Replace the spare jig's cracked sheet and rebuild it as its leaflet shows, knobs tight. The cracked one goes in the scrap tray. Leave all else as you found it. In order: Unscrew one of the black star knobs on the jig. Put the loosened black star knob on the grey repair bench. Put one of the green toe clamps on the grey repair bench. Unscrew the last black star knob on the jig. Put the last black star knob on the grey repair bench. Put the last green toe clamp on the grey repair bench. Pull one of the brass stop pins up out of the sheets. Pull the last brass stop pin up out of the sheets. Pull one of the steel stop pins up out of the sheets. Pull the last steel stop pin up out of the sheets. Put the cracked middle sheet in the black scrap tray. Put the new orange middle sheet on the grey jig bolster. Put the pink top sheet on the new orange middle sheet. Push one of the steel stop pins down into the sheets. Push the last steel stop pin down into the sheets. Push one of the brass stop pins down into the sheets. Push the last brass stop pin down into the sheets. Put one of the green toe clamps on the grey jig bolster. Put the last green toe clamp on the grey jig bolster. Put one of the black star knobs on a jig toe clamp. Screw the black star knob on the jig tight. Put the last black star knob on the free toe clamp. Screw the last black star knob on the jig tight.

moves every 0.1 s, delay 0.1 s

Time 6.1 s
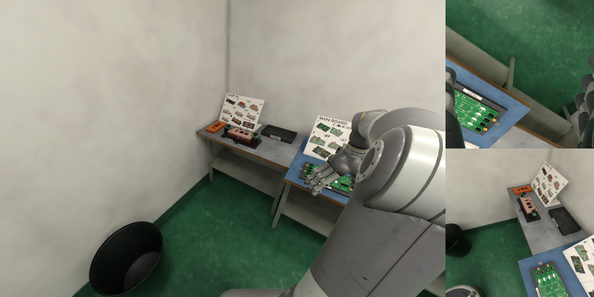C535 R612621356500600500400500501152t500408676i530590678m500590678r470590678e554529279 E500535

hold
E497510
E490533
E481559
E477573
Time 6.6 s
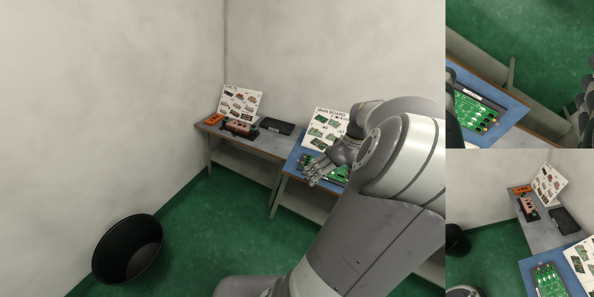C542 R607618361500600500400500497152t500408676i530590678m500590678r470590678e552527282 E498542

E480565
hold
hold
hold
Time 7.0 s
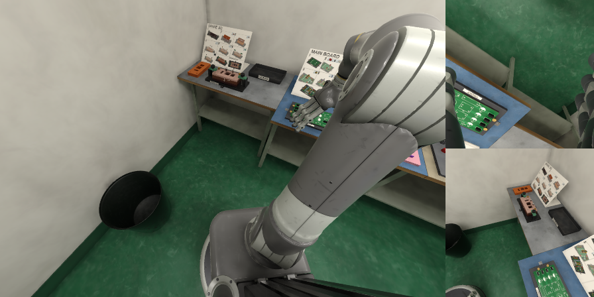C554 R598614371500600500400500490152t500408676i530590678m500590678r470590678e548522289 E494554

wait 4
Ri500502499r500502499
Ri500509496r500509496
Ri500517491r500517491
Ri500522488r500522488
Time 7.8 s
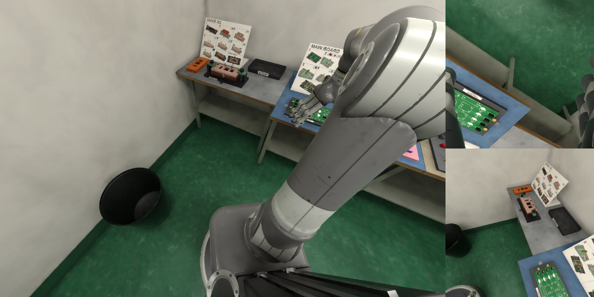C555 R597614372500600500400500490152t500408676i530596676m500590678r470596676e548522289 E494555

Ri500519488r500519488
Ri500516489r500516489
Ri500512491r500512491
hold
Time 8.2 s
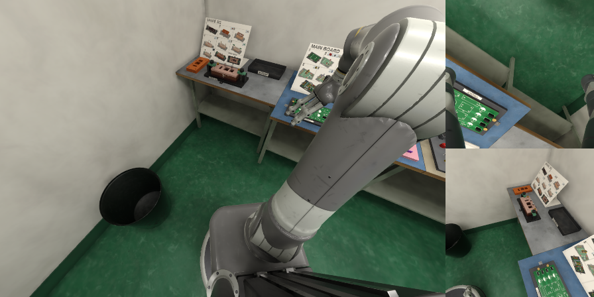C555 R597614372500600500400500490152t500407676i530620661m500590678r470620661e548522289 E494555

hold
R489502500500516500500t500507500m500494500
R477505501500532500500t500512500m500488500
R471505501500538500500t500511500m500489500
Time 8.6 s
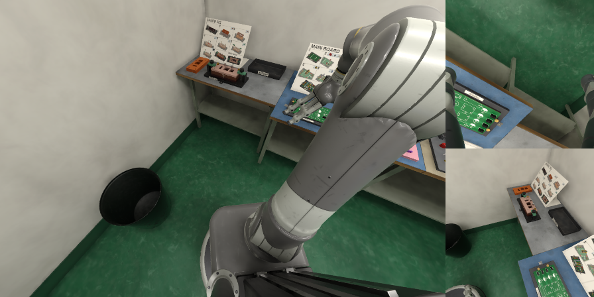C555 R594615372500600500400500507151t500412677i530623659m500586679r470623659e546522288 E494555

R472506501500539501500t500509499m500490499
R472506500500540501500t500507499m500490499
R472505501501540501500t500507500m500489500
R471505501501539501500t500507500m500488500
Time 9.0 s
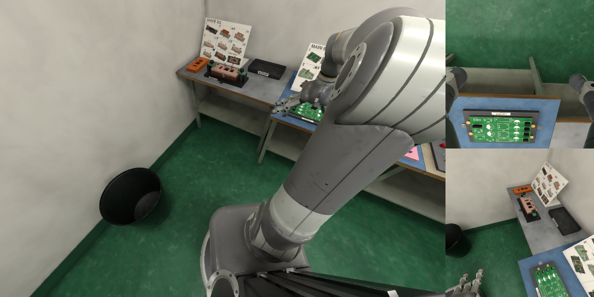C555 R581617373500600500422499563124t500423676i530623659m500571678r470623659e542521285 E494555

R472505500500539501500t500507500m500488500
R473506501500539501500t500508500m500488500
R473506501501538500500t500508499m500488500
R472505500501538500500t500508499m500488500
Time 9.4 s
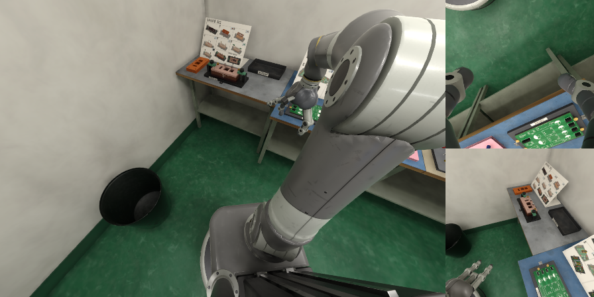C555 R571619373499600501465499594104t500431676i530623659m500558678r470623659e540520283 E494555

R472505500501538500500t500509500m500488500
R473506501501537500500t500509500m500488500
R473505501501538500500t500510500m500488500
R473505501501538501500t500510500m500489500
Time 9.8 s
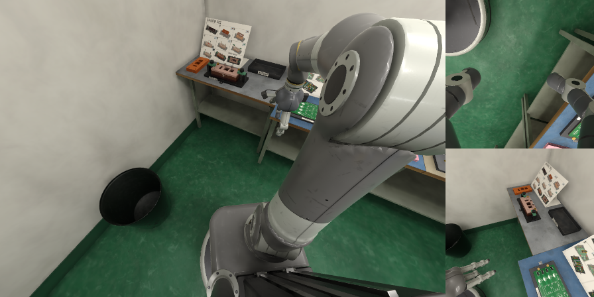C555 R557622373502600503529497596077t500441676i530623659m500541678r470623659e536519280 E494555

R473505501501538501500t500510500m500495500
R472506501500538500500t500512500m500496500
R472506500500538500500t500512500
R472506501501538500500t500512500
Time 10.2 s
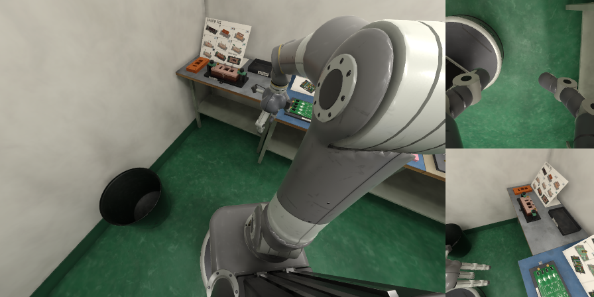C555 R545625374503600502578497563056t500454676i530623659m500533678r470623659e535519281 E494555

R473505501501538499500t500502500m500495499
R472505501500539499500t500501500m500500499
R472505501500539500500t500503499m500497499
R472506501500539500500t500501500m500502501
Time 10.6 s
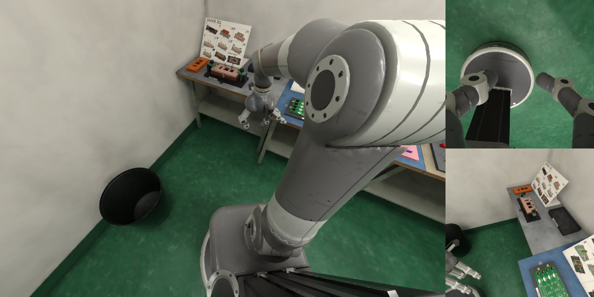C555 R532627374505600500600495508048t500460676i530623659m500531677r470623659e533520283 E494555

R473506501500538500500t500505500m500502501
R474505501500536500500t500506499i500500499m500492498r500500499
R483503500500524500500t500501500i500501499m500501500r500501499
R494501500500510500500t500502500i500504497r500504497
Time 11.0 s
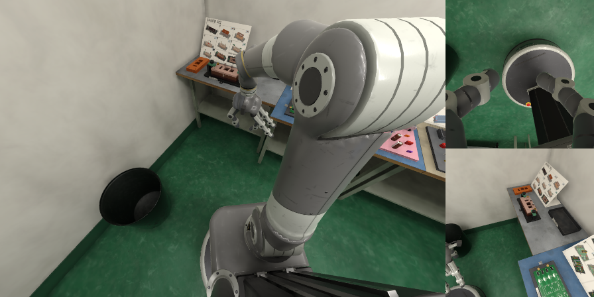C555 R521629374505600497589494455040t500465675i530621660m500528677r470621660e531521287 E494555

Ri500503497r500503497
R500500500i500503497r500503497
hold
R500500500i500501499r500501499 B503500501
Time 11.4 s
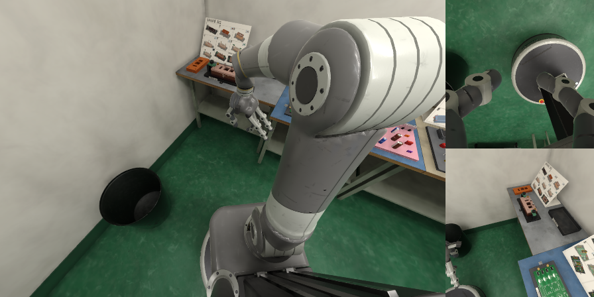C555 R520630375505600497587494451043t500465676i530624657m500532678r470624657e531521287 E494555

B509500505
B517500510
B525500514
B532501518
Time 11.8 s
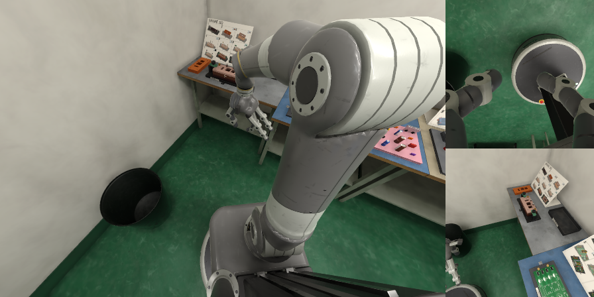C555 R520629375505600497587495451043t500466676i530625657m500532678r470625657e531521289 E494555

B539501523
B546501525
B552501528
B557502532
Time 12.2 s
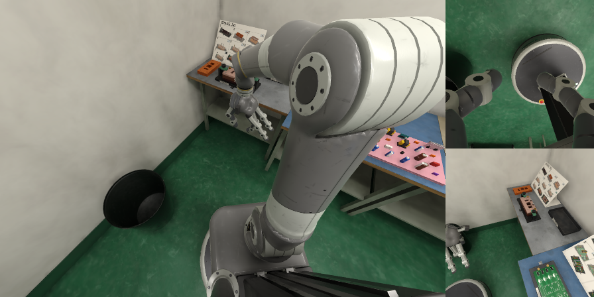C555 R520629375505600497587495451043t500466676i530625657m500532678r470625657e531521290 E494555

R499500500 B561502535
B564502535
B567502537
B569503539
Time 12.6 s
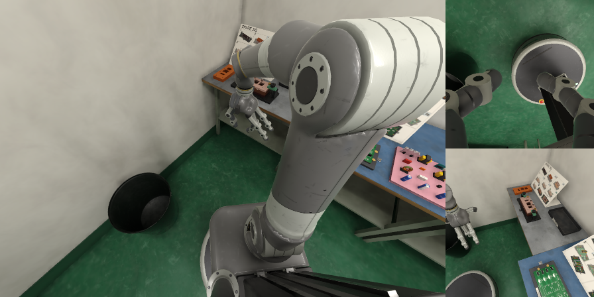C555 R520630375505600497587495451043t500466676i530625657m500532678r470625657e530521291 E494555

B570503539
B570502537
B570502537
B567503538
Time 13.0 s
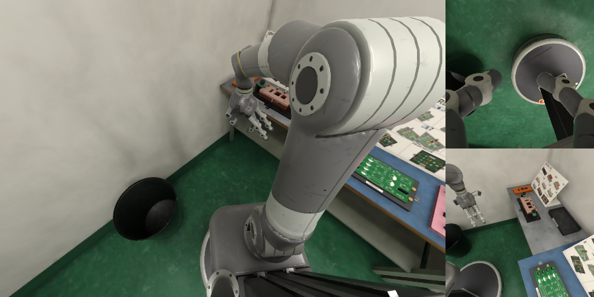C555 R520630375505600497587495451043t500466676i530625657m500532678r470625657e530521291 E494555

B564502537
B560502532
B556502531
B551502528
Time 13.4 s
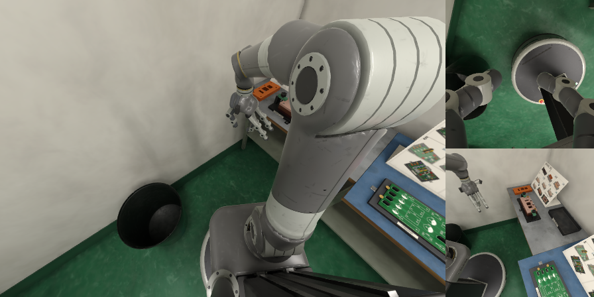C555 R520630374505600497587494451043t500466676i530625657m500532678r470625657e530521290 E494555

B545501524
B537501520
B530501517
R501499499 B523501512
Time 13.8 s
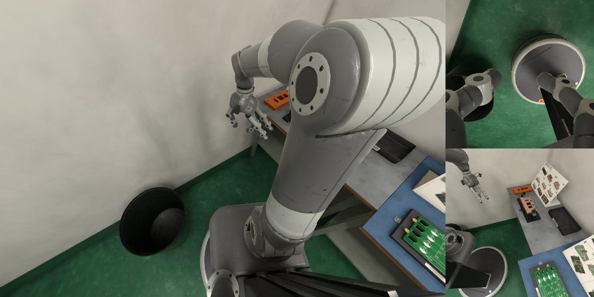C555 R520630374505600497587494451043t500466676i530625657m500532678r470625657e531521289 E494555

B516501507
B508500504
B502500498
B502500491
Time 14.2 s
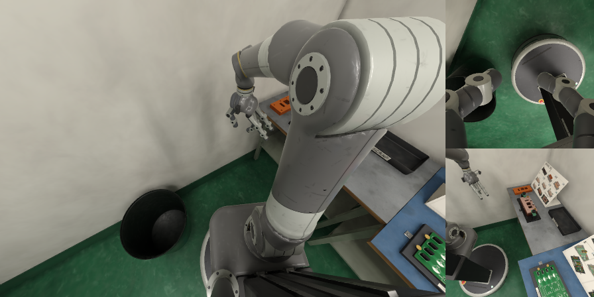C555 R520630374505600497587494451043t500466676i530625657m500532678r470625657e532521287 E494555

R500500500 B506500482
B510500472
B513500462
R501500500 B516500453
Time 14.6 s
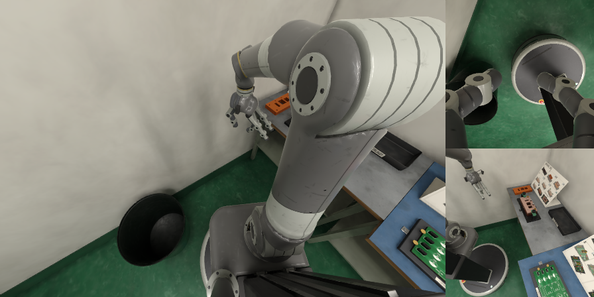C555 R520630375505600497587494451043t500466676i530625657m500532678r470625657e532521288 E494555

B518500445
B520499437
R501500500 B522499431
B524499427
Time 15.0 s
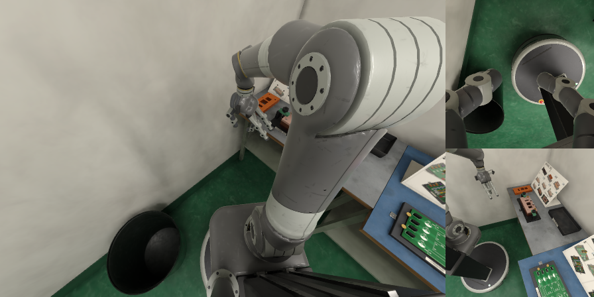C555 R521630375505600497587494451043t500466676i530625657m500532678r470625657e532521289 E494555

R501500500 B526498423
B527498419
B527498418
B527498417
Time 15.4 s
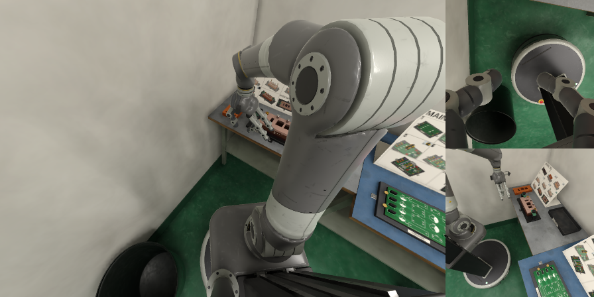C555 R521630375505600497587494451043t500466676i530625657m500532678r470625657e532521289 E494555

B527498417
B527498419
B526498423
B524498426
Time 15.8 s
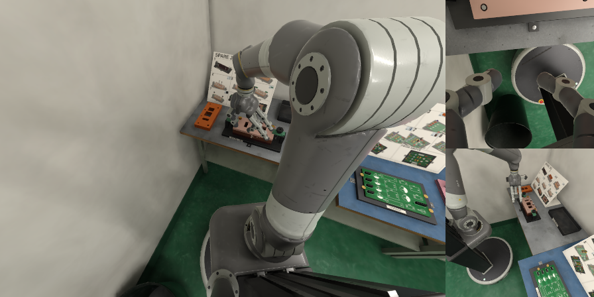C555 R521630375505600497587495451043t500466676i530625657m500532678r470625657e531521287 E494555

B522498432
B521498439
B519498446
R499500500 B516499454
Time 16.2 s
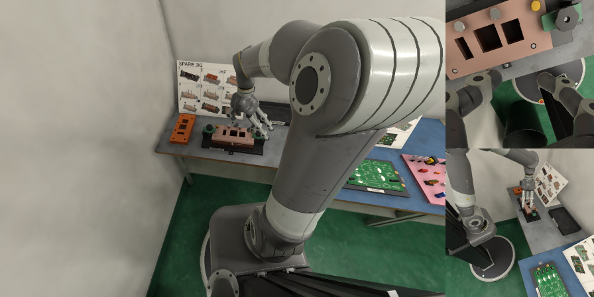C555 R521630375504600497587495451043t500466676i530625657m500532678r470625657e532521288 E494555

B513499463
B510499472
B506499481
B503499490
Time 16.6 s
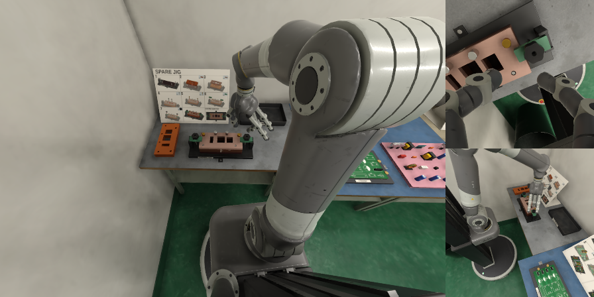C555 R521630374504600497587495451043t500466676i530625657m500532678r470625657e532521287 E494555

R499499499
hold
hold
R500500500
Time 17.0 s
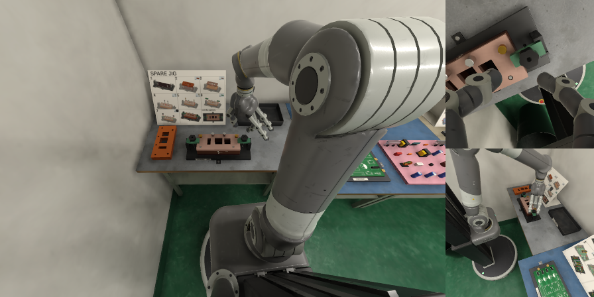C555 R520629375505600497587495451043t500466676i530625657m500532678r470625657e531521287 E494555

hold
hold
R505510498 B500500500
R510521496
R511527496500501500500
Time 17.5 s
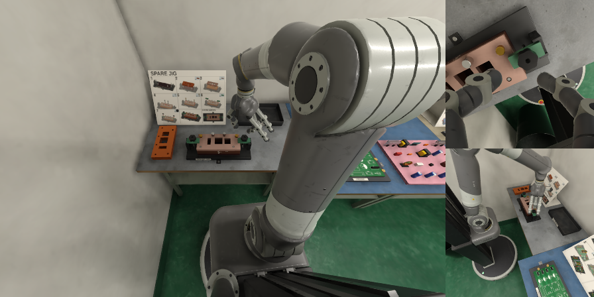C555 R522634374505600497587494451043t500466676i530625657m500532678r470625657e532521288 E494555

R510528496t500504500m500496500
R506526497t500506500m500494500
R502521499501500500500t500506499i500498502m500490498r500498502
R500512500t500502500i500500501m500498500r500500501
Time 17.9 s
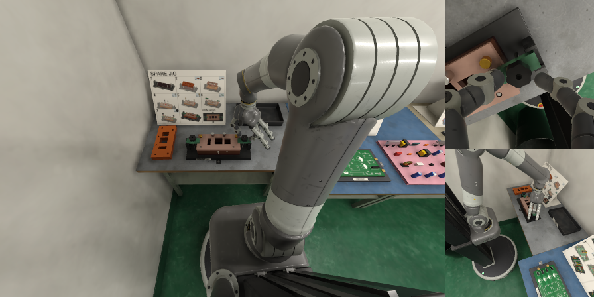C555 R525645373505600497586495450033t500470675i530624657m500526677r470624657e532522293 E494555

Rt500504501m500496501
R500500500t500503501m500502501
Rt500504500
Rt500507498i500499501m500488496r500499501
Rt500514495i500496504m500476491r500496504
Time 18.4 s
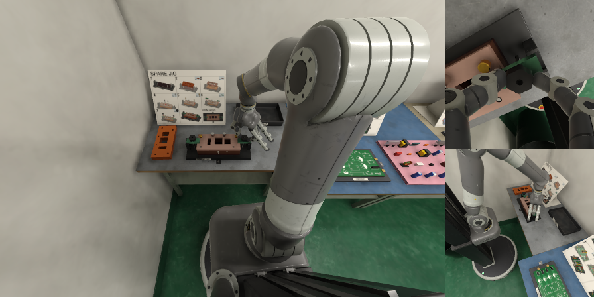C555 R525646373505600498587495450028t500474676i530623658m500525678r470623658e532522293 E494555

Rt500517493i500492507m500473489r500492507
Rt500515494i500491507m500477491r500491507
Rt500515495i500492506r500492506
Rt500513495i500492506m500479492r500492506
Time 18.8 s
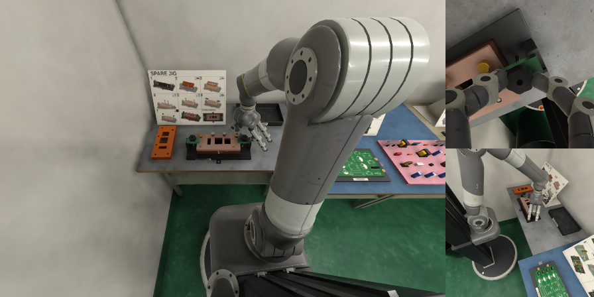C555 R525646373505600498587495450025t500474675i530615665m500523677r470615665e532522293 E494555

Rt500513496i500492505m500479493r500492505
R500499500500497500500t500512496m500480493
R500499500500478500500
R500500499500458500500i500495503m500482493r500495503
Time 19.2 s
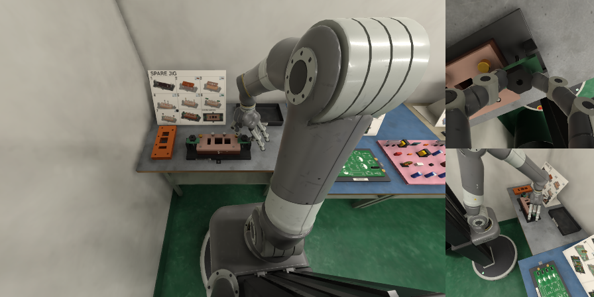C555 R525646373505600498593495463025t500474675i530606671m500523677r470606671e532522293 E494555

R500499499500450500500t500511496i500494503m500482494r500494503
R500499499500450500500
R500500499500452500500i500496502m500483494r500496502
R500500500500453500500i500496502r500496502
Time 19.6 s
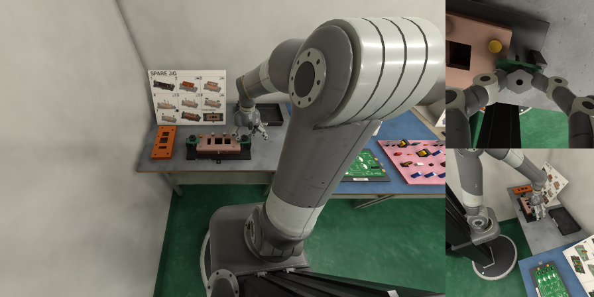C555 R525646373505600502593494537026t500474675i530600674m500523677r470600674e533521290 E494555

R501499500499453500500
R501499500500454500500
R501500500500454501500
R501500500500455500500
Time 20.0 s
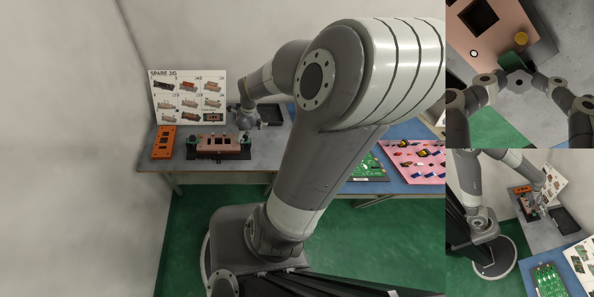C555 R525646373502600505546495589026t500474675i530597676m500523677r470597676e534521289 E494555

R501500500500455500500
R501499500500455500500
R501499500500455500500t500513496i500499500m500482494r500499500
R501500500500454500500
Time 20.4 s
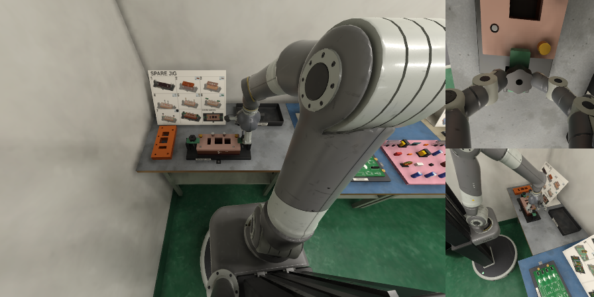C555 R525646373499600505478494597026t500474675i530596676m500523677r470596676e535521288 E494555

R501500501500454500500
R501499501499455500500
R501499501500455500500t500511497i500499500r500499500
R501500501500455500500
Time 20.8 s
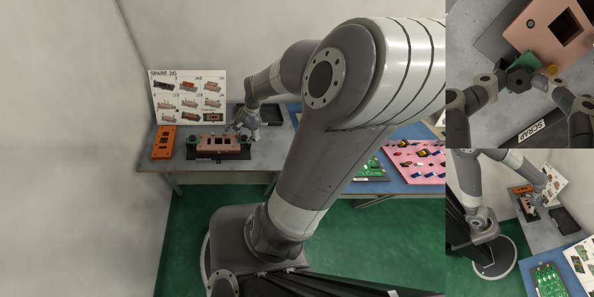C555 R525646372495600503421494561026t500474676i530595676m500523678r470595676e536521289 E494555

R501500501500454500500m500483494
R501500501500454500500
R500500501500453500500t500510497m500484495
R500500501500452500500m500485495e508502507
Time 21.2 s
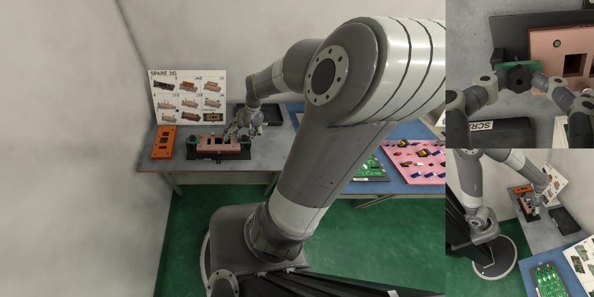C555 R525646372494600499400494494026t500474676i530594676m500523678r470594676e538522292 E494555

R500500501500451500500t500508497m500488496
R500500501500450500500t500503499m500495499
R500500501500452500500t500499500m500501500
R500500501500484500500t500498500m500502500
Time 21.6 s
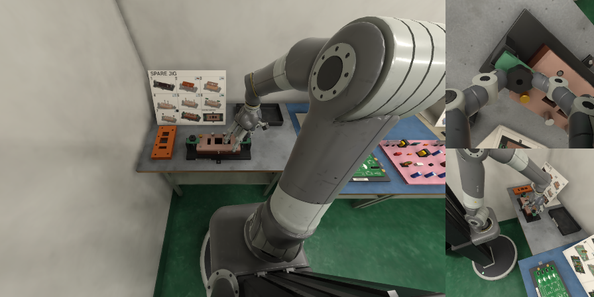C555 R525646373496600496432494427028t500473676i530594676m500524678r470594676e541523294 E494555

R500500501500525500500t500497500m500503500
R499500500500546500500t500496500m500503500
R500500499500550499500t500496500i500513493m500505500r500513493
R500500499500549500500t500497500i500517491r500517491
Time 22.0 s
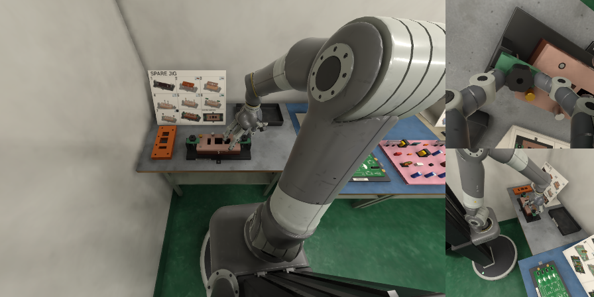C555 R525646373495600498404495473036t500469676i530597675m500529678r470597675e539522293 E494555

R500500500500547500500t500498500i500521488m500502500r500521488
R501499500500547500500i500517488r500517488
R500500500500546500500i500512491r500512491
R499500499500545500500i500507494r500507494
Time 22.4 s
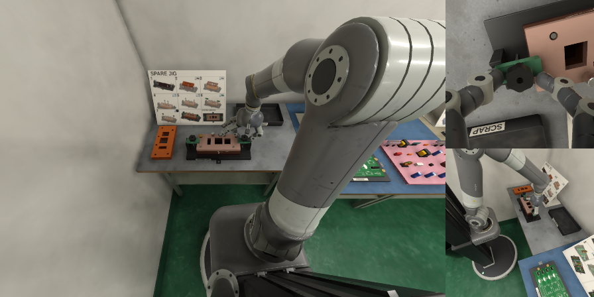C555 R525646373495600502410495544040t500467676i530620661m500531678r470620660e537521290 E494555

R500500499500545500500i500504497r500504497
R500499500500545500500
R500500500500544500500i500501499r500501499
R500500500500544500500
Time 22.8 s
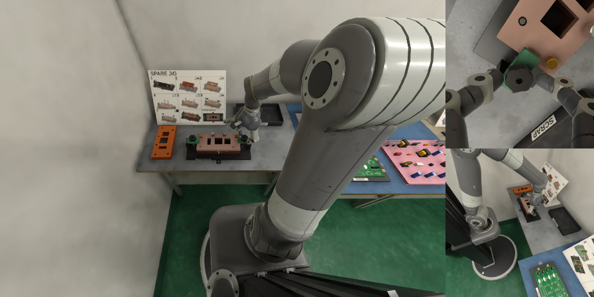C555 R525646373498600505459495591040t500467676i530624657m500531678r470624657e535521289 E494555

R499500499500545500500
R500500500500545500500
R500500500500544499500
R500500500500544499500
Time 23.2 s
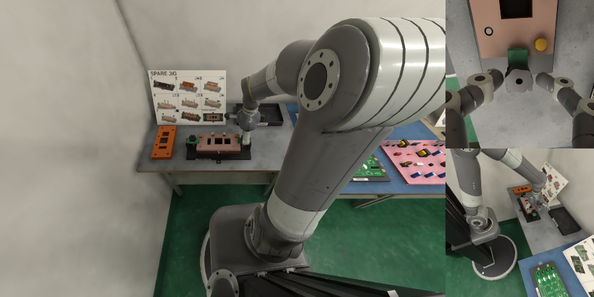C555 R525646373501600505526495596040t500467676i530625657m500531678r470624657e534521289 E494555

R499500500500545500500
R499500500500546500500
R500500500500546500500
R500500500501547500500
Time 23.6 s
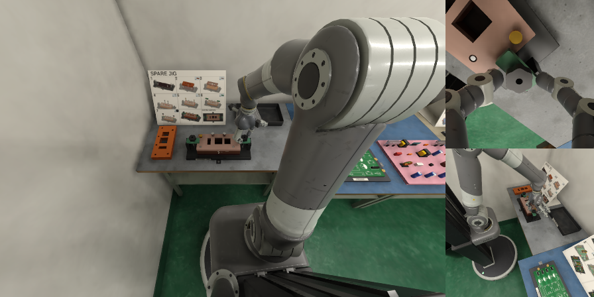C555 R525646373504600503582495556040t500467676i530625657m500531678r470625657e533521290 E494555

R500500501500548500500
R500500501500548500500
R500500501500549500500
R500500499500550500500
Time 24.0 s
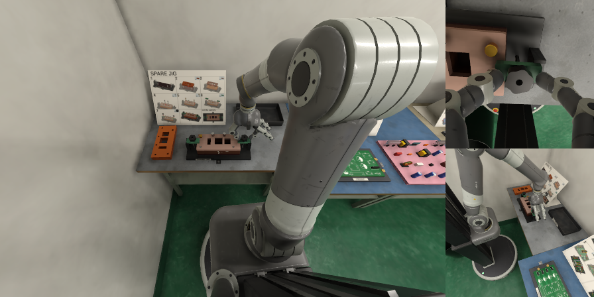C555 R525646373505600499599495485040t500467676i530625657m500531678r470625657e532522292 E494555

R500500500500550500500
R500500501500550500500t500502500m500498500e501502504
R500500500500551500500t500505500m500495500
R501500500500552500500m500495500
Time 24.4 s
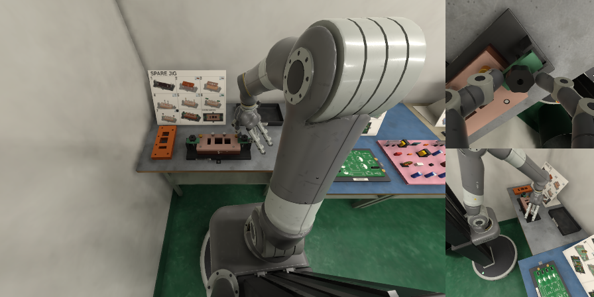C555 R525646373503600496559495419036t500469676i530625657m500529678r470625657e531522294 E494555

R500499500500541500500t500505500m500495500
R500500500500519500500t500501500m500498500
R500500500t500507498i500497503m500490497r500497502
Rt500513496i500493506m500480493r500493506
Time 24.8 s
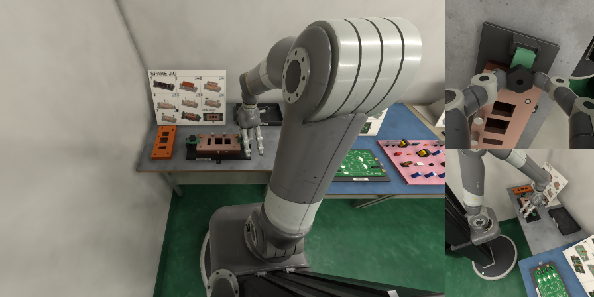C555 R525646373501600495525495403028t500473676i530624657m500524678r470624658e531522294 E494555

Rt500517494i500493506m500474490r500492506
R500499500500488500500t500515495i500492506m500477491r500492506
R500499500500466500500i500492506r500492506
R500499500500452500500t500512496i500492506m500481493r500492505
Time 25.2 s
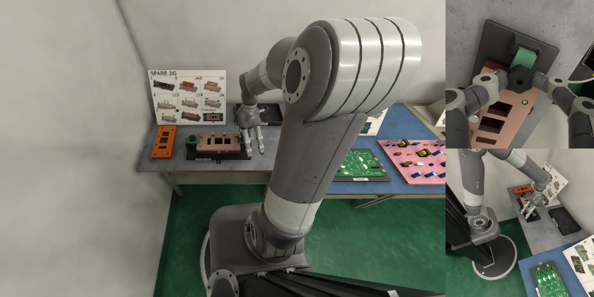C555 R525646373502600495548495412025t500474675i530615665m500523678r470614665e531522294 E494555

R500499500500449500500i500492505m500482493r500492505
R500499500500449500500t500511497i500492505m500483494r500492505
R500499500500449500500i500493504r500492505
R500499500500449500500i500492504r500492505
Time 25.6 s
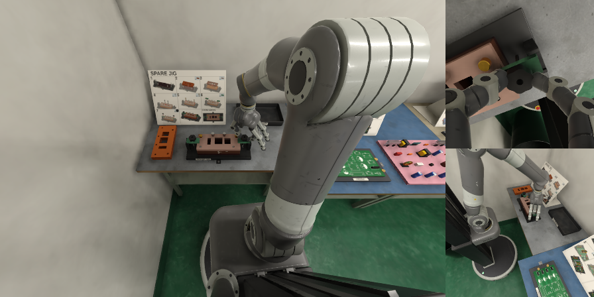C555 R525646373505600498596495472026t500474676i530605671m500523678r470604672e532522292 E494555

R500500500500450500500t500510497m500484495r500491504
R500500500500451500500i500494503m500485495
R500500500500452500500i500494502r500496502
R501500500500453500500t500509497m500486495
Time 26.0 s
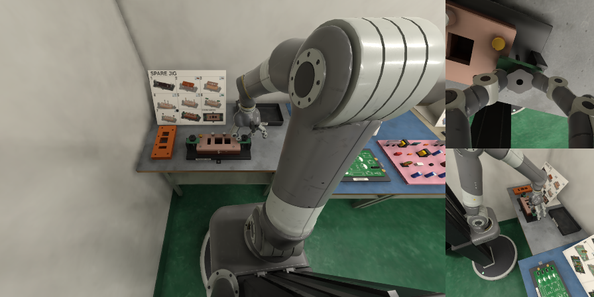C555 R525646373505600502589495546026t500474676i530597675m500523678r470595676e533521290 E494555

R501499500500453500500
R501500500500454500500
R501500500500455500500
R501500500500455500500
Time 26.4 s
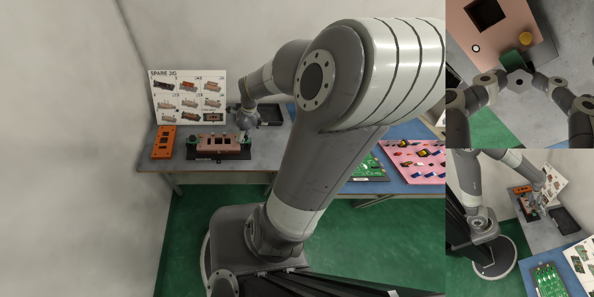C555 R525646373502600505537495593026t500474676i530594676m500523678r470595676e534521289 E494555

R501500500500455500500
R501500500500456500500
R501500501500456500500
R501500501500455500500
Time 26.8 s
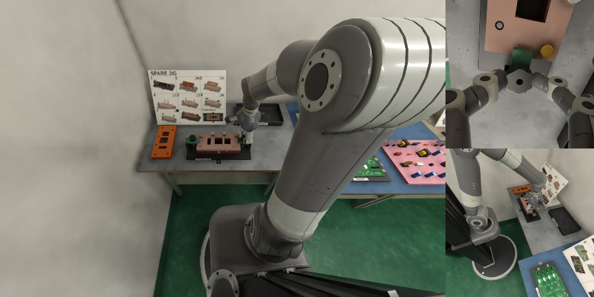C555 R525646373499600505469495595026t500474676i530594676m500523678r470595676e535521288 E494555

R501500501500455500500
R501500501500455500500
R501500501500455500500
R500500501499455500500e508501506
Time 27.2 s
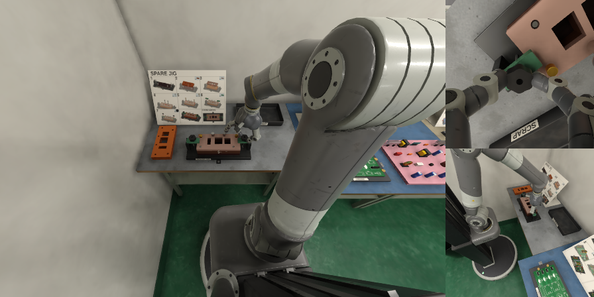C555 R525646373496600503416495553026t500474676i530594676m500523678r470595676e536521289 E494555

R500500501499455500500
R500500501500454500500
R500500501500453500500
R500500501500452500500
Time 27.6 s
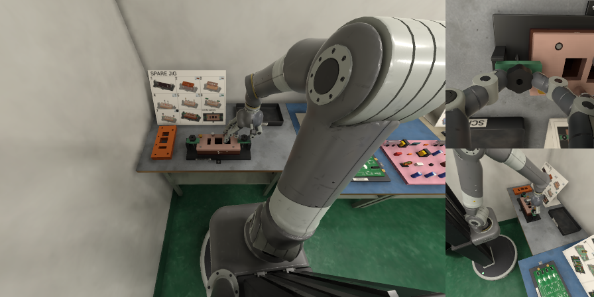C555 R525646373495600499401495485026t500474676i530594676m500523678r470595676e539522292 E494555

R500500501500451500500t500505499m500493498
R500500501500450500500t500499500m500499500
R500500501500462500500t500498500m500501500
R500500500500501500500t500497500m500502500
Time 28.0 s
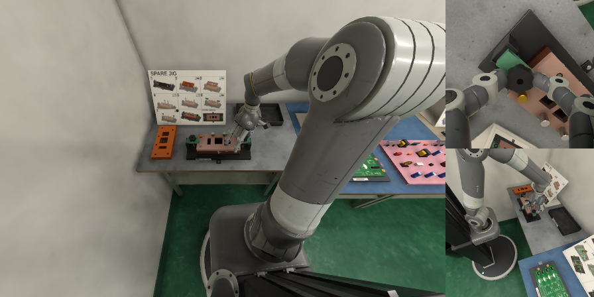C555 R525646373497600497433495426029t500473676i530594676m500525678r470595676e541523294 E494555

R500500499499536500500t500496500m500503500
R500500499500549500500t500496500i500509496m500505500r500509496
R500500500500550500500i500519490r500517491
R500500500500549500500t500498500i500517490r500518489
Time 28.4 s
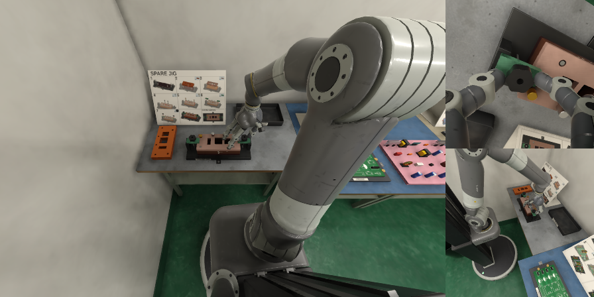C555 R525646373495600499402495480038t500469676i530603672m500530678r470604672e539522292 E494555

R500500500500547500500i500518488r500514490
R500500499500546500500t500499500i500513490r500513490
R500499499500546500500i500510493r500510492
R499499500500545500500i500505496r500507494
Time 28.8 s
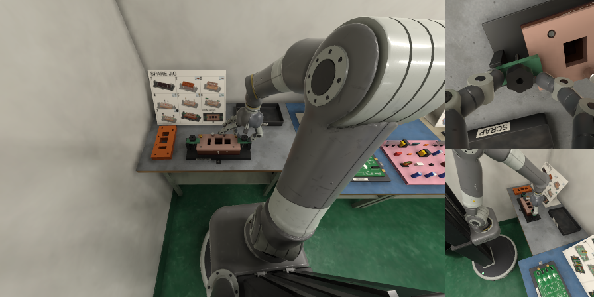C555 R525646373496600502414495550040t500468676i530622659m500531678r470621660e537521290 E494555

R500500500500544500500i500502498
R500500500500545500500
R500500500501545500500i500504496
R500500499500544500500i500505496
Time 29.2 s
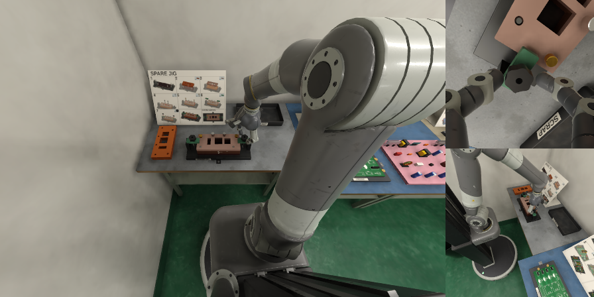C555 R525646373498600505466495594040t500468676i530620661m500531678r470624657e535521288 E494555

R500500499500544500500
R499500500500545500500
R499500500500544500500
R500500500500544500500
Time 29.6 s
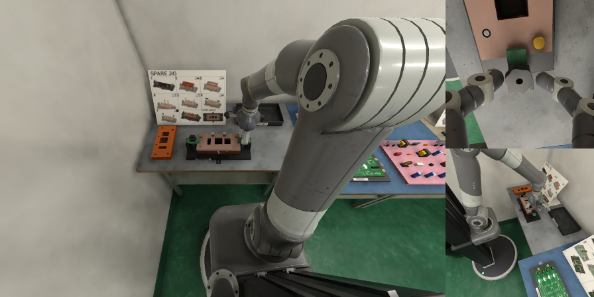C555 R525646373501600505533495594040t500468676i530625657m500531678r470624657e534521288 E494555

R500500500500545500500
R499500500500546500500
R500500501500547499500
R500500501500547500500
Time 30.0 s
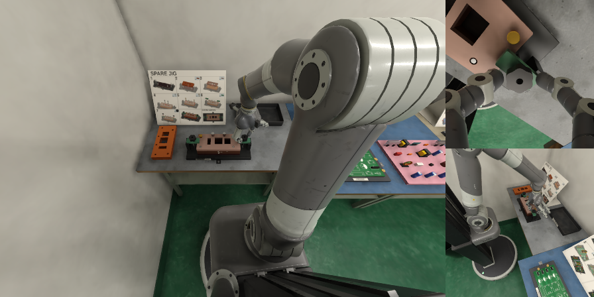C555 R525646373505600502586495550040t500468676i530625657m500531678r470624657e533521290 E494555

R500500500500548500500
R500500500500549500500
R500500500500550500500
R500500500500550499500
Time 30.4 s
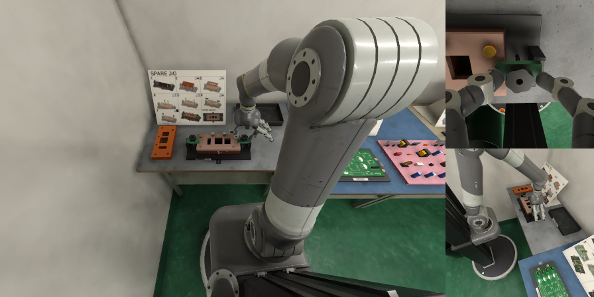C555 R525646373505600499597495477040t500468676i530625657m500531678r470624657e532522292 E494555

R500500501500550499500
R500500500500551500500t500505500m500494500
R500500500500552500500e502501503
R500500500500549500500t500505500m500494500
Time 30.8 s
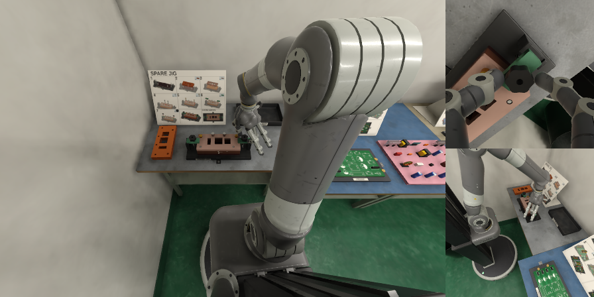C555 R525646373503600495552495415033t500470676i530625657m500527678r470624657e531522294 E494555

R501500501500532500500t500502500m500499500
Rt500509497i500498502m500485495r500498502
Rt500517494i500494505m500472489r500494505
Rt500520492i500492507m500468486r500493506
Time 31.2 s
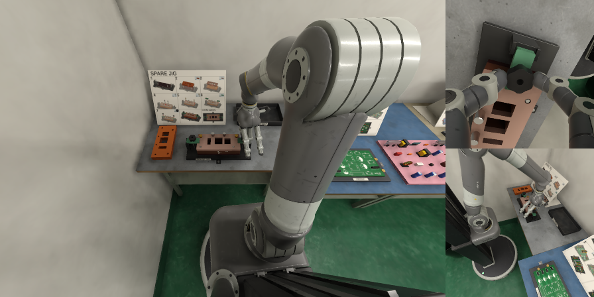C555 R525646373501600495526494404026t500474675i530623659m500523678r470622659e531522294 E494555

R500499500500497500500t500516494i500493506m500474489r500492506
R500499500501480500500t500514495i500492506m500477491r500492506
R500499500501459500500t500512496i500491506m500480492r500492506
R500499500500449500500i500493505m500481493r500492505
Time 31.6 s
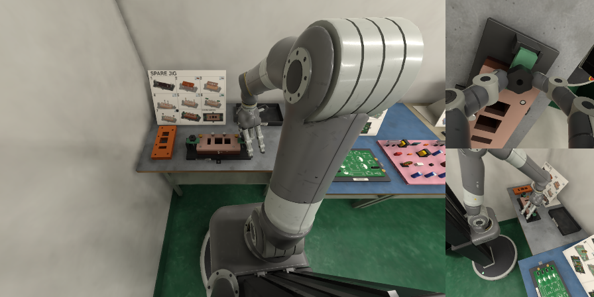C555 R525646373503600496555495416025t500474675i530612667m500523678r470612666e531522294 E494555

R500499500500448500500t500511497i500492505r500492505
R500499500500449500500i500492505m500482493r500492505
R500499500500450500500i500495503r500492505
R500499500500450500500t500511497i500496502m500483494r500491504
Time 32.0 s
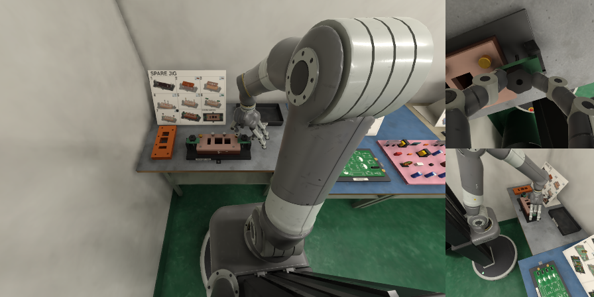C555 R525646373505600499598495480026t500474675i530604673m500523678r470603673e532522292 E494555

R500499500500450500500t500510497m500484494r500494503
R500499500500451500500t500509497i500497501m500485495r500495502
R500500500500452500500i500497501
R500500500500453500500i500496502m500486495
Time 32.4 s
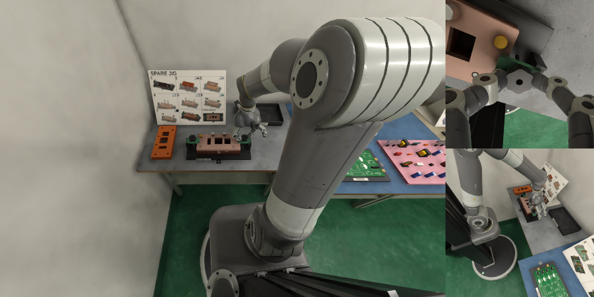C555 R525646373504600503585495553026t500474675i530599674m500523678r470595676e533521290 E494555

R500499500500454500500i500496502
R501499500500455500500i500496502
R501500500500455500500
R501500500500455500500
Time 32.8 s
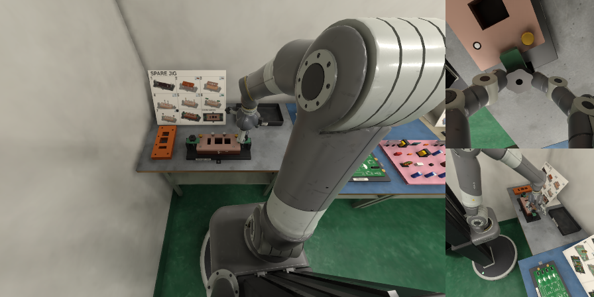C555 R525646373502600505530495595026t500474675i530595676m500523678r470595676e534521288 E494555

R501499500500455500500
R501499500500455500500
R501500500500456500500
R501500500500456500500
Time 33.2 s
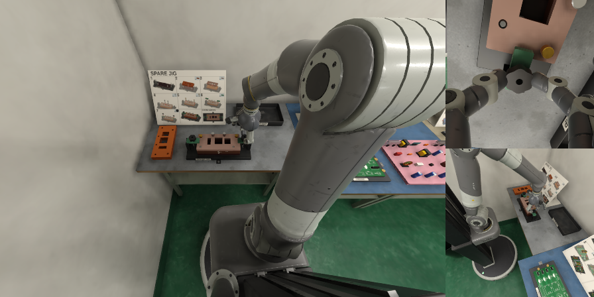C555 R525646373498600505463495593026t500474675i530595677m500523678r470595676e535521288 E494555

R501499501500455500500
R501499501500455500500
R501500501500455500500
R501500501500455500500
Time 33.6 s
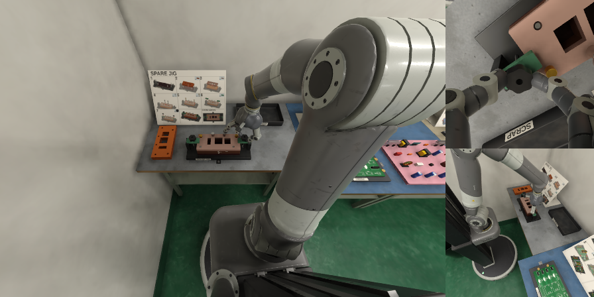C555 R525646373495600503412495548026t500474675i530595677m500523678r470595676e537521289 E494555

R500499501500454500500
R500499501500453500500e508502506
R500500501500452500500
R500500501500452500500t500508498m500488496
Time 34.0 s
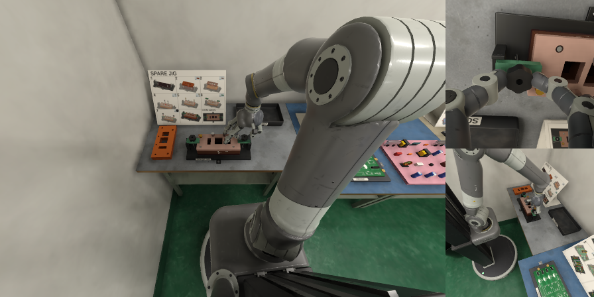C555 R525646373495600499403495478026t500474675i530595677m500523678r470595676e539522292 E494555

R500499501500451500500t500503499m500495498
R500499501500450500500t500499500m500501500
R500500501500476500500t500498500m500501500
R500500500500518500500t500496500m500502500
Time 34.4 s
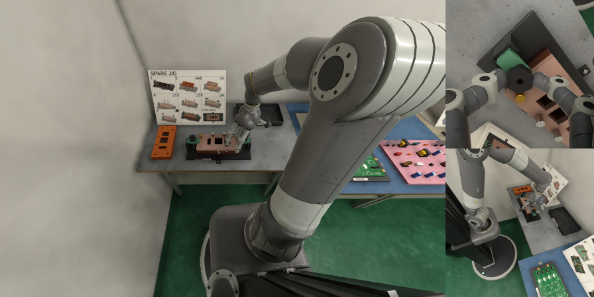C555 R525646373496600496433495426029t500473675i530595677m500526678r470595676e541523294 E494555

R500500499500544500500t500495500m500503500
R500500499500550500500i500513493m500505500r500513493
R500500500500549500500i500517491r500517491
R500499500500548500500i500517490r500517490
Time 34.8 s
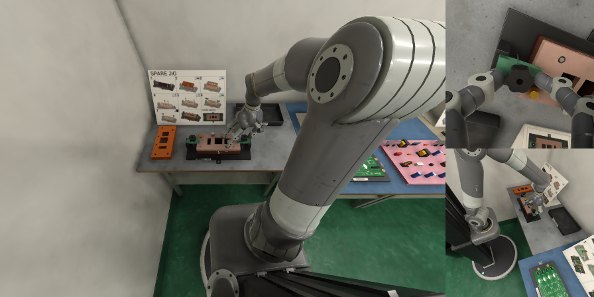C555 R525646373495600500401495488038t500468676i530606671m500530678r470605671e539522291 E494555

R500500499500547500500t500499500i500514490r500515490
R500500499500546500500i500511492r500513490
R500500500500546500500i500510492
R500499500500545500500r500505496
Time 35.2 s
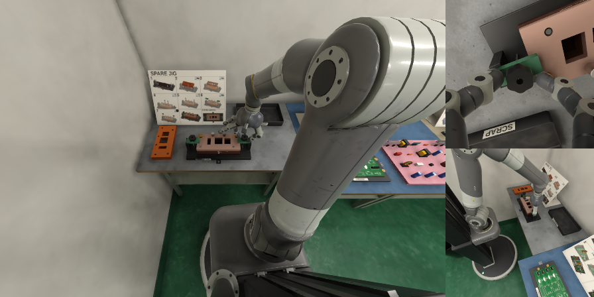C555 R525646373496600503417495556040t500468676i530621660m500531678r470622659e537521289 E494555

R499500500500544500500r500503498
R500500500500544500500
R500500499500545500500i500501499
R500500499500545500500r500501499
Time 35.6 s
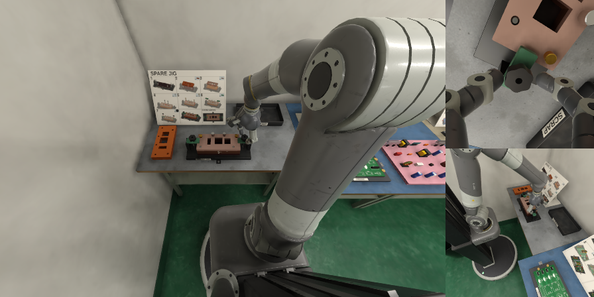C555 R525646373499600505472495596040t500468676i530624658m500531678r470623658e535521288 E494555

R500500500500544500500
R499500500500544500500
R499500500500545500500
R500500500500545500500
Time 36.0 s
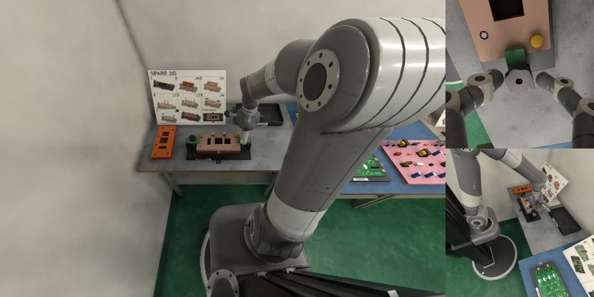C555 R525646373502600505540495592040t500468676i530623658m500531678r470623658e534521289 E494555

R500500500500545500500i500502498
R499500500500546500500
R500500501500547500500
R500500501500547500500
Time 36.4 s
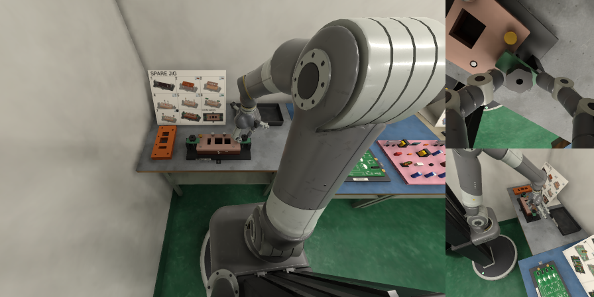C555 R525646373504600502590495543040t500468676i530623659m500531678r470623658e533521290 E494555

R500500500500548500500
R500500500500549499500
R500500500500550499500
R500500501501550500500
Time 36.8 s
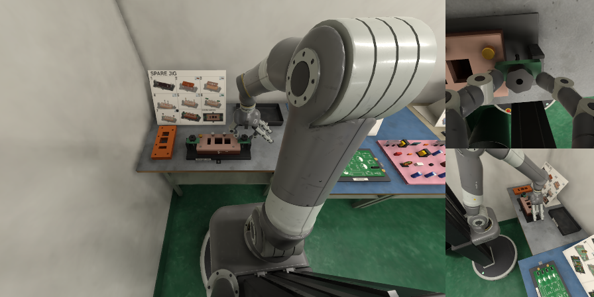C555 R525646373505600498595495470040t500468676i530623659m500531678r470623658e531522292 E494555

R500500500500551500500
R500500500500551500500t500504500i500502498m500495500
R500500501500552500500
R500499500500544500500t500504500m500495500
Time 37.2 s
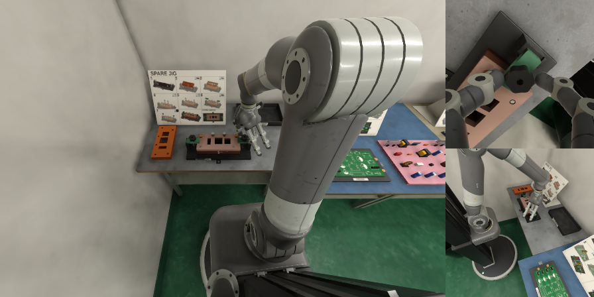C555 R525646373502600495545495411034t500470676i530622659m500528678r470623658e530522294 E494555

R500500500500523500500t500504501m500495500
R500500500500506500500t500504501
Rt500503499i500502498m500493498r500501499
Rt500508497i500499501m500485495r500497502
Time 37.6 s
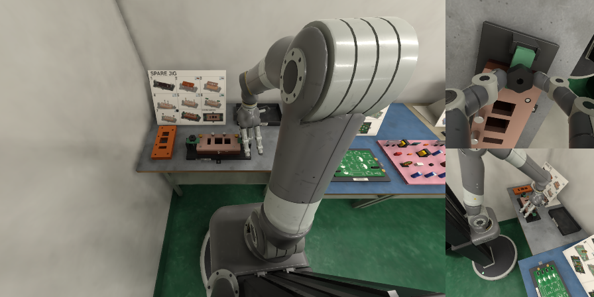C555 R525646373501600495525495403028t500473676i530622660m500525679r470623658e530522294 E494555

R500500500500491500500t500509496i500494505m500483493r500493506e504500500
R500500500500470500500t500508497i500492507m500485495r500491507
R500499500500454500500t500510497i500491507m500484495r500493505
R500499500500449500500t500511497i500493505m500482494r500494504
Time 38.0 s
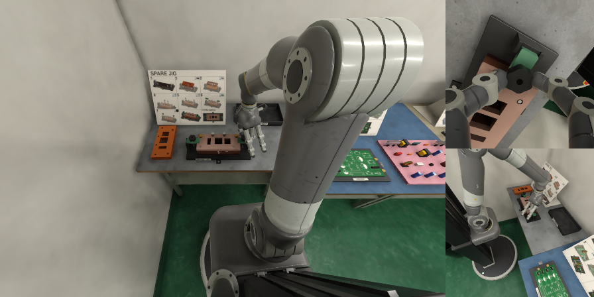C555 R525646373503600496561495421026t500474675i530614666m500523678r470612667e531522294 E494555

R500499500500449500500t500512496i500495503m500481493r500494504
R500499500500449500500i500497502r500493504
R500499500501449500500t500511497i500496503m500482494r500494504
R500499500500450500500i500495503m500483494r500495503
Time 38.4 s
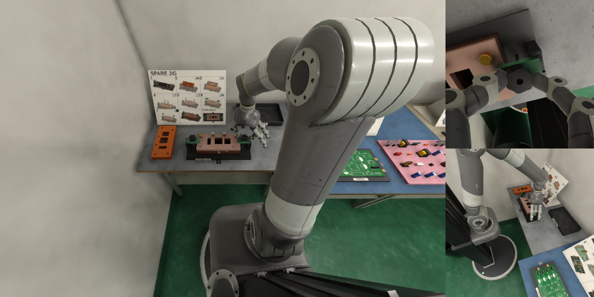C555 R525646373505600500599495488026t500474675i530608670m500523678r470605672e532522291 E494555

R500499500500451500500t500510497i500498501r500496502
R500500500500451500500m500484495r500498501
R500499500500452500500t500509497i500498501m500485495r500498501
R500499500500453500500r500498501
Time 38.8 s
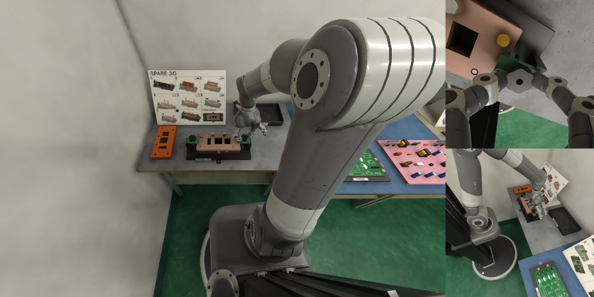C555 R525645373505600503581494559026t500474676i530605672m500523678r470601674e533521289 E494555

R500500500500454500500i500497502m500486495
R500500500500455500500t500508497i500497501
R501500500499456500500i500498501r500498501
R501499500499455500500
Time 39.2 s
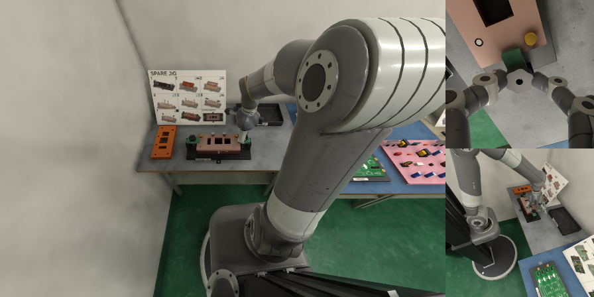C555 R525646373502600505524495597026t500474675i530601674m500523678r470599675e534521288 E494555

R500499500500455500500t500509497i500497501
R500500500500455500500t500511497i500498501m500484495r500499500
R500500500500455500500i500498501
R500499500500455500500i500497501r500499500
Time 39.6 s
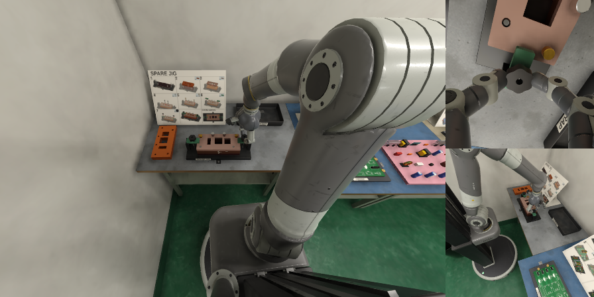C555 R525646373498600505464495593026t500474676i530599675m500523678r470598675e535521288 E494555

R500499500500456500500t500510497i500498501m500485495r500497501
R501500500499456500500
R500500500499455500500t500508498i500498501m500487496
R500500501500454500500i500498500m500488496
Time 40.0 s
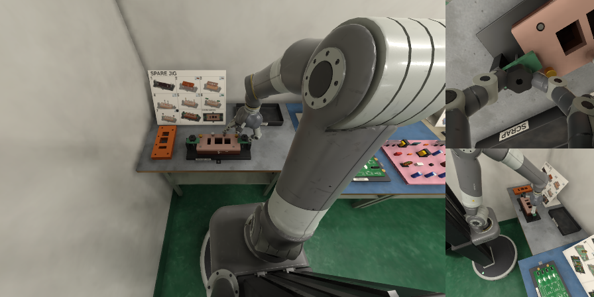C555 R525645373495600502409495542026t500474676i530597676m500523678r470595676e536521290 E494555

R500499500500453500500t500507498i500499500e508501505
R501500500500453500500i500499500m500489497
R501500501500452500500m500490497
R500500501500451500500t500504499m500493498
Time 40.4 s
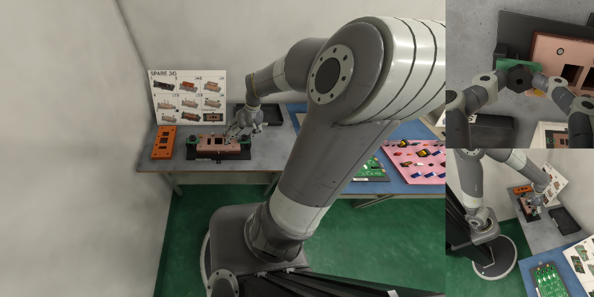C555 R525645373495600498405495470026t500474676i530595676m500523678r470595676e539522292 E494555

R500500501500450500500t500501500i500501500m500498500
R500500500500457500500t500498500i500501500m500501500
R500500500500493500500t500497500m500502500
R500500500500532500500t500496500m500503499
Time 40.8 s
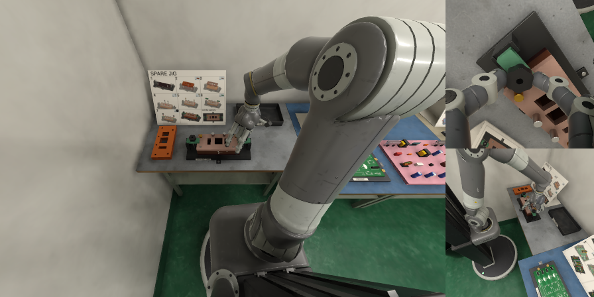C555 R525645373496600496430495429030t500472676i530595676m500525679r470595676e541522293 E494555

R500500500500548500500t500495500i500505497m500506499r500505497
R500500500500549500500i500516491r500516491
R500500499500548500500t500498500i500520488m500503500r500520488
R500499499500548500500i500516490r500519488
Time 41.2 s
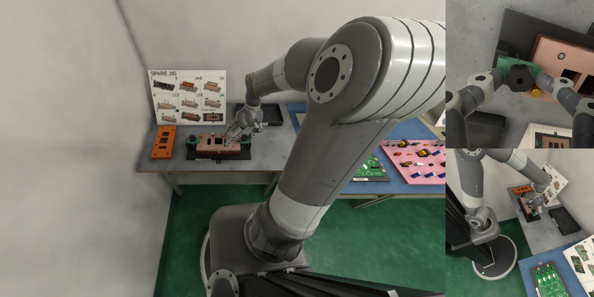C555 R525646373495600500400495495040t500467676i530609669m500531678r470609669e538522291 E494555

R500499500500547500500i500513490r500514490
R500500500500546500500i500509493r500509493
R500500499500545500500i500507494r500505496
R500500499500545500500
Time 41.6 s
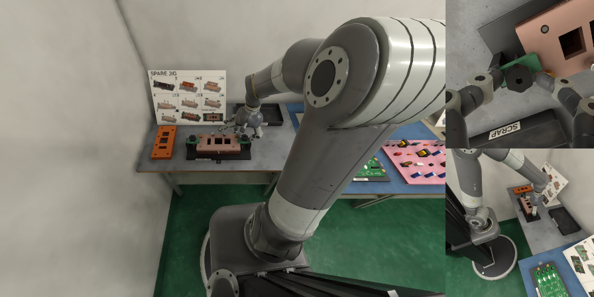C555 R525645373496600503422495562040t500467676i530623658m500531678r470623658e536521289 E494555

R500500500500544500500r500502499
R500500500500544500500
R500500500500545500500
R499500500500545500500
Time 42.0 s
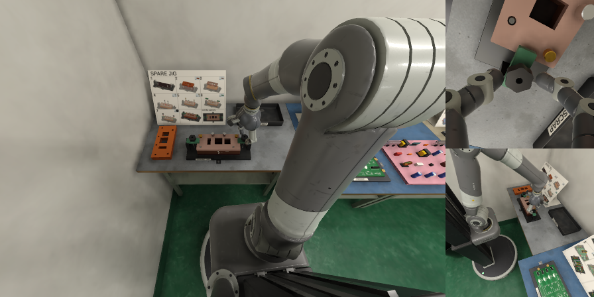C555 R525645373499600505479495598040t500467676i530624657m500531678r470623658e535521288 E494555

R500500500500544500500r500502498
R500500500500544500500r500502498
R500500500500545500500
R499500500500545500500
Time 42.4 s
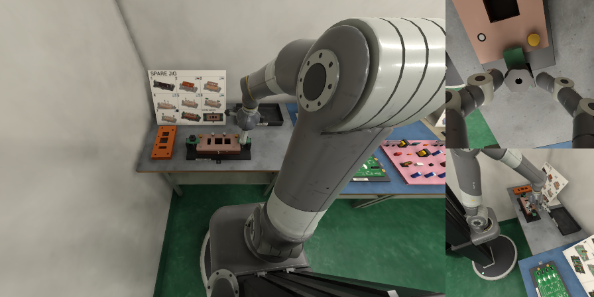C555 R525645373502600505546495589040t500467676i530624657m500531678r470623659e534521288 E494555

R500500500500545500500
R500500500500546500500r500503497
R499500500500547500500
R499500500500548499500
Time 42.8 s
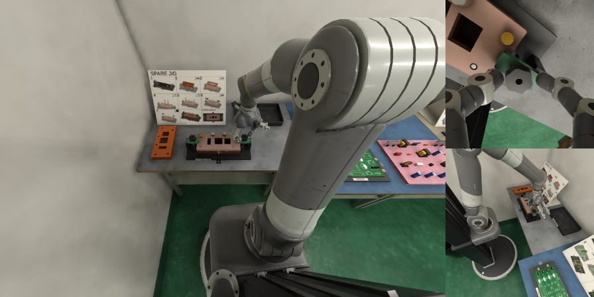C555 R525645373504600502589495546040t500467676i530624657m500531678r470623659e533521289 E494555

R500500500500549499500
R501500501500550500500
R500500501500550500500
R500500500500550500500
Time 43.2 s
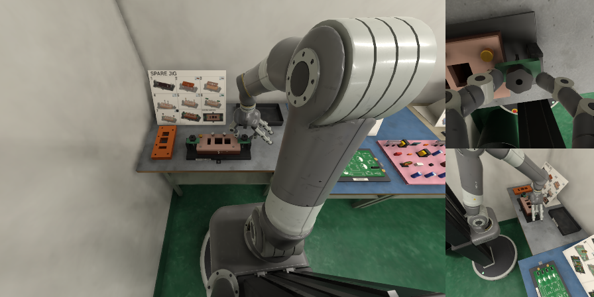C555 R525645373505600498593495462040t500467676i530624657m500531678r470622659e531522292 E494555

R500500500500551500500t500504500m500497500r500502498
R500500500500551500500t500506500m500495500
R500500500500551500500
R500500500500537500500t500505500m500495500
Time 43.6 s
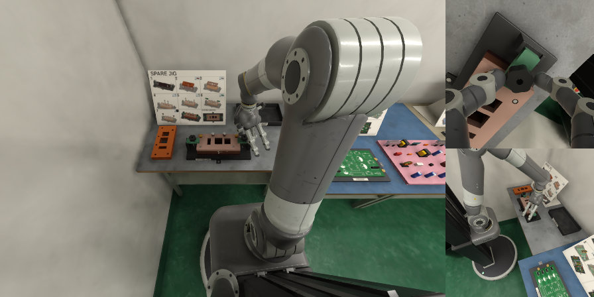C555 R525646373502600495538495408032t500472676i530624657m500527678r470621660e530522294 E494555

R500499500500515500500t500502500m500498500
Rt500507498i500497503m500490497r500501499
R501500500t500513495i500493506m500481493r500497502
Rt500515495i500493506m500479492r500494505
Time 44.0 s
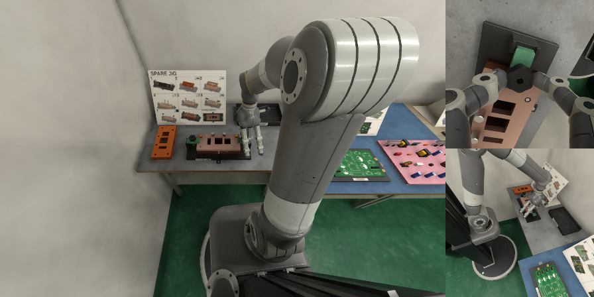C555 R525646373501600495526495403026t500474676i530622660m500524677r470619662e530522294 E494555

Rt500515495i500492506r500493505
R500499500500493500500t500514495i500492506m500481493r500495504
R500499500500473500500t500513496i500492506m500482494r500496503e505500499
R500499500500455500500i500492505r500494504
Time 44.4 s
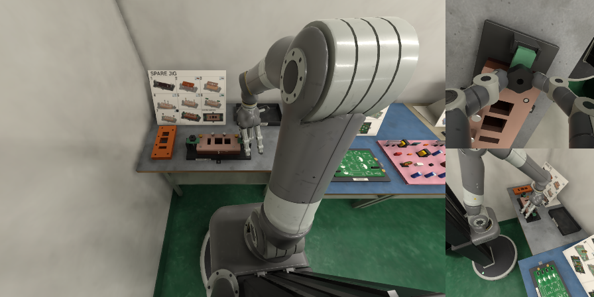C555 R525645373502600495543495410025t500475676i530612667m500523677r470611668e531522294 E494555

R500499500500449500500t500512496i500492505r500497502
R500499500501449500500i500492505m500483494
R501499500501449500500t500511496i500492505r500498501
R501499500500449500500i500494503m500484495
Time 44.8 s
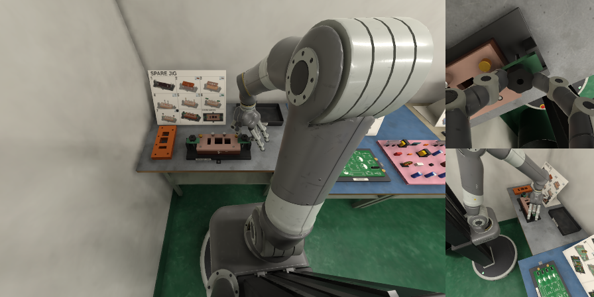C555 R525645373505600499594495467026t500475676i530602673m500523677r470607671e532522292 E494555

R501499500500450500500i500497501r500498501
R501499500500451500500i500498501r500497502
R500499500500451500500i500497501r500497502
R500500501500452500500
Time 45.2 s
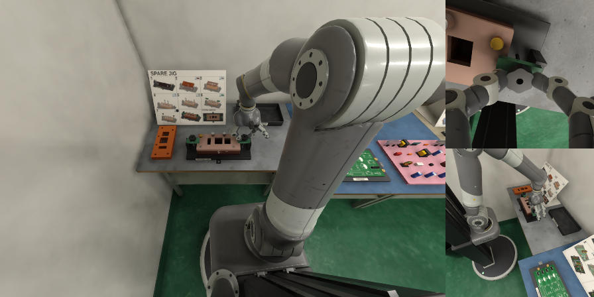C555 R525645372505600502591495541026t500474676i530598675m500523678r470604673e533521290 E494555

R501499501500453500500m500485495r500499500
R501499501500454500500t500511497i500498501r500501499
R500500501500455500500r500500499
R500500500500456500500m500486495r500497501
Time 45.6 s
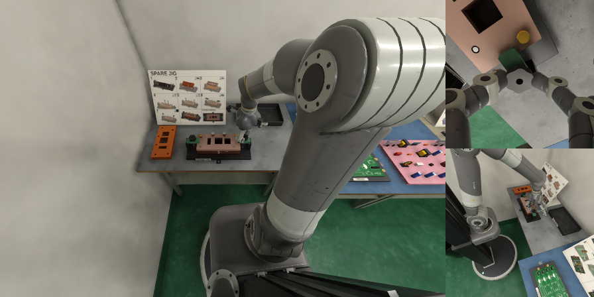C555 R525645373502600505542494591026t500474676i530595676m500523678r470603673e534521288 E494555

R500500500499455500500r500496502
R500500501499455500500t500511497m500487496r500494503
R500500501500456501500t500510497
R500500500500455501500m500488496
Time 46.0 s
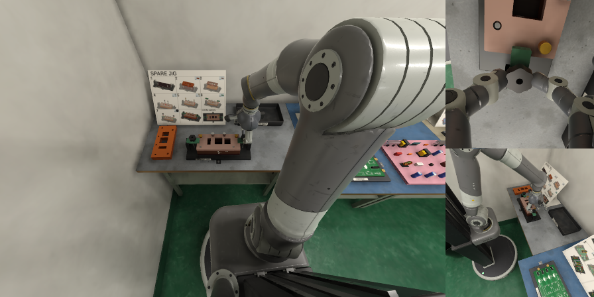C555 R525645373499600505474495597026t500474676i530594677m500523678r470597676e535521288 E494555

R500500500500455500500t500510497r500498501
R500500501500456500500
R500500500500455500500t500509497m500489496
R500500500500455500500
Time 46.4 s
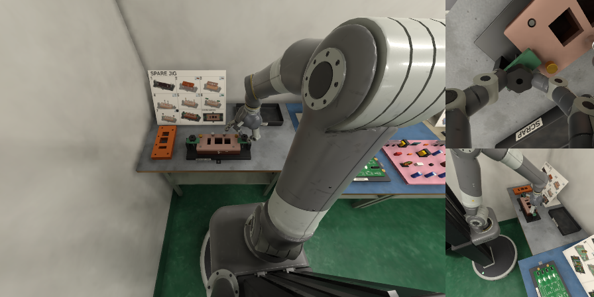C555 R525645373496600503419495558026t500474676i530594677m500523678r470595676e536521289 E494555

R500500501500454500500
R500500501500454500500t500510497m500487496
R500500500500453500500
R500499500500452500500
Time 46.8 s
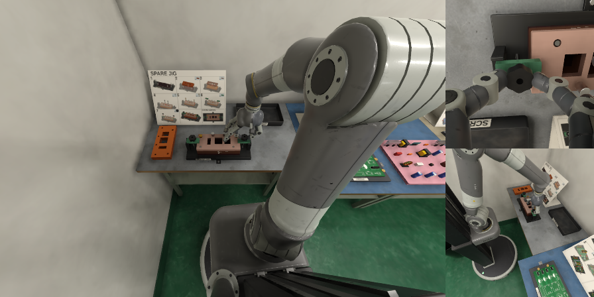C555 R525645373495600500401495491026t500474676i530594677m500524678r470595676e538522291 E494555

R500500500500451500500e508502506
R500500500500451500500
R500499500500453500500
R499494500500469500500
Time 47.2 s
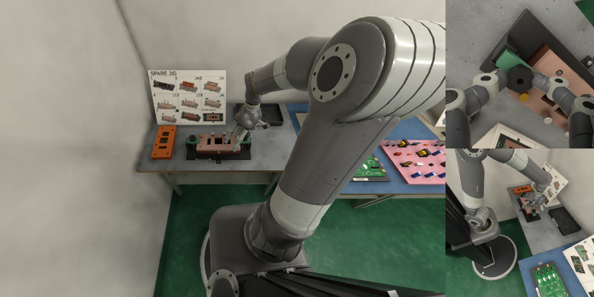C555 R525645373496600496433495426026t500474676i530594677m500524678r470595676e541522293 E494555

R500489500500489500500
R500487500
R500488500
R500492500
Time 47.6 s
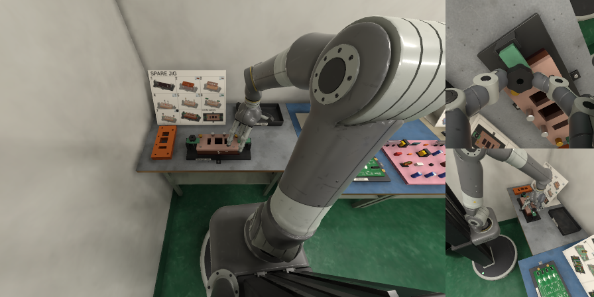C555 R525640373497600496441495419026t500474676i530594677m500524678r470595676e540522291 E494555

hold
hold
R511502500500516500500
R523503498500534500500
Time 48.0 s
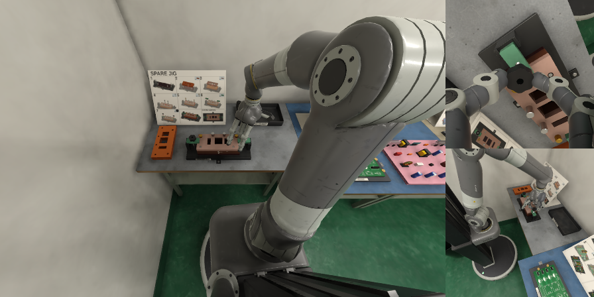C555 R527640373497600496433495426026t500474676i530594677m500524678r470595676e540521290 E494555

R531504497500545500500
R534505497500550500500
R536505497500551500500
R536505497500552500500
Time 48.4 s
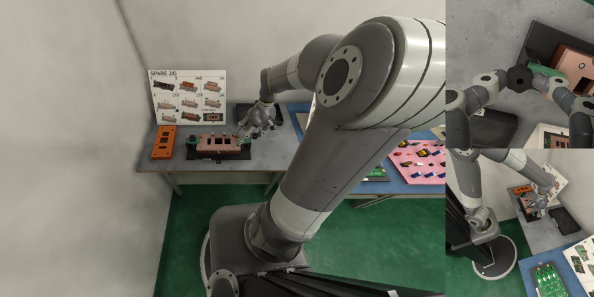C555 R541642371494600500401494490026t500474676i530594677m500524678r470595676e541521288 E494555

R535505496500552499500
R535505497500552499500
R534506497500552500500
R533507497500552500500
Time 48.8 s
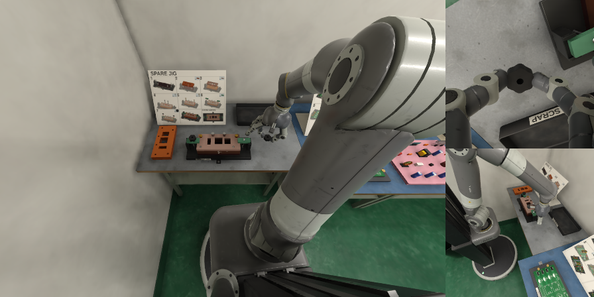C555 R557644370496600503424494565026t500474676i530594677m500524678r470595676e542521287 E494555

R529508497500551500500
R525510497500549500500
R522514498500540499500
R520518499500529499500
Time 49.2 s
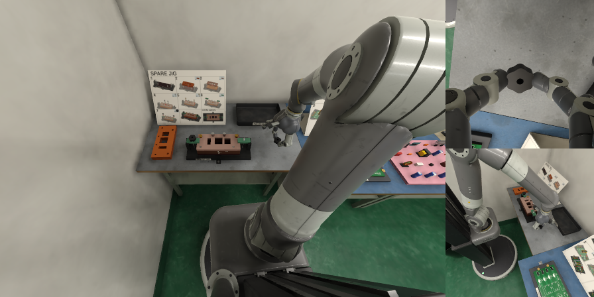C555 R569649369499600505486495599026t500474676i530594677m500524678r470595676e544522290 E494555

R515526499500516500500
R511532499
R505528499
R501520499t500507498m500490497
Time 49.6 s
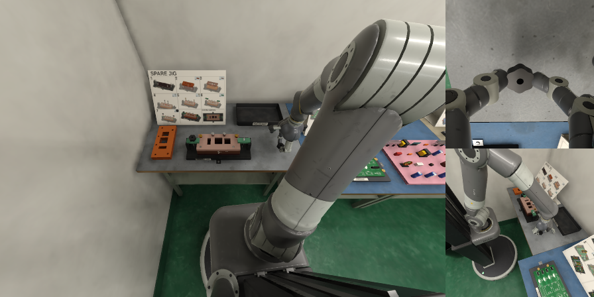C555 R574661368499600505500495600026t500474676i530594677m500524678r470595676e549525297 E494555

R500515499t500503499m500496499
R500514500t500499500m500501500
R500509500t500498500m500502500
Rt500497500m500503500
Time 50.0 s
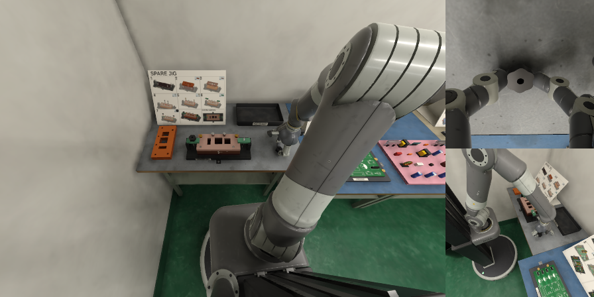C555 R574667368500600505500495600029t500473676i530594677m500526678r470595676e550526301 E494555

Rt500496500m500504500
Rt500493500i500514493m500506500r500513493
Ri500519489r500517491
Ri500518489r500518489
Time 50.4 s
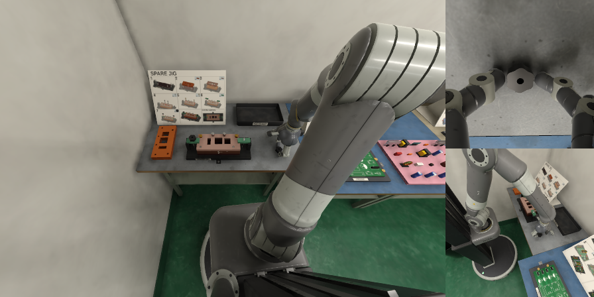C555 R574667369500600505500495600041t500467676i530606671m500531678r470606671e550526301 E494555

R500499500i500515489r500514490
R500490500i500512491r500511492
R499479500i500509493r500509492
R498465500
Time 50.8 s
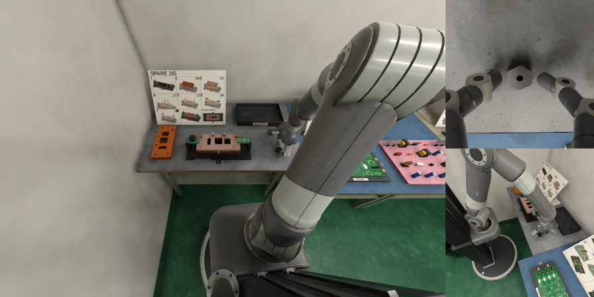C555 R574662368500600505500495600044t500465676i530623659m500532678r470621660e549525298 E494555

R495455501t500503500i500502498m500497500r500504497
R480453502t500504499m500494499r500504496
R463458503t500502500m500498500r500504496
R450472504t500505499i500499501m500493498r500500499
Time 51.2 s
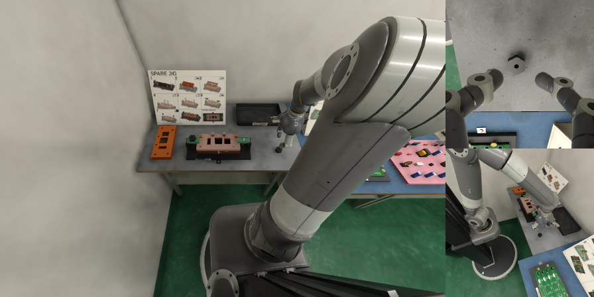C555 R565643369500600506500494600037t500468676i530624657m500529678r470623658e541521286 E494555

R441487505t500501500i500501500m500501500r500502499
R437497505499500500500
R437500505t500499500m500503501
R444504504
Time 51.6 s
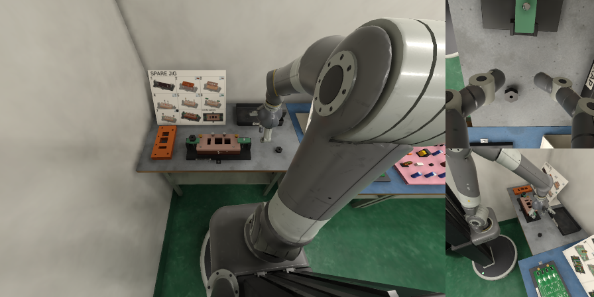C555 R538640371501600505500495600036t500469676i530624657m500529678r470625657e536520283 E494555

R454509504
R472516503
R489521501t500503500m500497500
R498521500t500504500m500496500
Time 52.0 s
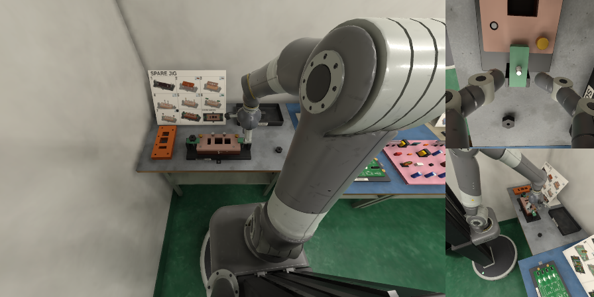C555 R525646373501600505500495600036t500469676i530624658m500529678r470625657e535521289 E494555

R500518499t500504500m500495500
R500511499t500504500m500496500
Rt500504500m500496500
Rt500504500m500496500
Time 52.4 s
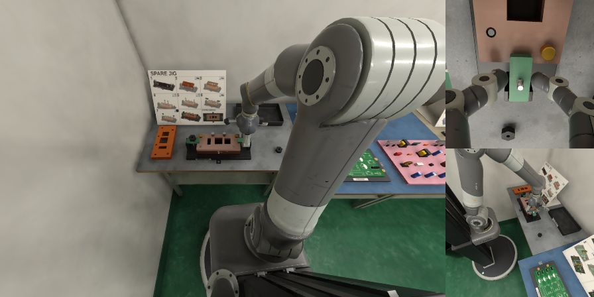C555 R525651372500600505500495600026t500474675i530624658m500523678r470625657e535522292 E494555

Rt500501500m500497499
Rt500509497i500498501m500485495r500496503
Rt500516494i500495504m500474489r500493506
Rt500519492i500492507m500471487r500493506
R500500500t500519493i500493505m500473488r500492506
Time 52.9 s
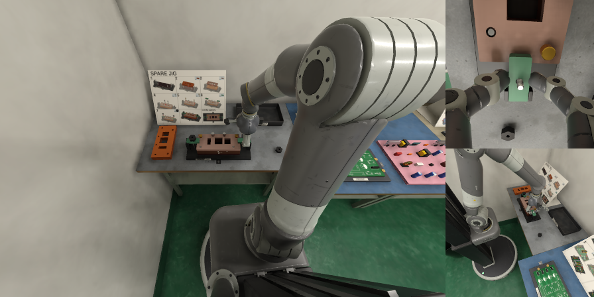C555 R525651372500600505500495600020t500477675i530617664m500520677r470620661e535522292 E494555

Rt500517494i500494504m500475490r500492506
Rt500516494i500495503m500476490r500492506
Rt500515495i500493505m500477491r500492505
R500499500t500514495i500492505m500479491r500492505
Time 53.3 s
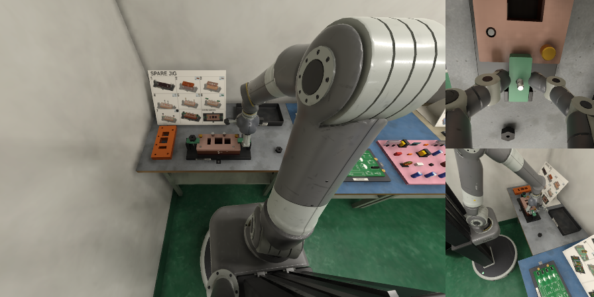C555 R525652372500600505500495600020t500477675i530609669m500520677r470611668e535522292 E494555

R500492500t500513496i500495503m500479492r500492505
R501483500i500499500m500480492r500492504
R502475499i500499500
R504473497t500513496i500497501m500481493r500496502
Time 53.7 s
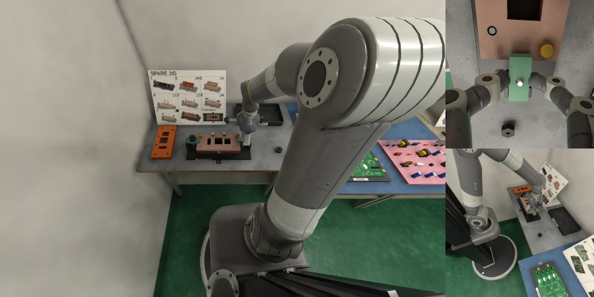C555 R525647372500600505500495600020t500477675i530604672m500520677r470600674e535521287 E494555

R514480488t500512496i500496502m500482493r500496502
R525490478t500511496i500495502r500496502
R525496477i500495502m500483494r500497501
R519499483t500510496i500496502m500484494
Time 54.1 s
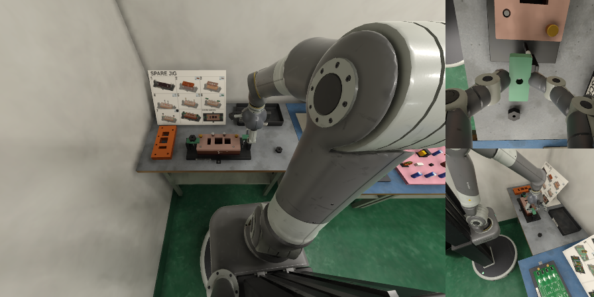C555 R532640366500600506500494600020t500477675i530598675m500520678r470596676e534519277 E494555

R510500492i500497501
Rm500485494
R500500499
hold
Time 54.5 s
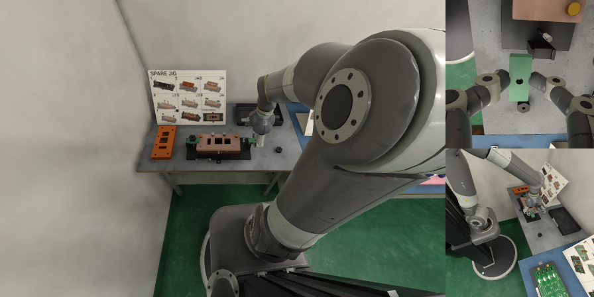C555 R536639363500600505500495600021t500477675i530594676m500521678r470595676e534519275 E494555

R501500500m500483494
R511500502
R524501504
R539503507500501500500
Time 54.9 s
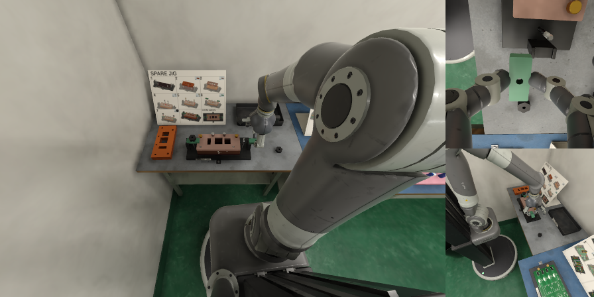C555 R540640363500600505500495600020t500477675i530594676m500521678r470595676e535519276 E494555

R551505509
R558511509
R559517509
R546529507e523508529
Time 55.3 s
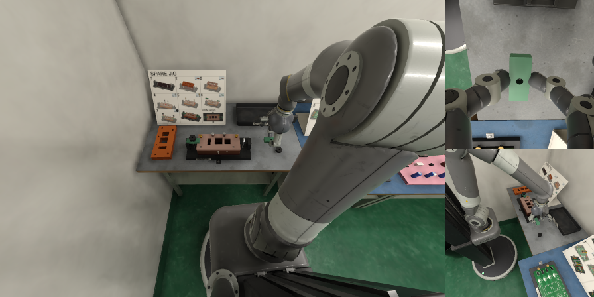C555 R562644367499600505501495600020t500477675i530594676m500520678r470595676e541521286 E494555

R529538505
R513535502
R503526501t500508497m500487495
R499519500t500503499m500495498
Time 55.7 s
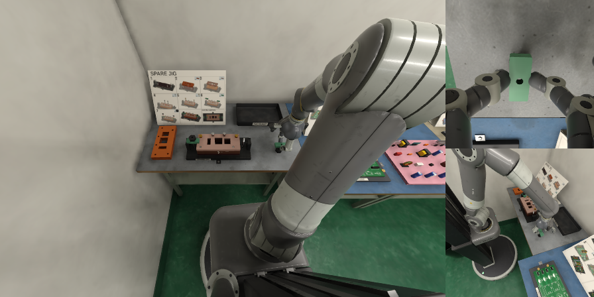C555 R573658368499600504501496600021t500477675i530594676m500521678r470595676e548524296 E494555

R499515500t500499500m500501500
R499508500t500498500m500502500
R499502500t500497500m500503500
Rt500496500m500504500
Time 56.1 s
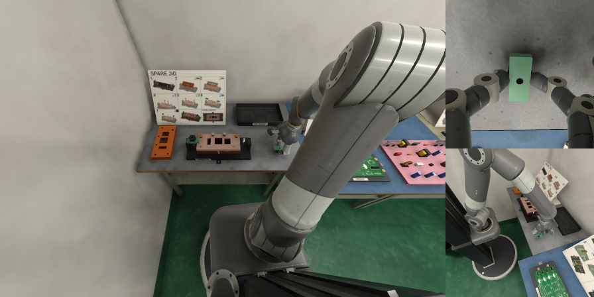C555 R573664368500600505501495600025t500475675i530594676m500523678r470595676e549525299 E494555

Rt500493500i500514493m500507500r500514493
Ri500520489r500520489
Ri500520488r500519488
R500499500t500497500i500515489m500503500r500514490
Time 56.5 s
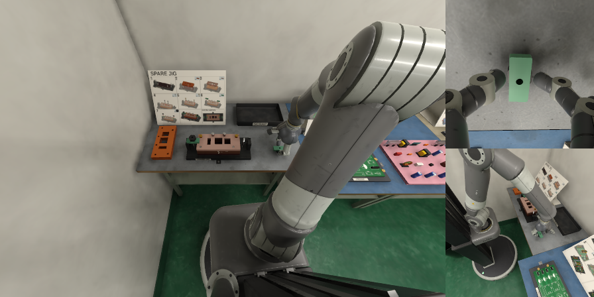C555 R573664369500600505501495600038t500469676i530609668m500529678r470610668e549525299 E494555

R500490500t500497500i500511491m500503500r500511491
R500478500i500508494r500508494
R500463500
R497452500500501500500r500502498
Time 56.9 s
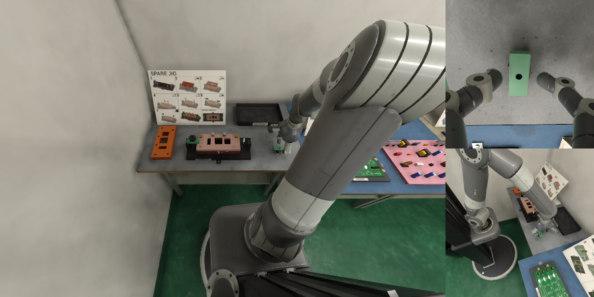C555 R573657368500600505501495600043t500466676i530624657m500532678r470623658e546523293 E494555

R483451500500509500500
R466458501499518500500
R452474502499524500500
R446490502499528501500
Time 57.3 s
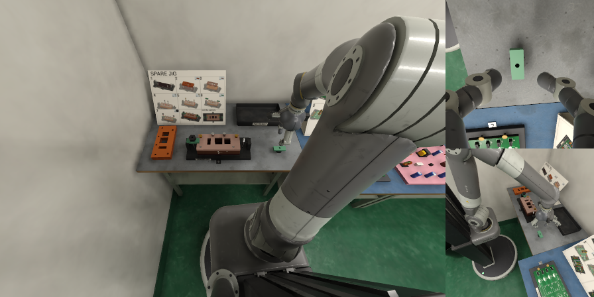C555 R563637369502600506519494598044t500465676i530624657m500533678r470624657e538520281 E494555

R444498502499530501500
R443500503500530500500
R443500502500530500500
R443499502500530501500
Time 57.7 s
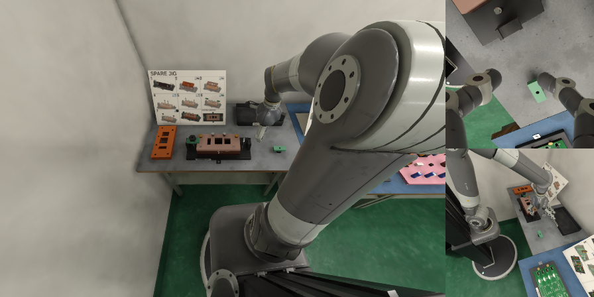C555 R538636370504600504560494580044t500465676i530624657m500533678r470624657e534519281 E494555

R444499502500529501500
R443500502500530501500
R442500502500531501500
R442500502500531501500
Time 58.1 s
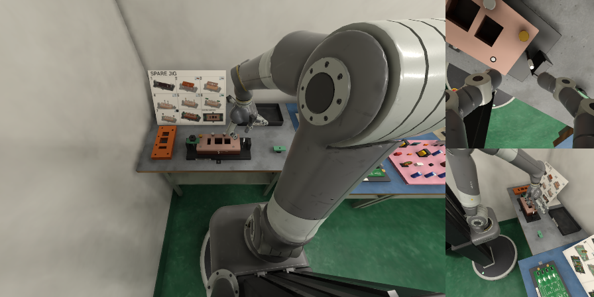C555 R513636371505600502590494544044t500465676i530624657m500533678r470624657e531520286 E494555

R441499503500531500500
R439499503500532500500
R437500502501533501500
R439500502501532501500
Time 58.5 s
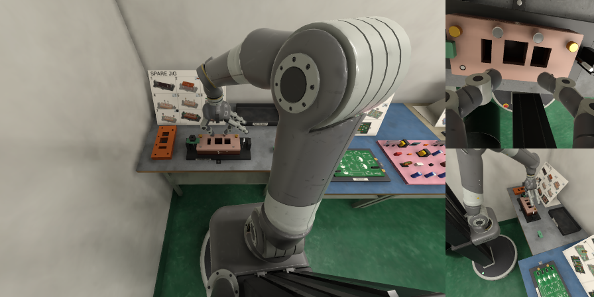C555 R487636372506600499600494496044t500465676i530624657m500533678r470624657e525523296 E494555

R443499502500530501500e483511524
R453499502500525501500
R466500502501519501500
R479500500501511501500
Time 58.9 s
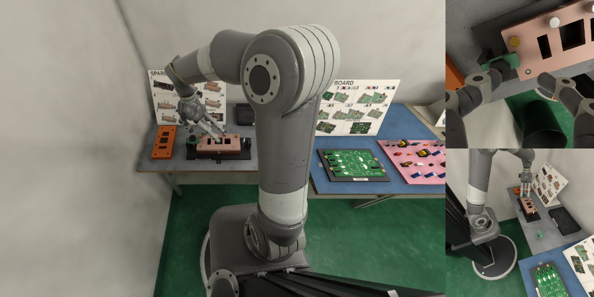C555 R464635372505600497589494456044t500465676i530624657m500533678r470624657e517528305 E494555

R492500500500504501500
hold
hold
R500500500
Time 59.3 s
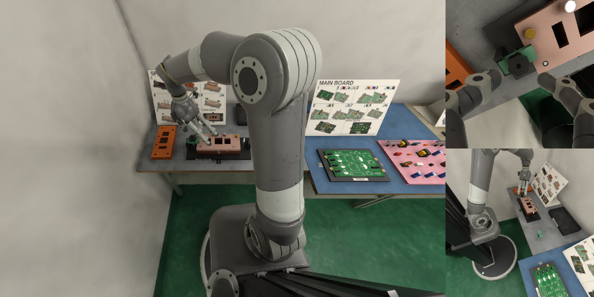C555 R460636373504600497586495450044t500465676i530624657m500533678r470624657e516528305 E494555

R500506500
R501513500
R501518500
R500518500t500504500m500496500
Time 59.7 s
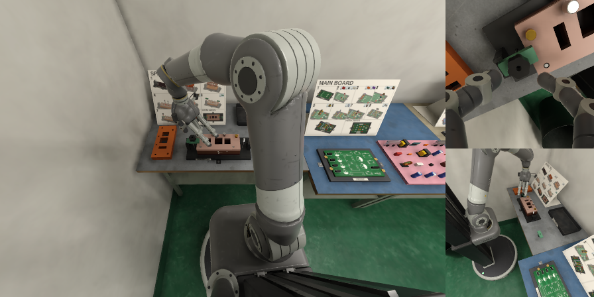C555 R460639373504600497586495450044t500465676i530624657m500533678r470624657e516529307 E494555

R500517500t500507500m500494500
R500514500t500506499i500499501m500489498r500498502
R500508500t500502500i500500499m500497500r500501500
Rt500504500m500496500
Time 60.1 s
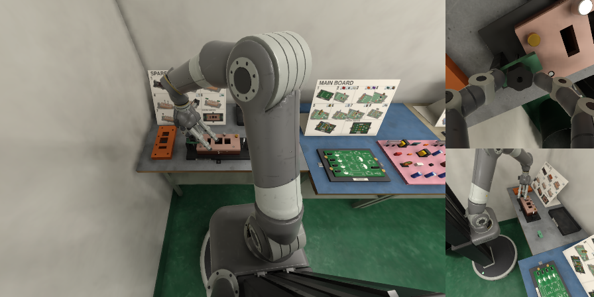C555 R460646373504600497586495450031t500471675i530624658m500525677r470624658e515531309 E494555

Rm500502501
hold
Rt500505499i500503497m500489497r500499500
Rt500513495i500501500m500476491r500497503
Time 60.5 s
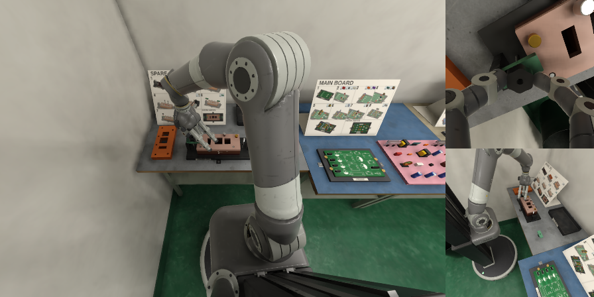C555 R460646373504600497586495450030t500473676i530619662m500526678r470623659e515531309 E494555

Rt500519492i500497503m500468486r500494505
Rt500517493i500494505m500472488r500493506
Rt500517494i500492506m500473489r500492506
Rt500515495i500493505m500474490r500493505
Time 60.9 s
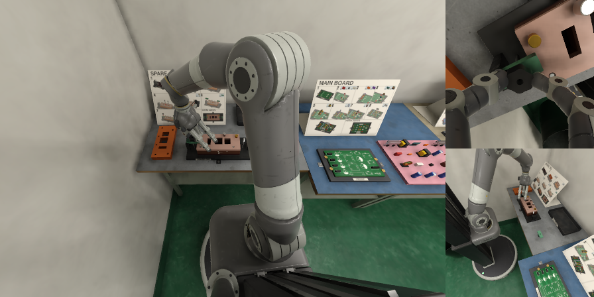C555 R460647373504600497586495450025t500475675i530615665m500523677r470615665e515531309 E494555

Ri500495503m500475490r500496503
Rm500476491r500499501
Rt500514495i500502499
Rm500477491
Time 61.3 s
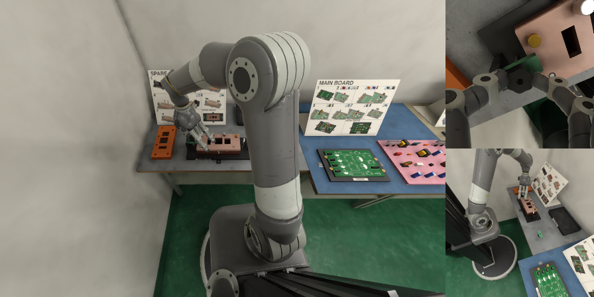C555 R460647373504600497586495450025t500475675i530604673m500523677r470608670e515531309 E494555

R500498501
Rm500478492
Rt500513496i500501499
hold
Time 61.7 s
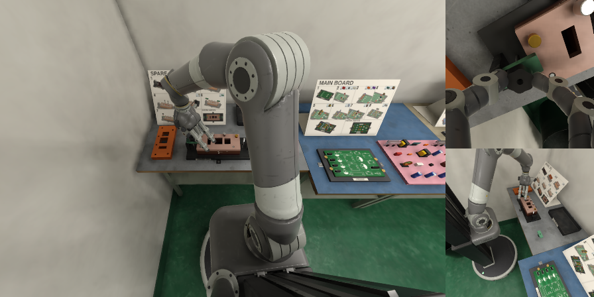C555 R460646373504600497586495450025t500475675i530606671m500523678r470608670e515531309 E494555

hold
R500499500501477500500
R500499500501453500500t500512496m500479492
R500498500500445500500m500480493e510500503
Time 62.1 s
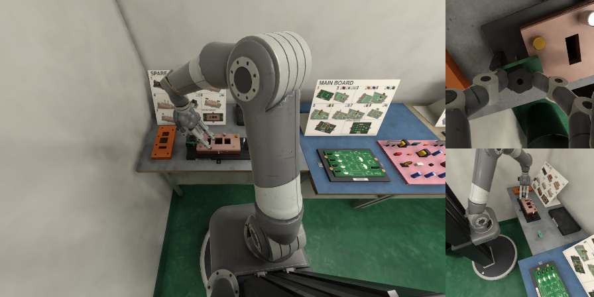C555 R460646373505600499598495483025t500475675i530603674m500523678r470608670e516530309 E494555

R500499500500446500500t500511496
R501499500500447500500m500481493
R501499500500448500500
R500499501500448500500
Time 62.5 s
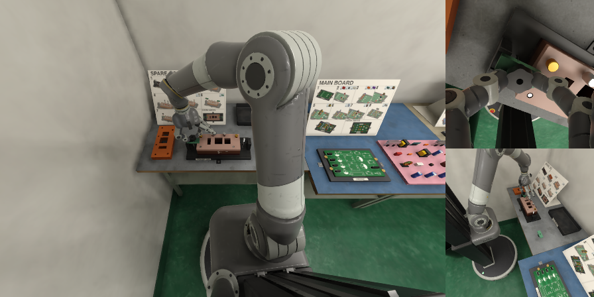C555 R460646373504600503580495560026t500474675i530603674m500523678r470608670e520530310 E494555

R500499501500448500500
R500499501500449500500e513501505
R501499501500450500500
R501499501500450500500
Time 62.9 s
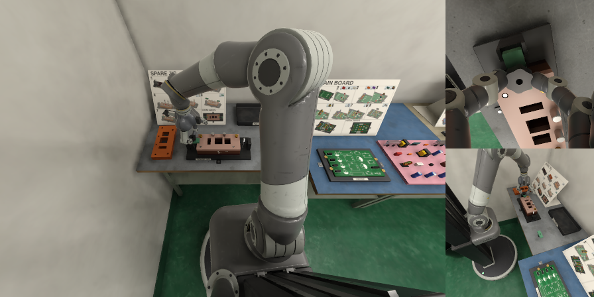C555 R460646373501600506514494599026t500474675i530603674m500522678r470608670e525530312 E494555

R500499500500450500500
R500499500499451500500
R500499501499451500500e515505511
R500499501500451500500
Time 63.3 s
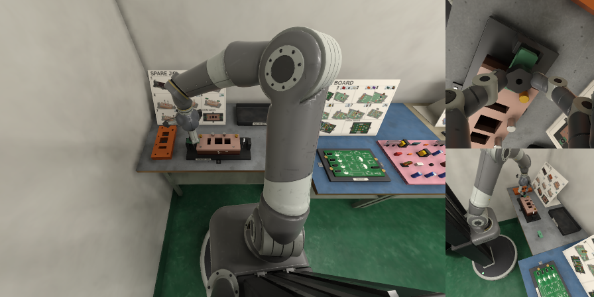C555 R460646373497600504441495581026t500473675i530603674m500522678r470608670e530532315 E494555

R501499501500451500500
R501499501500450500500e515509514
R501499501500450500500
R501499501500451500500
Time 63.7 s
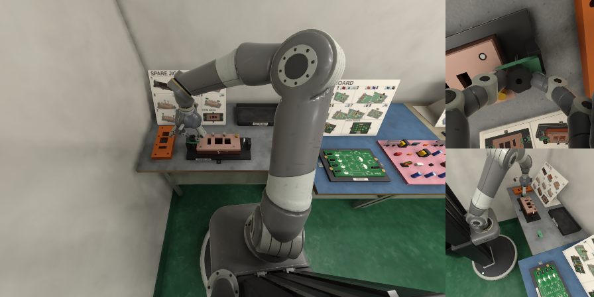C555 R460646373495600501402495517026t500474675i530603674m500522678r470608670e537535320 E494555

R500499501500451500500
R500499501500451500500
R500499501500451500500e510514517
R500499501500450500500
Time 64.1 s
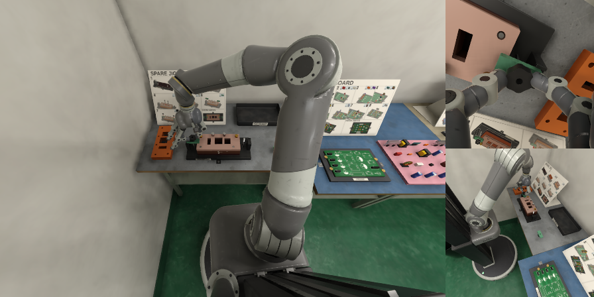C555 R460646373495600497417495445026t500474675i530603674m500522678r470608670e542540327 E494555

R500499501500450500500t500507498i500503498m500490497
R500499501500451499500t500501500i500501500m500499500
R500499501500463499500t500498500m500501500
R500500500500502500500t500497500m500501499e484486486
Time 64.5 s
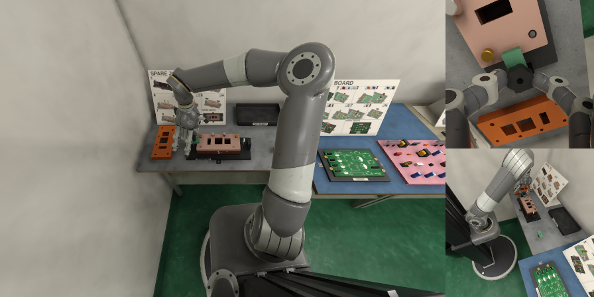C555 R460646373498600495471495404029t500473675i530602674m500525679r470608670e543545331 E494555

R500500499500537500500t500495500i500500501m500502499e473472469
R500498499500550500500i500505497m500504499r500504497
R501500500500551500500t500497500i500512492m500504500r500509494
R502501500500551500500t500498500i500516488r500509493
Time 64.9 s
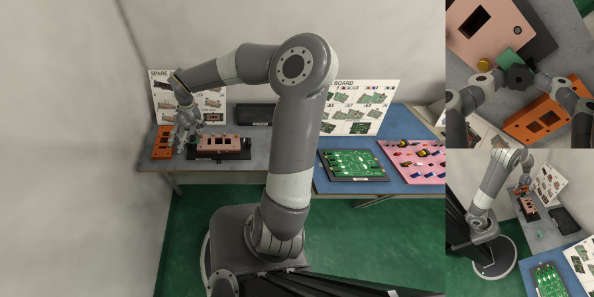C555 R460646373496600497419495442037t500469675i530607671m500529678r470612667e535536321 E494555

R500499499500551500500i500512491r500508493
R500499499500550500500i500505496
R501500500500549500500i500505496r500505496
R500500500500549500500i500505496
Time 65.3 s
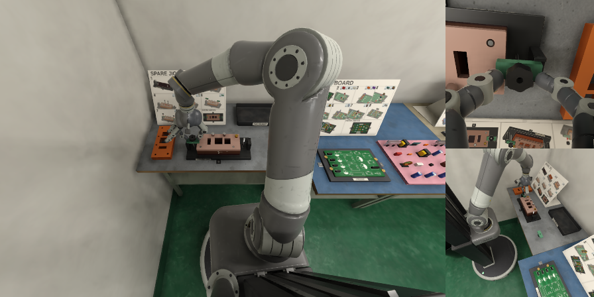C555 R460646373495600501401495515039t500468675i530617664m500530678r470615665e530531315 E494555

R499500499500549500500r500506495
R500500500500548500500i500505495r500505496
R500499499500548500500i500504496r500505496
R500499499500548500500i500504496r500505496
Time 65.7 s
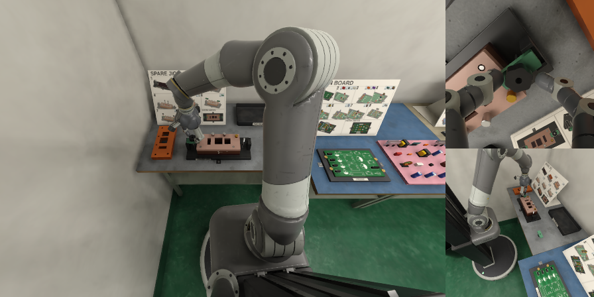C555 R460646373497600504438495579039t500468675i530620661m500530678r470620661e524529310 E494555

R500500500501548500500i500503497r500505496
R500500500501548500500
R500500500500548500500
R500500500500549500500i500503497r500502498
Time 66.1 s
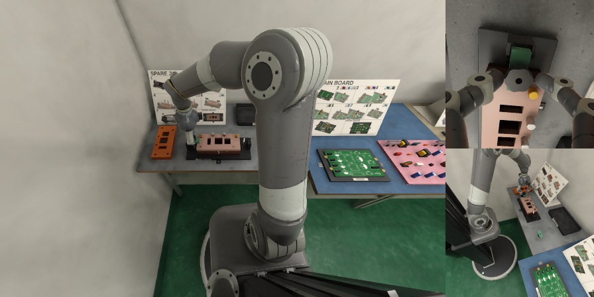C555 R460646373500600505508495600039t500468675i530619662m500530678r470623659e519528307 E494555

R500500500500550500500i500503497e492501499
R499499500500551500500i500506494
R499500500500550500500
R500500500500550500500
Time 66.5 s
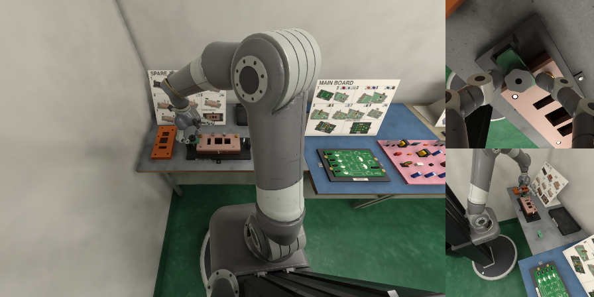C555 R460646373503600503569495572039t500468675i530618663m500530678r470623659e516529307 E494555

R500500500501552500500
R500500501500552500500
R500500500500552500500
R500500500500553499500t500501500m500499500r500502498
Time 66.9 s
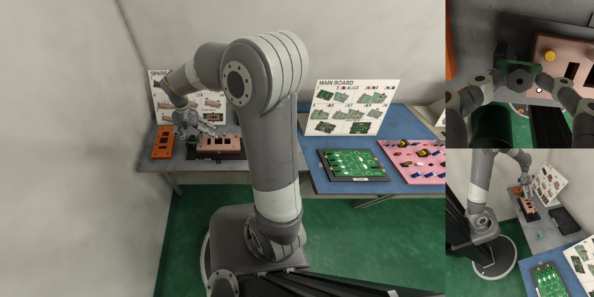C555 R460646373505600499599495491039t500468675i530619662m500530678r470623659e511530306 E494555

R500500500500553499500t500504500m500496500
R500500501500553500500e497501500
R501500501500540500500t500504500m500496500
R501500500500519500500t500504500m500496500
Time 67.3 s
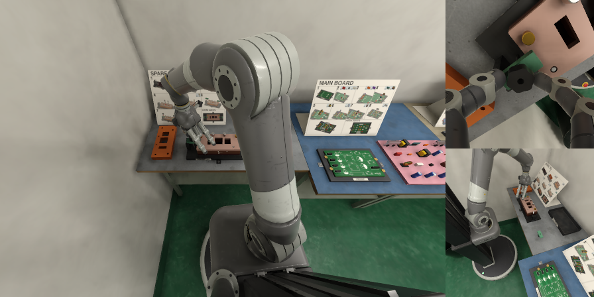C555 R460646373504600496567494426032t500471675i530619662m500526678r470622659e509530306 E494555

Rt500504500m500496500
Rt500504499i500505496m500492498r500501499
Rt500512496i500501499m500479492r500498501
Rt500519493i500497503m500470487r500494505
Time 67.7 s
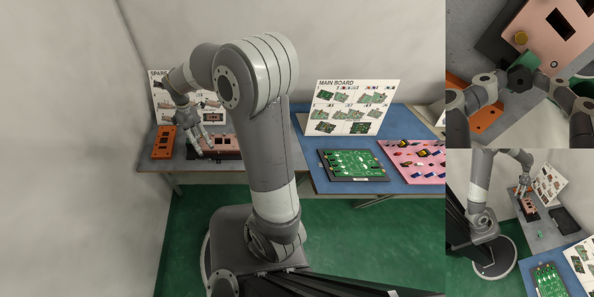C555 R460646373503600496564494423026t500474675i530620661m500524678r470620661e509530306 E494555

R500499500500496500500t500516494i500493506m500474489r500493506
R500499500500477500500t500516494i500493505m500474490r500494504
R500499500500457500500t500515495i500493505m500476491r500495503
R500499500500448500500t500514495m500477491r500495503
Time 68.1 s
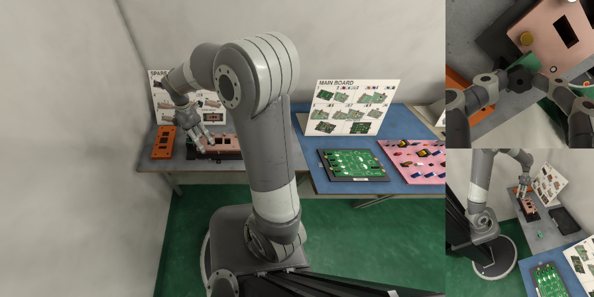C555 R460646373505600497586494449025t500475675i530609670m500523677r470610668e510530306 E494555

R500499500500447500500m500478492r500492505
R500499500500447500500t500513496i500501499m500479492r500492505
R500499500500447501500
R501499500500448501500m500480493r500496502
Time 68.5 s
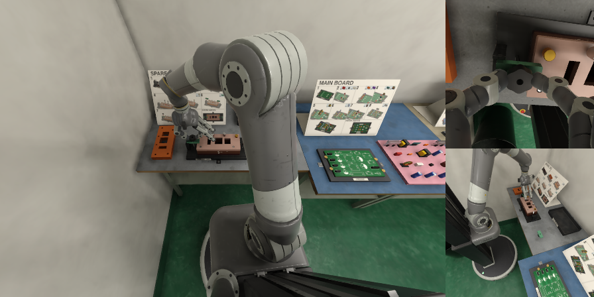C555 R460646373505600501596495528025t500475675i530604673m500523677r470603673e513529306 E494555

R501499500500448500500
R500499500500449500500t500512496m500481493r500498501
R501499500500449500500m500482493r500498501e512499503
R501499500500450500500m500483494r500498501
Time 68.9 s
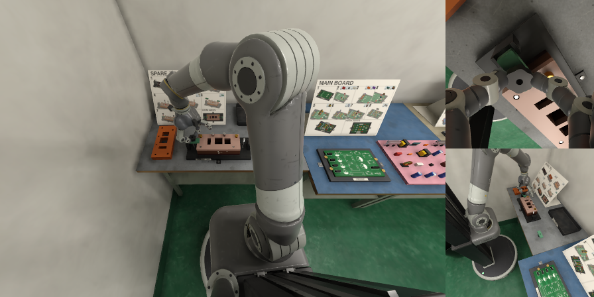C555 R460646373503600505547495588025t500474675i530603673m500523678r470600675e517529307 E494555

R501500501500451500500t500511496
R501499501500451500500r500498500
R501499501500451500500
R501500501500451500500t500512496r500498501
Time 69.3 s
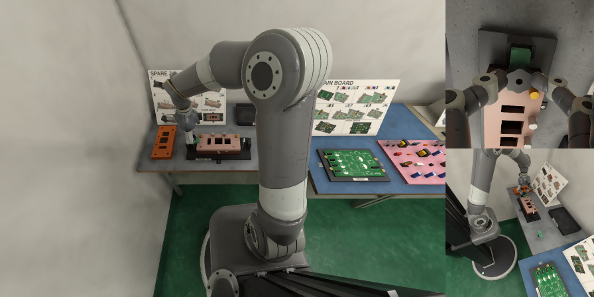C555 R460646373499600505474495596026t500474675i530603673m500523677r470597675e522529308 E494555

R501499501500452500500r500498501
R501499501500452500500e513504510
R501500501500451500500
R501499501499452500500
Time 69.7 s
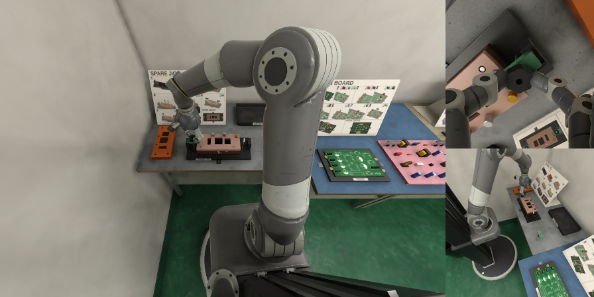C555 R460646372496600503415495552026t500474675i530603673m500523678r470595676e527530311 E494555

R500499501500452500500
R500500502500451500500
R500499502500450500500
R500500502499450500500
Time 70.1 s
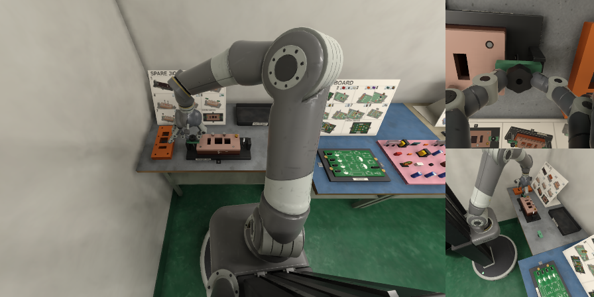C555 R460646373495600499402495480026t500474675i530603673m500523678r470595676e532533317 E494555

R500500502500450500500
R500499501500450500500m500484494
R499500501500450500500t500505499i500502499m500492498e512514519
R499500501500449500500t500499500i500501500m500499500e514517522
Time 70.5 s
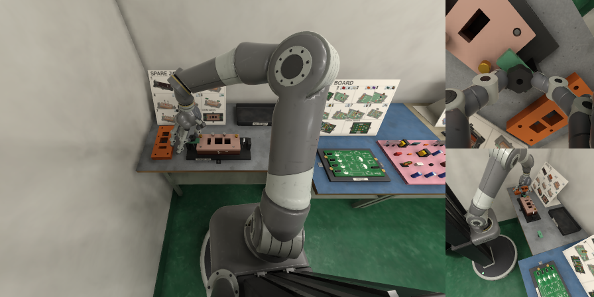C555 R460646373497600496444495417026t500474675i530603674m500523678r470595676e536537324 E494555

R499500501500465500500t500498500m500501500
R499501500500506500500t500497500m500502500e490494492
R500500500500539500500t500496500i500499501m500503499e481483478
R500499500500550500500t500496500i500507496m500505500r500510495
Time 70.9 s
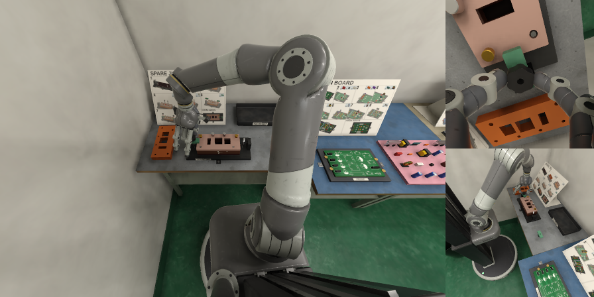C555 R460646373497600496446495416032t500471676i530603673m500527678r470595676e534536322 E494555

R501499500500551500500i500513491m500504500r500519490
R501500500500551500500t500498500i500510493r500519488
R500499499500551500500i500509493r500514490
R500500499500550500500t500499500i500509492
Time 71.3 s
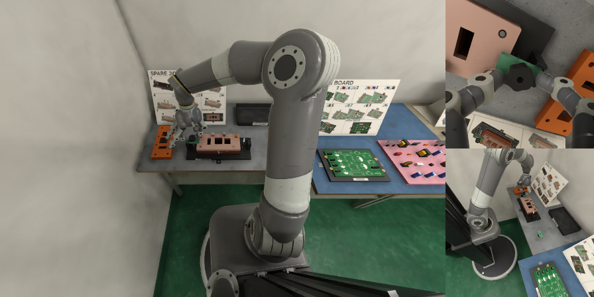C555 R460645373495600499402495480039t500468676i530615665m500530678r470613667e530532315 E494555

R500500499500549500500i500509492r500507495
R500500499500548500500i500507494
R500499500500548500500
R501500500500548500500r500507494
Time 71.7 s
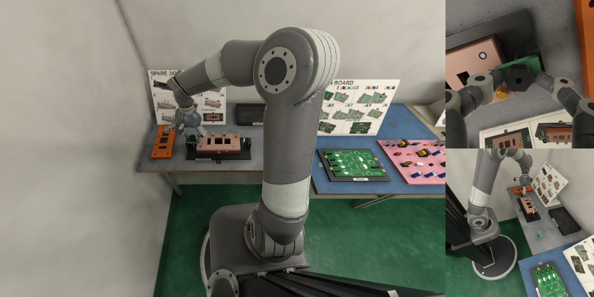C555 R460646373496600503415495552039t500468676i530624657m500530678r470619662e525529310 E494555

R500500499500549500500
R500500499500548500500
R500500500501548500500
R500500500501548500500
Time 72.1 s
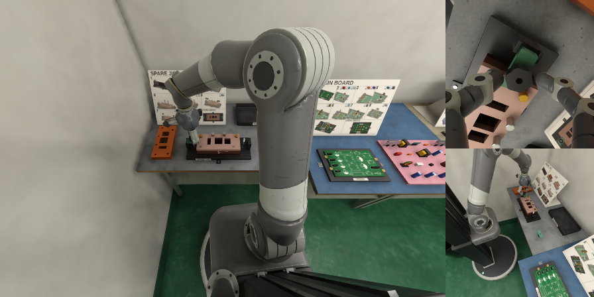C555 R460646373499600505473495596039t500468676i530625657m500530678r470624657e520528306 E494555

R499500500500548500500
R499500500500549500500
R500500500500550500500
R500499500500550500500e493501500
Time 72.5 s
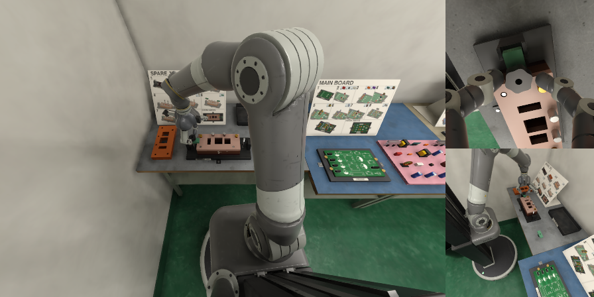C555 R460646373502600505538495592039t500468676i530625657m500530678r470625657e517528305 E494555

R500500500500550500500
R500500500500551500500
R499500500501551500500
R500500501500552500500
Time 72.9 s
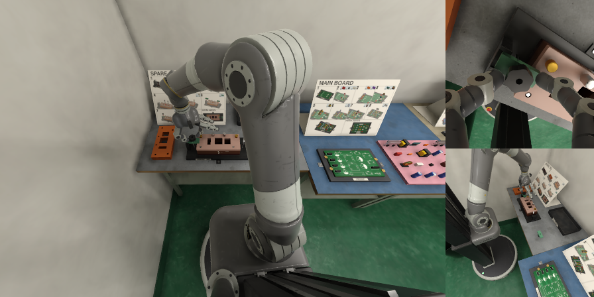C555 R460646373505600502596495529039t500468676i530625657m500530678r470625657e512529305 E494555

R500500500500552500500
R500500500500552499500t500502500m500498500
R500500500500553500500t500505500m500495500
R500500501500553500500
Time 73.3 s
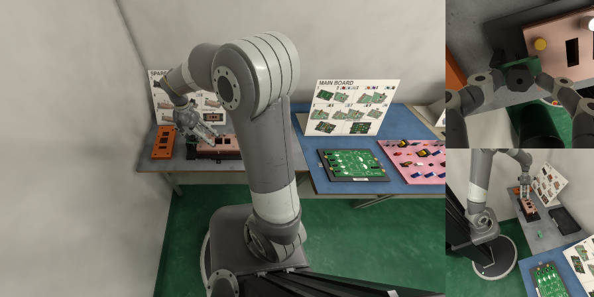C555 R460646373504600497586495450036t500469676i530625657m500528678r470625657e508530304 E494555

R501500500500538500500t500504500m500495500
R500500500500516500500t500500501m500499500
Rt500506498i500497503m500489496r500498501
Rt500514495i500493506m500478491r500495504
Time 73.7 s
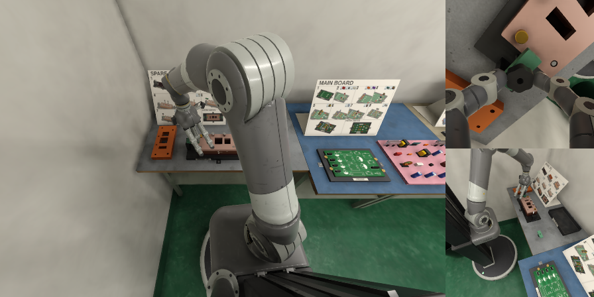C555 R460646373503600496564495423029t500473676i530624657m500525678r470624658e507530304 E494555

Rt500519492i500493506m500470487r500493506
R500499500500486500500t500517494i500492506m500472489r500492506
R500499500500464500500t500517494i500492506r500492506e507499503
R500499500500450500500i500492506r500492506
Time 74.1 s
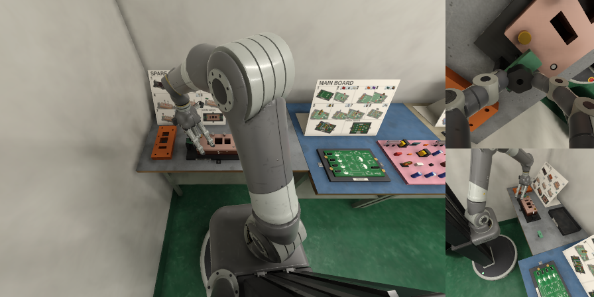C555 R460646373504600497582495442025t500475675i530615665m500523677r470614665e508530305 E494555

R500499500500447500500i500492505r500492505
R500499500501447500500t500516495i500492505m500474490r500492505
R500499500500447500500t500515495i500492505m500475490r500492505
R500499500500447500500i500492504r500492505
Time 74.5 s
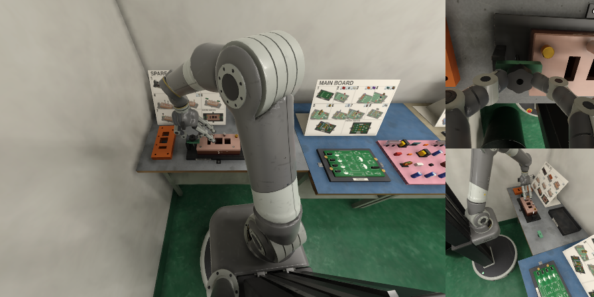C555 R460646373505600501598494520025t500475675i530605672m500523677r470605671e511529305 E494555

R500499500500448500500t500515495m500477491r500493504
R501499500500450500500t500514495i500496502r500496502
R501499501500450500500i500495502m500478491
R501499501500450500500m500478492r500498500
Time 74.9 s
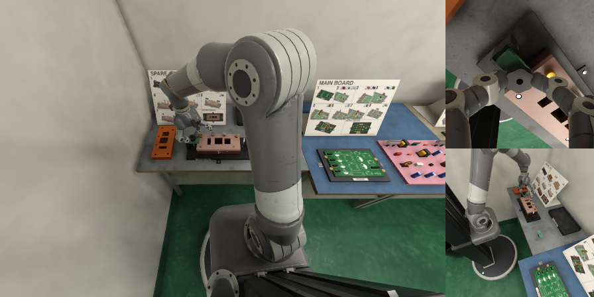C555 R460646373503600505554494584025t500474675i530598675m500523677r470599675e515528305 E494555

R500499501499450500500t500513496
R500499501499451500500m500479492r500497501e513501506
R500499501500451500500
R501499500500451501500m500480492
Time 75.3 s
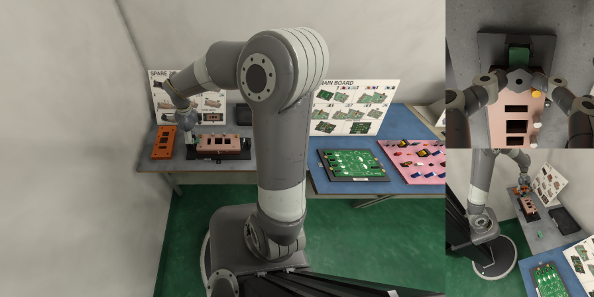C555 R460645373499600505481495598025t500474675i530595676m500522677r470596676e520528307 E494555

R500499500500452500500t500513496m500481493
R500499501500452500500m500482493
R500499501500451500500t500512496
R501499501500451500500m500483494
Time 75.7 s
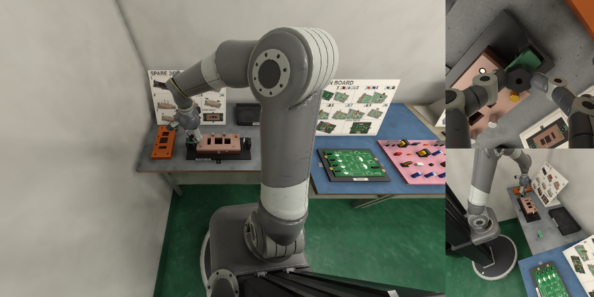C555 R460645373496600503419495559026t500474675i530595676m500522677r470595676e524529309 E494555

R501500501500452500500
R500500501499452500500
R500499501499451500500
R500499501500450500500e513508515
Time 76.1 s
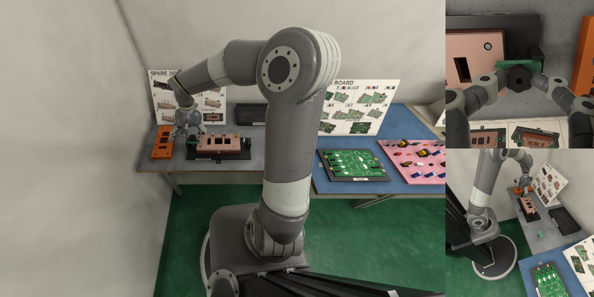C555 R460645373495600499401495488026t500474675i530595676m500523678r470595676e529531314 E494555

R500500501500449500500
R500500501500450500500
R500500501500450500500t500507498m500489497
R500499501500449500500t500501499m500497499
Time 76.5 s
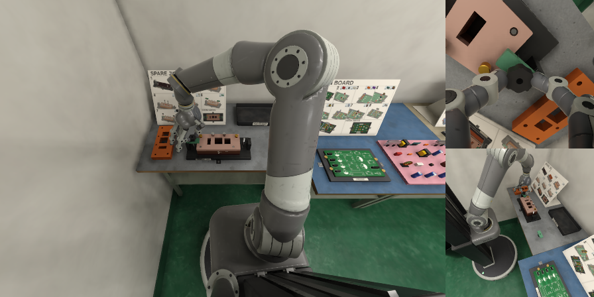C555 R460645373497600496438495422026t500474675i530595676m500523678r470595676e533535320 E494555

R500500501500454500500t500499500m500501500
R500500500500489500500t500497500m500502500
R500500500500529500500t500496500m500502499
R500500500500548500500t500495500i500504498m500504499r500504498
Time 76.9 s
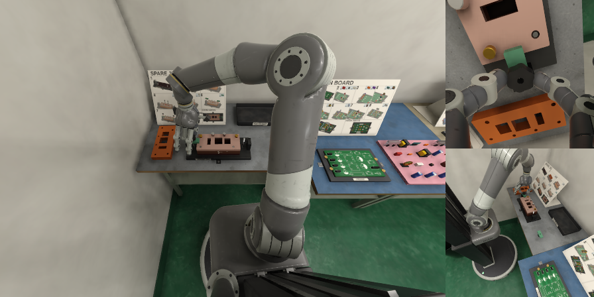C555 R460645373497600496452495412032t500471675i530595676m500527678r470595676e534536321 E494555

R500500499500551500500i500515492m500504500r500515492
R501500499500551500500i500520489m500504500r500517491
R500500499500550500500i500519488m500502500r500516490
R500500500500550500500i500515489r500515489
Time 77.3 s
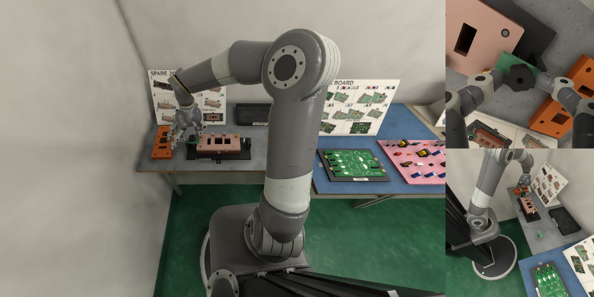C555 R460645373495600499404495472040t500468675i530614666m500531678r470612667e529532315 E494555

R500499500500550500500i500510492r500512491
R500499499500549500500i500506495r500508493
R500500499500548500500
R500500500500548500500e493497492
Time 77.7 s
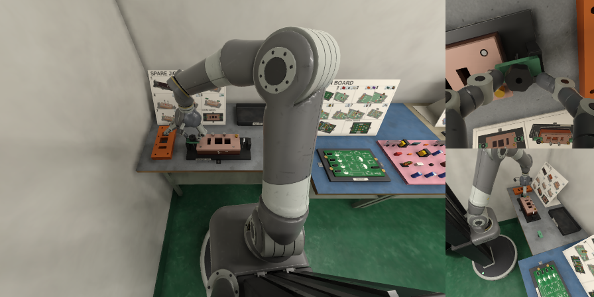C555 R460645373496600502411495545040t500468675i530623658m500531678r470623658e525529310 E494555

R500500500500549501500i500501499
R501500500500549500500
R500500499500548500500r500501500
R499499500500548500500
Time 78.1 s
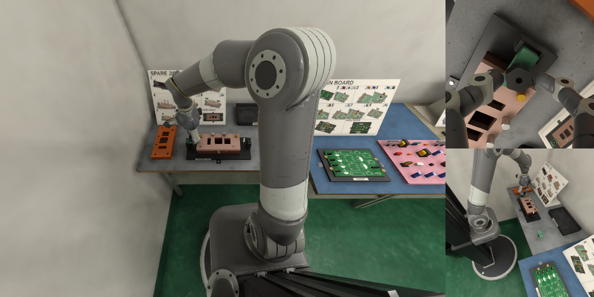C555 R460645373498600505466495594040t500468675i530624657m500531678r470625657e521528307 E494555

R500499500500548500500
R500500500501548500500
R500500500501549500500
R500500500500550500500
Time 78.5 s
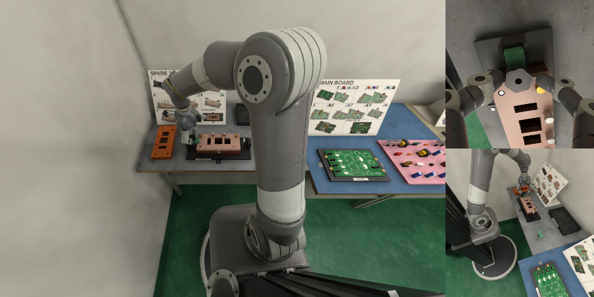C555 R460645373502600505540495592040t500468675i530624657m500531678r470625657e516528305 E494555

R500500500500551500500
R499500500500550500500
R499500500500551500500
R500500501500552500500
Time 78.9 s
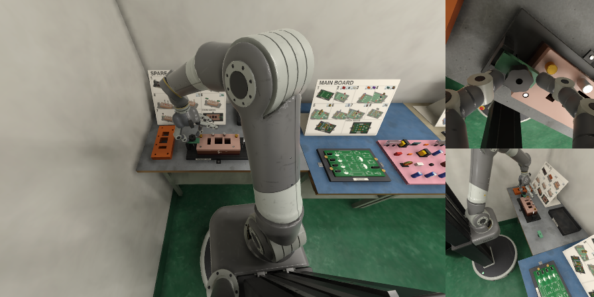C555 R460645373505600502593495536040t500468675i530624657m500531678r470625657e512529305 E494555

R500500500500552500500e494502502
R500500500500553500500
R501500500500553500500t500504500m500496500
R500500500500552500500
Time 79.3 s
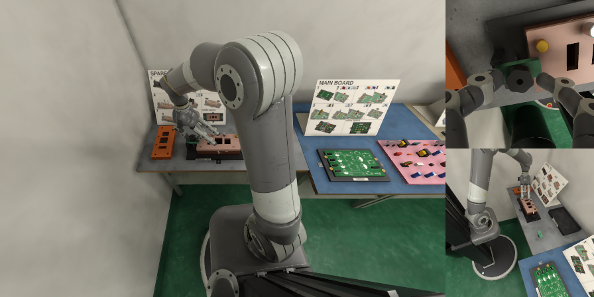C555 R460645373504600498590495457039t500468675i530624657m500530678r470625657e509530304 E494555

R500500500500546500500m500496500
R500500500500525500500t500504500m500496500
R500500500500507499500t500504501m500496501
Rm500496501
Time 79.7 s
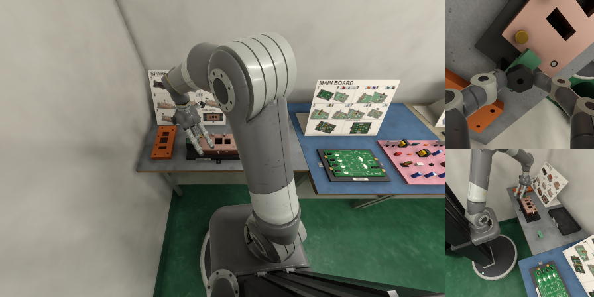C555 R460645373503600496564495423029t500473676i530624657m500526678r470625657e507530304 E494555

Rt500505498i500498502m500491497r500499501
Rt500513495i500493506m500478491r500495504
Rt500516494i500493506m500474489r500492507
R500501500t500515495i500492506m500477491r500493506
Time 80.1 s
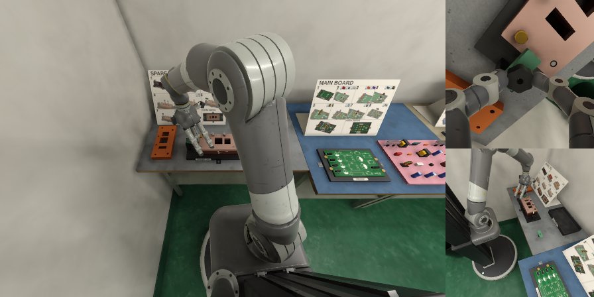C555 R460645373504600496564494423025t500475675i530619662m500524678r470620661e507530304 E494555

Rt500514495i500492506m500479492r500492506
Rt500513496i500492506m500480493r500491506
Rt500512496i500492505r500493505
Ri500492505m500481493r500492505
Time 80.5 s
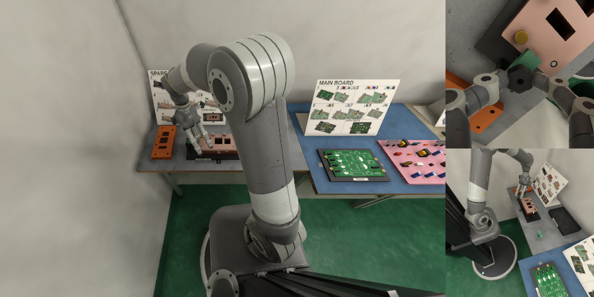C555 R460645373504600496564495423025t500475675i530610669m500524678r470610668e507530304 E494555

Rt500511496i500492505r500492505
R500501500500484500500i500492505m500482494
R500501499500462500500r500495503
R501500499500449500500r500496502
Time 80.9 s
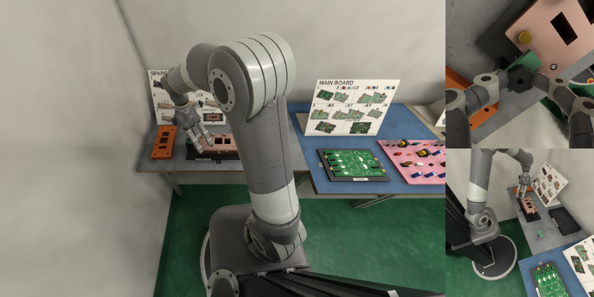C555 R460645373505600497582495443025t500475675i530600674m500524678r470603673e508530304 E494555

R500500500500446500500
R500501500500446500500
R501500500500447500500t500512496m500481493r500498501
R501500500499447500500
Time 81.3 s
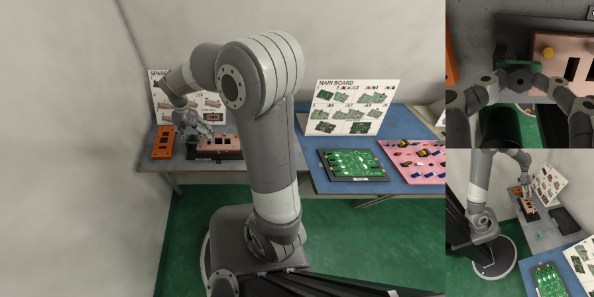C555 R460645373505600502597495522025t500475675i530599675m500523678r470599675e511529304 E494555

R501501500499448500500e512499504
R501500500500449500500
R501500500500450500500
R501501500500450500500
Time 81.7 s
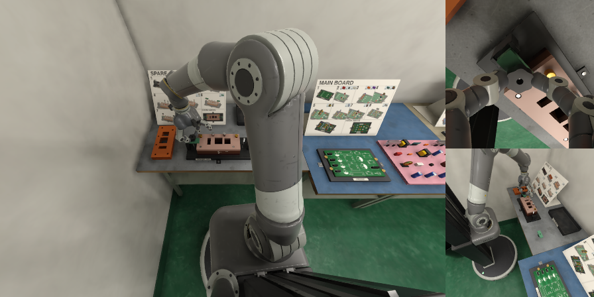C555 R460645373503600505553494585025t500475675i530599675m500523677r470598675e516528305 E494555

R501501501500450500500
R501500501500451500500
R501500501499451500500
R501501501499451500500
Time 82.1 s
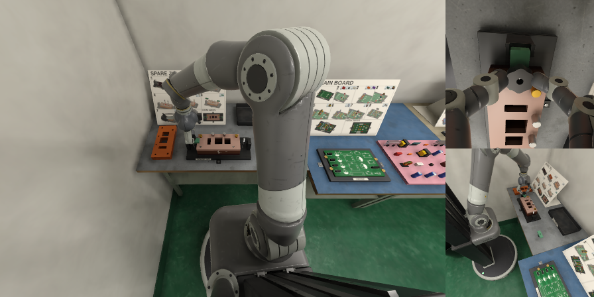C555 R460645373499600505479495598025t500475675i530599675m500523677r470598675e520528306 E494555

R501501501500452500500
R500500501500452500500
R500500501500452500500e513504511
R500501501500452500500
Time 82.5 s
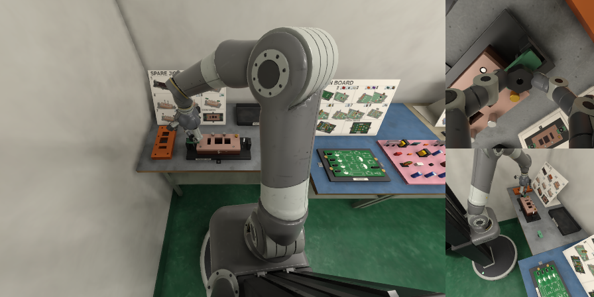C555 R460645372496600503418495558025t500475675i530599675m500523677r470598675e525529309 E494555

R500501501500451500500
R500500501499451500500
R500500501499451500500
R500501501500450500500
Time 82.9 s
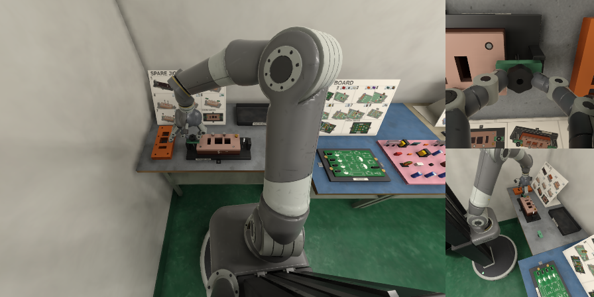C555 R460645372495600499401495486025t500475675i530599675m500523677r470598675e529531314 E494555

R499501501500450500500
R499500501500450500500
R499500501500449500500t500508498m500488497
R499501500500449500500t500501500m500498500
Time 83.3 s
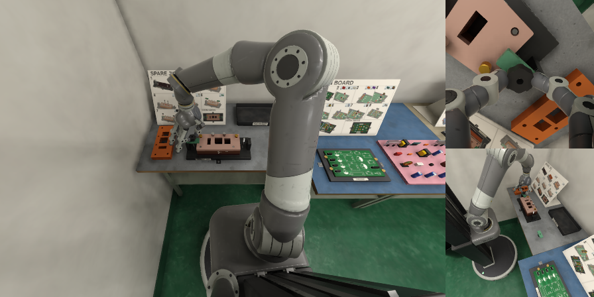C555 R460645373497600496440495420026t500475675i530599675m500524678r470598675e533535320 E494555

R499501500500457500500t500499500m500501500
R500501500500493500500t500498500m500502500
R500501500500531500500t500496500m500503500
R500500499500548500500t500496500m500503500
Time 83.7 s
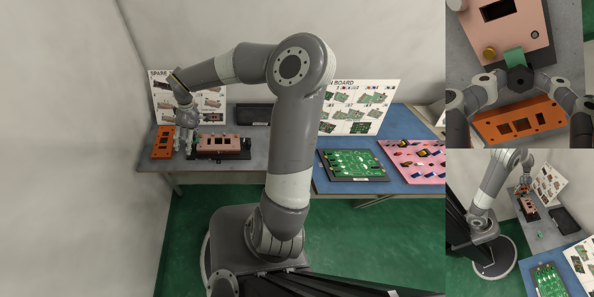C555 R460645373497600496451495413031t500472676i530599675m500527678r470598675e534536321 E494555

R500500499500551500500m500503500
R500499500500551500500e493492489
R500499500500551500500
R501500500500551500500t500499500i500508495r500509495
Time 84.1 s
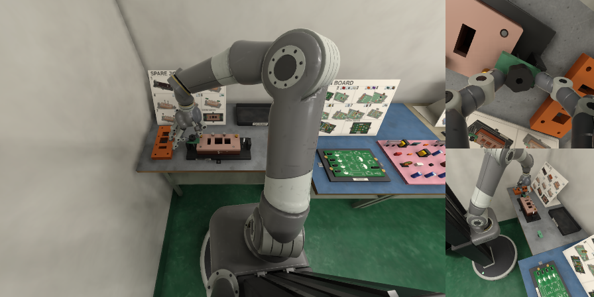C555 R460646373495600499404495473037t500469676i530599675m500529678r470598675e530532316 E494555

R501500499500550500500i500514491r500516491
R500500499500549500500t500499500i500519487m500501500r500520487
R500499500500548500500t500499500i500515489r500516488
R500500500500548500500i500511491r500508493
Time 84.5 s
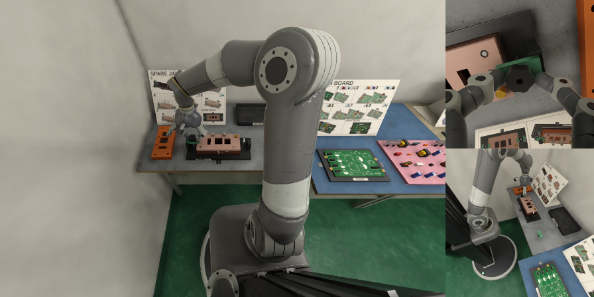C555 R460646373496600502412495547039t500468676i530617663m500530678r470619662e525529310 E494555

R500500499500548500500t500499500i500507495r500505496
R500500499500548500500r500505496
R500500500501548500500i500502498r500508493
R499500500501548500500r500504496
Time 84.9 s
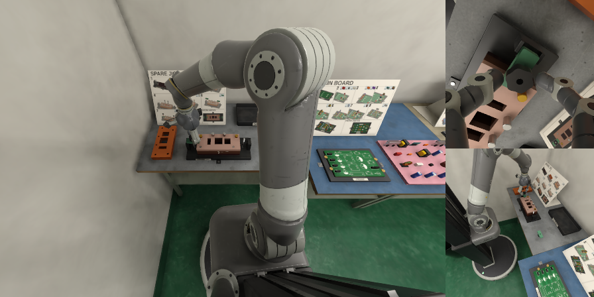C555 R460646373499600505468495594040t500467676i530624658m500530678r470623658e520528307 E494555

R499499500500548500500
R500500500500549500500
R500500500500550500500i500501500
R500500500500550500500e493502500
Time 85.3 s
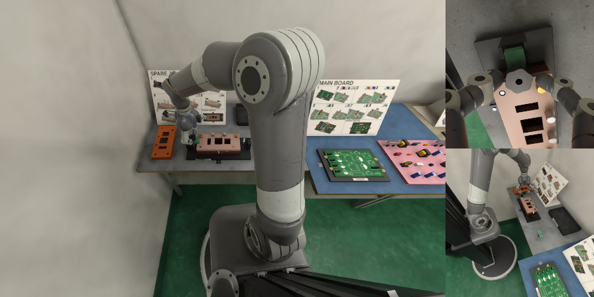C555 R460646373502600504542495591040t500467676i530625657m500530678r470624657e516528305 E494555

R500500500501550500500
R500500500500551500500
R499499500500551500500
R500500501500552500500
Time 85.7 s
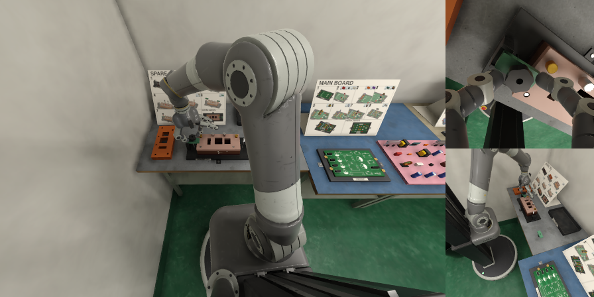C555 R460645373505600502594495535040t500467676i530625657m500530678r470624657e512529305 E494555

R500500500500553500500
R500500500500553499500
R500500500500552499500t500505500m500495500
R500500501501552500500
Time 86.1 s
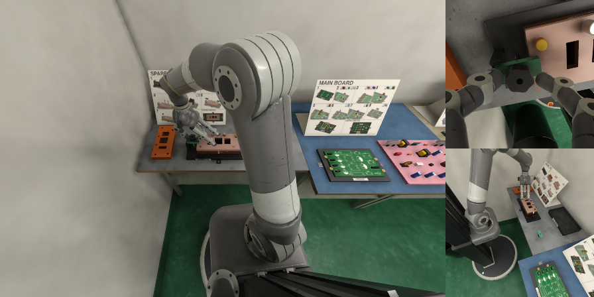C555 R460645373505600497589494455038t500468676i530625657m500529678r470624657e509530304 E494555

R501500500501544500500m500495500
R501500500500523500500t500505500m500496500
R500500500t500504499i500499501m500493498r500499501
R500500500500500500500t500511496i500496503m500482493r500494505
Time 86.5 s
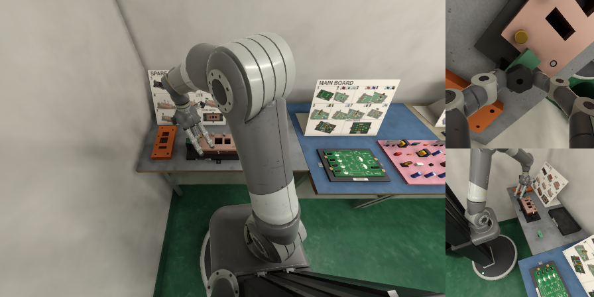C555 R460645373503600496564495423028t500473676i530625657m500525678r470624657e507530303 E494555

Rt500517493i500492507m500472488r500493506
Rt500515494i500493506m500475490r500492506
Rt500515495i500492506r500492506
Ri500492506m500476491r500492506
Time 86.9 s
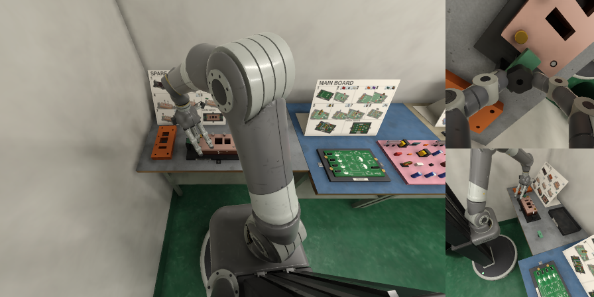C555 R460646373503600496564495423025t500475675i530616664m500523677r470615664e507530304 E494555

R500498500i500492506r500492505
Rt500514495i500492505r500492505
Ri500495503m500477491r500492505
Rt500514496m500478492r500492505
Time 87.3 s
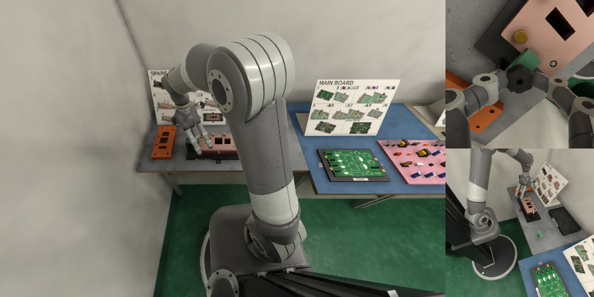C555 R460645373503600496564495423025t500474675i530606671m500523677r470605671e507530303 E494555

Rt500513496i500496502m500479492r500492504
R500498501500499500500i500495503r500493503
R500498500500482500500t500512496i500495503m500480493r500495502
R500499500500460500500t500511496i500496502m500481493r500497502e508499504
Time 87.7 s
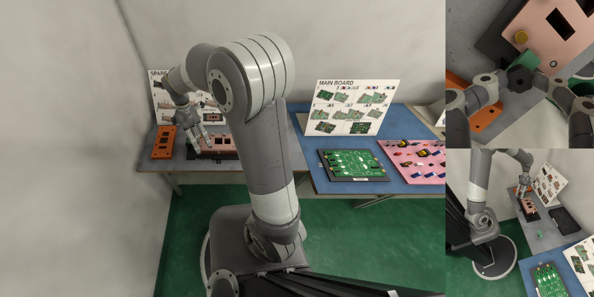C555 R460645373504600496572495431025t500474675i530602673m500523678r470597675e507530304 E494555

R500499500500448500500m500482493r500498501
R500498500500446500500t500510497m500482494
R500498500500446500500i500498501m500483494
R500499500500446500500i500498501
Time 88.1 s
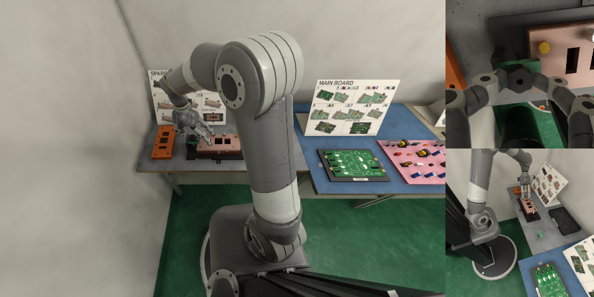C555 R460645373506600500600494505026t500474675i530599675m500523678r470594676e511529305 E494555

R500499500500447500500
R500499500500448500500t500510497i500498500m500484494
R500499500500449500500
R501499500500450500500i500498501
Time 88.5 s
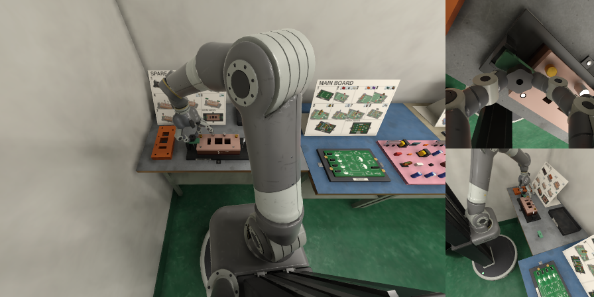C555 R460645373504600505565494576026t500474675i530596676m500523678r470595676e515528305 E494555

R501499500499451500500
R500499501499451500500t500509497m500485495
R500499501500451500500i500499500
R501499500500451500500
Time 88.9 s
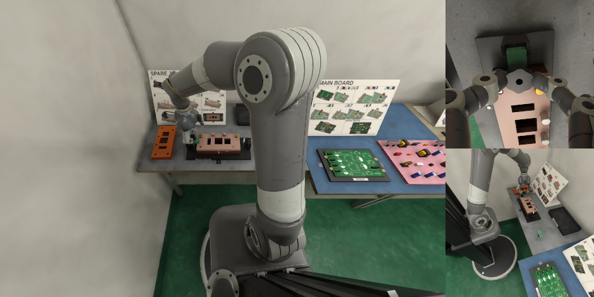C555 R460645373500600505495495600026t500473676i530595676m500523678r470595676e519528306 E494555

R501499500500451500500t500510497e513501506
R500499500500451500500
R500499500499451500500
R500499501499451500500
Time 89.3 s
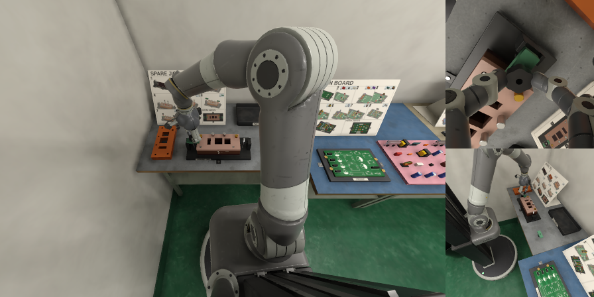C555 R460645373497600504428495569026t500474676i530595676m500523678r470595676e524529309 E494555

R501499501500451500500
R501499500500451500500
R500499501500452500500
R500499501500452500500t500509497m500487495
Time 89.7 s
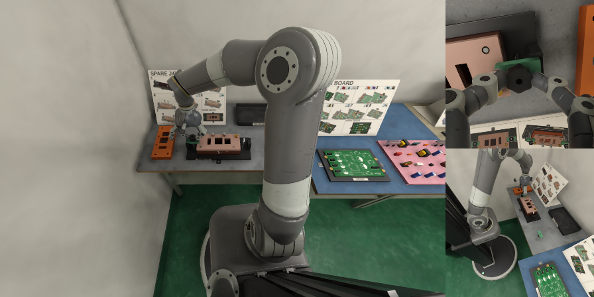C555 R460645373495600500400495501026t500474676i530595676m500523678r470595676e528531313 E494555

R500499501500450500500
R500499501500449500500e512509515
R500499501500449500500
R500499501499450500500m500486495
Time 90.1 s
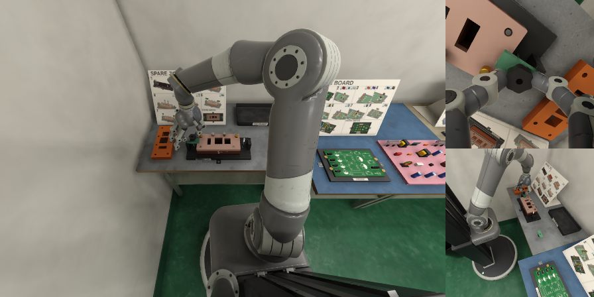C555 R460645373496600497428495431026t500474675i530595676m500523678r470595676e532534319 E494555

R500498500500454500500t500510497m500485495
R500494500500473500500m500484494
R500489500500492500500m500483494
R500487500
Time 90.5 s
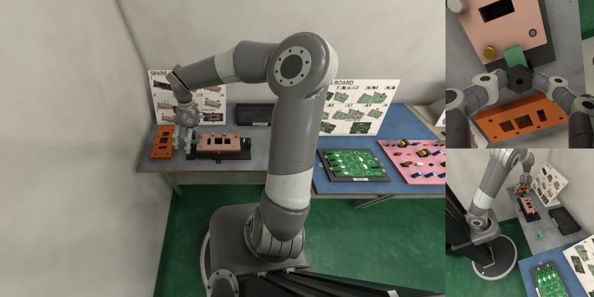C555 R460642373498600495464495407026t500474675i530595676m500523678r470595676e535535321 E494555

R500488500
R500493499
hold
hold
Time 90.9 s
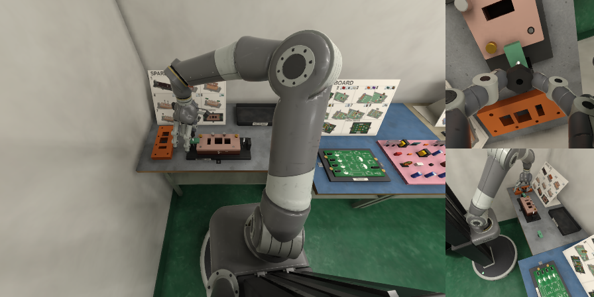C555 R460639373498600495464495407026t500474675i530595676m500523678r470595676e535534319 E494555

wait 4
R501501501
hold
R500500500
hold
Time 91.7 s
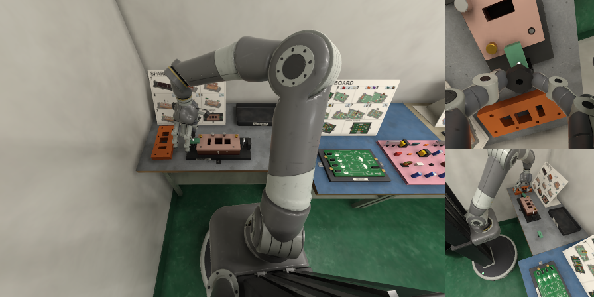C555 R460639373498600495463495407026t500474675i530595676m500523678r470595676e535535320 E494555

R503499500500502500500
R514499500500510500500
R527499500500520500500
R542499499500531500500
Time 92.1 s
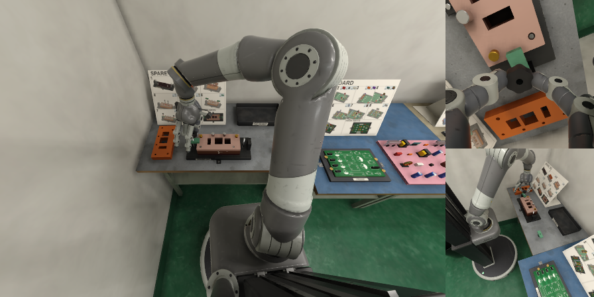C555 R466639373497600496449495414026t500474675i530595676m500523678r470595676e537532316 E494555

R553499499500540500500
R561498500500546500500
R565498500499549500500
R566499500499550500500m500484495
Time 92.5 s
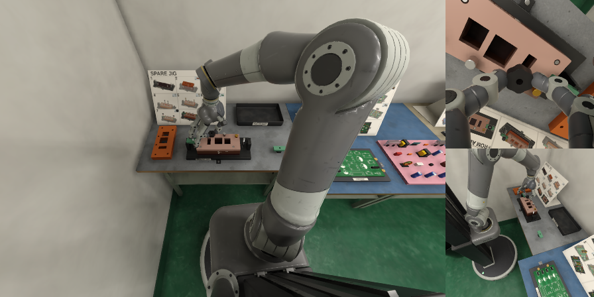C555 R492639373495600498406494466026t500474675i530595676m500523678r470595676e540524298 E494555

R566499500499551499500
R566499499500551499500
R565500499500550500500
R562502497499551500500
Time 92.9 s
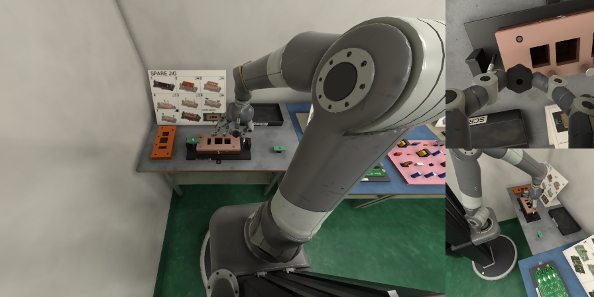C555 R521638373494600503410494542026t500474675i530595676m500523678r470595676e539520286 E494555

R558505497499552499500m500485495
R551509495500552499500
R544515493500550499500
R536525493500544499500
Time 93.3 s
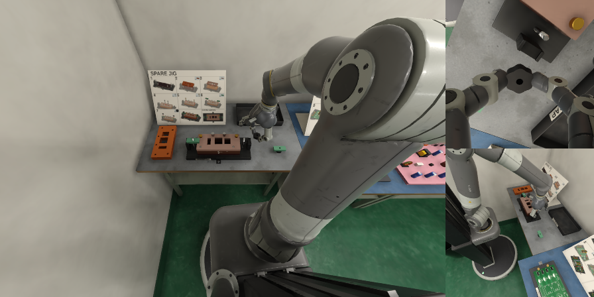C555 R544642370497600505468494594026t500474675i530595676m500523678r470595676e540520284 E494555

R527534495499534499500
R515539497500519499500e519507521
R506539499e519508522
R502530499
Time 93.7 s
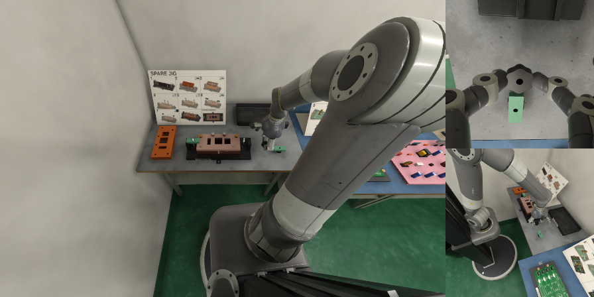C555 R553659369500600505501495600026t500474675i530595676m500523678r470595676e548523292 E494555

R499521500t500506498m500490497
R498516500t500502499m500497499
R499514500t500499500m500501500
R499508500t500498500m500502500
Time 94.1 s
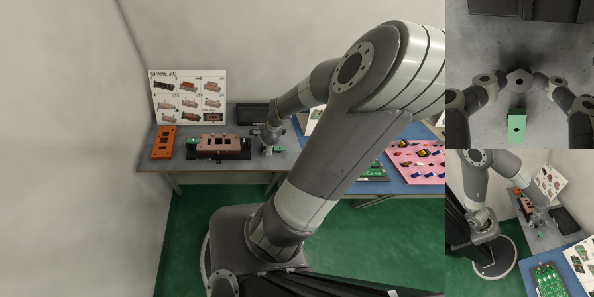C555 R553667369500600505500495600028t500473675i530595676m500524678r470595676e551525298 E494555

Rt500497500m500503500
Rt500495500i500502499m500505500r500502499
Rt500493500i500515492m500507500r500515492
Rt500495500i500517491r500517491
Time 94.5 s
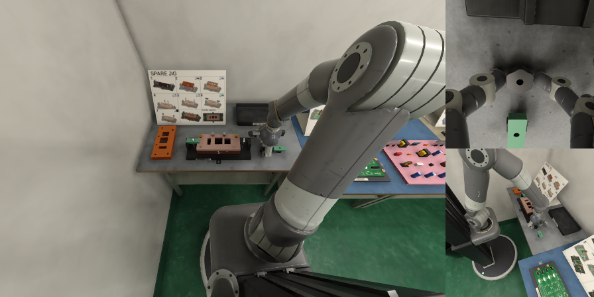C555 R552667369500600506500494600038t500468676i530599674m500530678r470599674e551525298 E494555

Ri500516490m500503500r500516490
R500497500i500515490r500515489
R500488500i500512491r500513490
R500476500i500508493
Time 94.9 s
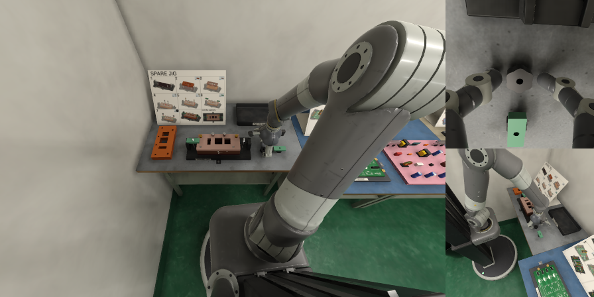C555 R552665369500600506500494600044t500465676i530621660m500532678r470620661e550525296 E494555

R498462500i500503497r500505496
R491453501i500504496m500499500
R475453501t500505499i500504497m500492498r500499501
R459462502t500503500i500505496m500497500r500501500
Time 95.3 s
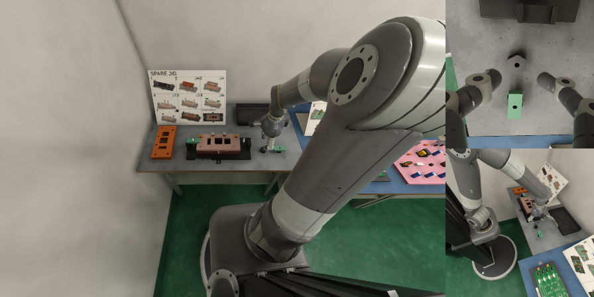C555 R547646369500600506500494600041t500466675i530620661m500530678r470624657e541520284 E494555

R446478503t500506499i500503497m500490498r500498502
R439491503t500499501i500502498m500501501r500500499
R436498503t500499501i500503497m500503501
R436499503r500504497
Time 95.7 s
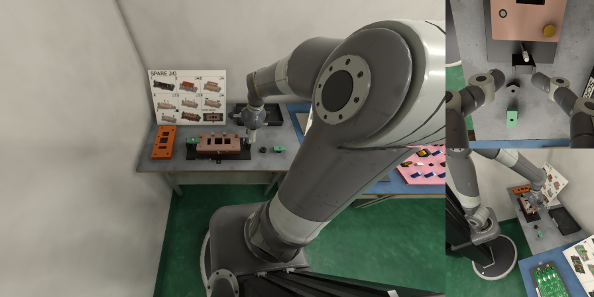C555 R522640370501600506500494600035t500468676i530622660m500527678r470620661e536520283 E494555

R436500502r500503497
R436500502m500501500r500504496
R436500503
R436499503500500501500r500501499e496509529
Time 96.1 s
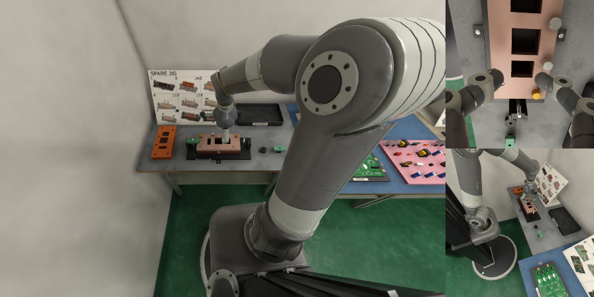C555 R494640371501600505500495600038t500468676i530622659m500529678r470624657e534522292 E494555

R437499502
R439500502
R444505502
R455511502
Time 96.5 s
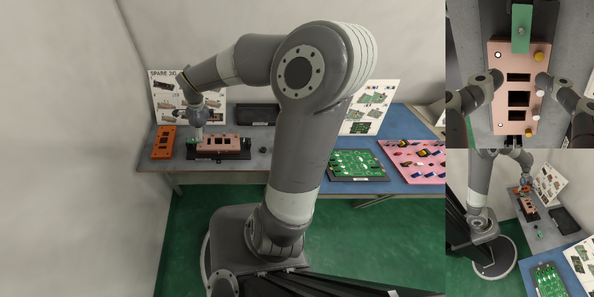C555 R467640372501600505500495600039t500468676i530622659m500530678r470624657e529527306 E494555

R475517501
R492521500t500506500i500502498m500495500
R500521500
R501518500t500506500m500495500
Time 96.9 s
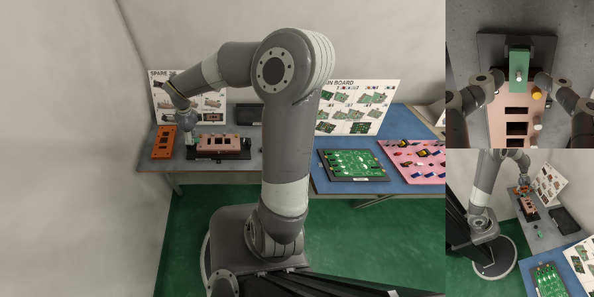C555 R460649373500600505500495600032t500471676i530622660m500526678r470624657e525531313 E494555

R500510500t500506500i500503497m500495500
Rt500503499i500503497m500495499
Rt500511496i500501499m500483494r500495504
Rt500513495i500496503m500480492r500493506
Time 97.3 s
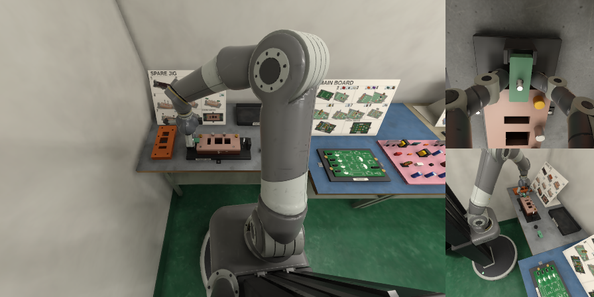C555 R460652373500600505500495600022t500476676i530620661m500521678r470623658e525532314 E494555

R501497500t500513495i500493505r500492506
R501489500t500514495i500493505m500480492r500492506
R500481500i500496503r500492506
R502475500t500514495m500479492r500492505
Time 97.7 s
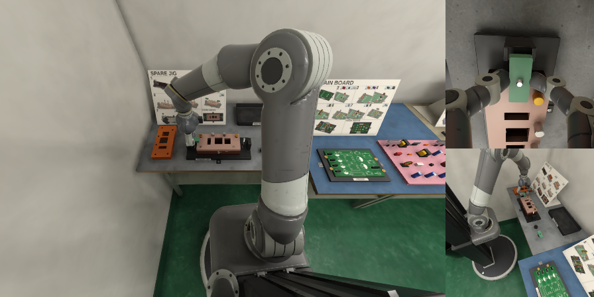C555 R460647373500600505500495600020t500477675i530607671m500520677r470613666e525530312 E494555

R508474499i500501499r500492505
R526482495r500492505
R545491492m500480492r500492505
R556496490r500492504
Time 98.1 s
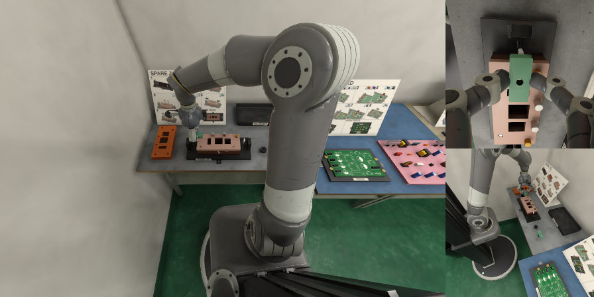C555 R471640371500600506500494600020t500477675i530604673m500520677r470603672e530525301 E494555

R560499489t500513496r500492504
R560500489
R560500489
R556499490
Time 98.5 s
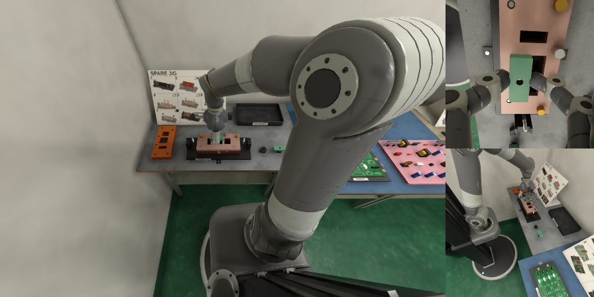C555 R497640366499600506500494600020t500477675i530603673m500520677r470596676e533520284 E494555

R548499491t500512496i500504497m500482493r500499501
R536500493
R525500495t500511496m500483494
R512499498r500499500
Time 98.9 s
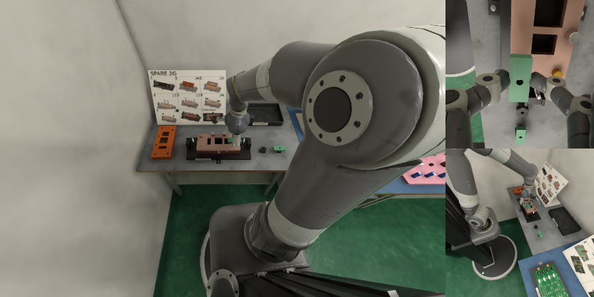C555 R514640363499600506500494600020t500477675i530602674m500521677r470595676e532519276 E494555

hold
Rm500484494
R500500500
R503500500
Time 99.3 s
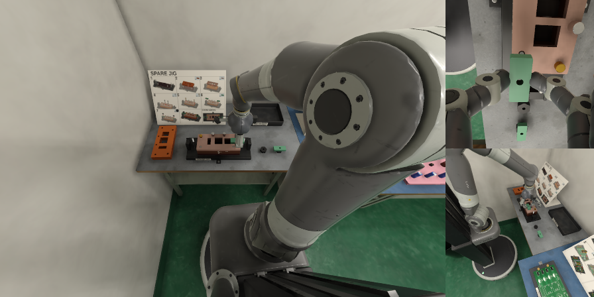C555 R515640363500600505500495600020t500477675i530601674m500521678r470594676e532519276 E494555

R513501502
R526502505
R542503507
R554505509
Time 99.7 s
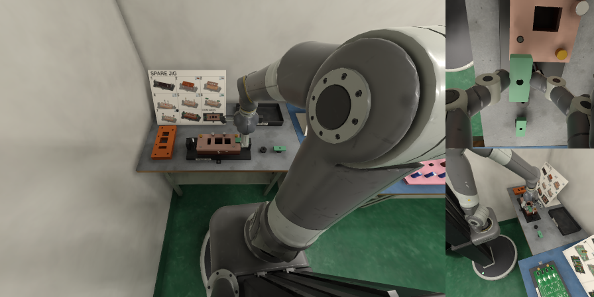C555 R526641364500600505500495600020t500477675i530601674m500521678r470594676e534519277 E494555

R560512510
R557520510
R542531507t500510496e526506525
R525538504
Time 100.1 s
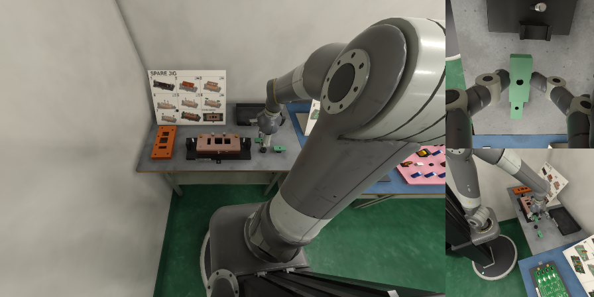C555 R549650368499600505500495600020t500477675i530601674m500521678r470594676e543521287 E494555

R511533501
R502525500t500507498i500505497m500489496
R499518499t500502499i500502499m500497499
R499513500t500499500i500501500m500501500
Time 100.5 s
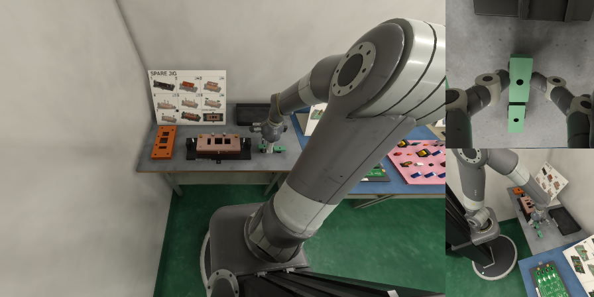C555 R552662369500600505500495600022t500477675i530602674m500521678r470594676e549524295 E494555

R499507500t500498500i500499500m500502500
Rt500497500m500503500
Rt500495500i500499500m500504500r500502499
Rt500493500i500511493m500507500r500515492
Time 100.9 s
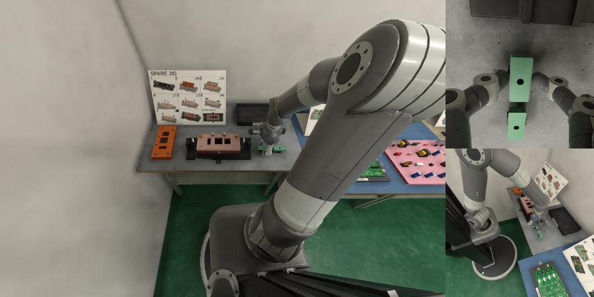C555 R552664369500600505500495600028t500473676i530601674m500525678r470595676e549524296 E494555

Ri500516489r500517491
R500500500i500516489r500516490
R500498500i500513490m500501500r500515489
R500488500i500509493r500513490
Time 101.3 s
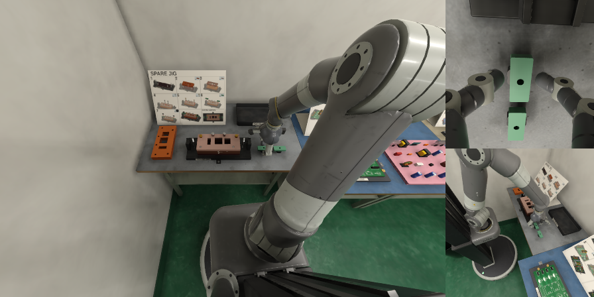C555 R552664369500600505500495600039t500468676i530619662m500530678r470615665e549524296 E494555

R499477500t500499500i500506495
R497464501r500505496
R493458503500498500500t500504500i500501499m500495500
R486463505500490500500
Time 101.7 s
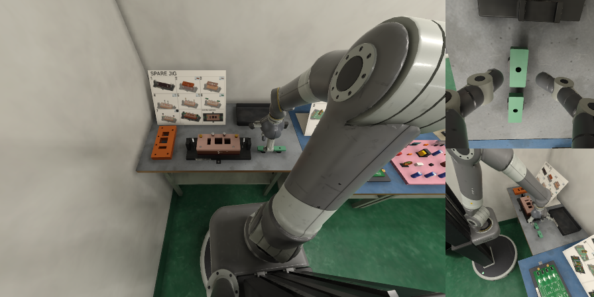C555 R551649369500600506499494600038t500468676i530624657m500529678r470624657e543521286 E494555

R480473506499479500500t500504500m500495500
R474482509499465500500m500496499
R470488510499454500500t500509498i500498501m500486496r500495504
R465494511499450500500t500502500i500501499m500496499r500500501
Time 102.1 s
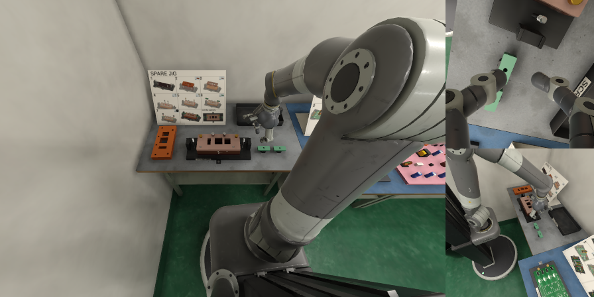C555 R540640373498600505451495587025t500473675i530622660m500521677r470623658e540520285 E494555

R462498512500450501500t500507498i500499500m500491497r500496504
R460500513500450501500t500498501i500505496m500507502r500503498
R461502512500452500500
R467507511500459500500i500503497e512509524
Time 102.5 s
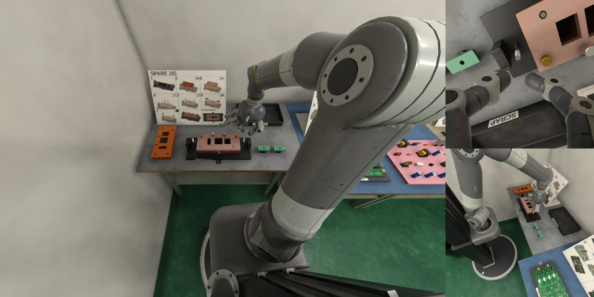C555 R523640378495600501404495529023t500475675i530621661m500521677r470624658e543522293 E494555

R475513508500470500500i500505496m500503501
R488518504500484501500
R496520501t500504500i500505496m500496500
R500519500
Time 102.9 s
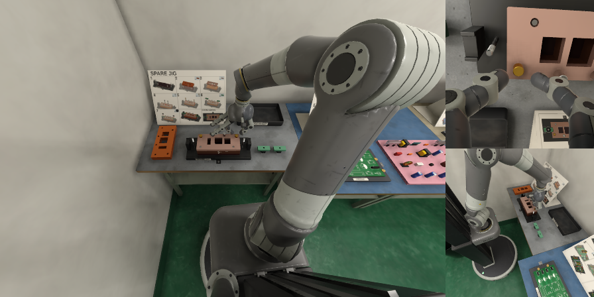C555 R516647380495600499400495499025t500475676i530623658m500523678r470624658e547526301 E494555

R500514500t500505500m500496500
R500508500t500504500m500496500
Rt500504500
Rt500499500m500497501
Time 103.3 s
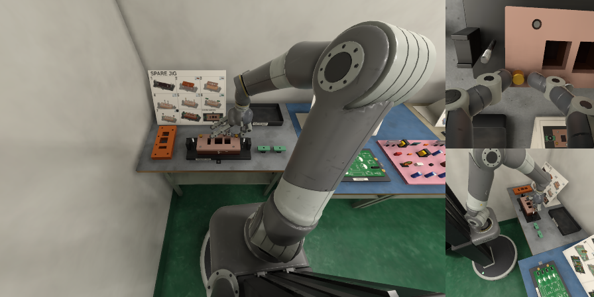C555 R516651380494600500400494500018t500479676i530625657m500520678r470624658e548527304 E494555

Rt500499500m500496501
hold
Rm500495500
Rm500495500
Rt500507498i500499501m500490497r500499500
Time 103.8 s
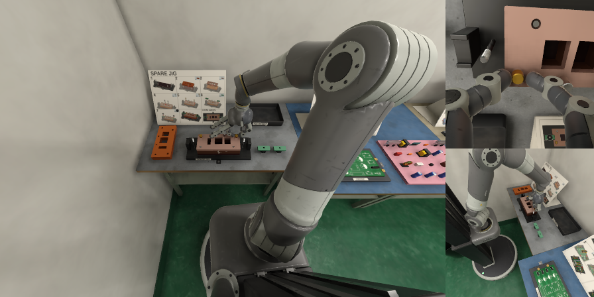C555 R515650380494600500400494500015t500478676i530625657m500516678r470624658e548527303 E494555

Rt500517493i500495504m500477489r500497503
Rt500526488i500493506m500465480r500494505
Rt500525488i500493506m500464479r500493506
Ri500492506m500464479r500492506
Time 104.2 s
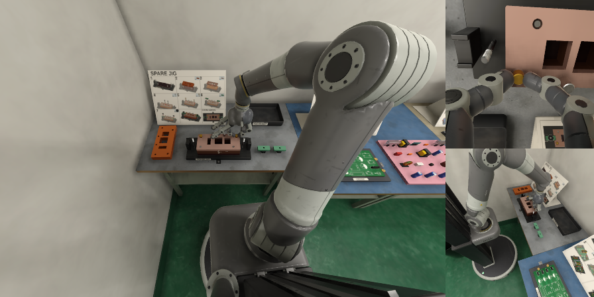C555 R516651380494600500400494500009t500481675i530619662m500514676r470617663e548527303 E494555

Ri500492506r500492506
R501500499t500524489i500492506r500493505
R501494499i500492505r500494504
R501487499
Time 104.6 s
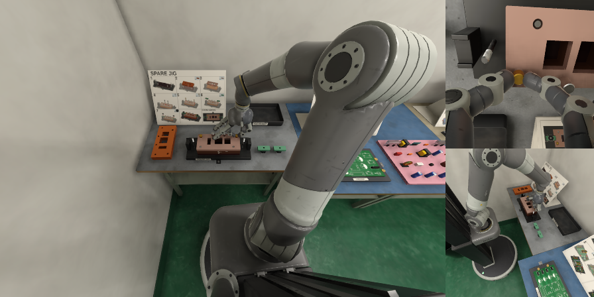C555 R516650380494600500400494500009t500481675i530609670m500514677r470608670e548527302 E494555

R500481500
R500479500t500517493i500499501m500473487
R501479500t500505498i500501500m500492497r500501500
R501481500t500499500i500501499m500501500
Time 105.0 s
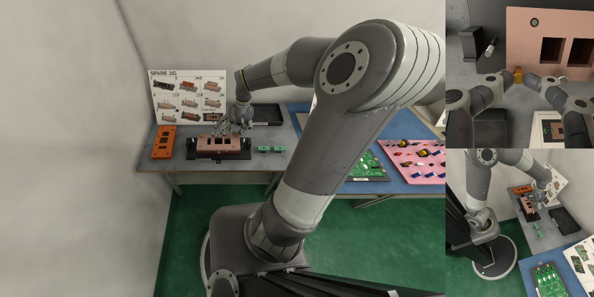C555 R516643380494600500400494500010t500480675i530606671m500514677r470607671e546525298 E494555

R500489500t500498500m500502500
Rt500497500m500503500
Rt500496500i500502499m500504500r500503498
Rt500494500i500510493m500507500r500510493
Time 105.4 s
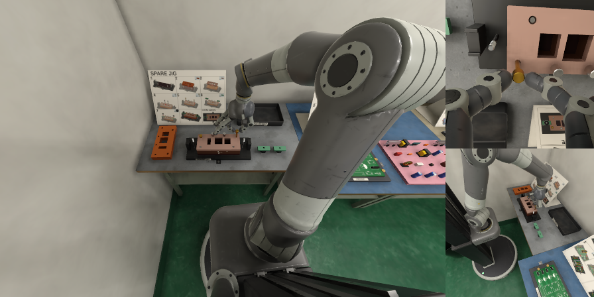C555 R516641380494600500400494500017t500477675i530607670m500518677r470605672e545524297 E494555

Rt500497500i500513491r500509494
Rt500498500i500513490r500513490
R500498499i500509493
R499489499i500506495r500509492
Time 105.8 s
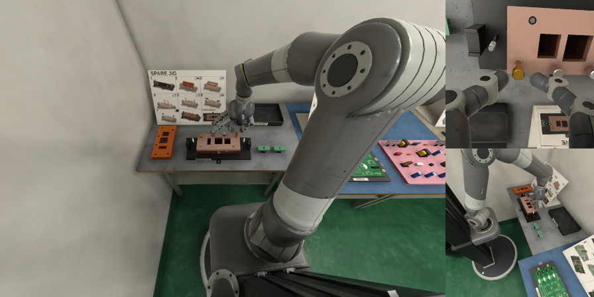C555 R516640380495600500400495500026t500474676i530621660m500523677r470618663e545524297 E494555

R497482500500504500500r500506495
R489485500500521500500m500501500r500504496
R482491500500536500500r500502498
R479496500500541499500
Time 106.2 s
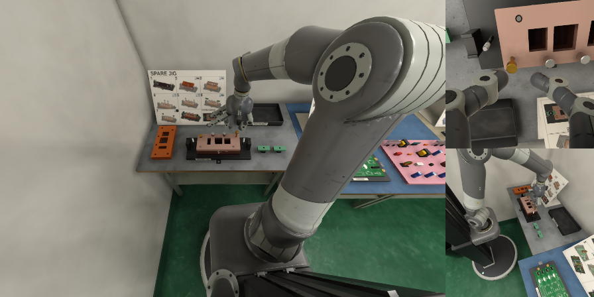C555 R511634380495600501405494529027t500474676i530624657m500524678r470622660e541523294 E494555

R480499500500541500500
R480500500500540500500
R479500499500540500500r500503497
R479500500500540500500
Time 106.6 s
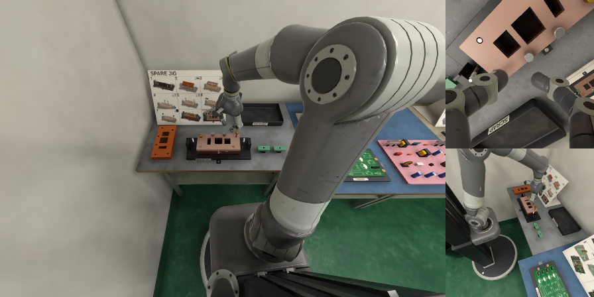C555 R502634380497600504440495580027t500474676i530625657m500524678r470621661e537523294 E494555

R479500500500540500500
R479500500501540500500r500503497
R479500500501540500500
R479500499500541501500r500503497
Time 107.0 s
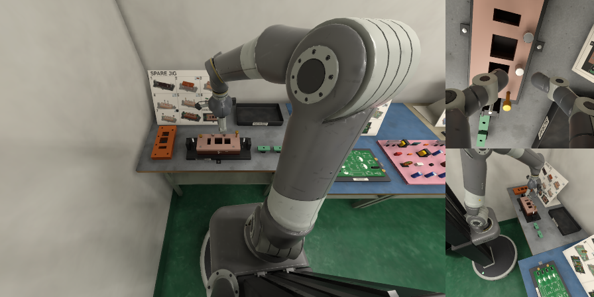C555 R493634380500600505498495600027t500474676i530625657m500524678r470619662e533523297 E494555

R478500500500542501500r500503497
R478500500501542500500r500503497
R478500500500541500500r500503497e492504510
R478500500500542500500e492505512
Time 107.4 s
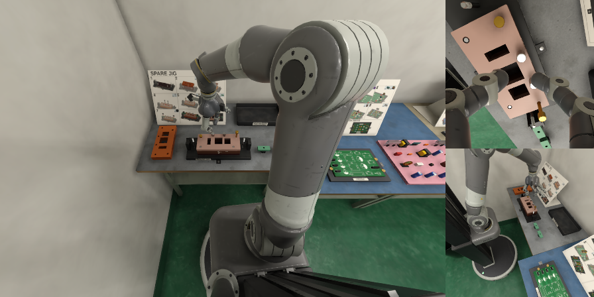C555 R483634380503600504558495581027t500474676i530625657m500524678r470616664e529525301 E494555

R478500500500543500500
R477500500501543500500
R478501500501544500500r500506495
R480504501500544500500
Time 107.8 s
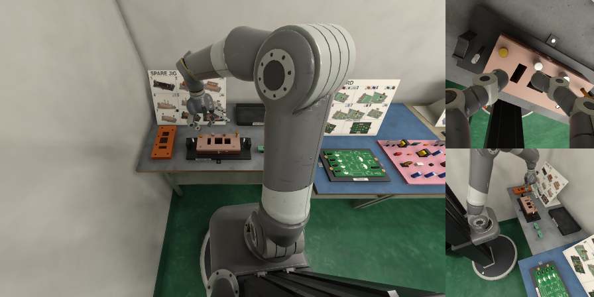C555 R474634380505600502596494527027t500474676i530625657m500524678r470616664e523527305 E494555

R486514500500531500500
R492525500r500505496
R497529500500502501500r500505496
R499526500t500501500r500506495
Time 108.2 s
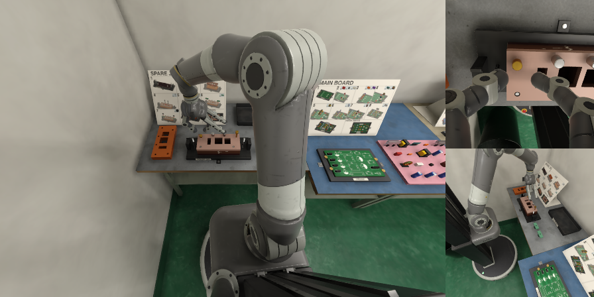C555 R469644380506600499600494499027t500474676i530625657m500524678r470621661e519530310 E494555

R501521500t500504500m500496500
R501517500
R500511500t500504500
Rt500504500m500496500
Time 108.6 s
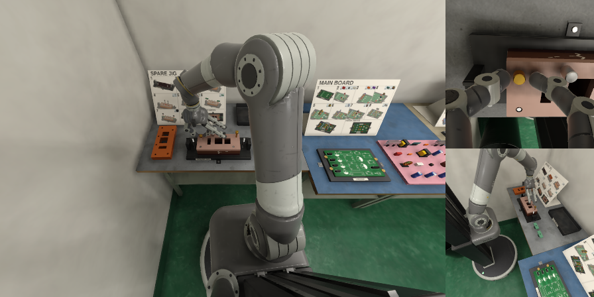C555 R469651380505600500600495499021t500477675i530624657m500521677r470623658e518532313 E494555

Rt500504500m500497501
Rt500504500
Rt500501500m500496500
Rt500499500m500496500
Rm500496500
Rm500496500
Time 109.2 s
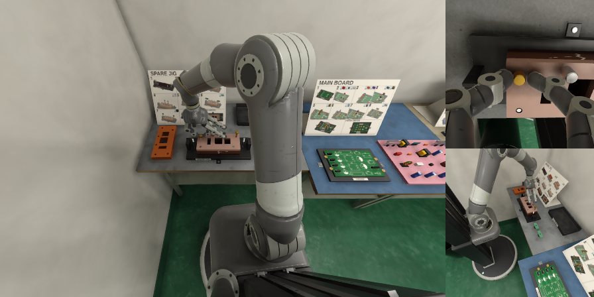C555 R469651380505600500600495499016t500479676i530624657m500519678r470623658e518532313 E494555

hold
Rm500496500
Rt500501500m500499500
Rt500511496i500498502m500484494r500499501
Rt500521491i500494505m500470485r500496504
Rt500526487i500491508m500463479r500492507
Rt500524488i500492507m500464480r500491507
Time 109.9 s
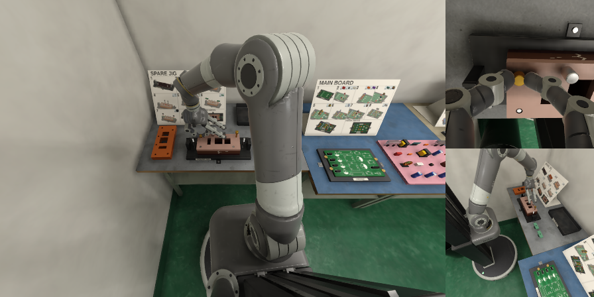C555 R469651380505600500600495499009t500482675i530619662m500515676r470619662e518532313 E494555

R500497500i500492506r500492506
R500490500i500493505r500492506
R500483500t500524489i500495503r500492505
R500478499t500522490m500467482r500495503
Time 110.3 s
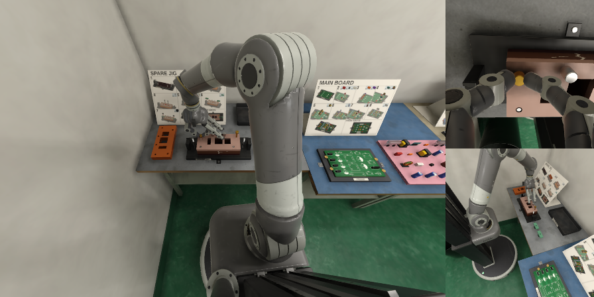C555 R469648380505600499600495499009t500482675i530606671m500514677r470609670e519531312 E494555

R500478500t500510496i500503498m500484493r500501499
R500479500t500500499m500501500r500506496
R500485500t500499500m500502500r500505497
Rt500498500m500503500
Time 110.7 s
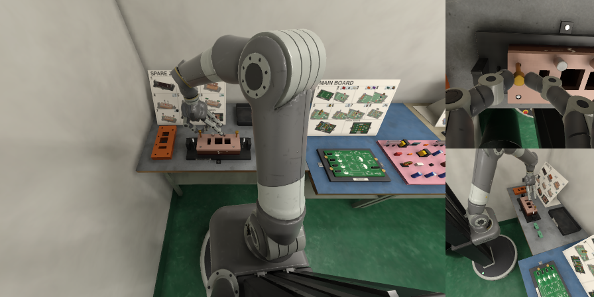C555 R469641380505600500600495500013t500480675i530606671m500517677r470612668e519529309 E494555

Rt500497500m500503500
Rt500494500i500508494m500505500r500504497
Ri500507495m500505500r500508493
Ri500513490m500504501
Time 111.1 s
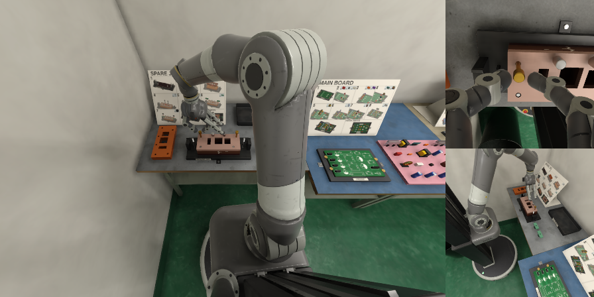C555 R469641380505600500600495500023t500476675i530609669m500522677r470616665e519529309 E494555

R501493500t500498501i500510492r500508493
R502483500500499500500r500506495
R505482500500487500500i500505496m500501500
R509489501500471500500e511496495
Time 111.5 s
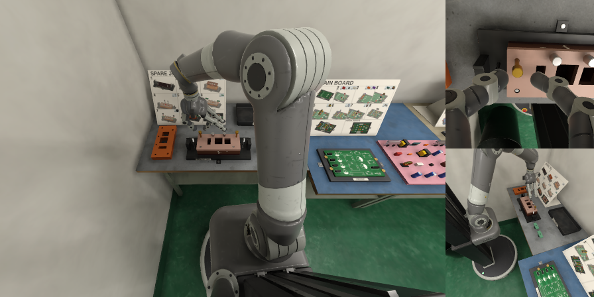C555 R470635380505600500600495508027t500474676i530615665m500524678r470623658e521528307 E494555

R513495502500460500500i500505496r500501499e514496496
R516498502500456500500i500505496
R516499501500455500500i500505496
R516500502500455500500i500505496
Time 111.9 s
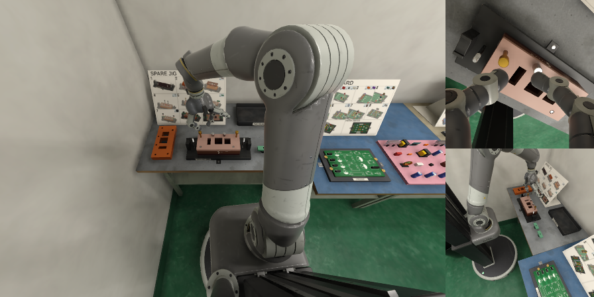C555 R476634381504600503580495560028t500474676i530619662m500524678r470624657e525527305 E494555

R516500502500455500500i500505496
R515501502500455500500
R514503501500455500500
R511510501500467500500i500502498
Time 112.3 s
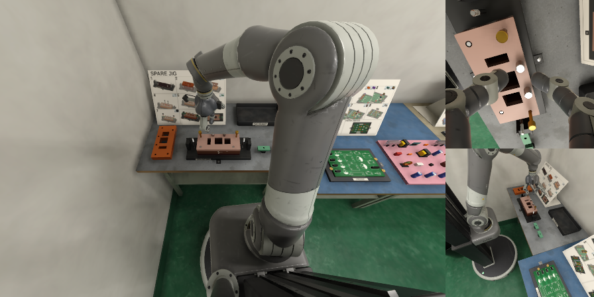C555 R483635382500600505514495599028t500474676i530623659m500524678r470624657e531525302 E494555

R507519501500484499500
R503524500
R501524501500500500500t500502500i500502498m500499500
R501521500t500511500m500490500
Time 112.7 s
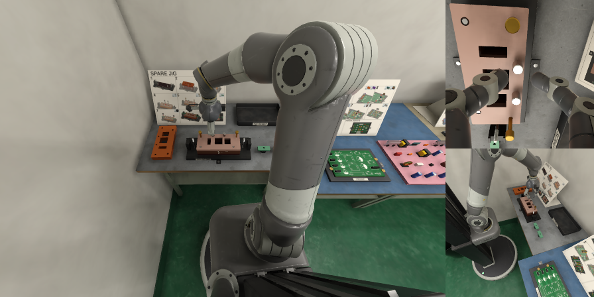C555 R485644382500600505500495600027t500474676i530623659m500524678r470624657e532527306 E494555

R500518500t500504499i500501499m500494499r500499501e503505510
R500511499t500501500i500502498m500499500r500501500
R501505500t500501500m500495500
R500500500t500500501m500496500
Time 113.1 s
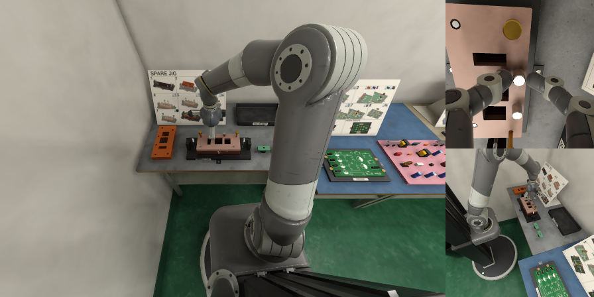C555 R485650382500600505500495600017t500479676i530622660m500519678r470625656e533528309 E494555

Rt500501500m500495500
Rt500507497i500502498m500490496r500499501
Rt500518492i500499501m500476488r500496503
Rt500525488i500495504m500465480r500493506
R500495500i500492506r500492506
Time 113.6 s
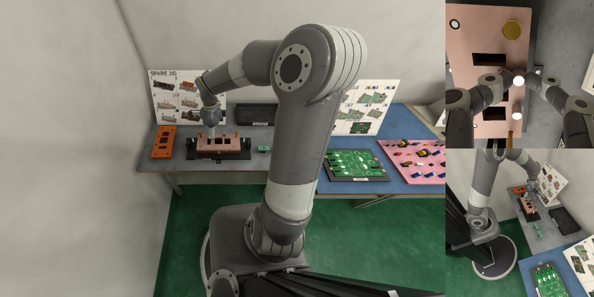C555 R485650382500600505500495600010t500481675i530620661m500514677r470621660e533528309 E494555

R500488500t500525488i500492506m500464479r500492506
R500482500i500492506r500492506
R500480500t500522490i500493505m500467482r500493505
R500480500t500510496i500499501m500484493r500499501
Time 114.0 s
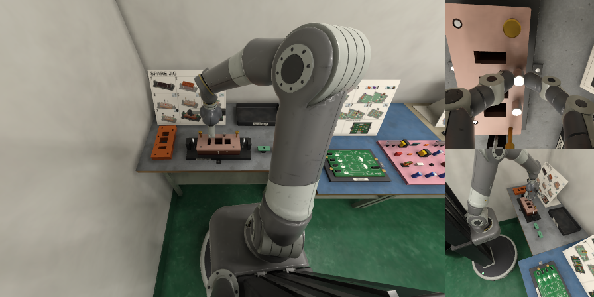C555 R485646382500600505500495600009t500482675i530611668m500514677r470612668e533527307 E494555

R500481500t500499500i500504497m500501500r500504497
R500486499t500498500i500505496m500501500r500505496
Rt500497500i500504497m500502500
Rt500496500i500505496m500503500
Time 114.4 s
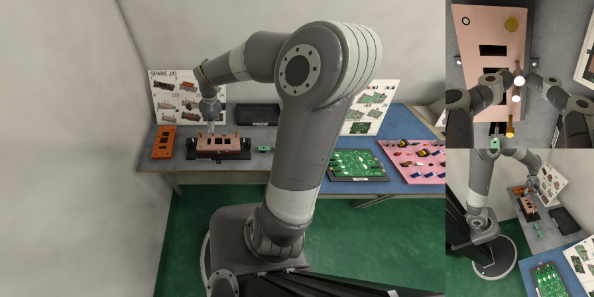C555 R485639382500600506500494600014t500479675i530610669m500517678r470613666e532526304 E494555

Rt500494500i500505496m500507500r500505497
Ri500505496r500507495
Rt500497500i500513489r500507494
Ri500513489m500502500r500505496
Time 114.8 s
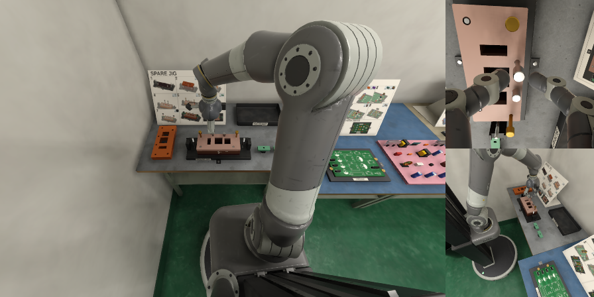C555 R485640382500600505500495600026t500474675i530612668m500523678r470620661e532526304 E494555

R502493500i500511491r500504497
R504484500
R518484500
R536492500
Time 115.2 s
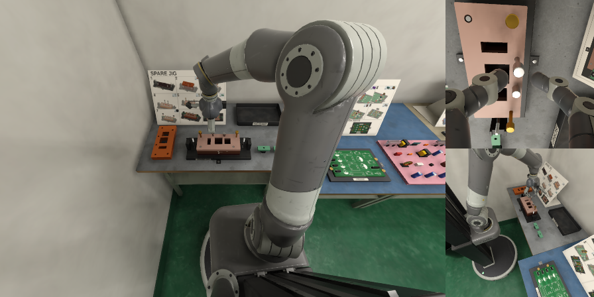C555 R487635382500600506500494600027t500474675i530623659m500524678r470624658e533525300 E494555

R537508500i500501499
R525524500
R511529501
R504524500t500501500m500499500
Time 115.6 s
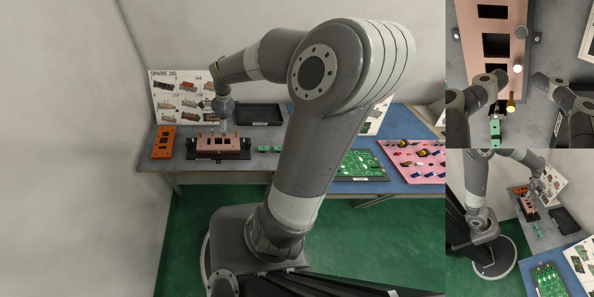C555 R500641382500600505500495600027t500474675i530623659m500524678r470625657e536525301 E494555

R501518499t500509500m500490500
R499515500t500511500i500502498m500489500
R499511500t500503499i500501499m500494498r500499501
Rt500511496i500499501m500482492r500494505
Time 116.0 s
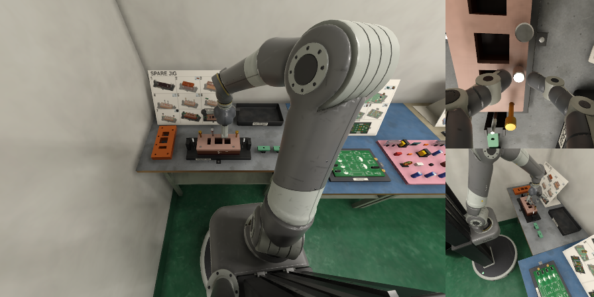C555 R500649382500600505500495600013t500480676i530623659m500516678r470625657e536526304 E494555

Rt500520491i500496504m500470484r500493506
Rt500525488i500492506m500464480r500492506
Ri500491507r500492506
Rt500524488i500492506m500464480r500492506
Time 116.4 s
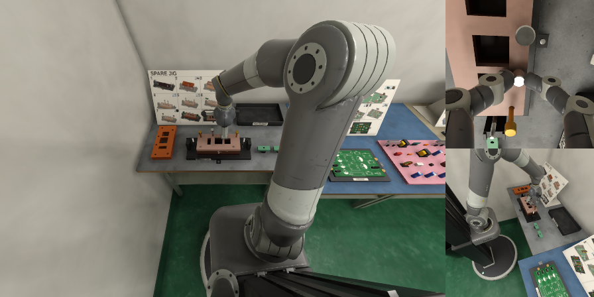C555 R500650382500600505500495600009t500482675i530616664m500514676r470617663e536526304 E494555

Ri500492505r500492505
Ri500494504r500492505
Ri500494503r500492505
Ri500494503r500492505
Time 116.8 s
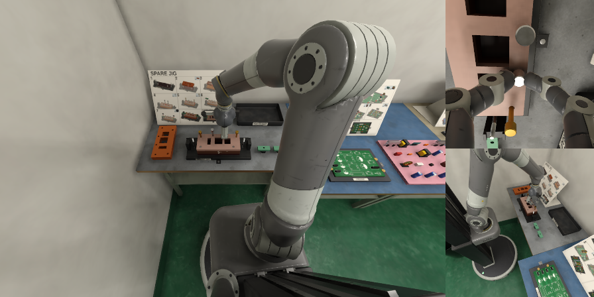C555 R500650382500600505500495600009t500482674i530607670m500514676r470607670e536526304 E494555

Ri500495503r500492504
R501499500i500494503r500494503
Rr500495502
hold
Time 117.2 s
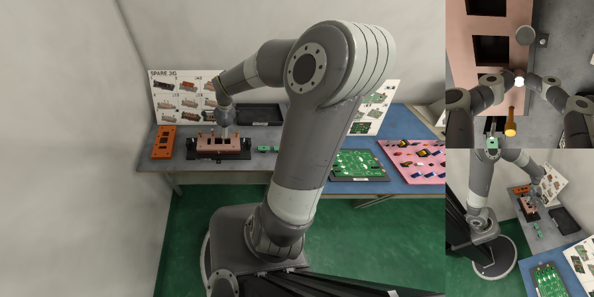C555 R500650382500600505500495600009t500482674i530600674m500514676r470598675e536526304 E494555

R500497500i500497501r500497501
R500491500
R500485500
R500481500
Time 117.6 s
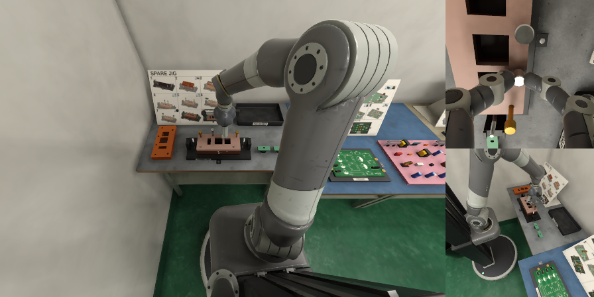C555 R500647382500600505500495600009t500482675i530596676m500514677r470595676e536526303 E494555

R500480500t500516493i500499500m500476488
R500480500t500504499i500500501m500494498
R500483499t500499500i500501500m500501500
R500492499t500498500m500502500
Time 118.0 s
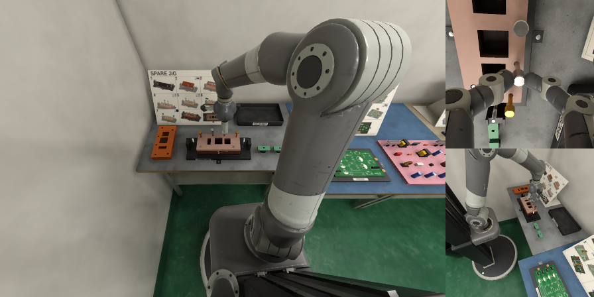C555 R500640382500600506500494600012t500481675i530596676m500516678r470594676e535524299 E494555

Rt500497500m500502500
Rt500495500i500503498m500505500r500504498
R500500499t500494500i500515491m500506500r500515492
Rt500496500i500520488r500517491
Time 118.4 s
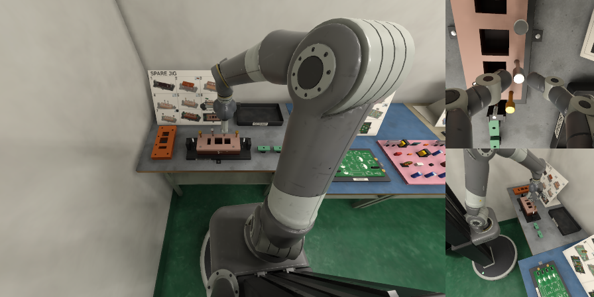C555 R500640382500600506500494600022t500476675i530601673m500521678r470600674e535524299 E494555

Ri500516490m500503500r500520487
R500501499t500499501i500513490r500516489
Ri500510492r500511491
Rr500506495
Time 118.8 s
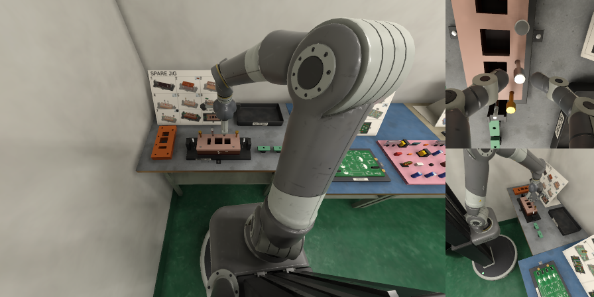C555 R500640382500600505500495600027t500474676i530619662m500524678r470621660e535524299 E494555

Ri500504497
hold
Rr500505496
Rt500494502i500497502m500506502r500502498
Rt500476506i500488509m500524506r500492506
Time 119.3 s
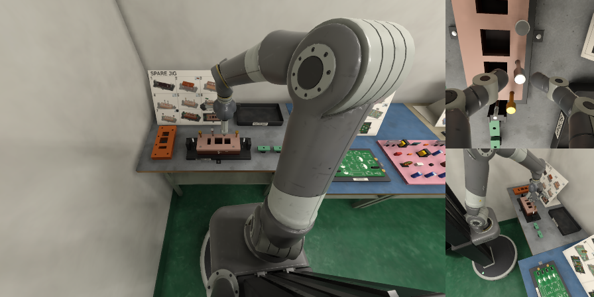C555 R500640382500600505500495600027t500473676i530624657m500524678r470623659e535524299 E494555

Rt500457506i500477516m500541505r500478515
Rt500445499i500472517m500552500r500471517
Rt500455494i500478512m500539495r500477512
Rm500525494r500487506
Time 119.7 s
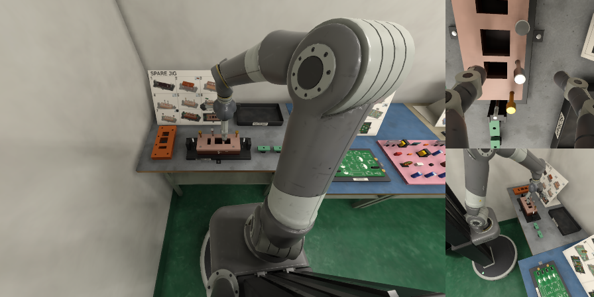C555 R500640382500600505500495600123t500427682i530599675m500573683r470599674e535524299 E494555

Rt500487495m500512496
hold
Rt500499499i500497501m500499500r500497501
R498501498t500508499i500489500m500490500r500489500
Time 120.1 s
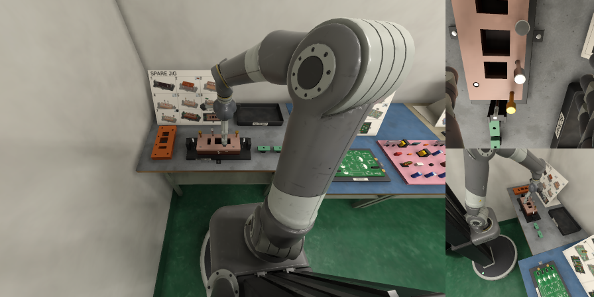C555 R500640382500600505500495600152t500409676i530591678m500590678r470591678e535524299 E494555

R496502495499500500500t500511500i500488500m500488500r500488500
R494503493t500511499i500490499m500490499r500489499
R494504492t500508499i500489499m500490499r500489499
R495503493t500507500i500488500m500489500r500488500
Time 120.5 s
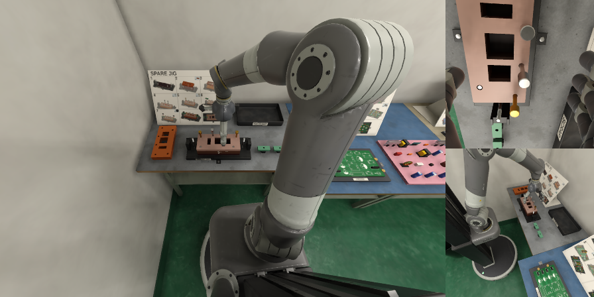C555 R498641380500600504500496600131t500421676i530577678m500576678r470576678e535524298 E494555

R495503493499500500500t500506500i500489500m500490500r500494500
R495504493t500507500i500494500m500495500r500494500
R495504494t500507500i500496500m500496500
R495504494t500499500m500499500r500498500
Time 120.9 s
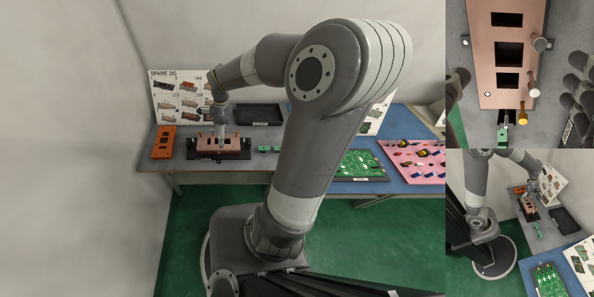C555 R496643377500600503500497600113t500429676i530565678m500565678r470566678e534524298 E494555

R496504495499500500500t500506501i500494501m500493501r500494501
R496505495t500503499i500499500m500499500r500499500
R497506496t500505500i500498500m500498500r500497500
R497509496t500501500i500502500m500502500r500501500
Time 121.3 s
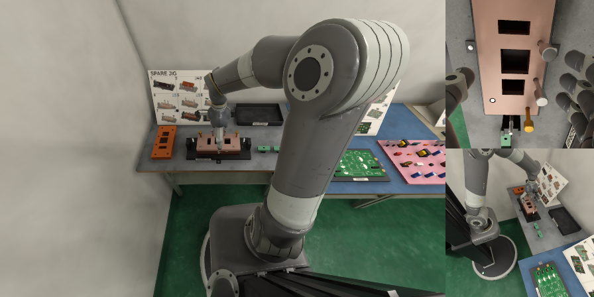C555 R494645374500600503500497600106t500433676i530562678m500562678r470562678e534524298 E494555

R497512496t500501500i500502500
R497513496
R498514498r500501500e504504510
R499515499e504504511
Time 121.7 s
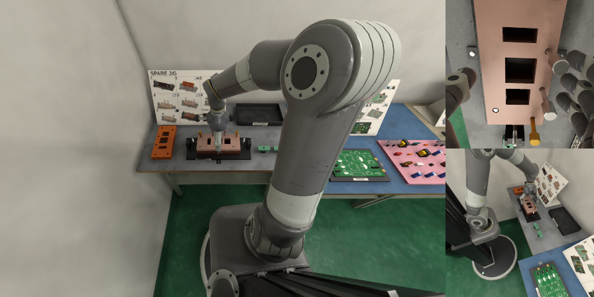C555 R493650373500600503500497600106t500434676i530563678m500563679r470563678e534525302 E494555

R500515500
R500514499
R500513500
R500509500
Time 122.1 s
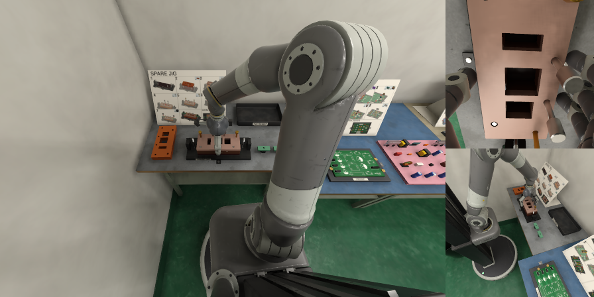C555 R493657373500600502500498600106t500434676i530563678m500563679r470563678e534527306 E494555

hold
R500500499
Rt500506500i500495500m500495500r500494500
Rt500512500i500489500m500489500r500488500
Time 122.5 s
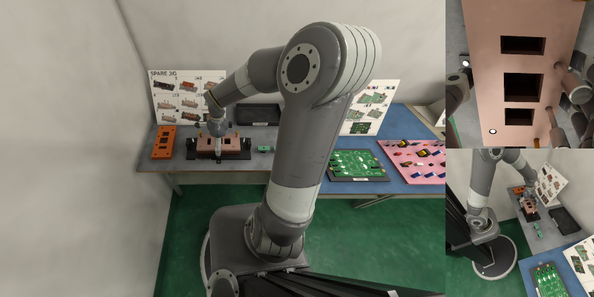C555 R492658373500600503500497600105t500434676i530563678m500563679r470563678e534527306 E494555

Ri500488500m500489500r500488500
Rt500499500i500501500m500501500r500499500
R500500499499500500500t500510500i500496500m500496500r500495500
Rt500523499i500490500m500490500r500489500
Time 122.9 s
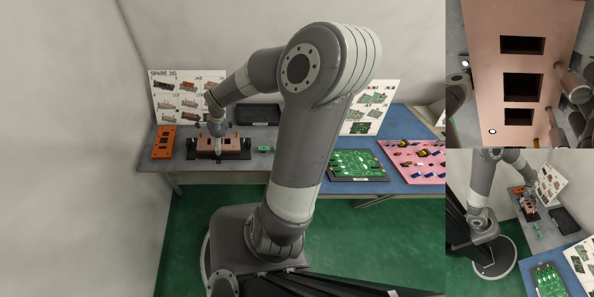C555 R492658373500600502500498600098t500438676i530558678m500558679r470558678e534527307 E494555

Rt500529497i500485499m500485499r500484499
hold
Rt500530496i500482499m500482499r500481499
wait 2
R500491500
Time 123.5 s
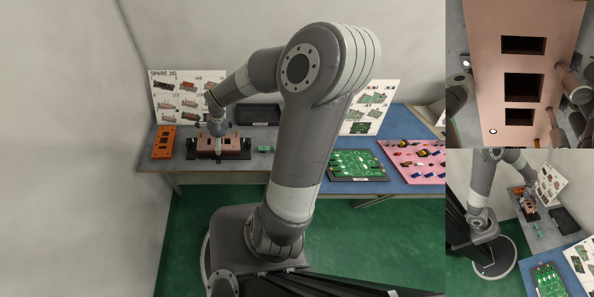C555 R492658373500600502500498600094t500441676i530558678m500558678r470558678e534527307 E494555

R500482500
R500475500
R500470500
R501465501
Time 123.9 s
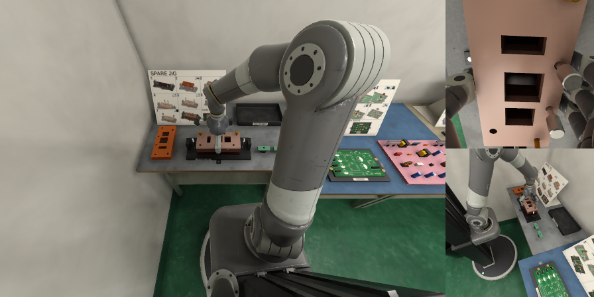C555 R493651372500600502500498600094t500441676i530558678m500558678r470558678e534525301 E494555

R505463504
R519467516
R535473530
R546485540
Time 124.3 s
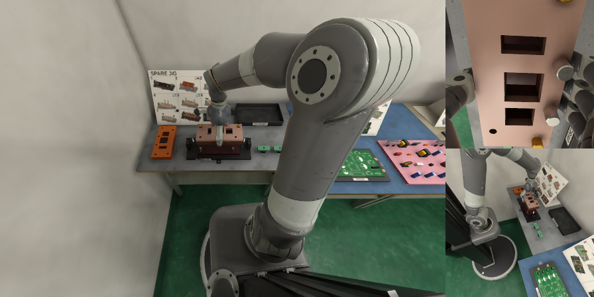C555 R498638377500600502500498600094t500440676i530557678m500557678r470557678e536523297 E494555

R551495544
R551499545
R549499546
R547499547e522520533
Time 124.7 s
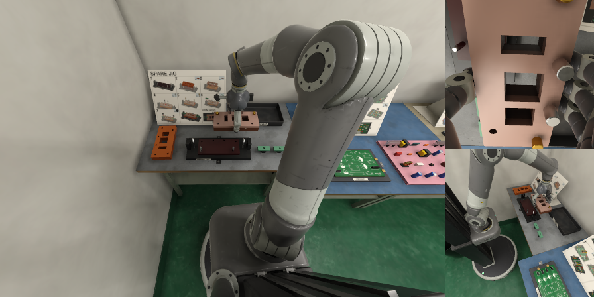C555 R520636396500600501500499600094t500440676i530557678m500557678r470557678e543529309 E494555

R546499549e522523534
R545499551
R543498551502501500500
R539498548
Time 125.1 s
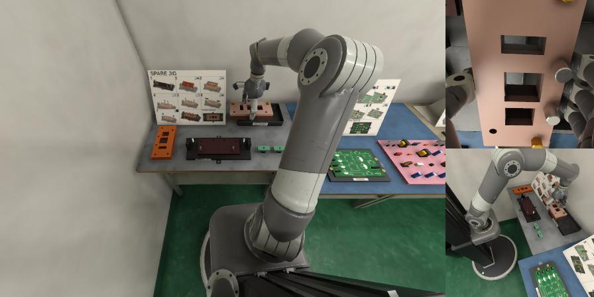C555 R540637418500600501500499600094t500440676i530557678m500557678r470557678e552541326 E494555

R534498544
R525497534
R517496524
R508495512
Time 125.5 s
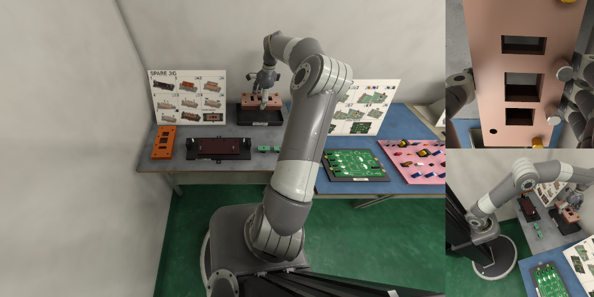C555 R554638435499600501501499600094t500440676i530557678m500557678r470557678e555554337 E494555

hold
R499496499
hold
hold
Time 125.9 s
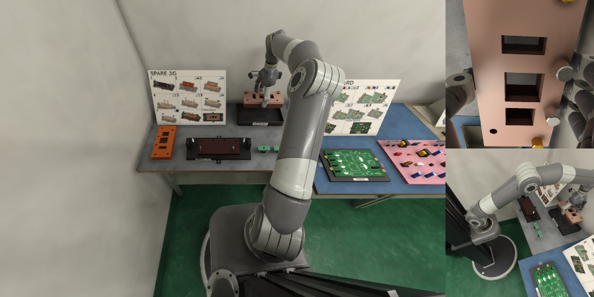C555 R555638437500600502501498600094t500440676i530557678m500557678r470557678e555555338 E494555

hold
R499495500
R499495500
hold
hold
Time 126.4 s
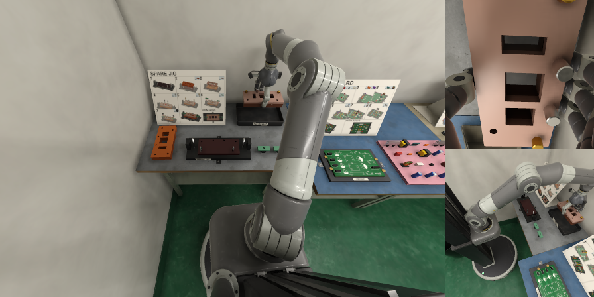C555 R555638438500600502501498600094t500440676i530557678m500557678r470557678e555555338 E494555

hold
R500506498
R499517498
R499527498
R500529498
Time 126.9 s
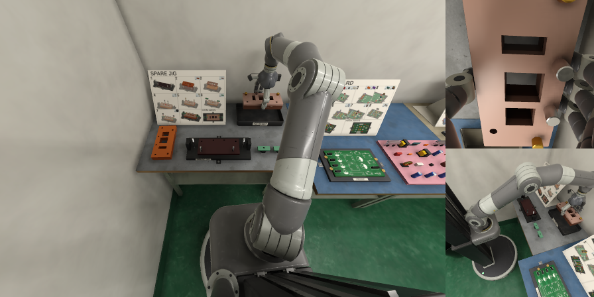C555 R555644437500600502501498600094t500440676i530557678m500557678r470557678e556556339 E494555

R500524498500500499500
R500517498
R499513499
R500512499
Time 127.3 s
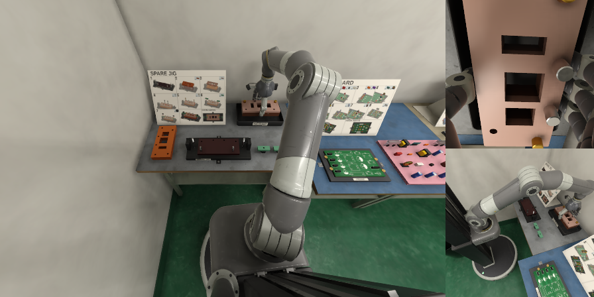C555 R555656437501600501501499600094t500440676i530557678m500557678r470557678e556559341 E494555

R500512499
R500513499
R500512500
R500510500
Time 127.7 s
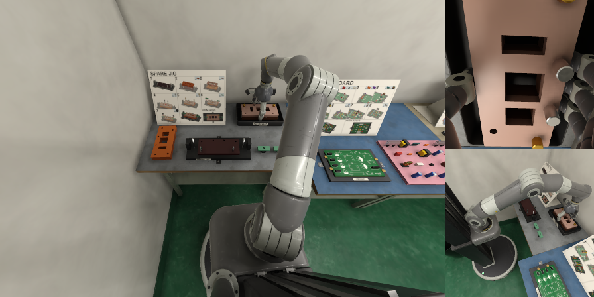C555 R555663437501600501501499600094t500440676i530557678m500557678r470557678e557561343 E494555

R500505499e505503501
hold
R500499499
hold
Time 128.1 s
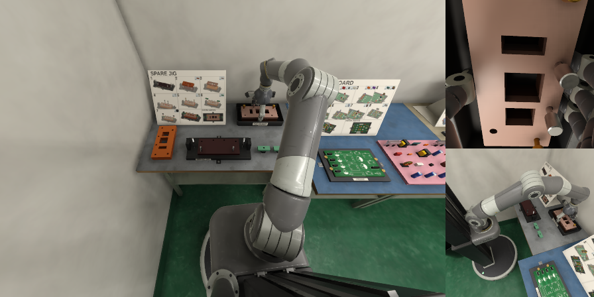C555 R555666437501600502501498600094t500440676i530557678m500557678r470557678e558562343 E494555

R500496500
hold
hold
hold
R500500499t500526497i500486499m500486499r500485499
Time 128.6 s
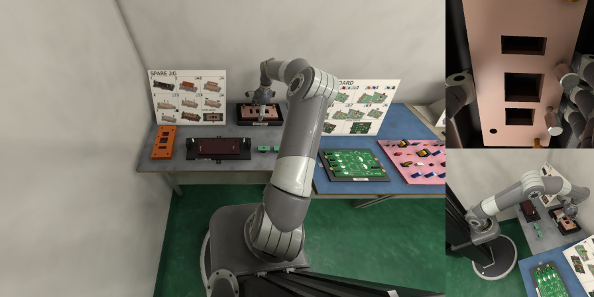C555 R555665437501600502501498600094t500440676i530557678m500557678r470557678e558562343 E494555

Rt500511500i500494500m500494500r500494500
Rt500499500i500501500m500501500r500501500
Rt500498500i500502500m500502500r500502500
Rt500497500i500503500m500503500r500503500
Rt500497500i500503500m500503500r500503500
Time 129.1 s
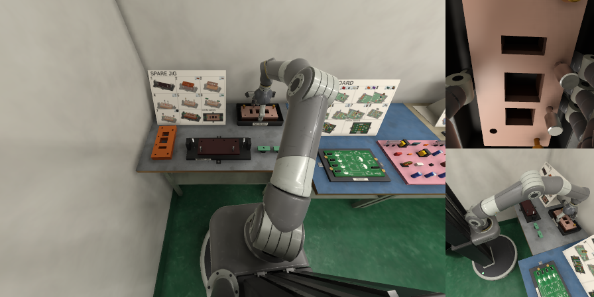C555 R555665437501600502501498600100t500437676i530560678m500560678r470560678e558562343 E494555

R500500500t500497500i500503500m500503500
Ri500502500m500501500
Rt500499500m500501500
hold
hold
Ri500502500
hold
hold
R500501501
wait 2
R500491500i500502500r500501500
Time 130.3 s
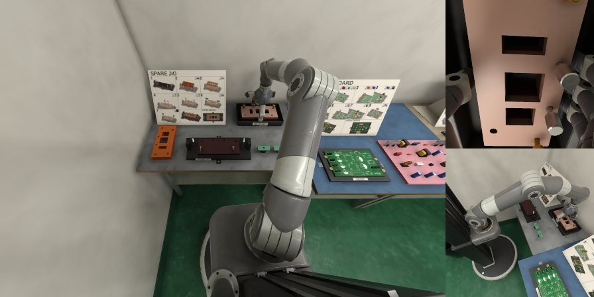C555 R555665437501600502501498600103t500435676i530562678m500562678r470562678e558562343 E494555

R500481500
R500472500
R500467500i500499500
R500462500
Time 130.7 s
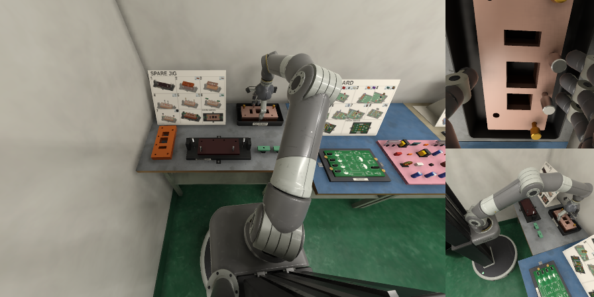C555 R555654437501600502501498600104t500435676i530563678m500562678r470562678e557558341 E494555

R498457498500499500500t500496500i500504500m500505500r500504500
R487454491500495500500t500494500i500506500m500506500r500506500
R474457483499491500500
R459473474499486500500
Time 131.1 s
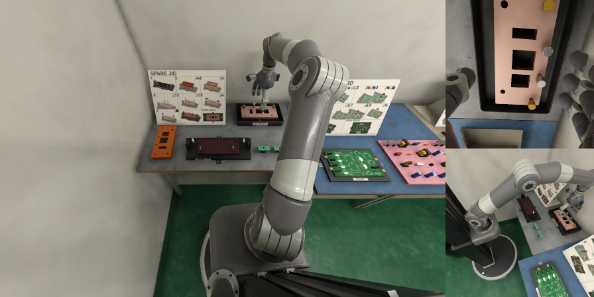C555 R549635433500600503494497600113t500431676i530568678m500567678r470567678e553549334 E494555

R450492468499481500500e490475476
R446500465499480500500e491478477
R445500465499480500500
R443500466499481500500
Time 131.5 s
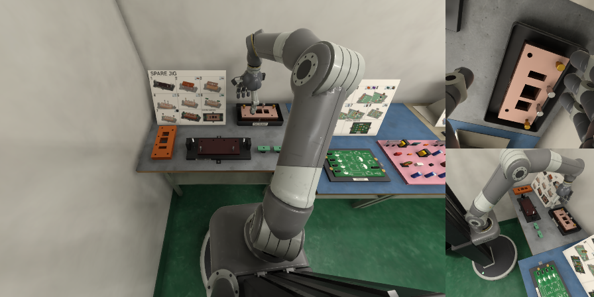C555 R526633419500600502465498594115t500430676i530568678m500568678r470568678e548539324 E494555

R442501469499482501500
R441501472500482501500
R441500474500481500500
R439500476499480500500
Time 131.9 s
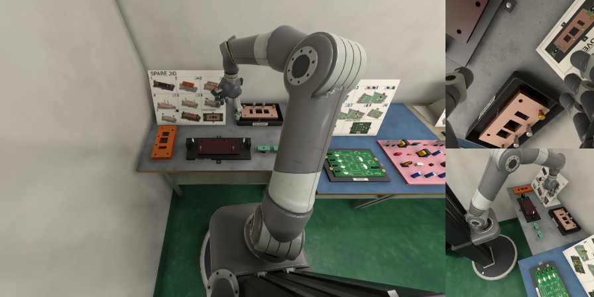C555 R500634406499600502440498580115t500430676i530568678m500568678r470568678e540534319 E494555

R438500479499478501500e485503505
R438501481500478501500e485506509
R438500482500479500500
R437501483500479500500
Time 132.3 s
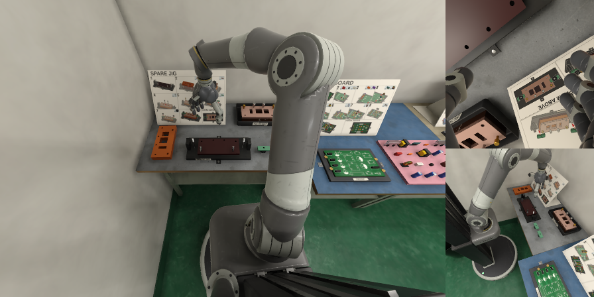C555 R472634397499600501417498556115t500430676i530568678m500568678r470568678e532536322 E494555

R436501484500479501500
R437501485500480501500
R437500485500480500500
R436500485500480500500
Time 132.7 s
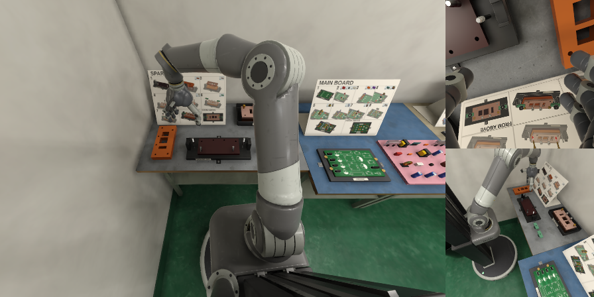C555 R444634390499600501404499527115t500430676i530568678m500568678r470568678e519542328 E494555

R437502485500480501500
R445510487500482501500e468523513
R456518490500485501500
R474523494500492501500
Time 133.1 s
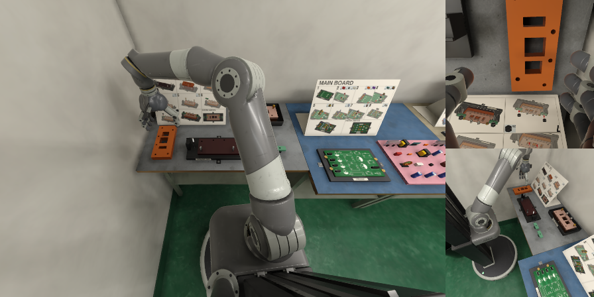C555 R420638384499600499400499499115t500430676i530568678m500568678r470568678e504553334 E494555

R489522498
R499513500501500501500
R501504500
hold
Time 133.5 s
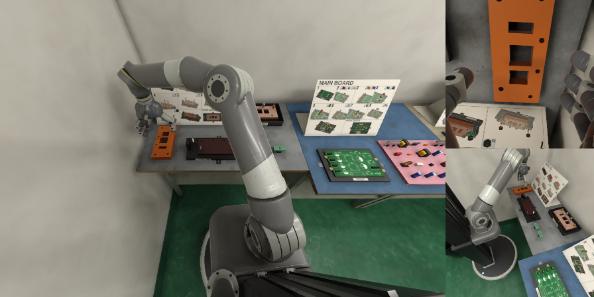C555 R417644384498600500400498497115t500430676i530569678m500568678r470568678e502555335 E494555

hold
hold
hold
R500509500t500503500r500499500
R500520500t500507500i500498500m500498500r500498500
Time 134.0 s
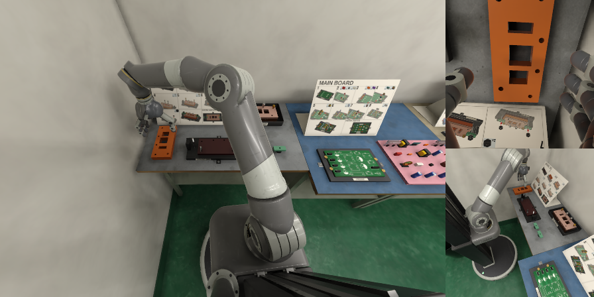C555 R417646384498600500400498497114t500430676i530569678m500568678r470568678e502556336 E494555

R500528500t500502500i500501500m500501500r500499500
R500528499t500504500i500498500m500499500r500498500
R500524499t500499500i500499500r500499500
R500519500t500507500i500495500m500495500r500495500
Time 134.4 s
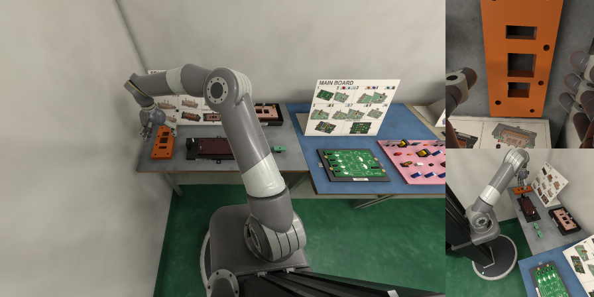C555 R417658384498600500400498498110t500434676i530567678m500567678r470566678e501559338 E494555

R500516500t500499500i500497500m500498500r500498500
R500515500t500503500m500498500r500497500
R500515500t500497500r500501500
R501514500
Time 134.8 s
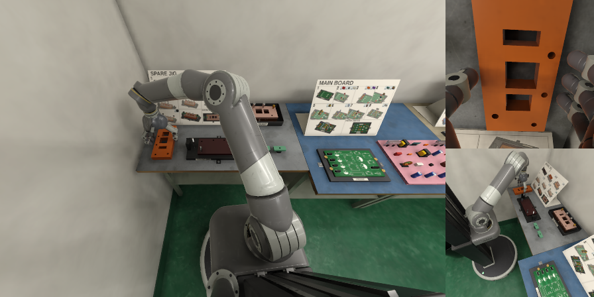C555 R417665384498600500400498498105t500436676i530565678m500565678r470564678e500562340 E494555

R500508500r500501500
hold
hold
Rt500504500i500496500m500497500r500496500
Rt500512500i500489500m500489500r500488500
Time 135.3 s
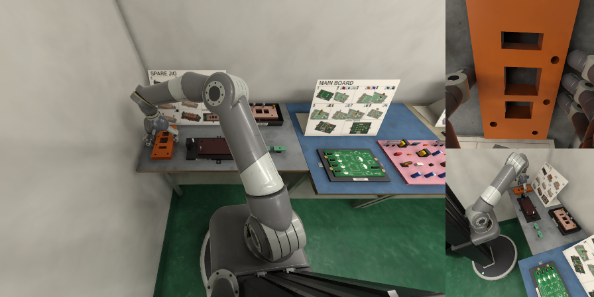C555 R417667384498600500400498497107t500434676i530565678m500564678r470564678e500563340 E494555

Ri500488500m500489500r500488500
Rt500498500i500501500m500501500r500501500
Rt500508500i500498500m500498500r500497500
Rt500520499i500492500m500492500r500491500
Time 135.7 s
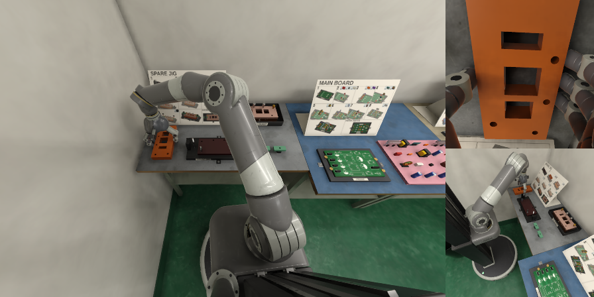C555 R417667384498600500400498497098t500438676i530559678m500559678r470559678e500563340 E494555

Rt500529498i500486500m500486500r500485500
hold
R500500500t500531496i500482499m500483499r500482499
hold
Ri500483499
R500498500e503501502
R500488500
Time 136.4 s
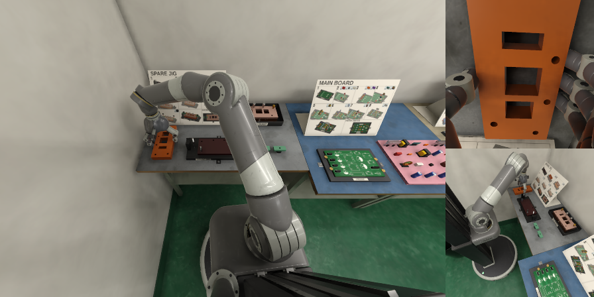C555 R417667384498600500400498497094t500440676i530557678m500557678r470557678e501563341 E494555

R500474500
R500455500
R503443499500502500500
R518444498500510500500
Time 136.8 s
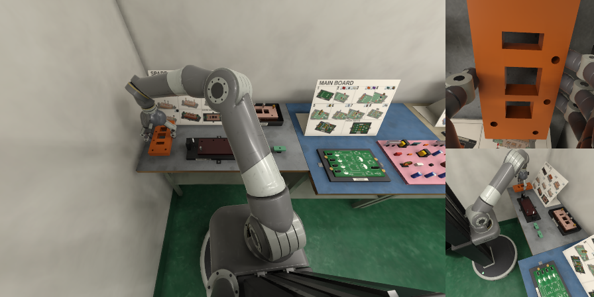C555 R417650383498600500400498499094t500440676i530557678m500557678r470557678e502556336 E494555

R535453495500521500500
R553472493500531500500e538465478
R563489491499538500500
R568498490499541499500
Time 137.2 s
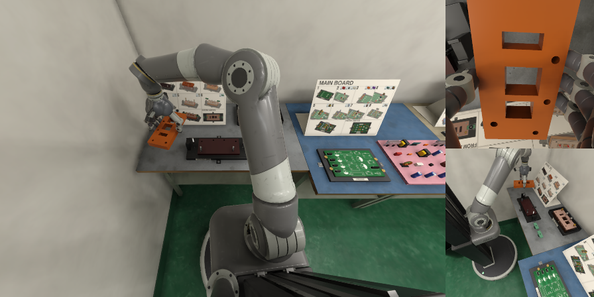C555 R438638381497600501409497541094t500440676i530557678m500557678r470557678e518541326 E494555

R568498490499541499500
R567498490499540499500
R568498491499540499500
R567498490500540500500
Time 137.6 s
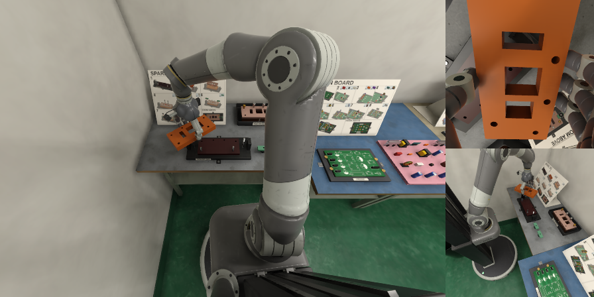C555 R468638376499600502451498587094t500440676i530557678m500557678r470557678e529528308 E494555

R564498490500538500500
R553502492499531499500
R538509495499523499500
R520516498499512499500
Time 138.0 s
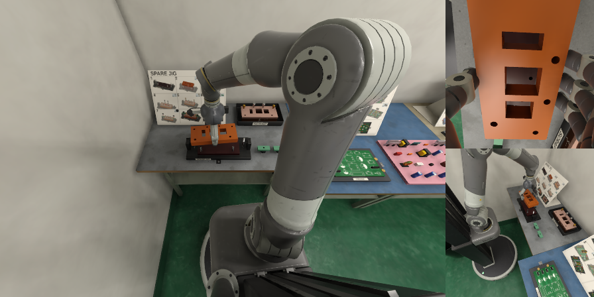C555 R491640373499600502498497600094t500440676i530557678m500557678r470557678e533523295 E494555

R506518499
R500512500
hold
hold
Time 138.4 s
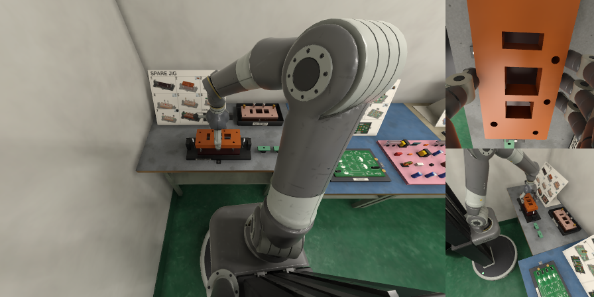C555 R493646373500600502500498600094t500440676i530557678m500557678r470557678e533524298 E494555

hold
hold
R500504500501500500500
R500509499
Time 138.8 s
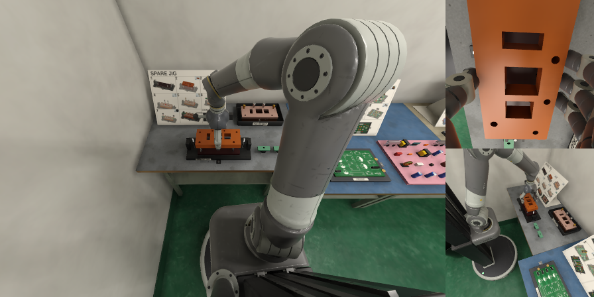C555 R493647373500600503500497600094t500440676i530557678m500557678r470557678e533524299 E494555

R501512499
R501513500
R500514500
R500513500501500500500
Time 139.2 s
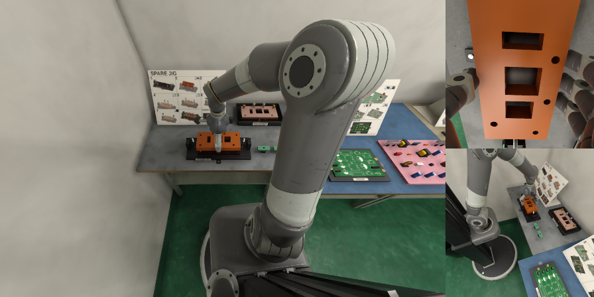C555 R493653373500600502500498600094t500440676i530557678m500557678r470557678e533526303 E494555

R500513500
R500511500e503504510
R500506500e504502507
Re501501501
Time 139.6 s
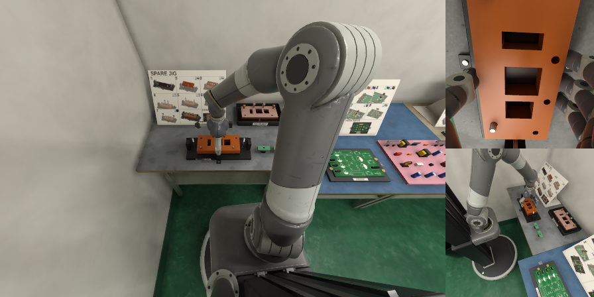C555 R493659373500600503500497600094t500440676i530557678m500557678r470557678e534527306 E494555

hold
hold
R500498500500500500500
hold
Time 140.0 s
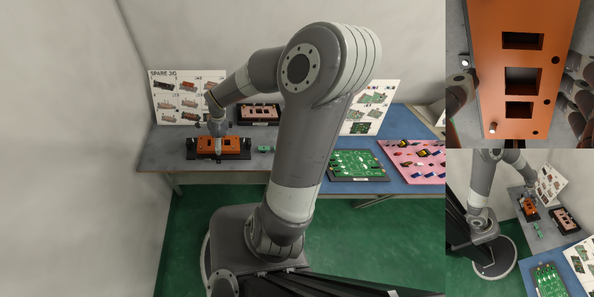C555 R493658373500600502500498600094t500440676i530557678m500557678r470557678e534527307 E494555

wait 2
R500500500t500526498i500485499m500486499r500485499
Rt500511500i500494500m500494500r500494500
Rt500499500i500501500m500501500r500501500
Rt500498500i500502500m500502500r500502500
Rt500498500i500503500m500503500r500503500
Rt500497500i500504500m500504500r500504500
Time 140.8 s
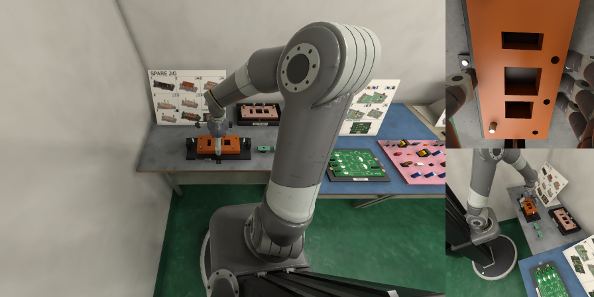C555 R493658373500600503500497600100t500437676i530560678m500560678r470560678e534527307 E494555

Rt500496500i500504500m500504500r500504500
hold
Rt500498500
hold
Rt500501500
Rt500501500
Rt500500501
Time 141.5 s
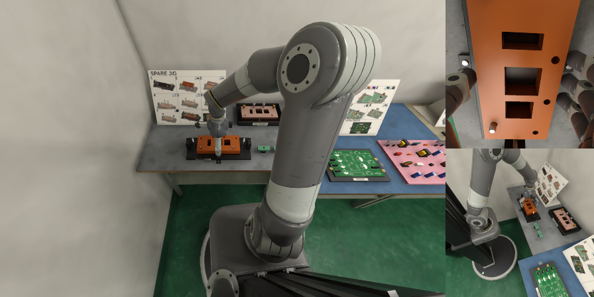C555 R493658373500600503500497600106t500434676i530563678m500563678r470563678e534527307 E494555

Rt500499500
hold
R500499500i500502500m500501500r500501500
R500492500
R501481500i500501500
R504467503501500500500m500501500r500501500
R509457509
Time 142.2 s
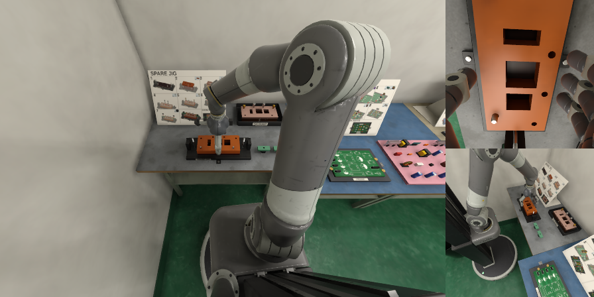C555 R493650373500600504500496600107t500434676i530564678m500564678r470564678e534525301 E494555

R522463523
R536479538499500500500
R544492547
R546498548
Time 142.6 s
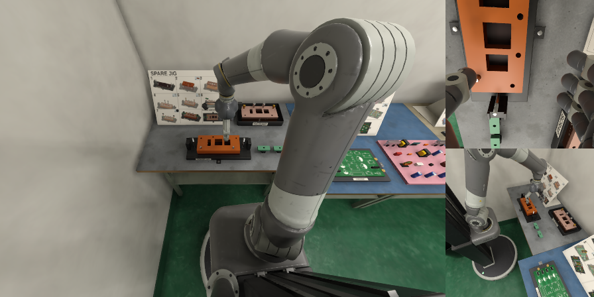C555 R507639388500600503500497600107t500434676i530564678m500564678r470564678e538526303 E494555

R546500547
R546501547
R546501547e521521532
R544500547500500500500
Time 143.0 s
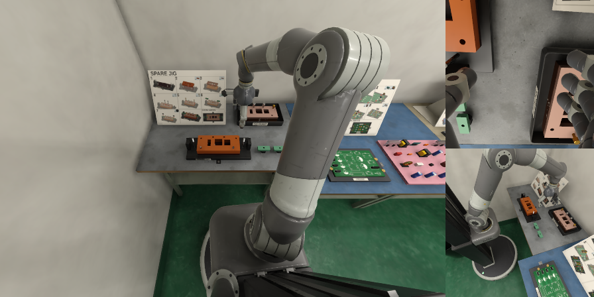C555 R527639408500600502500498600107t500434676i530564678m500564678r470564678e547534317 E494555

R545500547
R544500547
R542501544
R538502539501501499500
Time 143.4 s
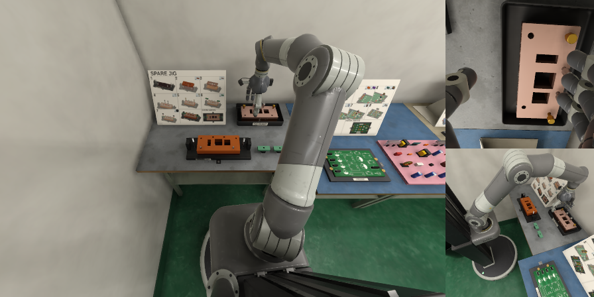C555 R546639429499600502500498600107t500434676i530564678m500564678r470564678e553547332 E494555

R527506528
R515511517
R506510507
hold
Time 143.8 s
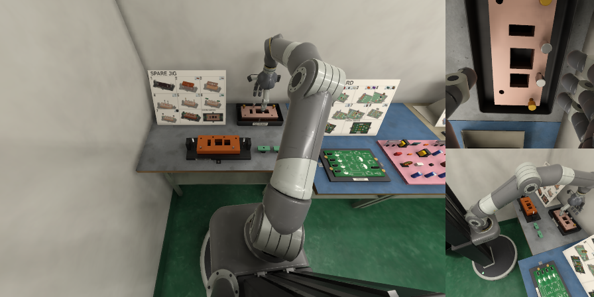C555 R555643437500600502501498600107t500434676i530564678m500564678r470564678e556555339 E494555

hold
hold
R500511500
R500523500
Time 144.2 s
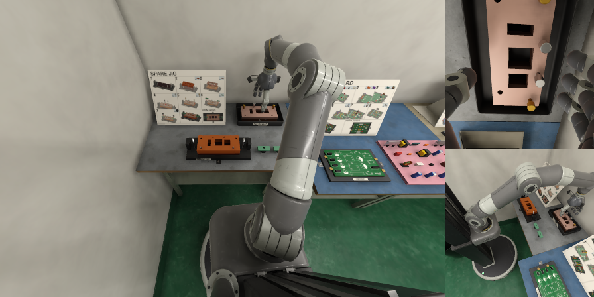C555 R555645437500600502501498600107t500434676i530564678m500564678r470564678e556555339 E494555

R500527500
R500524500
R500521500
R500519500
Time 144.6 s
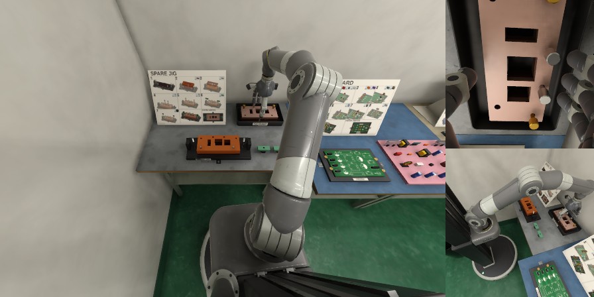C555 R555656437500600502501498600107t500434676i530564678m500564678r470564678e557559341 E494555

R500517500
R500515499
R500509500
R500503500
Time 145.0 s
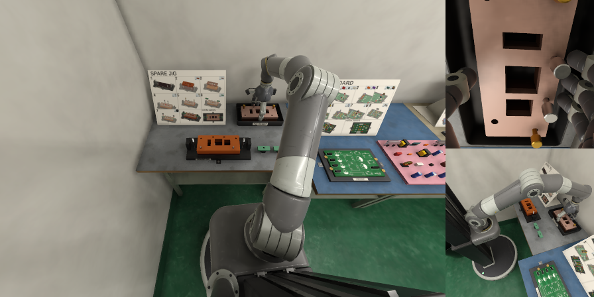C555 R555662437500600502501498600107t500434676i530564678m500564678r470564678e557561342 E494555

hold
R500499500t500504500i500497500m500497500r500496500
Rt500512500i500489500m500489500r500488500
Ri500489500
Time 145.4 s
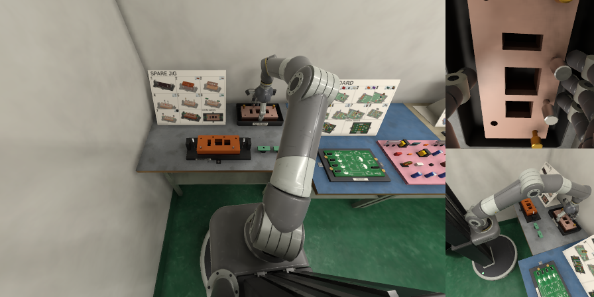C555 R555662437500600502501498600100t500438676i530560678m500560678r470560678e557560342 E494555

Rt500501500i500497500m500498500r500501500
Rt500508500i500498500m500498500r500497500
Rt500520500i500492500m500492500r500490500
Rt500529498i500487500m500487500r500484500
Rm500486500
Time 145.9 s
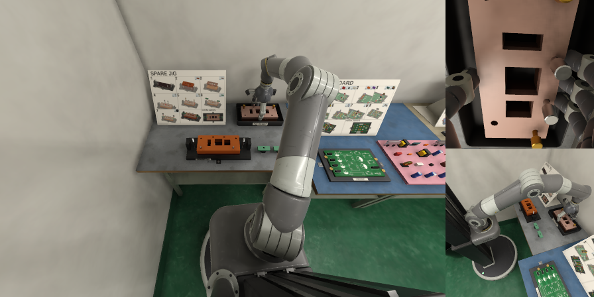C555 R555662437500600502501498600094t500440676i530558678m500558678r470558678e557560342 E494555

Rt500530496i500483499m500483499r500481499
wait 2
R500493500r500482499
R500486500
R500481500e502495496
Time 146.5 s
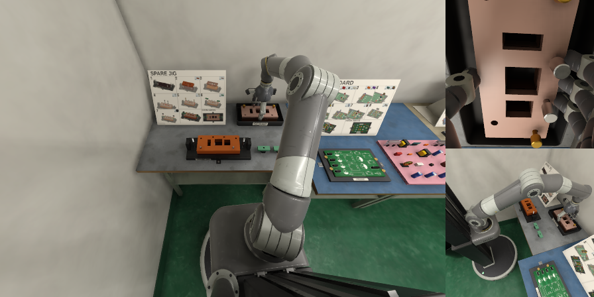C555 R555659437500600502501498600094t500440676i530557678m500557678r470557678e557559342 E494555

R500480500
R500476500
R499469499
R496458495
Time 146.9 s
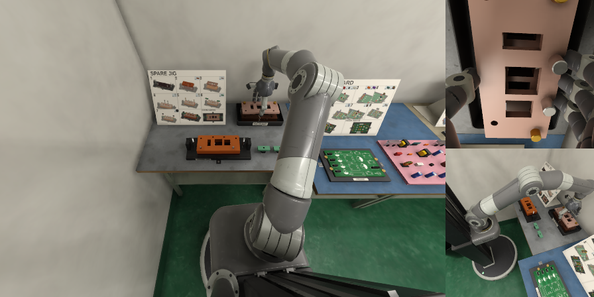C555 R555649437500600502501498600094t500440676i530557678m500557678r470557678e556556339 E494555

R490452489
R476459476
R464474463
R457487456
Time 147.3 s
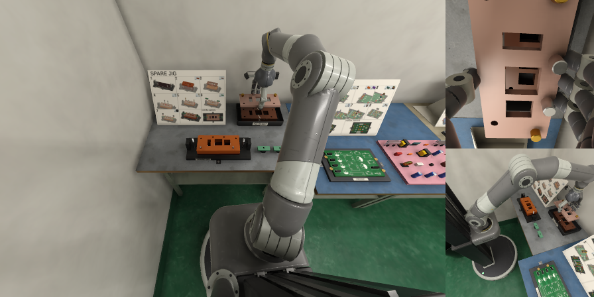C555 R545633427500600503501497600094t500440676i530557678m500557678r470557678e552544329 E494555

R456494454
R455498453
R456499454e488478469
R456498454
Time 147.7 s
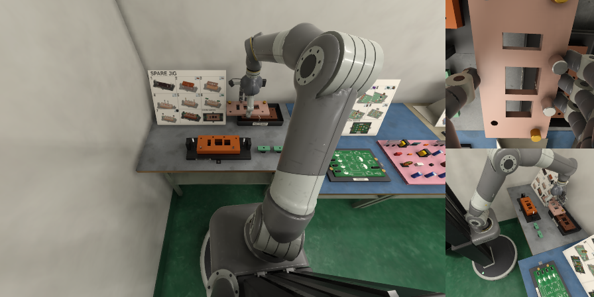C555 R525632407500600503501497600094t500440676i530557678m500557678r470557678e545532313 E494555

R457498454
R456498454499499501500
R456498454
R458498456
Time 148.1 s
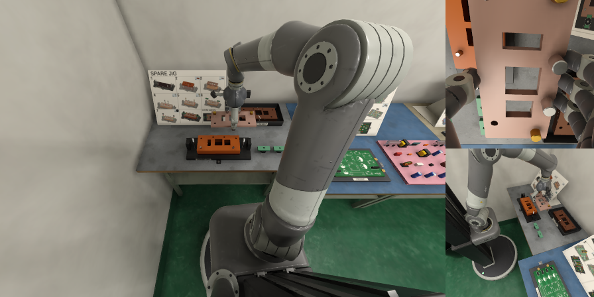C555 R506632387500600503500497600094t500440676i530557678m500557678r470557678e538524300 E494555

R462500460
R472508470
R483517482
R492521492
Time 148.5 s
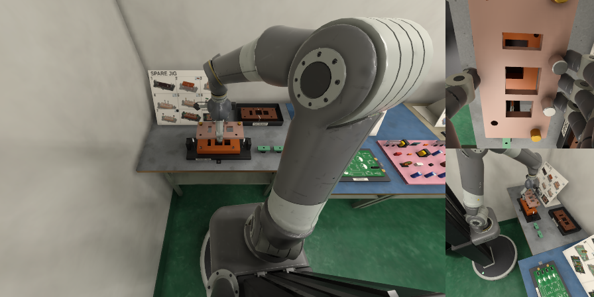C555 R493636373500600502500498600094t500440676i530557678m500557678r470557678e533522294 E494555

R497520498
R500511500
R501502500
hold
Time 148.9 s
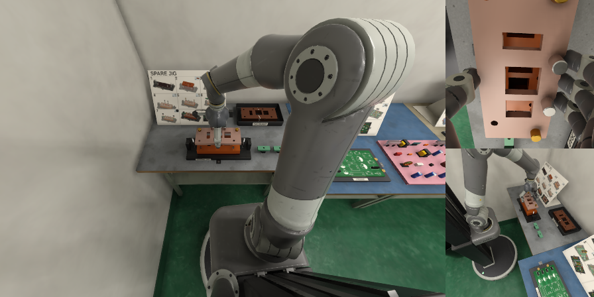C555 R492642373500600502500498600094t500440676i530557678m500557678r470557678e534523297 E494555

hold
hold
R500503500
R500508500
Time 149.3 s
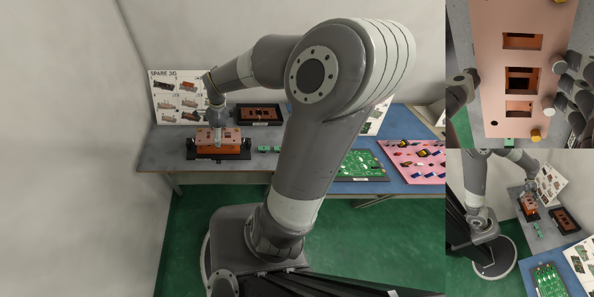C555 R492643373500600502500498600094t500440676i530557678m500557678r470557678e534523297 E494555

R500511500501500499500
R501510499
R500509499
R500510500
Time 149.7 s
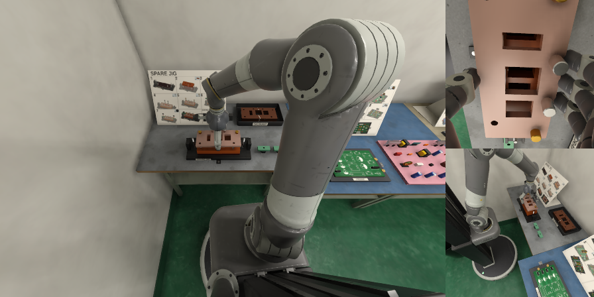C555 R492648373501600503500497600094t500440676i530557678m500557678r470557678e534524300 E494555

R500511500
R500511500
R500511500
R500510500
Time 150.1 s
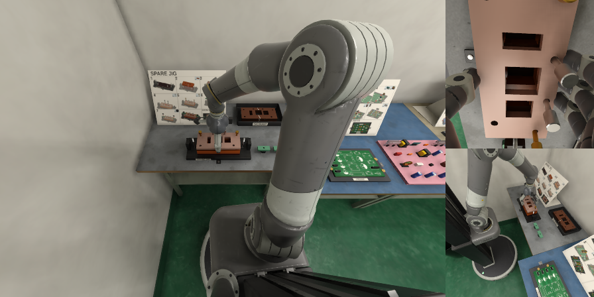C555 R492653373501600503500497600094t500440676i530557678m500557678r470557678e534526303 E494555

R500505500
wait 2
R501501500t500516500i500492500m500492500r500491500
R501501500500500500500t500499500i500500501m500500501r500500501
Rt500499500i500501500m500501500r500502500
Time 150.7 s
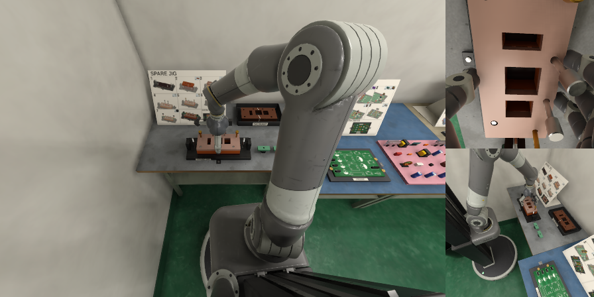C555 R492655373500600502500498600097t500438676i530558679m500558679r470558679e534526304 E494555

Rt500498500i500502500m500502500r500502500
Rt500497500i500503500m500503500r500503500
Rt500494500i500506500m500506500r500505500
Rt500495500i500505500m500505500
Rt500497500
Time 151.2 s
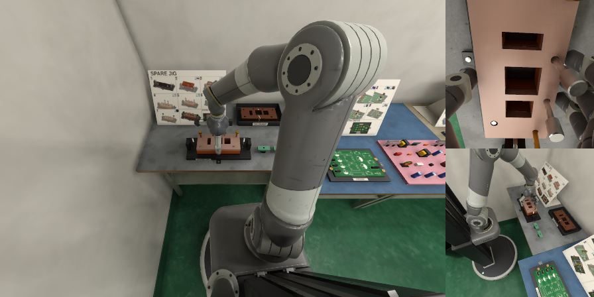C555 R493655373500600502500498600105t500434676i530563679m500563679r470563679e534526304 E494555

hold
Rt500501500
R500496500t500493500i500507500m500507500r500508500
R500488500t500492500i500509499m500509499r500509499
R500478500
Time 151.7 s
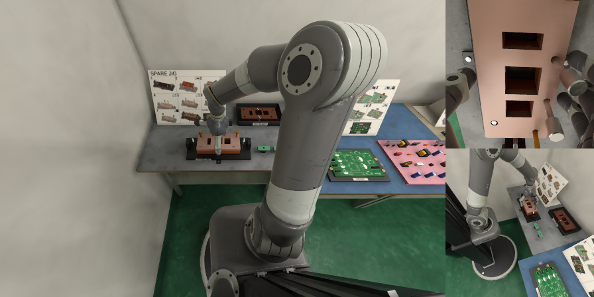C555 R493654373500600502500498600115t500430676i530568679m500568679r470568679e534525302 E494555

R500470500t500496500i500503500
R500466500m500501500r500501500
R500465501
R500473505499500500500
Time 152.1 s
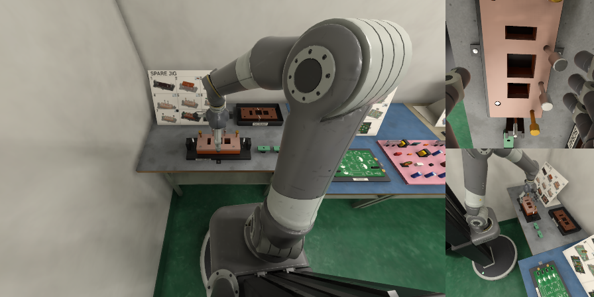C555 R493640373500600503500497600125t500425676i530573678m500573678r470573678e533522294 E494555

R499485511497500500500
R500495511
R500500506
hold
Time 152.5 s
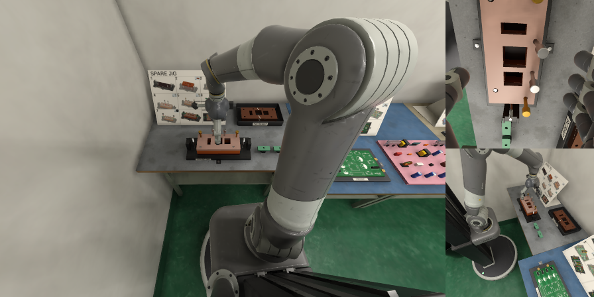C555 R493634376500600500500500600125t500425676i530573678m500573678r470573678e533523296 E494555

hold
hold
Rt500507503i500497501m500497502r500497502
Rt500535509i500483507m500483507r500480507
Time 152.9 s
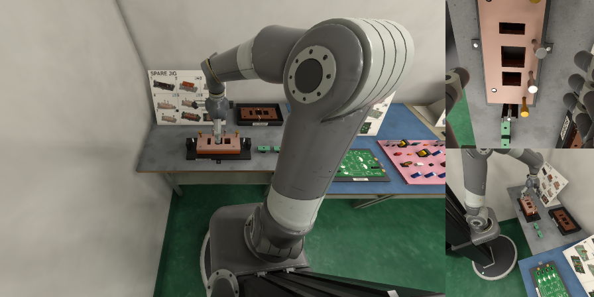C555 R492634377500600500500500600125t500425676i530573678m500573678r470573678e533523297 E494555

Rt500567508i500461511m500458510r500462511
Rt500591494i500450509m500446508r500453509
Rt500592474i500456504m500461505r500459504
Ri500472500m500479501r500472500
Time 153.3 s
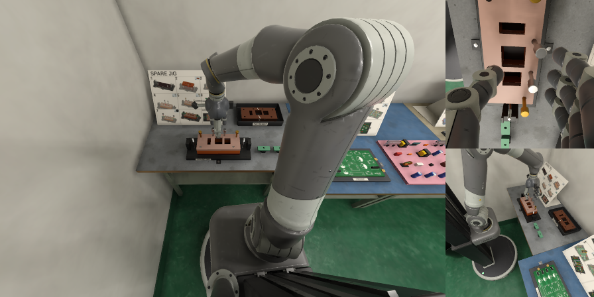C555 R492634377500600500500500600011t500496684i530533690m500530690r470534690e533523297 E494555

Rt500540475i500488499r500486499
Rt500522485i500495498m500486498r500493498
Rt500511491i500492491m500474489r500490490
Rt500492499i500489471m500470471r500489471
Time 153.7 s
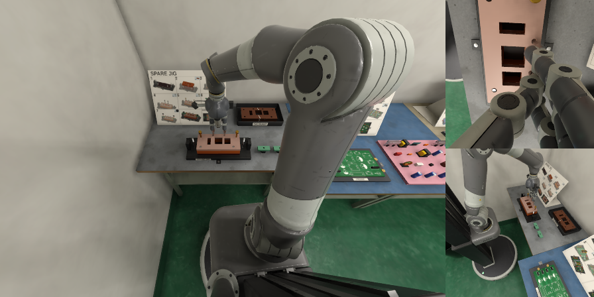C555 R492634377500600500500500600000t500524674i530512688m500539691r470512688e533523297 E494555

Rt500478501i500499452m500475450r500500453
Rt500477503i500511455m500481453r500511456
Rt500478506i500513478m500478461r500513478
Rt500491501m500490480
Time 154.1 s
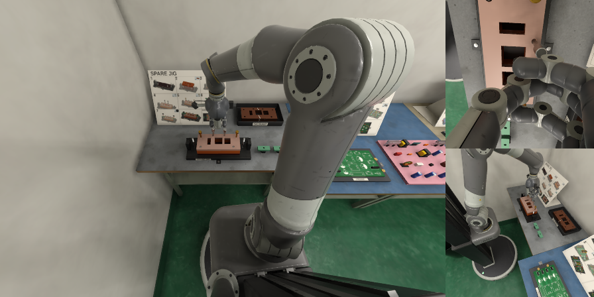C555 R492634377500600500500500600000t500507673i530508637m500521649r470508637e533523297 E494555

Rt500492501i500504497m500500496r500505497
Rt500495501m500500495
R504500503t500496502
R512500508m500498495
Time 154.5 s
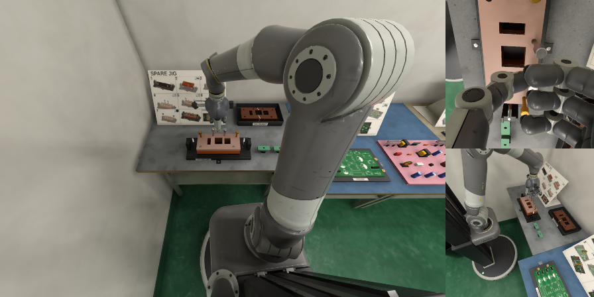C555 R493634377500600500500500600000t500499674i530514633m500517636r470514633e534523297 E494555

R516502511t500500501
R516505510e509503508
R512509508e508504509
R507513504
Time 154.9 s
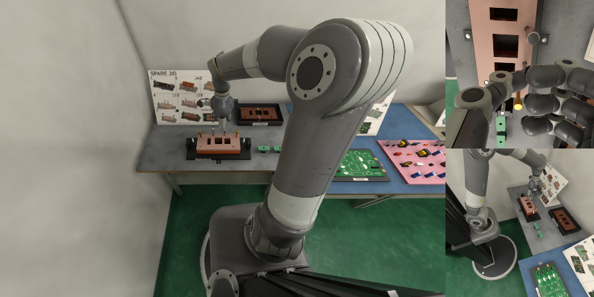C555 R499636381500600500500500600000t500499675i530514632m500515633r470515633e537525300 E494555

R502515501500500500500t500501501m500499500
R500515500t500501501
R500516500
R501518499t500497503
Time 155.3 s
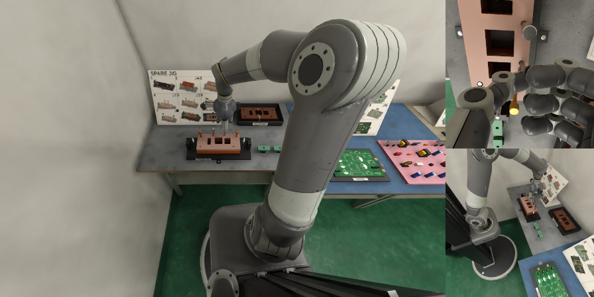C555 R500641382500600500500500600000t500503673i530514632m500515633r470515633e537525303 E494555

R501521501
R501523503t500495505
R501524504t500492507
Rt500490508
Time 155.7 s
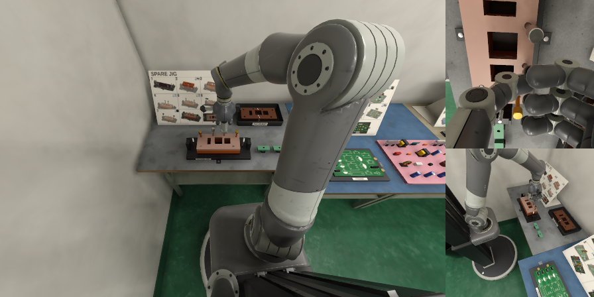C555 R500644382500600502500498600000t500508670i530514632m500515633r470515633e537526305 E494555

R501509500t500487509
Rt500487508
Rt500486509
Rt500485509
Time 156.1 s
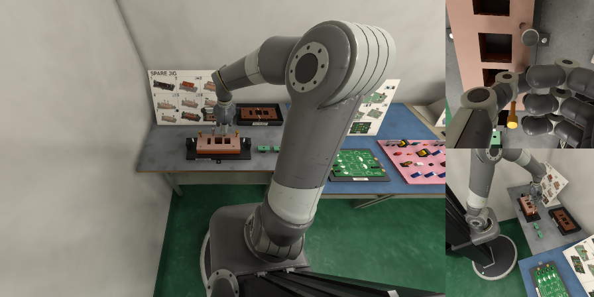C555 R500646382500600501500499600000t500506673i530514632m500515633r470515633e537527305 E494555

Rt500485508
R500501497
R500491497t500484508
R495479497t500484507
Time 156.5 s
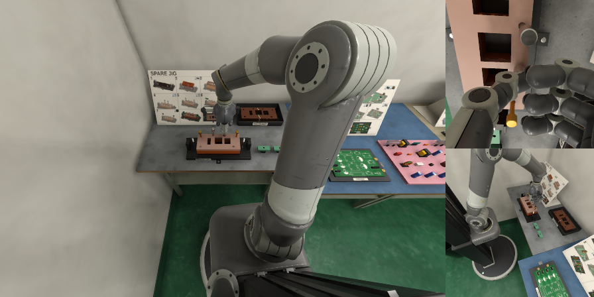C555 R500645382500600501500499600000t500503676i530514632m500515633r470515633e537526304 E494555

R485469499t500493502
R474474500t500505497
R467489500t500508495
R470503500t500507496
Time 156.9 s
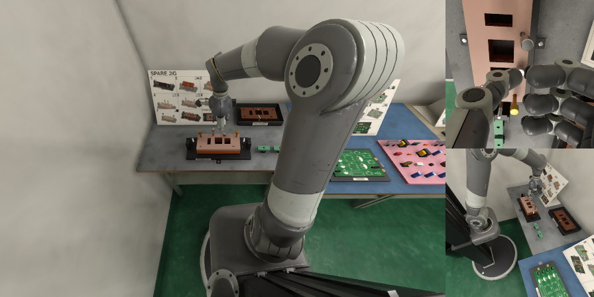C555 R492635382500600501500499600000t500494679i530514632m500515633r470515633e534525303 E494555

R482511500
R493514500t500502499
R499517500
R501519500
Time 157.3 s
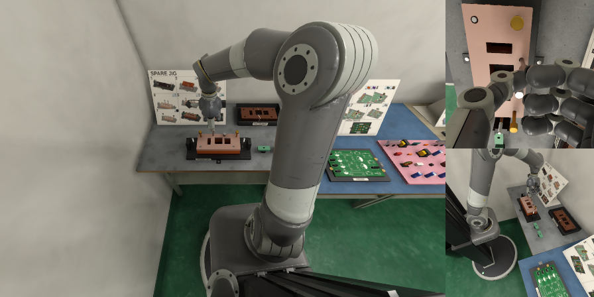C555 R485639382500600500500500600000t500500676i530514632m500515633r470515633e532527307 E494555

R501519500
R502521501
R502524503
R502524504
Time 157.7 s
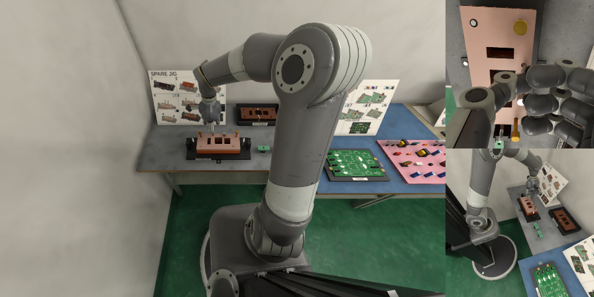C554 R484643382500600502500498600000t500506670i530514632m500515633r470515633e532528309 E494555

Rt500492506
Rt500490507
Rt500490507
Rt500488507
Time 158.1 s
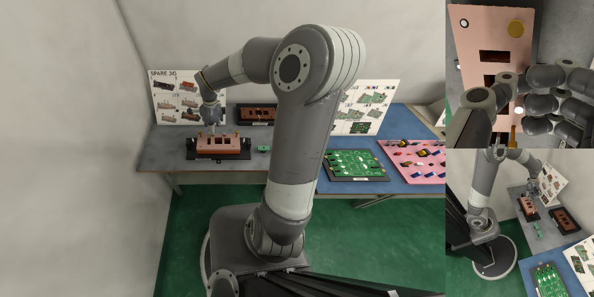C555 R485647382500600501500499600000t500506672i530514632m500515633r470515633e532529310 E494555

Rt500487508
Rt500485508
R501500499t500484509
R501490498t500484509
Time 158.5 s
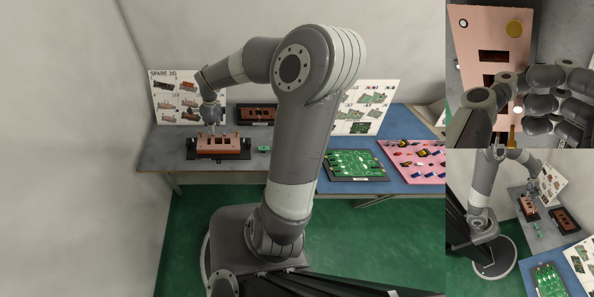C555 R485646382500600501500499600000t500504675i530514632m500515633r470515633e532528309 E494555

R494481496t500484508
R481475496t500493502
R470480496t500505496
R465491496t500509495
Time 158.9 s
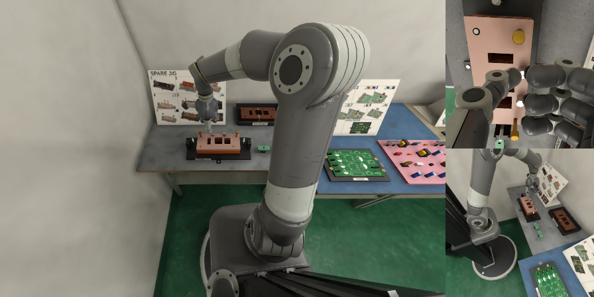C555 R478637381500600500500500600000t500492680i530514632m500515633r470515633e530527307 E494555

R472503496t500508496e493506512
R485511498
R495515500
R498517499
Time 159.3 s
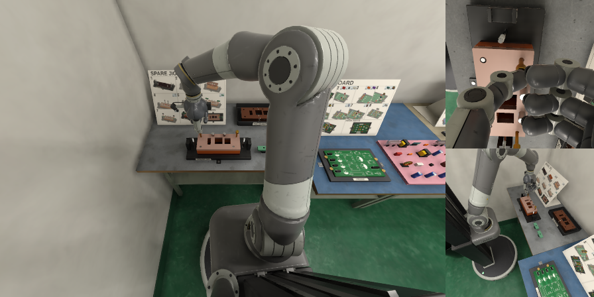C555 R469640380500600500500500600000t500501676i530514632m500515633r470515633e528530312 E494555

R499518499
R500518500
R500520501t500495503
R501519500t500494504
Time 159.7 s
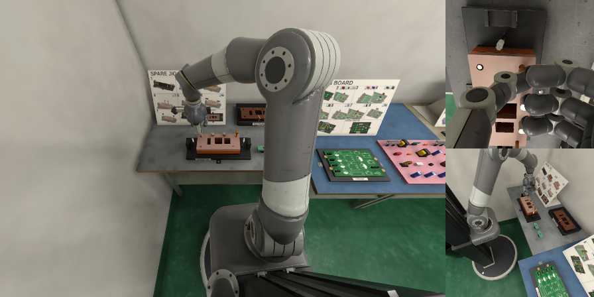C555 R469646380500600500500500600000t500505672i530514632m500515633r470515633e527531314 E494555

R501515500
hold
Rt500491506
Rt500490506
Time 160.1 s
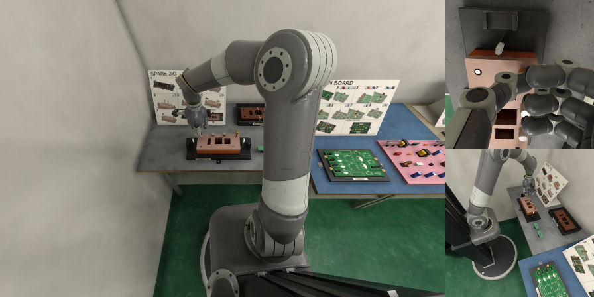C555 R469648379500600501500499600000t500505672i530514632m500515633r470515633e527532315 E494555

Rt500489507
Rt500489507
Rt500488507
R501501500t500487507
R501491499t500487507
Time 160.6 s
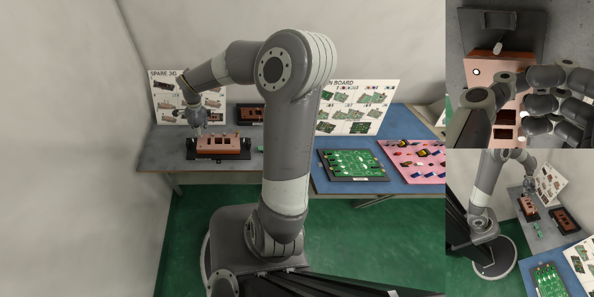C555 R469648380500600501500499600000t500503674i530514632m500515633r470515633e527531314 E494555

R508479499t500488507
R520469500t500497501
R537474500t500506497
R554488500t500508496
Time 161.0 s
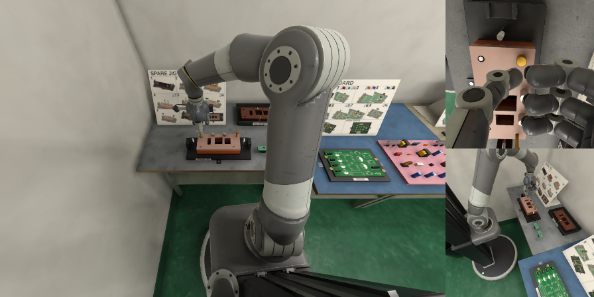C555 R475638379500600501500499600000t500493680i530514632m500515633r470515633e530527306 E494555

R564498500t500506497
R566500500
R559500500
R549501500t500501499
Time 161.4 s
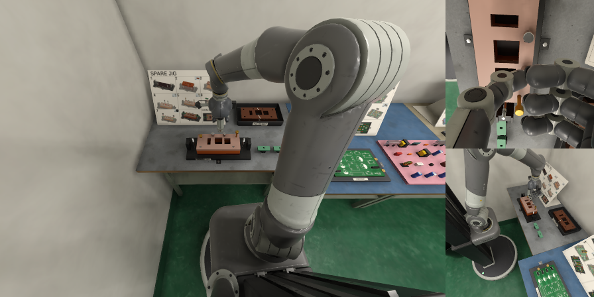C555 R502636379500600501500499600000t500499677i530514632m500515633r470515633e536523296 E494555

R535504500
R520510500
R509515500
R503517500e506503510
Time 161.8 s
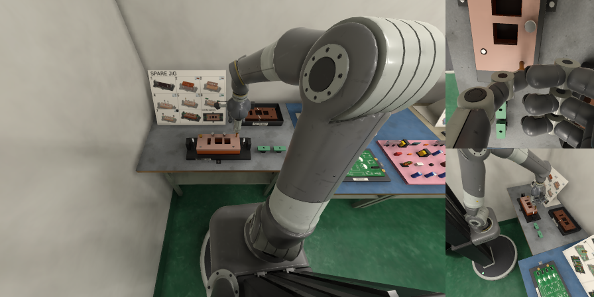C555 R515639379500600500500500600000t500500676i530514632m500515633r470515633e538523296 E494555

R500518500
R500518500
R500520501
R501523502
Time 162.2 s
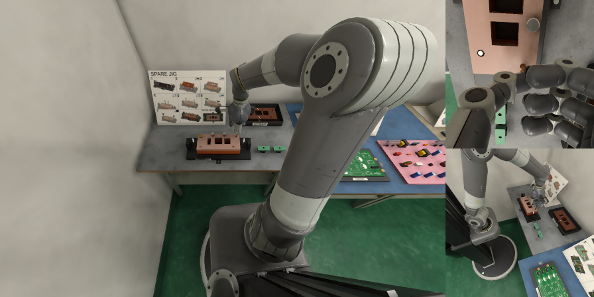C554 R516644380500600501500499600000t500506671i530514632m500515633r470515633e540524300 E494555

R500519501t500492506
hold
Rt500489508
hold
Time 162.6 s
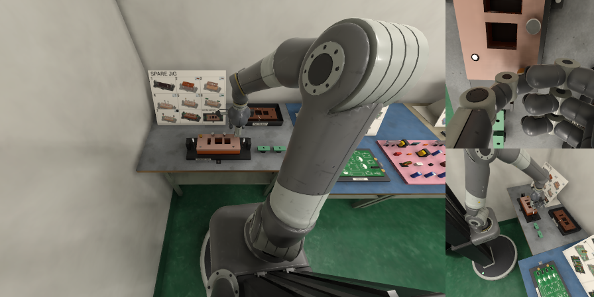C555 R516648380500600501500499600000t500506672i530514632m500515633r470515633e540525301 E494555

Rt500488507
Rt500487508
Rt500486508
R500501498t500485509
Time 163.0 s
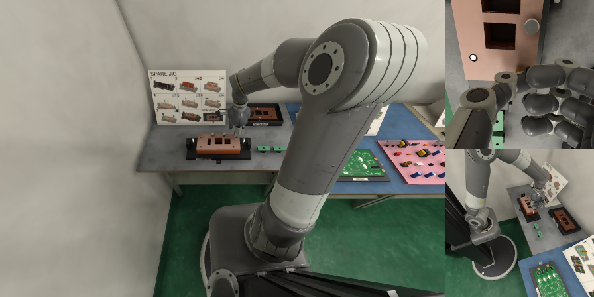C555 R516648380500600501500499600000t500505673i530514632m500515633r470515633e540525300 E494555

R500492498t500484509
R500484497t500484508
R499479499t500491503
R499483500t500505497
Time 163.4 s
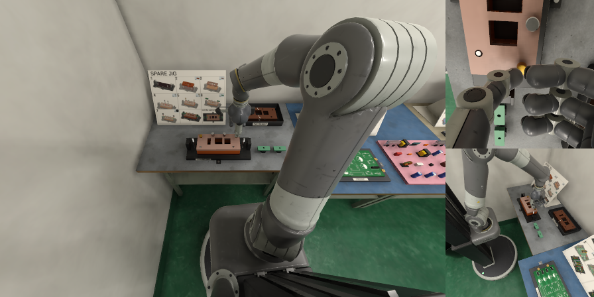C555 R516642379500600500500500600002t500490682i530514632m500515633r470515633e539523297 E494555

R500492500t500509495
Rt500509495
hold
hold
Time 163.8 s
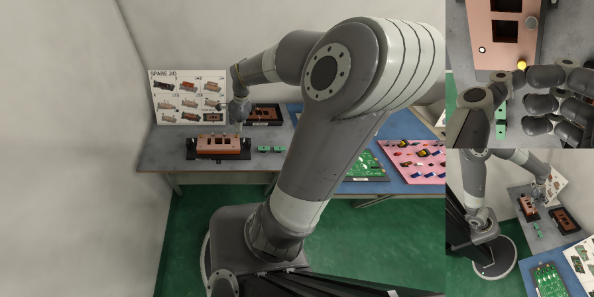C555 R516640379500600500500500600000t500499676i530514632m500515633r470515633e539523296 E494555

Rt500497501i500502506m500501504r500502506
Rt500474508i500520529m500511525r500520529
Rt500446509i500560543m500540544r500562541
Rt500427502i500596520m500560538r500591523
Rt500440496i500578499m500561517r500584494
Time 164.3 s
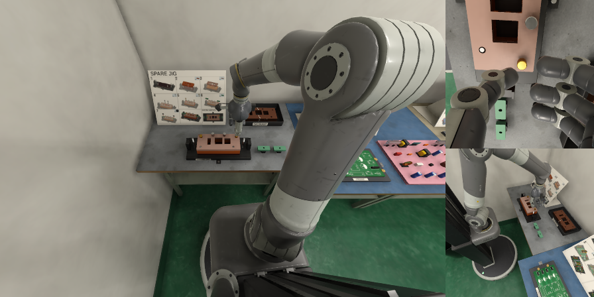C555 R516640379500600500500500600052t500465686i530554674m500540671r470555673e539523296 E494555

Rt500462493i500545485r500549482
Rt500475492i500517490
Ri500509493m500504499r500506495
Rt500491496i500507494r500503498
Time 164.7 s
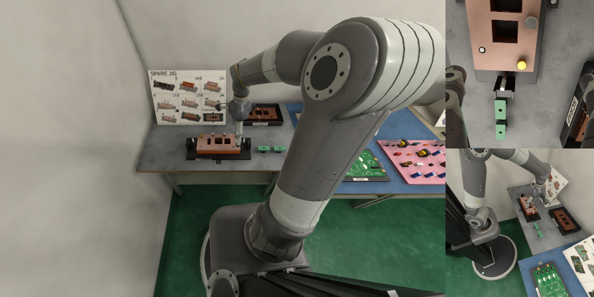C555 R516640379500600500500500600152t500413679i530619662m500590678r470622659e539523296 E494555

R505500499t500504498m500492500
R515500496t500510499m500489500
R528500492501500500500t500510499m500489499
R540499489502500500500t500509499m500490499
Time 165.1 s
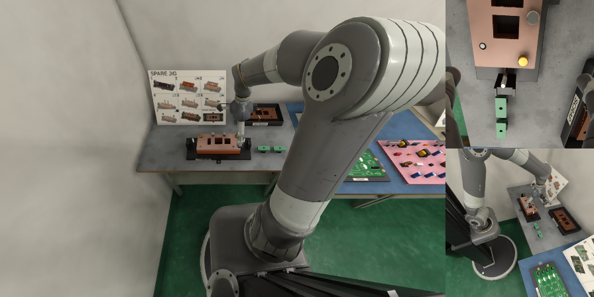C555 R520640378500600500500500600140t500417677i530624657m500580679r470625657e539522292 E494555

R549500486502500500500t500507499m500489499
R555500484502500500500t500506500m500488500
R552506485502500500500t500506499m500487500
R543517488502500500500t500507500m500487501
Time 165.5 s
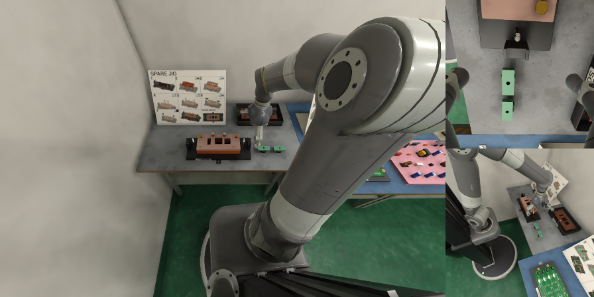C555 R542640372500600504500496600117t500426676i530625657m500566678r470625657e540520284 E494555

R528524493t500508500m500487500
R513524496t500509500m500488500
R503517499t500509500m500488500
R500508500t500509500m500488500
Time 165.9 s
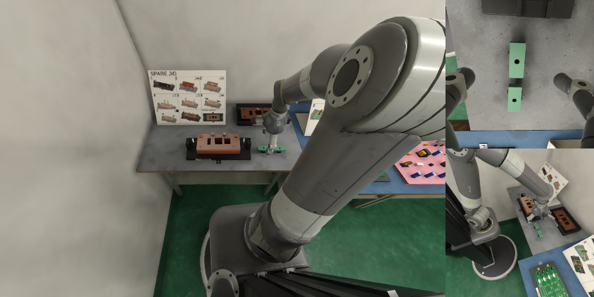C555 R552650369499600505500495600093t500434676i530625657m500550678r470625657e543521288 E494555

R500501500t500510500m500488500
Rt500510500m500488500
Rt500510500m500488500
Rt500511500m500495500
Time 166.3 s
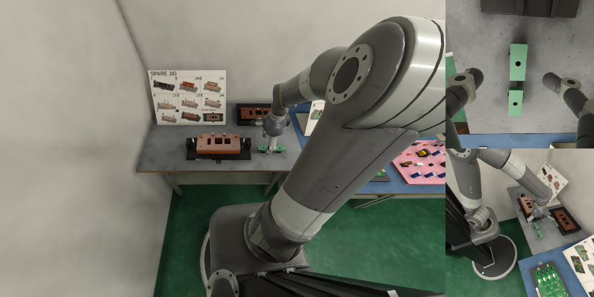C555 R552651369500600505500495600067t500445676i530625657m500536678r470625657e543521288 E494555

Rt500511500m500496500
Rt500512500
Rt500512500
Rt500512500
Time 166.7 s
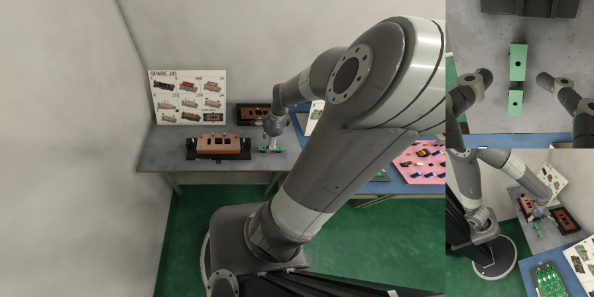C555 R552651369500600505500495600049t500458676i530625657m500530678r470625657e543521288 E494555

Rt500504499i500499501m500492498r500499500
Rt500501500i500501500m500499500r500500499
R500506500t500505499i500500501m500496499r500501499
R500515500t500511498i500494505m500489497r500500499
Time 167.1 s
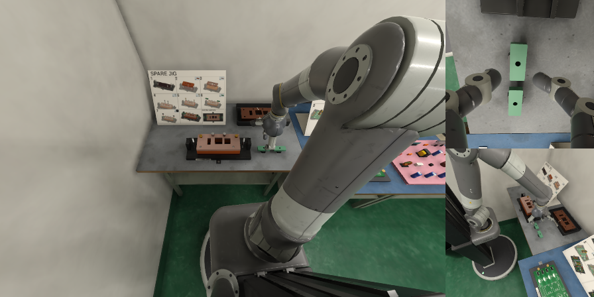C555 R552651369500600505500495600039t500464676i530626656m500526677r470621661e544521288 E494555

R500521500t500502500i500499501m500499500r500504496
R500522500t500500501i500502498m500506502r500505496
R500520500m500509502
R500518500
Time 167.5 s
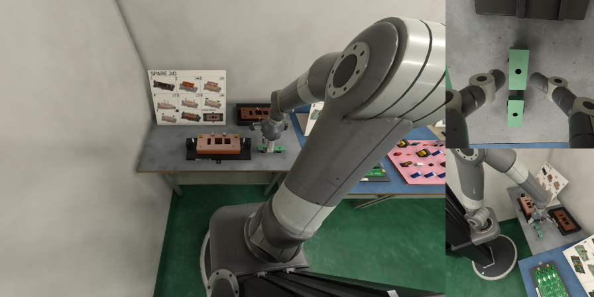C555 R552660369500600505500495600034t500469676i530624658m500526678r470622660e547523294 E494555

R500513500i500503497
hold
hold
Rt500502500i500503497m500499500
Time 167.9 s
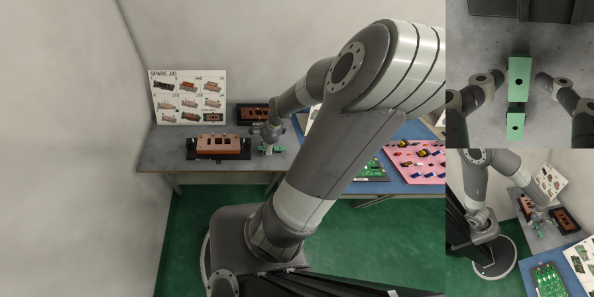C555 R552664369500600505500495600037t500469676i530622660m500529678r470625657e548524297 E494555

Rt500506500m500495500
hold
Rt500506500m500495500
Rt500505500m500495500
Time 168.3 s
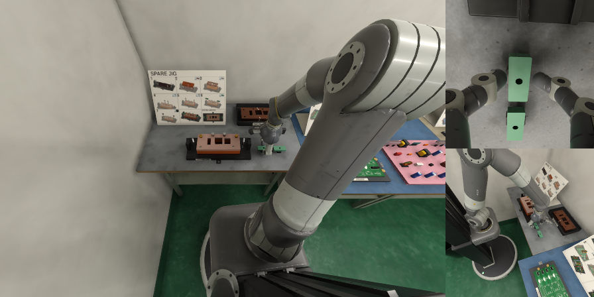C555 R552664369500600505500495600029t500473676i530621660m500525678r470625657e548524297 E494555

Rt500502499m500499500
Rt500505498i500502498m500494498r500497502
Ri500500499r500496504
Rt500506498i500499500m500492498r500493505
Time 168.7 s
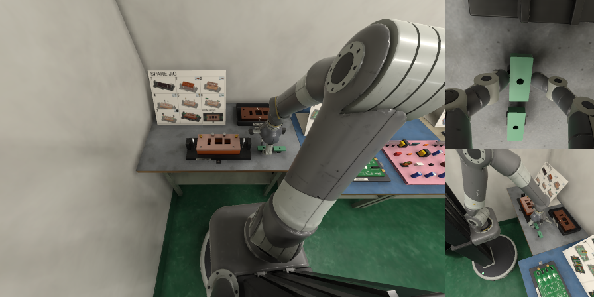C555 R552664369500600505500495600023t500476676i530620661m500522678r470623658e548524297 E494555

R500500500t500507498i500499500r500492506
Ri500501499m500491497r500493505
Rt500508498m500490497r500495504
Rt500508498i500503498m500488496r500495504
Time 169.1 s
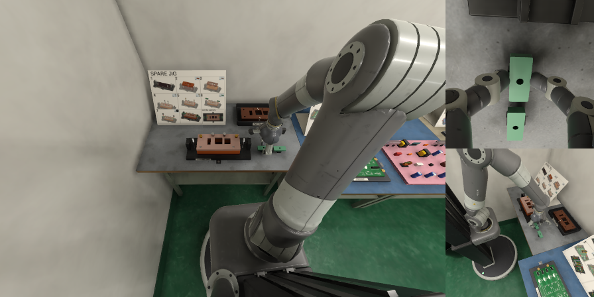C555 R552664369500600505500495600022t500477676i530614666m500521678r470615665e548524297 E494555

Rt500509497i500502498m500487495r500494504
R500493500t500510497i500501499m500486495r500494504
R500483500t500511497i500499501m500485495r500494504
R499468500t500511496i500500499m500484494r500493504
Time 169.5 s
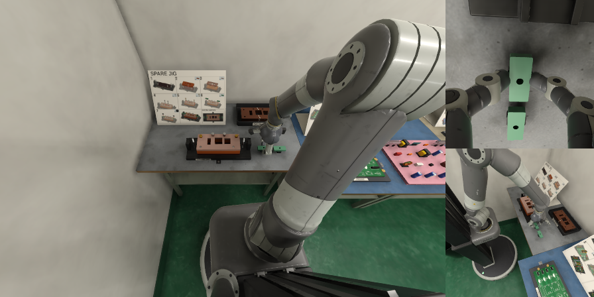C555 R552662369500600505500495600021t500477676i530611668m500521677r470608669e547523294 E494555

R498455500t500512496i500499500m500482494r500494503
R486453501t500511496i500497502m500483494r500494503
R467460501t500510496i500492505m500484494r500494503
R450473503t500510497i500492505m500485495r500494503
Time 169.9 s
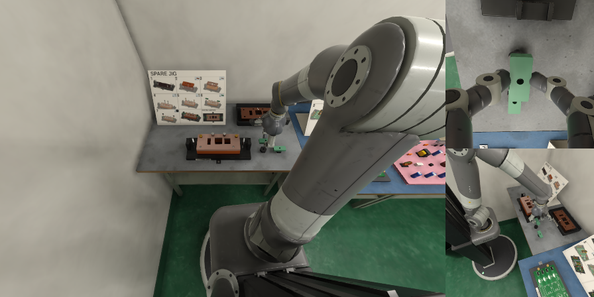C555 R548644369500600506500494600020t500477676i530610669m500521678r470600674e538520282 E494555

R441489503t500509497m500486495
R438498503i500496502
R437500502t500508497m500487495
R437500502i500497501r500499500
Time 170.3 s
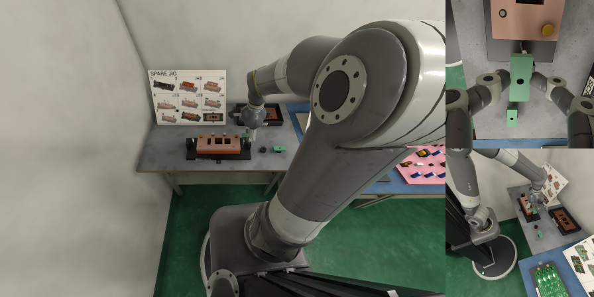C555 R526639370500600505500495600021t500477676i530602673m500521678r470596676e535520282 E494555

R437500502i500497501m500488496e499504518
R437499503i500496501
R437499503i500496502m500487495
R436500502
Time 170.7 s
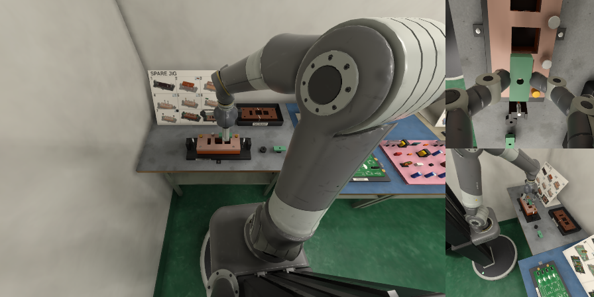C555 R494639371501600505500495600021t500477676i530597675m500521678r470595676e533522293 E494555

R438500502
R443499502
R450500502
R464505501
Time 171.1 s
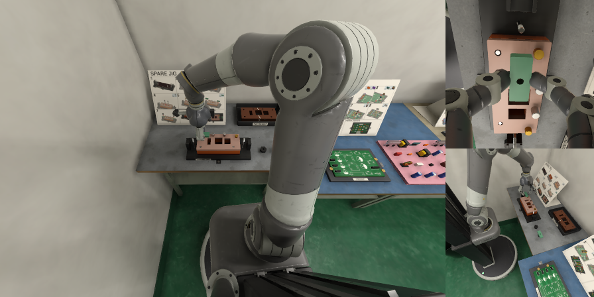C555 R468639372501600505500495600021t500477676i530595676m500521678r470595676e527527306 E494555

R481512501
R493511501
hold
hold
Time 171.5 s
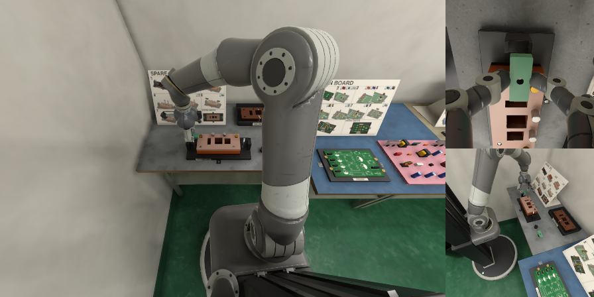C555 R460643373500600505500495600021t500477676i530595676m500521678r470595676e525529310 E494555

hold
hold
R500504499
R500509498
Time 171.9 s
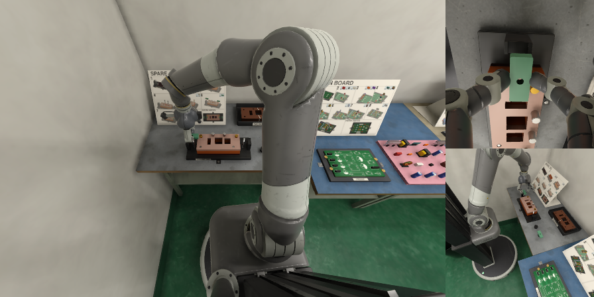C555 R460643373500600505500495600021t500477676i530595676m500521678r470595676e525529310 E494555

R501513499
R501514500e501505508
R500514500e501505509
R500512500
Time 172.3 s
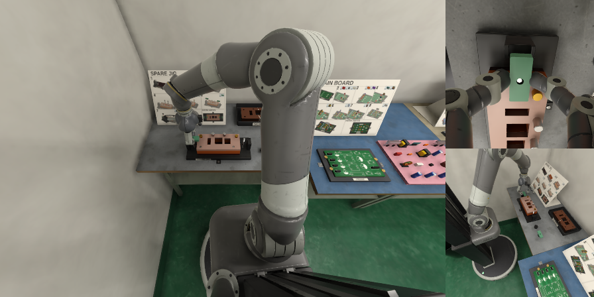C555 R460649372500600505500495600021t500477676i530595676m500521678r470595676e525531313 E494555

R500507500
hold
Rt500509497m500485495
Rt500510497m500484494
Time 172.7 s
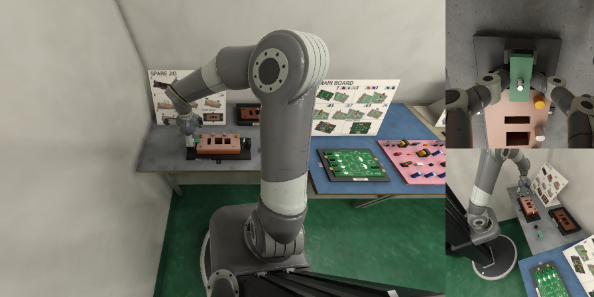C555 R460652372500600505500495600023t500476676i530595676m500523678r470595676e524531314 E494555

Rt500508498m500488496
Rt500503499m500496499
Rt500499500m500501500
Rt500498500m500502500
Rt500496500m500503500
Rt500495500m500504500
Rt500493500i500514492m500506500r500514493
Rt500495500i500520488m500504500r500517491
Ri500520487r500520488
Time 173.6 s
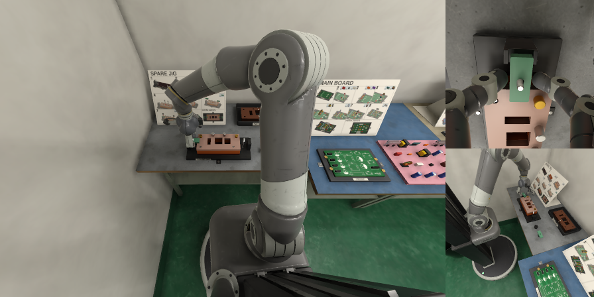C555 R460652372500600505500495600034t500470676i530602673m500528678r470602672e524532314 E494555

Ri500514490r500515489
Ri500510493r500512491
Ri500507495r500508494
R500498500i500504497
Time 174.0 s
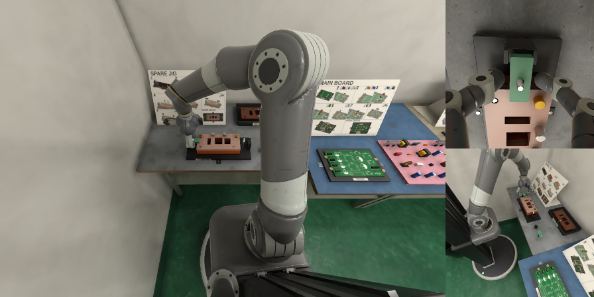C555 R460652372500600505500495600037t500469676i530622659m500529678r470622659e524532314 E494555

R500490500r500501499
R502480500i500501499
R513472499r500502498
R527472499
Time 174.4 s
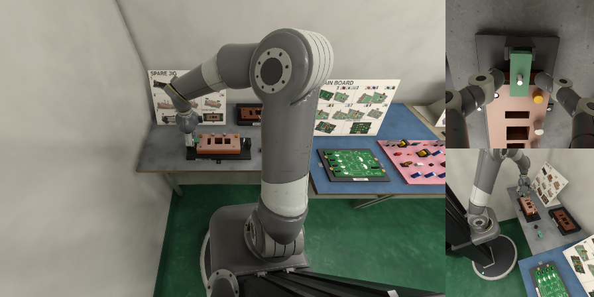C555 R461646372500600505500495600037t500469676i530624658m500529678r470623659e526529309 E494555

R544482499
R557495498i500502498
R563500498
R564500498
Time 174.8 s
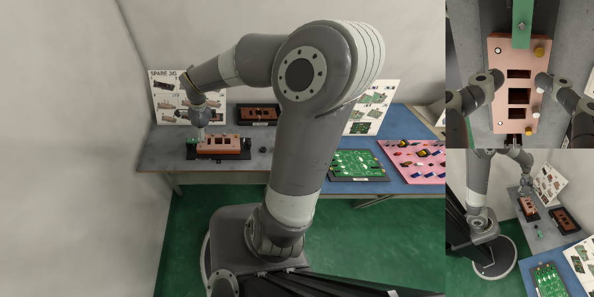C555 R482640372499600506500494600037t500469676i530623659m500529678r470623659e533523295 E494555

R563500498
R563500498
R563500499
R563500499
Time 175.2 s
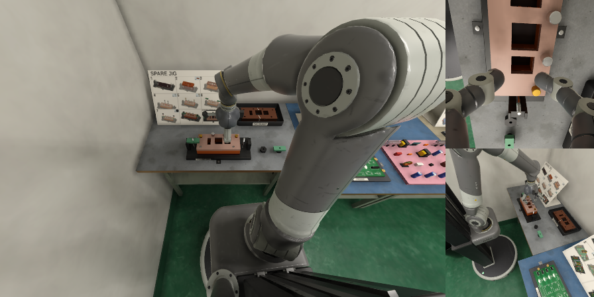C555 R510640371499600506500494600037t500469676i530623659m500529678r470623659e535520285 E494555

R563500498
R563500498
R563500498
R563500498
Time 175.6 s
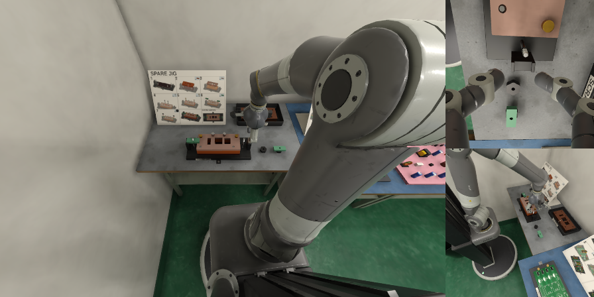C555 R538640370499600505500495600037t500469676i530623659m500529678r470623659e538520282 E494555

R563500498
R561502498
R552511499
R540521499e522506513
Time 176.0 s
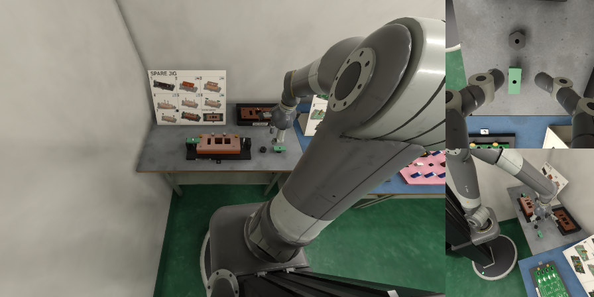C555 R565641369499600505500495600037t500469676i530623659m500529678r470623659e544521285 E494555

R523524499
R509521499
R500513500
hold
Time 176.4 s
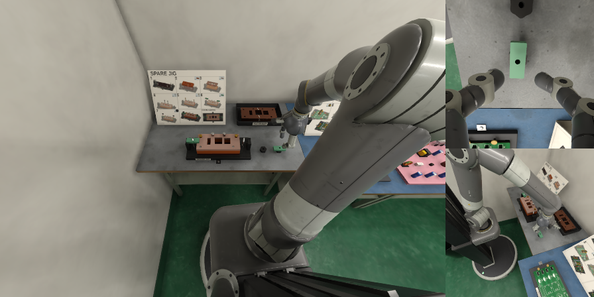C555 R574650369499600505500495600037t500469676i530623659m500529678r470623659e550523289 E494555

hold
hold
R500509500500501500500
R501519500
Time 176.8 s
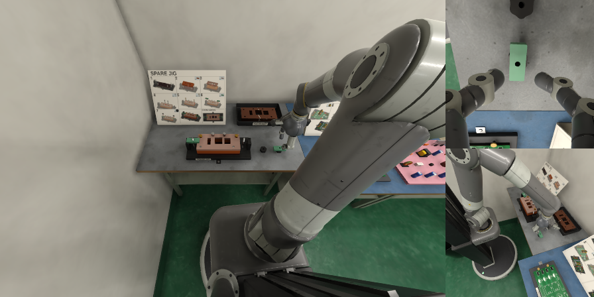C555 R574651369500600505500495600037t500469676i530623659m500529678r470623659e551523290 E494555

R501522500
R500521500t500504500i500502498m500496500r500502498
R499519499t500505500
R500517499t500505500m500496500
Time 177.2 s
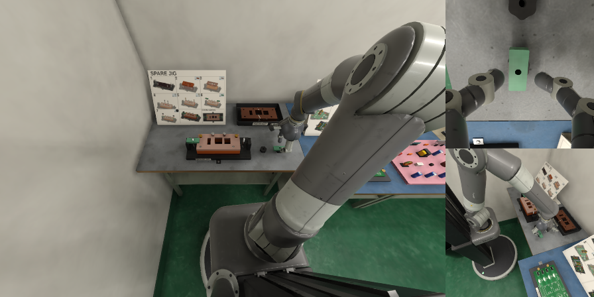C555 R574660369500600505501495600034t500470676i530622659m500527678r470622659e555525295 E494555

R500509500t500505500m500496500
Rt500505500m500496500
Rm500496500
Rt500505498i500502498m500493497r500502498
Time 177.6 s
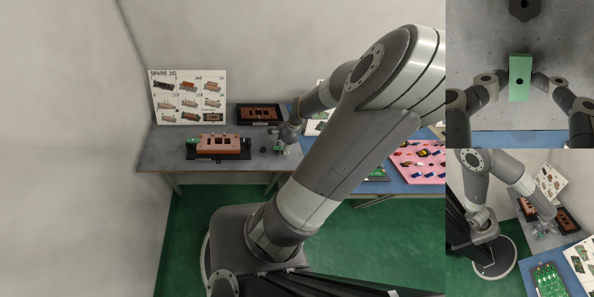C555 R574664369500600505501495600024t500475676i530622660m500523678r470622660e556526297 E494555

R500499500t500511496i500498502m500483494r500498502
R500490500t500515494i500494505m500478491r500494505
R500478500t500514495i500492506m500480492r500492506
R499463500i500492506m500481493r500492506
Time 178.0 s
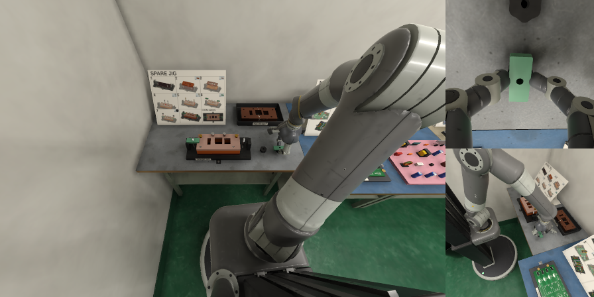C555 R574661368500600505501495600020t500477675i530617664m500521677r470617664e554525294 E494555

R496454501i500495504r500495504
R480455502i500498501r500498501
R462463503
R448479504i500499501r500499501
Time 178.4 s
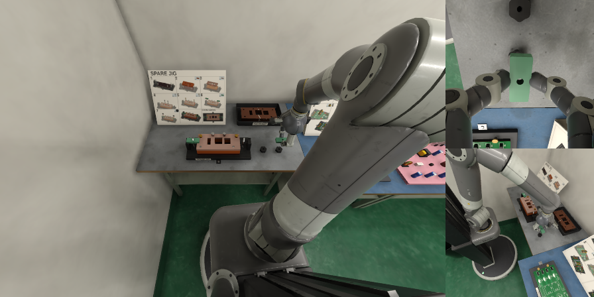C555 R568643369500600506501494600020t500477675i530608670m500521677r470608670e543520284 E494555

R440493505t500512496i500495503r500495503
R438499505
R440499505i500498501m500482493r500498501
R447500504i500498501r500498501
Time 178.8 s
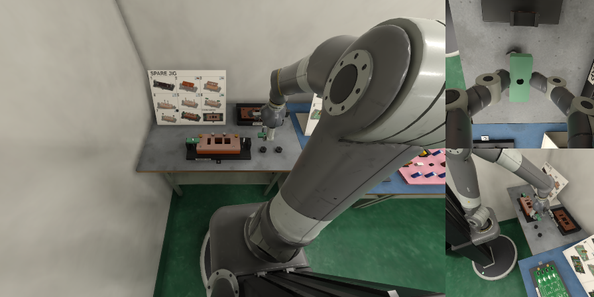C555 R542639371500600505501495600020t500477675i530604673m500521677r470604673e538520283 E494555

R456502503
R472507502
R487512501i500498501r500498501
R496510500
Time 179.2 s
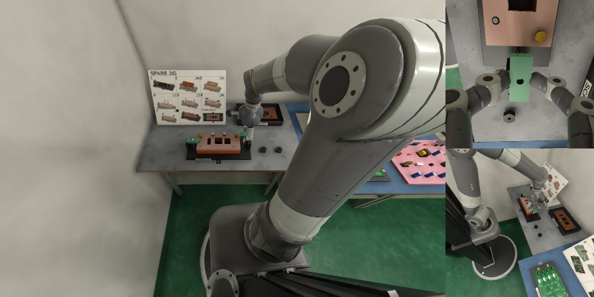C555 R526641373500600505501495600020t500477675i530603673m500521677r470603673e538520287 E494555

hold
Ri500498501r500498501
hold
R501499501500499500500
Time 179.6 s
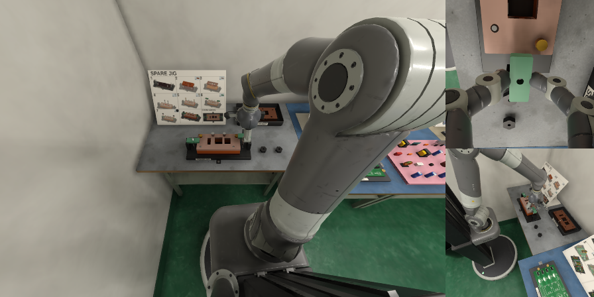C555 R525643372500600505501495600020t500477675i530601674m500521677r470601674e538521287 E494555

R500499500i500498501r500498501
R500502500
R500507500500499500500
R501511500
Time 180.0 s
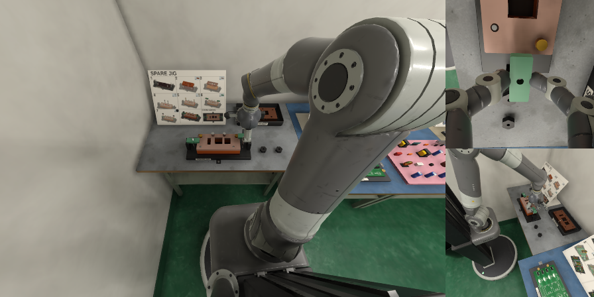C555 R525644373500600505500495600020t500477675i530599675m500521677r470599675e538521288 E494555

R501513500
R500514500
R500514500e507502509
R500510500
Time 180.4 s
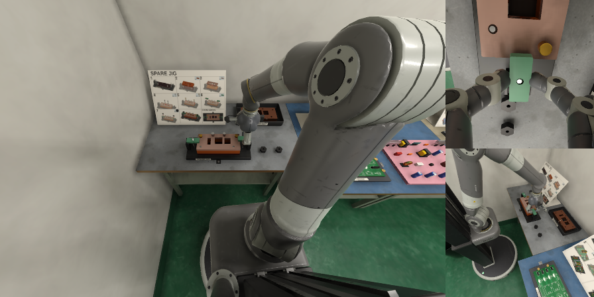C555 R525650373500600505499495600020t500477675i530599675m500521677r470599675e540522292 E494555

hold
Ri500499500m500483494r500499500
hold
Ri500498500r500498500
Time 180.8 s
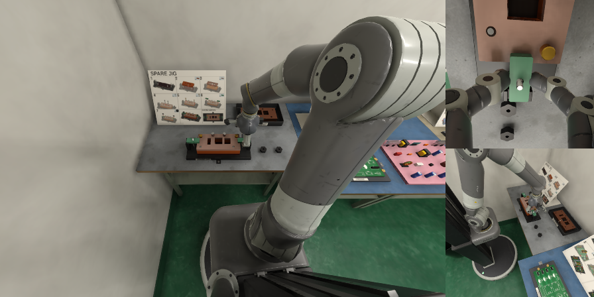C555 R525652373500600505499495600020t500477675i530598675m500521677r470598675e541522293 E494555

R500500500t500506498i500499500m500491497r500499500
Rt500499500i500501500m500499500r500501500
Rt500498500m500501500
Rt500497500m500502500
Rt500497500m500504500
Rt500493500i500507496m500507500r500507496
Ri500516491r500516491
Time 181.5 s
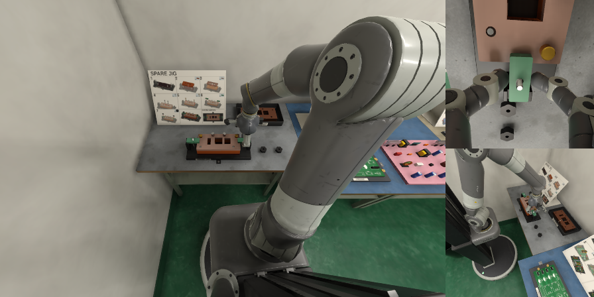C555 R525652373500600505499495600027t500474676i530598675m500524678r470598675e541522293 E494555

Rt500495500i500520487r500520487
Ri500516488r500516488
Ri500509492m500501500r500509492
R500494500i500509492r500509492
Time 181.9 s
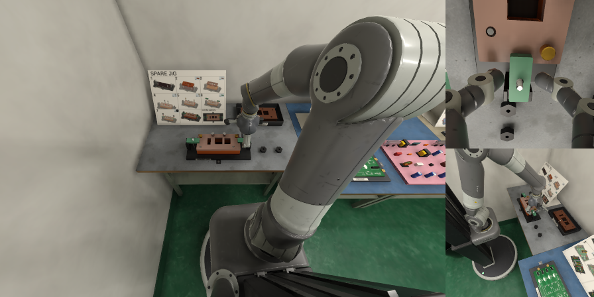C555 R525652373500600505499495600039t500468676i530617664m500530678r470617664e541522293 E494555

R500483500i500509492r500509492
R507474499t500498500m500503500
R520469497i500505496r500505496
R537476495
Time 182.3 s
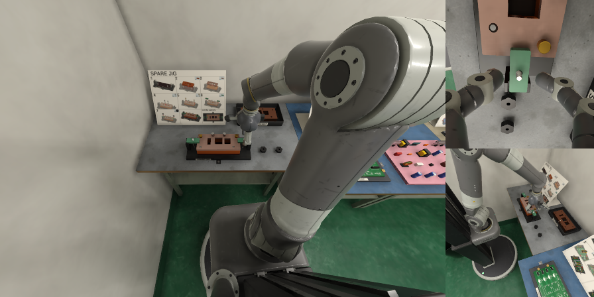C555 R527644372500600505499495600041t500467676i530624658m500531678r470624658e538520285 E494555

R553491493500501500500i500500499r500500499
R554512494
R541530495
R524537497i500501500r500501500
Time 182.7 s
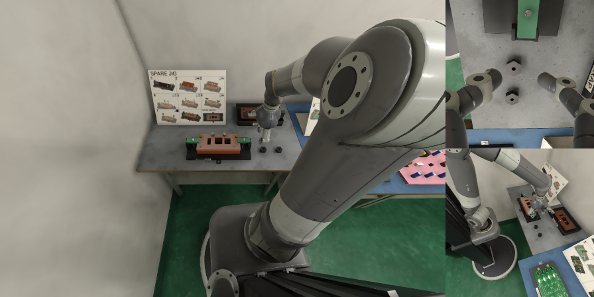C555 R548643370499600506500494600044t500466676i530624657m500533678r470624657e541520285 E494555

R510532499
R501521499
hold
hold
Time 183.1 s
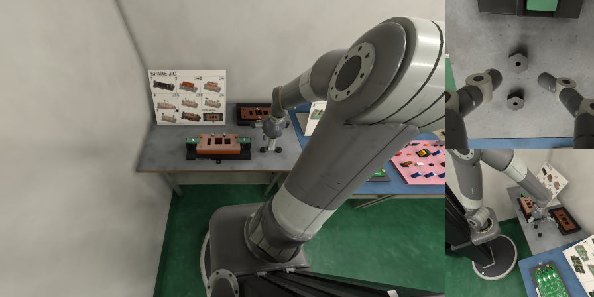C555 R552655369500600505500495600044t500466676i530625657m500533678r470625657e545522290 E494555

R500500500
hold
R500505500t500502500m500498500
R501513500t500505499i500497502m500493499r500498502
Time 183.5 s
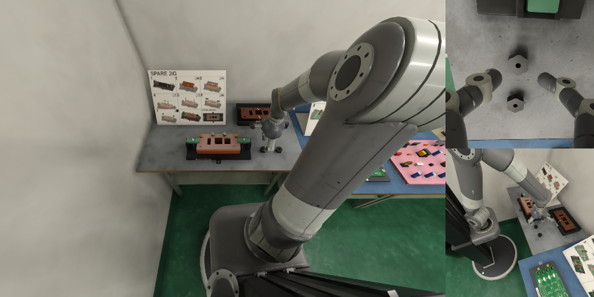C555 R552655369500600505500495600044t500466676i530625657m500533678r470625657e546522291 E494555

R501518501t500502500i500499500m500498500r500499500
R500520501t500499500i500502498m500501500
R500518500500501500500t500504501i500505496m500497501r500502498
R500517500t500504500
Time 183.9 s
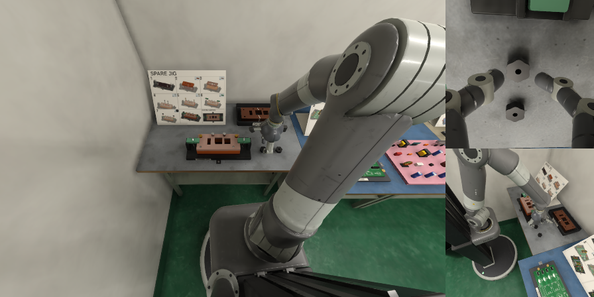C555 R553663369500600505500495600039t500468676i530621661m500530678r470620661e549524296 E494555

R500512500t500505500
R500505500t500506500m500495500
Rt500503499m500496499r500503497
Rt500511496i500497502m500483494r500499500
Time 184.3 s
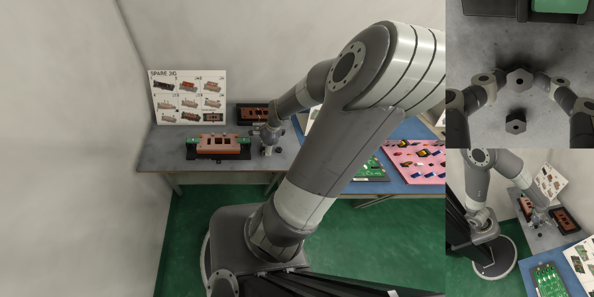C555 R553667369500600505501495600029t500473676i530625657m500525678r470622659e550525299 E494555

Rt500518493i500493506m500471488r500496503
R500494499t500519493i500493506m500470487r500494505
R500484499t500519493i500492506r500495504
R500470500i500492506m500472488r500496503
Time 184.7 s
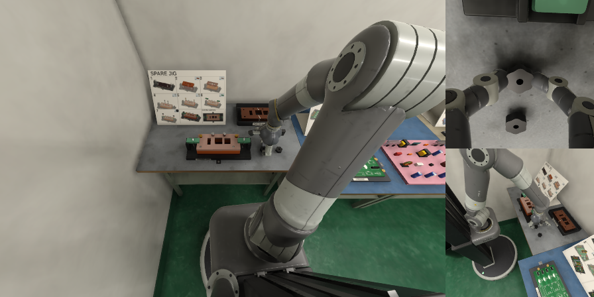C555 R553665369500600505501495600025t500475675i530618663m500523677r470614666e549524296 E494555

R500457500i500492506m500473489r500496503
R499451500500492500500t500518494i500492505r500496502
R496452500500477500500t500517494i500492505m500474489r500497502
R486461501499465500500i500493504m500474490r500498501
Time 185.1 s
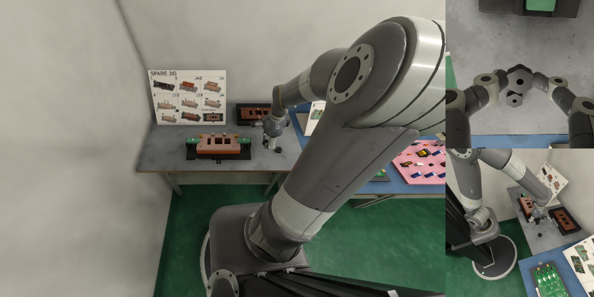C555 R552646369500600506491494599025t500475675i530608670m500523677r470608670e541520283 E494555

R467477502499459500500i500493504r500496503
R450490503499456500500
R441497503499453500500t500516494i500495502m500475490r500498501
R438500503499453500500r500502499
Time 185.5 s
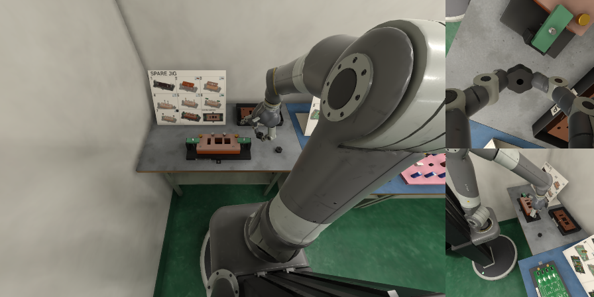C555 R536637370497600504433495574025t500475675i530600674m500523678r470605672e537519282 E494555

R437500503500453501500i500497501
R437500502500453501500i500497501e505504519
R437500502500453500500e507506525
R437500503500453501500
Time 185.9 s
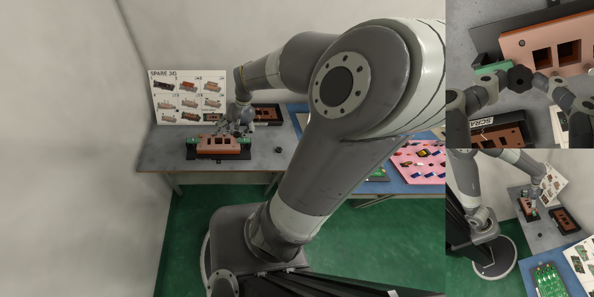C555 R508637371496600500401496511025t500475675i530596676m500523678r470606672e539521290 E494555

R436500503500453501500
R437500503500453501500
R438500502500453501500
R442500502500457501500
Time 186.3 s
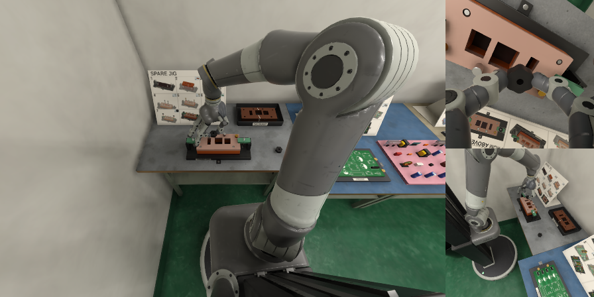C555 R480637372496600497419495441025t500475675i530595676m500523678r470606672e538528307 E494555

R451501502500464501500
R465504502500468501500
R481510501501468501500
R492511500501473501500
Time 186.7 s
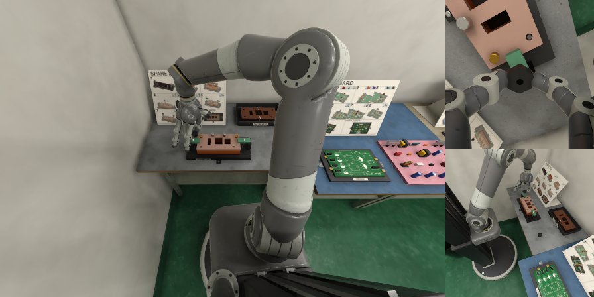C555 R461639373498600494463494407025t500475675i530595676m500523678r470606672e534535320 E494555

R498506500500487500500
R500501500500497500500
hold
hold
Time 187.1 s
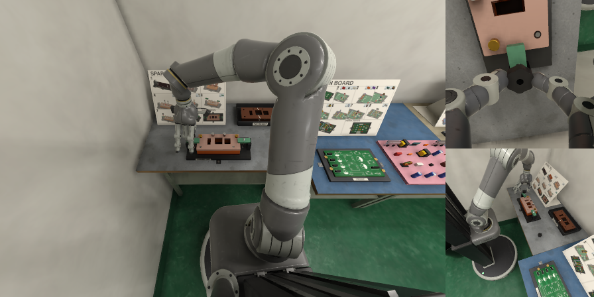C555 R460641373499600495481495402025t500475675i530595676m500523678r470606672e534536322 E494555

hold
R500504500
R500508500
R500510500
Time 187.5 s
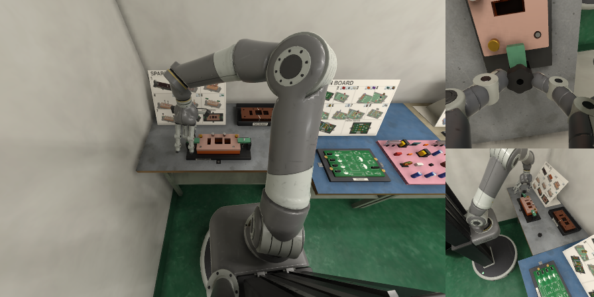C555 R460642373499600495481495402025t500475675i530595676m500523678r470606672e534536323 E494555

R501509500
R501505500
hold
hold
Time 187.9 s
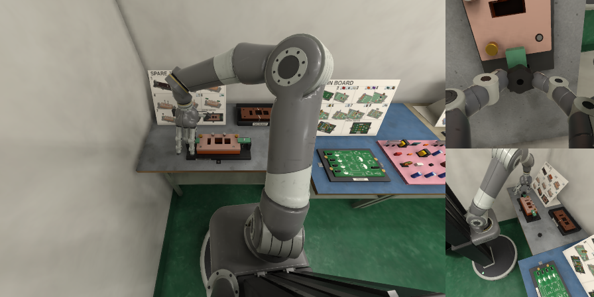C555 R460645373499600495481495402025t500475675i530595676m500523678r470606672e534537323 E494555

R500500500500522500500t500515495m500476491
R500500500500544500500t500513496m500479493
R500500500501550500500t500512496m500481493
R500500500501550500500t500511496
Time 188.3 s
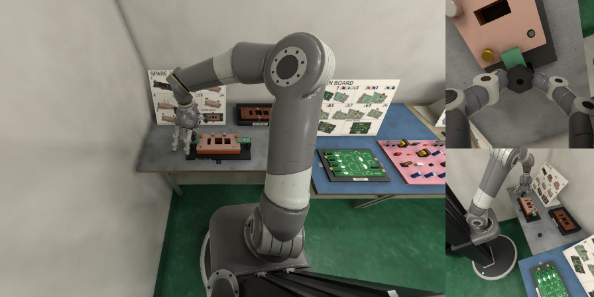C555 R460645373498600495450494414025t500475675i530595676m500523678r470606672e533535321 E494555

R500500500500550500500m500482494
R500500500500550500500t500511497m500483494
R500500500500549500500
R500500500500548500500
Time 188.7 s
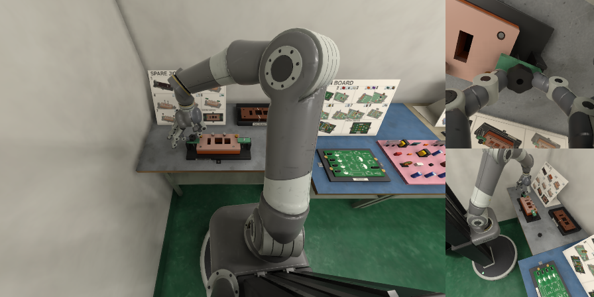C555 R460645373495600499402495482026t500474675i530595676m500523678r470606672e528531313 E494555

R500500500500548500500t500511497
R500500500500548500500m500484495e493496491
R499500500501549500500
R500500500500549500500t500510497m500486495
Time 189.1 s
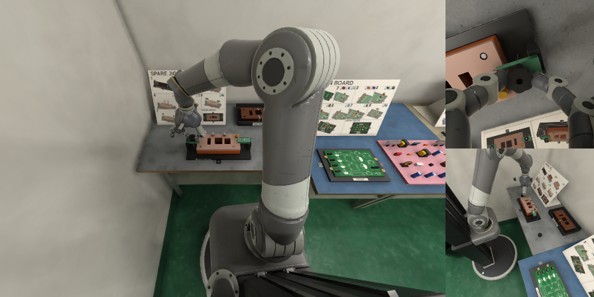C555 R460645373496600502416495553026t500474676i530595676m500523678r470606672e524529309 E494555

R500500500500548500500
R499500501500548500500t500509497m500487496
R500500500501548500500
R500500500501548500500
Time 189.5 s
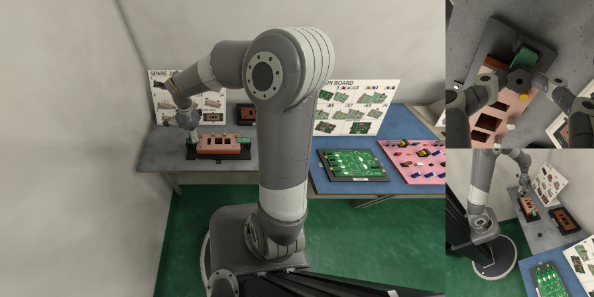C555 R460645373499600505474495597026t500474676i530595676m500523678r470606672e519528306 E494555

R500500501500549500500
R500500501500550500500
R500500501500550500500
R499500501500550500500
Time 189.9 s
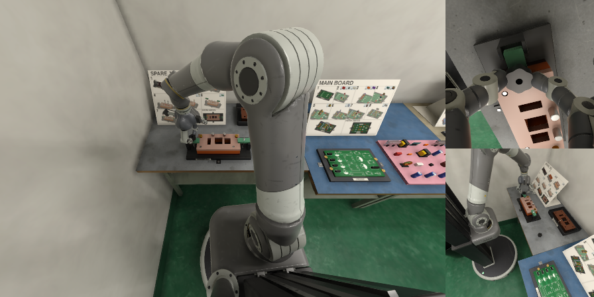C555 R460645373503600504548495587026t500474676i530595676m500523678r470606672e515528305 E494555

R499500500501550500500
R500500500501551500500
R500500501500552500500e494503502
R500500501500553500500
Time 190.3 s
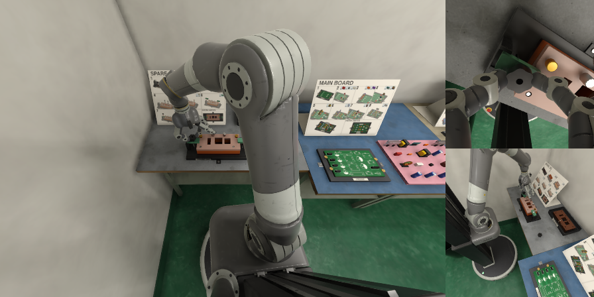C555 R460645373505600502596495528026t500474676i530595676m500523678r470606672e511529305 E494555

R500500501500553500500
R500500501500553500500t500505499m500493498r500501499
R500501501500554500500t500501500m500499500r500501500
R500500501500540500500t500498500m500501500r500501500
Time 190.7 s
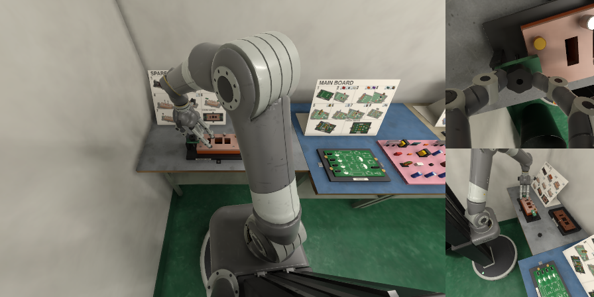C555 R460645373504600497586495449027t500474676i530595676m500524678r470605672e508530304 E494555

R500500500500497500500t500497500m500502500
R500501499500460500500t500496500m500503500
R500501499500447500500t500495500i500507497m500505500r500504497
R500500500500446500500i500516491r500508495
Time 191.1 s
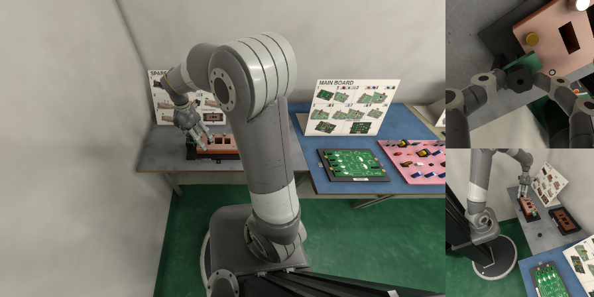C555 R460645373505600498593495463034t500470676i530595676m500527678r470605672e509530304 E494555

R500499500500447500500i500517490r500514489
R500499499500447500500i500516490r500511492
R500500499500447500500i500512491r500510492
R500500500500448500500i500510492r500507494e512498503
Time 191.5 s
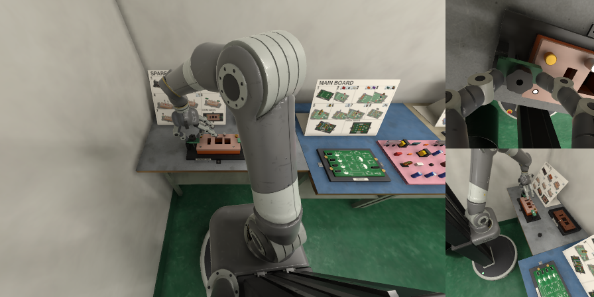C555 R460645373505600502590495543040t500468676i530615664m500531678r470618663e512529304 E494555

R500500500500450500500i500507494r500505496
R501500500500450500500r500505496
R501500499499450500500r500503497
R501500500499451500500i500501499
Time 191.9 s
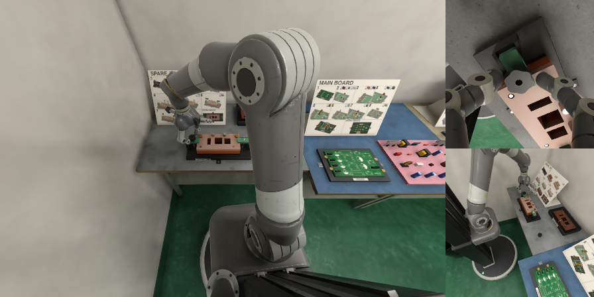C555 R460646373502600505533494594040t500467676i530623658m500531678r470624658e517528305 E494555

R501500501500451500500r500502498
R500500500500452500500
R500500500499452500500
R501500500499452500500
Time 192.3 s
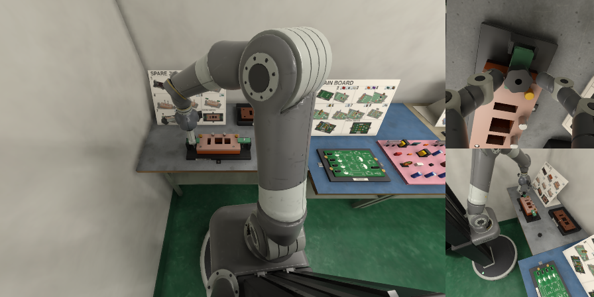C555 R460645373498600505459495591040t500467676i530624657m500531678r470622659e521528307 E494555

R501500500500452501500
R500500500500452501500
R500500501500452500500
R500500501500452500500e512506513
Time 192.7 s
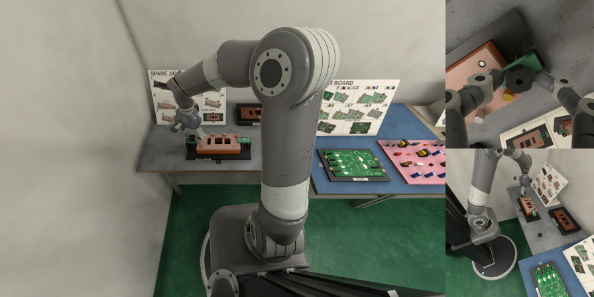C555 R460645373495600502408494539040t500467676i530624657m500531678r470623659e525529311 E494555

R500500500500452500500
R501500500500452500500
R500500500500451499500
R500500501500451499500
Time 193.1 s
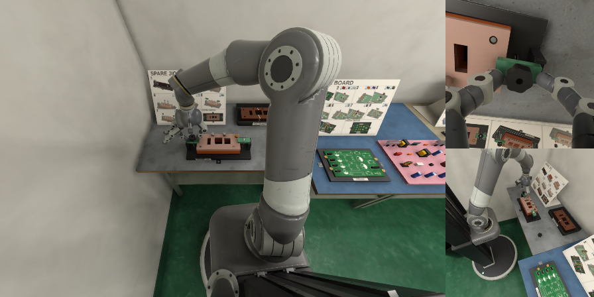C555 R460645373495600498406495466040t500467676i530624657m500531678r470623659e530532316 E494555

R500500500500450500500t500503500m500497500r500502498
R500500500499450500500t500505500m500494500
R500500500500450500500t500505500
R499500500500461500500t500505500m500494500
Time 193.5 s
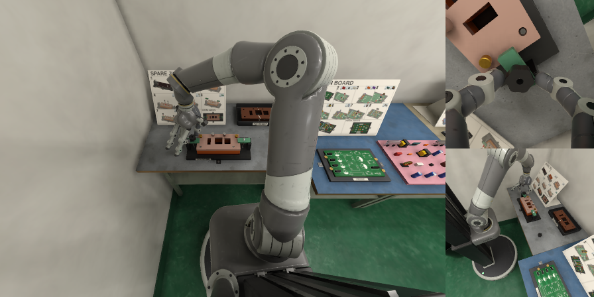C555 R460645373498600495456495410033t500470676i530624657m500527679r470622659e533536322 E494555

R500500500500482500500t500503499m500495498
Rt500508497i500497503m500486495r500499500
Rt500514495i500494505m500478491r500496504
Ri500492506m500478492r500493506
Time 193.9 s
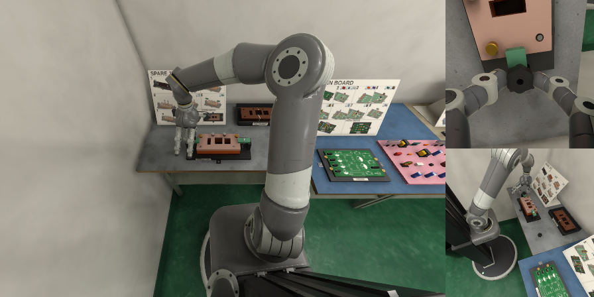C555 R460646373499600495481495402026t500474675i530623658m500524678r470619662e534537323 E494555

R500499500500512500500t500514496i500492506m500477492r500493505
R500499500500532500500i500492506r500493505
R500499500500546500500t500513496i500492505m500479492r500493504e496493491
R500499500500551500500t500512496i500492505m500480493r500493504
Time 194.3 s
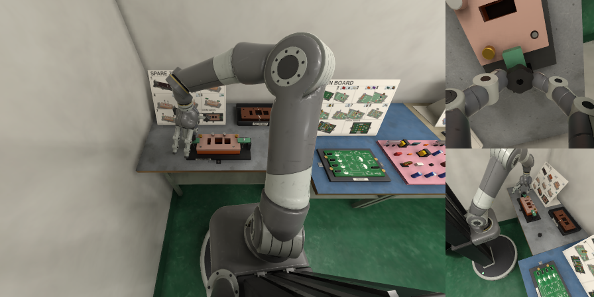C555 R460646373497600496451495413025t500475675i530613666m500523678r470611668e533535320 E494555

R500500500500551500500t500510497i500492505m500483494r500493504
R500500500500550500500i500493504m500484494r500492505
R500499500500549500500t500509497i500493504m500485495r500493504
R500499500500548500500i500493504
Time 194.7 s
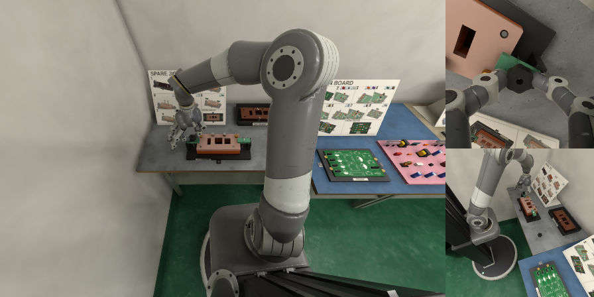C555 R460646373495600498404495473026t500474675i530603671m500523678r470602673e529531315 E494555

R500500500500548500500t500508497i500494503m500486495
R500499500500549500500i500494503r500498501
R500499500500549500500
R500500500501548500500t500510497m500485495
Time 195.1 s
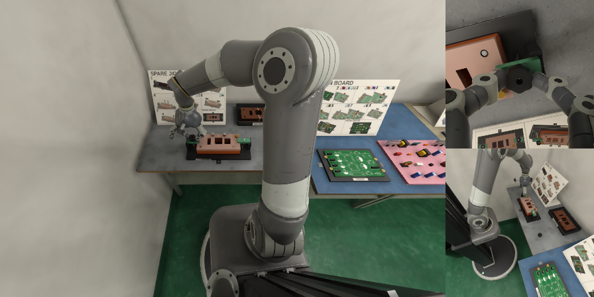C555 R460646373496600502411495546026t500474675i530596675m500523678r470598675e524529310 E494555

R500500500501548500500
R500499500500549500500
R500500500500549500500
R499500500500548500500
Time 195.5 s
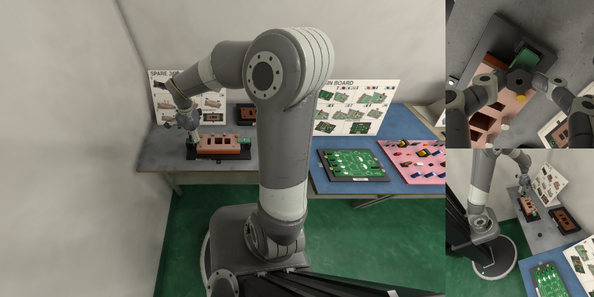C555 R460646373499600504466495594026t500474675i530595676m500523678r470598676e519528306 E494555

R499499500501548500500
R499500500501549500500
R499500500500550500500e494502499
R500500501500551500500
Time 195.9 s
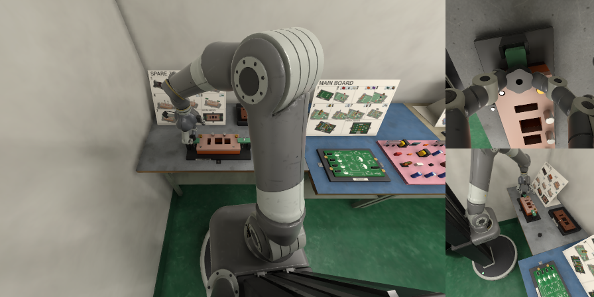C555 R460646373502600505539495592026t500474675i530595676m500523678r470598676e515528305 E494555

R500500501500551500500
R499500501501551500500t500509497m500487495r500499500
R499500501501552500500
R499499501500552500500
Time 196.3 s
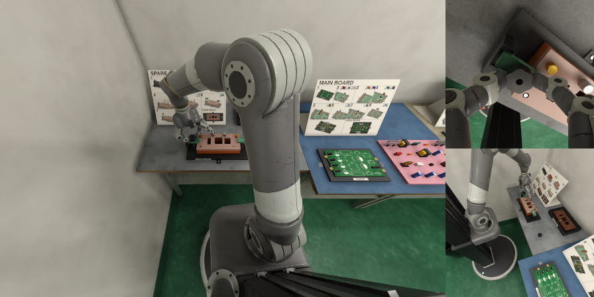C555 R460646373505600502593495537026t500474675i530595676m500523678r470597676e511529305 E494555

R500500501500553500500t500509497m500486495r500498501
R500500501500553500500t500508498m500488496
R500499501500553500500t500503499m500495499r500499500
R500500501500551500500t500499500m500501500r500501499
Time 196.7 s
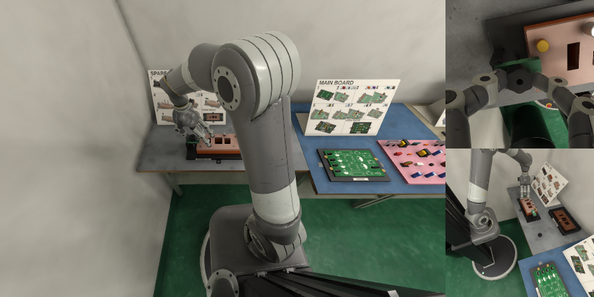C555 R460646373505600497590495457026t500474675i530595676m500523678r470595676e508530304 E494555

R500500500500519500500t500498500m500502500
R500500500500475500500t500496500m500502500
R500500500500451500500t500495500m500503500r500501500
R500500499500446500500i500513493m500505499r500512494
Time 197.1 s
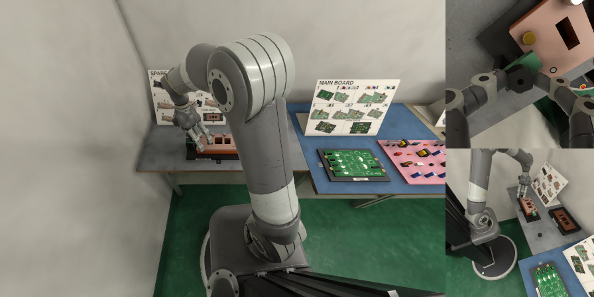C555 R460646373504600497589495454032t500471675i530595676m500527678r470596675e508530304 E494555

R500500499500447500500i500520489r500520489e510498503
R500500500500447500500i500520488r500518488
R501500500500447500500t500499500i500516489m500501500r500513491
R500500499500448500500i500511492r500509492
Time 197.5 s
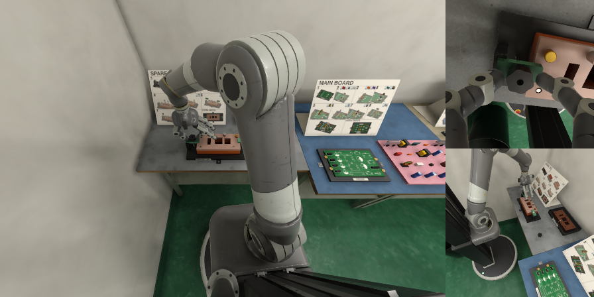C555 R460646373505600502594495534040t500468675i530615665m500531678r470615665e512529305 E494555

R500499499500450500500i500507494r500510491
R501499500500450500500m500499500r500508493
R501500500499450500500i500502498r500505496
R500500500499450500500r500505496
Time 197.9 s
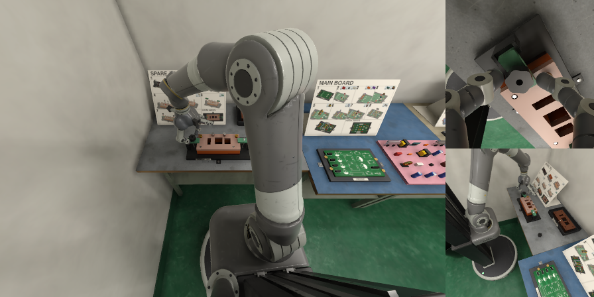C555 R460646373503600505542494590040t500468676i530623658m500531678r470622660e516528305 E494555

R500500500500451501500r500502498
R501500500500452501500
R501500500500452500500r500502498
R500500500500452500500e512502509
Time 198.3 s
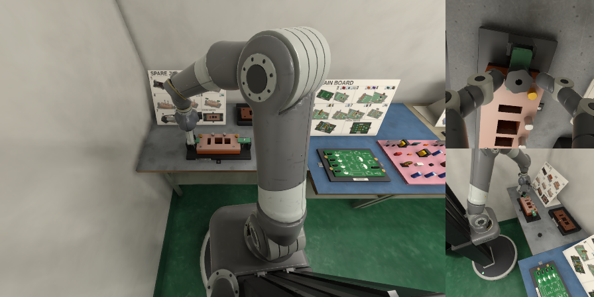C555 R460646373498600505468494595039t500468676i530625657m500530678r470622659e520528306 E494555

R500500500500452500500
R501500501500452500500
R500500500500451500500
R500500500500452500500
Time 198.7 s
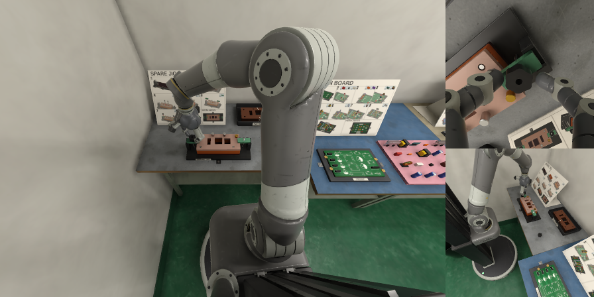C555 R460646373495600503412494548039t500468676i530625657m500530678r470623659e525529310 E494555

R501500501500452500500
R501500501500452499500
R500500500499452499500
R499500500499451500500
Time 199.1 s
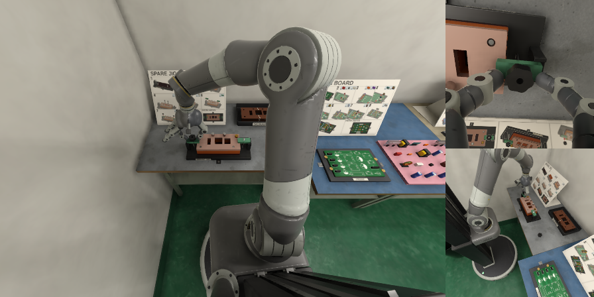C555 R460646373495600499403495475039t500468676i530625657m500530678r470623659e529532316 E494555

R500500501500450500500
R500500501500450500500t500504500m500496500r500502498
R500500500500450500500
R500501500500453500500t500504500m500496500e509510513
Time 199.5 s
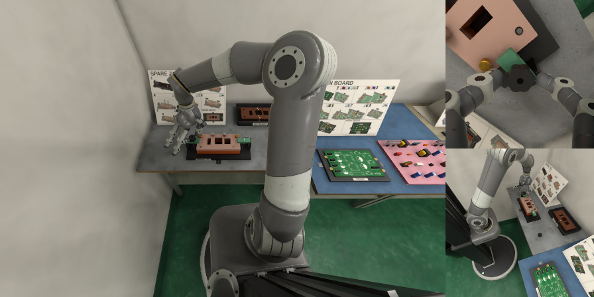C555 R460646373497600495448495415036t500469675i530625657m500528678r470623659e533536321 E494555

R500500500500471500500t500504500m500496500
Rt500504500m500496500
Rt500502499i500499501m500496499r500502498
Rt500509497i500495505m500485495r500499500
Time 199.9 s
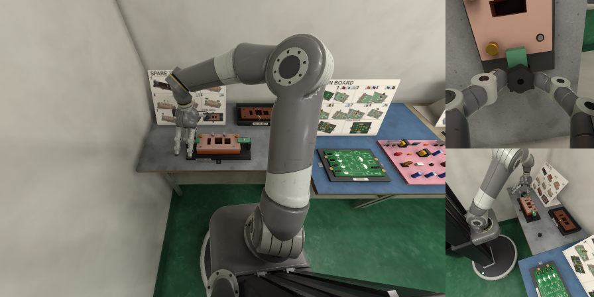C555 R460646373499600495481495402029t500473676i530625657m500525678r470622659e534537324 E494555

R500500500500504500500t500516494i500493506m500474489r500496503
R500500500500522500500t500518493i500493506m500471487r500493505
R500499500500541500500t500519493i500492506m500471488r500494504
R500499500500549500500t500518494i500492506m500472489r500497502
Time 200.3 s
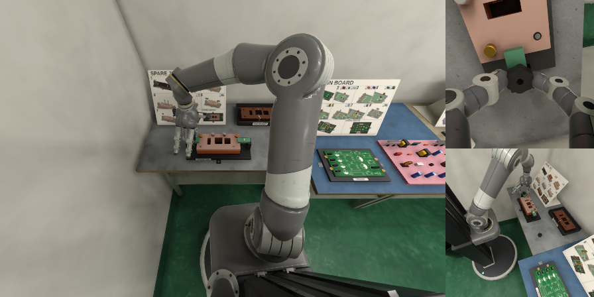C555 R460646373498600495459495409025t500475675i530618663m500523677r470611668e533536321 E494555

R500499500500551500500i500492506r500499500
R500499500500550500500t500517494i500492505m500473489
R500499500500549500500i500493505m500474489
R500499500500549500500t500516494i500495503m500475490r500504497
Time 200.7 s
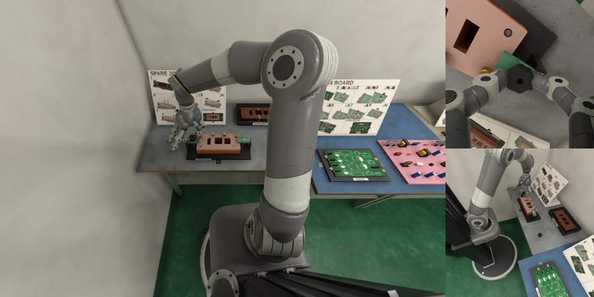C555 R460646373495600498407495463025t500475675i530607670m500523677r470603673e529532315 E494555

R500499500500549500500t500515495i500496502m500476491
R500499500500548500500i500500499m500477491
R499499500501548500500i500498501
R499499500501548500500t500514495i500496502m500478491
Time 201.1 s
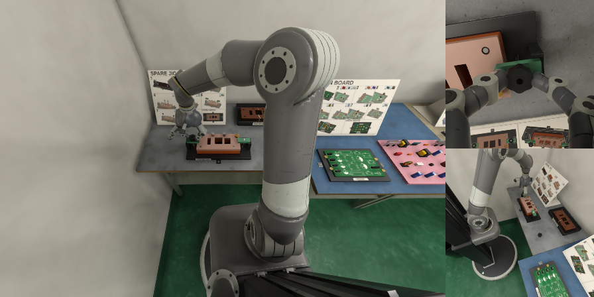C555 R460646373495600501407495537025t500474675i530604672m500523677r470602674e524529310 E494555

R499500500500548500500i500494503m500479492
R499500500500549500500
R499499500500549500500
R499500500500548500500i500497501m500480492e493499497
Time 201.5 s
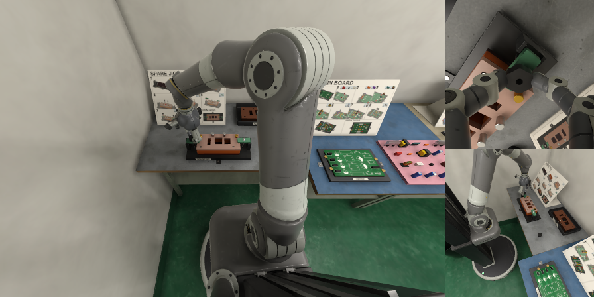C555 R460646373498600504457495590025t500474675i530598675m500523677r470602674e520528306 E494555

R499500500500548500500i500497501m500480493
R499500501501549500500i500497501
R499500501501550500500
R499500501500550500500
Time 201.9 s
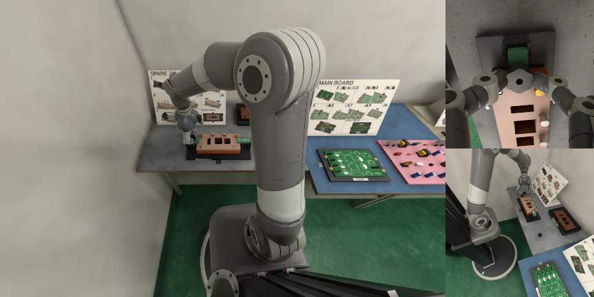C555 R460646373502600505530495595025t500474675i530595676m500523677r470602674e516528305 E494555

R499500501500551500500t500513496m500481493
R499500501500551500500
R499500501500551500500
R500500501500552500500t500512496m500482493
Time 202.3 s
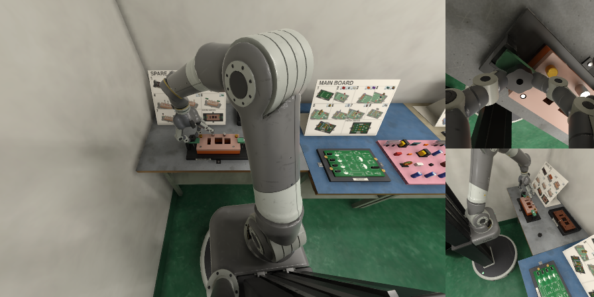C555 R460646373504600502589495546025t500474675i530595676m500523678r470602674e512529305 E494555

R500500501500553499500
R500500501500553499500
R500500501500553500500t500507498m500490497r500504498
R500500501500555500500t500501500m500499500r500501500e496501500
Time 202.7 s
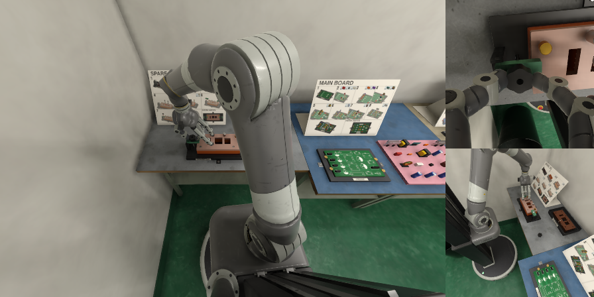C555 R460646373505600498594495467026t500474675i530595676m500523678r470602674e508530304 E494555

R500500501500538500500t500498500m500501500
R501500501500494500500t500497500m500502500
R500500499500458500500t500496500m500502500
R500500499500446500500t500496500m500503500
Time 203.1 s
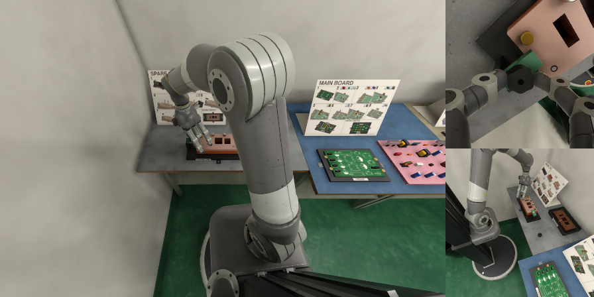C555 R460646373504600497584495446031t500472675i530595676m500526678r470601675e508530305 E494555

R500500500500446500500i500506497m500503499r500506497
R501500500500447500500m500502499
R501500499500447500500t500499500i500511494r500510494
R500500499500448500500t500499500i500517490m500501500r500513491
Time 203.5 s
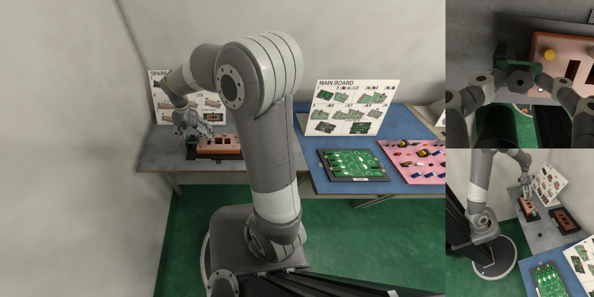C555 R460646373505600501596495526037t500469675i530600674m500530677r470605672e511529305 E494555

R500500500500449500500t500499500i500519488r500513491
R500500500500450500500t500499500i500515489r500511491
R501500500500450500500i500509493r500508493
R501499500500450500500i500506495m500501501r500505496
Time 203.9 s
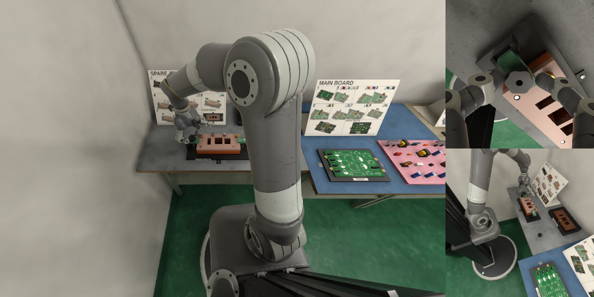C555 R460646373503600505549494587039t500468676i530620661m500530677r470618663e515528305 E494555

R501499500499450500500e513500505
R500500500499451500500r500505496
R501501500500452500500r500503497
R500500500500452500500
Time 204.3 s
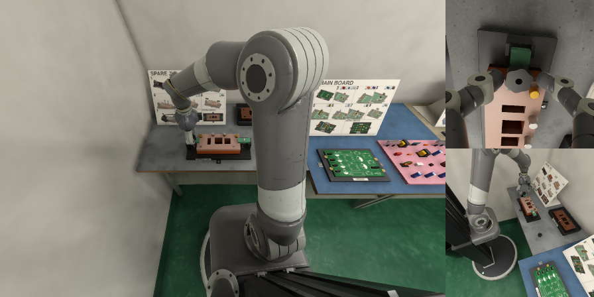C555 R460646373499600505475495597040t500468676i530624657m500531678r470623658e520528307 E494555

R500499500500452500500r500502498
R500500500499452500500r500504496
R501500500499452500500r500504496
R501500501500452500500
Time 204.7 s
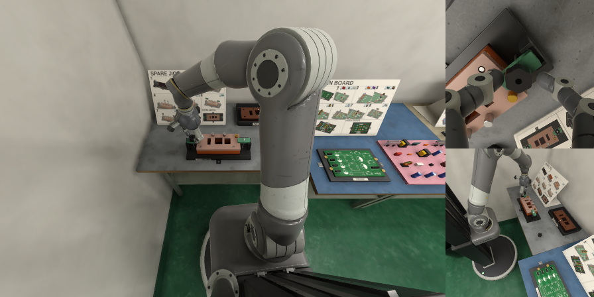C555 R460646373496600503416495554040t500468676i530624657m500531678r470622659e524529310 E494555

R500500500500452500500r500504496
R500500500500452500500e512507514
R500500501500452500500
R500500501499451500500
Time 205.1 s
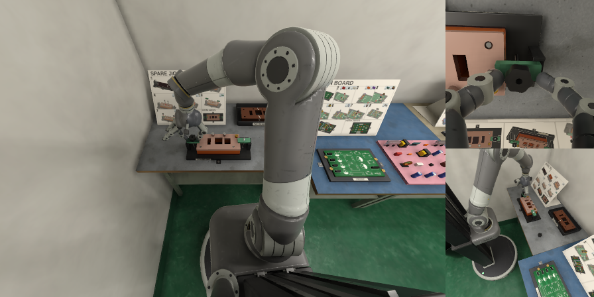C555 R460646373495600500402495482040t500468676i530624657m500531678r470622660e530532315 E494555

R500500500499451500500
R500501500500450500500t500503501m500496500r500503497
R500500500500450500500t500504501m500494500
R500500500500450500500t500505500
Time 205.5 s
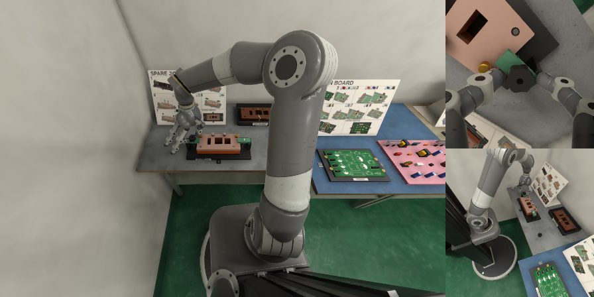C555 R460646373497600496442495419037t500469676i530624657m500529678r470621660e533536321 E494555

R500500500500463500500t500506500m500495500
R500500500500484500500t500508498i500498502m500489497r500502498
R499500500t500513495i500493506m500479492r500499501
Rt500515494m500477490r500495504
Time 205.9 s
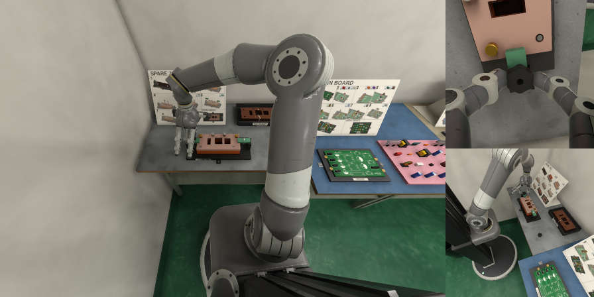C555 R460646373499600495482495402027t500474676i530623658m500524678r470620661e534537324 E494555

Rt500511496i500492506m500482493r500493506
R500499500500514500500i500492506m500484494r500492506
R500499500500535500500t500510497i500492506r500493505
R500499500500547500500i500492505m500483494r500496503
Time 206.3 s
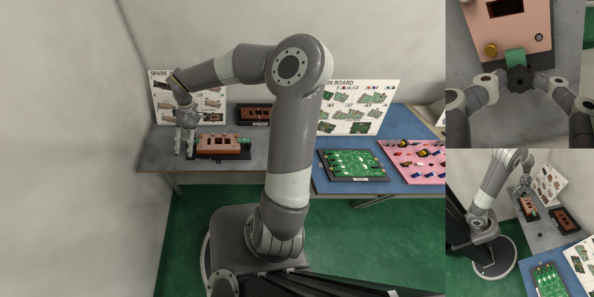C555 R460646373498600495466494406026t500475675i530613666m500524678r470611668e533536322 E494555

R500499500500550500500i500492505
R500499500500551500500i500492505
R500499500500550500500i500492504r500500499
R500500500500549500500
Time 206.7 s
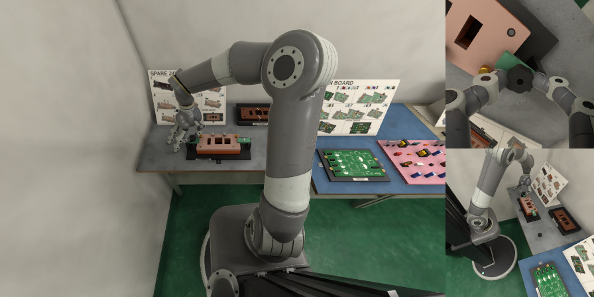C555 R460646373495600497410495457026t500474676i530604672m500523678r470608670e529532316 E494555

R500499500500549500500i500496502m500484494r500499501
R500499500500548500500i500495502r500493504e493495490
R499500500500548500500m500485495r500493504
R500499500500548500500r500497501
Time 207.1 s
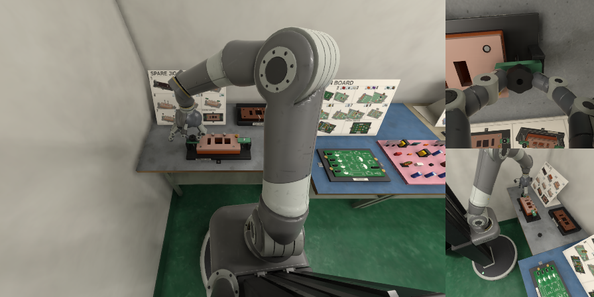C555 R460646373495600501402495521026t500474676i530598675m500523677r470606671e526530312 E494555

R499499500501548500500r500497501
R499500500501549500500r500497502
R500499500500549500500r500495502
R500499501500548500500
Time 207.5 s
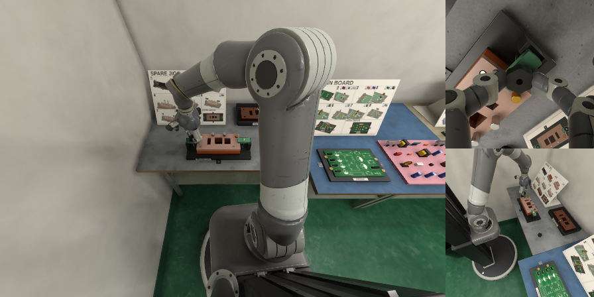C555 R460646373497600505451495587026t500474676i530595676m500523678r470600675e520528307 E494555

R500500501500548500500
R499500501500549500500t500510496m500486495r500498501
R499500501500550500500
R500499500501550500500
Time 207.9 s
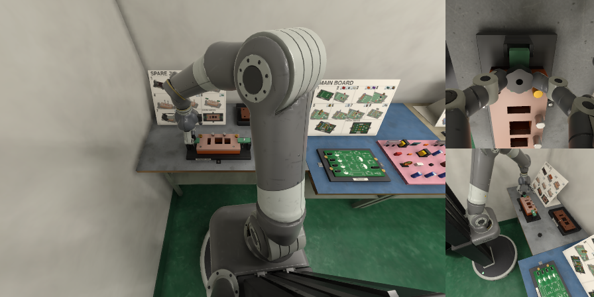C555 R460646373501600505523495597026t500474676i530595676m500523678r470595676e516528305 E494555

R500499500501550500500
R500500501500550500500t500512496m500483494
R500499501500551500500t500513496m500482494
R500499501500552500500e493502502
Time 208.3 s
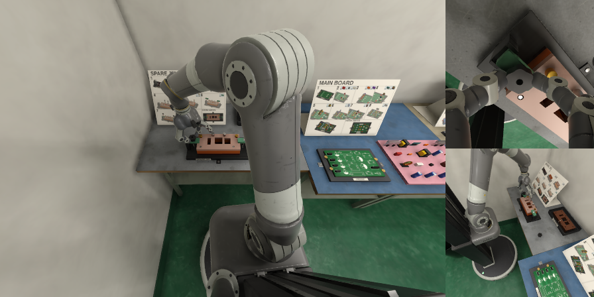C555 R460646373504600503585495553026t500474675i530595676m500523678r470595677e512529304 E494555

R500499501500553500500
R500499501500553500500
R500500501500553500500t500509497m500487495
R500499501500554500500t500503499m500495499
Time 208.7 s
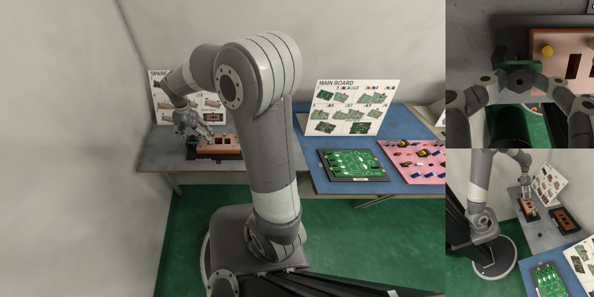C555 R460646373505600499597495475026t500474675i530595676m500523678r470595677e508530305 E494555

R500499501500550500500t500499500m500501500
R500500500500513500500t500497500m500501500
R500500499500469500500t500496500m500502499
R501500500500449500500t500495500m500503499
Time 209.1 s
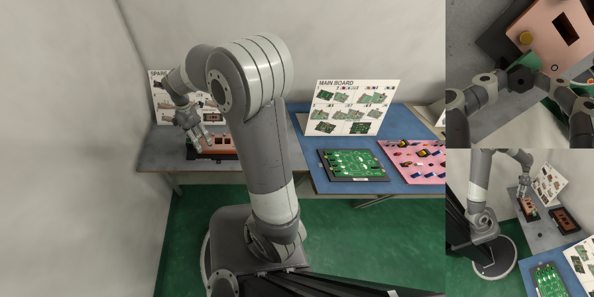C555 R460646373504600497580495440030t500473675i530595676m500526678r470594677e508530304 E494555

R500500500500446500500i500514493m500505500r500515492
R500500499500446500500t500497500i500520489m500504500r500517491
R500500499500447500500i500522486m500502500r500516490
R501500500500447500500i500515489r500515489e512499502
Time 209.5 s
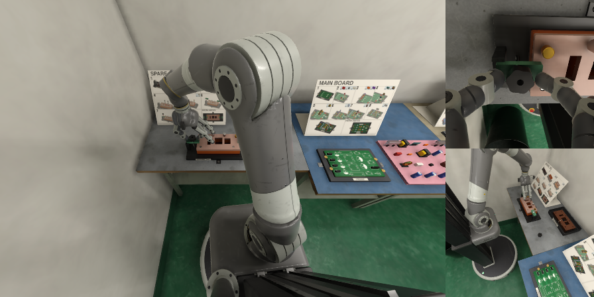C555 R460646373505600501598495518039t500468676i530610668m500531678r470609669e511529304 E494555

R501500500500448500500i500510492r500513490
R501499500500450500500i500506495r500510492
R500499499500450500500i500504497
R500500500500450500500
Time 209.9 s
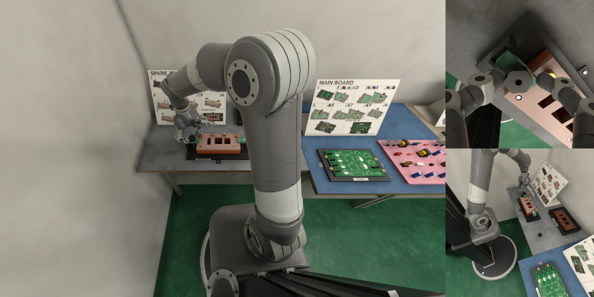C555 R460646373503600505556494583040t500468676i530623658m500531678r470623658e515528305 E494555

R501500500499450500500r500501499
R501500500499451500500
R500501500500452500500
R500500500500452500500
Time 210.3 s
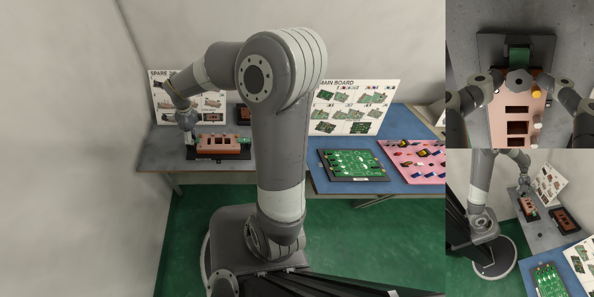C555 R460646373499600505482495598040t500468676i530625657m500531678r470624657e519528306 E494555

R501500500500452500500
R501500500500452500500e513502510
R500500500499452500500
R500500501499452500500
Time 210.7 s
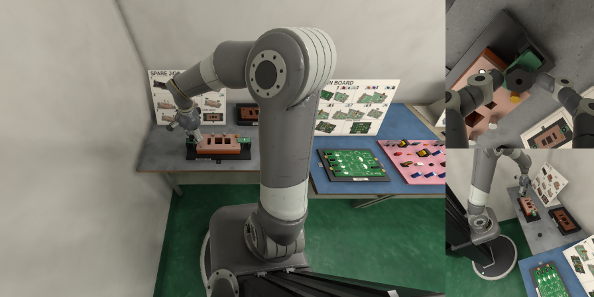C555 R460646373496600503420495560040t500468676i530625657m500531678r470624657e525529310 E494555

R500500500500452500500
R501500500500452500500
R501500500500452500500
R500500501500452500500
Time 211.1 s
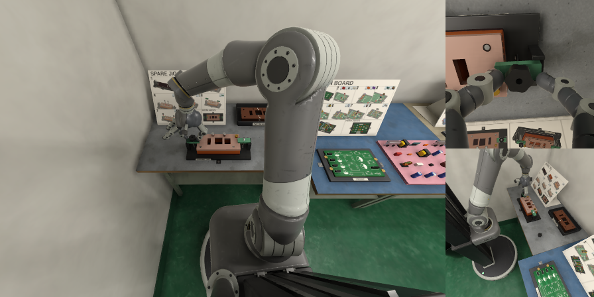C555 R460646373495600500401495490040t500468676i530625657m500531678r470624657e529532315 E494555

R499500501500451500500
R499500501500450500500
R500500500499450500500t500504500m500496500
R500500500500450500500
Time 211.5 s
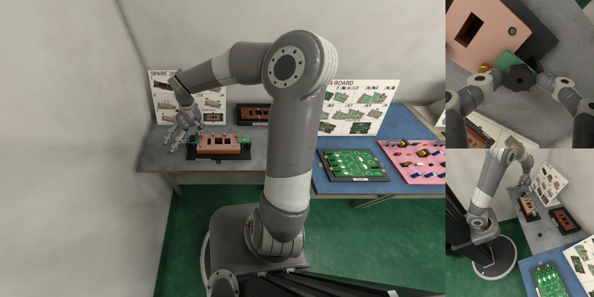C555 R460646373496600496436495424040t500468676i530625657m500531678r470624657e532535321 E494555

R500500500500456500500t500504500m500496500
R500500500500476500500t500504500m500496500
R500500500500493500500t500504500m500496500
Rt500501500m500499500
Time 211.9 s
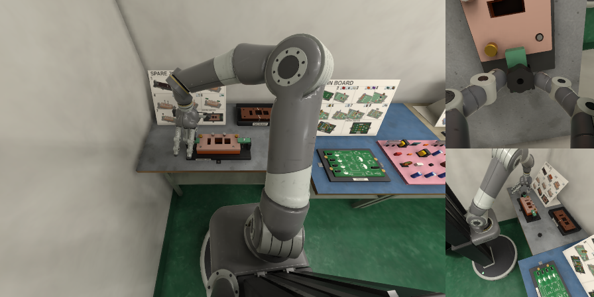C555 R460646373499600495481495402030t500473676i530625657m500526678r470624657e534537323 E494555

Rt500507498i500498502m500488496r500497503
R500500500500507499500t500516494i500494505m500476490r500493506
R500500500500527499500t500519493i500491508m500471488r500493506
R500500500500545500500t500517493i500492507m500474489r500492506
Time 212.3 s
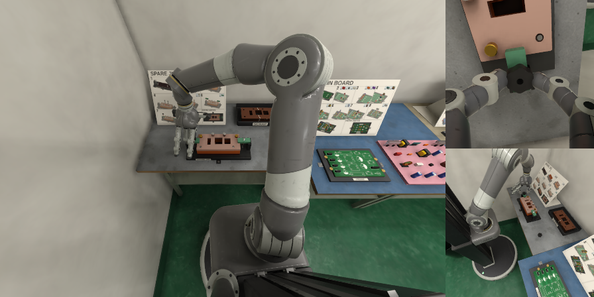C555 R460647373499600495472495404025t500475675i530620661m500523677r470620661e533536322 E494555

R500499500500551501500t500518494i500492506m500473490r500492506e496492488
R500499500500551500500t500517494i500493505m500475490r500492506
R500499500500550500500i500495503r500492505
R500499500501549500500t500516495m500476491r500492505
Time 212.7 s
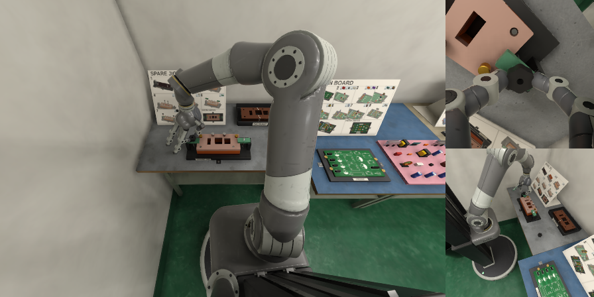C555 R460647373496600497418495443025t500475675i530609669m500523677r470612667e531534318 E494555

R500499500500549500500t500515494i500502499m500477491r500492505
R500500500500549500500t500515495r500492505
R499500500500549500500t500514495i500504497m500479492r500494503
R499499500500549500500r500497501
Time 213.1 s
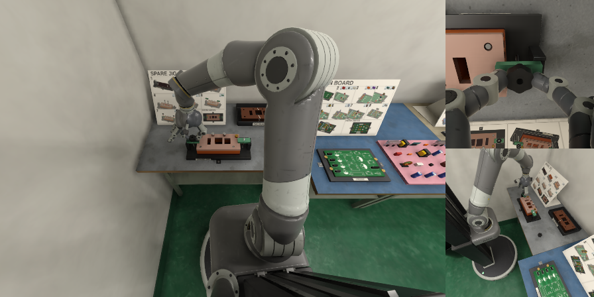C555 R460647373495600501403495524025t500475675i530606672m500523677r470601674e525530311 E494555

R499500500500549500500m500480493r500498500
R499500500501549500500r500497501
R499500500501549500500r500496502
R499500500500548500500
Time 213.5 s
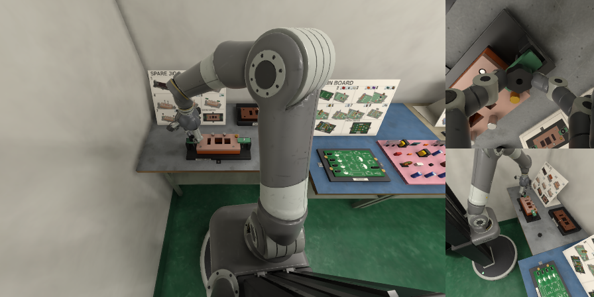C555 R460647373497600504439495579025t500474675i530602674m500523677r470597675e521529308 E494555

R499500500500548500500
R499500501500549500500e493501498
R499500501500549500500
R499500501500549500500
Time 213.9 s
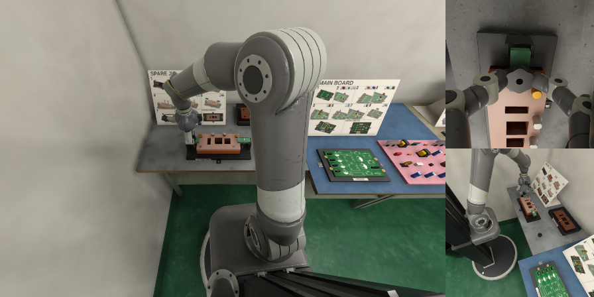C555 R460646373501600505518495598025t500474675i530602674m500523677r470594677e517528306 E494555

R499500501500550500500
R499500501500551500500t500512496m500484494
R499500501501551500500t500505499i500502499m500493498
R499500501501550500500t500499500i500501500m500501500
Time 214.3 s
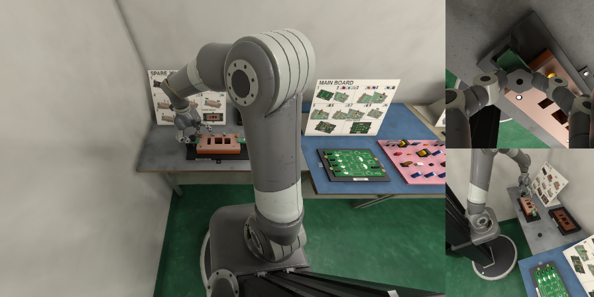C555 R460646373504600503582495557026t500474675i530602674m500523677r470594677e512529305 E494555

R500500501500524500500t500498500m500501500
R500500501500483499500t500497500m500502500
R501500500500458500500t500496500i500499500m500503500
R501500500500452500500t500496500i500504498m500504500r500506497
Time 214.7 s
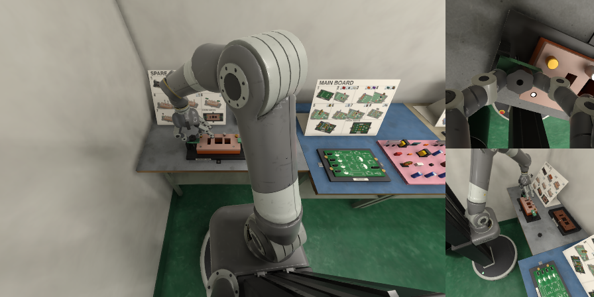C555 R460646373505600503587495548031t500472676i530602674m500526678r470594677e512529305 E494555

R501500500500451500500i500503499
R500500499500451500500i500501500m500501500
R501500499500451500500i500501499e512499505
R501500500500452500500i500510493r500511493
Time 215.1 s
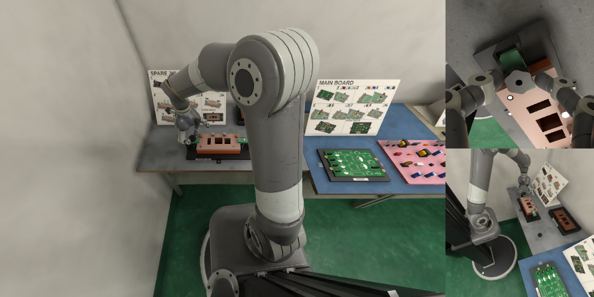C555 R460646373501600505531494595038t500468676i530604673m500529678r470600674e517528305 E494555

R501500500499452500500m500501500r500516490
R500500500499451499500i500518486m500500501r500521485
R500500500500451500500t500504500m500496500r500516488
R501500500500452500500m500495500
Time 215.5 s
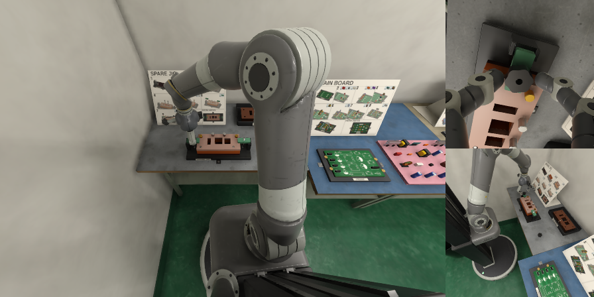C555 R460647373498600505457495590038t500468676i530620662m500529678r470618662e521529308 E494555

R501500500500465500500t500504500m500495500
R500500501500485500500t500504500m500496500
Rm500495499r500500501
Rt500511497i500497503m500484494r500495505
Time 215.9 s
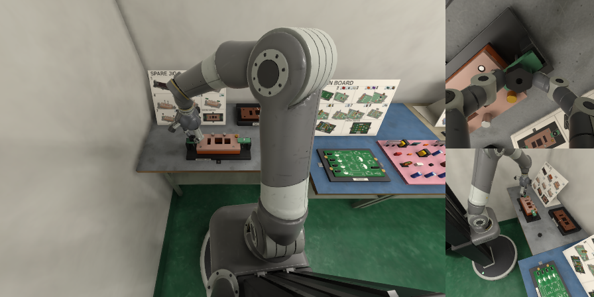C555 R460647373496600504424495565029t500472676i530625657m500524678r470625657e523529309 E494555

R500500500t500518494i500493506m500474489r500493506
R500500500500512500500t500524490i500491508m500465483r500491508
R500499500500531500500t500525489i500492506m500463481r500492506
R499499500500544500500t500527489i500491506m500461481r500492506
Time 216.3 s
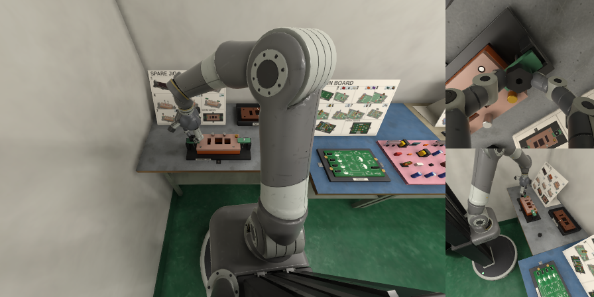C555 R460647373497600504434495575025t500474675i530618663m500522677r470617664e522529308 E494555

R499499500500548500500i500494504r500492506
R499499500500549500500i500499501r500492505
R499499500501550500500i500502499r500495503
R499498500501548500500
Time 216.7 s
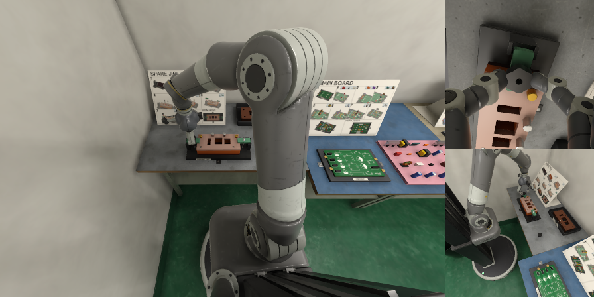C555 R460647373500600505502495600024t500474675i530606672m500522677r470607671e517528306 E494555

R499498500500542500500r500496502
R499499501500537500500
R499499501501532500500m500461480r500495502
R499498501501528500500r500496502
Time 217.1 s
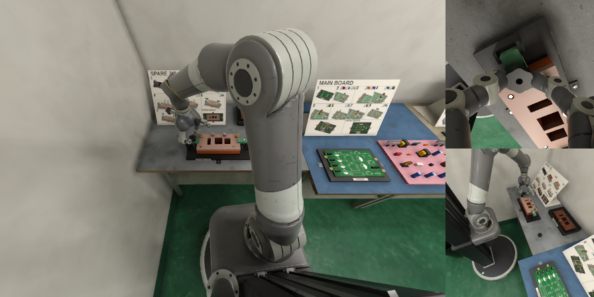C555 R460647373504600504559495580024t500474675i530608670m500522677r470603673e513529305 E494555

R499498501500525501500r500495502
R499499501500522501500r500495502
R499499501500516500500e500501502
R499499501500511500500
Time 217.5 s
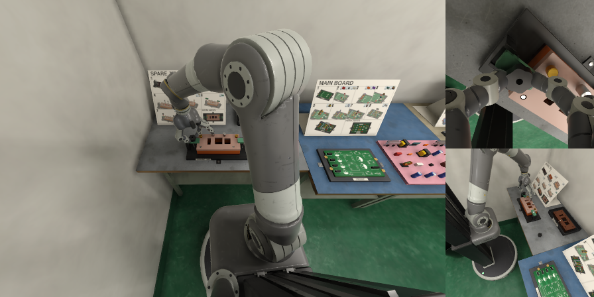C555 R460647373504600503582495557025t500474675i530608670m500522677r470596675e512529305 E494555

R499499501500510500500
R499499501500510500500
R500499501500510500500
R500499501501510500500
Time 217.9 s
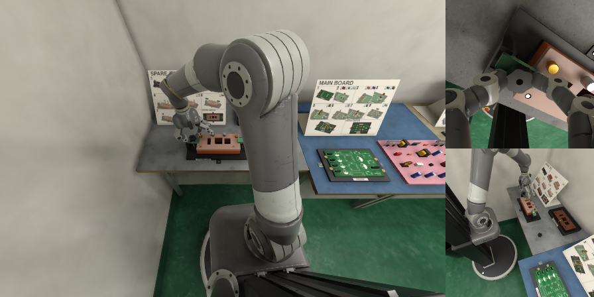C555 R460647373505600502588495546025t500474675i530608670m500522678r470596676e512529305 E494555

R500499501501510500500
R500499501500510500500
R500500500500498500500
hold
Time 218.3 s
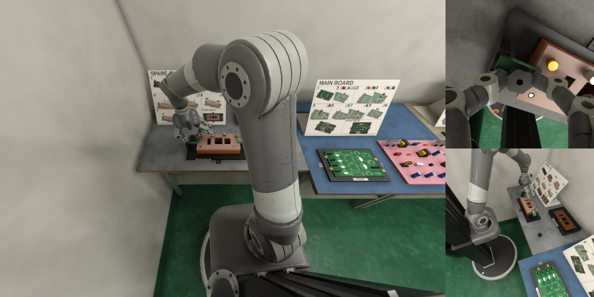C555 R460647373505600502592495539025t500474675i530608670m500523678r470596676e512529305 E494555

hold
hold
hold
R500500500500502500500t500519493m500471488
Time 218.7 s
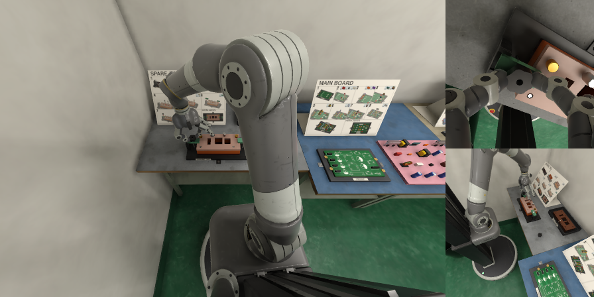C555 R460647373505600503590494543025t500474675i530608670m500523678r470596676e512529305 E494555

Rt500506498m500491497
Rt500499500m500501500
Rt500498500m500502500
Rt500497500m500502500
Rt500496500i500501499m500504500r500502499
Rt500494500i500508494m500506500r500514492
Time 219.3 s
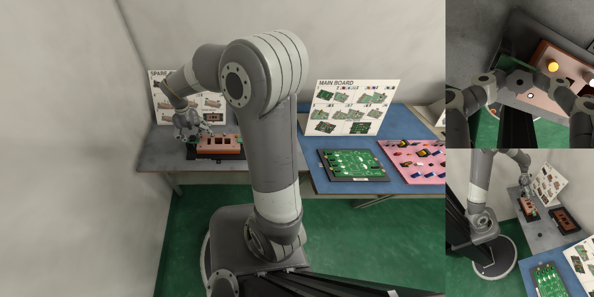C555 R460647373505600502591494542032t500471675i530608670m500526678r470596676e512529305 E494555

Rt500496500i500509493m500504500r500517491
Rt500498500i500511492r500516490
Ri500510492r500514490
R500497500r500512491
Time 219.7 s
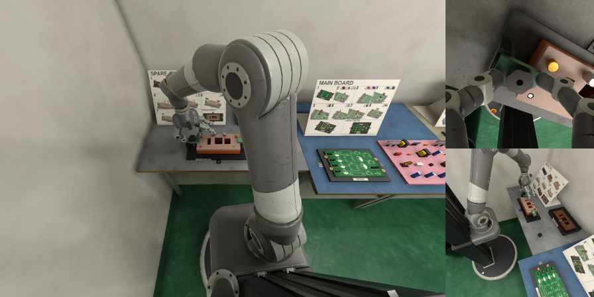C555 R460647373505600502591494541040t500467676i530618663m500530678r470613666e512529305 E494555

R501488500i500504496r500509493
R506480500500499500500t500498500i500502498m500502500
R524482499500494500500i500502498
R543488498500488500500i500505496r500501499
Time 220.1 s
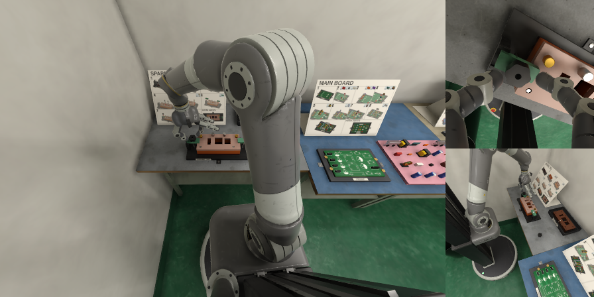C555 R462641373505600503590494543042t500466676i530621660m500531678r470624658e515527301 E494555

R556494498499484500500
R561498498499483500500i500502498
R562500498500483500500
R563499497500482499500
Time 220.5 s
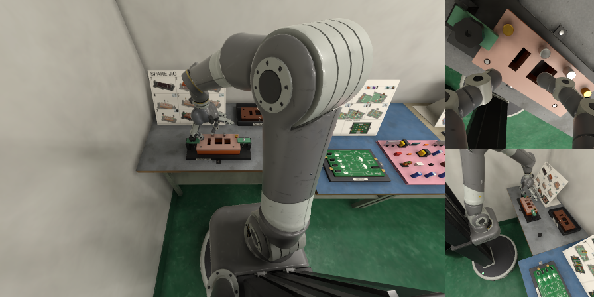C555 R487639372503600504577495564044t500465676i530625657m500532678r470625657e525522291 E494555

R564499497500482499500
R563500498499482499500
R563500498499482499500
R563500498500483499500
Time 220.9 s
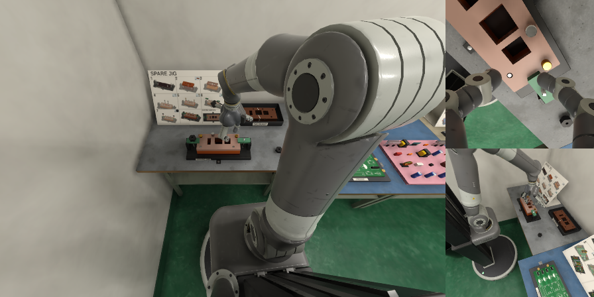C555 R515639371503600504556495583044t500465676i530625657m500532678r470625657e531520283 E494555

R563500498500483499500
R563500498500482499500
R563500498500482500500
R564500498499482499500
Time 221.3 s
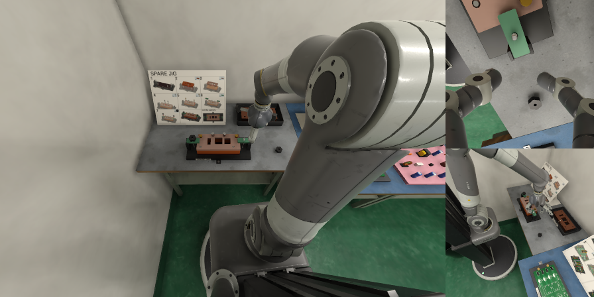C555 R543639370501600505532494595044t500465676i530625657m500532678r470625657e535519281 E494555

R563503498499482499500
R558510498500482499500
R544524499500488499500
R527535499500494499500
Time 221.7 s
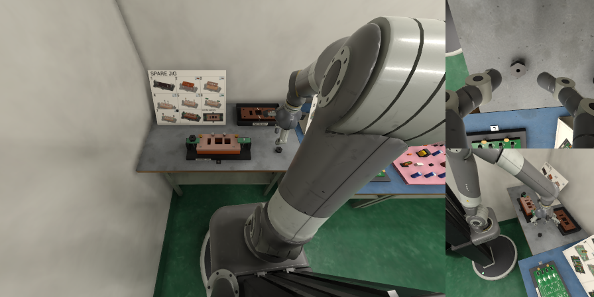C555 R569642369500600505506495600044t500465676i530625657m500532678r470625657e540521288 E494555

R511533500
R503524499
R499512500
hold
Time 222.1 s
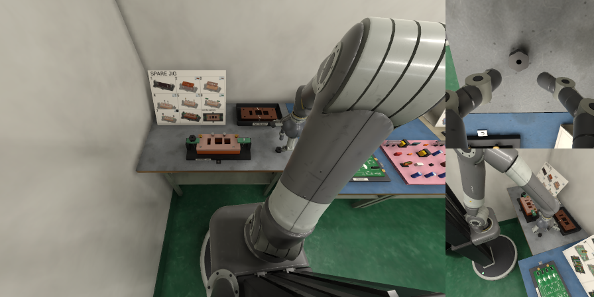C555 R574655368500600505503495600044t500465676i530625657m500532678r470625657e543523295 E494555

hold
hold
R499508500m500498499
R499517501t500501500m500499500
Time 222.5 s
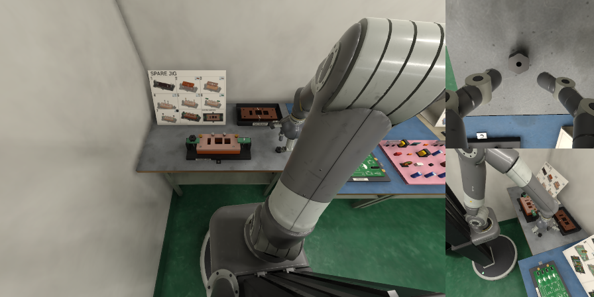C555 R574655369500600505503495600044t500465676i530625657m500532678r470625657e543523296 E494555

R500521501500501500500
R500519500t500504500m500496500
R500517499t500511500m500495500
R500515500m500495500
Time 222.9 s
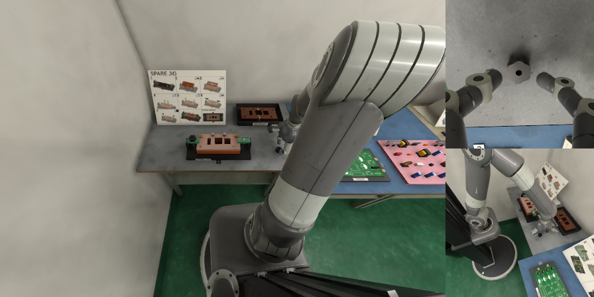C555 R574664369500600505503495600039t500467676i530625657m500530678r470625657e545526302 E494555

R500509500t500505500m500495500
Rt500503500m500495500
Rt500504499i500499501m500493498r500499501
Rt500513495i500494505m500480492r500494505
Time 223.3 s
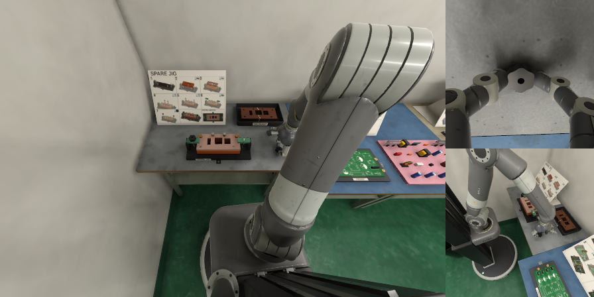C555 R574667369501600505503495600028t500474676i530625657m500526679r470625657e545526303 E494555

R500498500t500521492i500493506m500469486r500493506
R500489500t500519492i500492506m500472488r500492506
R500477500t500519493i500492506r500492506
R500463500i500492506r500492506
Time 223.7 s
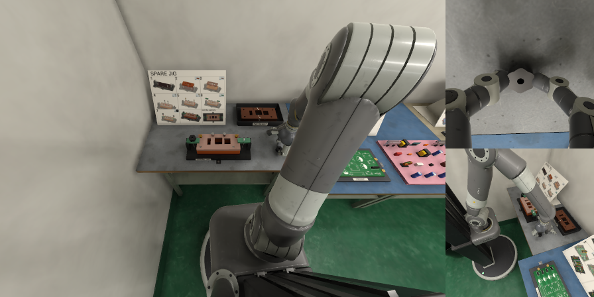C555 R574664369501600505503495600025t500476675i530617664m500524677r470616664e544525299 E494555

R500452501500498500500i500492505r500492505
R498450501500487500500i500492505r500492505
R494455500499475500500i500492505r500492505
R482470501499462500500i500492505r500492505
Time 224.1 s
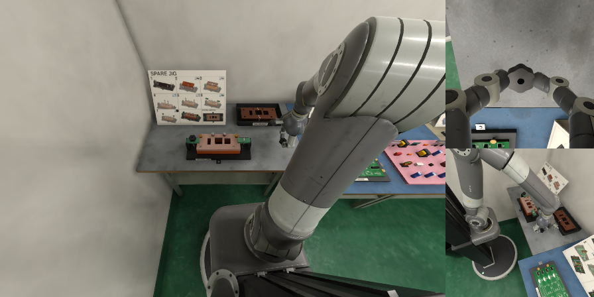C555 R573644369500600506490494599025t500476675i530607670m500524677r470607670e541521287 E494555

R470485503499453500500i500492505r500492504
R462495504499449500500
R458499504499449500500i500497501r500496502
R457500503499449500500m500473489r500496502
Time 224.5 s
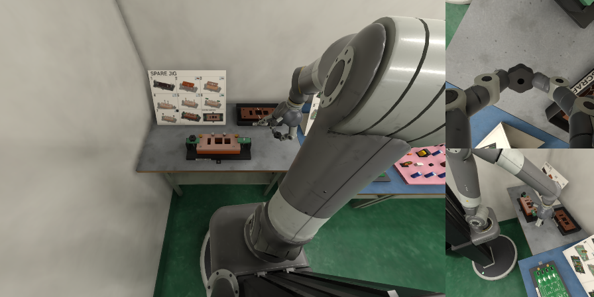C555 R559637370497600504427495568025t500476675i530598675m500524677r470598675e538520284 E494555

R457500503500449501500
R457500504500449501500i500497501
R457500504500449500500
R457500503500450500500
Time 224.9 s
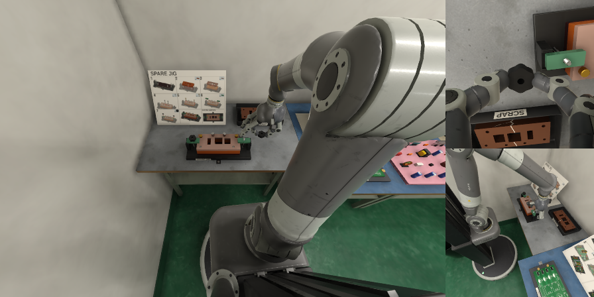C555 R540637371495600500400495496025t500476675i530596676m500524677r470595677e536520286 E494555

R461502503499452501500
R474507502499457501500
R487512502500465501500
R495509500501480501500
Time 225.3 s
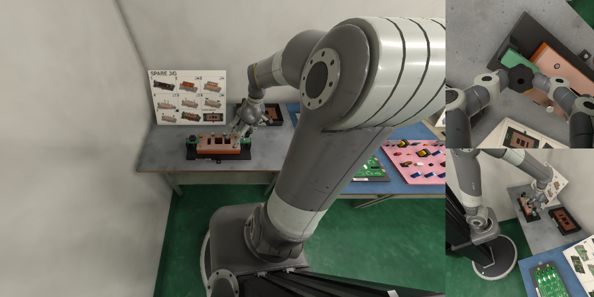C555 R526640372496600496426495433025t500476675i530595676m500524677r470595677e535521290 E494555

hold
R500500500500500500500
hold
hold
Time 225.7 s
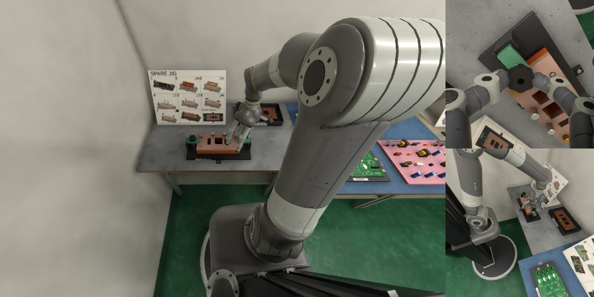C555 R525641373496600496434495425025t500476675i530595676m500524677r470595677e535521291 E494555

R501504500
R501508501
R501510502
R500509501
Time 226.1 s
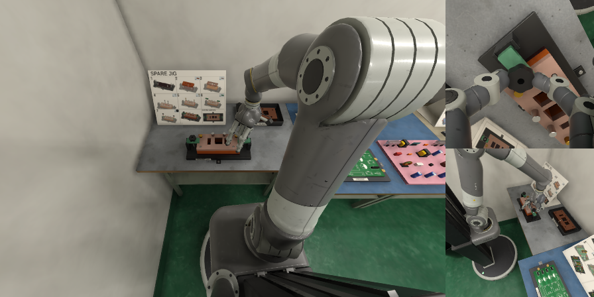C555 R525644373496600496434494425025t500476675i530595676m500524677r470595677e536522293 E494555

hold
R500501500
hold
Rt500517493
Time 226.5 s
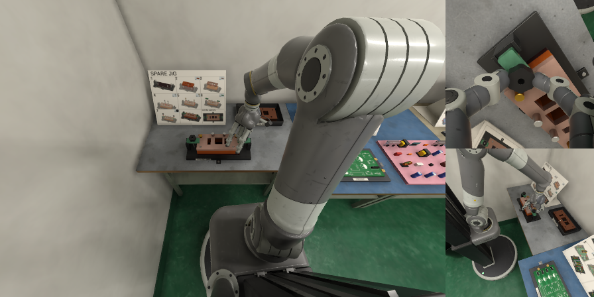C555 R525645373496600496434495425025t500476675i530595676m500524677r470594677e536522293 E494555

R500501500500503500500t500516494m500474490
R500500499500521500500t500515495m500476491
R500500499500540500500t500514495m500477492
R500500499500547500500t500513495m500479492
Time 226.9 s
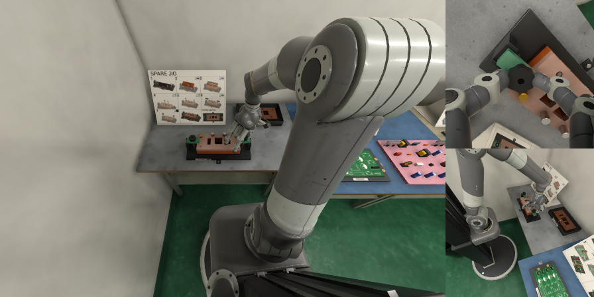C555 R525645373496600498414495449025t500476675i530595676m500524677r470594677e535522292 E494555

R499500499500547500500t500513496m500480493
R499500499500547500500t500512496
R499500499500547500500m500481493
R499500500500546500500m500482494
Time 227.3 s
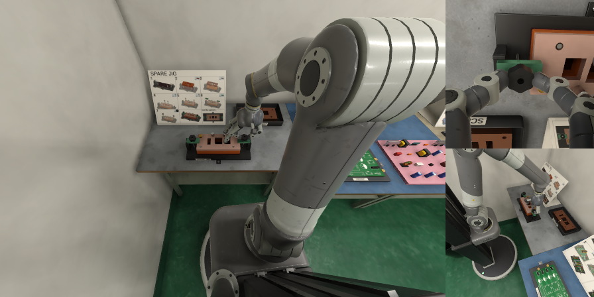C555 R525645373495600501402495519025t500476675i530595676m500524678r470594677e534521290 E494555

R499500500500546500500t500512496
R499500500500545501500
R499500500500545501500
R499500501500545500500
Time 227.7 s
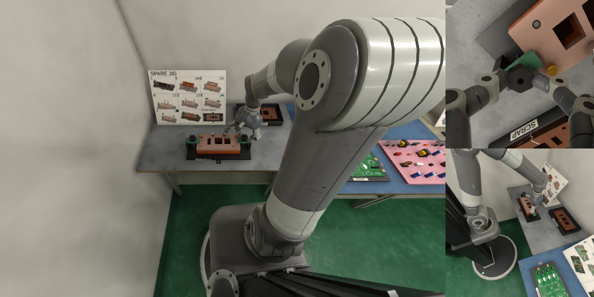C555 R525645372497600504438495578025t500476675i530595676m500524678r470594677e533521288 E494555

R499500501500544500500
R499500501501544500500
R500500501501545500500
R500500501500545500500t500512496m500483494
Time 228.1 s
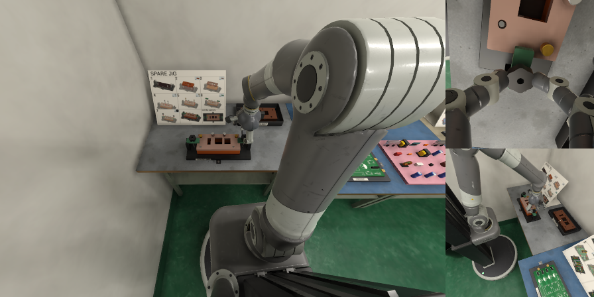C555 R525645372500600505493495600025t500475675i530595676m500524678r470594677e532521288 E494555

R500500501500545500500
R500500501500545500500
R500500501500545500500
R500500502500545499500
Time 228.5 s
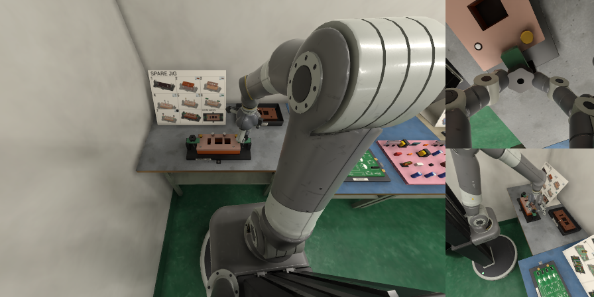C555 R525645372503600504565495576025t500475675i530595676m500524678r470594677e531521288 E494555

R501500501500546499500
R501500501501547500500
R501500501501548500500
R501500501500549500500
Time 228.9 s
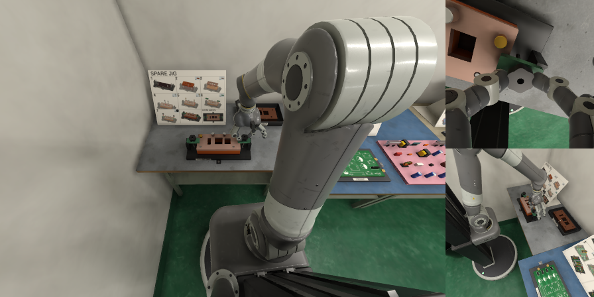C555 R525645373505600501599495514025t500475675i530595676m500524678r470594677e529521290 E494555

R501500501500550500500
R502500501500551500500
R502500500500551500500
R502500500500552499500t500510497m500486496
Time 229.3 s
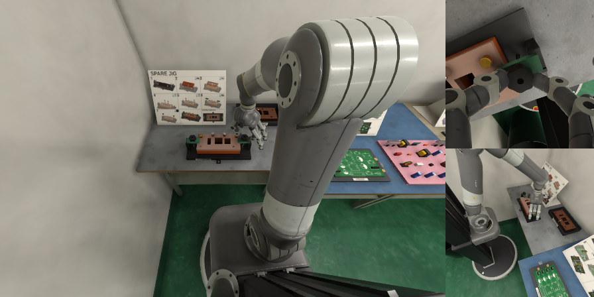C555 R525645373504600497580495440025t500475675i530595676m500524678r470594677e528522292 E494555

R502500500500553499500t500504499m500494499
R502500500500553500500t500499500m500501500
R501501500499525500500t500498500m500502500
R501501499499481500500t500497500m500503500
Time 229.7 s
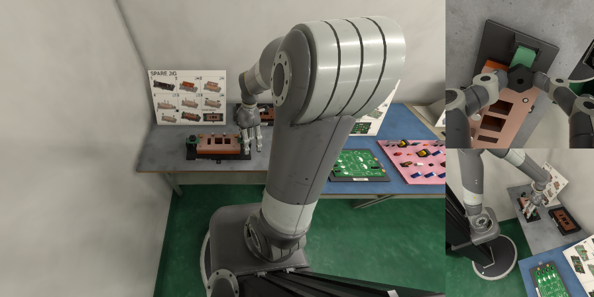C555 R525645373501600495528495404029t500473676i530595676m500526678r470594677e527522294 E494555

R500500499500454500500t500497500m500504500
R500500499500447500500t500495500i500512494r500513493
R500500500500447500500t500495500i500517491r500519490
R500500500500448500500t500496500i500517490m500501500r500519489
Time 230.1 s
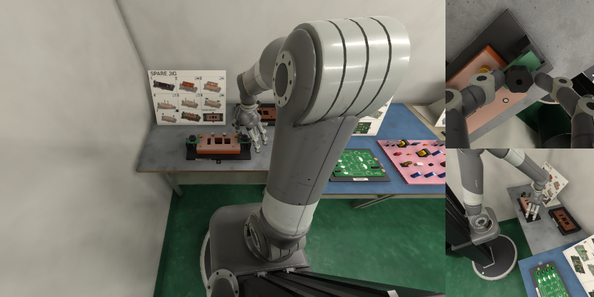C555 R525646373505600497586494449038t500468676i530605671m500529678r470606671e528522292 E494555

R500499499500449500500t500498500i500516489m500501500r500514490
R500500499500450500500t500501500i500513490r500510491
R500500500500451500500t500501500i500510492r500509492
R500500500500453500500r500508493
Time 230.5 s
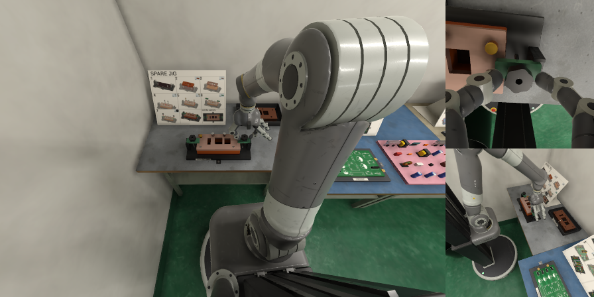C555 R525646373506600501597494524040t500467676i530622659m500530678r470618663e529521290 E494555

R500500500500453501500
R500500500499454500500r500503497
R500500500500455500500i500501499r500505496
R500500500500455500500
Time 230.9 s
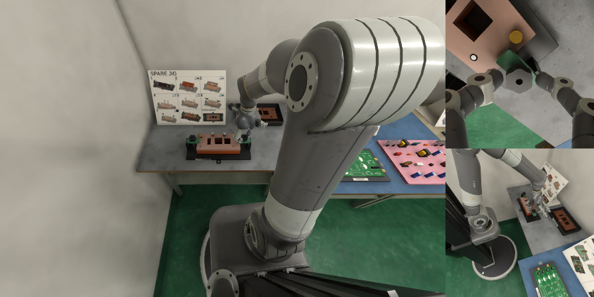C555 R525646373503600504557495582040t500467676i530624657m500530678r470620661e531521288 E494555

R501499499500455500500
R501500500500455500500
R500500500500456500500
R500500500500456500500
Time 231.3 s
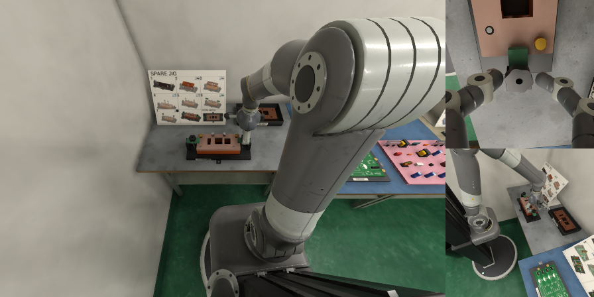C555 R525646373500600506492494600040t500467676i530625657m500530678r470623658e532521288 E494555

R501500500499455500500
R501500500499455500500
R500500500500456500500
R500500500500456500500
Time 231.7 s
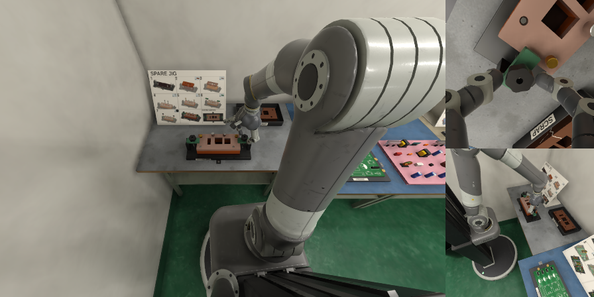C555 R525646373497600504430495571040t500467676i530625657m500530678r470623658e533521288 E494555

R500500500500455500500
R500500501500454500500
R500500501500454500500
R500500500500454500500
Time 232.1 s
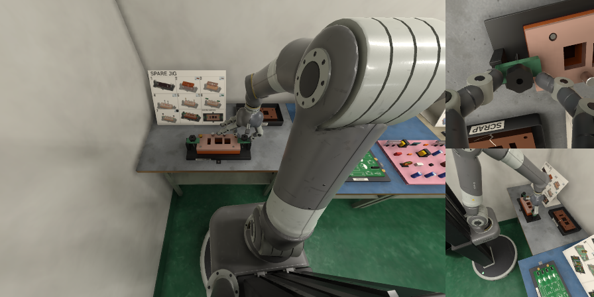C555 R525645373495600501401495509040t500467676i530625657m500530678r470624658e534521290 E494555

R501500500500454500500t500501500m500499500r500501499
R501500500500453500500t500505500m500495500
R500500500500452500500
R499500501500458500500t500505500m500495500
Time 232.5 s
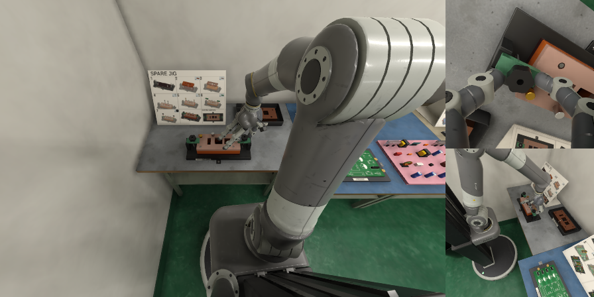C555 R525645373495600497420495440033t500470676i530625657m500527678r470623659e535522292 E494555

R500500500499477500500t500502500m500499500
Rt500508498i500497503m500488497r500500499
R500500500500500500500t500515495i500493506m500477491r500497503
Rt500519493i500493506m500471488r500494505
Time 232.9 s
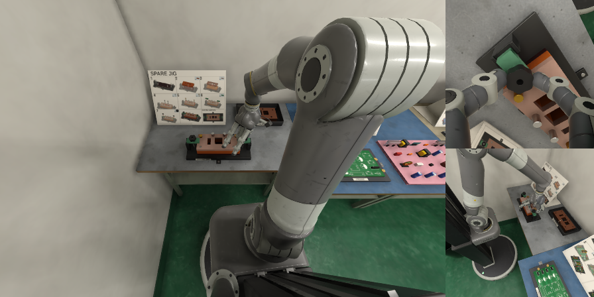C555 R525646373496600496434494425026t500474675i530622659m500523678r470620662e536522293 E494555

R500499500500506500500t500515495i500492506m500477491r500493506
R500499500500525500500t500514495i500492506m500478492r500492506
R500499500500542500500t500513496i500492506m500480493r500493505
R500499500500547500500t500512496i500492505m500481493r500496503
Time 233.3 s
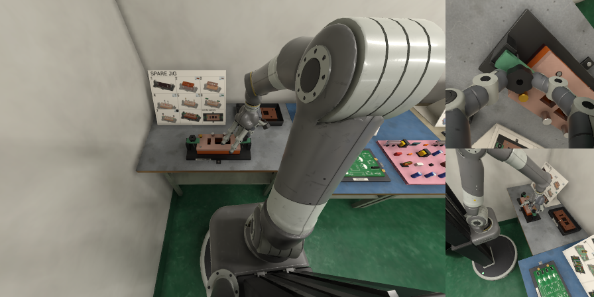C555 R525646373495600497412494453025t500474675i530612667m500523678r470609669e535522292 E494555

R500499500500547500500i500492505m500482493
R500499500500547500500t500511497i500492505m500482494
R500499500500547499500i500492505m500483494
R500499500500546499500i500494503
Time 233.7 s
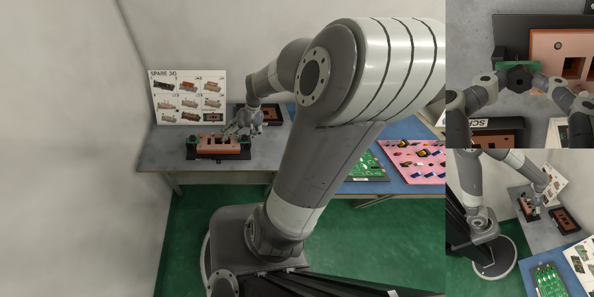C555 R525646373495600501403495523026t500474676i530602673m500523678r470608670e534521290 E494555

R500500500500546500500t500510497i500497501r500499500
R501500500500545500500i500498500m500485495
R501499500500545500500i500497501
R500499500501545500500t500509497i500496502r500495503
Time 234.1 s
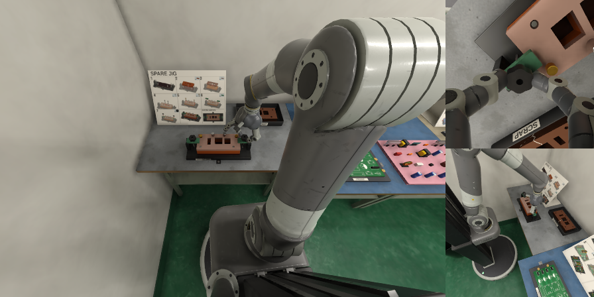C555 R525646373497600504440495580026t500474676i530598675m500523678r470607670e533521288 E494555

R500500500500545500500m500486495r500493504
R500500500500544500500
R501500500500545500500
R501499500500545500500r500498501
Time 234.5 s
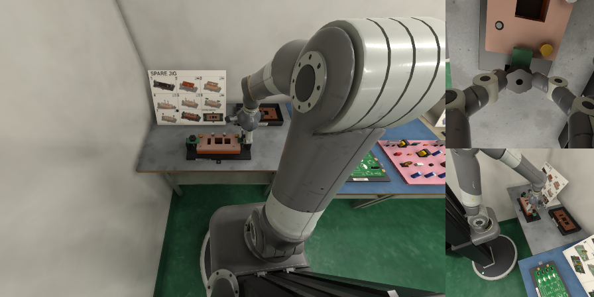C555 R525646373500600505505495600026t500474676i530595676m500523678r470601674e532521288 E494555

R500500500500545500500
R500500500500545500500
R500499500500545500500t500510497r500498501
R500500500500545500500
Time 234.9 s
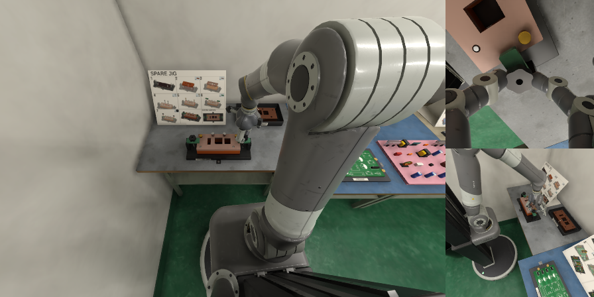C555 R525646373503600503568495574026t500474676i530595677m500523678r470599675e530521289 E494555

R501500500500546500500
R500499500500547500500
R500500500500549499500
R500500500500549499500
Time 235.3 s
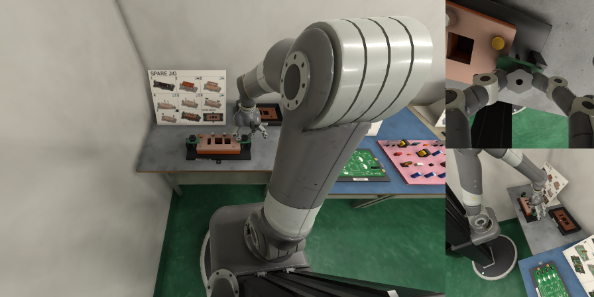C555 R525646373505600500599495510026t500474676i530595677m500523678r470598675e529522291 E494555

R501499500500550500500
R501500500500551500500
R500500500500552500500
R500499500500552500500t500507498m500489497
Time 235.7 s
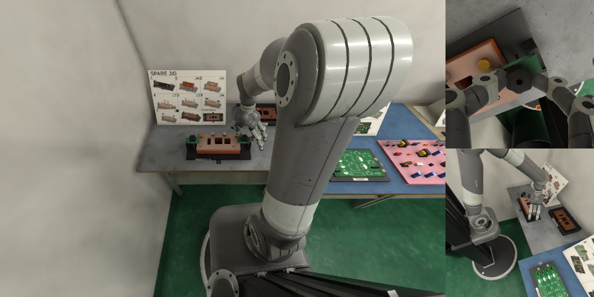C555 R525646373504600496577495437026t500474676i530595677m500523678r470598675e527522293 E494555

R501499500500553500500t500502499m500496499
R500500500500550499500t500499500m500501500
R500500500500516499500t500498500m500502500
R500500500500473500500t500497500m500503500
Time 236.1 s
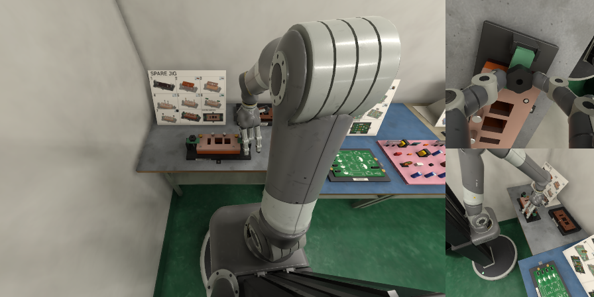C555 R525646373502600495530494405030t500472676i530595677m500525678r470598675e526523294 E494555

R500500500500451500500t500496500m500504500
R500500500500447500500t500495500i500515492m500505500r500513492
R500500499500447500500i500519489r500519488
R500499499500448501500t500498500i500518489r500520487
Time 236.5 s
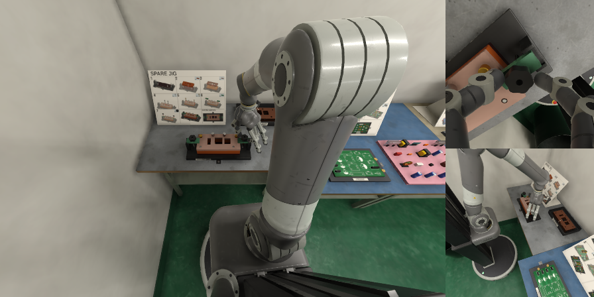C555 R525646373505600497588494453039t500467676i530607670m500530678r470609669e528522292 E494555

R500499500500449500500i500516489r500514490
R500500500500451500500i500512491r500508493
R500500500500452500500r500504496
R500500499500452500500i500503497r500504496
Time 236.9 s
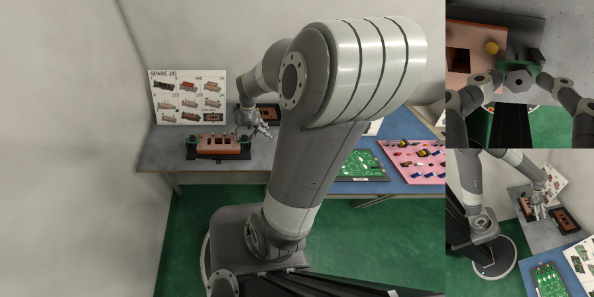C555 R525646373505600501596495527041t500467676i530623659m500531678r470620661e529521290 E494555

R500500499500453500500r500505496
R500500500500454500500i500502498
R501500500500454500500i500505496
R501500500499455500500
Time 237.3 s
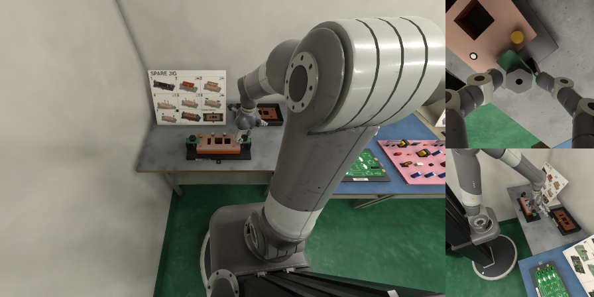C555 R525646373503600505554494584041t500467676i530623659m500531678r470624657e531521288 E494555

R500500500499456500500i500502498
R500500500500456500500
R500500499500456501500
R501499500500455500500
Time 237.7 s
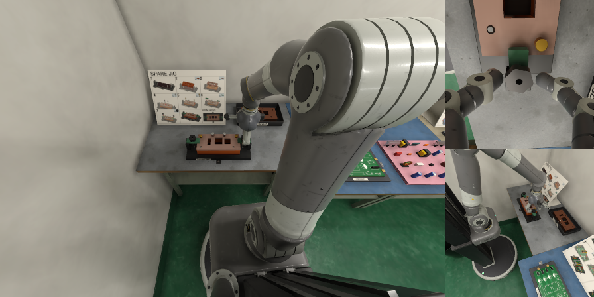C555 R525646373499600505489495599041t500467676i530625657m500531678r470625657e532521288 E494555

R501500501500455500500
R500500500500456500500
R501500500500456500500
R500500500500455500500
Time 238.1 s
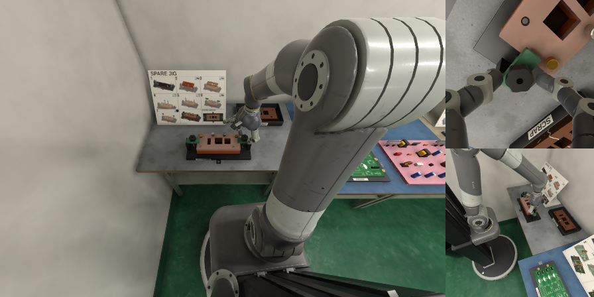C555 R525646373496600504428495569041t500467676i530625657m500531678r470625657e533521288 E494555

R500500500500455500500
R500500500499454500500
R500500501499454500500
R500500501500454500500
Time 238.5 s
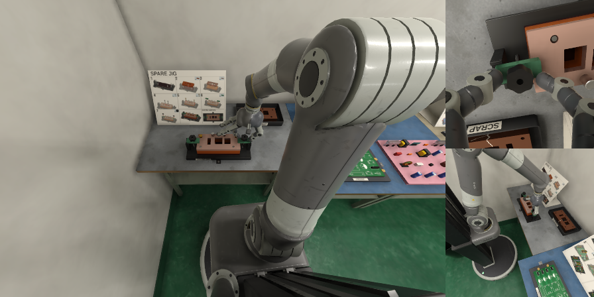C555 R525646373495600500400495506041t500467676i530625657m500531678r470625657e534521291 E494555

R500500500500453500500t500503500m500497500
R500500500500453500500t500505500m500495500
R500500501500452500500t500505500m500495500
R500500500500461500500t500505500m500495500
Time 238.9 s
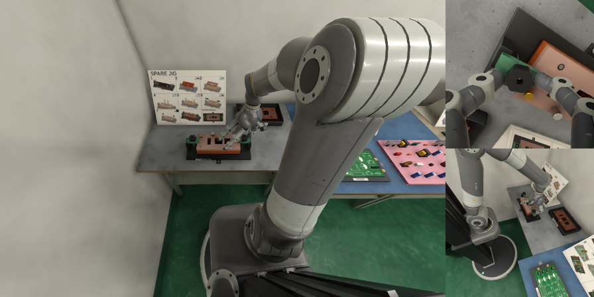C555 R525646373496600497422495437033t500471676i530625657m500527678r470625657e535522293 E494555

R500500500500481500500t500502499m500497499
Rt500509497i500496504m500486495r500497503
Rt500515495i500493506m500477491r500493506
Rt500517494i500493506m500474489r500493506
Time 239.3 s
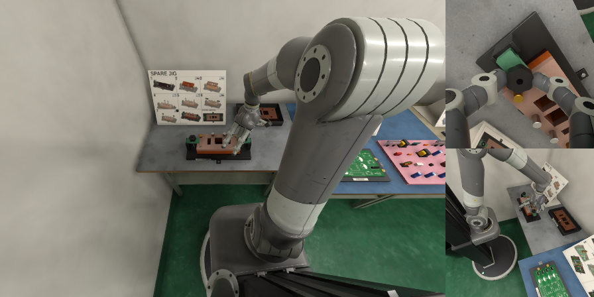C555 R525646373496600496434495425026t500474675i530621660m500523677r470622659e535522293 E494555

Ri500492506m500474490r500492506
Ri500492506m500475490r500492506
R501498500t500515495i500492506m500476491r500492506
Ri500492505m500477491r500492505
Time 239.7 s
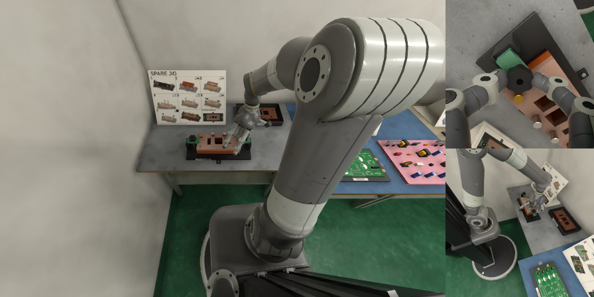C555 R525646373496600496434495425025t500474675i530612667m500523677r470612667e535522293 E494555

Rt500514495i500492505r500492505
Ri500494504m500478492r500493504
Rt500513496i500493504r500493504
R501498500500502500500i500496502m500479492r500494503
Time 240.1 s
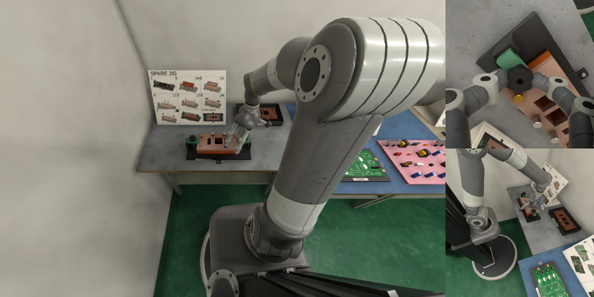C555 R525646373496600496434495425025t500475675i530603673m500523678r470603673e535522293 E494555

R501499500500518500500t500512496r500495502
R501499500500538500500i500498501m500480493r500496502
R500499500500547500500t500511496i500497501r500496502
R500499500500548500500m500481493
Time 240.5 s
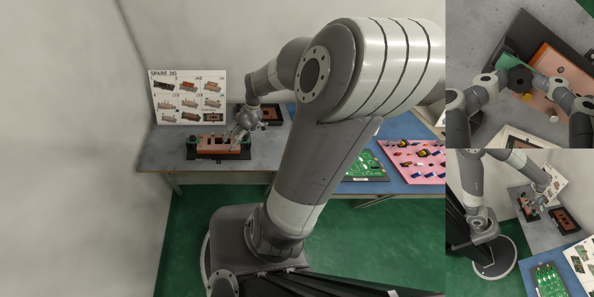C555 R525646373495600498407495463026t500475675i530599675m500523678r470597675e535522292 E494555

R500499500500548500500i500497501
R500499500500547500500t500510497i500497501r500498500
R500499500500546500500
R500499500500546500500m500482494
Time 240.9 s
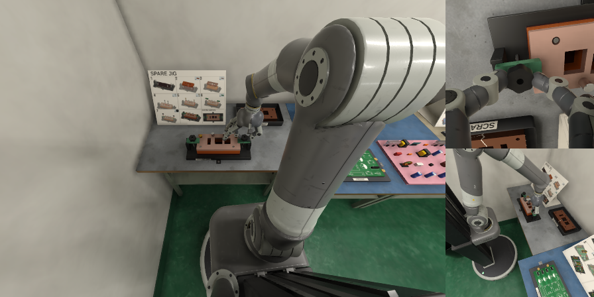C555 R525646373495600502406495534026t500474675i530595676m500523678r470594676e534521290 E494555

R500499500500546500500
R500499500500545500500m500483494
R500499500500545500500
R500499500500545500500
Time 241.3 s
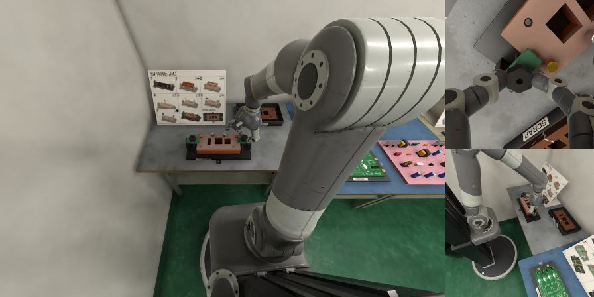C555 R525646373497600504451495587026t500474676i530595676m500523678r470594676e532521288 E494555

R500499500500544500500t500509497m500485495
R501499500500544499500
R501499500500545499500
R500499500500545500500
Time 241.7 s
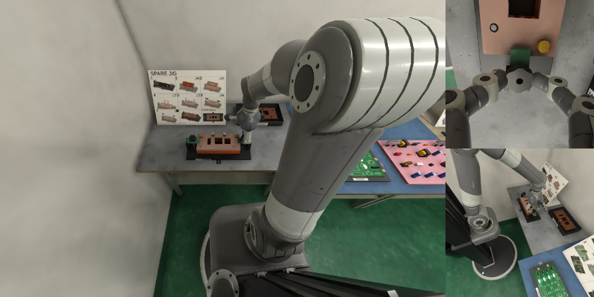C555 R525646373501600505517495598026t500474676i530595676m500523678r470594676e531521288 E494555

R500499500500545500500
R500499500500545500500
R500499500500546500500
R501499500501546500500
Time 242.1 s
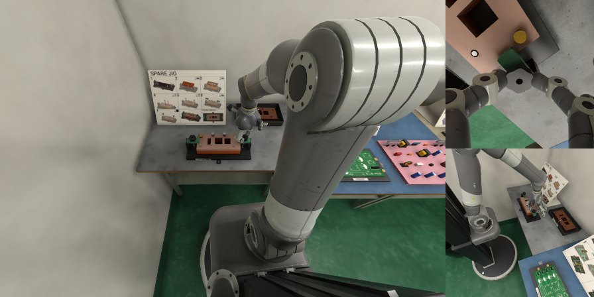C555 R525646373504600503576495564026t500474676i530595676m500523678r470594676e530521289 E494555

R500499500501547500500
R500499500500548500500
R500499501500549500500
R501499501500549500500
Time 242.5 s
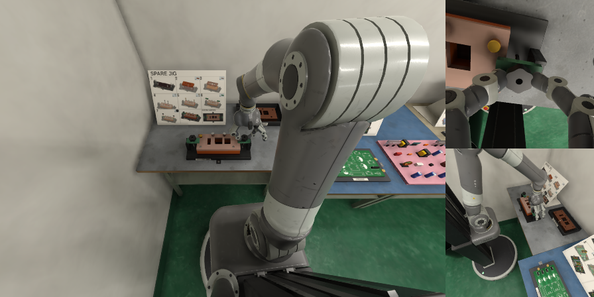C555 R525646373505600500600495496026t500473676i530595676m500523678r470594676e529522291 E494555

R501499501500550500500
R501499501500552500500
R501499500500553500500t500509497m500488496
R501499501500552500500t500504499m500494498
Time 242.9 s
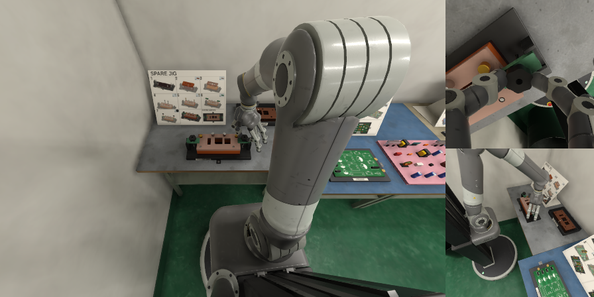C555 R525646372503600496567495426026t500473676i530595676m500523678r470594676e527522293 E494555

R501499501500552500500t500499500m500501500
R501499500500529500500t500498500m500501500
R500500500500486500500t500497500m500502500
R499500500500456500500t500496500m500503500
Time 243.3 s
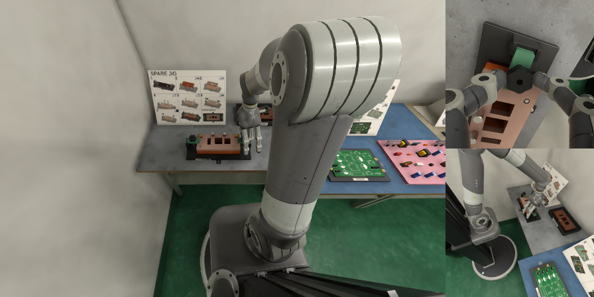C555 R525646373502600495539495408031t500471676i530595676m500525678r470594676e526522294 E494555

R500500500500447500500t500495500i500511494m500505500r500511495
R500500499500446500500t500497500i500517491m500505500r500517491
R500500499500447500500i500517490r500520488
R500500500500449500500i500515490m500501500r500518488
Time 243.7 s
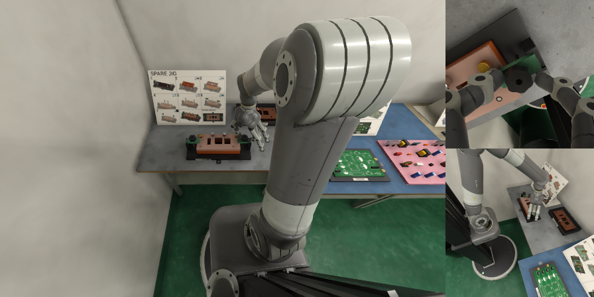C555 R525646373505600498594495466040t500468676i530610668m500531678r470610668e528522292 E494555

R500500500500451500500i500513490r500514490
R500500499500451500500i500510492
R500499499500452500500r500503497
R500499500500453500500r500501499
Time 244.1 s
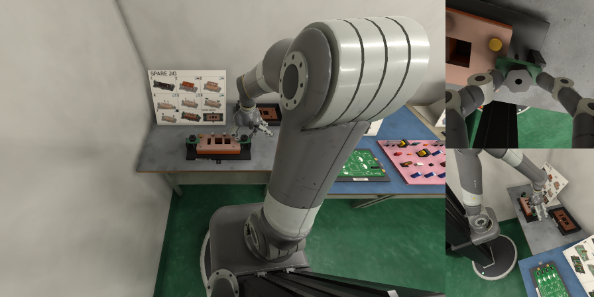C555 R525646373505600502592495540040t500468676i530623658m500531678r470623658e529521290 E494555

R500500500500454500500
R500500499500455500500i500501499r500501499
R500500500500455500500
R501500500500455500500
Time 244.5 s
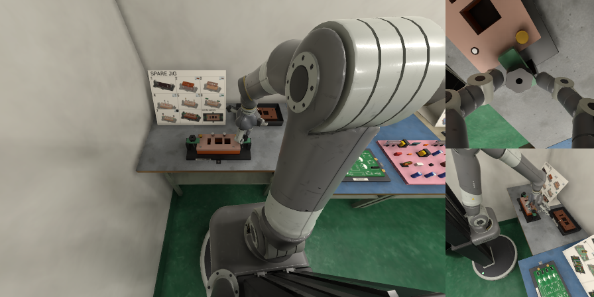C555 R525646373503600505544494590040t500468676i530624657m500531678r470624657e531521288 E494555

R500500500500455500500
R500500500500456500500
R501500500499456500500
R501500500499455500500
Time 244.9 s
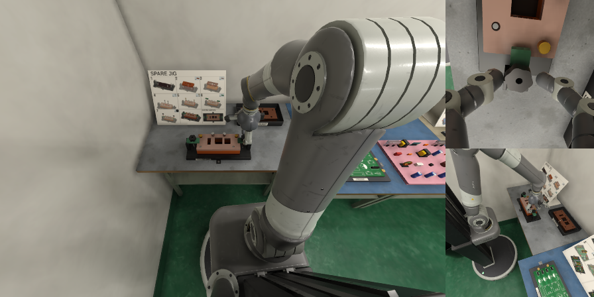C555 R525646373499600505477495597040t500468676i530624657m500531678r470624657e532521288 E494555

R501500500500455500500
R500500500500456500500
R500500500500456500500
R500500500500455500500
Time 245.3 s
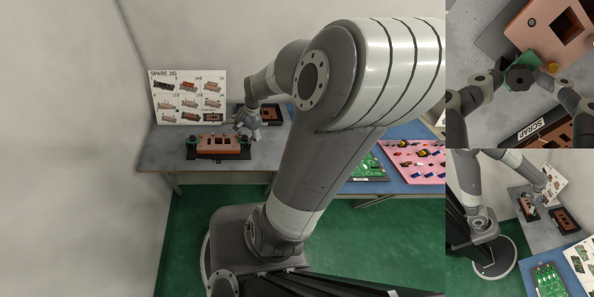C555 R525646373496600504420495560040t500468676i530624657m500531678r470624657e533521289 E494555

R500500500499454500500
R500500501499454500500
R501500501500454500500
R501499500500453500500
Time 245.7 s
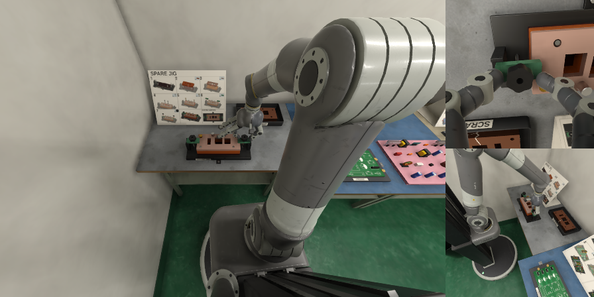C555 R525646373495600500400495493040t500468676i530624657m500531678r470624657e534522291 E494555

R500499500500453500500t500505500m500494500
R499500501500453500500
R500501500500457500500t500505500m500494500
R500500500500475500500t500502500m500499500
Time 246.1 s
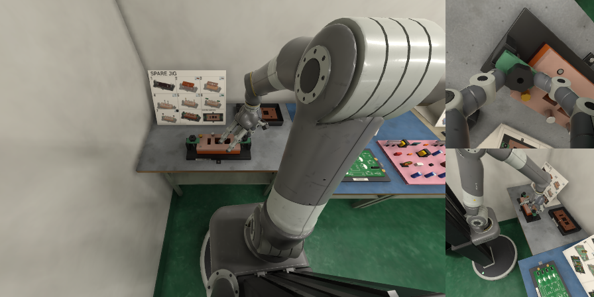C555 R525646373496600497429495430031t500472676i530624657m500526678r470624657e535522293 E494555

R500500500500492500500t500505499i500498502m500490497r500498502
Rt500512496i500494505m500480493r500493506
Rt500516494i500493506m500474489r500493506
R501499500500506500500t500513495i500492506m500478491r500492506
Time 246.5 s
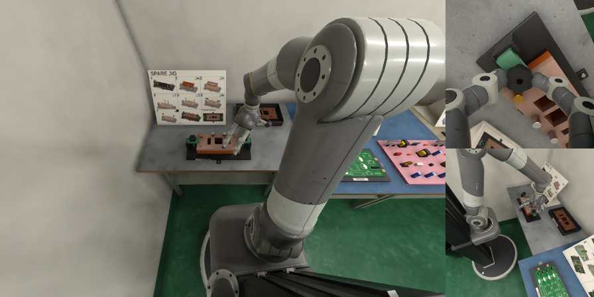C555 R525646373497600496434495425025t500474675i530620661m500523678r470619662e535522293 E494555

R501499500500523500500t500514496i500492506m500478492r500492506
R501499500500541500500t500513496i500492506m500480493r500492506
R501499500500548500500i500492505r500492505
R500499500500548500500t500511496i500492505m500481493r500492505
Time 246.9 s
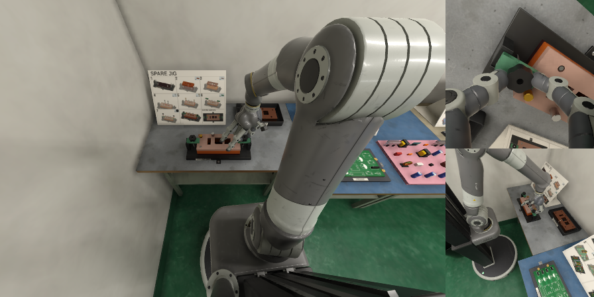C555 R525646373495600498406495467025t500475675i530610668m500523678r470610669e535522292 E494555

R500499500500547500500t500510497i500492505m500482494r500492505
R500500500500546500500i500492505m500483494r500492505
R500500500500546500500t500510497i500492504r500494503
R500499500500546500500t500509497i500494503m500484494
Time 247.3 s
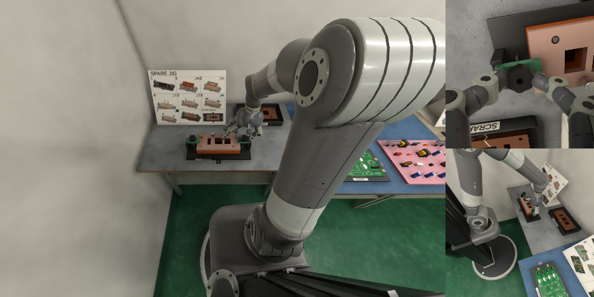C555 R525646373495600502407495537026t500474675i530600674m500523678r470600674e533521290 E494555

R500499500500546500500i500495502m500484495
R500500500500545500500i500496502r500497501
R501500500500545500500m500485495
R501499500500545500500r500497501
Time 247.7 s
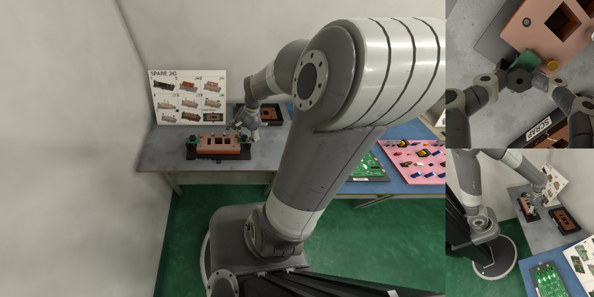C555 R525646373497600504453495588026t500474675i530595676m500523678r470596676e532521288 E494555

R500500500500544500500
R500500500500544500500
R501499501500545500500
R501500501500545499500
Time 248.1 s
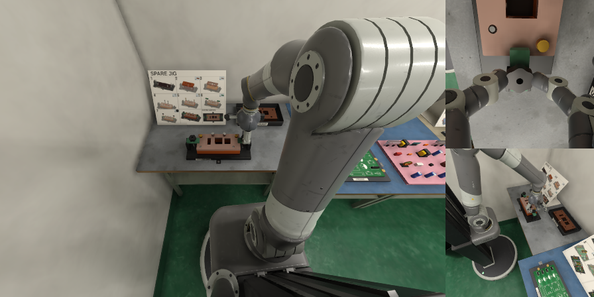C555 R525646373501600505520495598026t500474675i530594677m500523678r470595676e531521288 E494555

R501500500500545499500
R500500500500545500500
R501500500500546500500
R501500500500546500500
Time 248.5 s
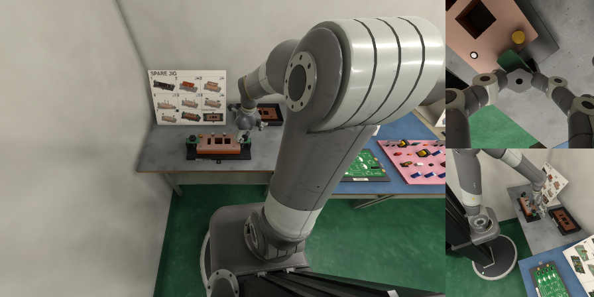C555 R525646373504600503579495562026t500474676i530594677m500523678r470595676e530521289 E494555

R500500500500547500500
R501500500500548500500
R501500500500549499500
R500500500500550499500
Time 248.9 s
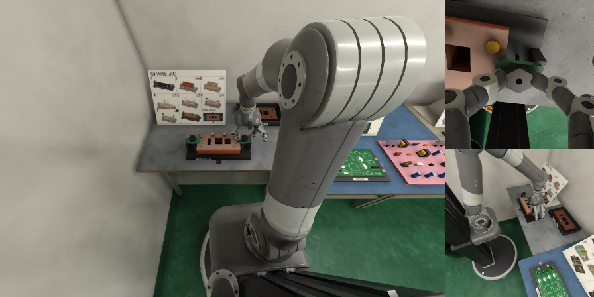C555 R525646373505600499600495493026t500473676i530594677m500522678r470595676e528522291 E494555

R500500501500550500500
R501500500500552500500
R501500500500553500500t500508498m500489497
R501500501500553500500t500503499m500496499
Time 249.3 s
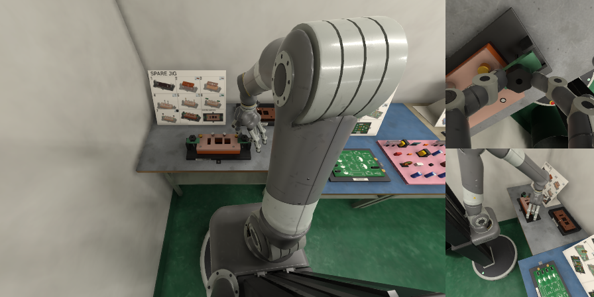C555 R525646373503600496564495424026t500473676i530594677m500523678r470595676e527522293 E494555

R501500501500551500500t500499500m500501500
R500500500500520499500t500498500m500502500
R500500500500477499500t500497500m500502500
R500500500500453500500t500496500m500503500
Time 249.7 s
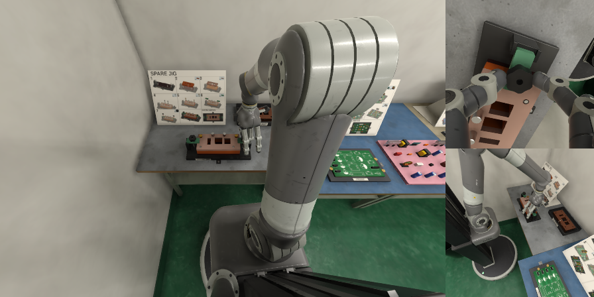C555 R525646373503600495543494410031t500471676i530594677m500525678r470595676e526523294 E494555

R500500500500447501500t500495500i500514493m500505500r500513493
R500500499500447500500t500497500i500519489r500517491
R499500499500448500500i500522486r500517490
R499499500500449500500i500515489r500515490
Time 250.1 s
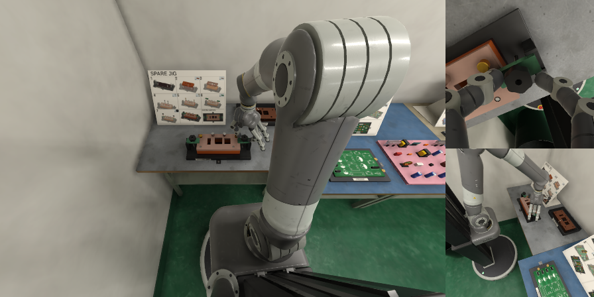C555 R525646373505600498595495469039t500467676i530612667m500530678r470610668e528522292 E494555

R500499500500451500500i500511491r500513490
R500500500500451500500i500507494
R500500499500452500500r500505496
R500500499500453501500r500503498
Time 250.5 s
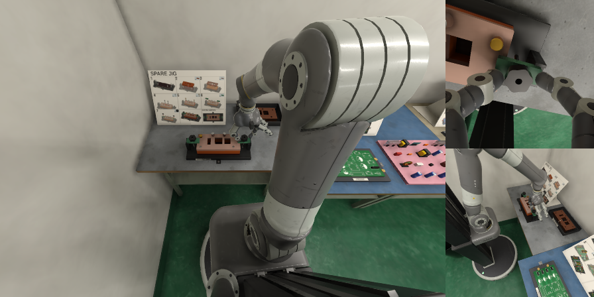C555 R525646373505600502590494543040t500467676i530624658m500530678r470623658e529521290 E494555

R501500499500454501500
R501500500500455500500
R500500500500456500500r500501499
R500500500500456500500
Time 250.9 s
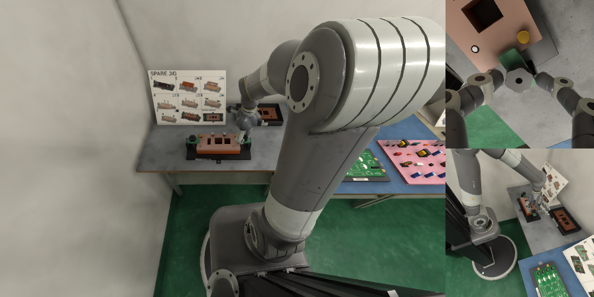C555 R525646373502600505541495591040t500467676i530624657m500530678r470623658e531521288 E494555

R501500500500455500500
R501500500500455500500
R500500500500456500500
R500499500500456500500
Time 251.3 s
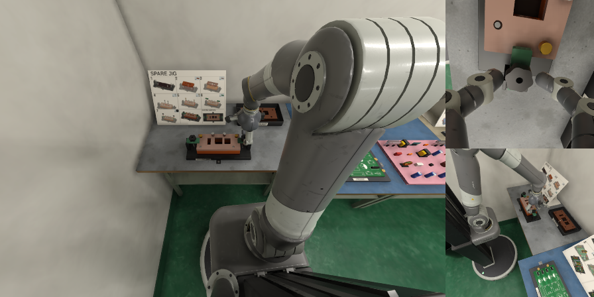C555 R525646373498600505473494596040t500467676i530624657m500530678r470623658e532521288 E494555

R501499500500455500500
R500500500500455500500
R500501500500456500500
R500500501500455500500
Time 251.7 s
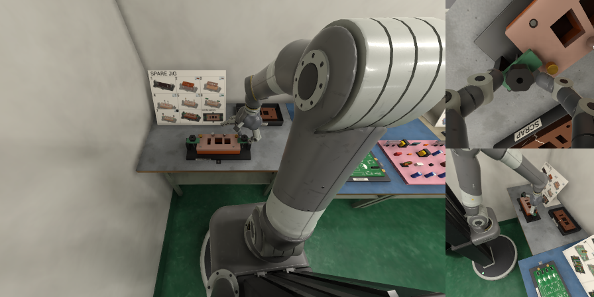C555 R525646373496600503418494557040t500467676i530624657m500530678r470623658e533521289 E494555

R501500501500454500500
R501500500500454500500
R500500500500454500500
R499500500500453499500t500501500m500498500
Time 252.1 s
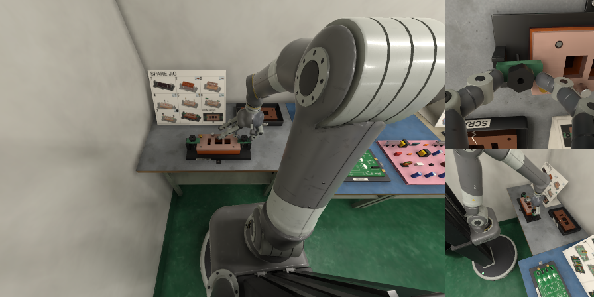C555 R525646373494600500401494489040t500467676i530624657m500530678r470623658e534522291 E494555

R500500501500453499500t500505500m500494500
R500500501500453500500
R500500500500460500500t500505500m500494500
R501500500500478500500t500505500m500500499
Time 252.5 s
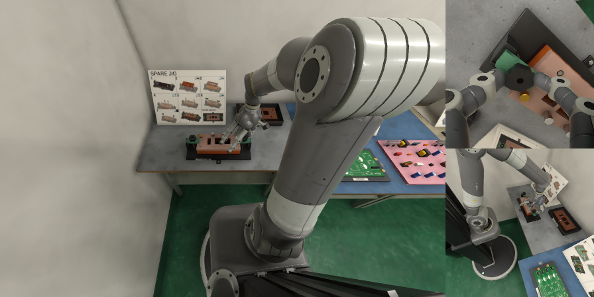C555 R525646373496600497430495429031t500472676i530624657m500526679r470623658e535522293 E494555

R500500500t500503499i500499501m500493497r500501499
Rt500507497i500494505m500485494r500497502
Rt500512496i500493506m500477492r500493506
R500499500500508500500t500515495i500492506m500474490r500492507
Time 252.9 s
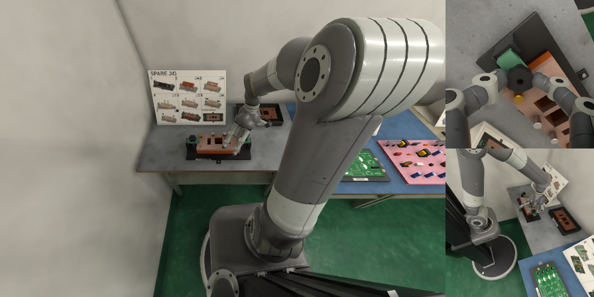C555 R525646373496600496434495425026t500474675i530620661m500523677r470617663e535522293 E494555

R501499500500528500500i500492506r500493505
R501499500500543500500i500492506r500494504
R500499500500548500500i500492505m500476491r500494504
R500499500500548500500t500513495i500492505m500477491r500494504
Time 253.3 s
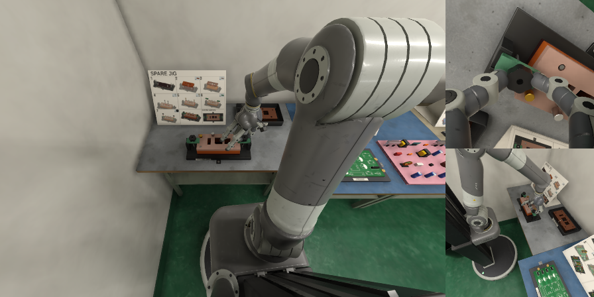C555 R525646373495600499404495471025t500475675i530610668m500523677r470609669e534522292 E494555

R501499500500546500500i500492505m500478492r500494504
R501499500500545500500i500492505r500496502
R500499500500545500500t500512496i500491504
R500499500500545500500i500494503m500478492r500499500
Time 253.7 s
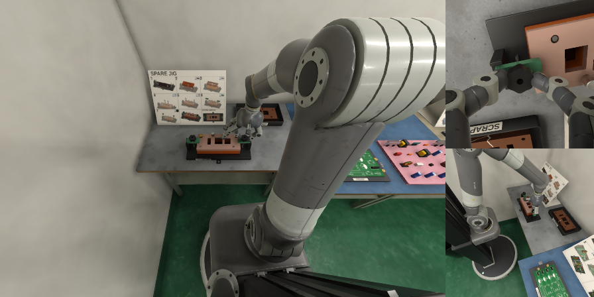C555 R525646372495600502409495540025t500475675i530600674m500523677r470603673e533521290 E494555

R500499500500545500500i500495502r500497502
R501499500500545500500m500479493r500496502
R501499500500545500500
R501499500500545500500
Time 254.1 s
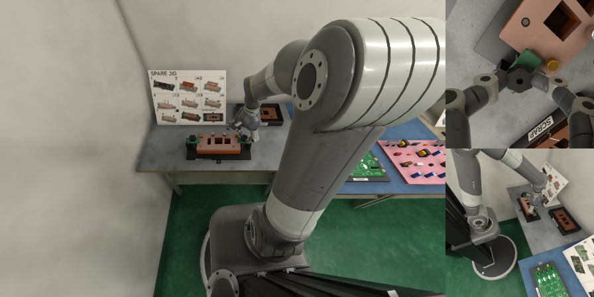C555 R525646372498600504456495589025t500474675i530595676m500523678r470599675e532521288 E494555

R501500500500545500500t500511496m500481493r500498501
R501500500500545500500m500482494r500498501
R501499500500545500500t500510497m500483494
R501500500500545500500m500484495
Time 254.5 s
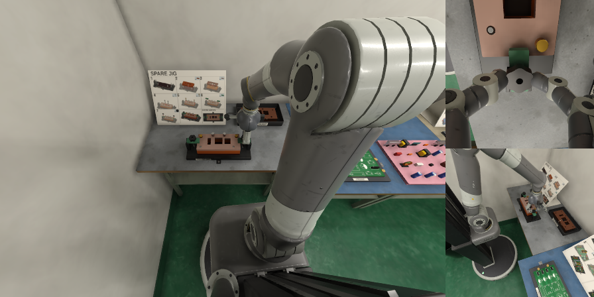C555 R525646373501600505523495597026t500474675i530595676m500523678r470597676e531521288 E494555

R501500500500545500500t500510497r500499500
R501500500500546500500t500510497m500485495
R500500500500547500500t500509497m500486495r500498500
R500500500500548500500m500487496
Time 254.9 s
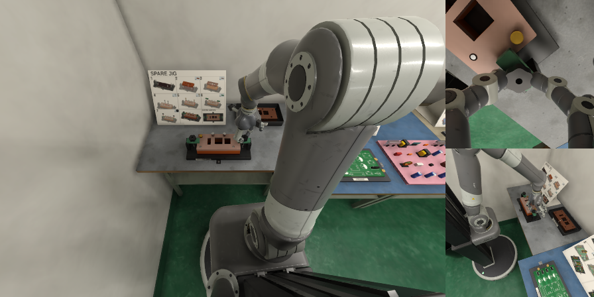C555 R525646373504600503581495558026t500473676i530595676m500523678r470596676e530521289 E494555

R501500500500548500500t500508497m500488496
R500500500499549500500t500505499m500493498
R500500500499551500500t500501500m500499500r500501500
R500500500500538499500t500499500m500501500
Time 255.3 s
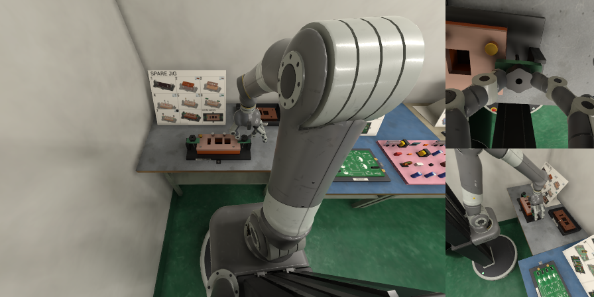C555 R525646373505600499599495486027t500473676i530595676m500523678r470595676e528522292 E494555

R500500500500500499500t500498500m500503500
R500500500500466500500t500497500m500504500
R500500500500452501500t500495500i500507497m500506500r500507497
R500500499500451500500i500518490r500516491
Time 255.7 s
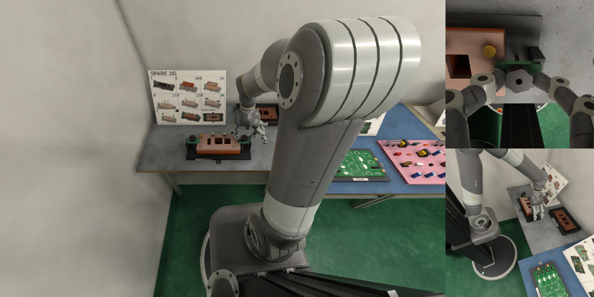C555 R525646373505600501598495518035t500469676i530596675m500528678r470597675e529522291 E494555

R500500499500452500500t500497500i500520488r500517490
R501500500500453500500t500499500i500517488r500516489
R500499500500454500500i500513490r500514490
R500500500500454500500t500501500i500509493r500510492
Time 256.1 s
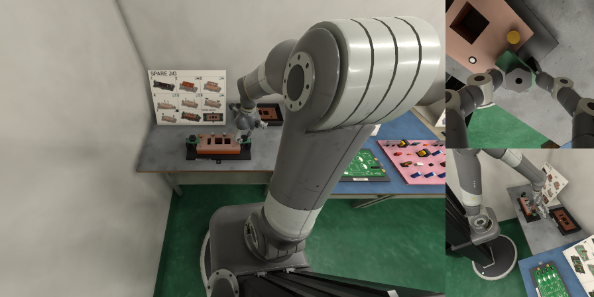C555 R525646373504600504562495579041t500467676i530619661m500530678r470618662e530521289 E494555

R500500499500455500500r500506495
R501500500500456500500t500503500i500503498m500497500
R501500500500456500500t500506500m500494500
R500500500499456500500r500501499
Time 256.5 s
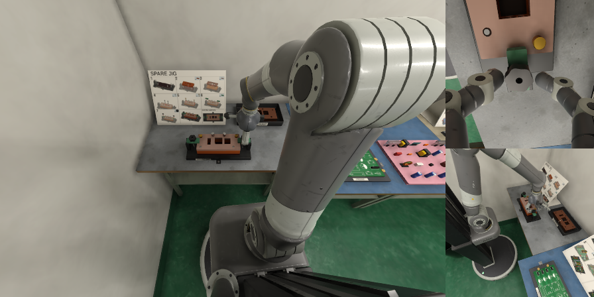C555 R525646373500600506497494600035t500469676i530625657m500528678r470624658e532521288 E494555

R500500500499468500500t500505500m500495500
R501500500500486501500t500504499i500499501m500494498r500499500
Rt500510497i500496503m500484495r500494505
Rt500516494i500492507m500476490r500493506
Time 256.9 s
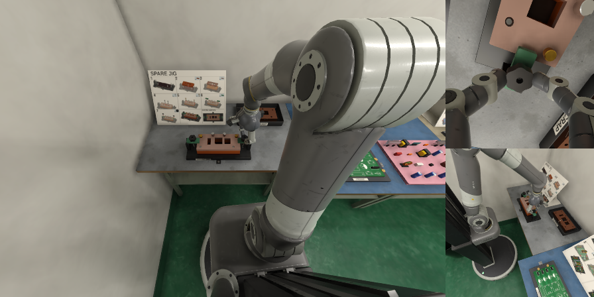C555 R525646373498600505468495594027t500473676i530623658m500524678r470622659e532521288 E494555

Rt500513495i500493506m500479492r500492506
R500499500500512500500t500521492i500492506m500468486r500492506
R500499500500531499500t500525489i500492506m500462481r500492506
R500499500500543499500t500527489i500492506m500461480r500492505
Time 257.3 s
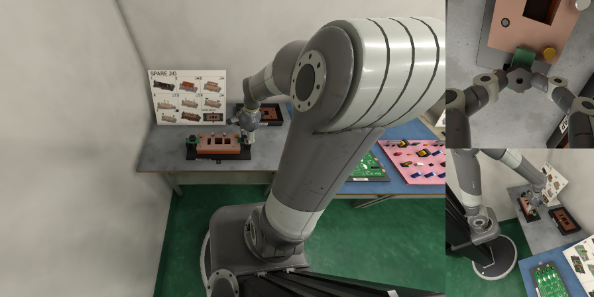C555 R525646373500600505490495599025t500474675i530613666m500522677r470613666e532521288 E494555

R500498500500545500500i500492505m500461480r500492505
R500498500500545500500i500495503r500492505
R500498501500545500500r500492505
R500498501501545500500i500495502r500491504
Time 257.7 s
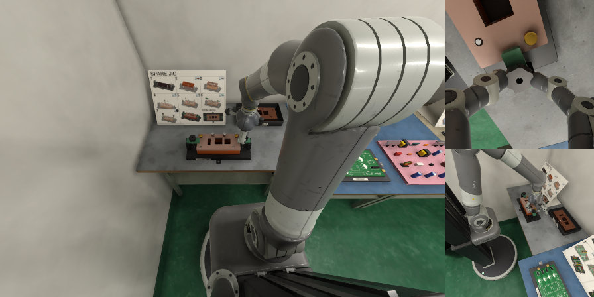C555 R525646372503600504556495583024t500475675i530606671m500522677r470603673e530521289 E494555

R500498501501542500500
R500498501500538500500i500494503r500495502
R500498501500534500500i500493503
R500498501500530500500
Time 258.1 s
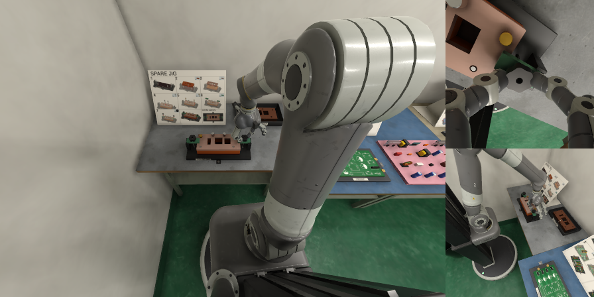C555 R525646372505600502592495539024t500475675i530599674m500522677r470595676e529521290 E494555

R500498501500527500500
R500498501500525500500
R501498501501524500500
R501498501501524500500
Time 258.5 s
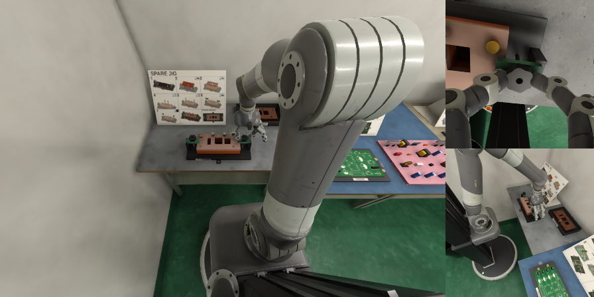C555 R525646372505600500600495504025t500474675i530595676m500522678r470595676e529522291 E494555

R501498501500519500500
R501499501500514500500
R501499500500511500500
R501499500500510500500
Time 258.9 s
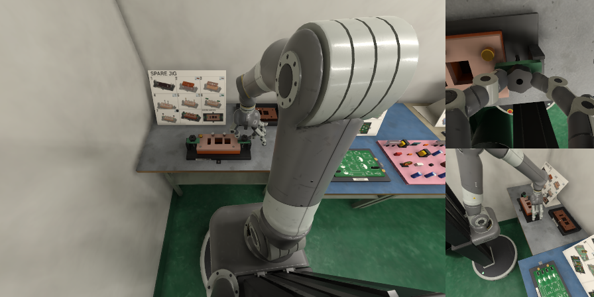C555 R525646373505600499599495484025t500474676i530595676m500523678r470595676e528522292 E494555

R500500500500500500500
hold
hold
hold
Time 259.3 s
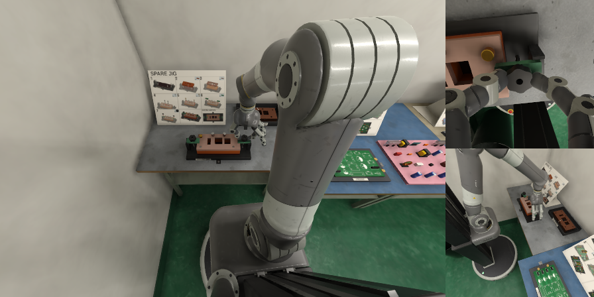C555 R525646373505600499599495486025t500474675i530595676m500523678r470595676e528522292 E494555

hold
Rt500526489i500499501m500462481
Rt500513496m500481493
Rt500499500i500500499m500499500
Rt500498500i500500499m500501500
Rt500497500m500502500
Rt500497500i500501500m500503500
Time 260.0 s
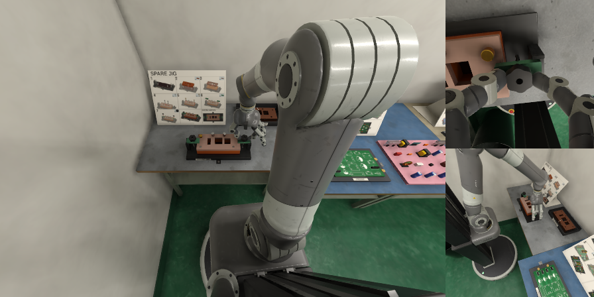C555 R525646373505600499599495485030t500472676i530595675m500525678r470595676e528522292 E494555

Rt500493500i500509496m500508500r500510495
Rt500493500i500518490r500517491
Rt500496500i500517490r500517490
Rt500499500i500518488m500501500r500516489
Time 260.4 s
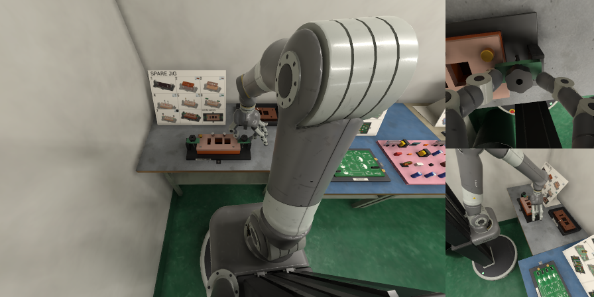C555 R525646373505600499599495484044t500465676i530610667m500532678r470609668e528522292 E494555

Ri500513491r500513490
Rr500510493
Ri500504497m500501500r500506495
R500492500t500492500i500502498m500508500
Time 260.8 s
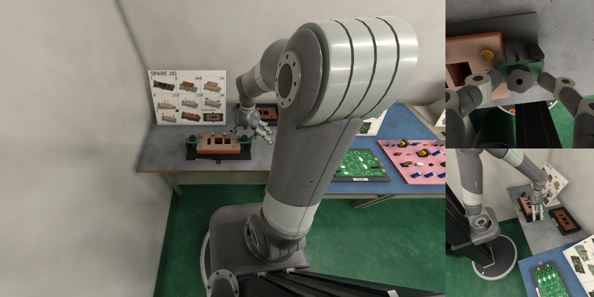C555 R525646373505600499599495484044t500465676i530624658m500532678r470623658e528522292 E494555

R500481500t500496500m500503500
R503468503t500492500m500507500r500501499
R508459507t500491500i500503497m500509500
R511462510
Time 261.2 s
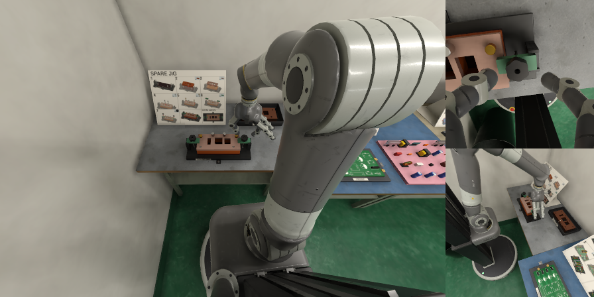C555 R527634374505600500599495484060t500457676i530622659m500541678r470624657e530520286 E494555

R512472511
R509484509
hold
R501499501
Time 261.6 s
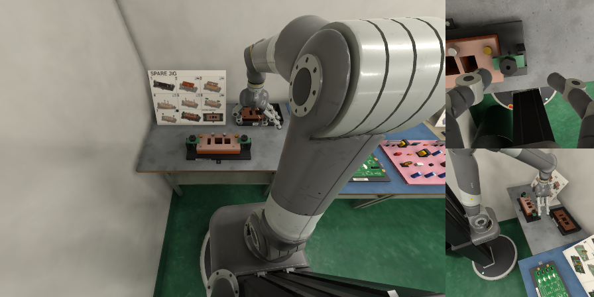C555 R530625377505600499599495484070t500453676i530622659m500546678r470624657e530520286 E494555

hold
hold
hold
hold
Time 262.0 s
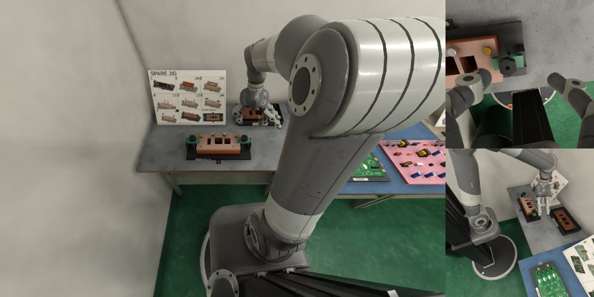C555 R530625377505600499599495484070t500453676i530622659m500546678r470624657e530520286 E494555

hold
hold
hold
hold
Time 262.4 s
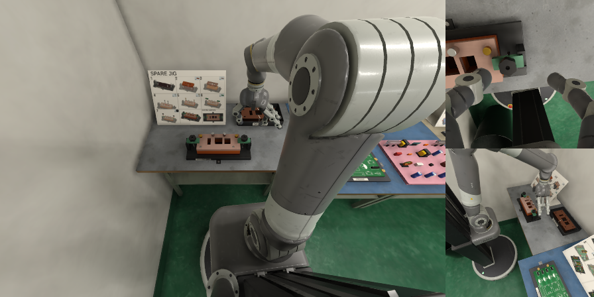C555 R530625377505600499599495484070t500453676i530622659m500546678r470624657e530520286 E494555

done
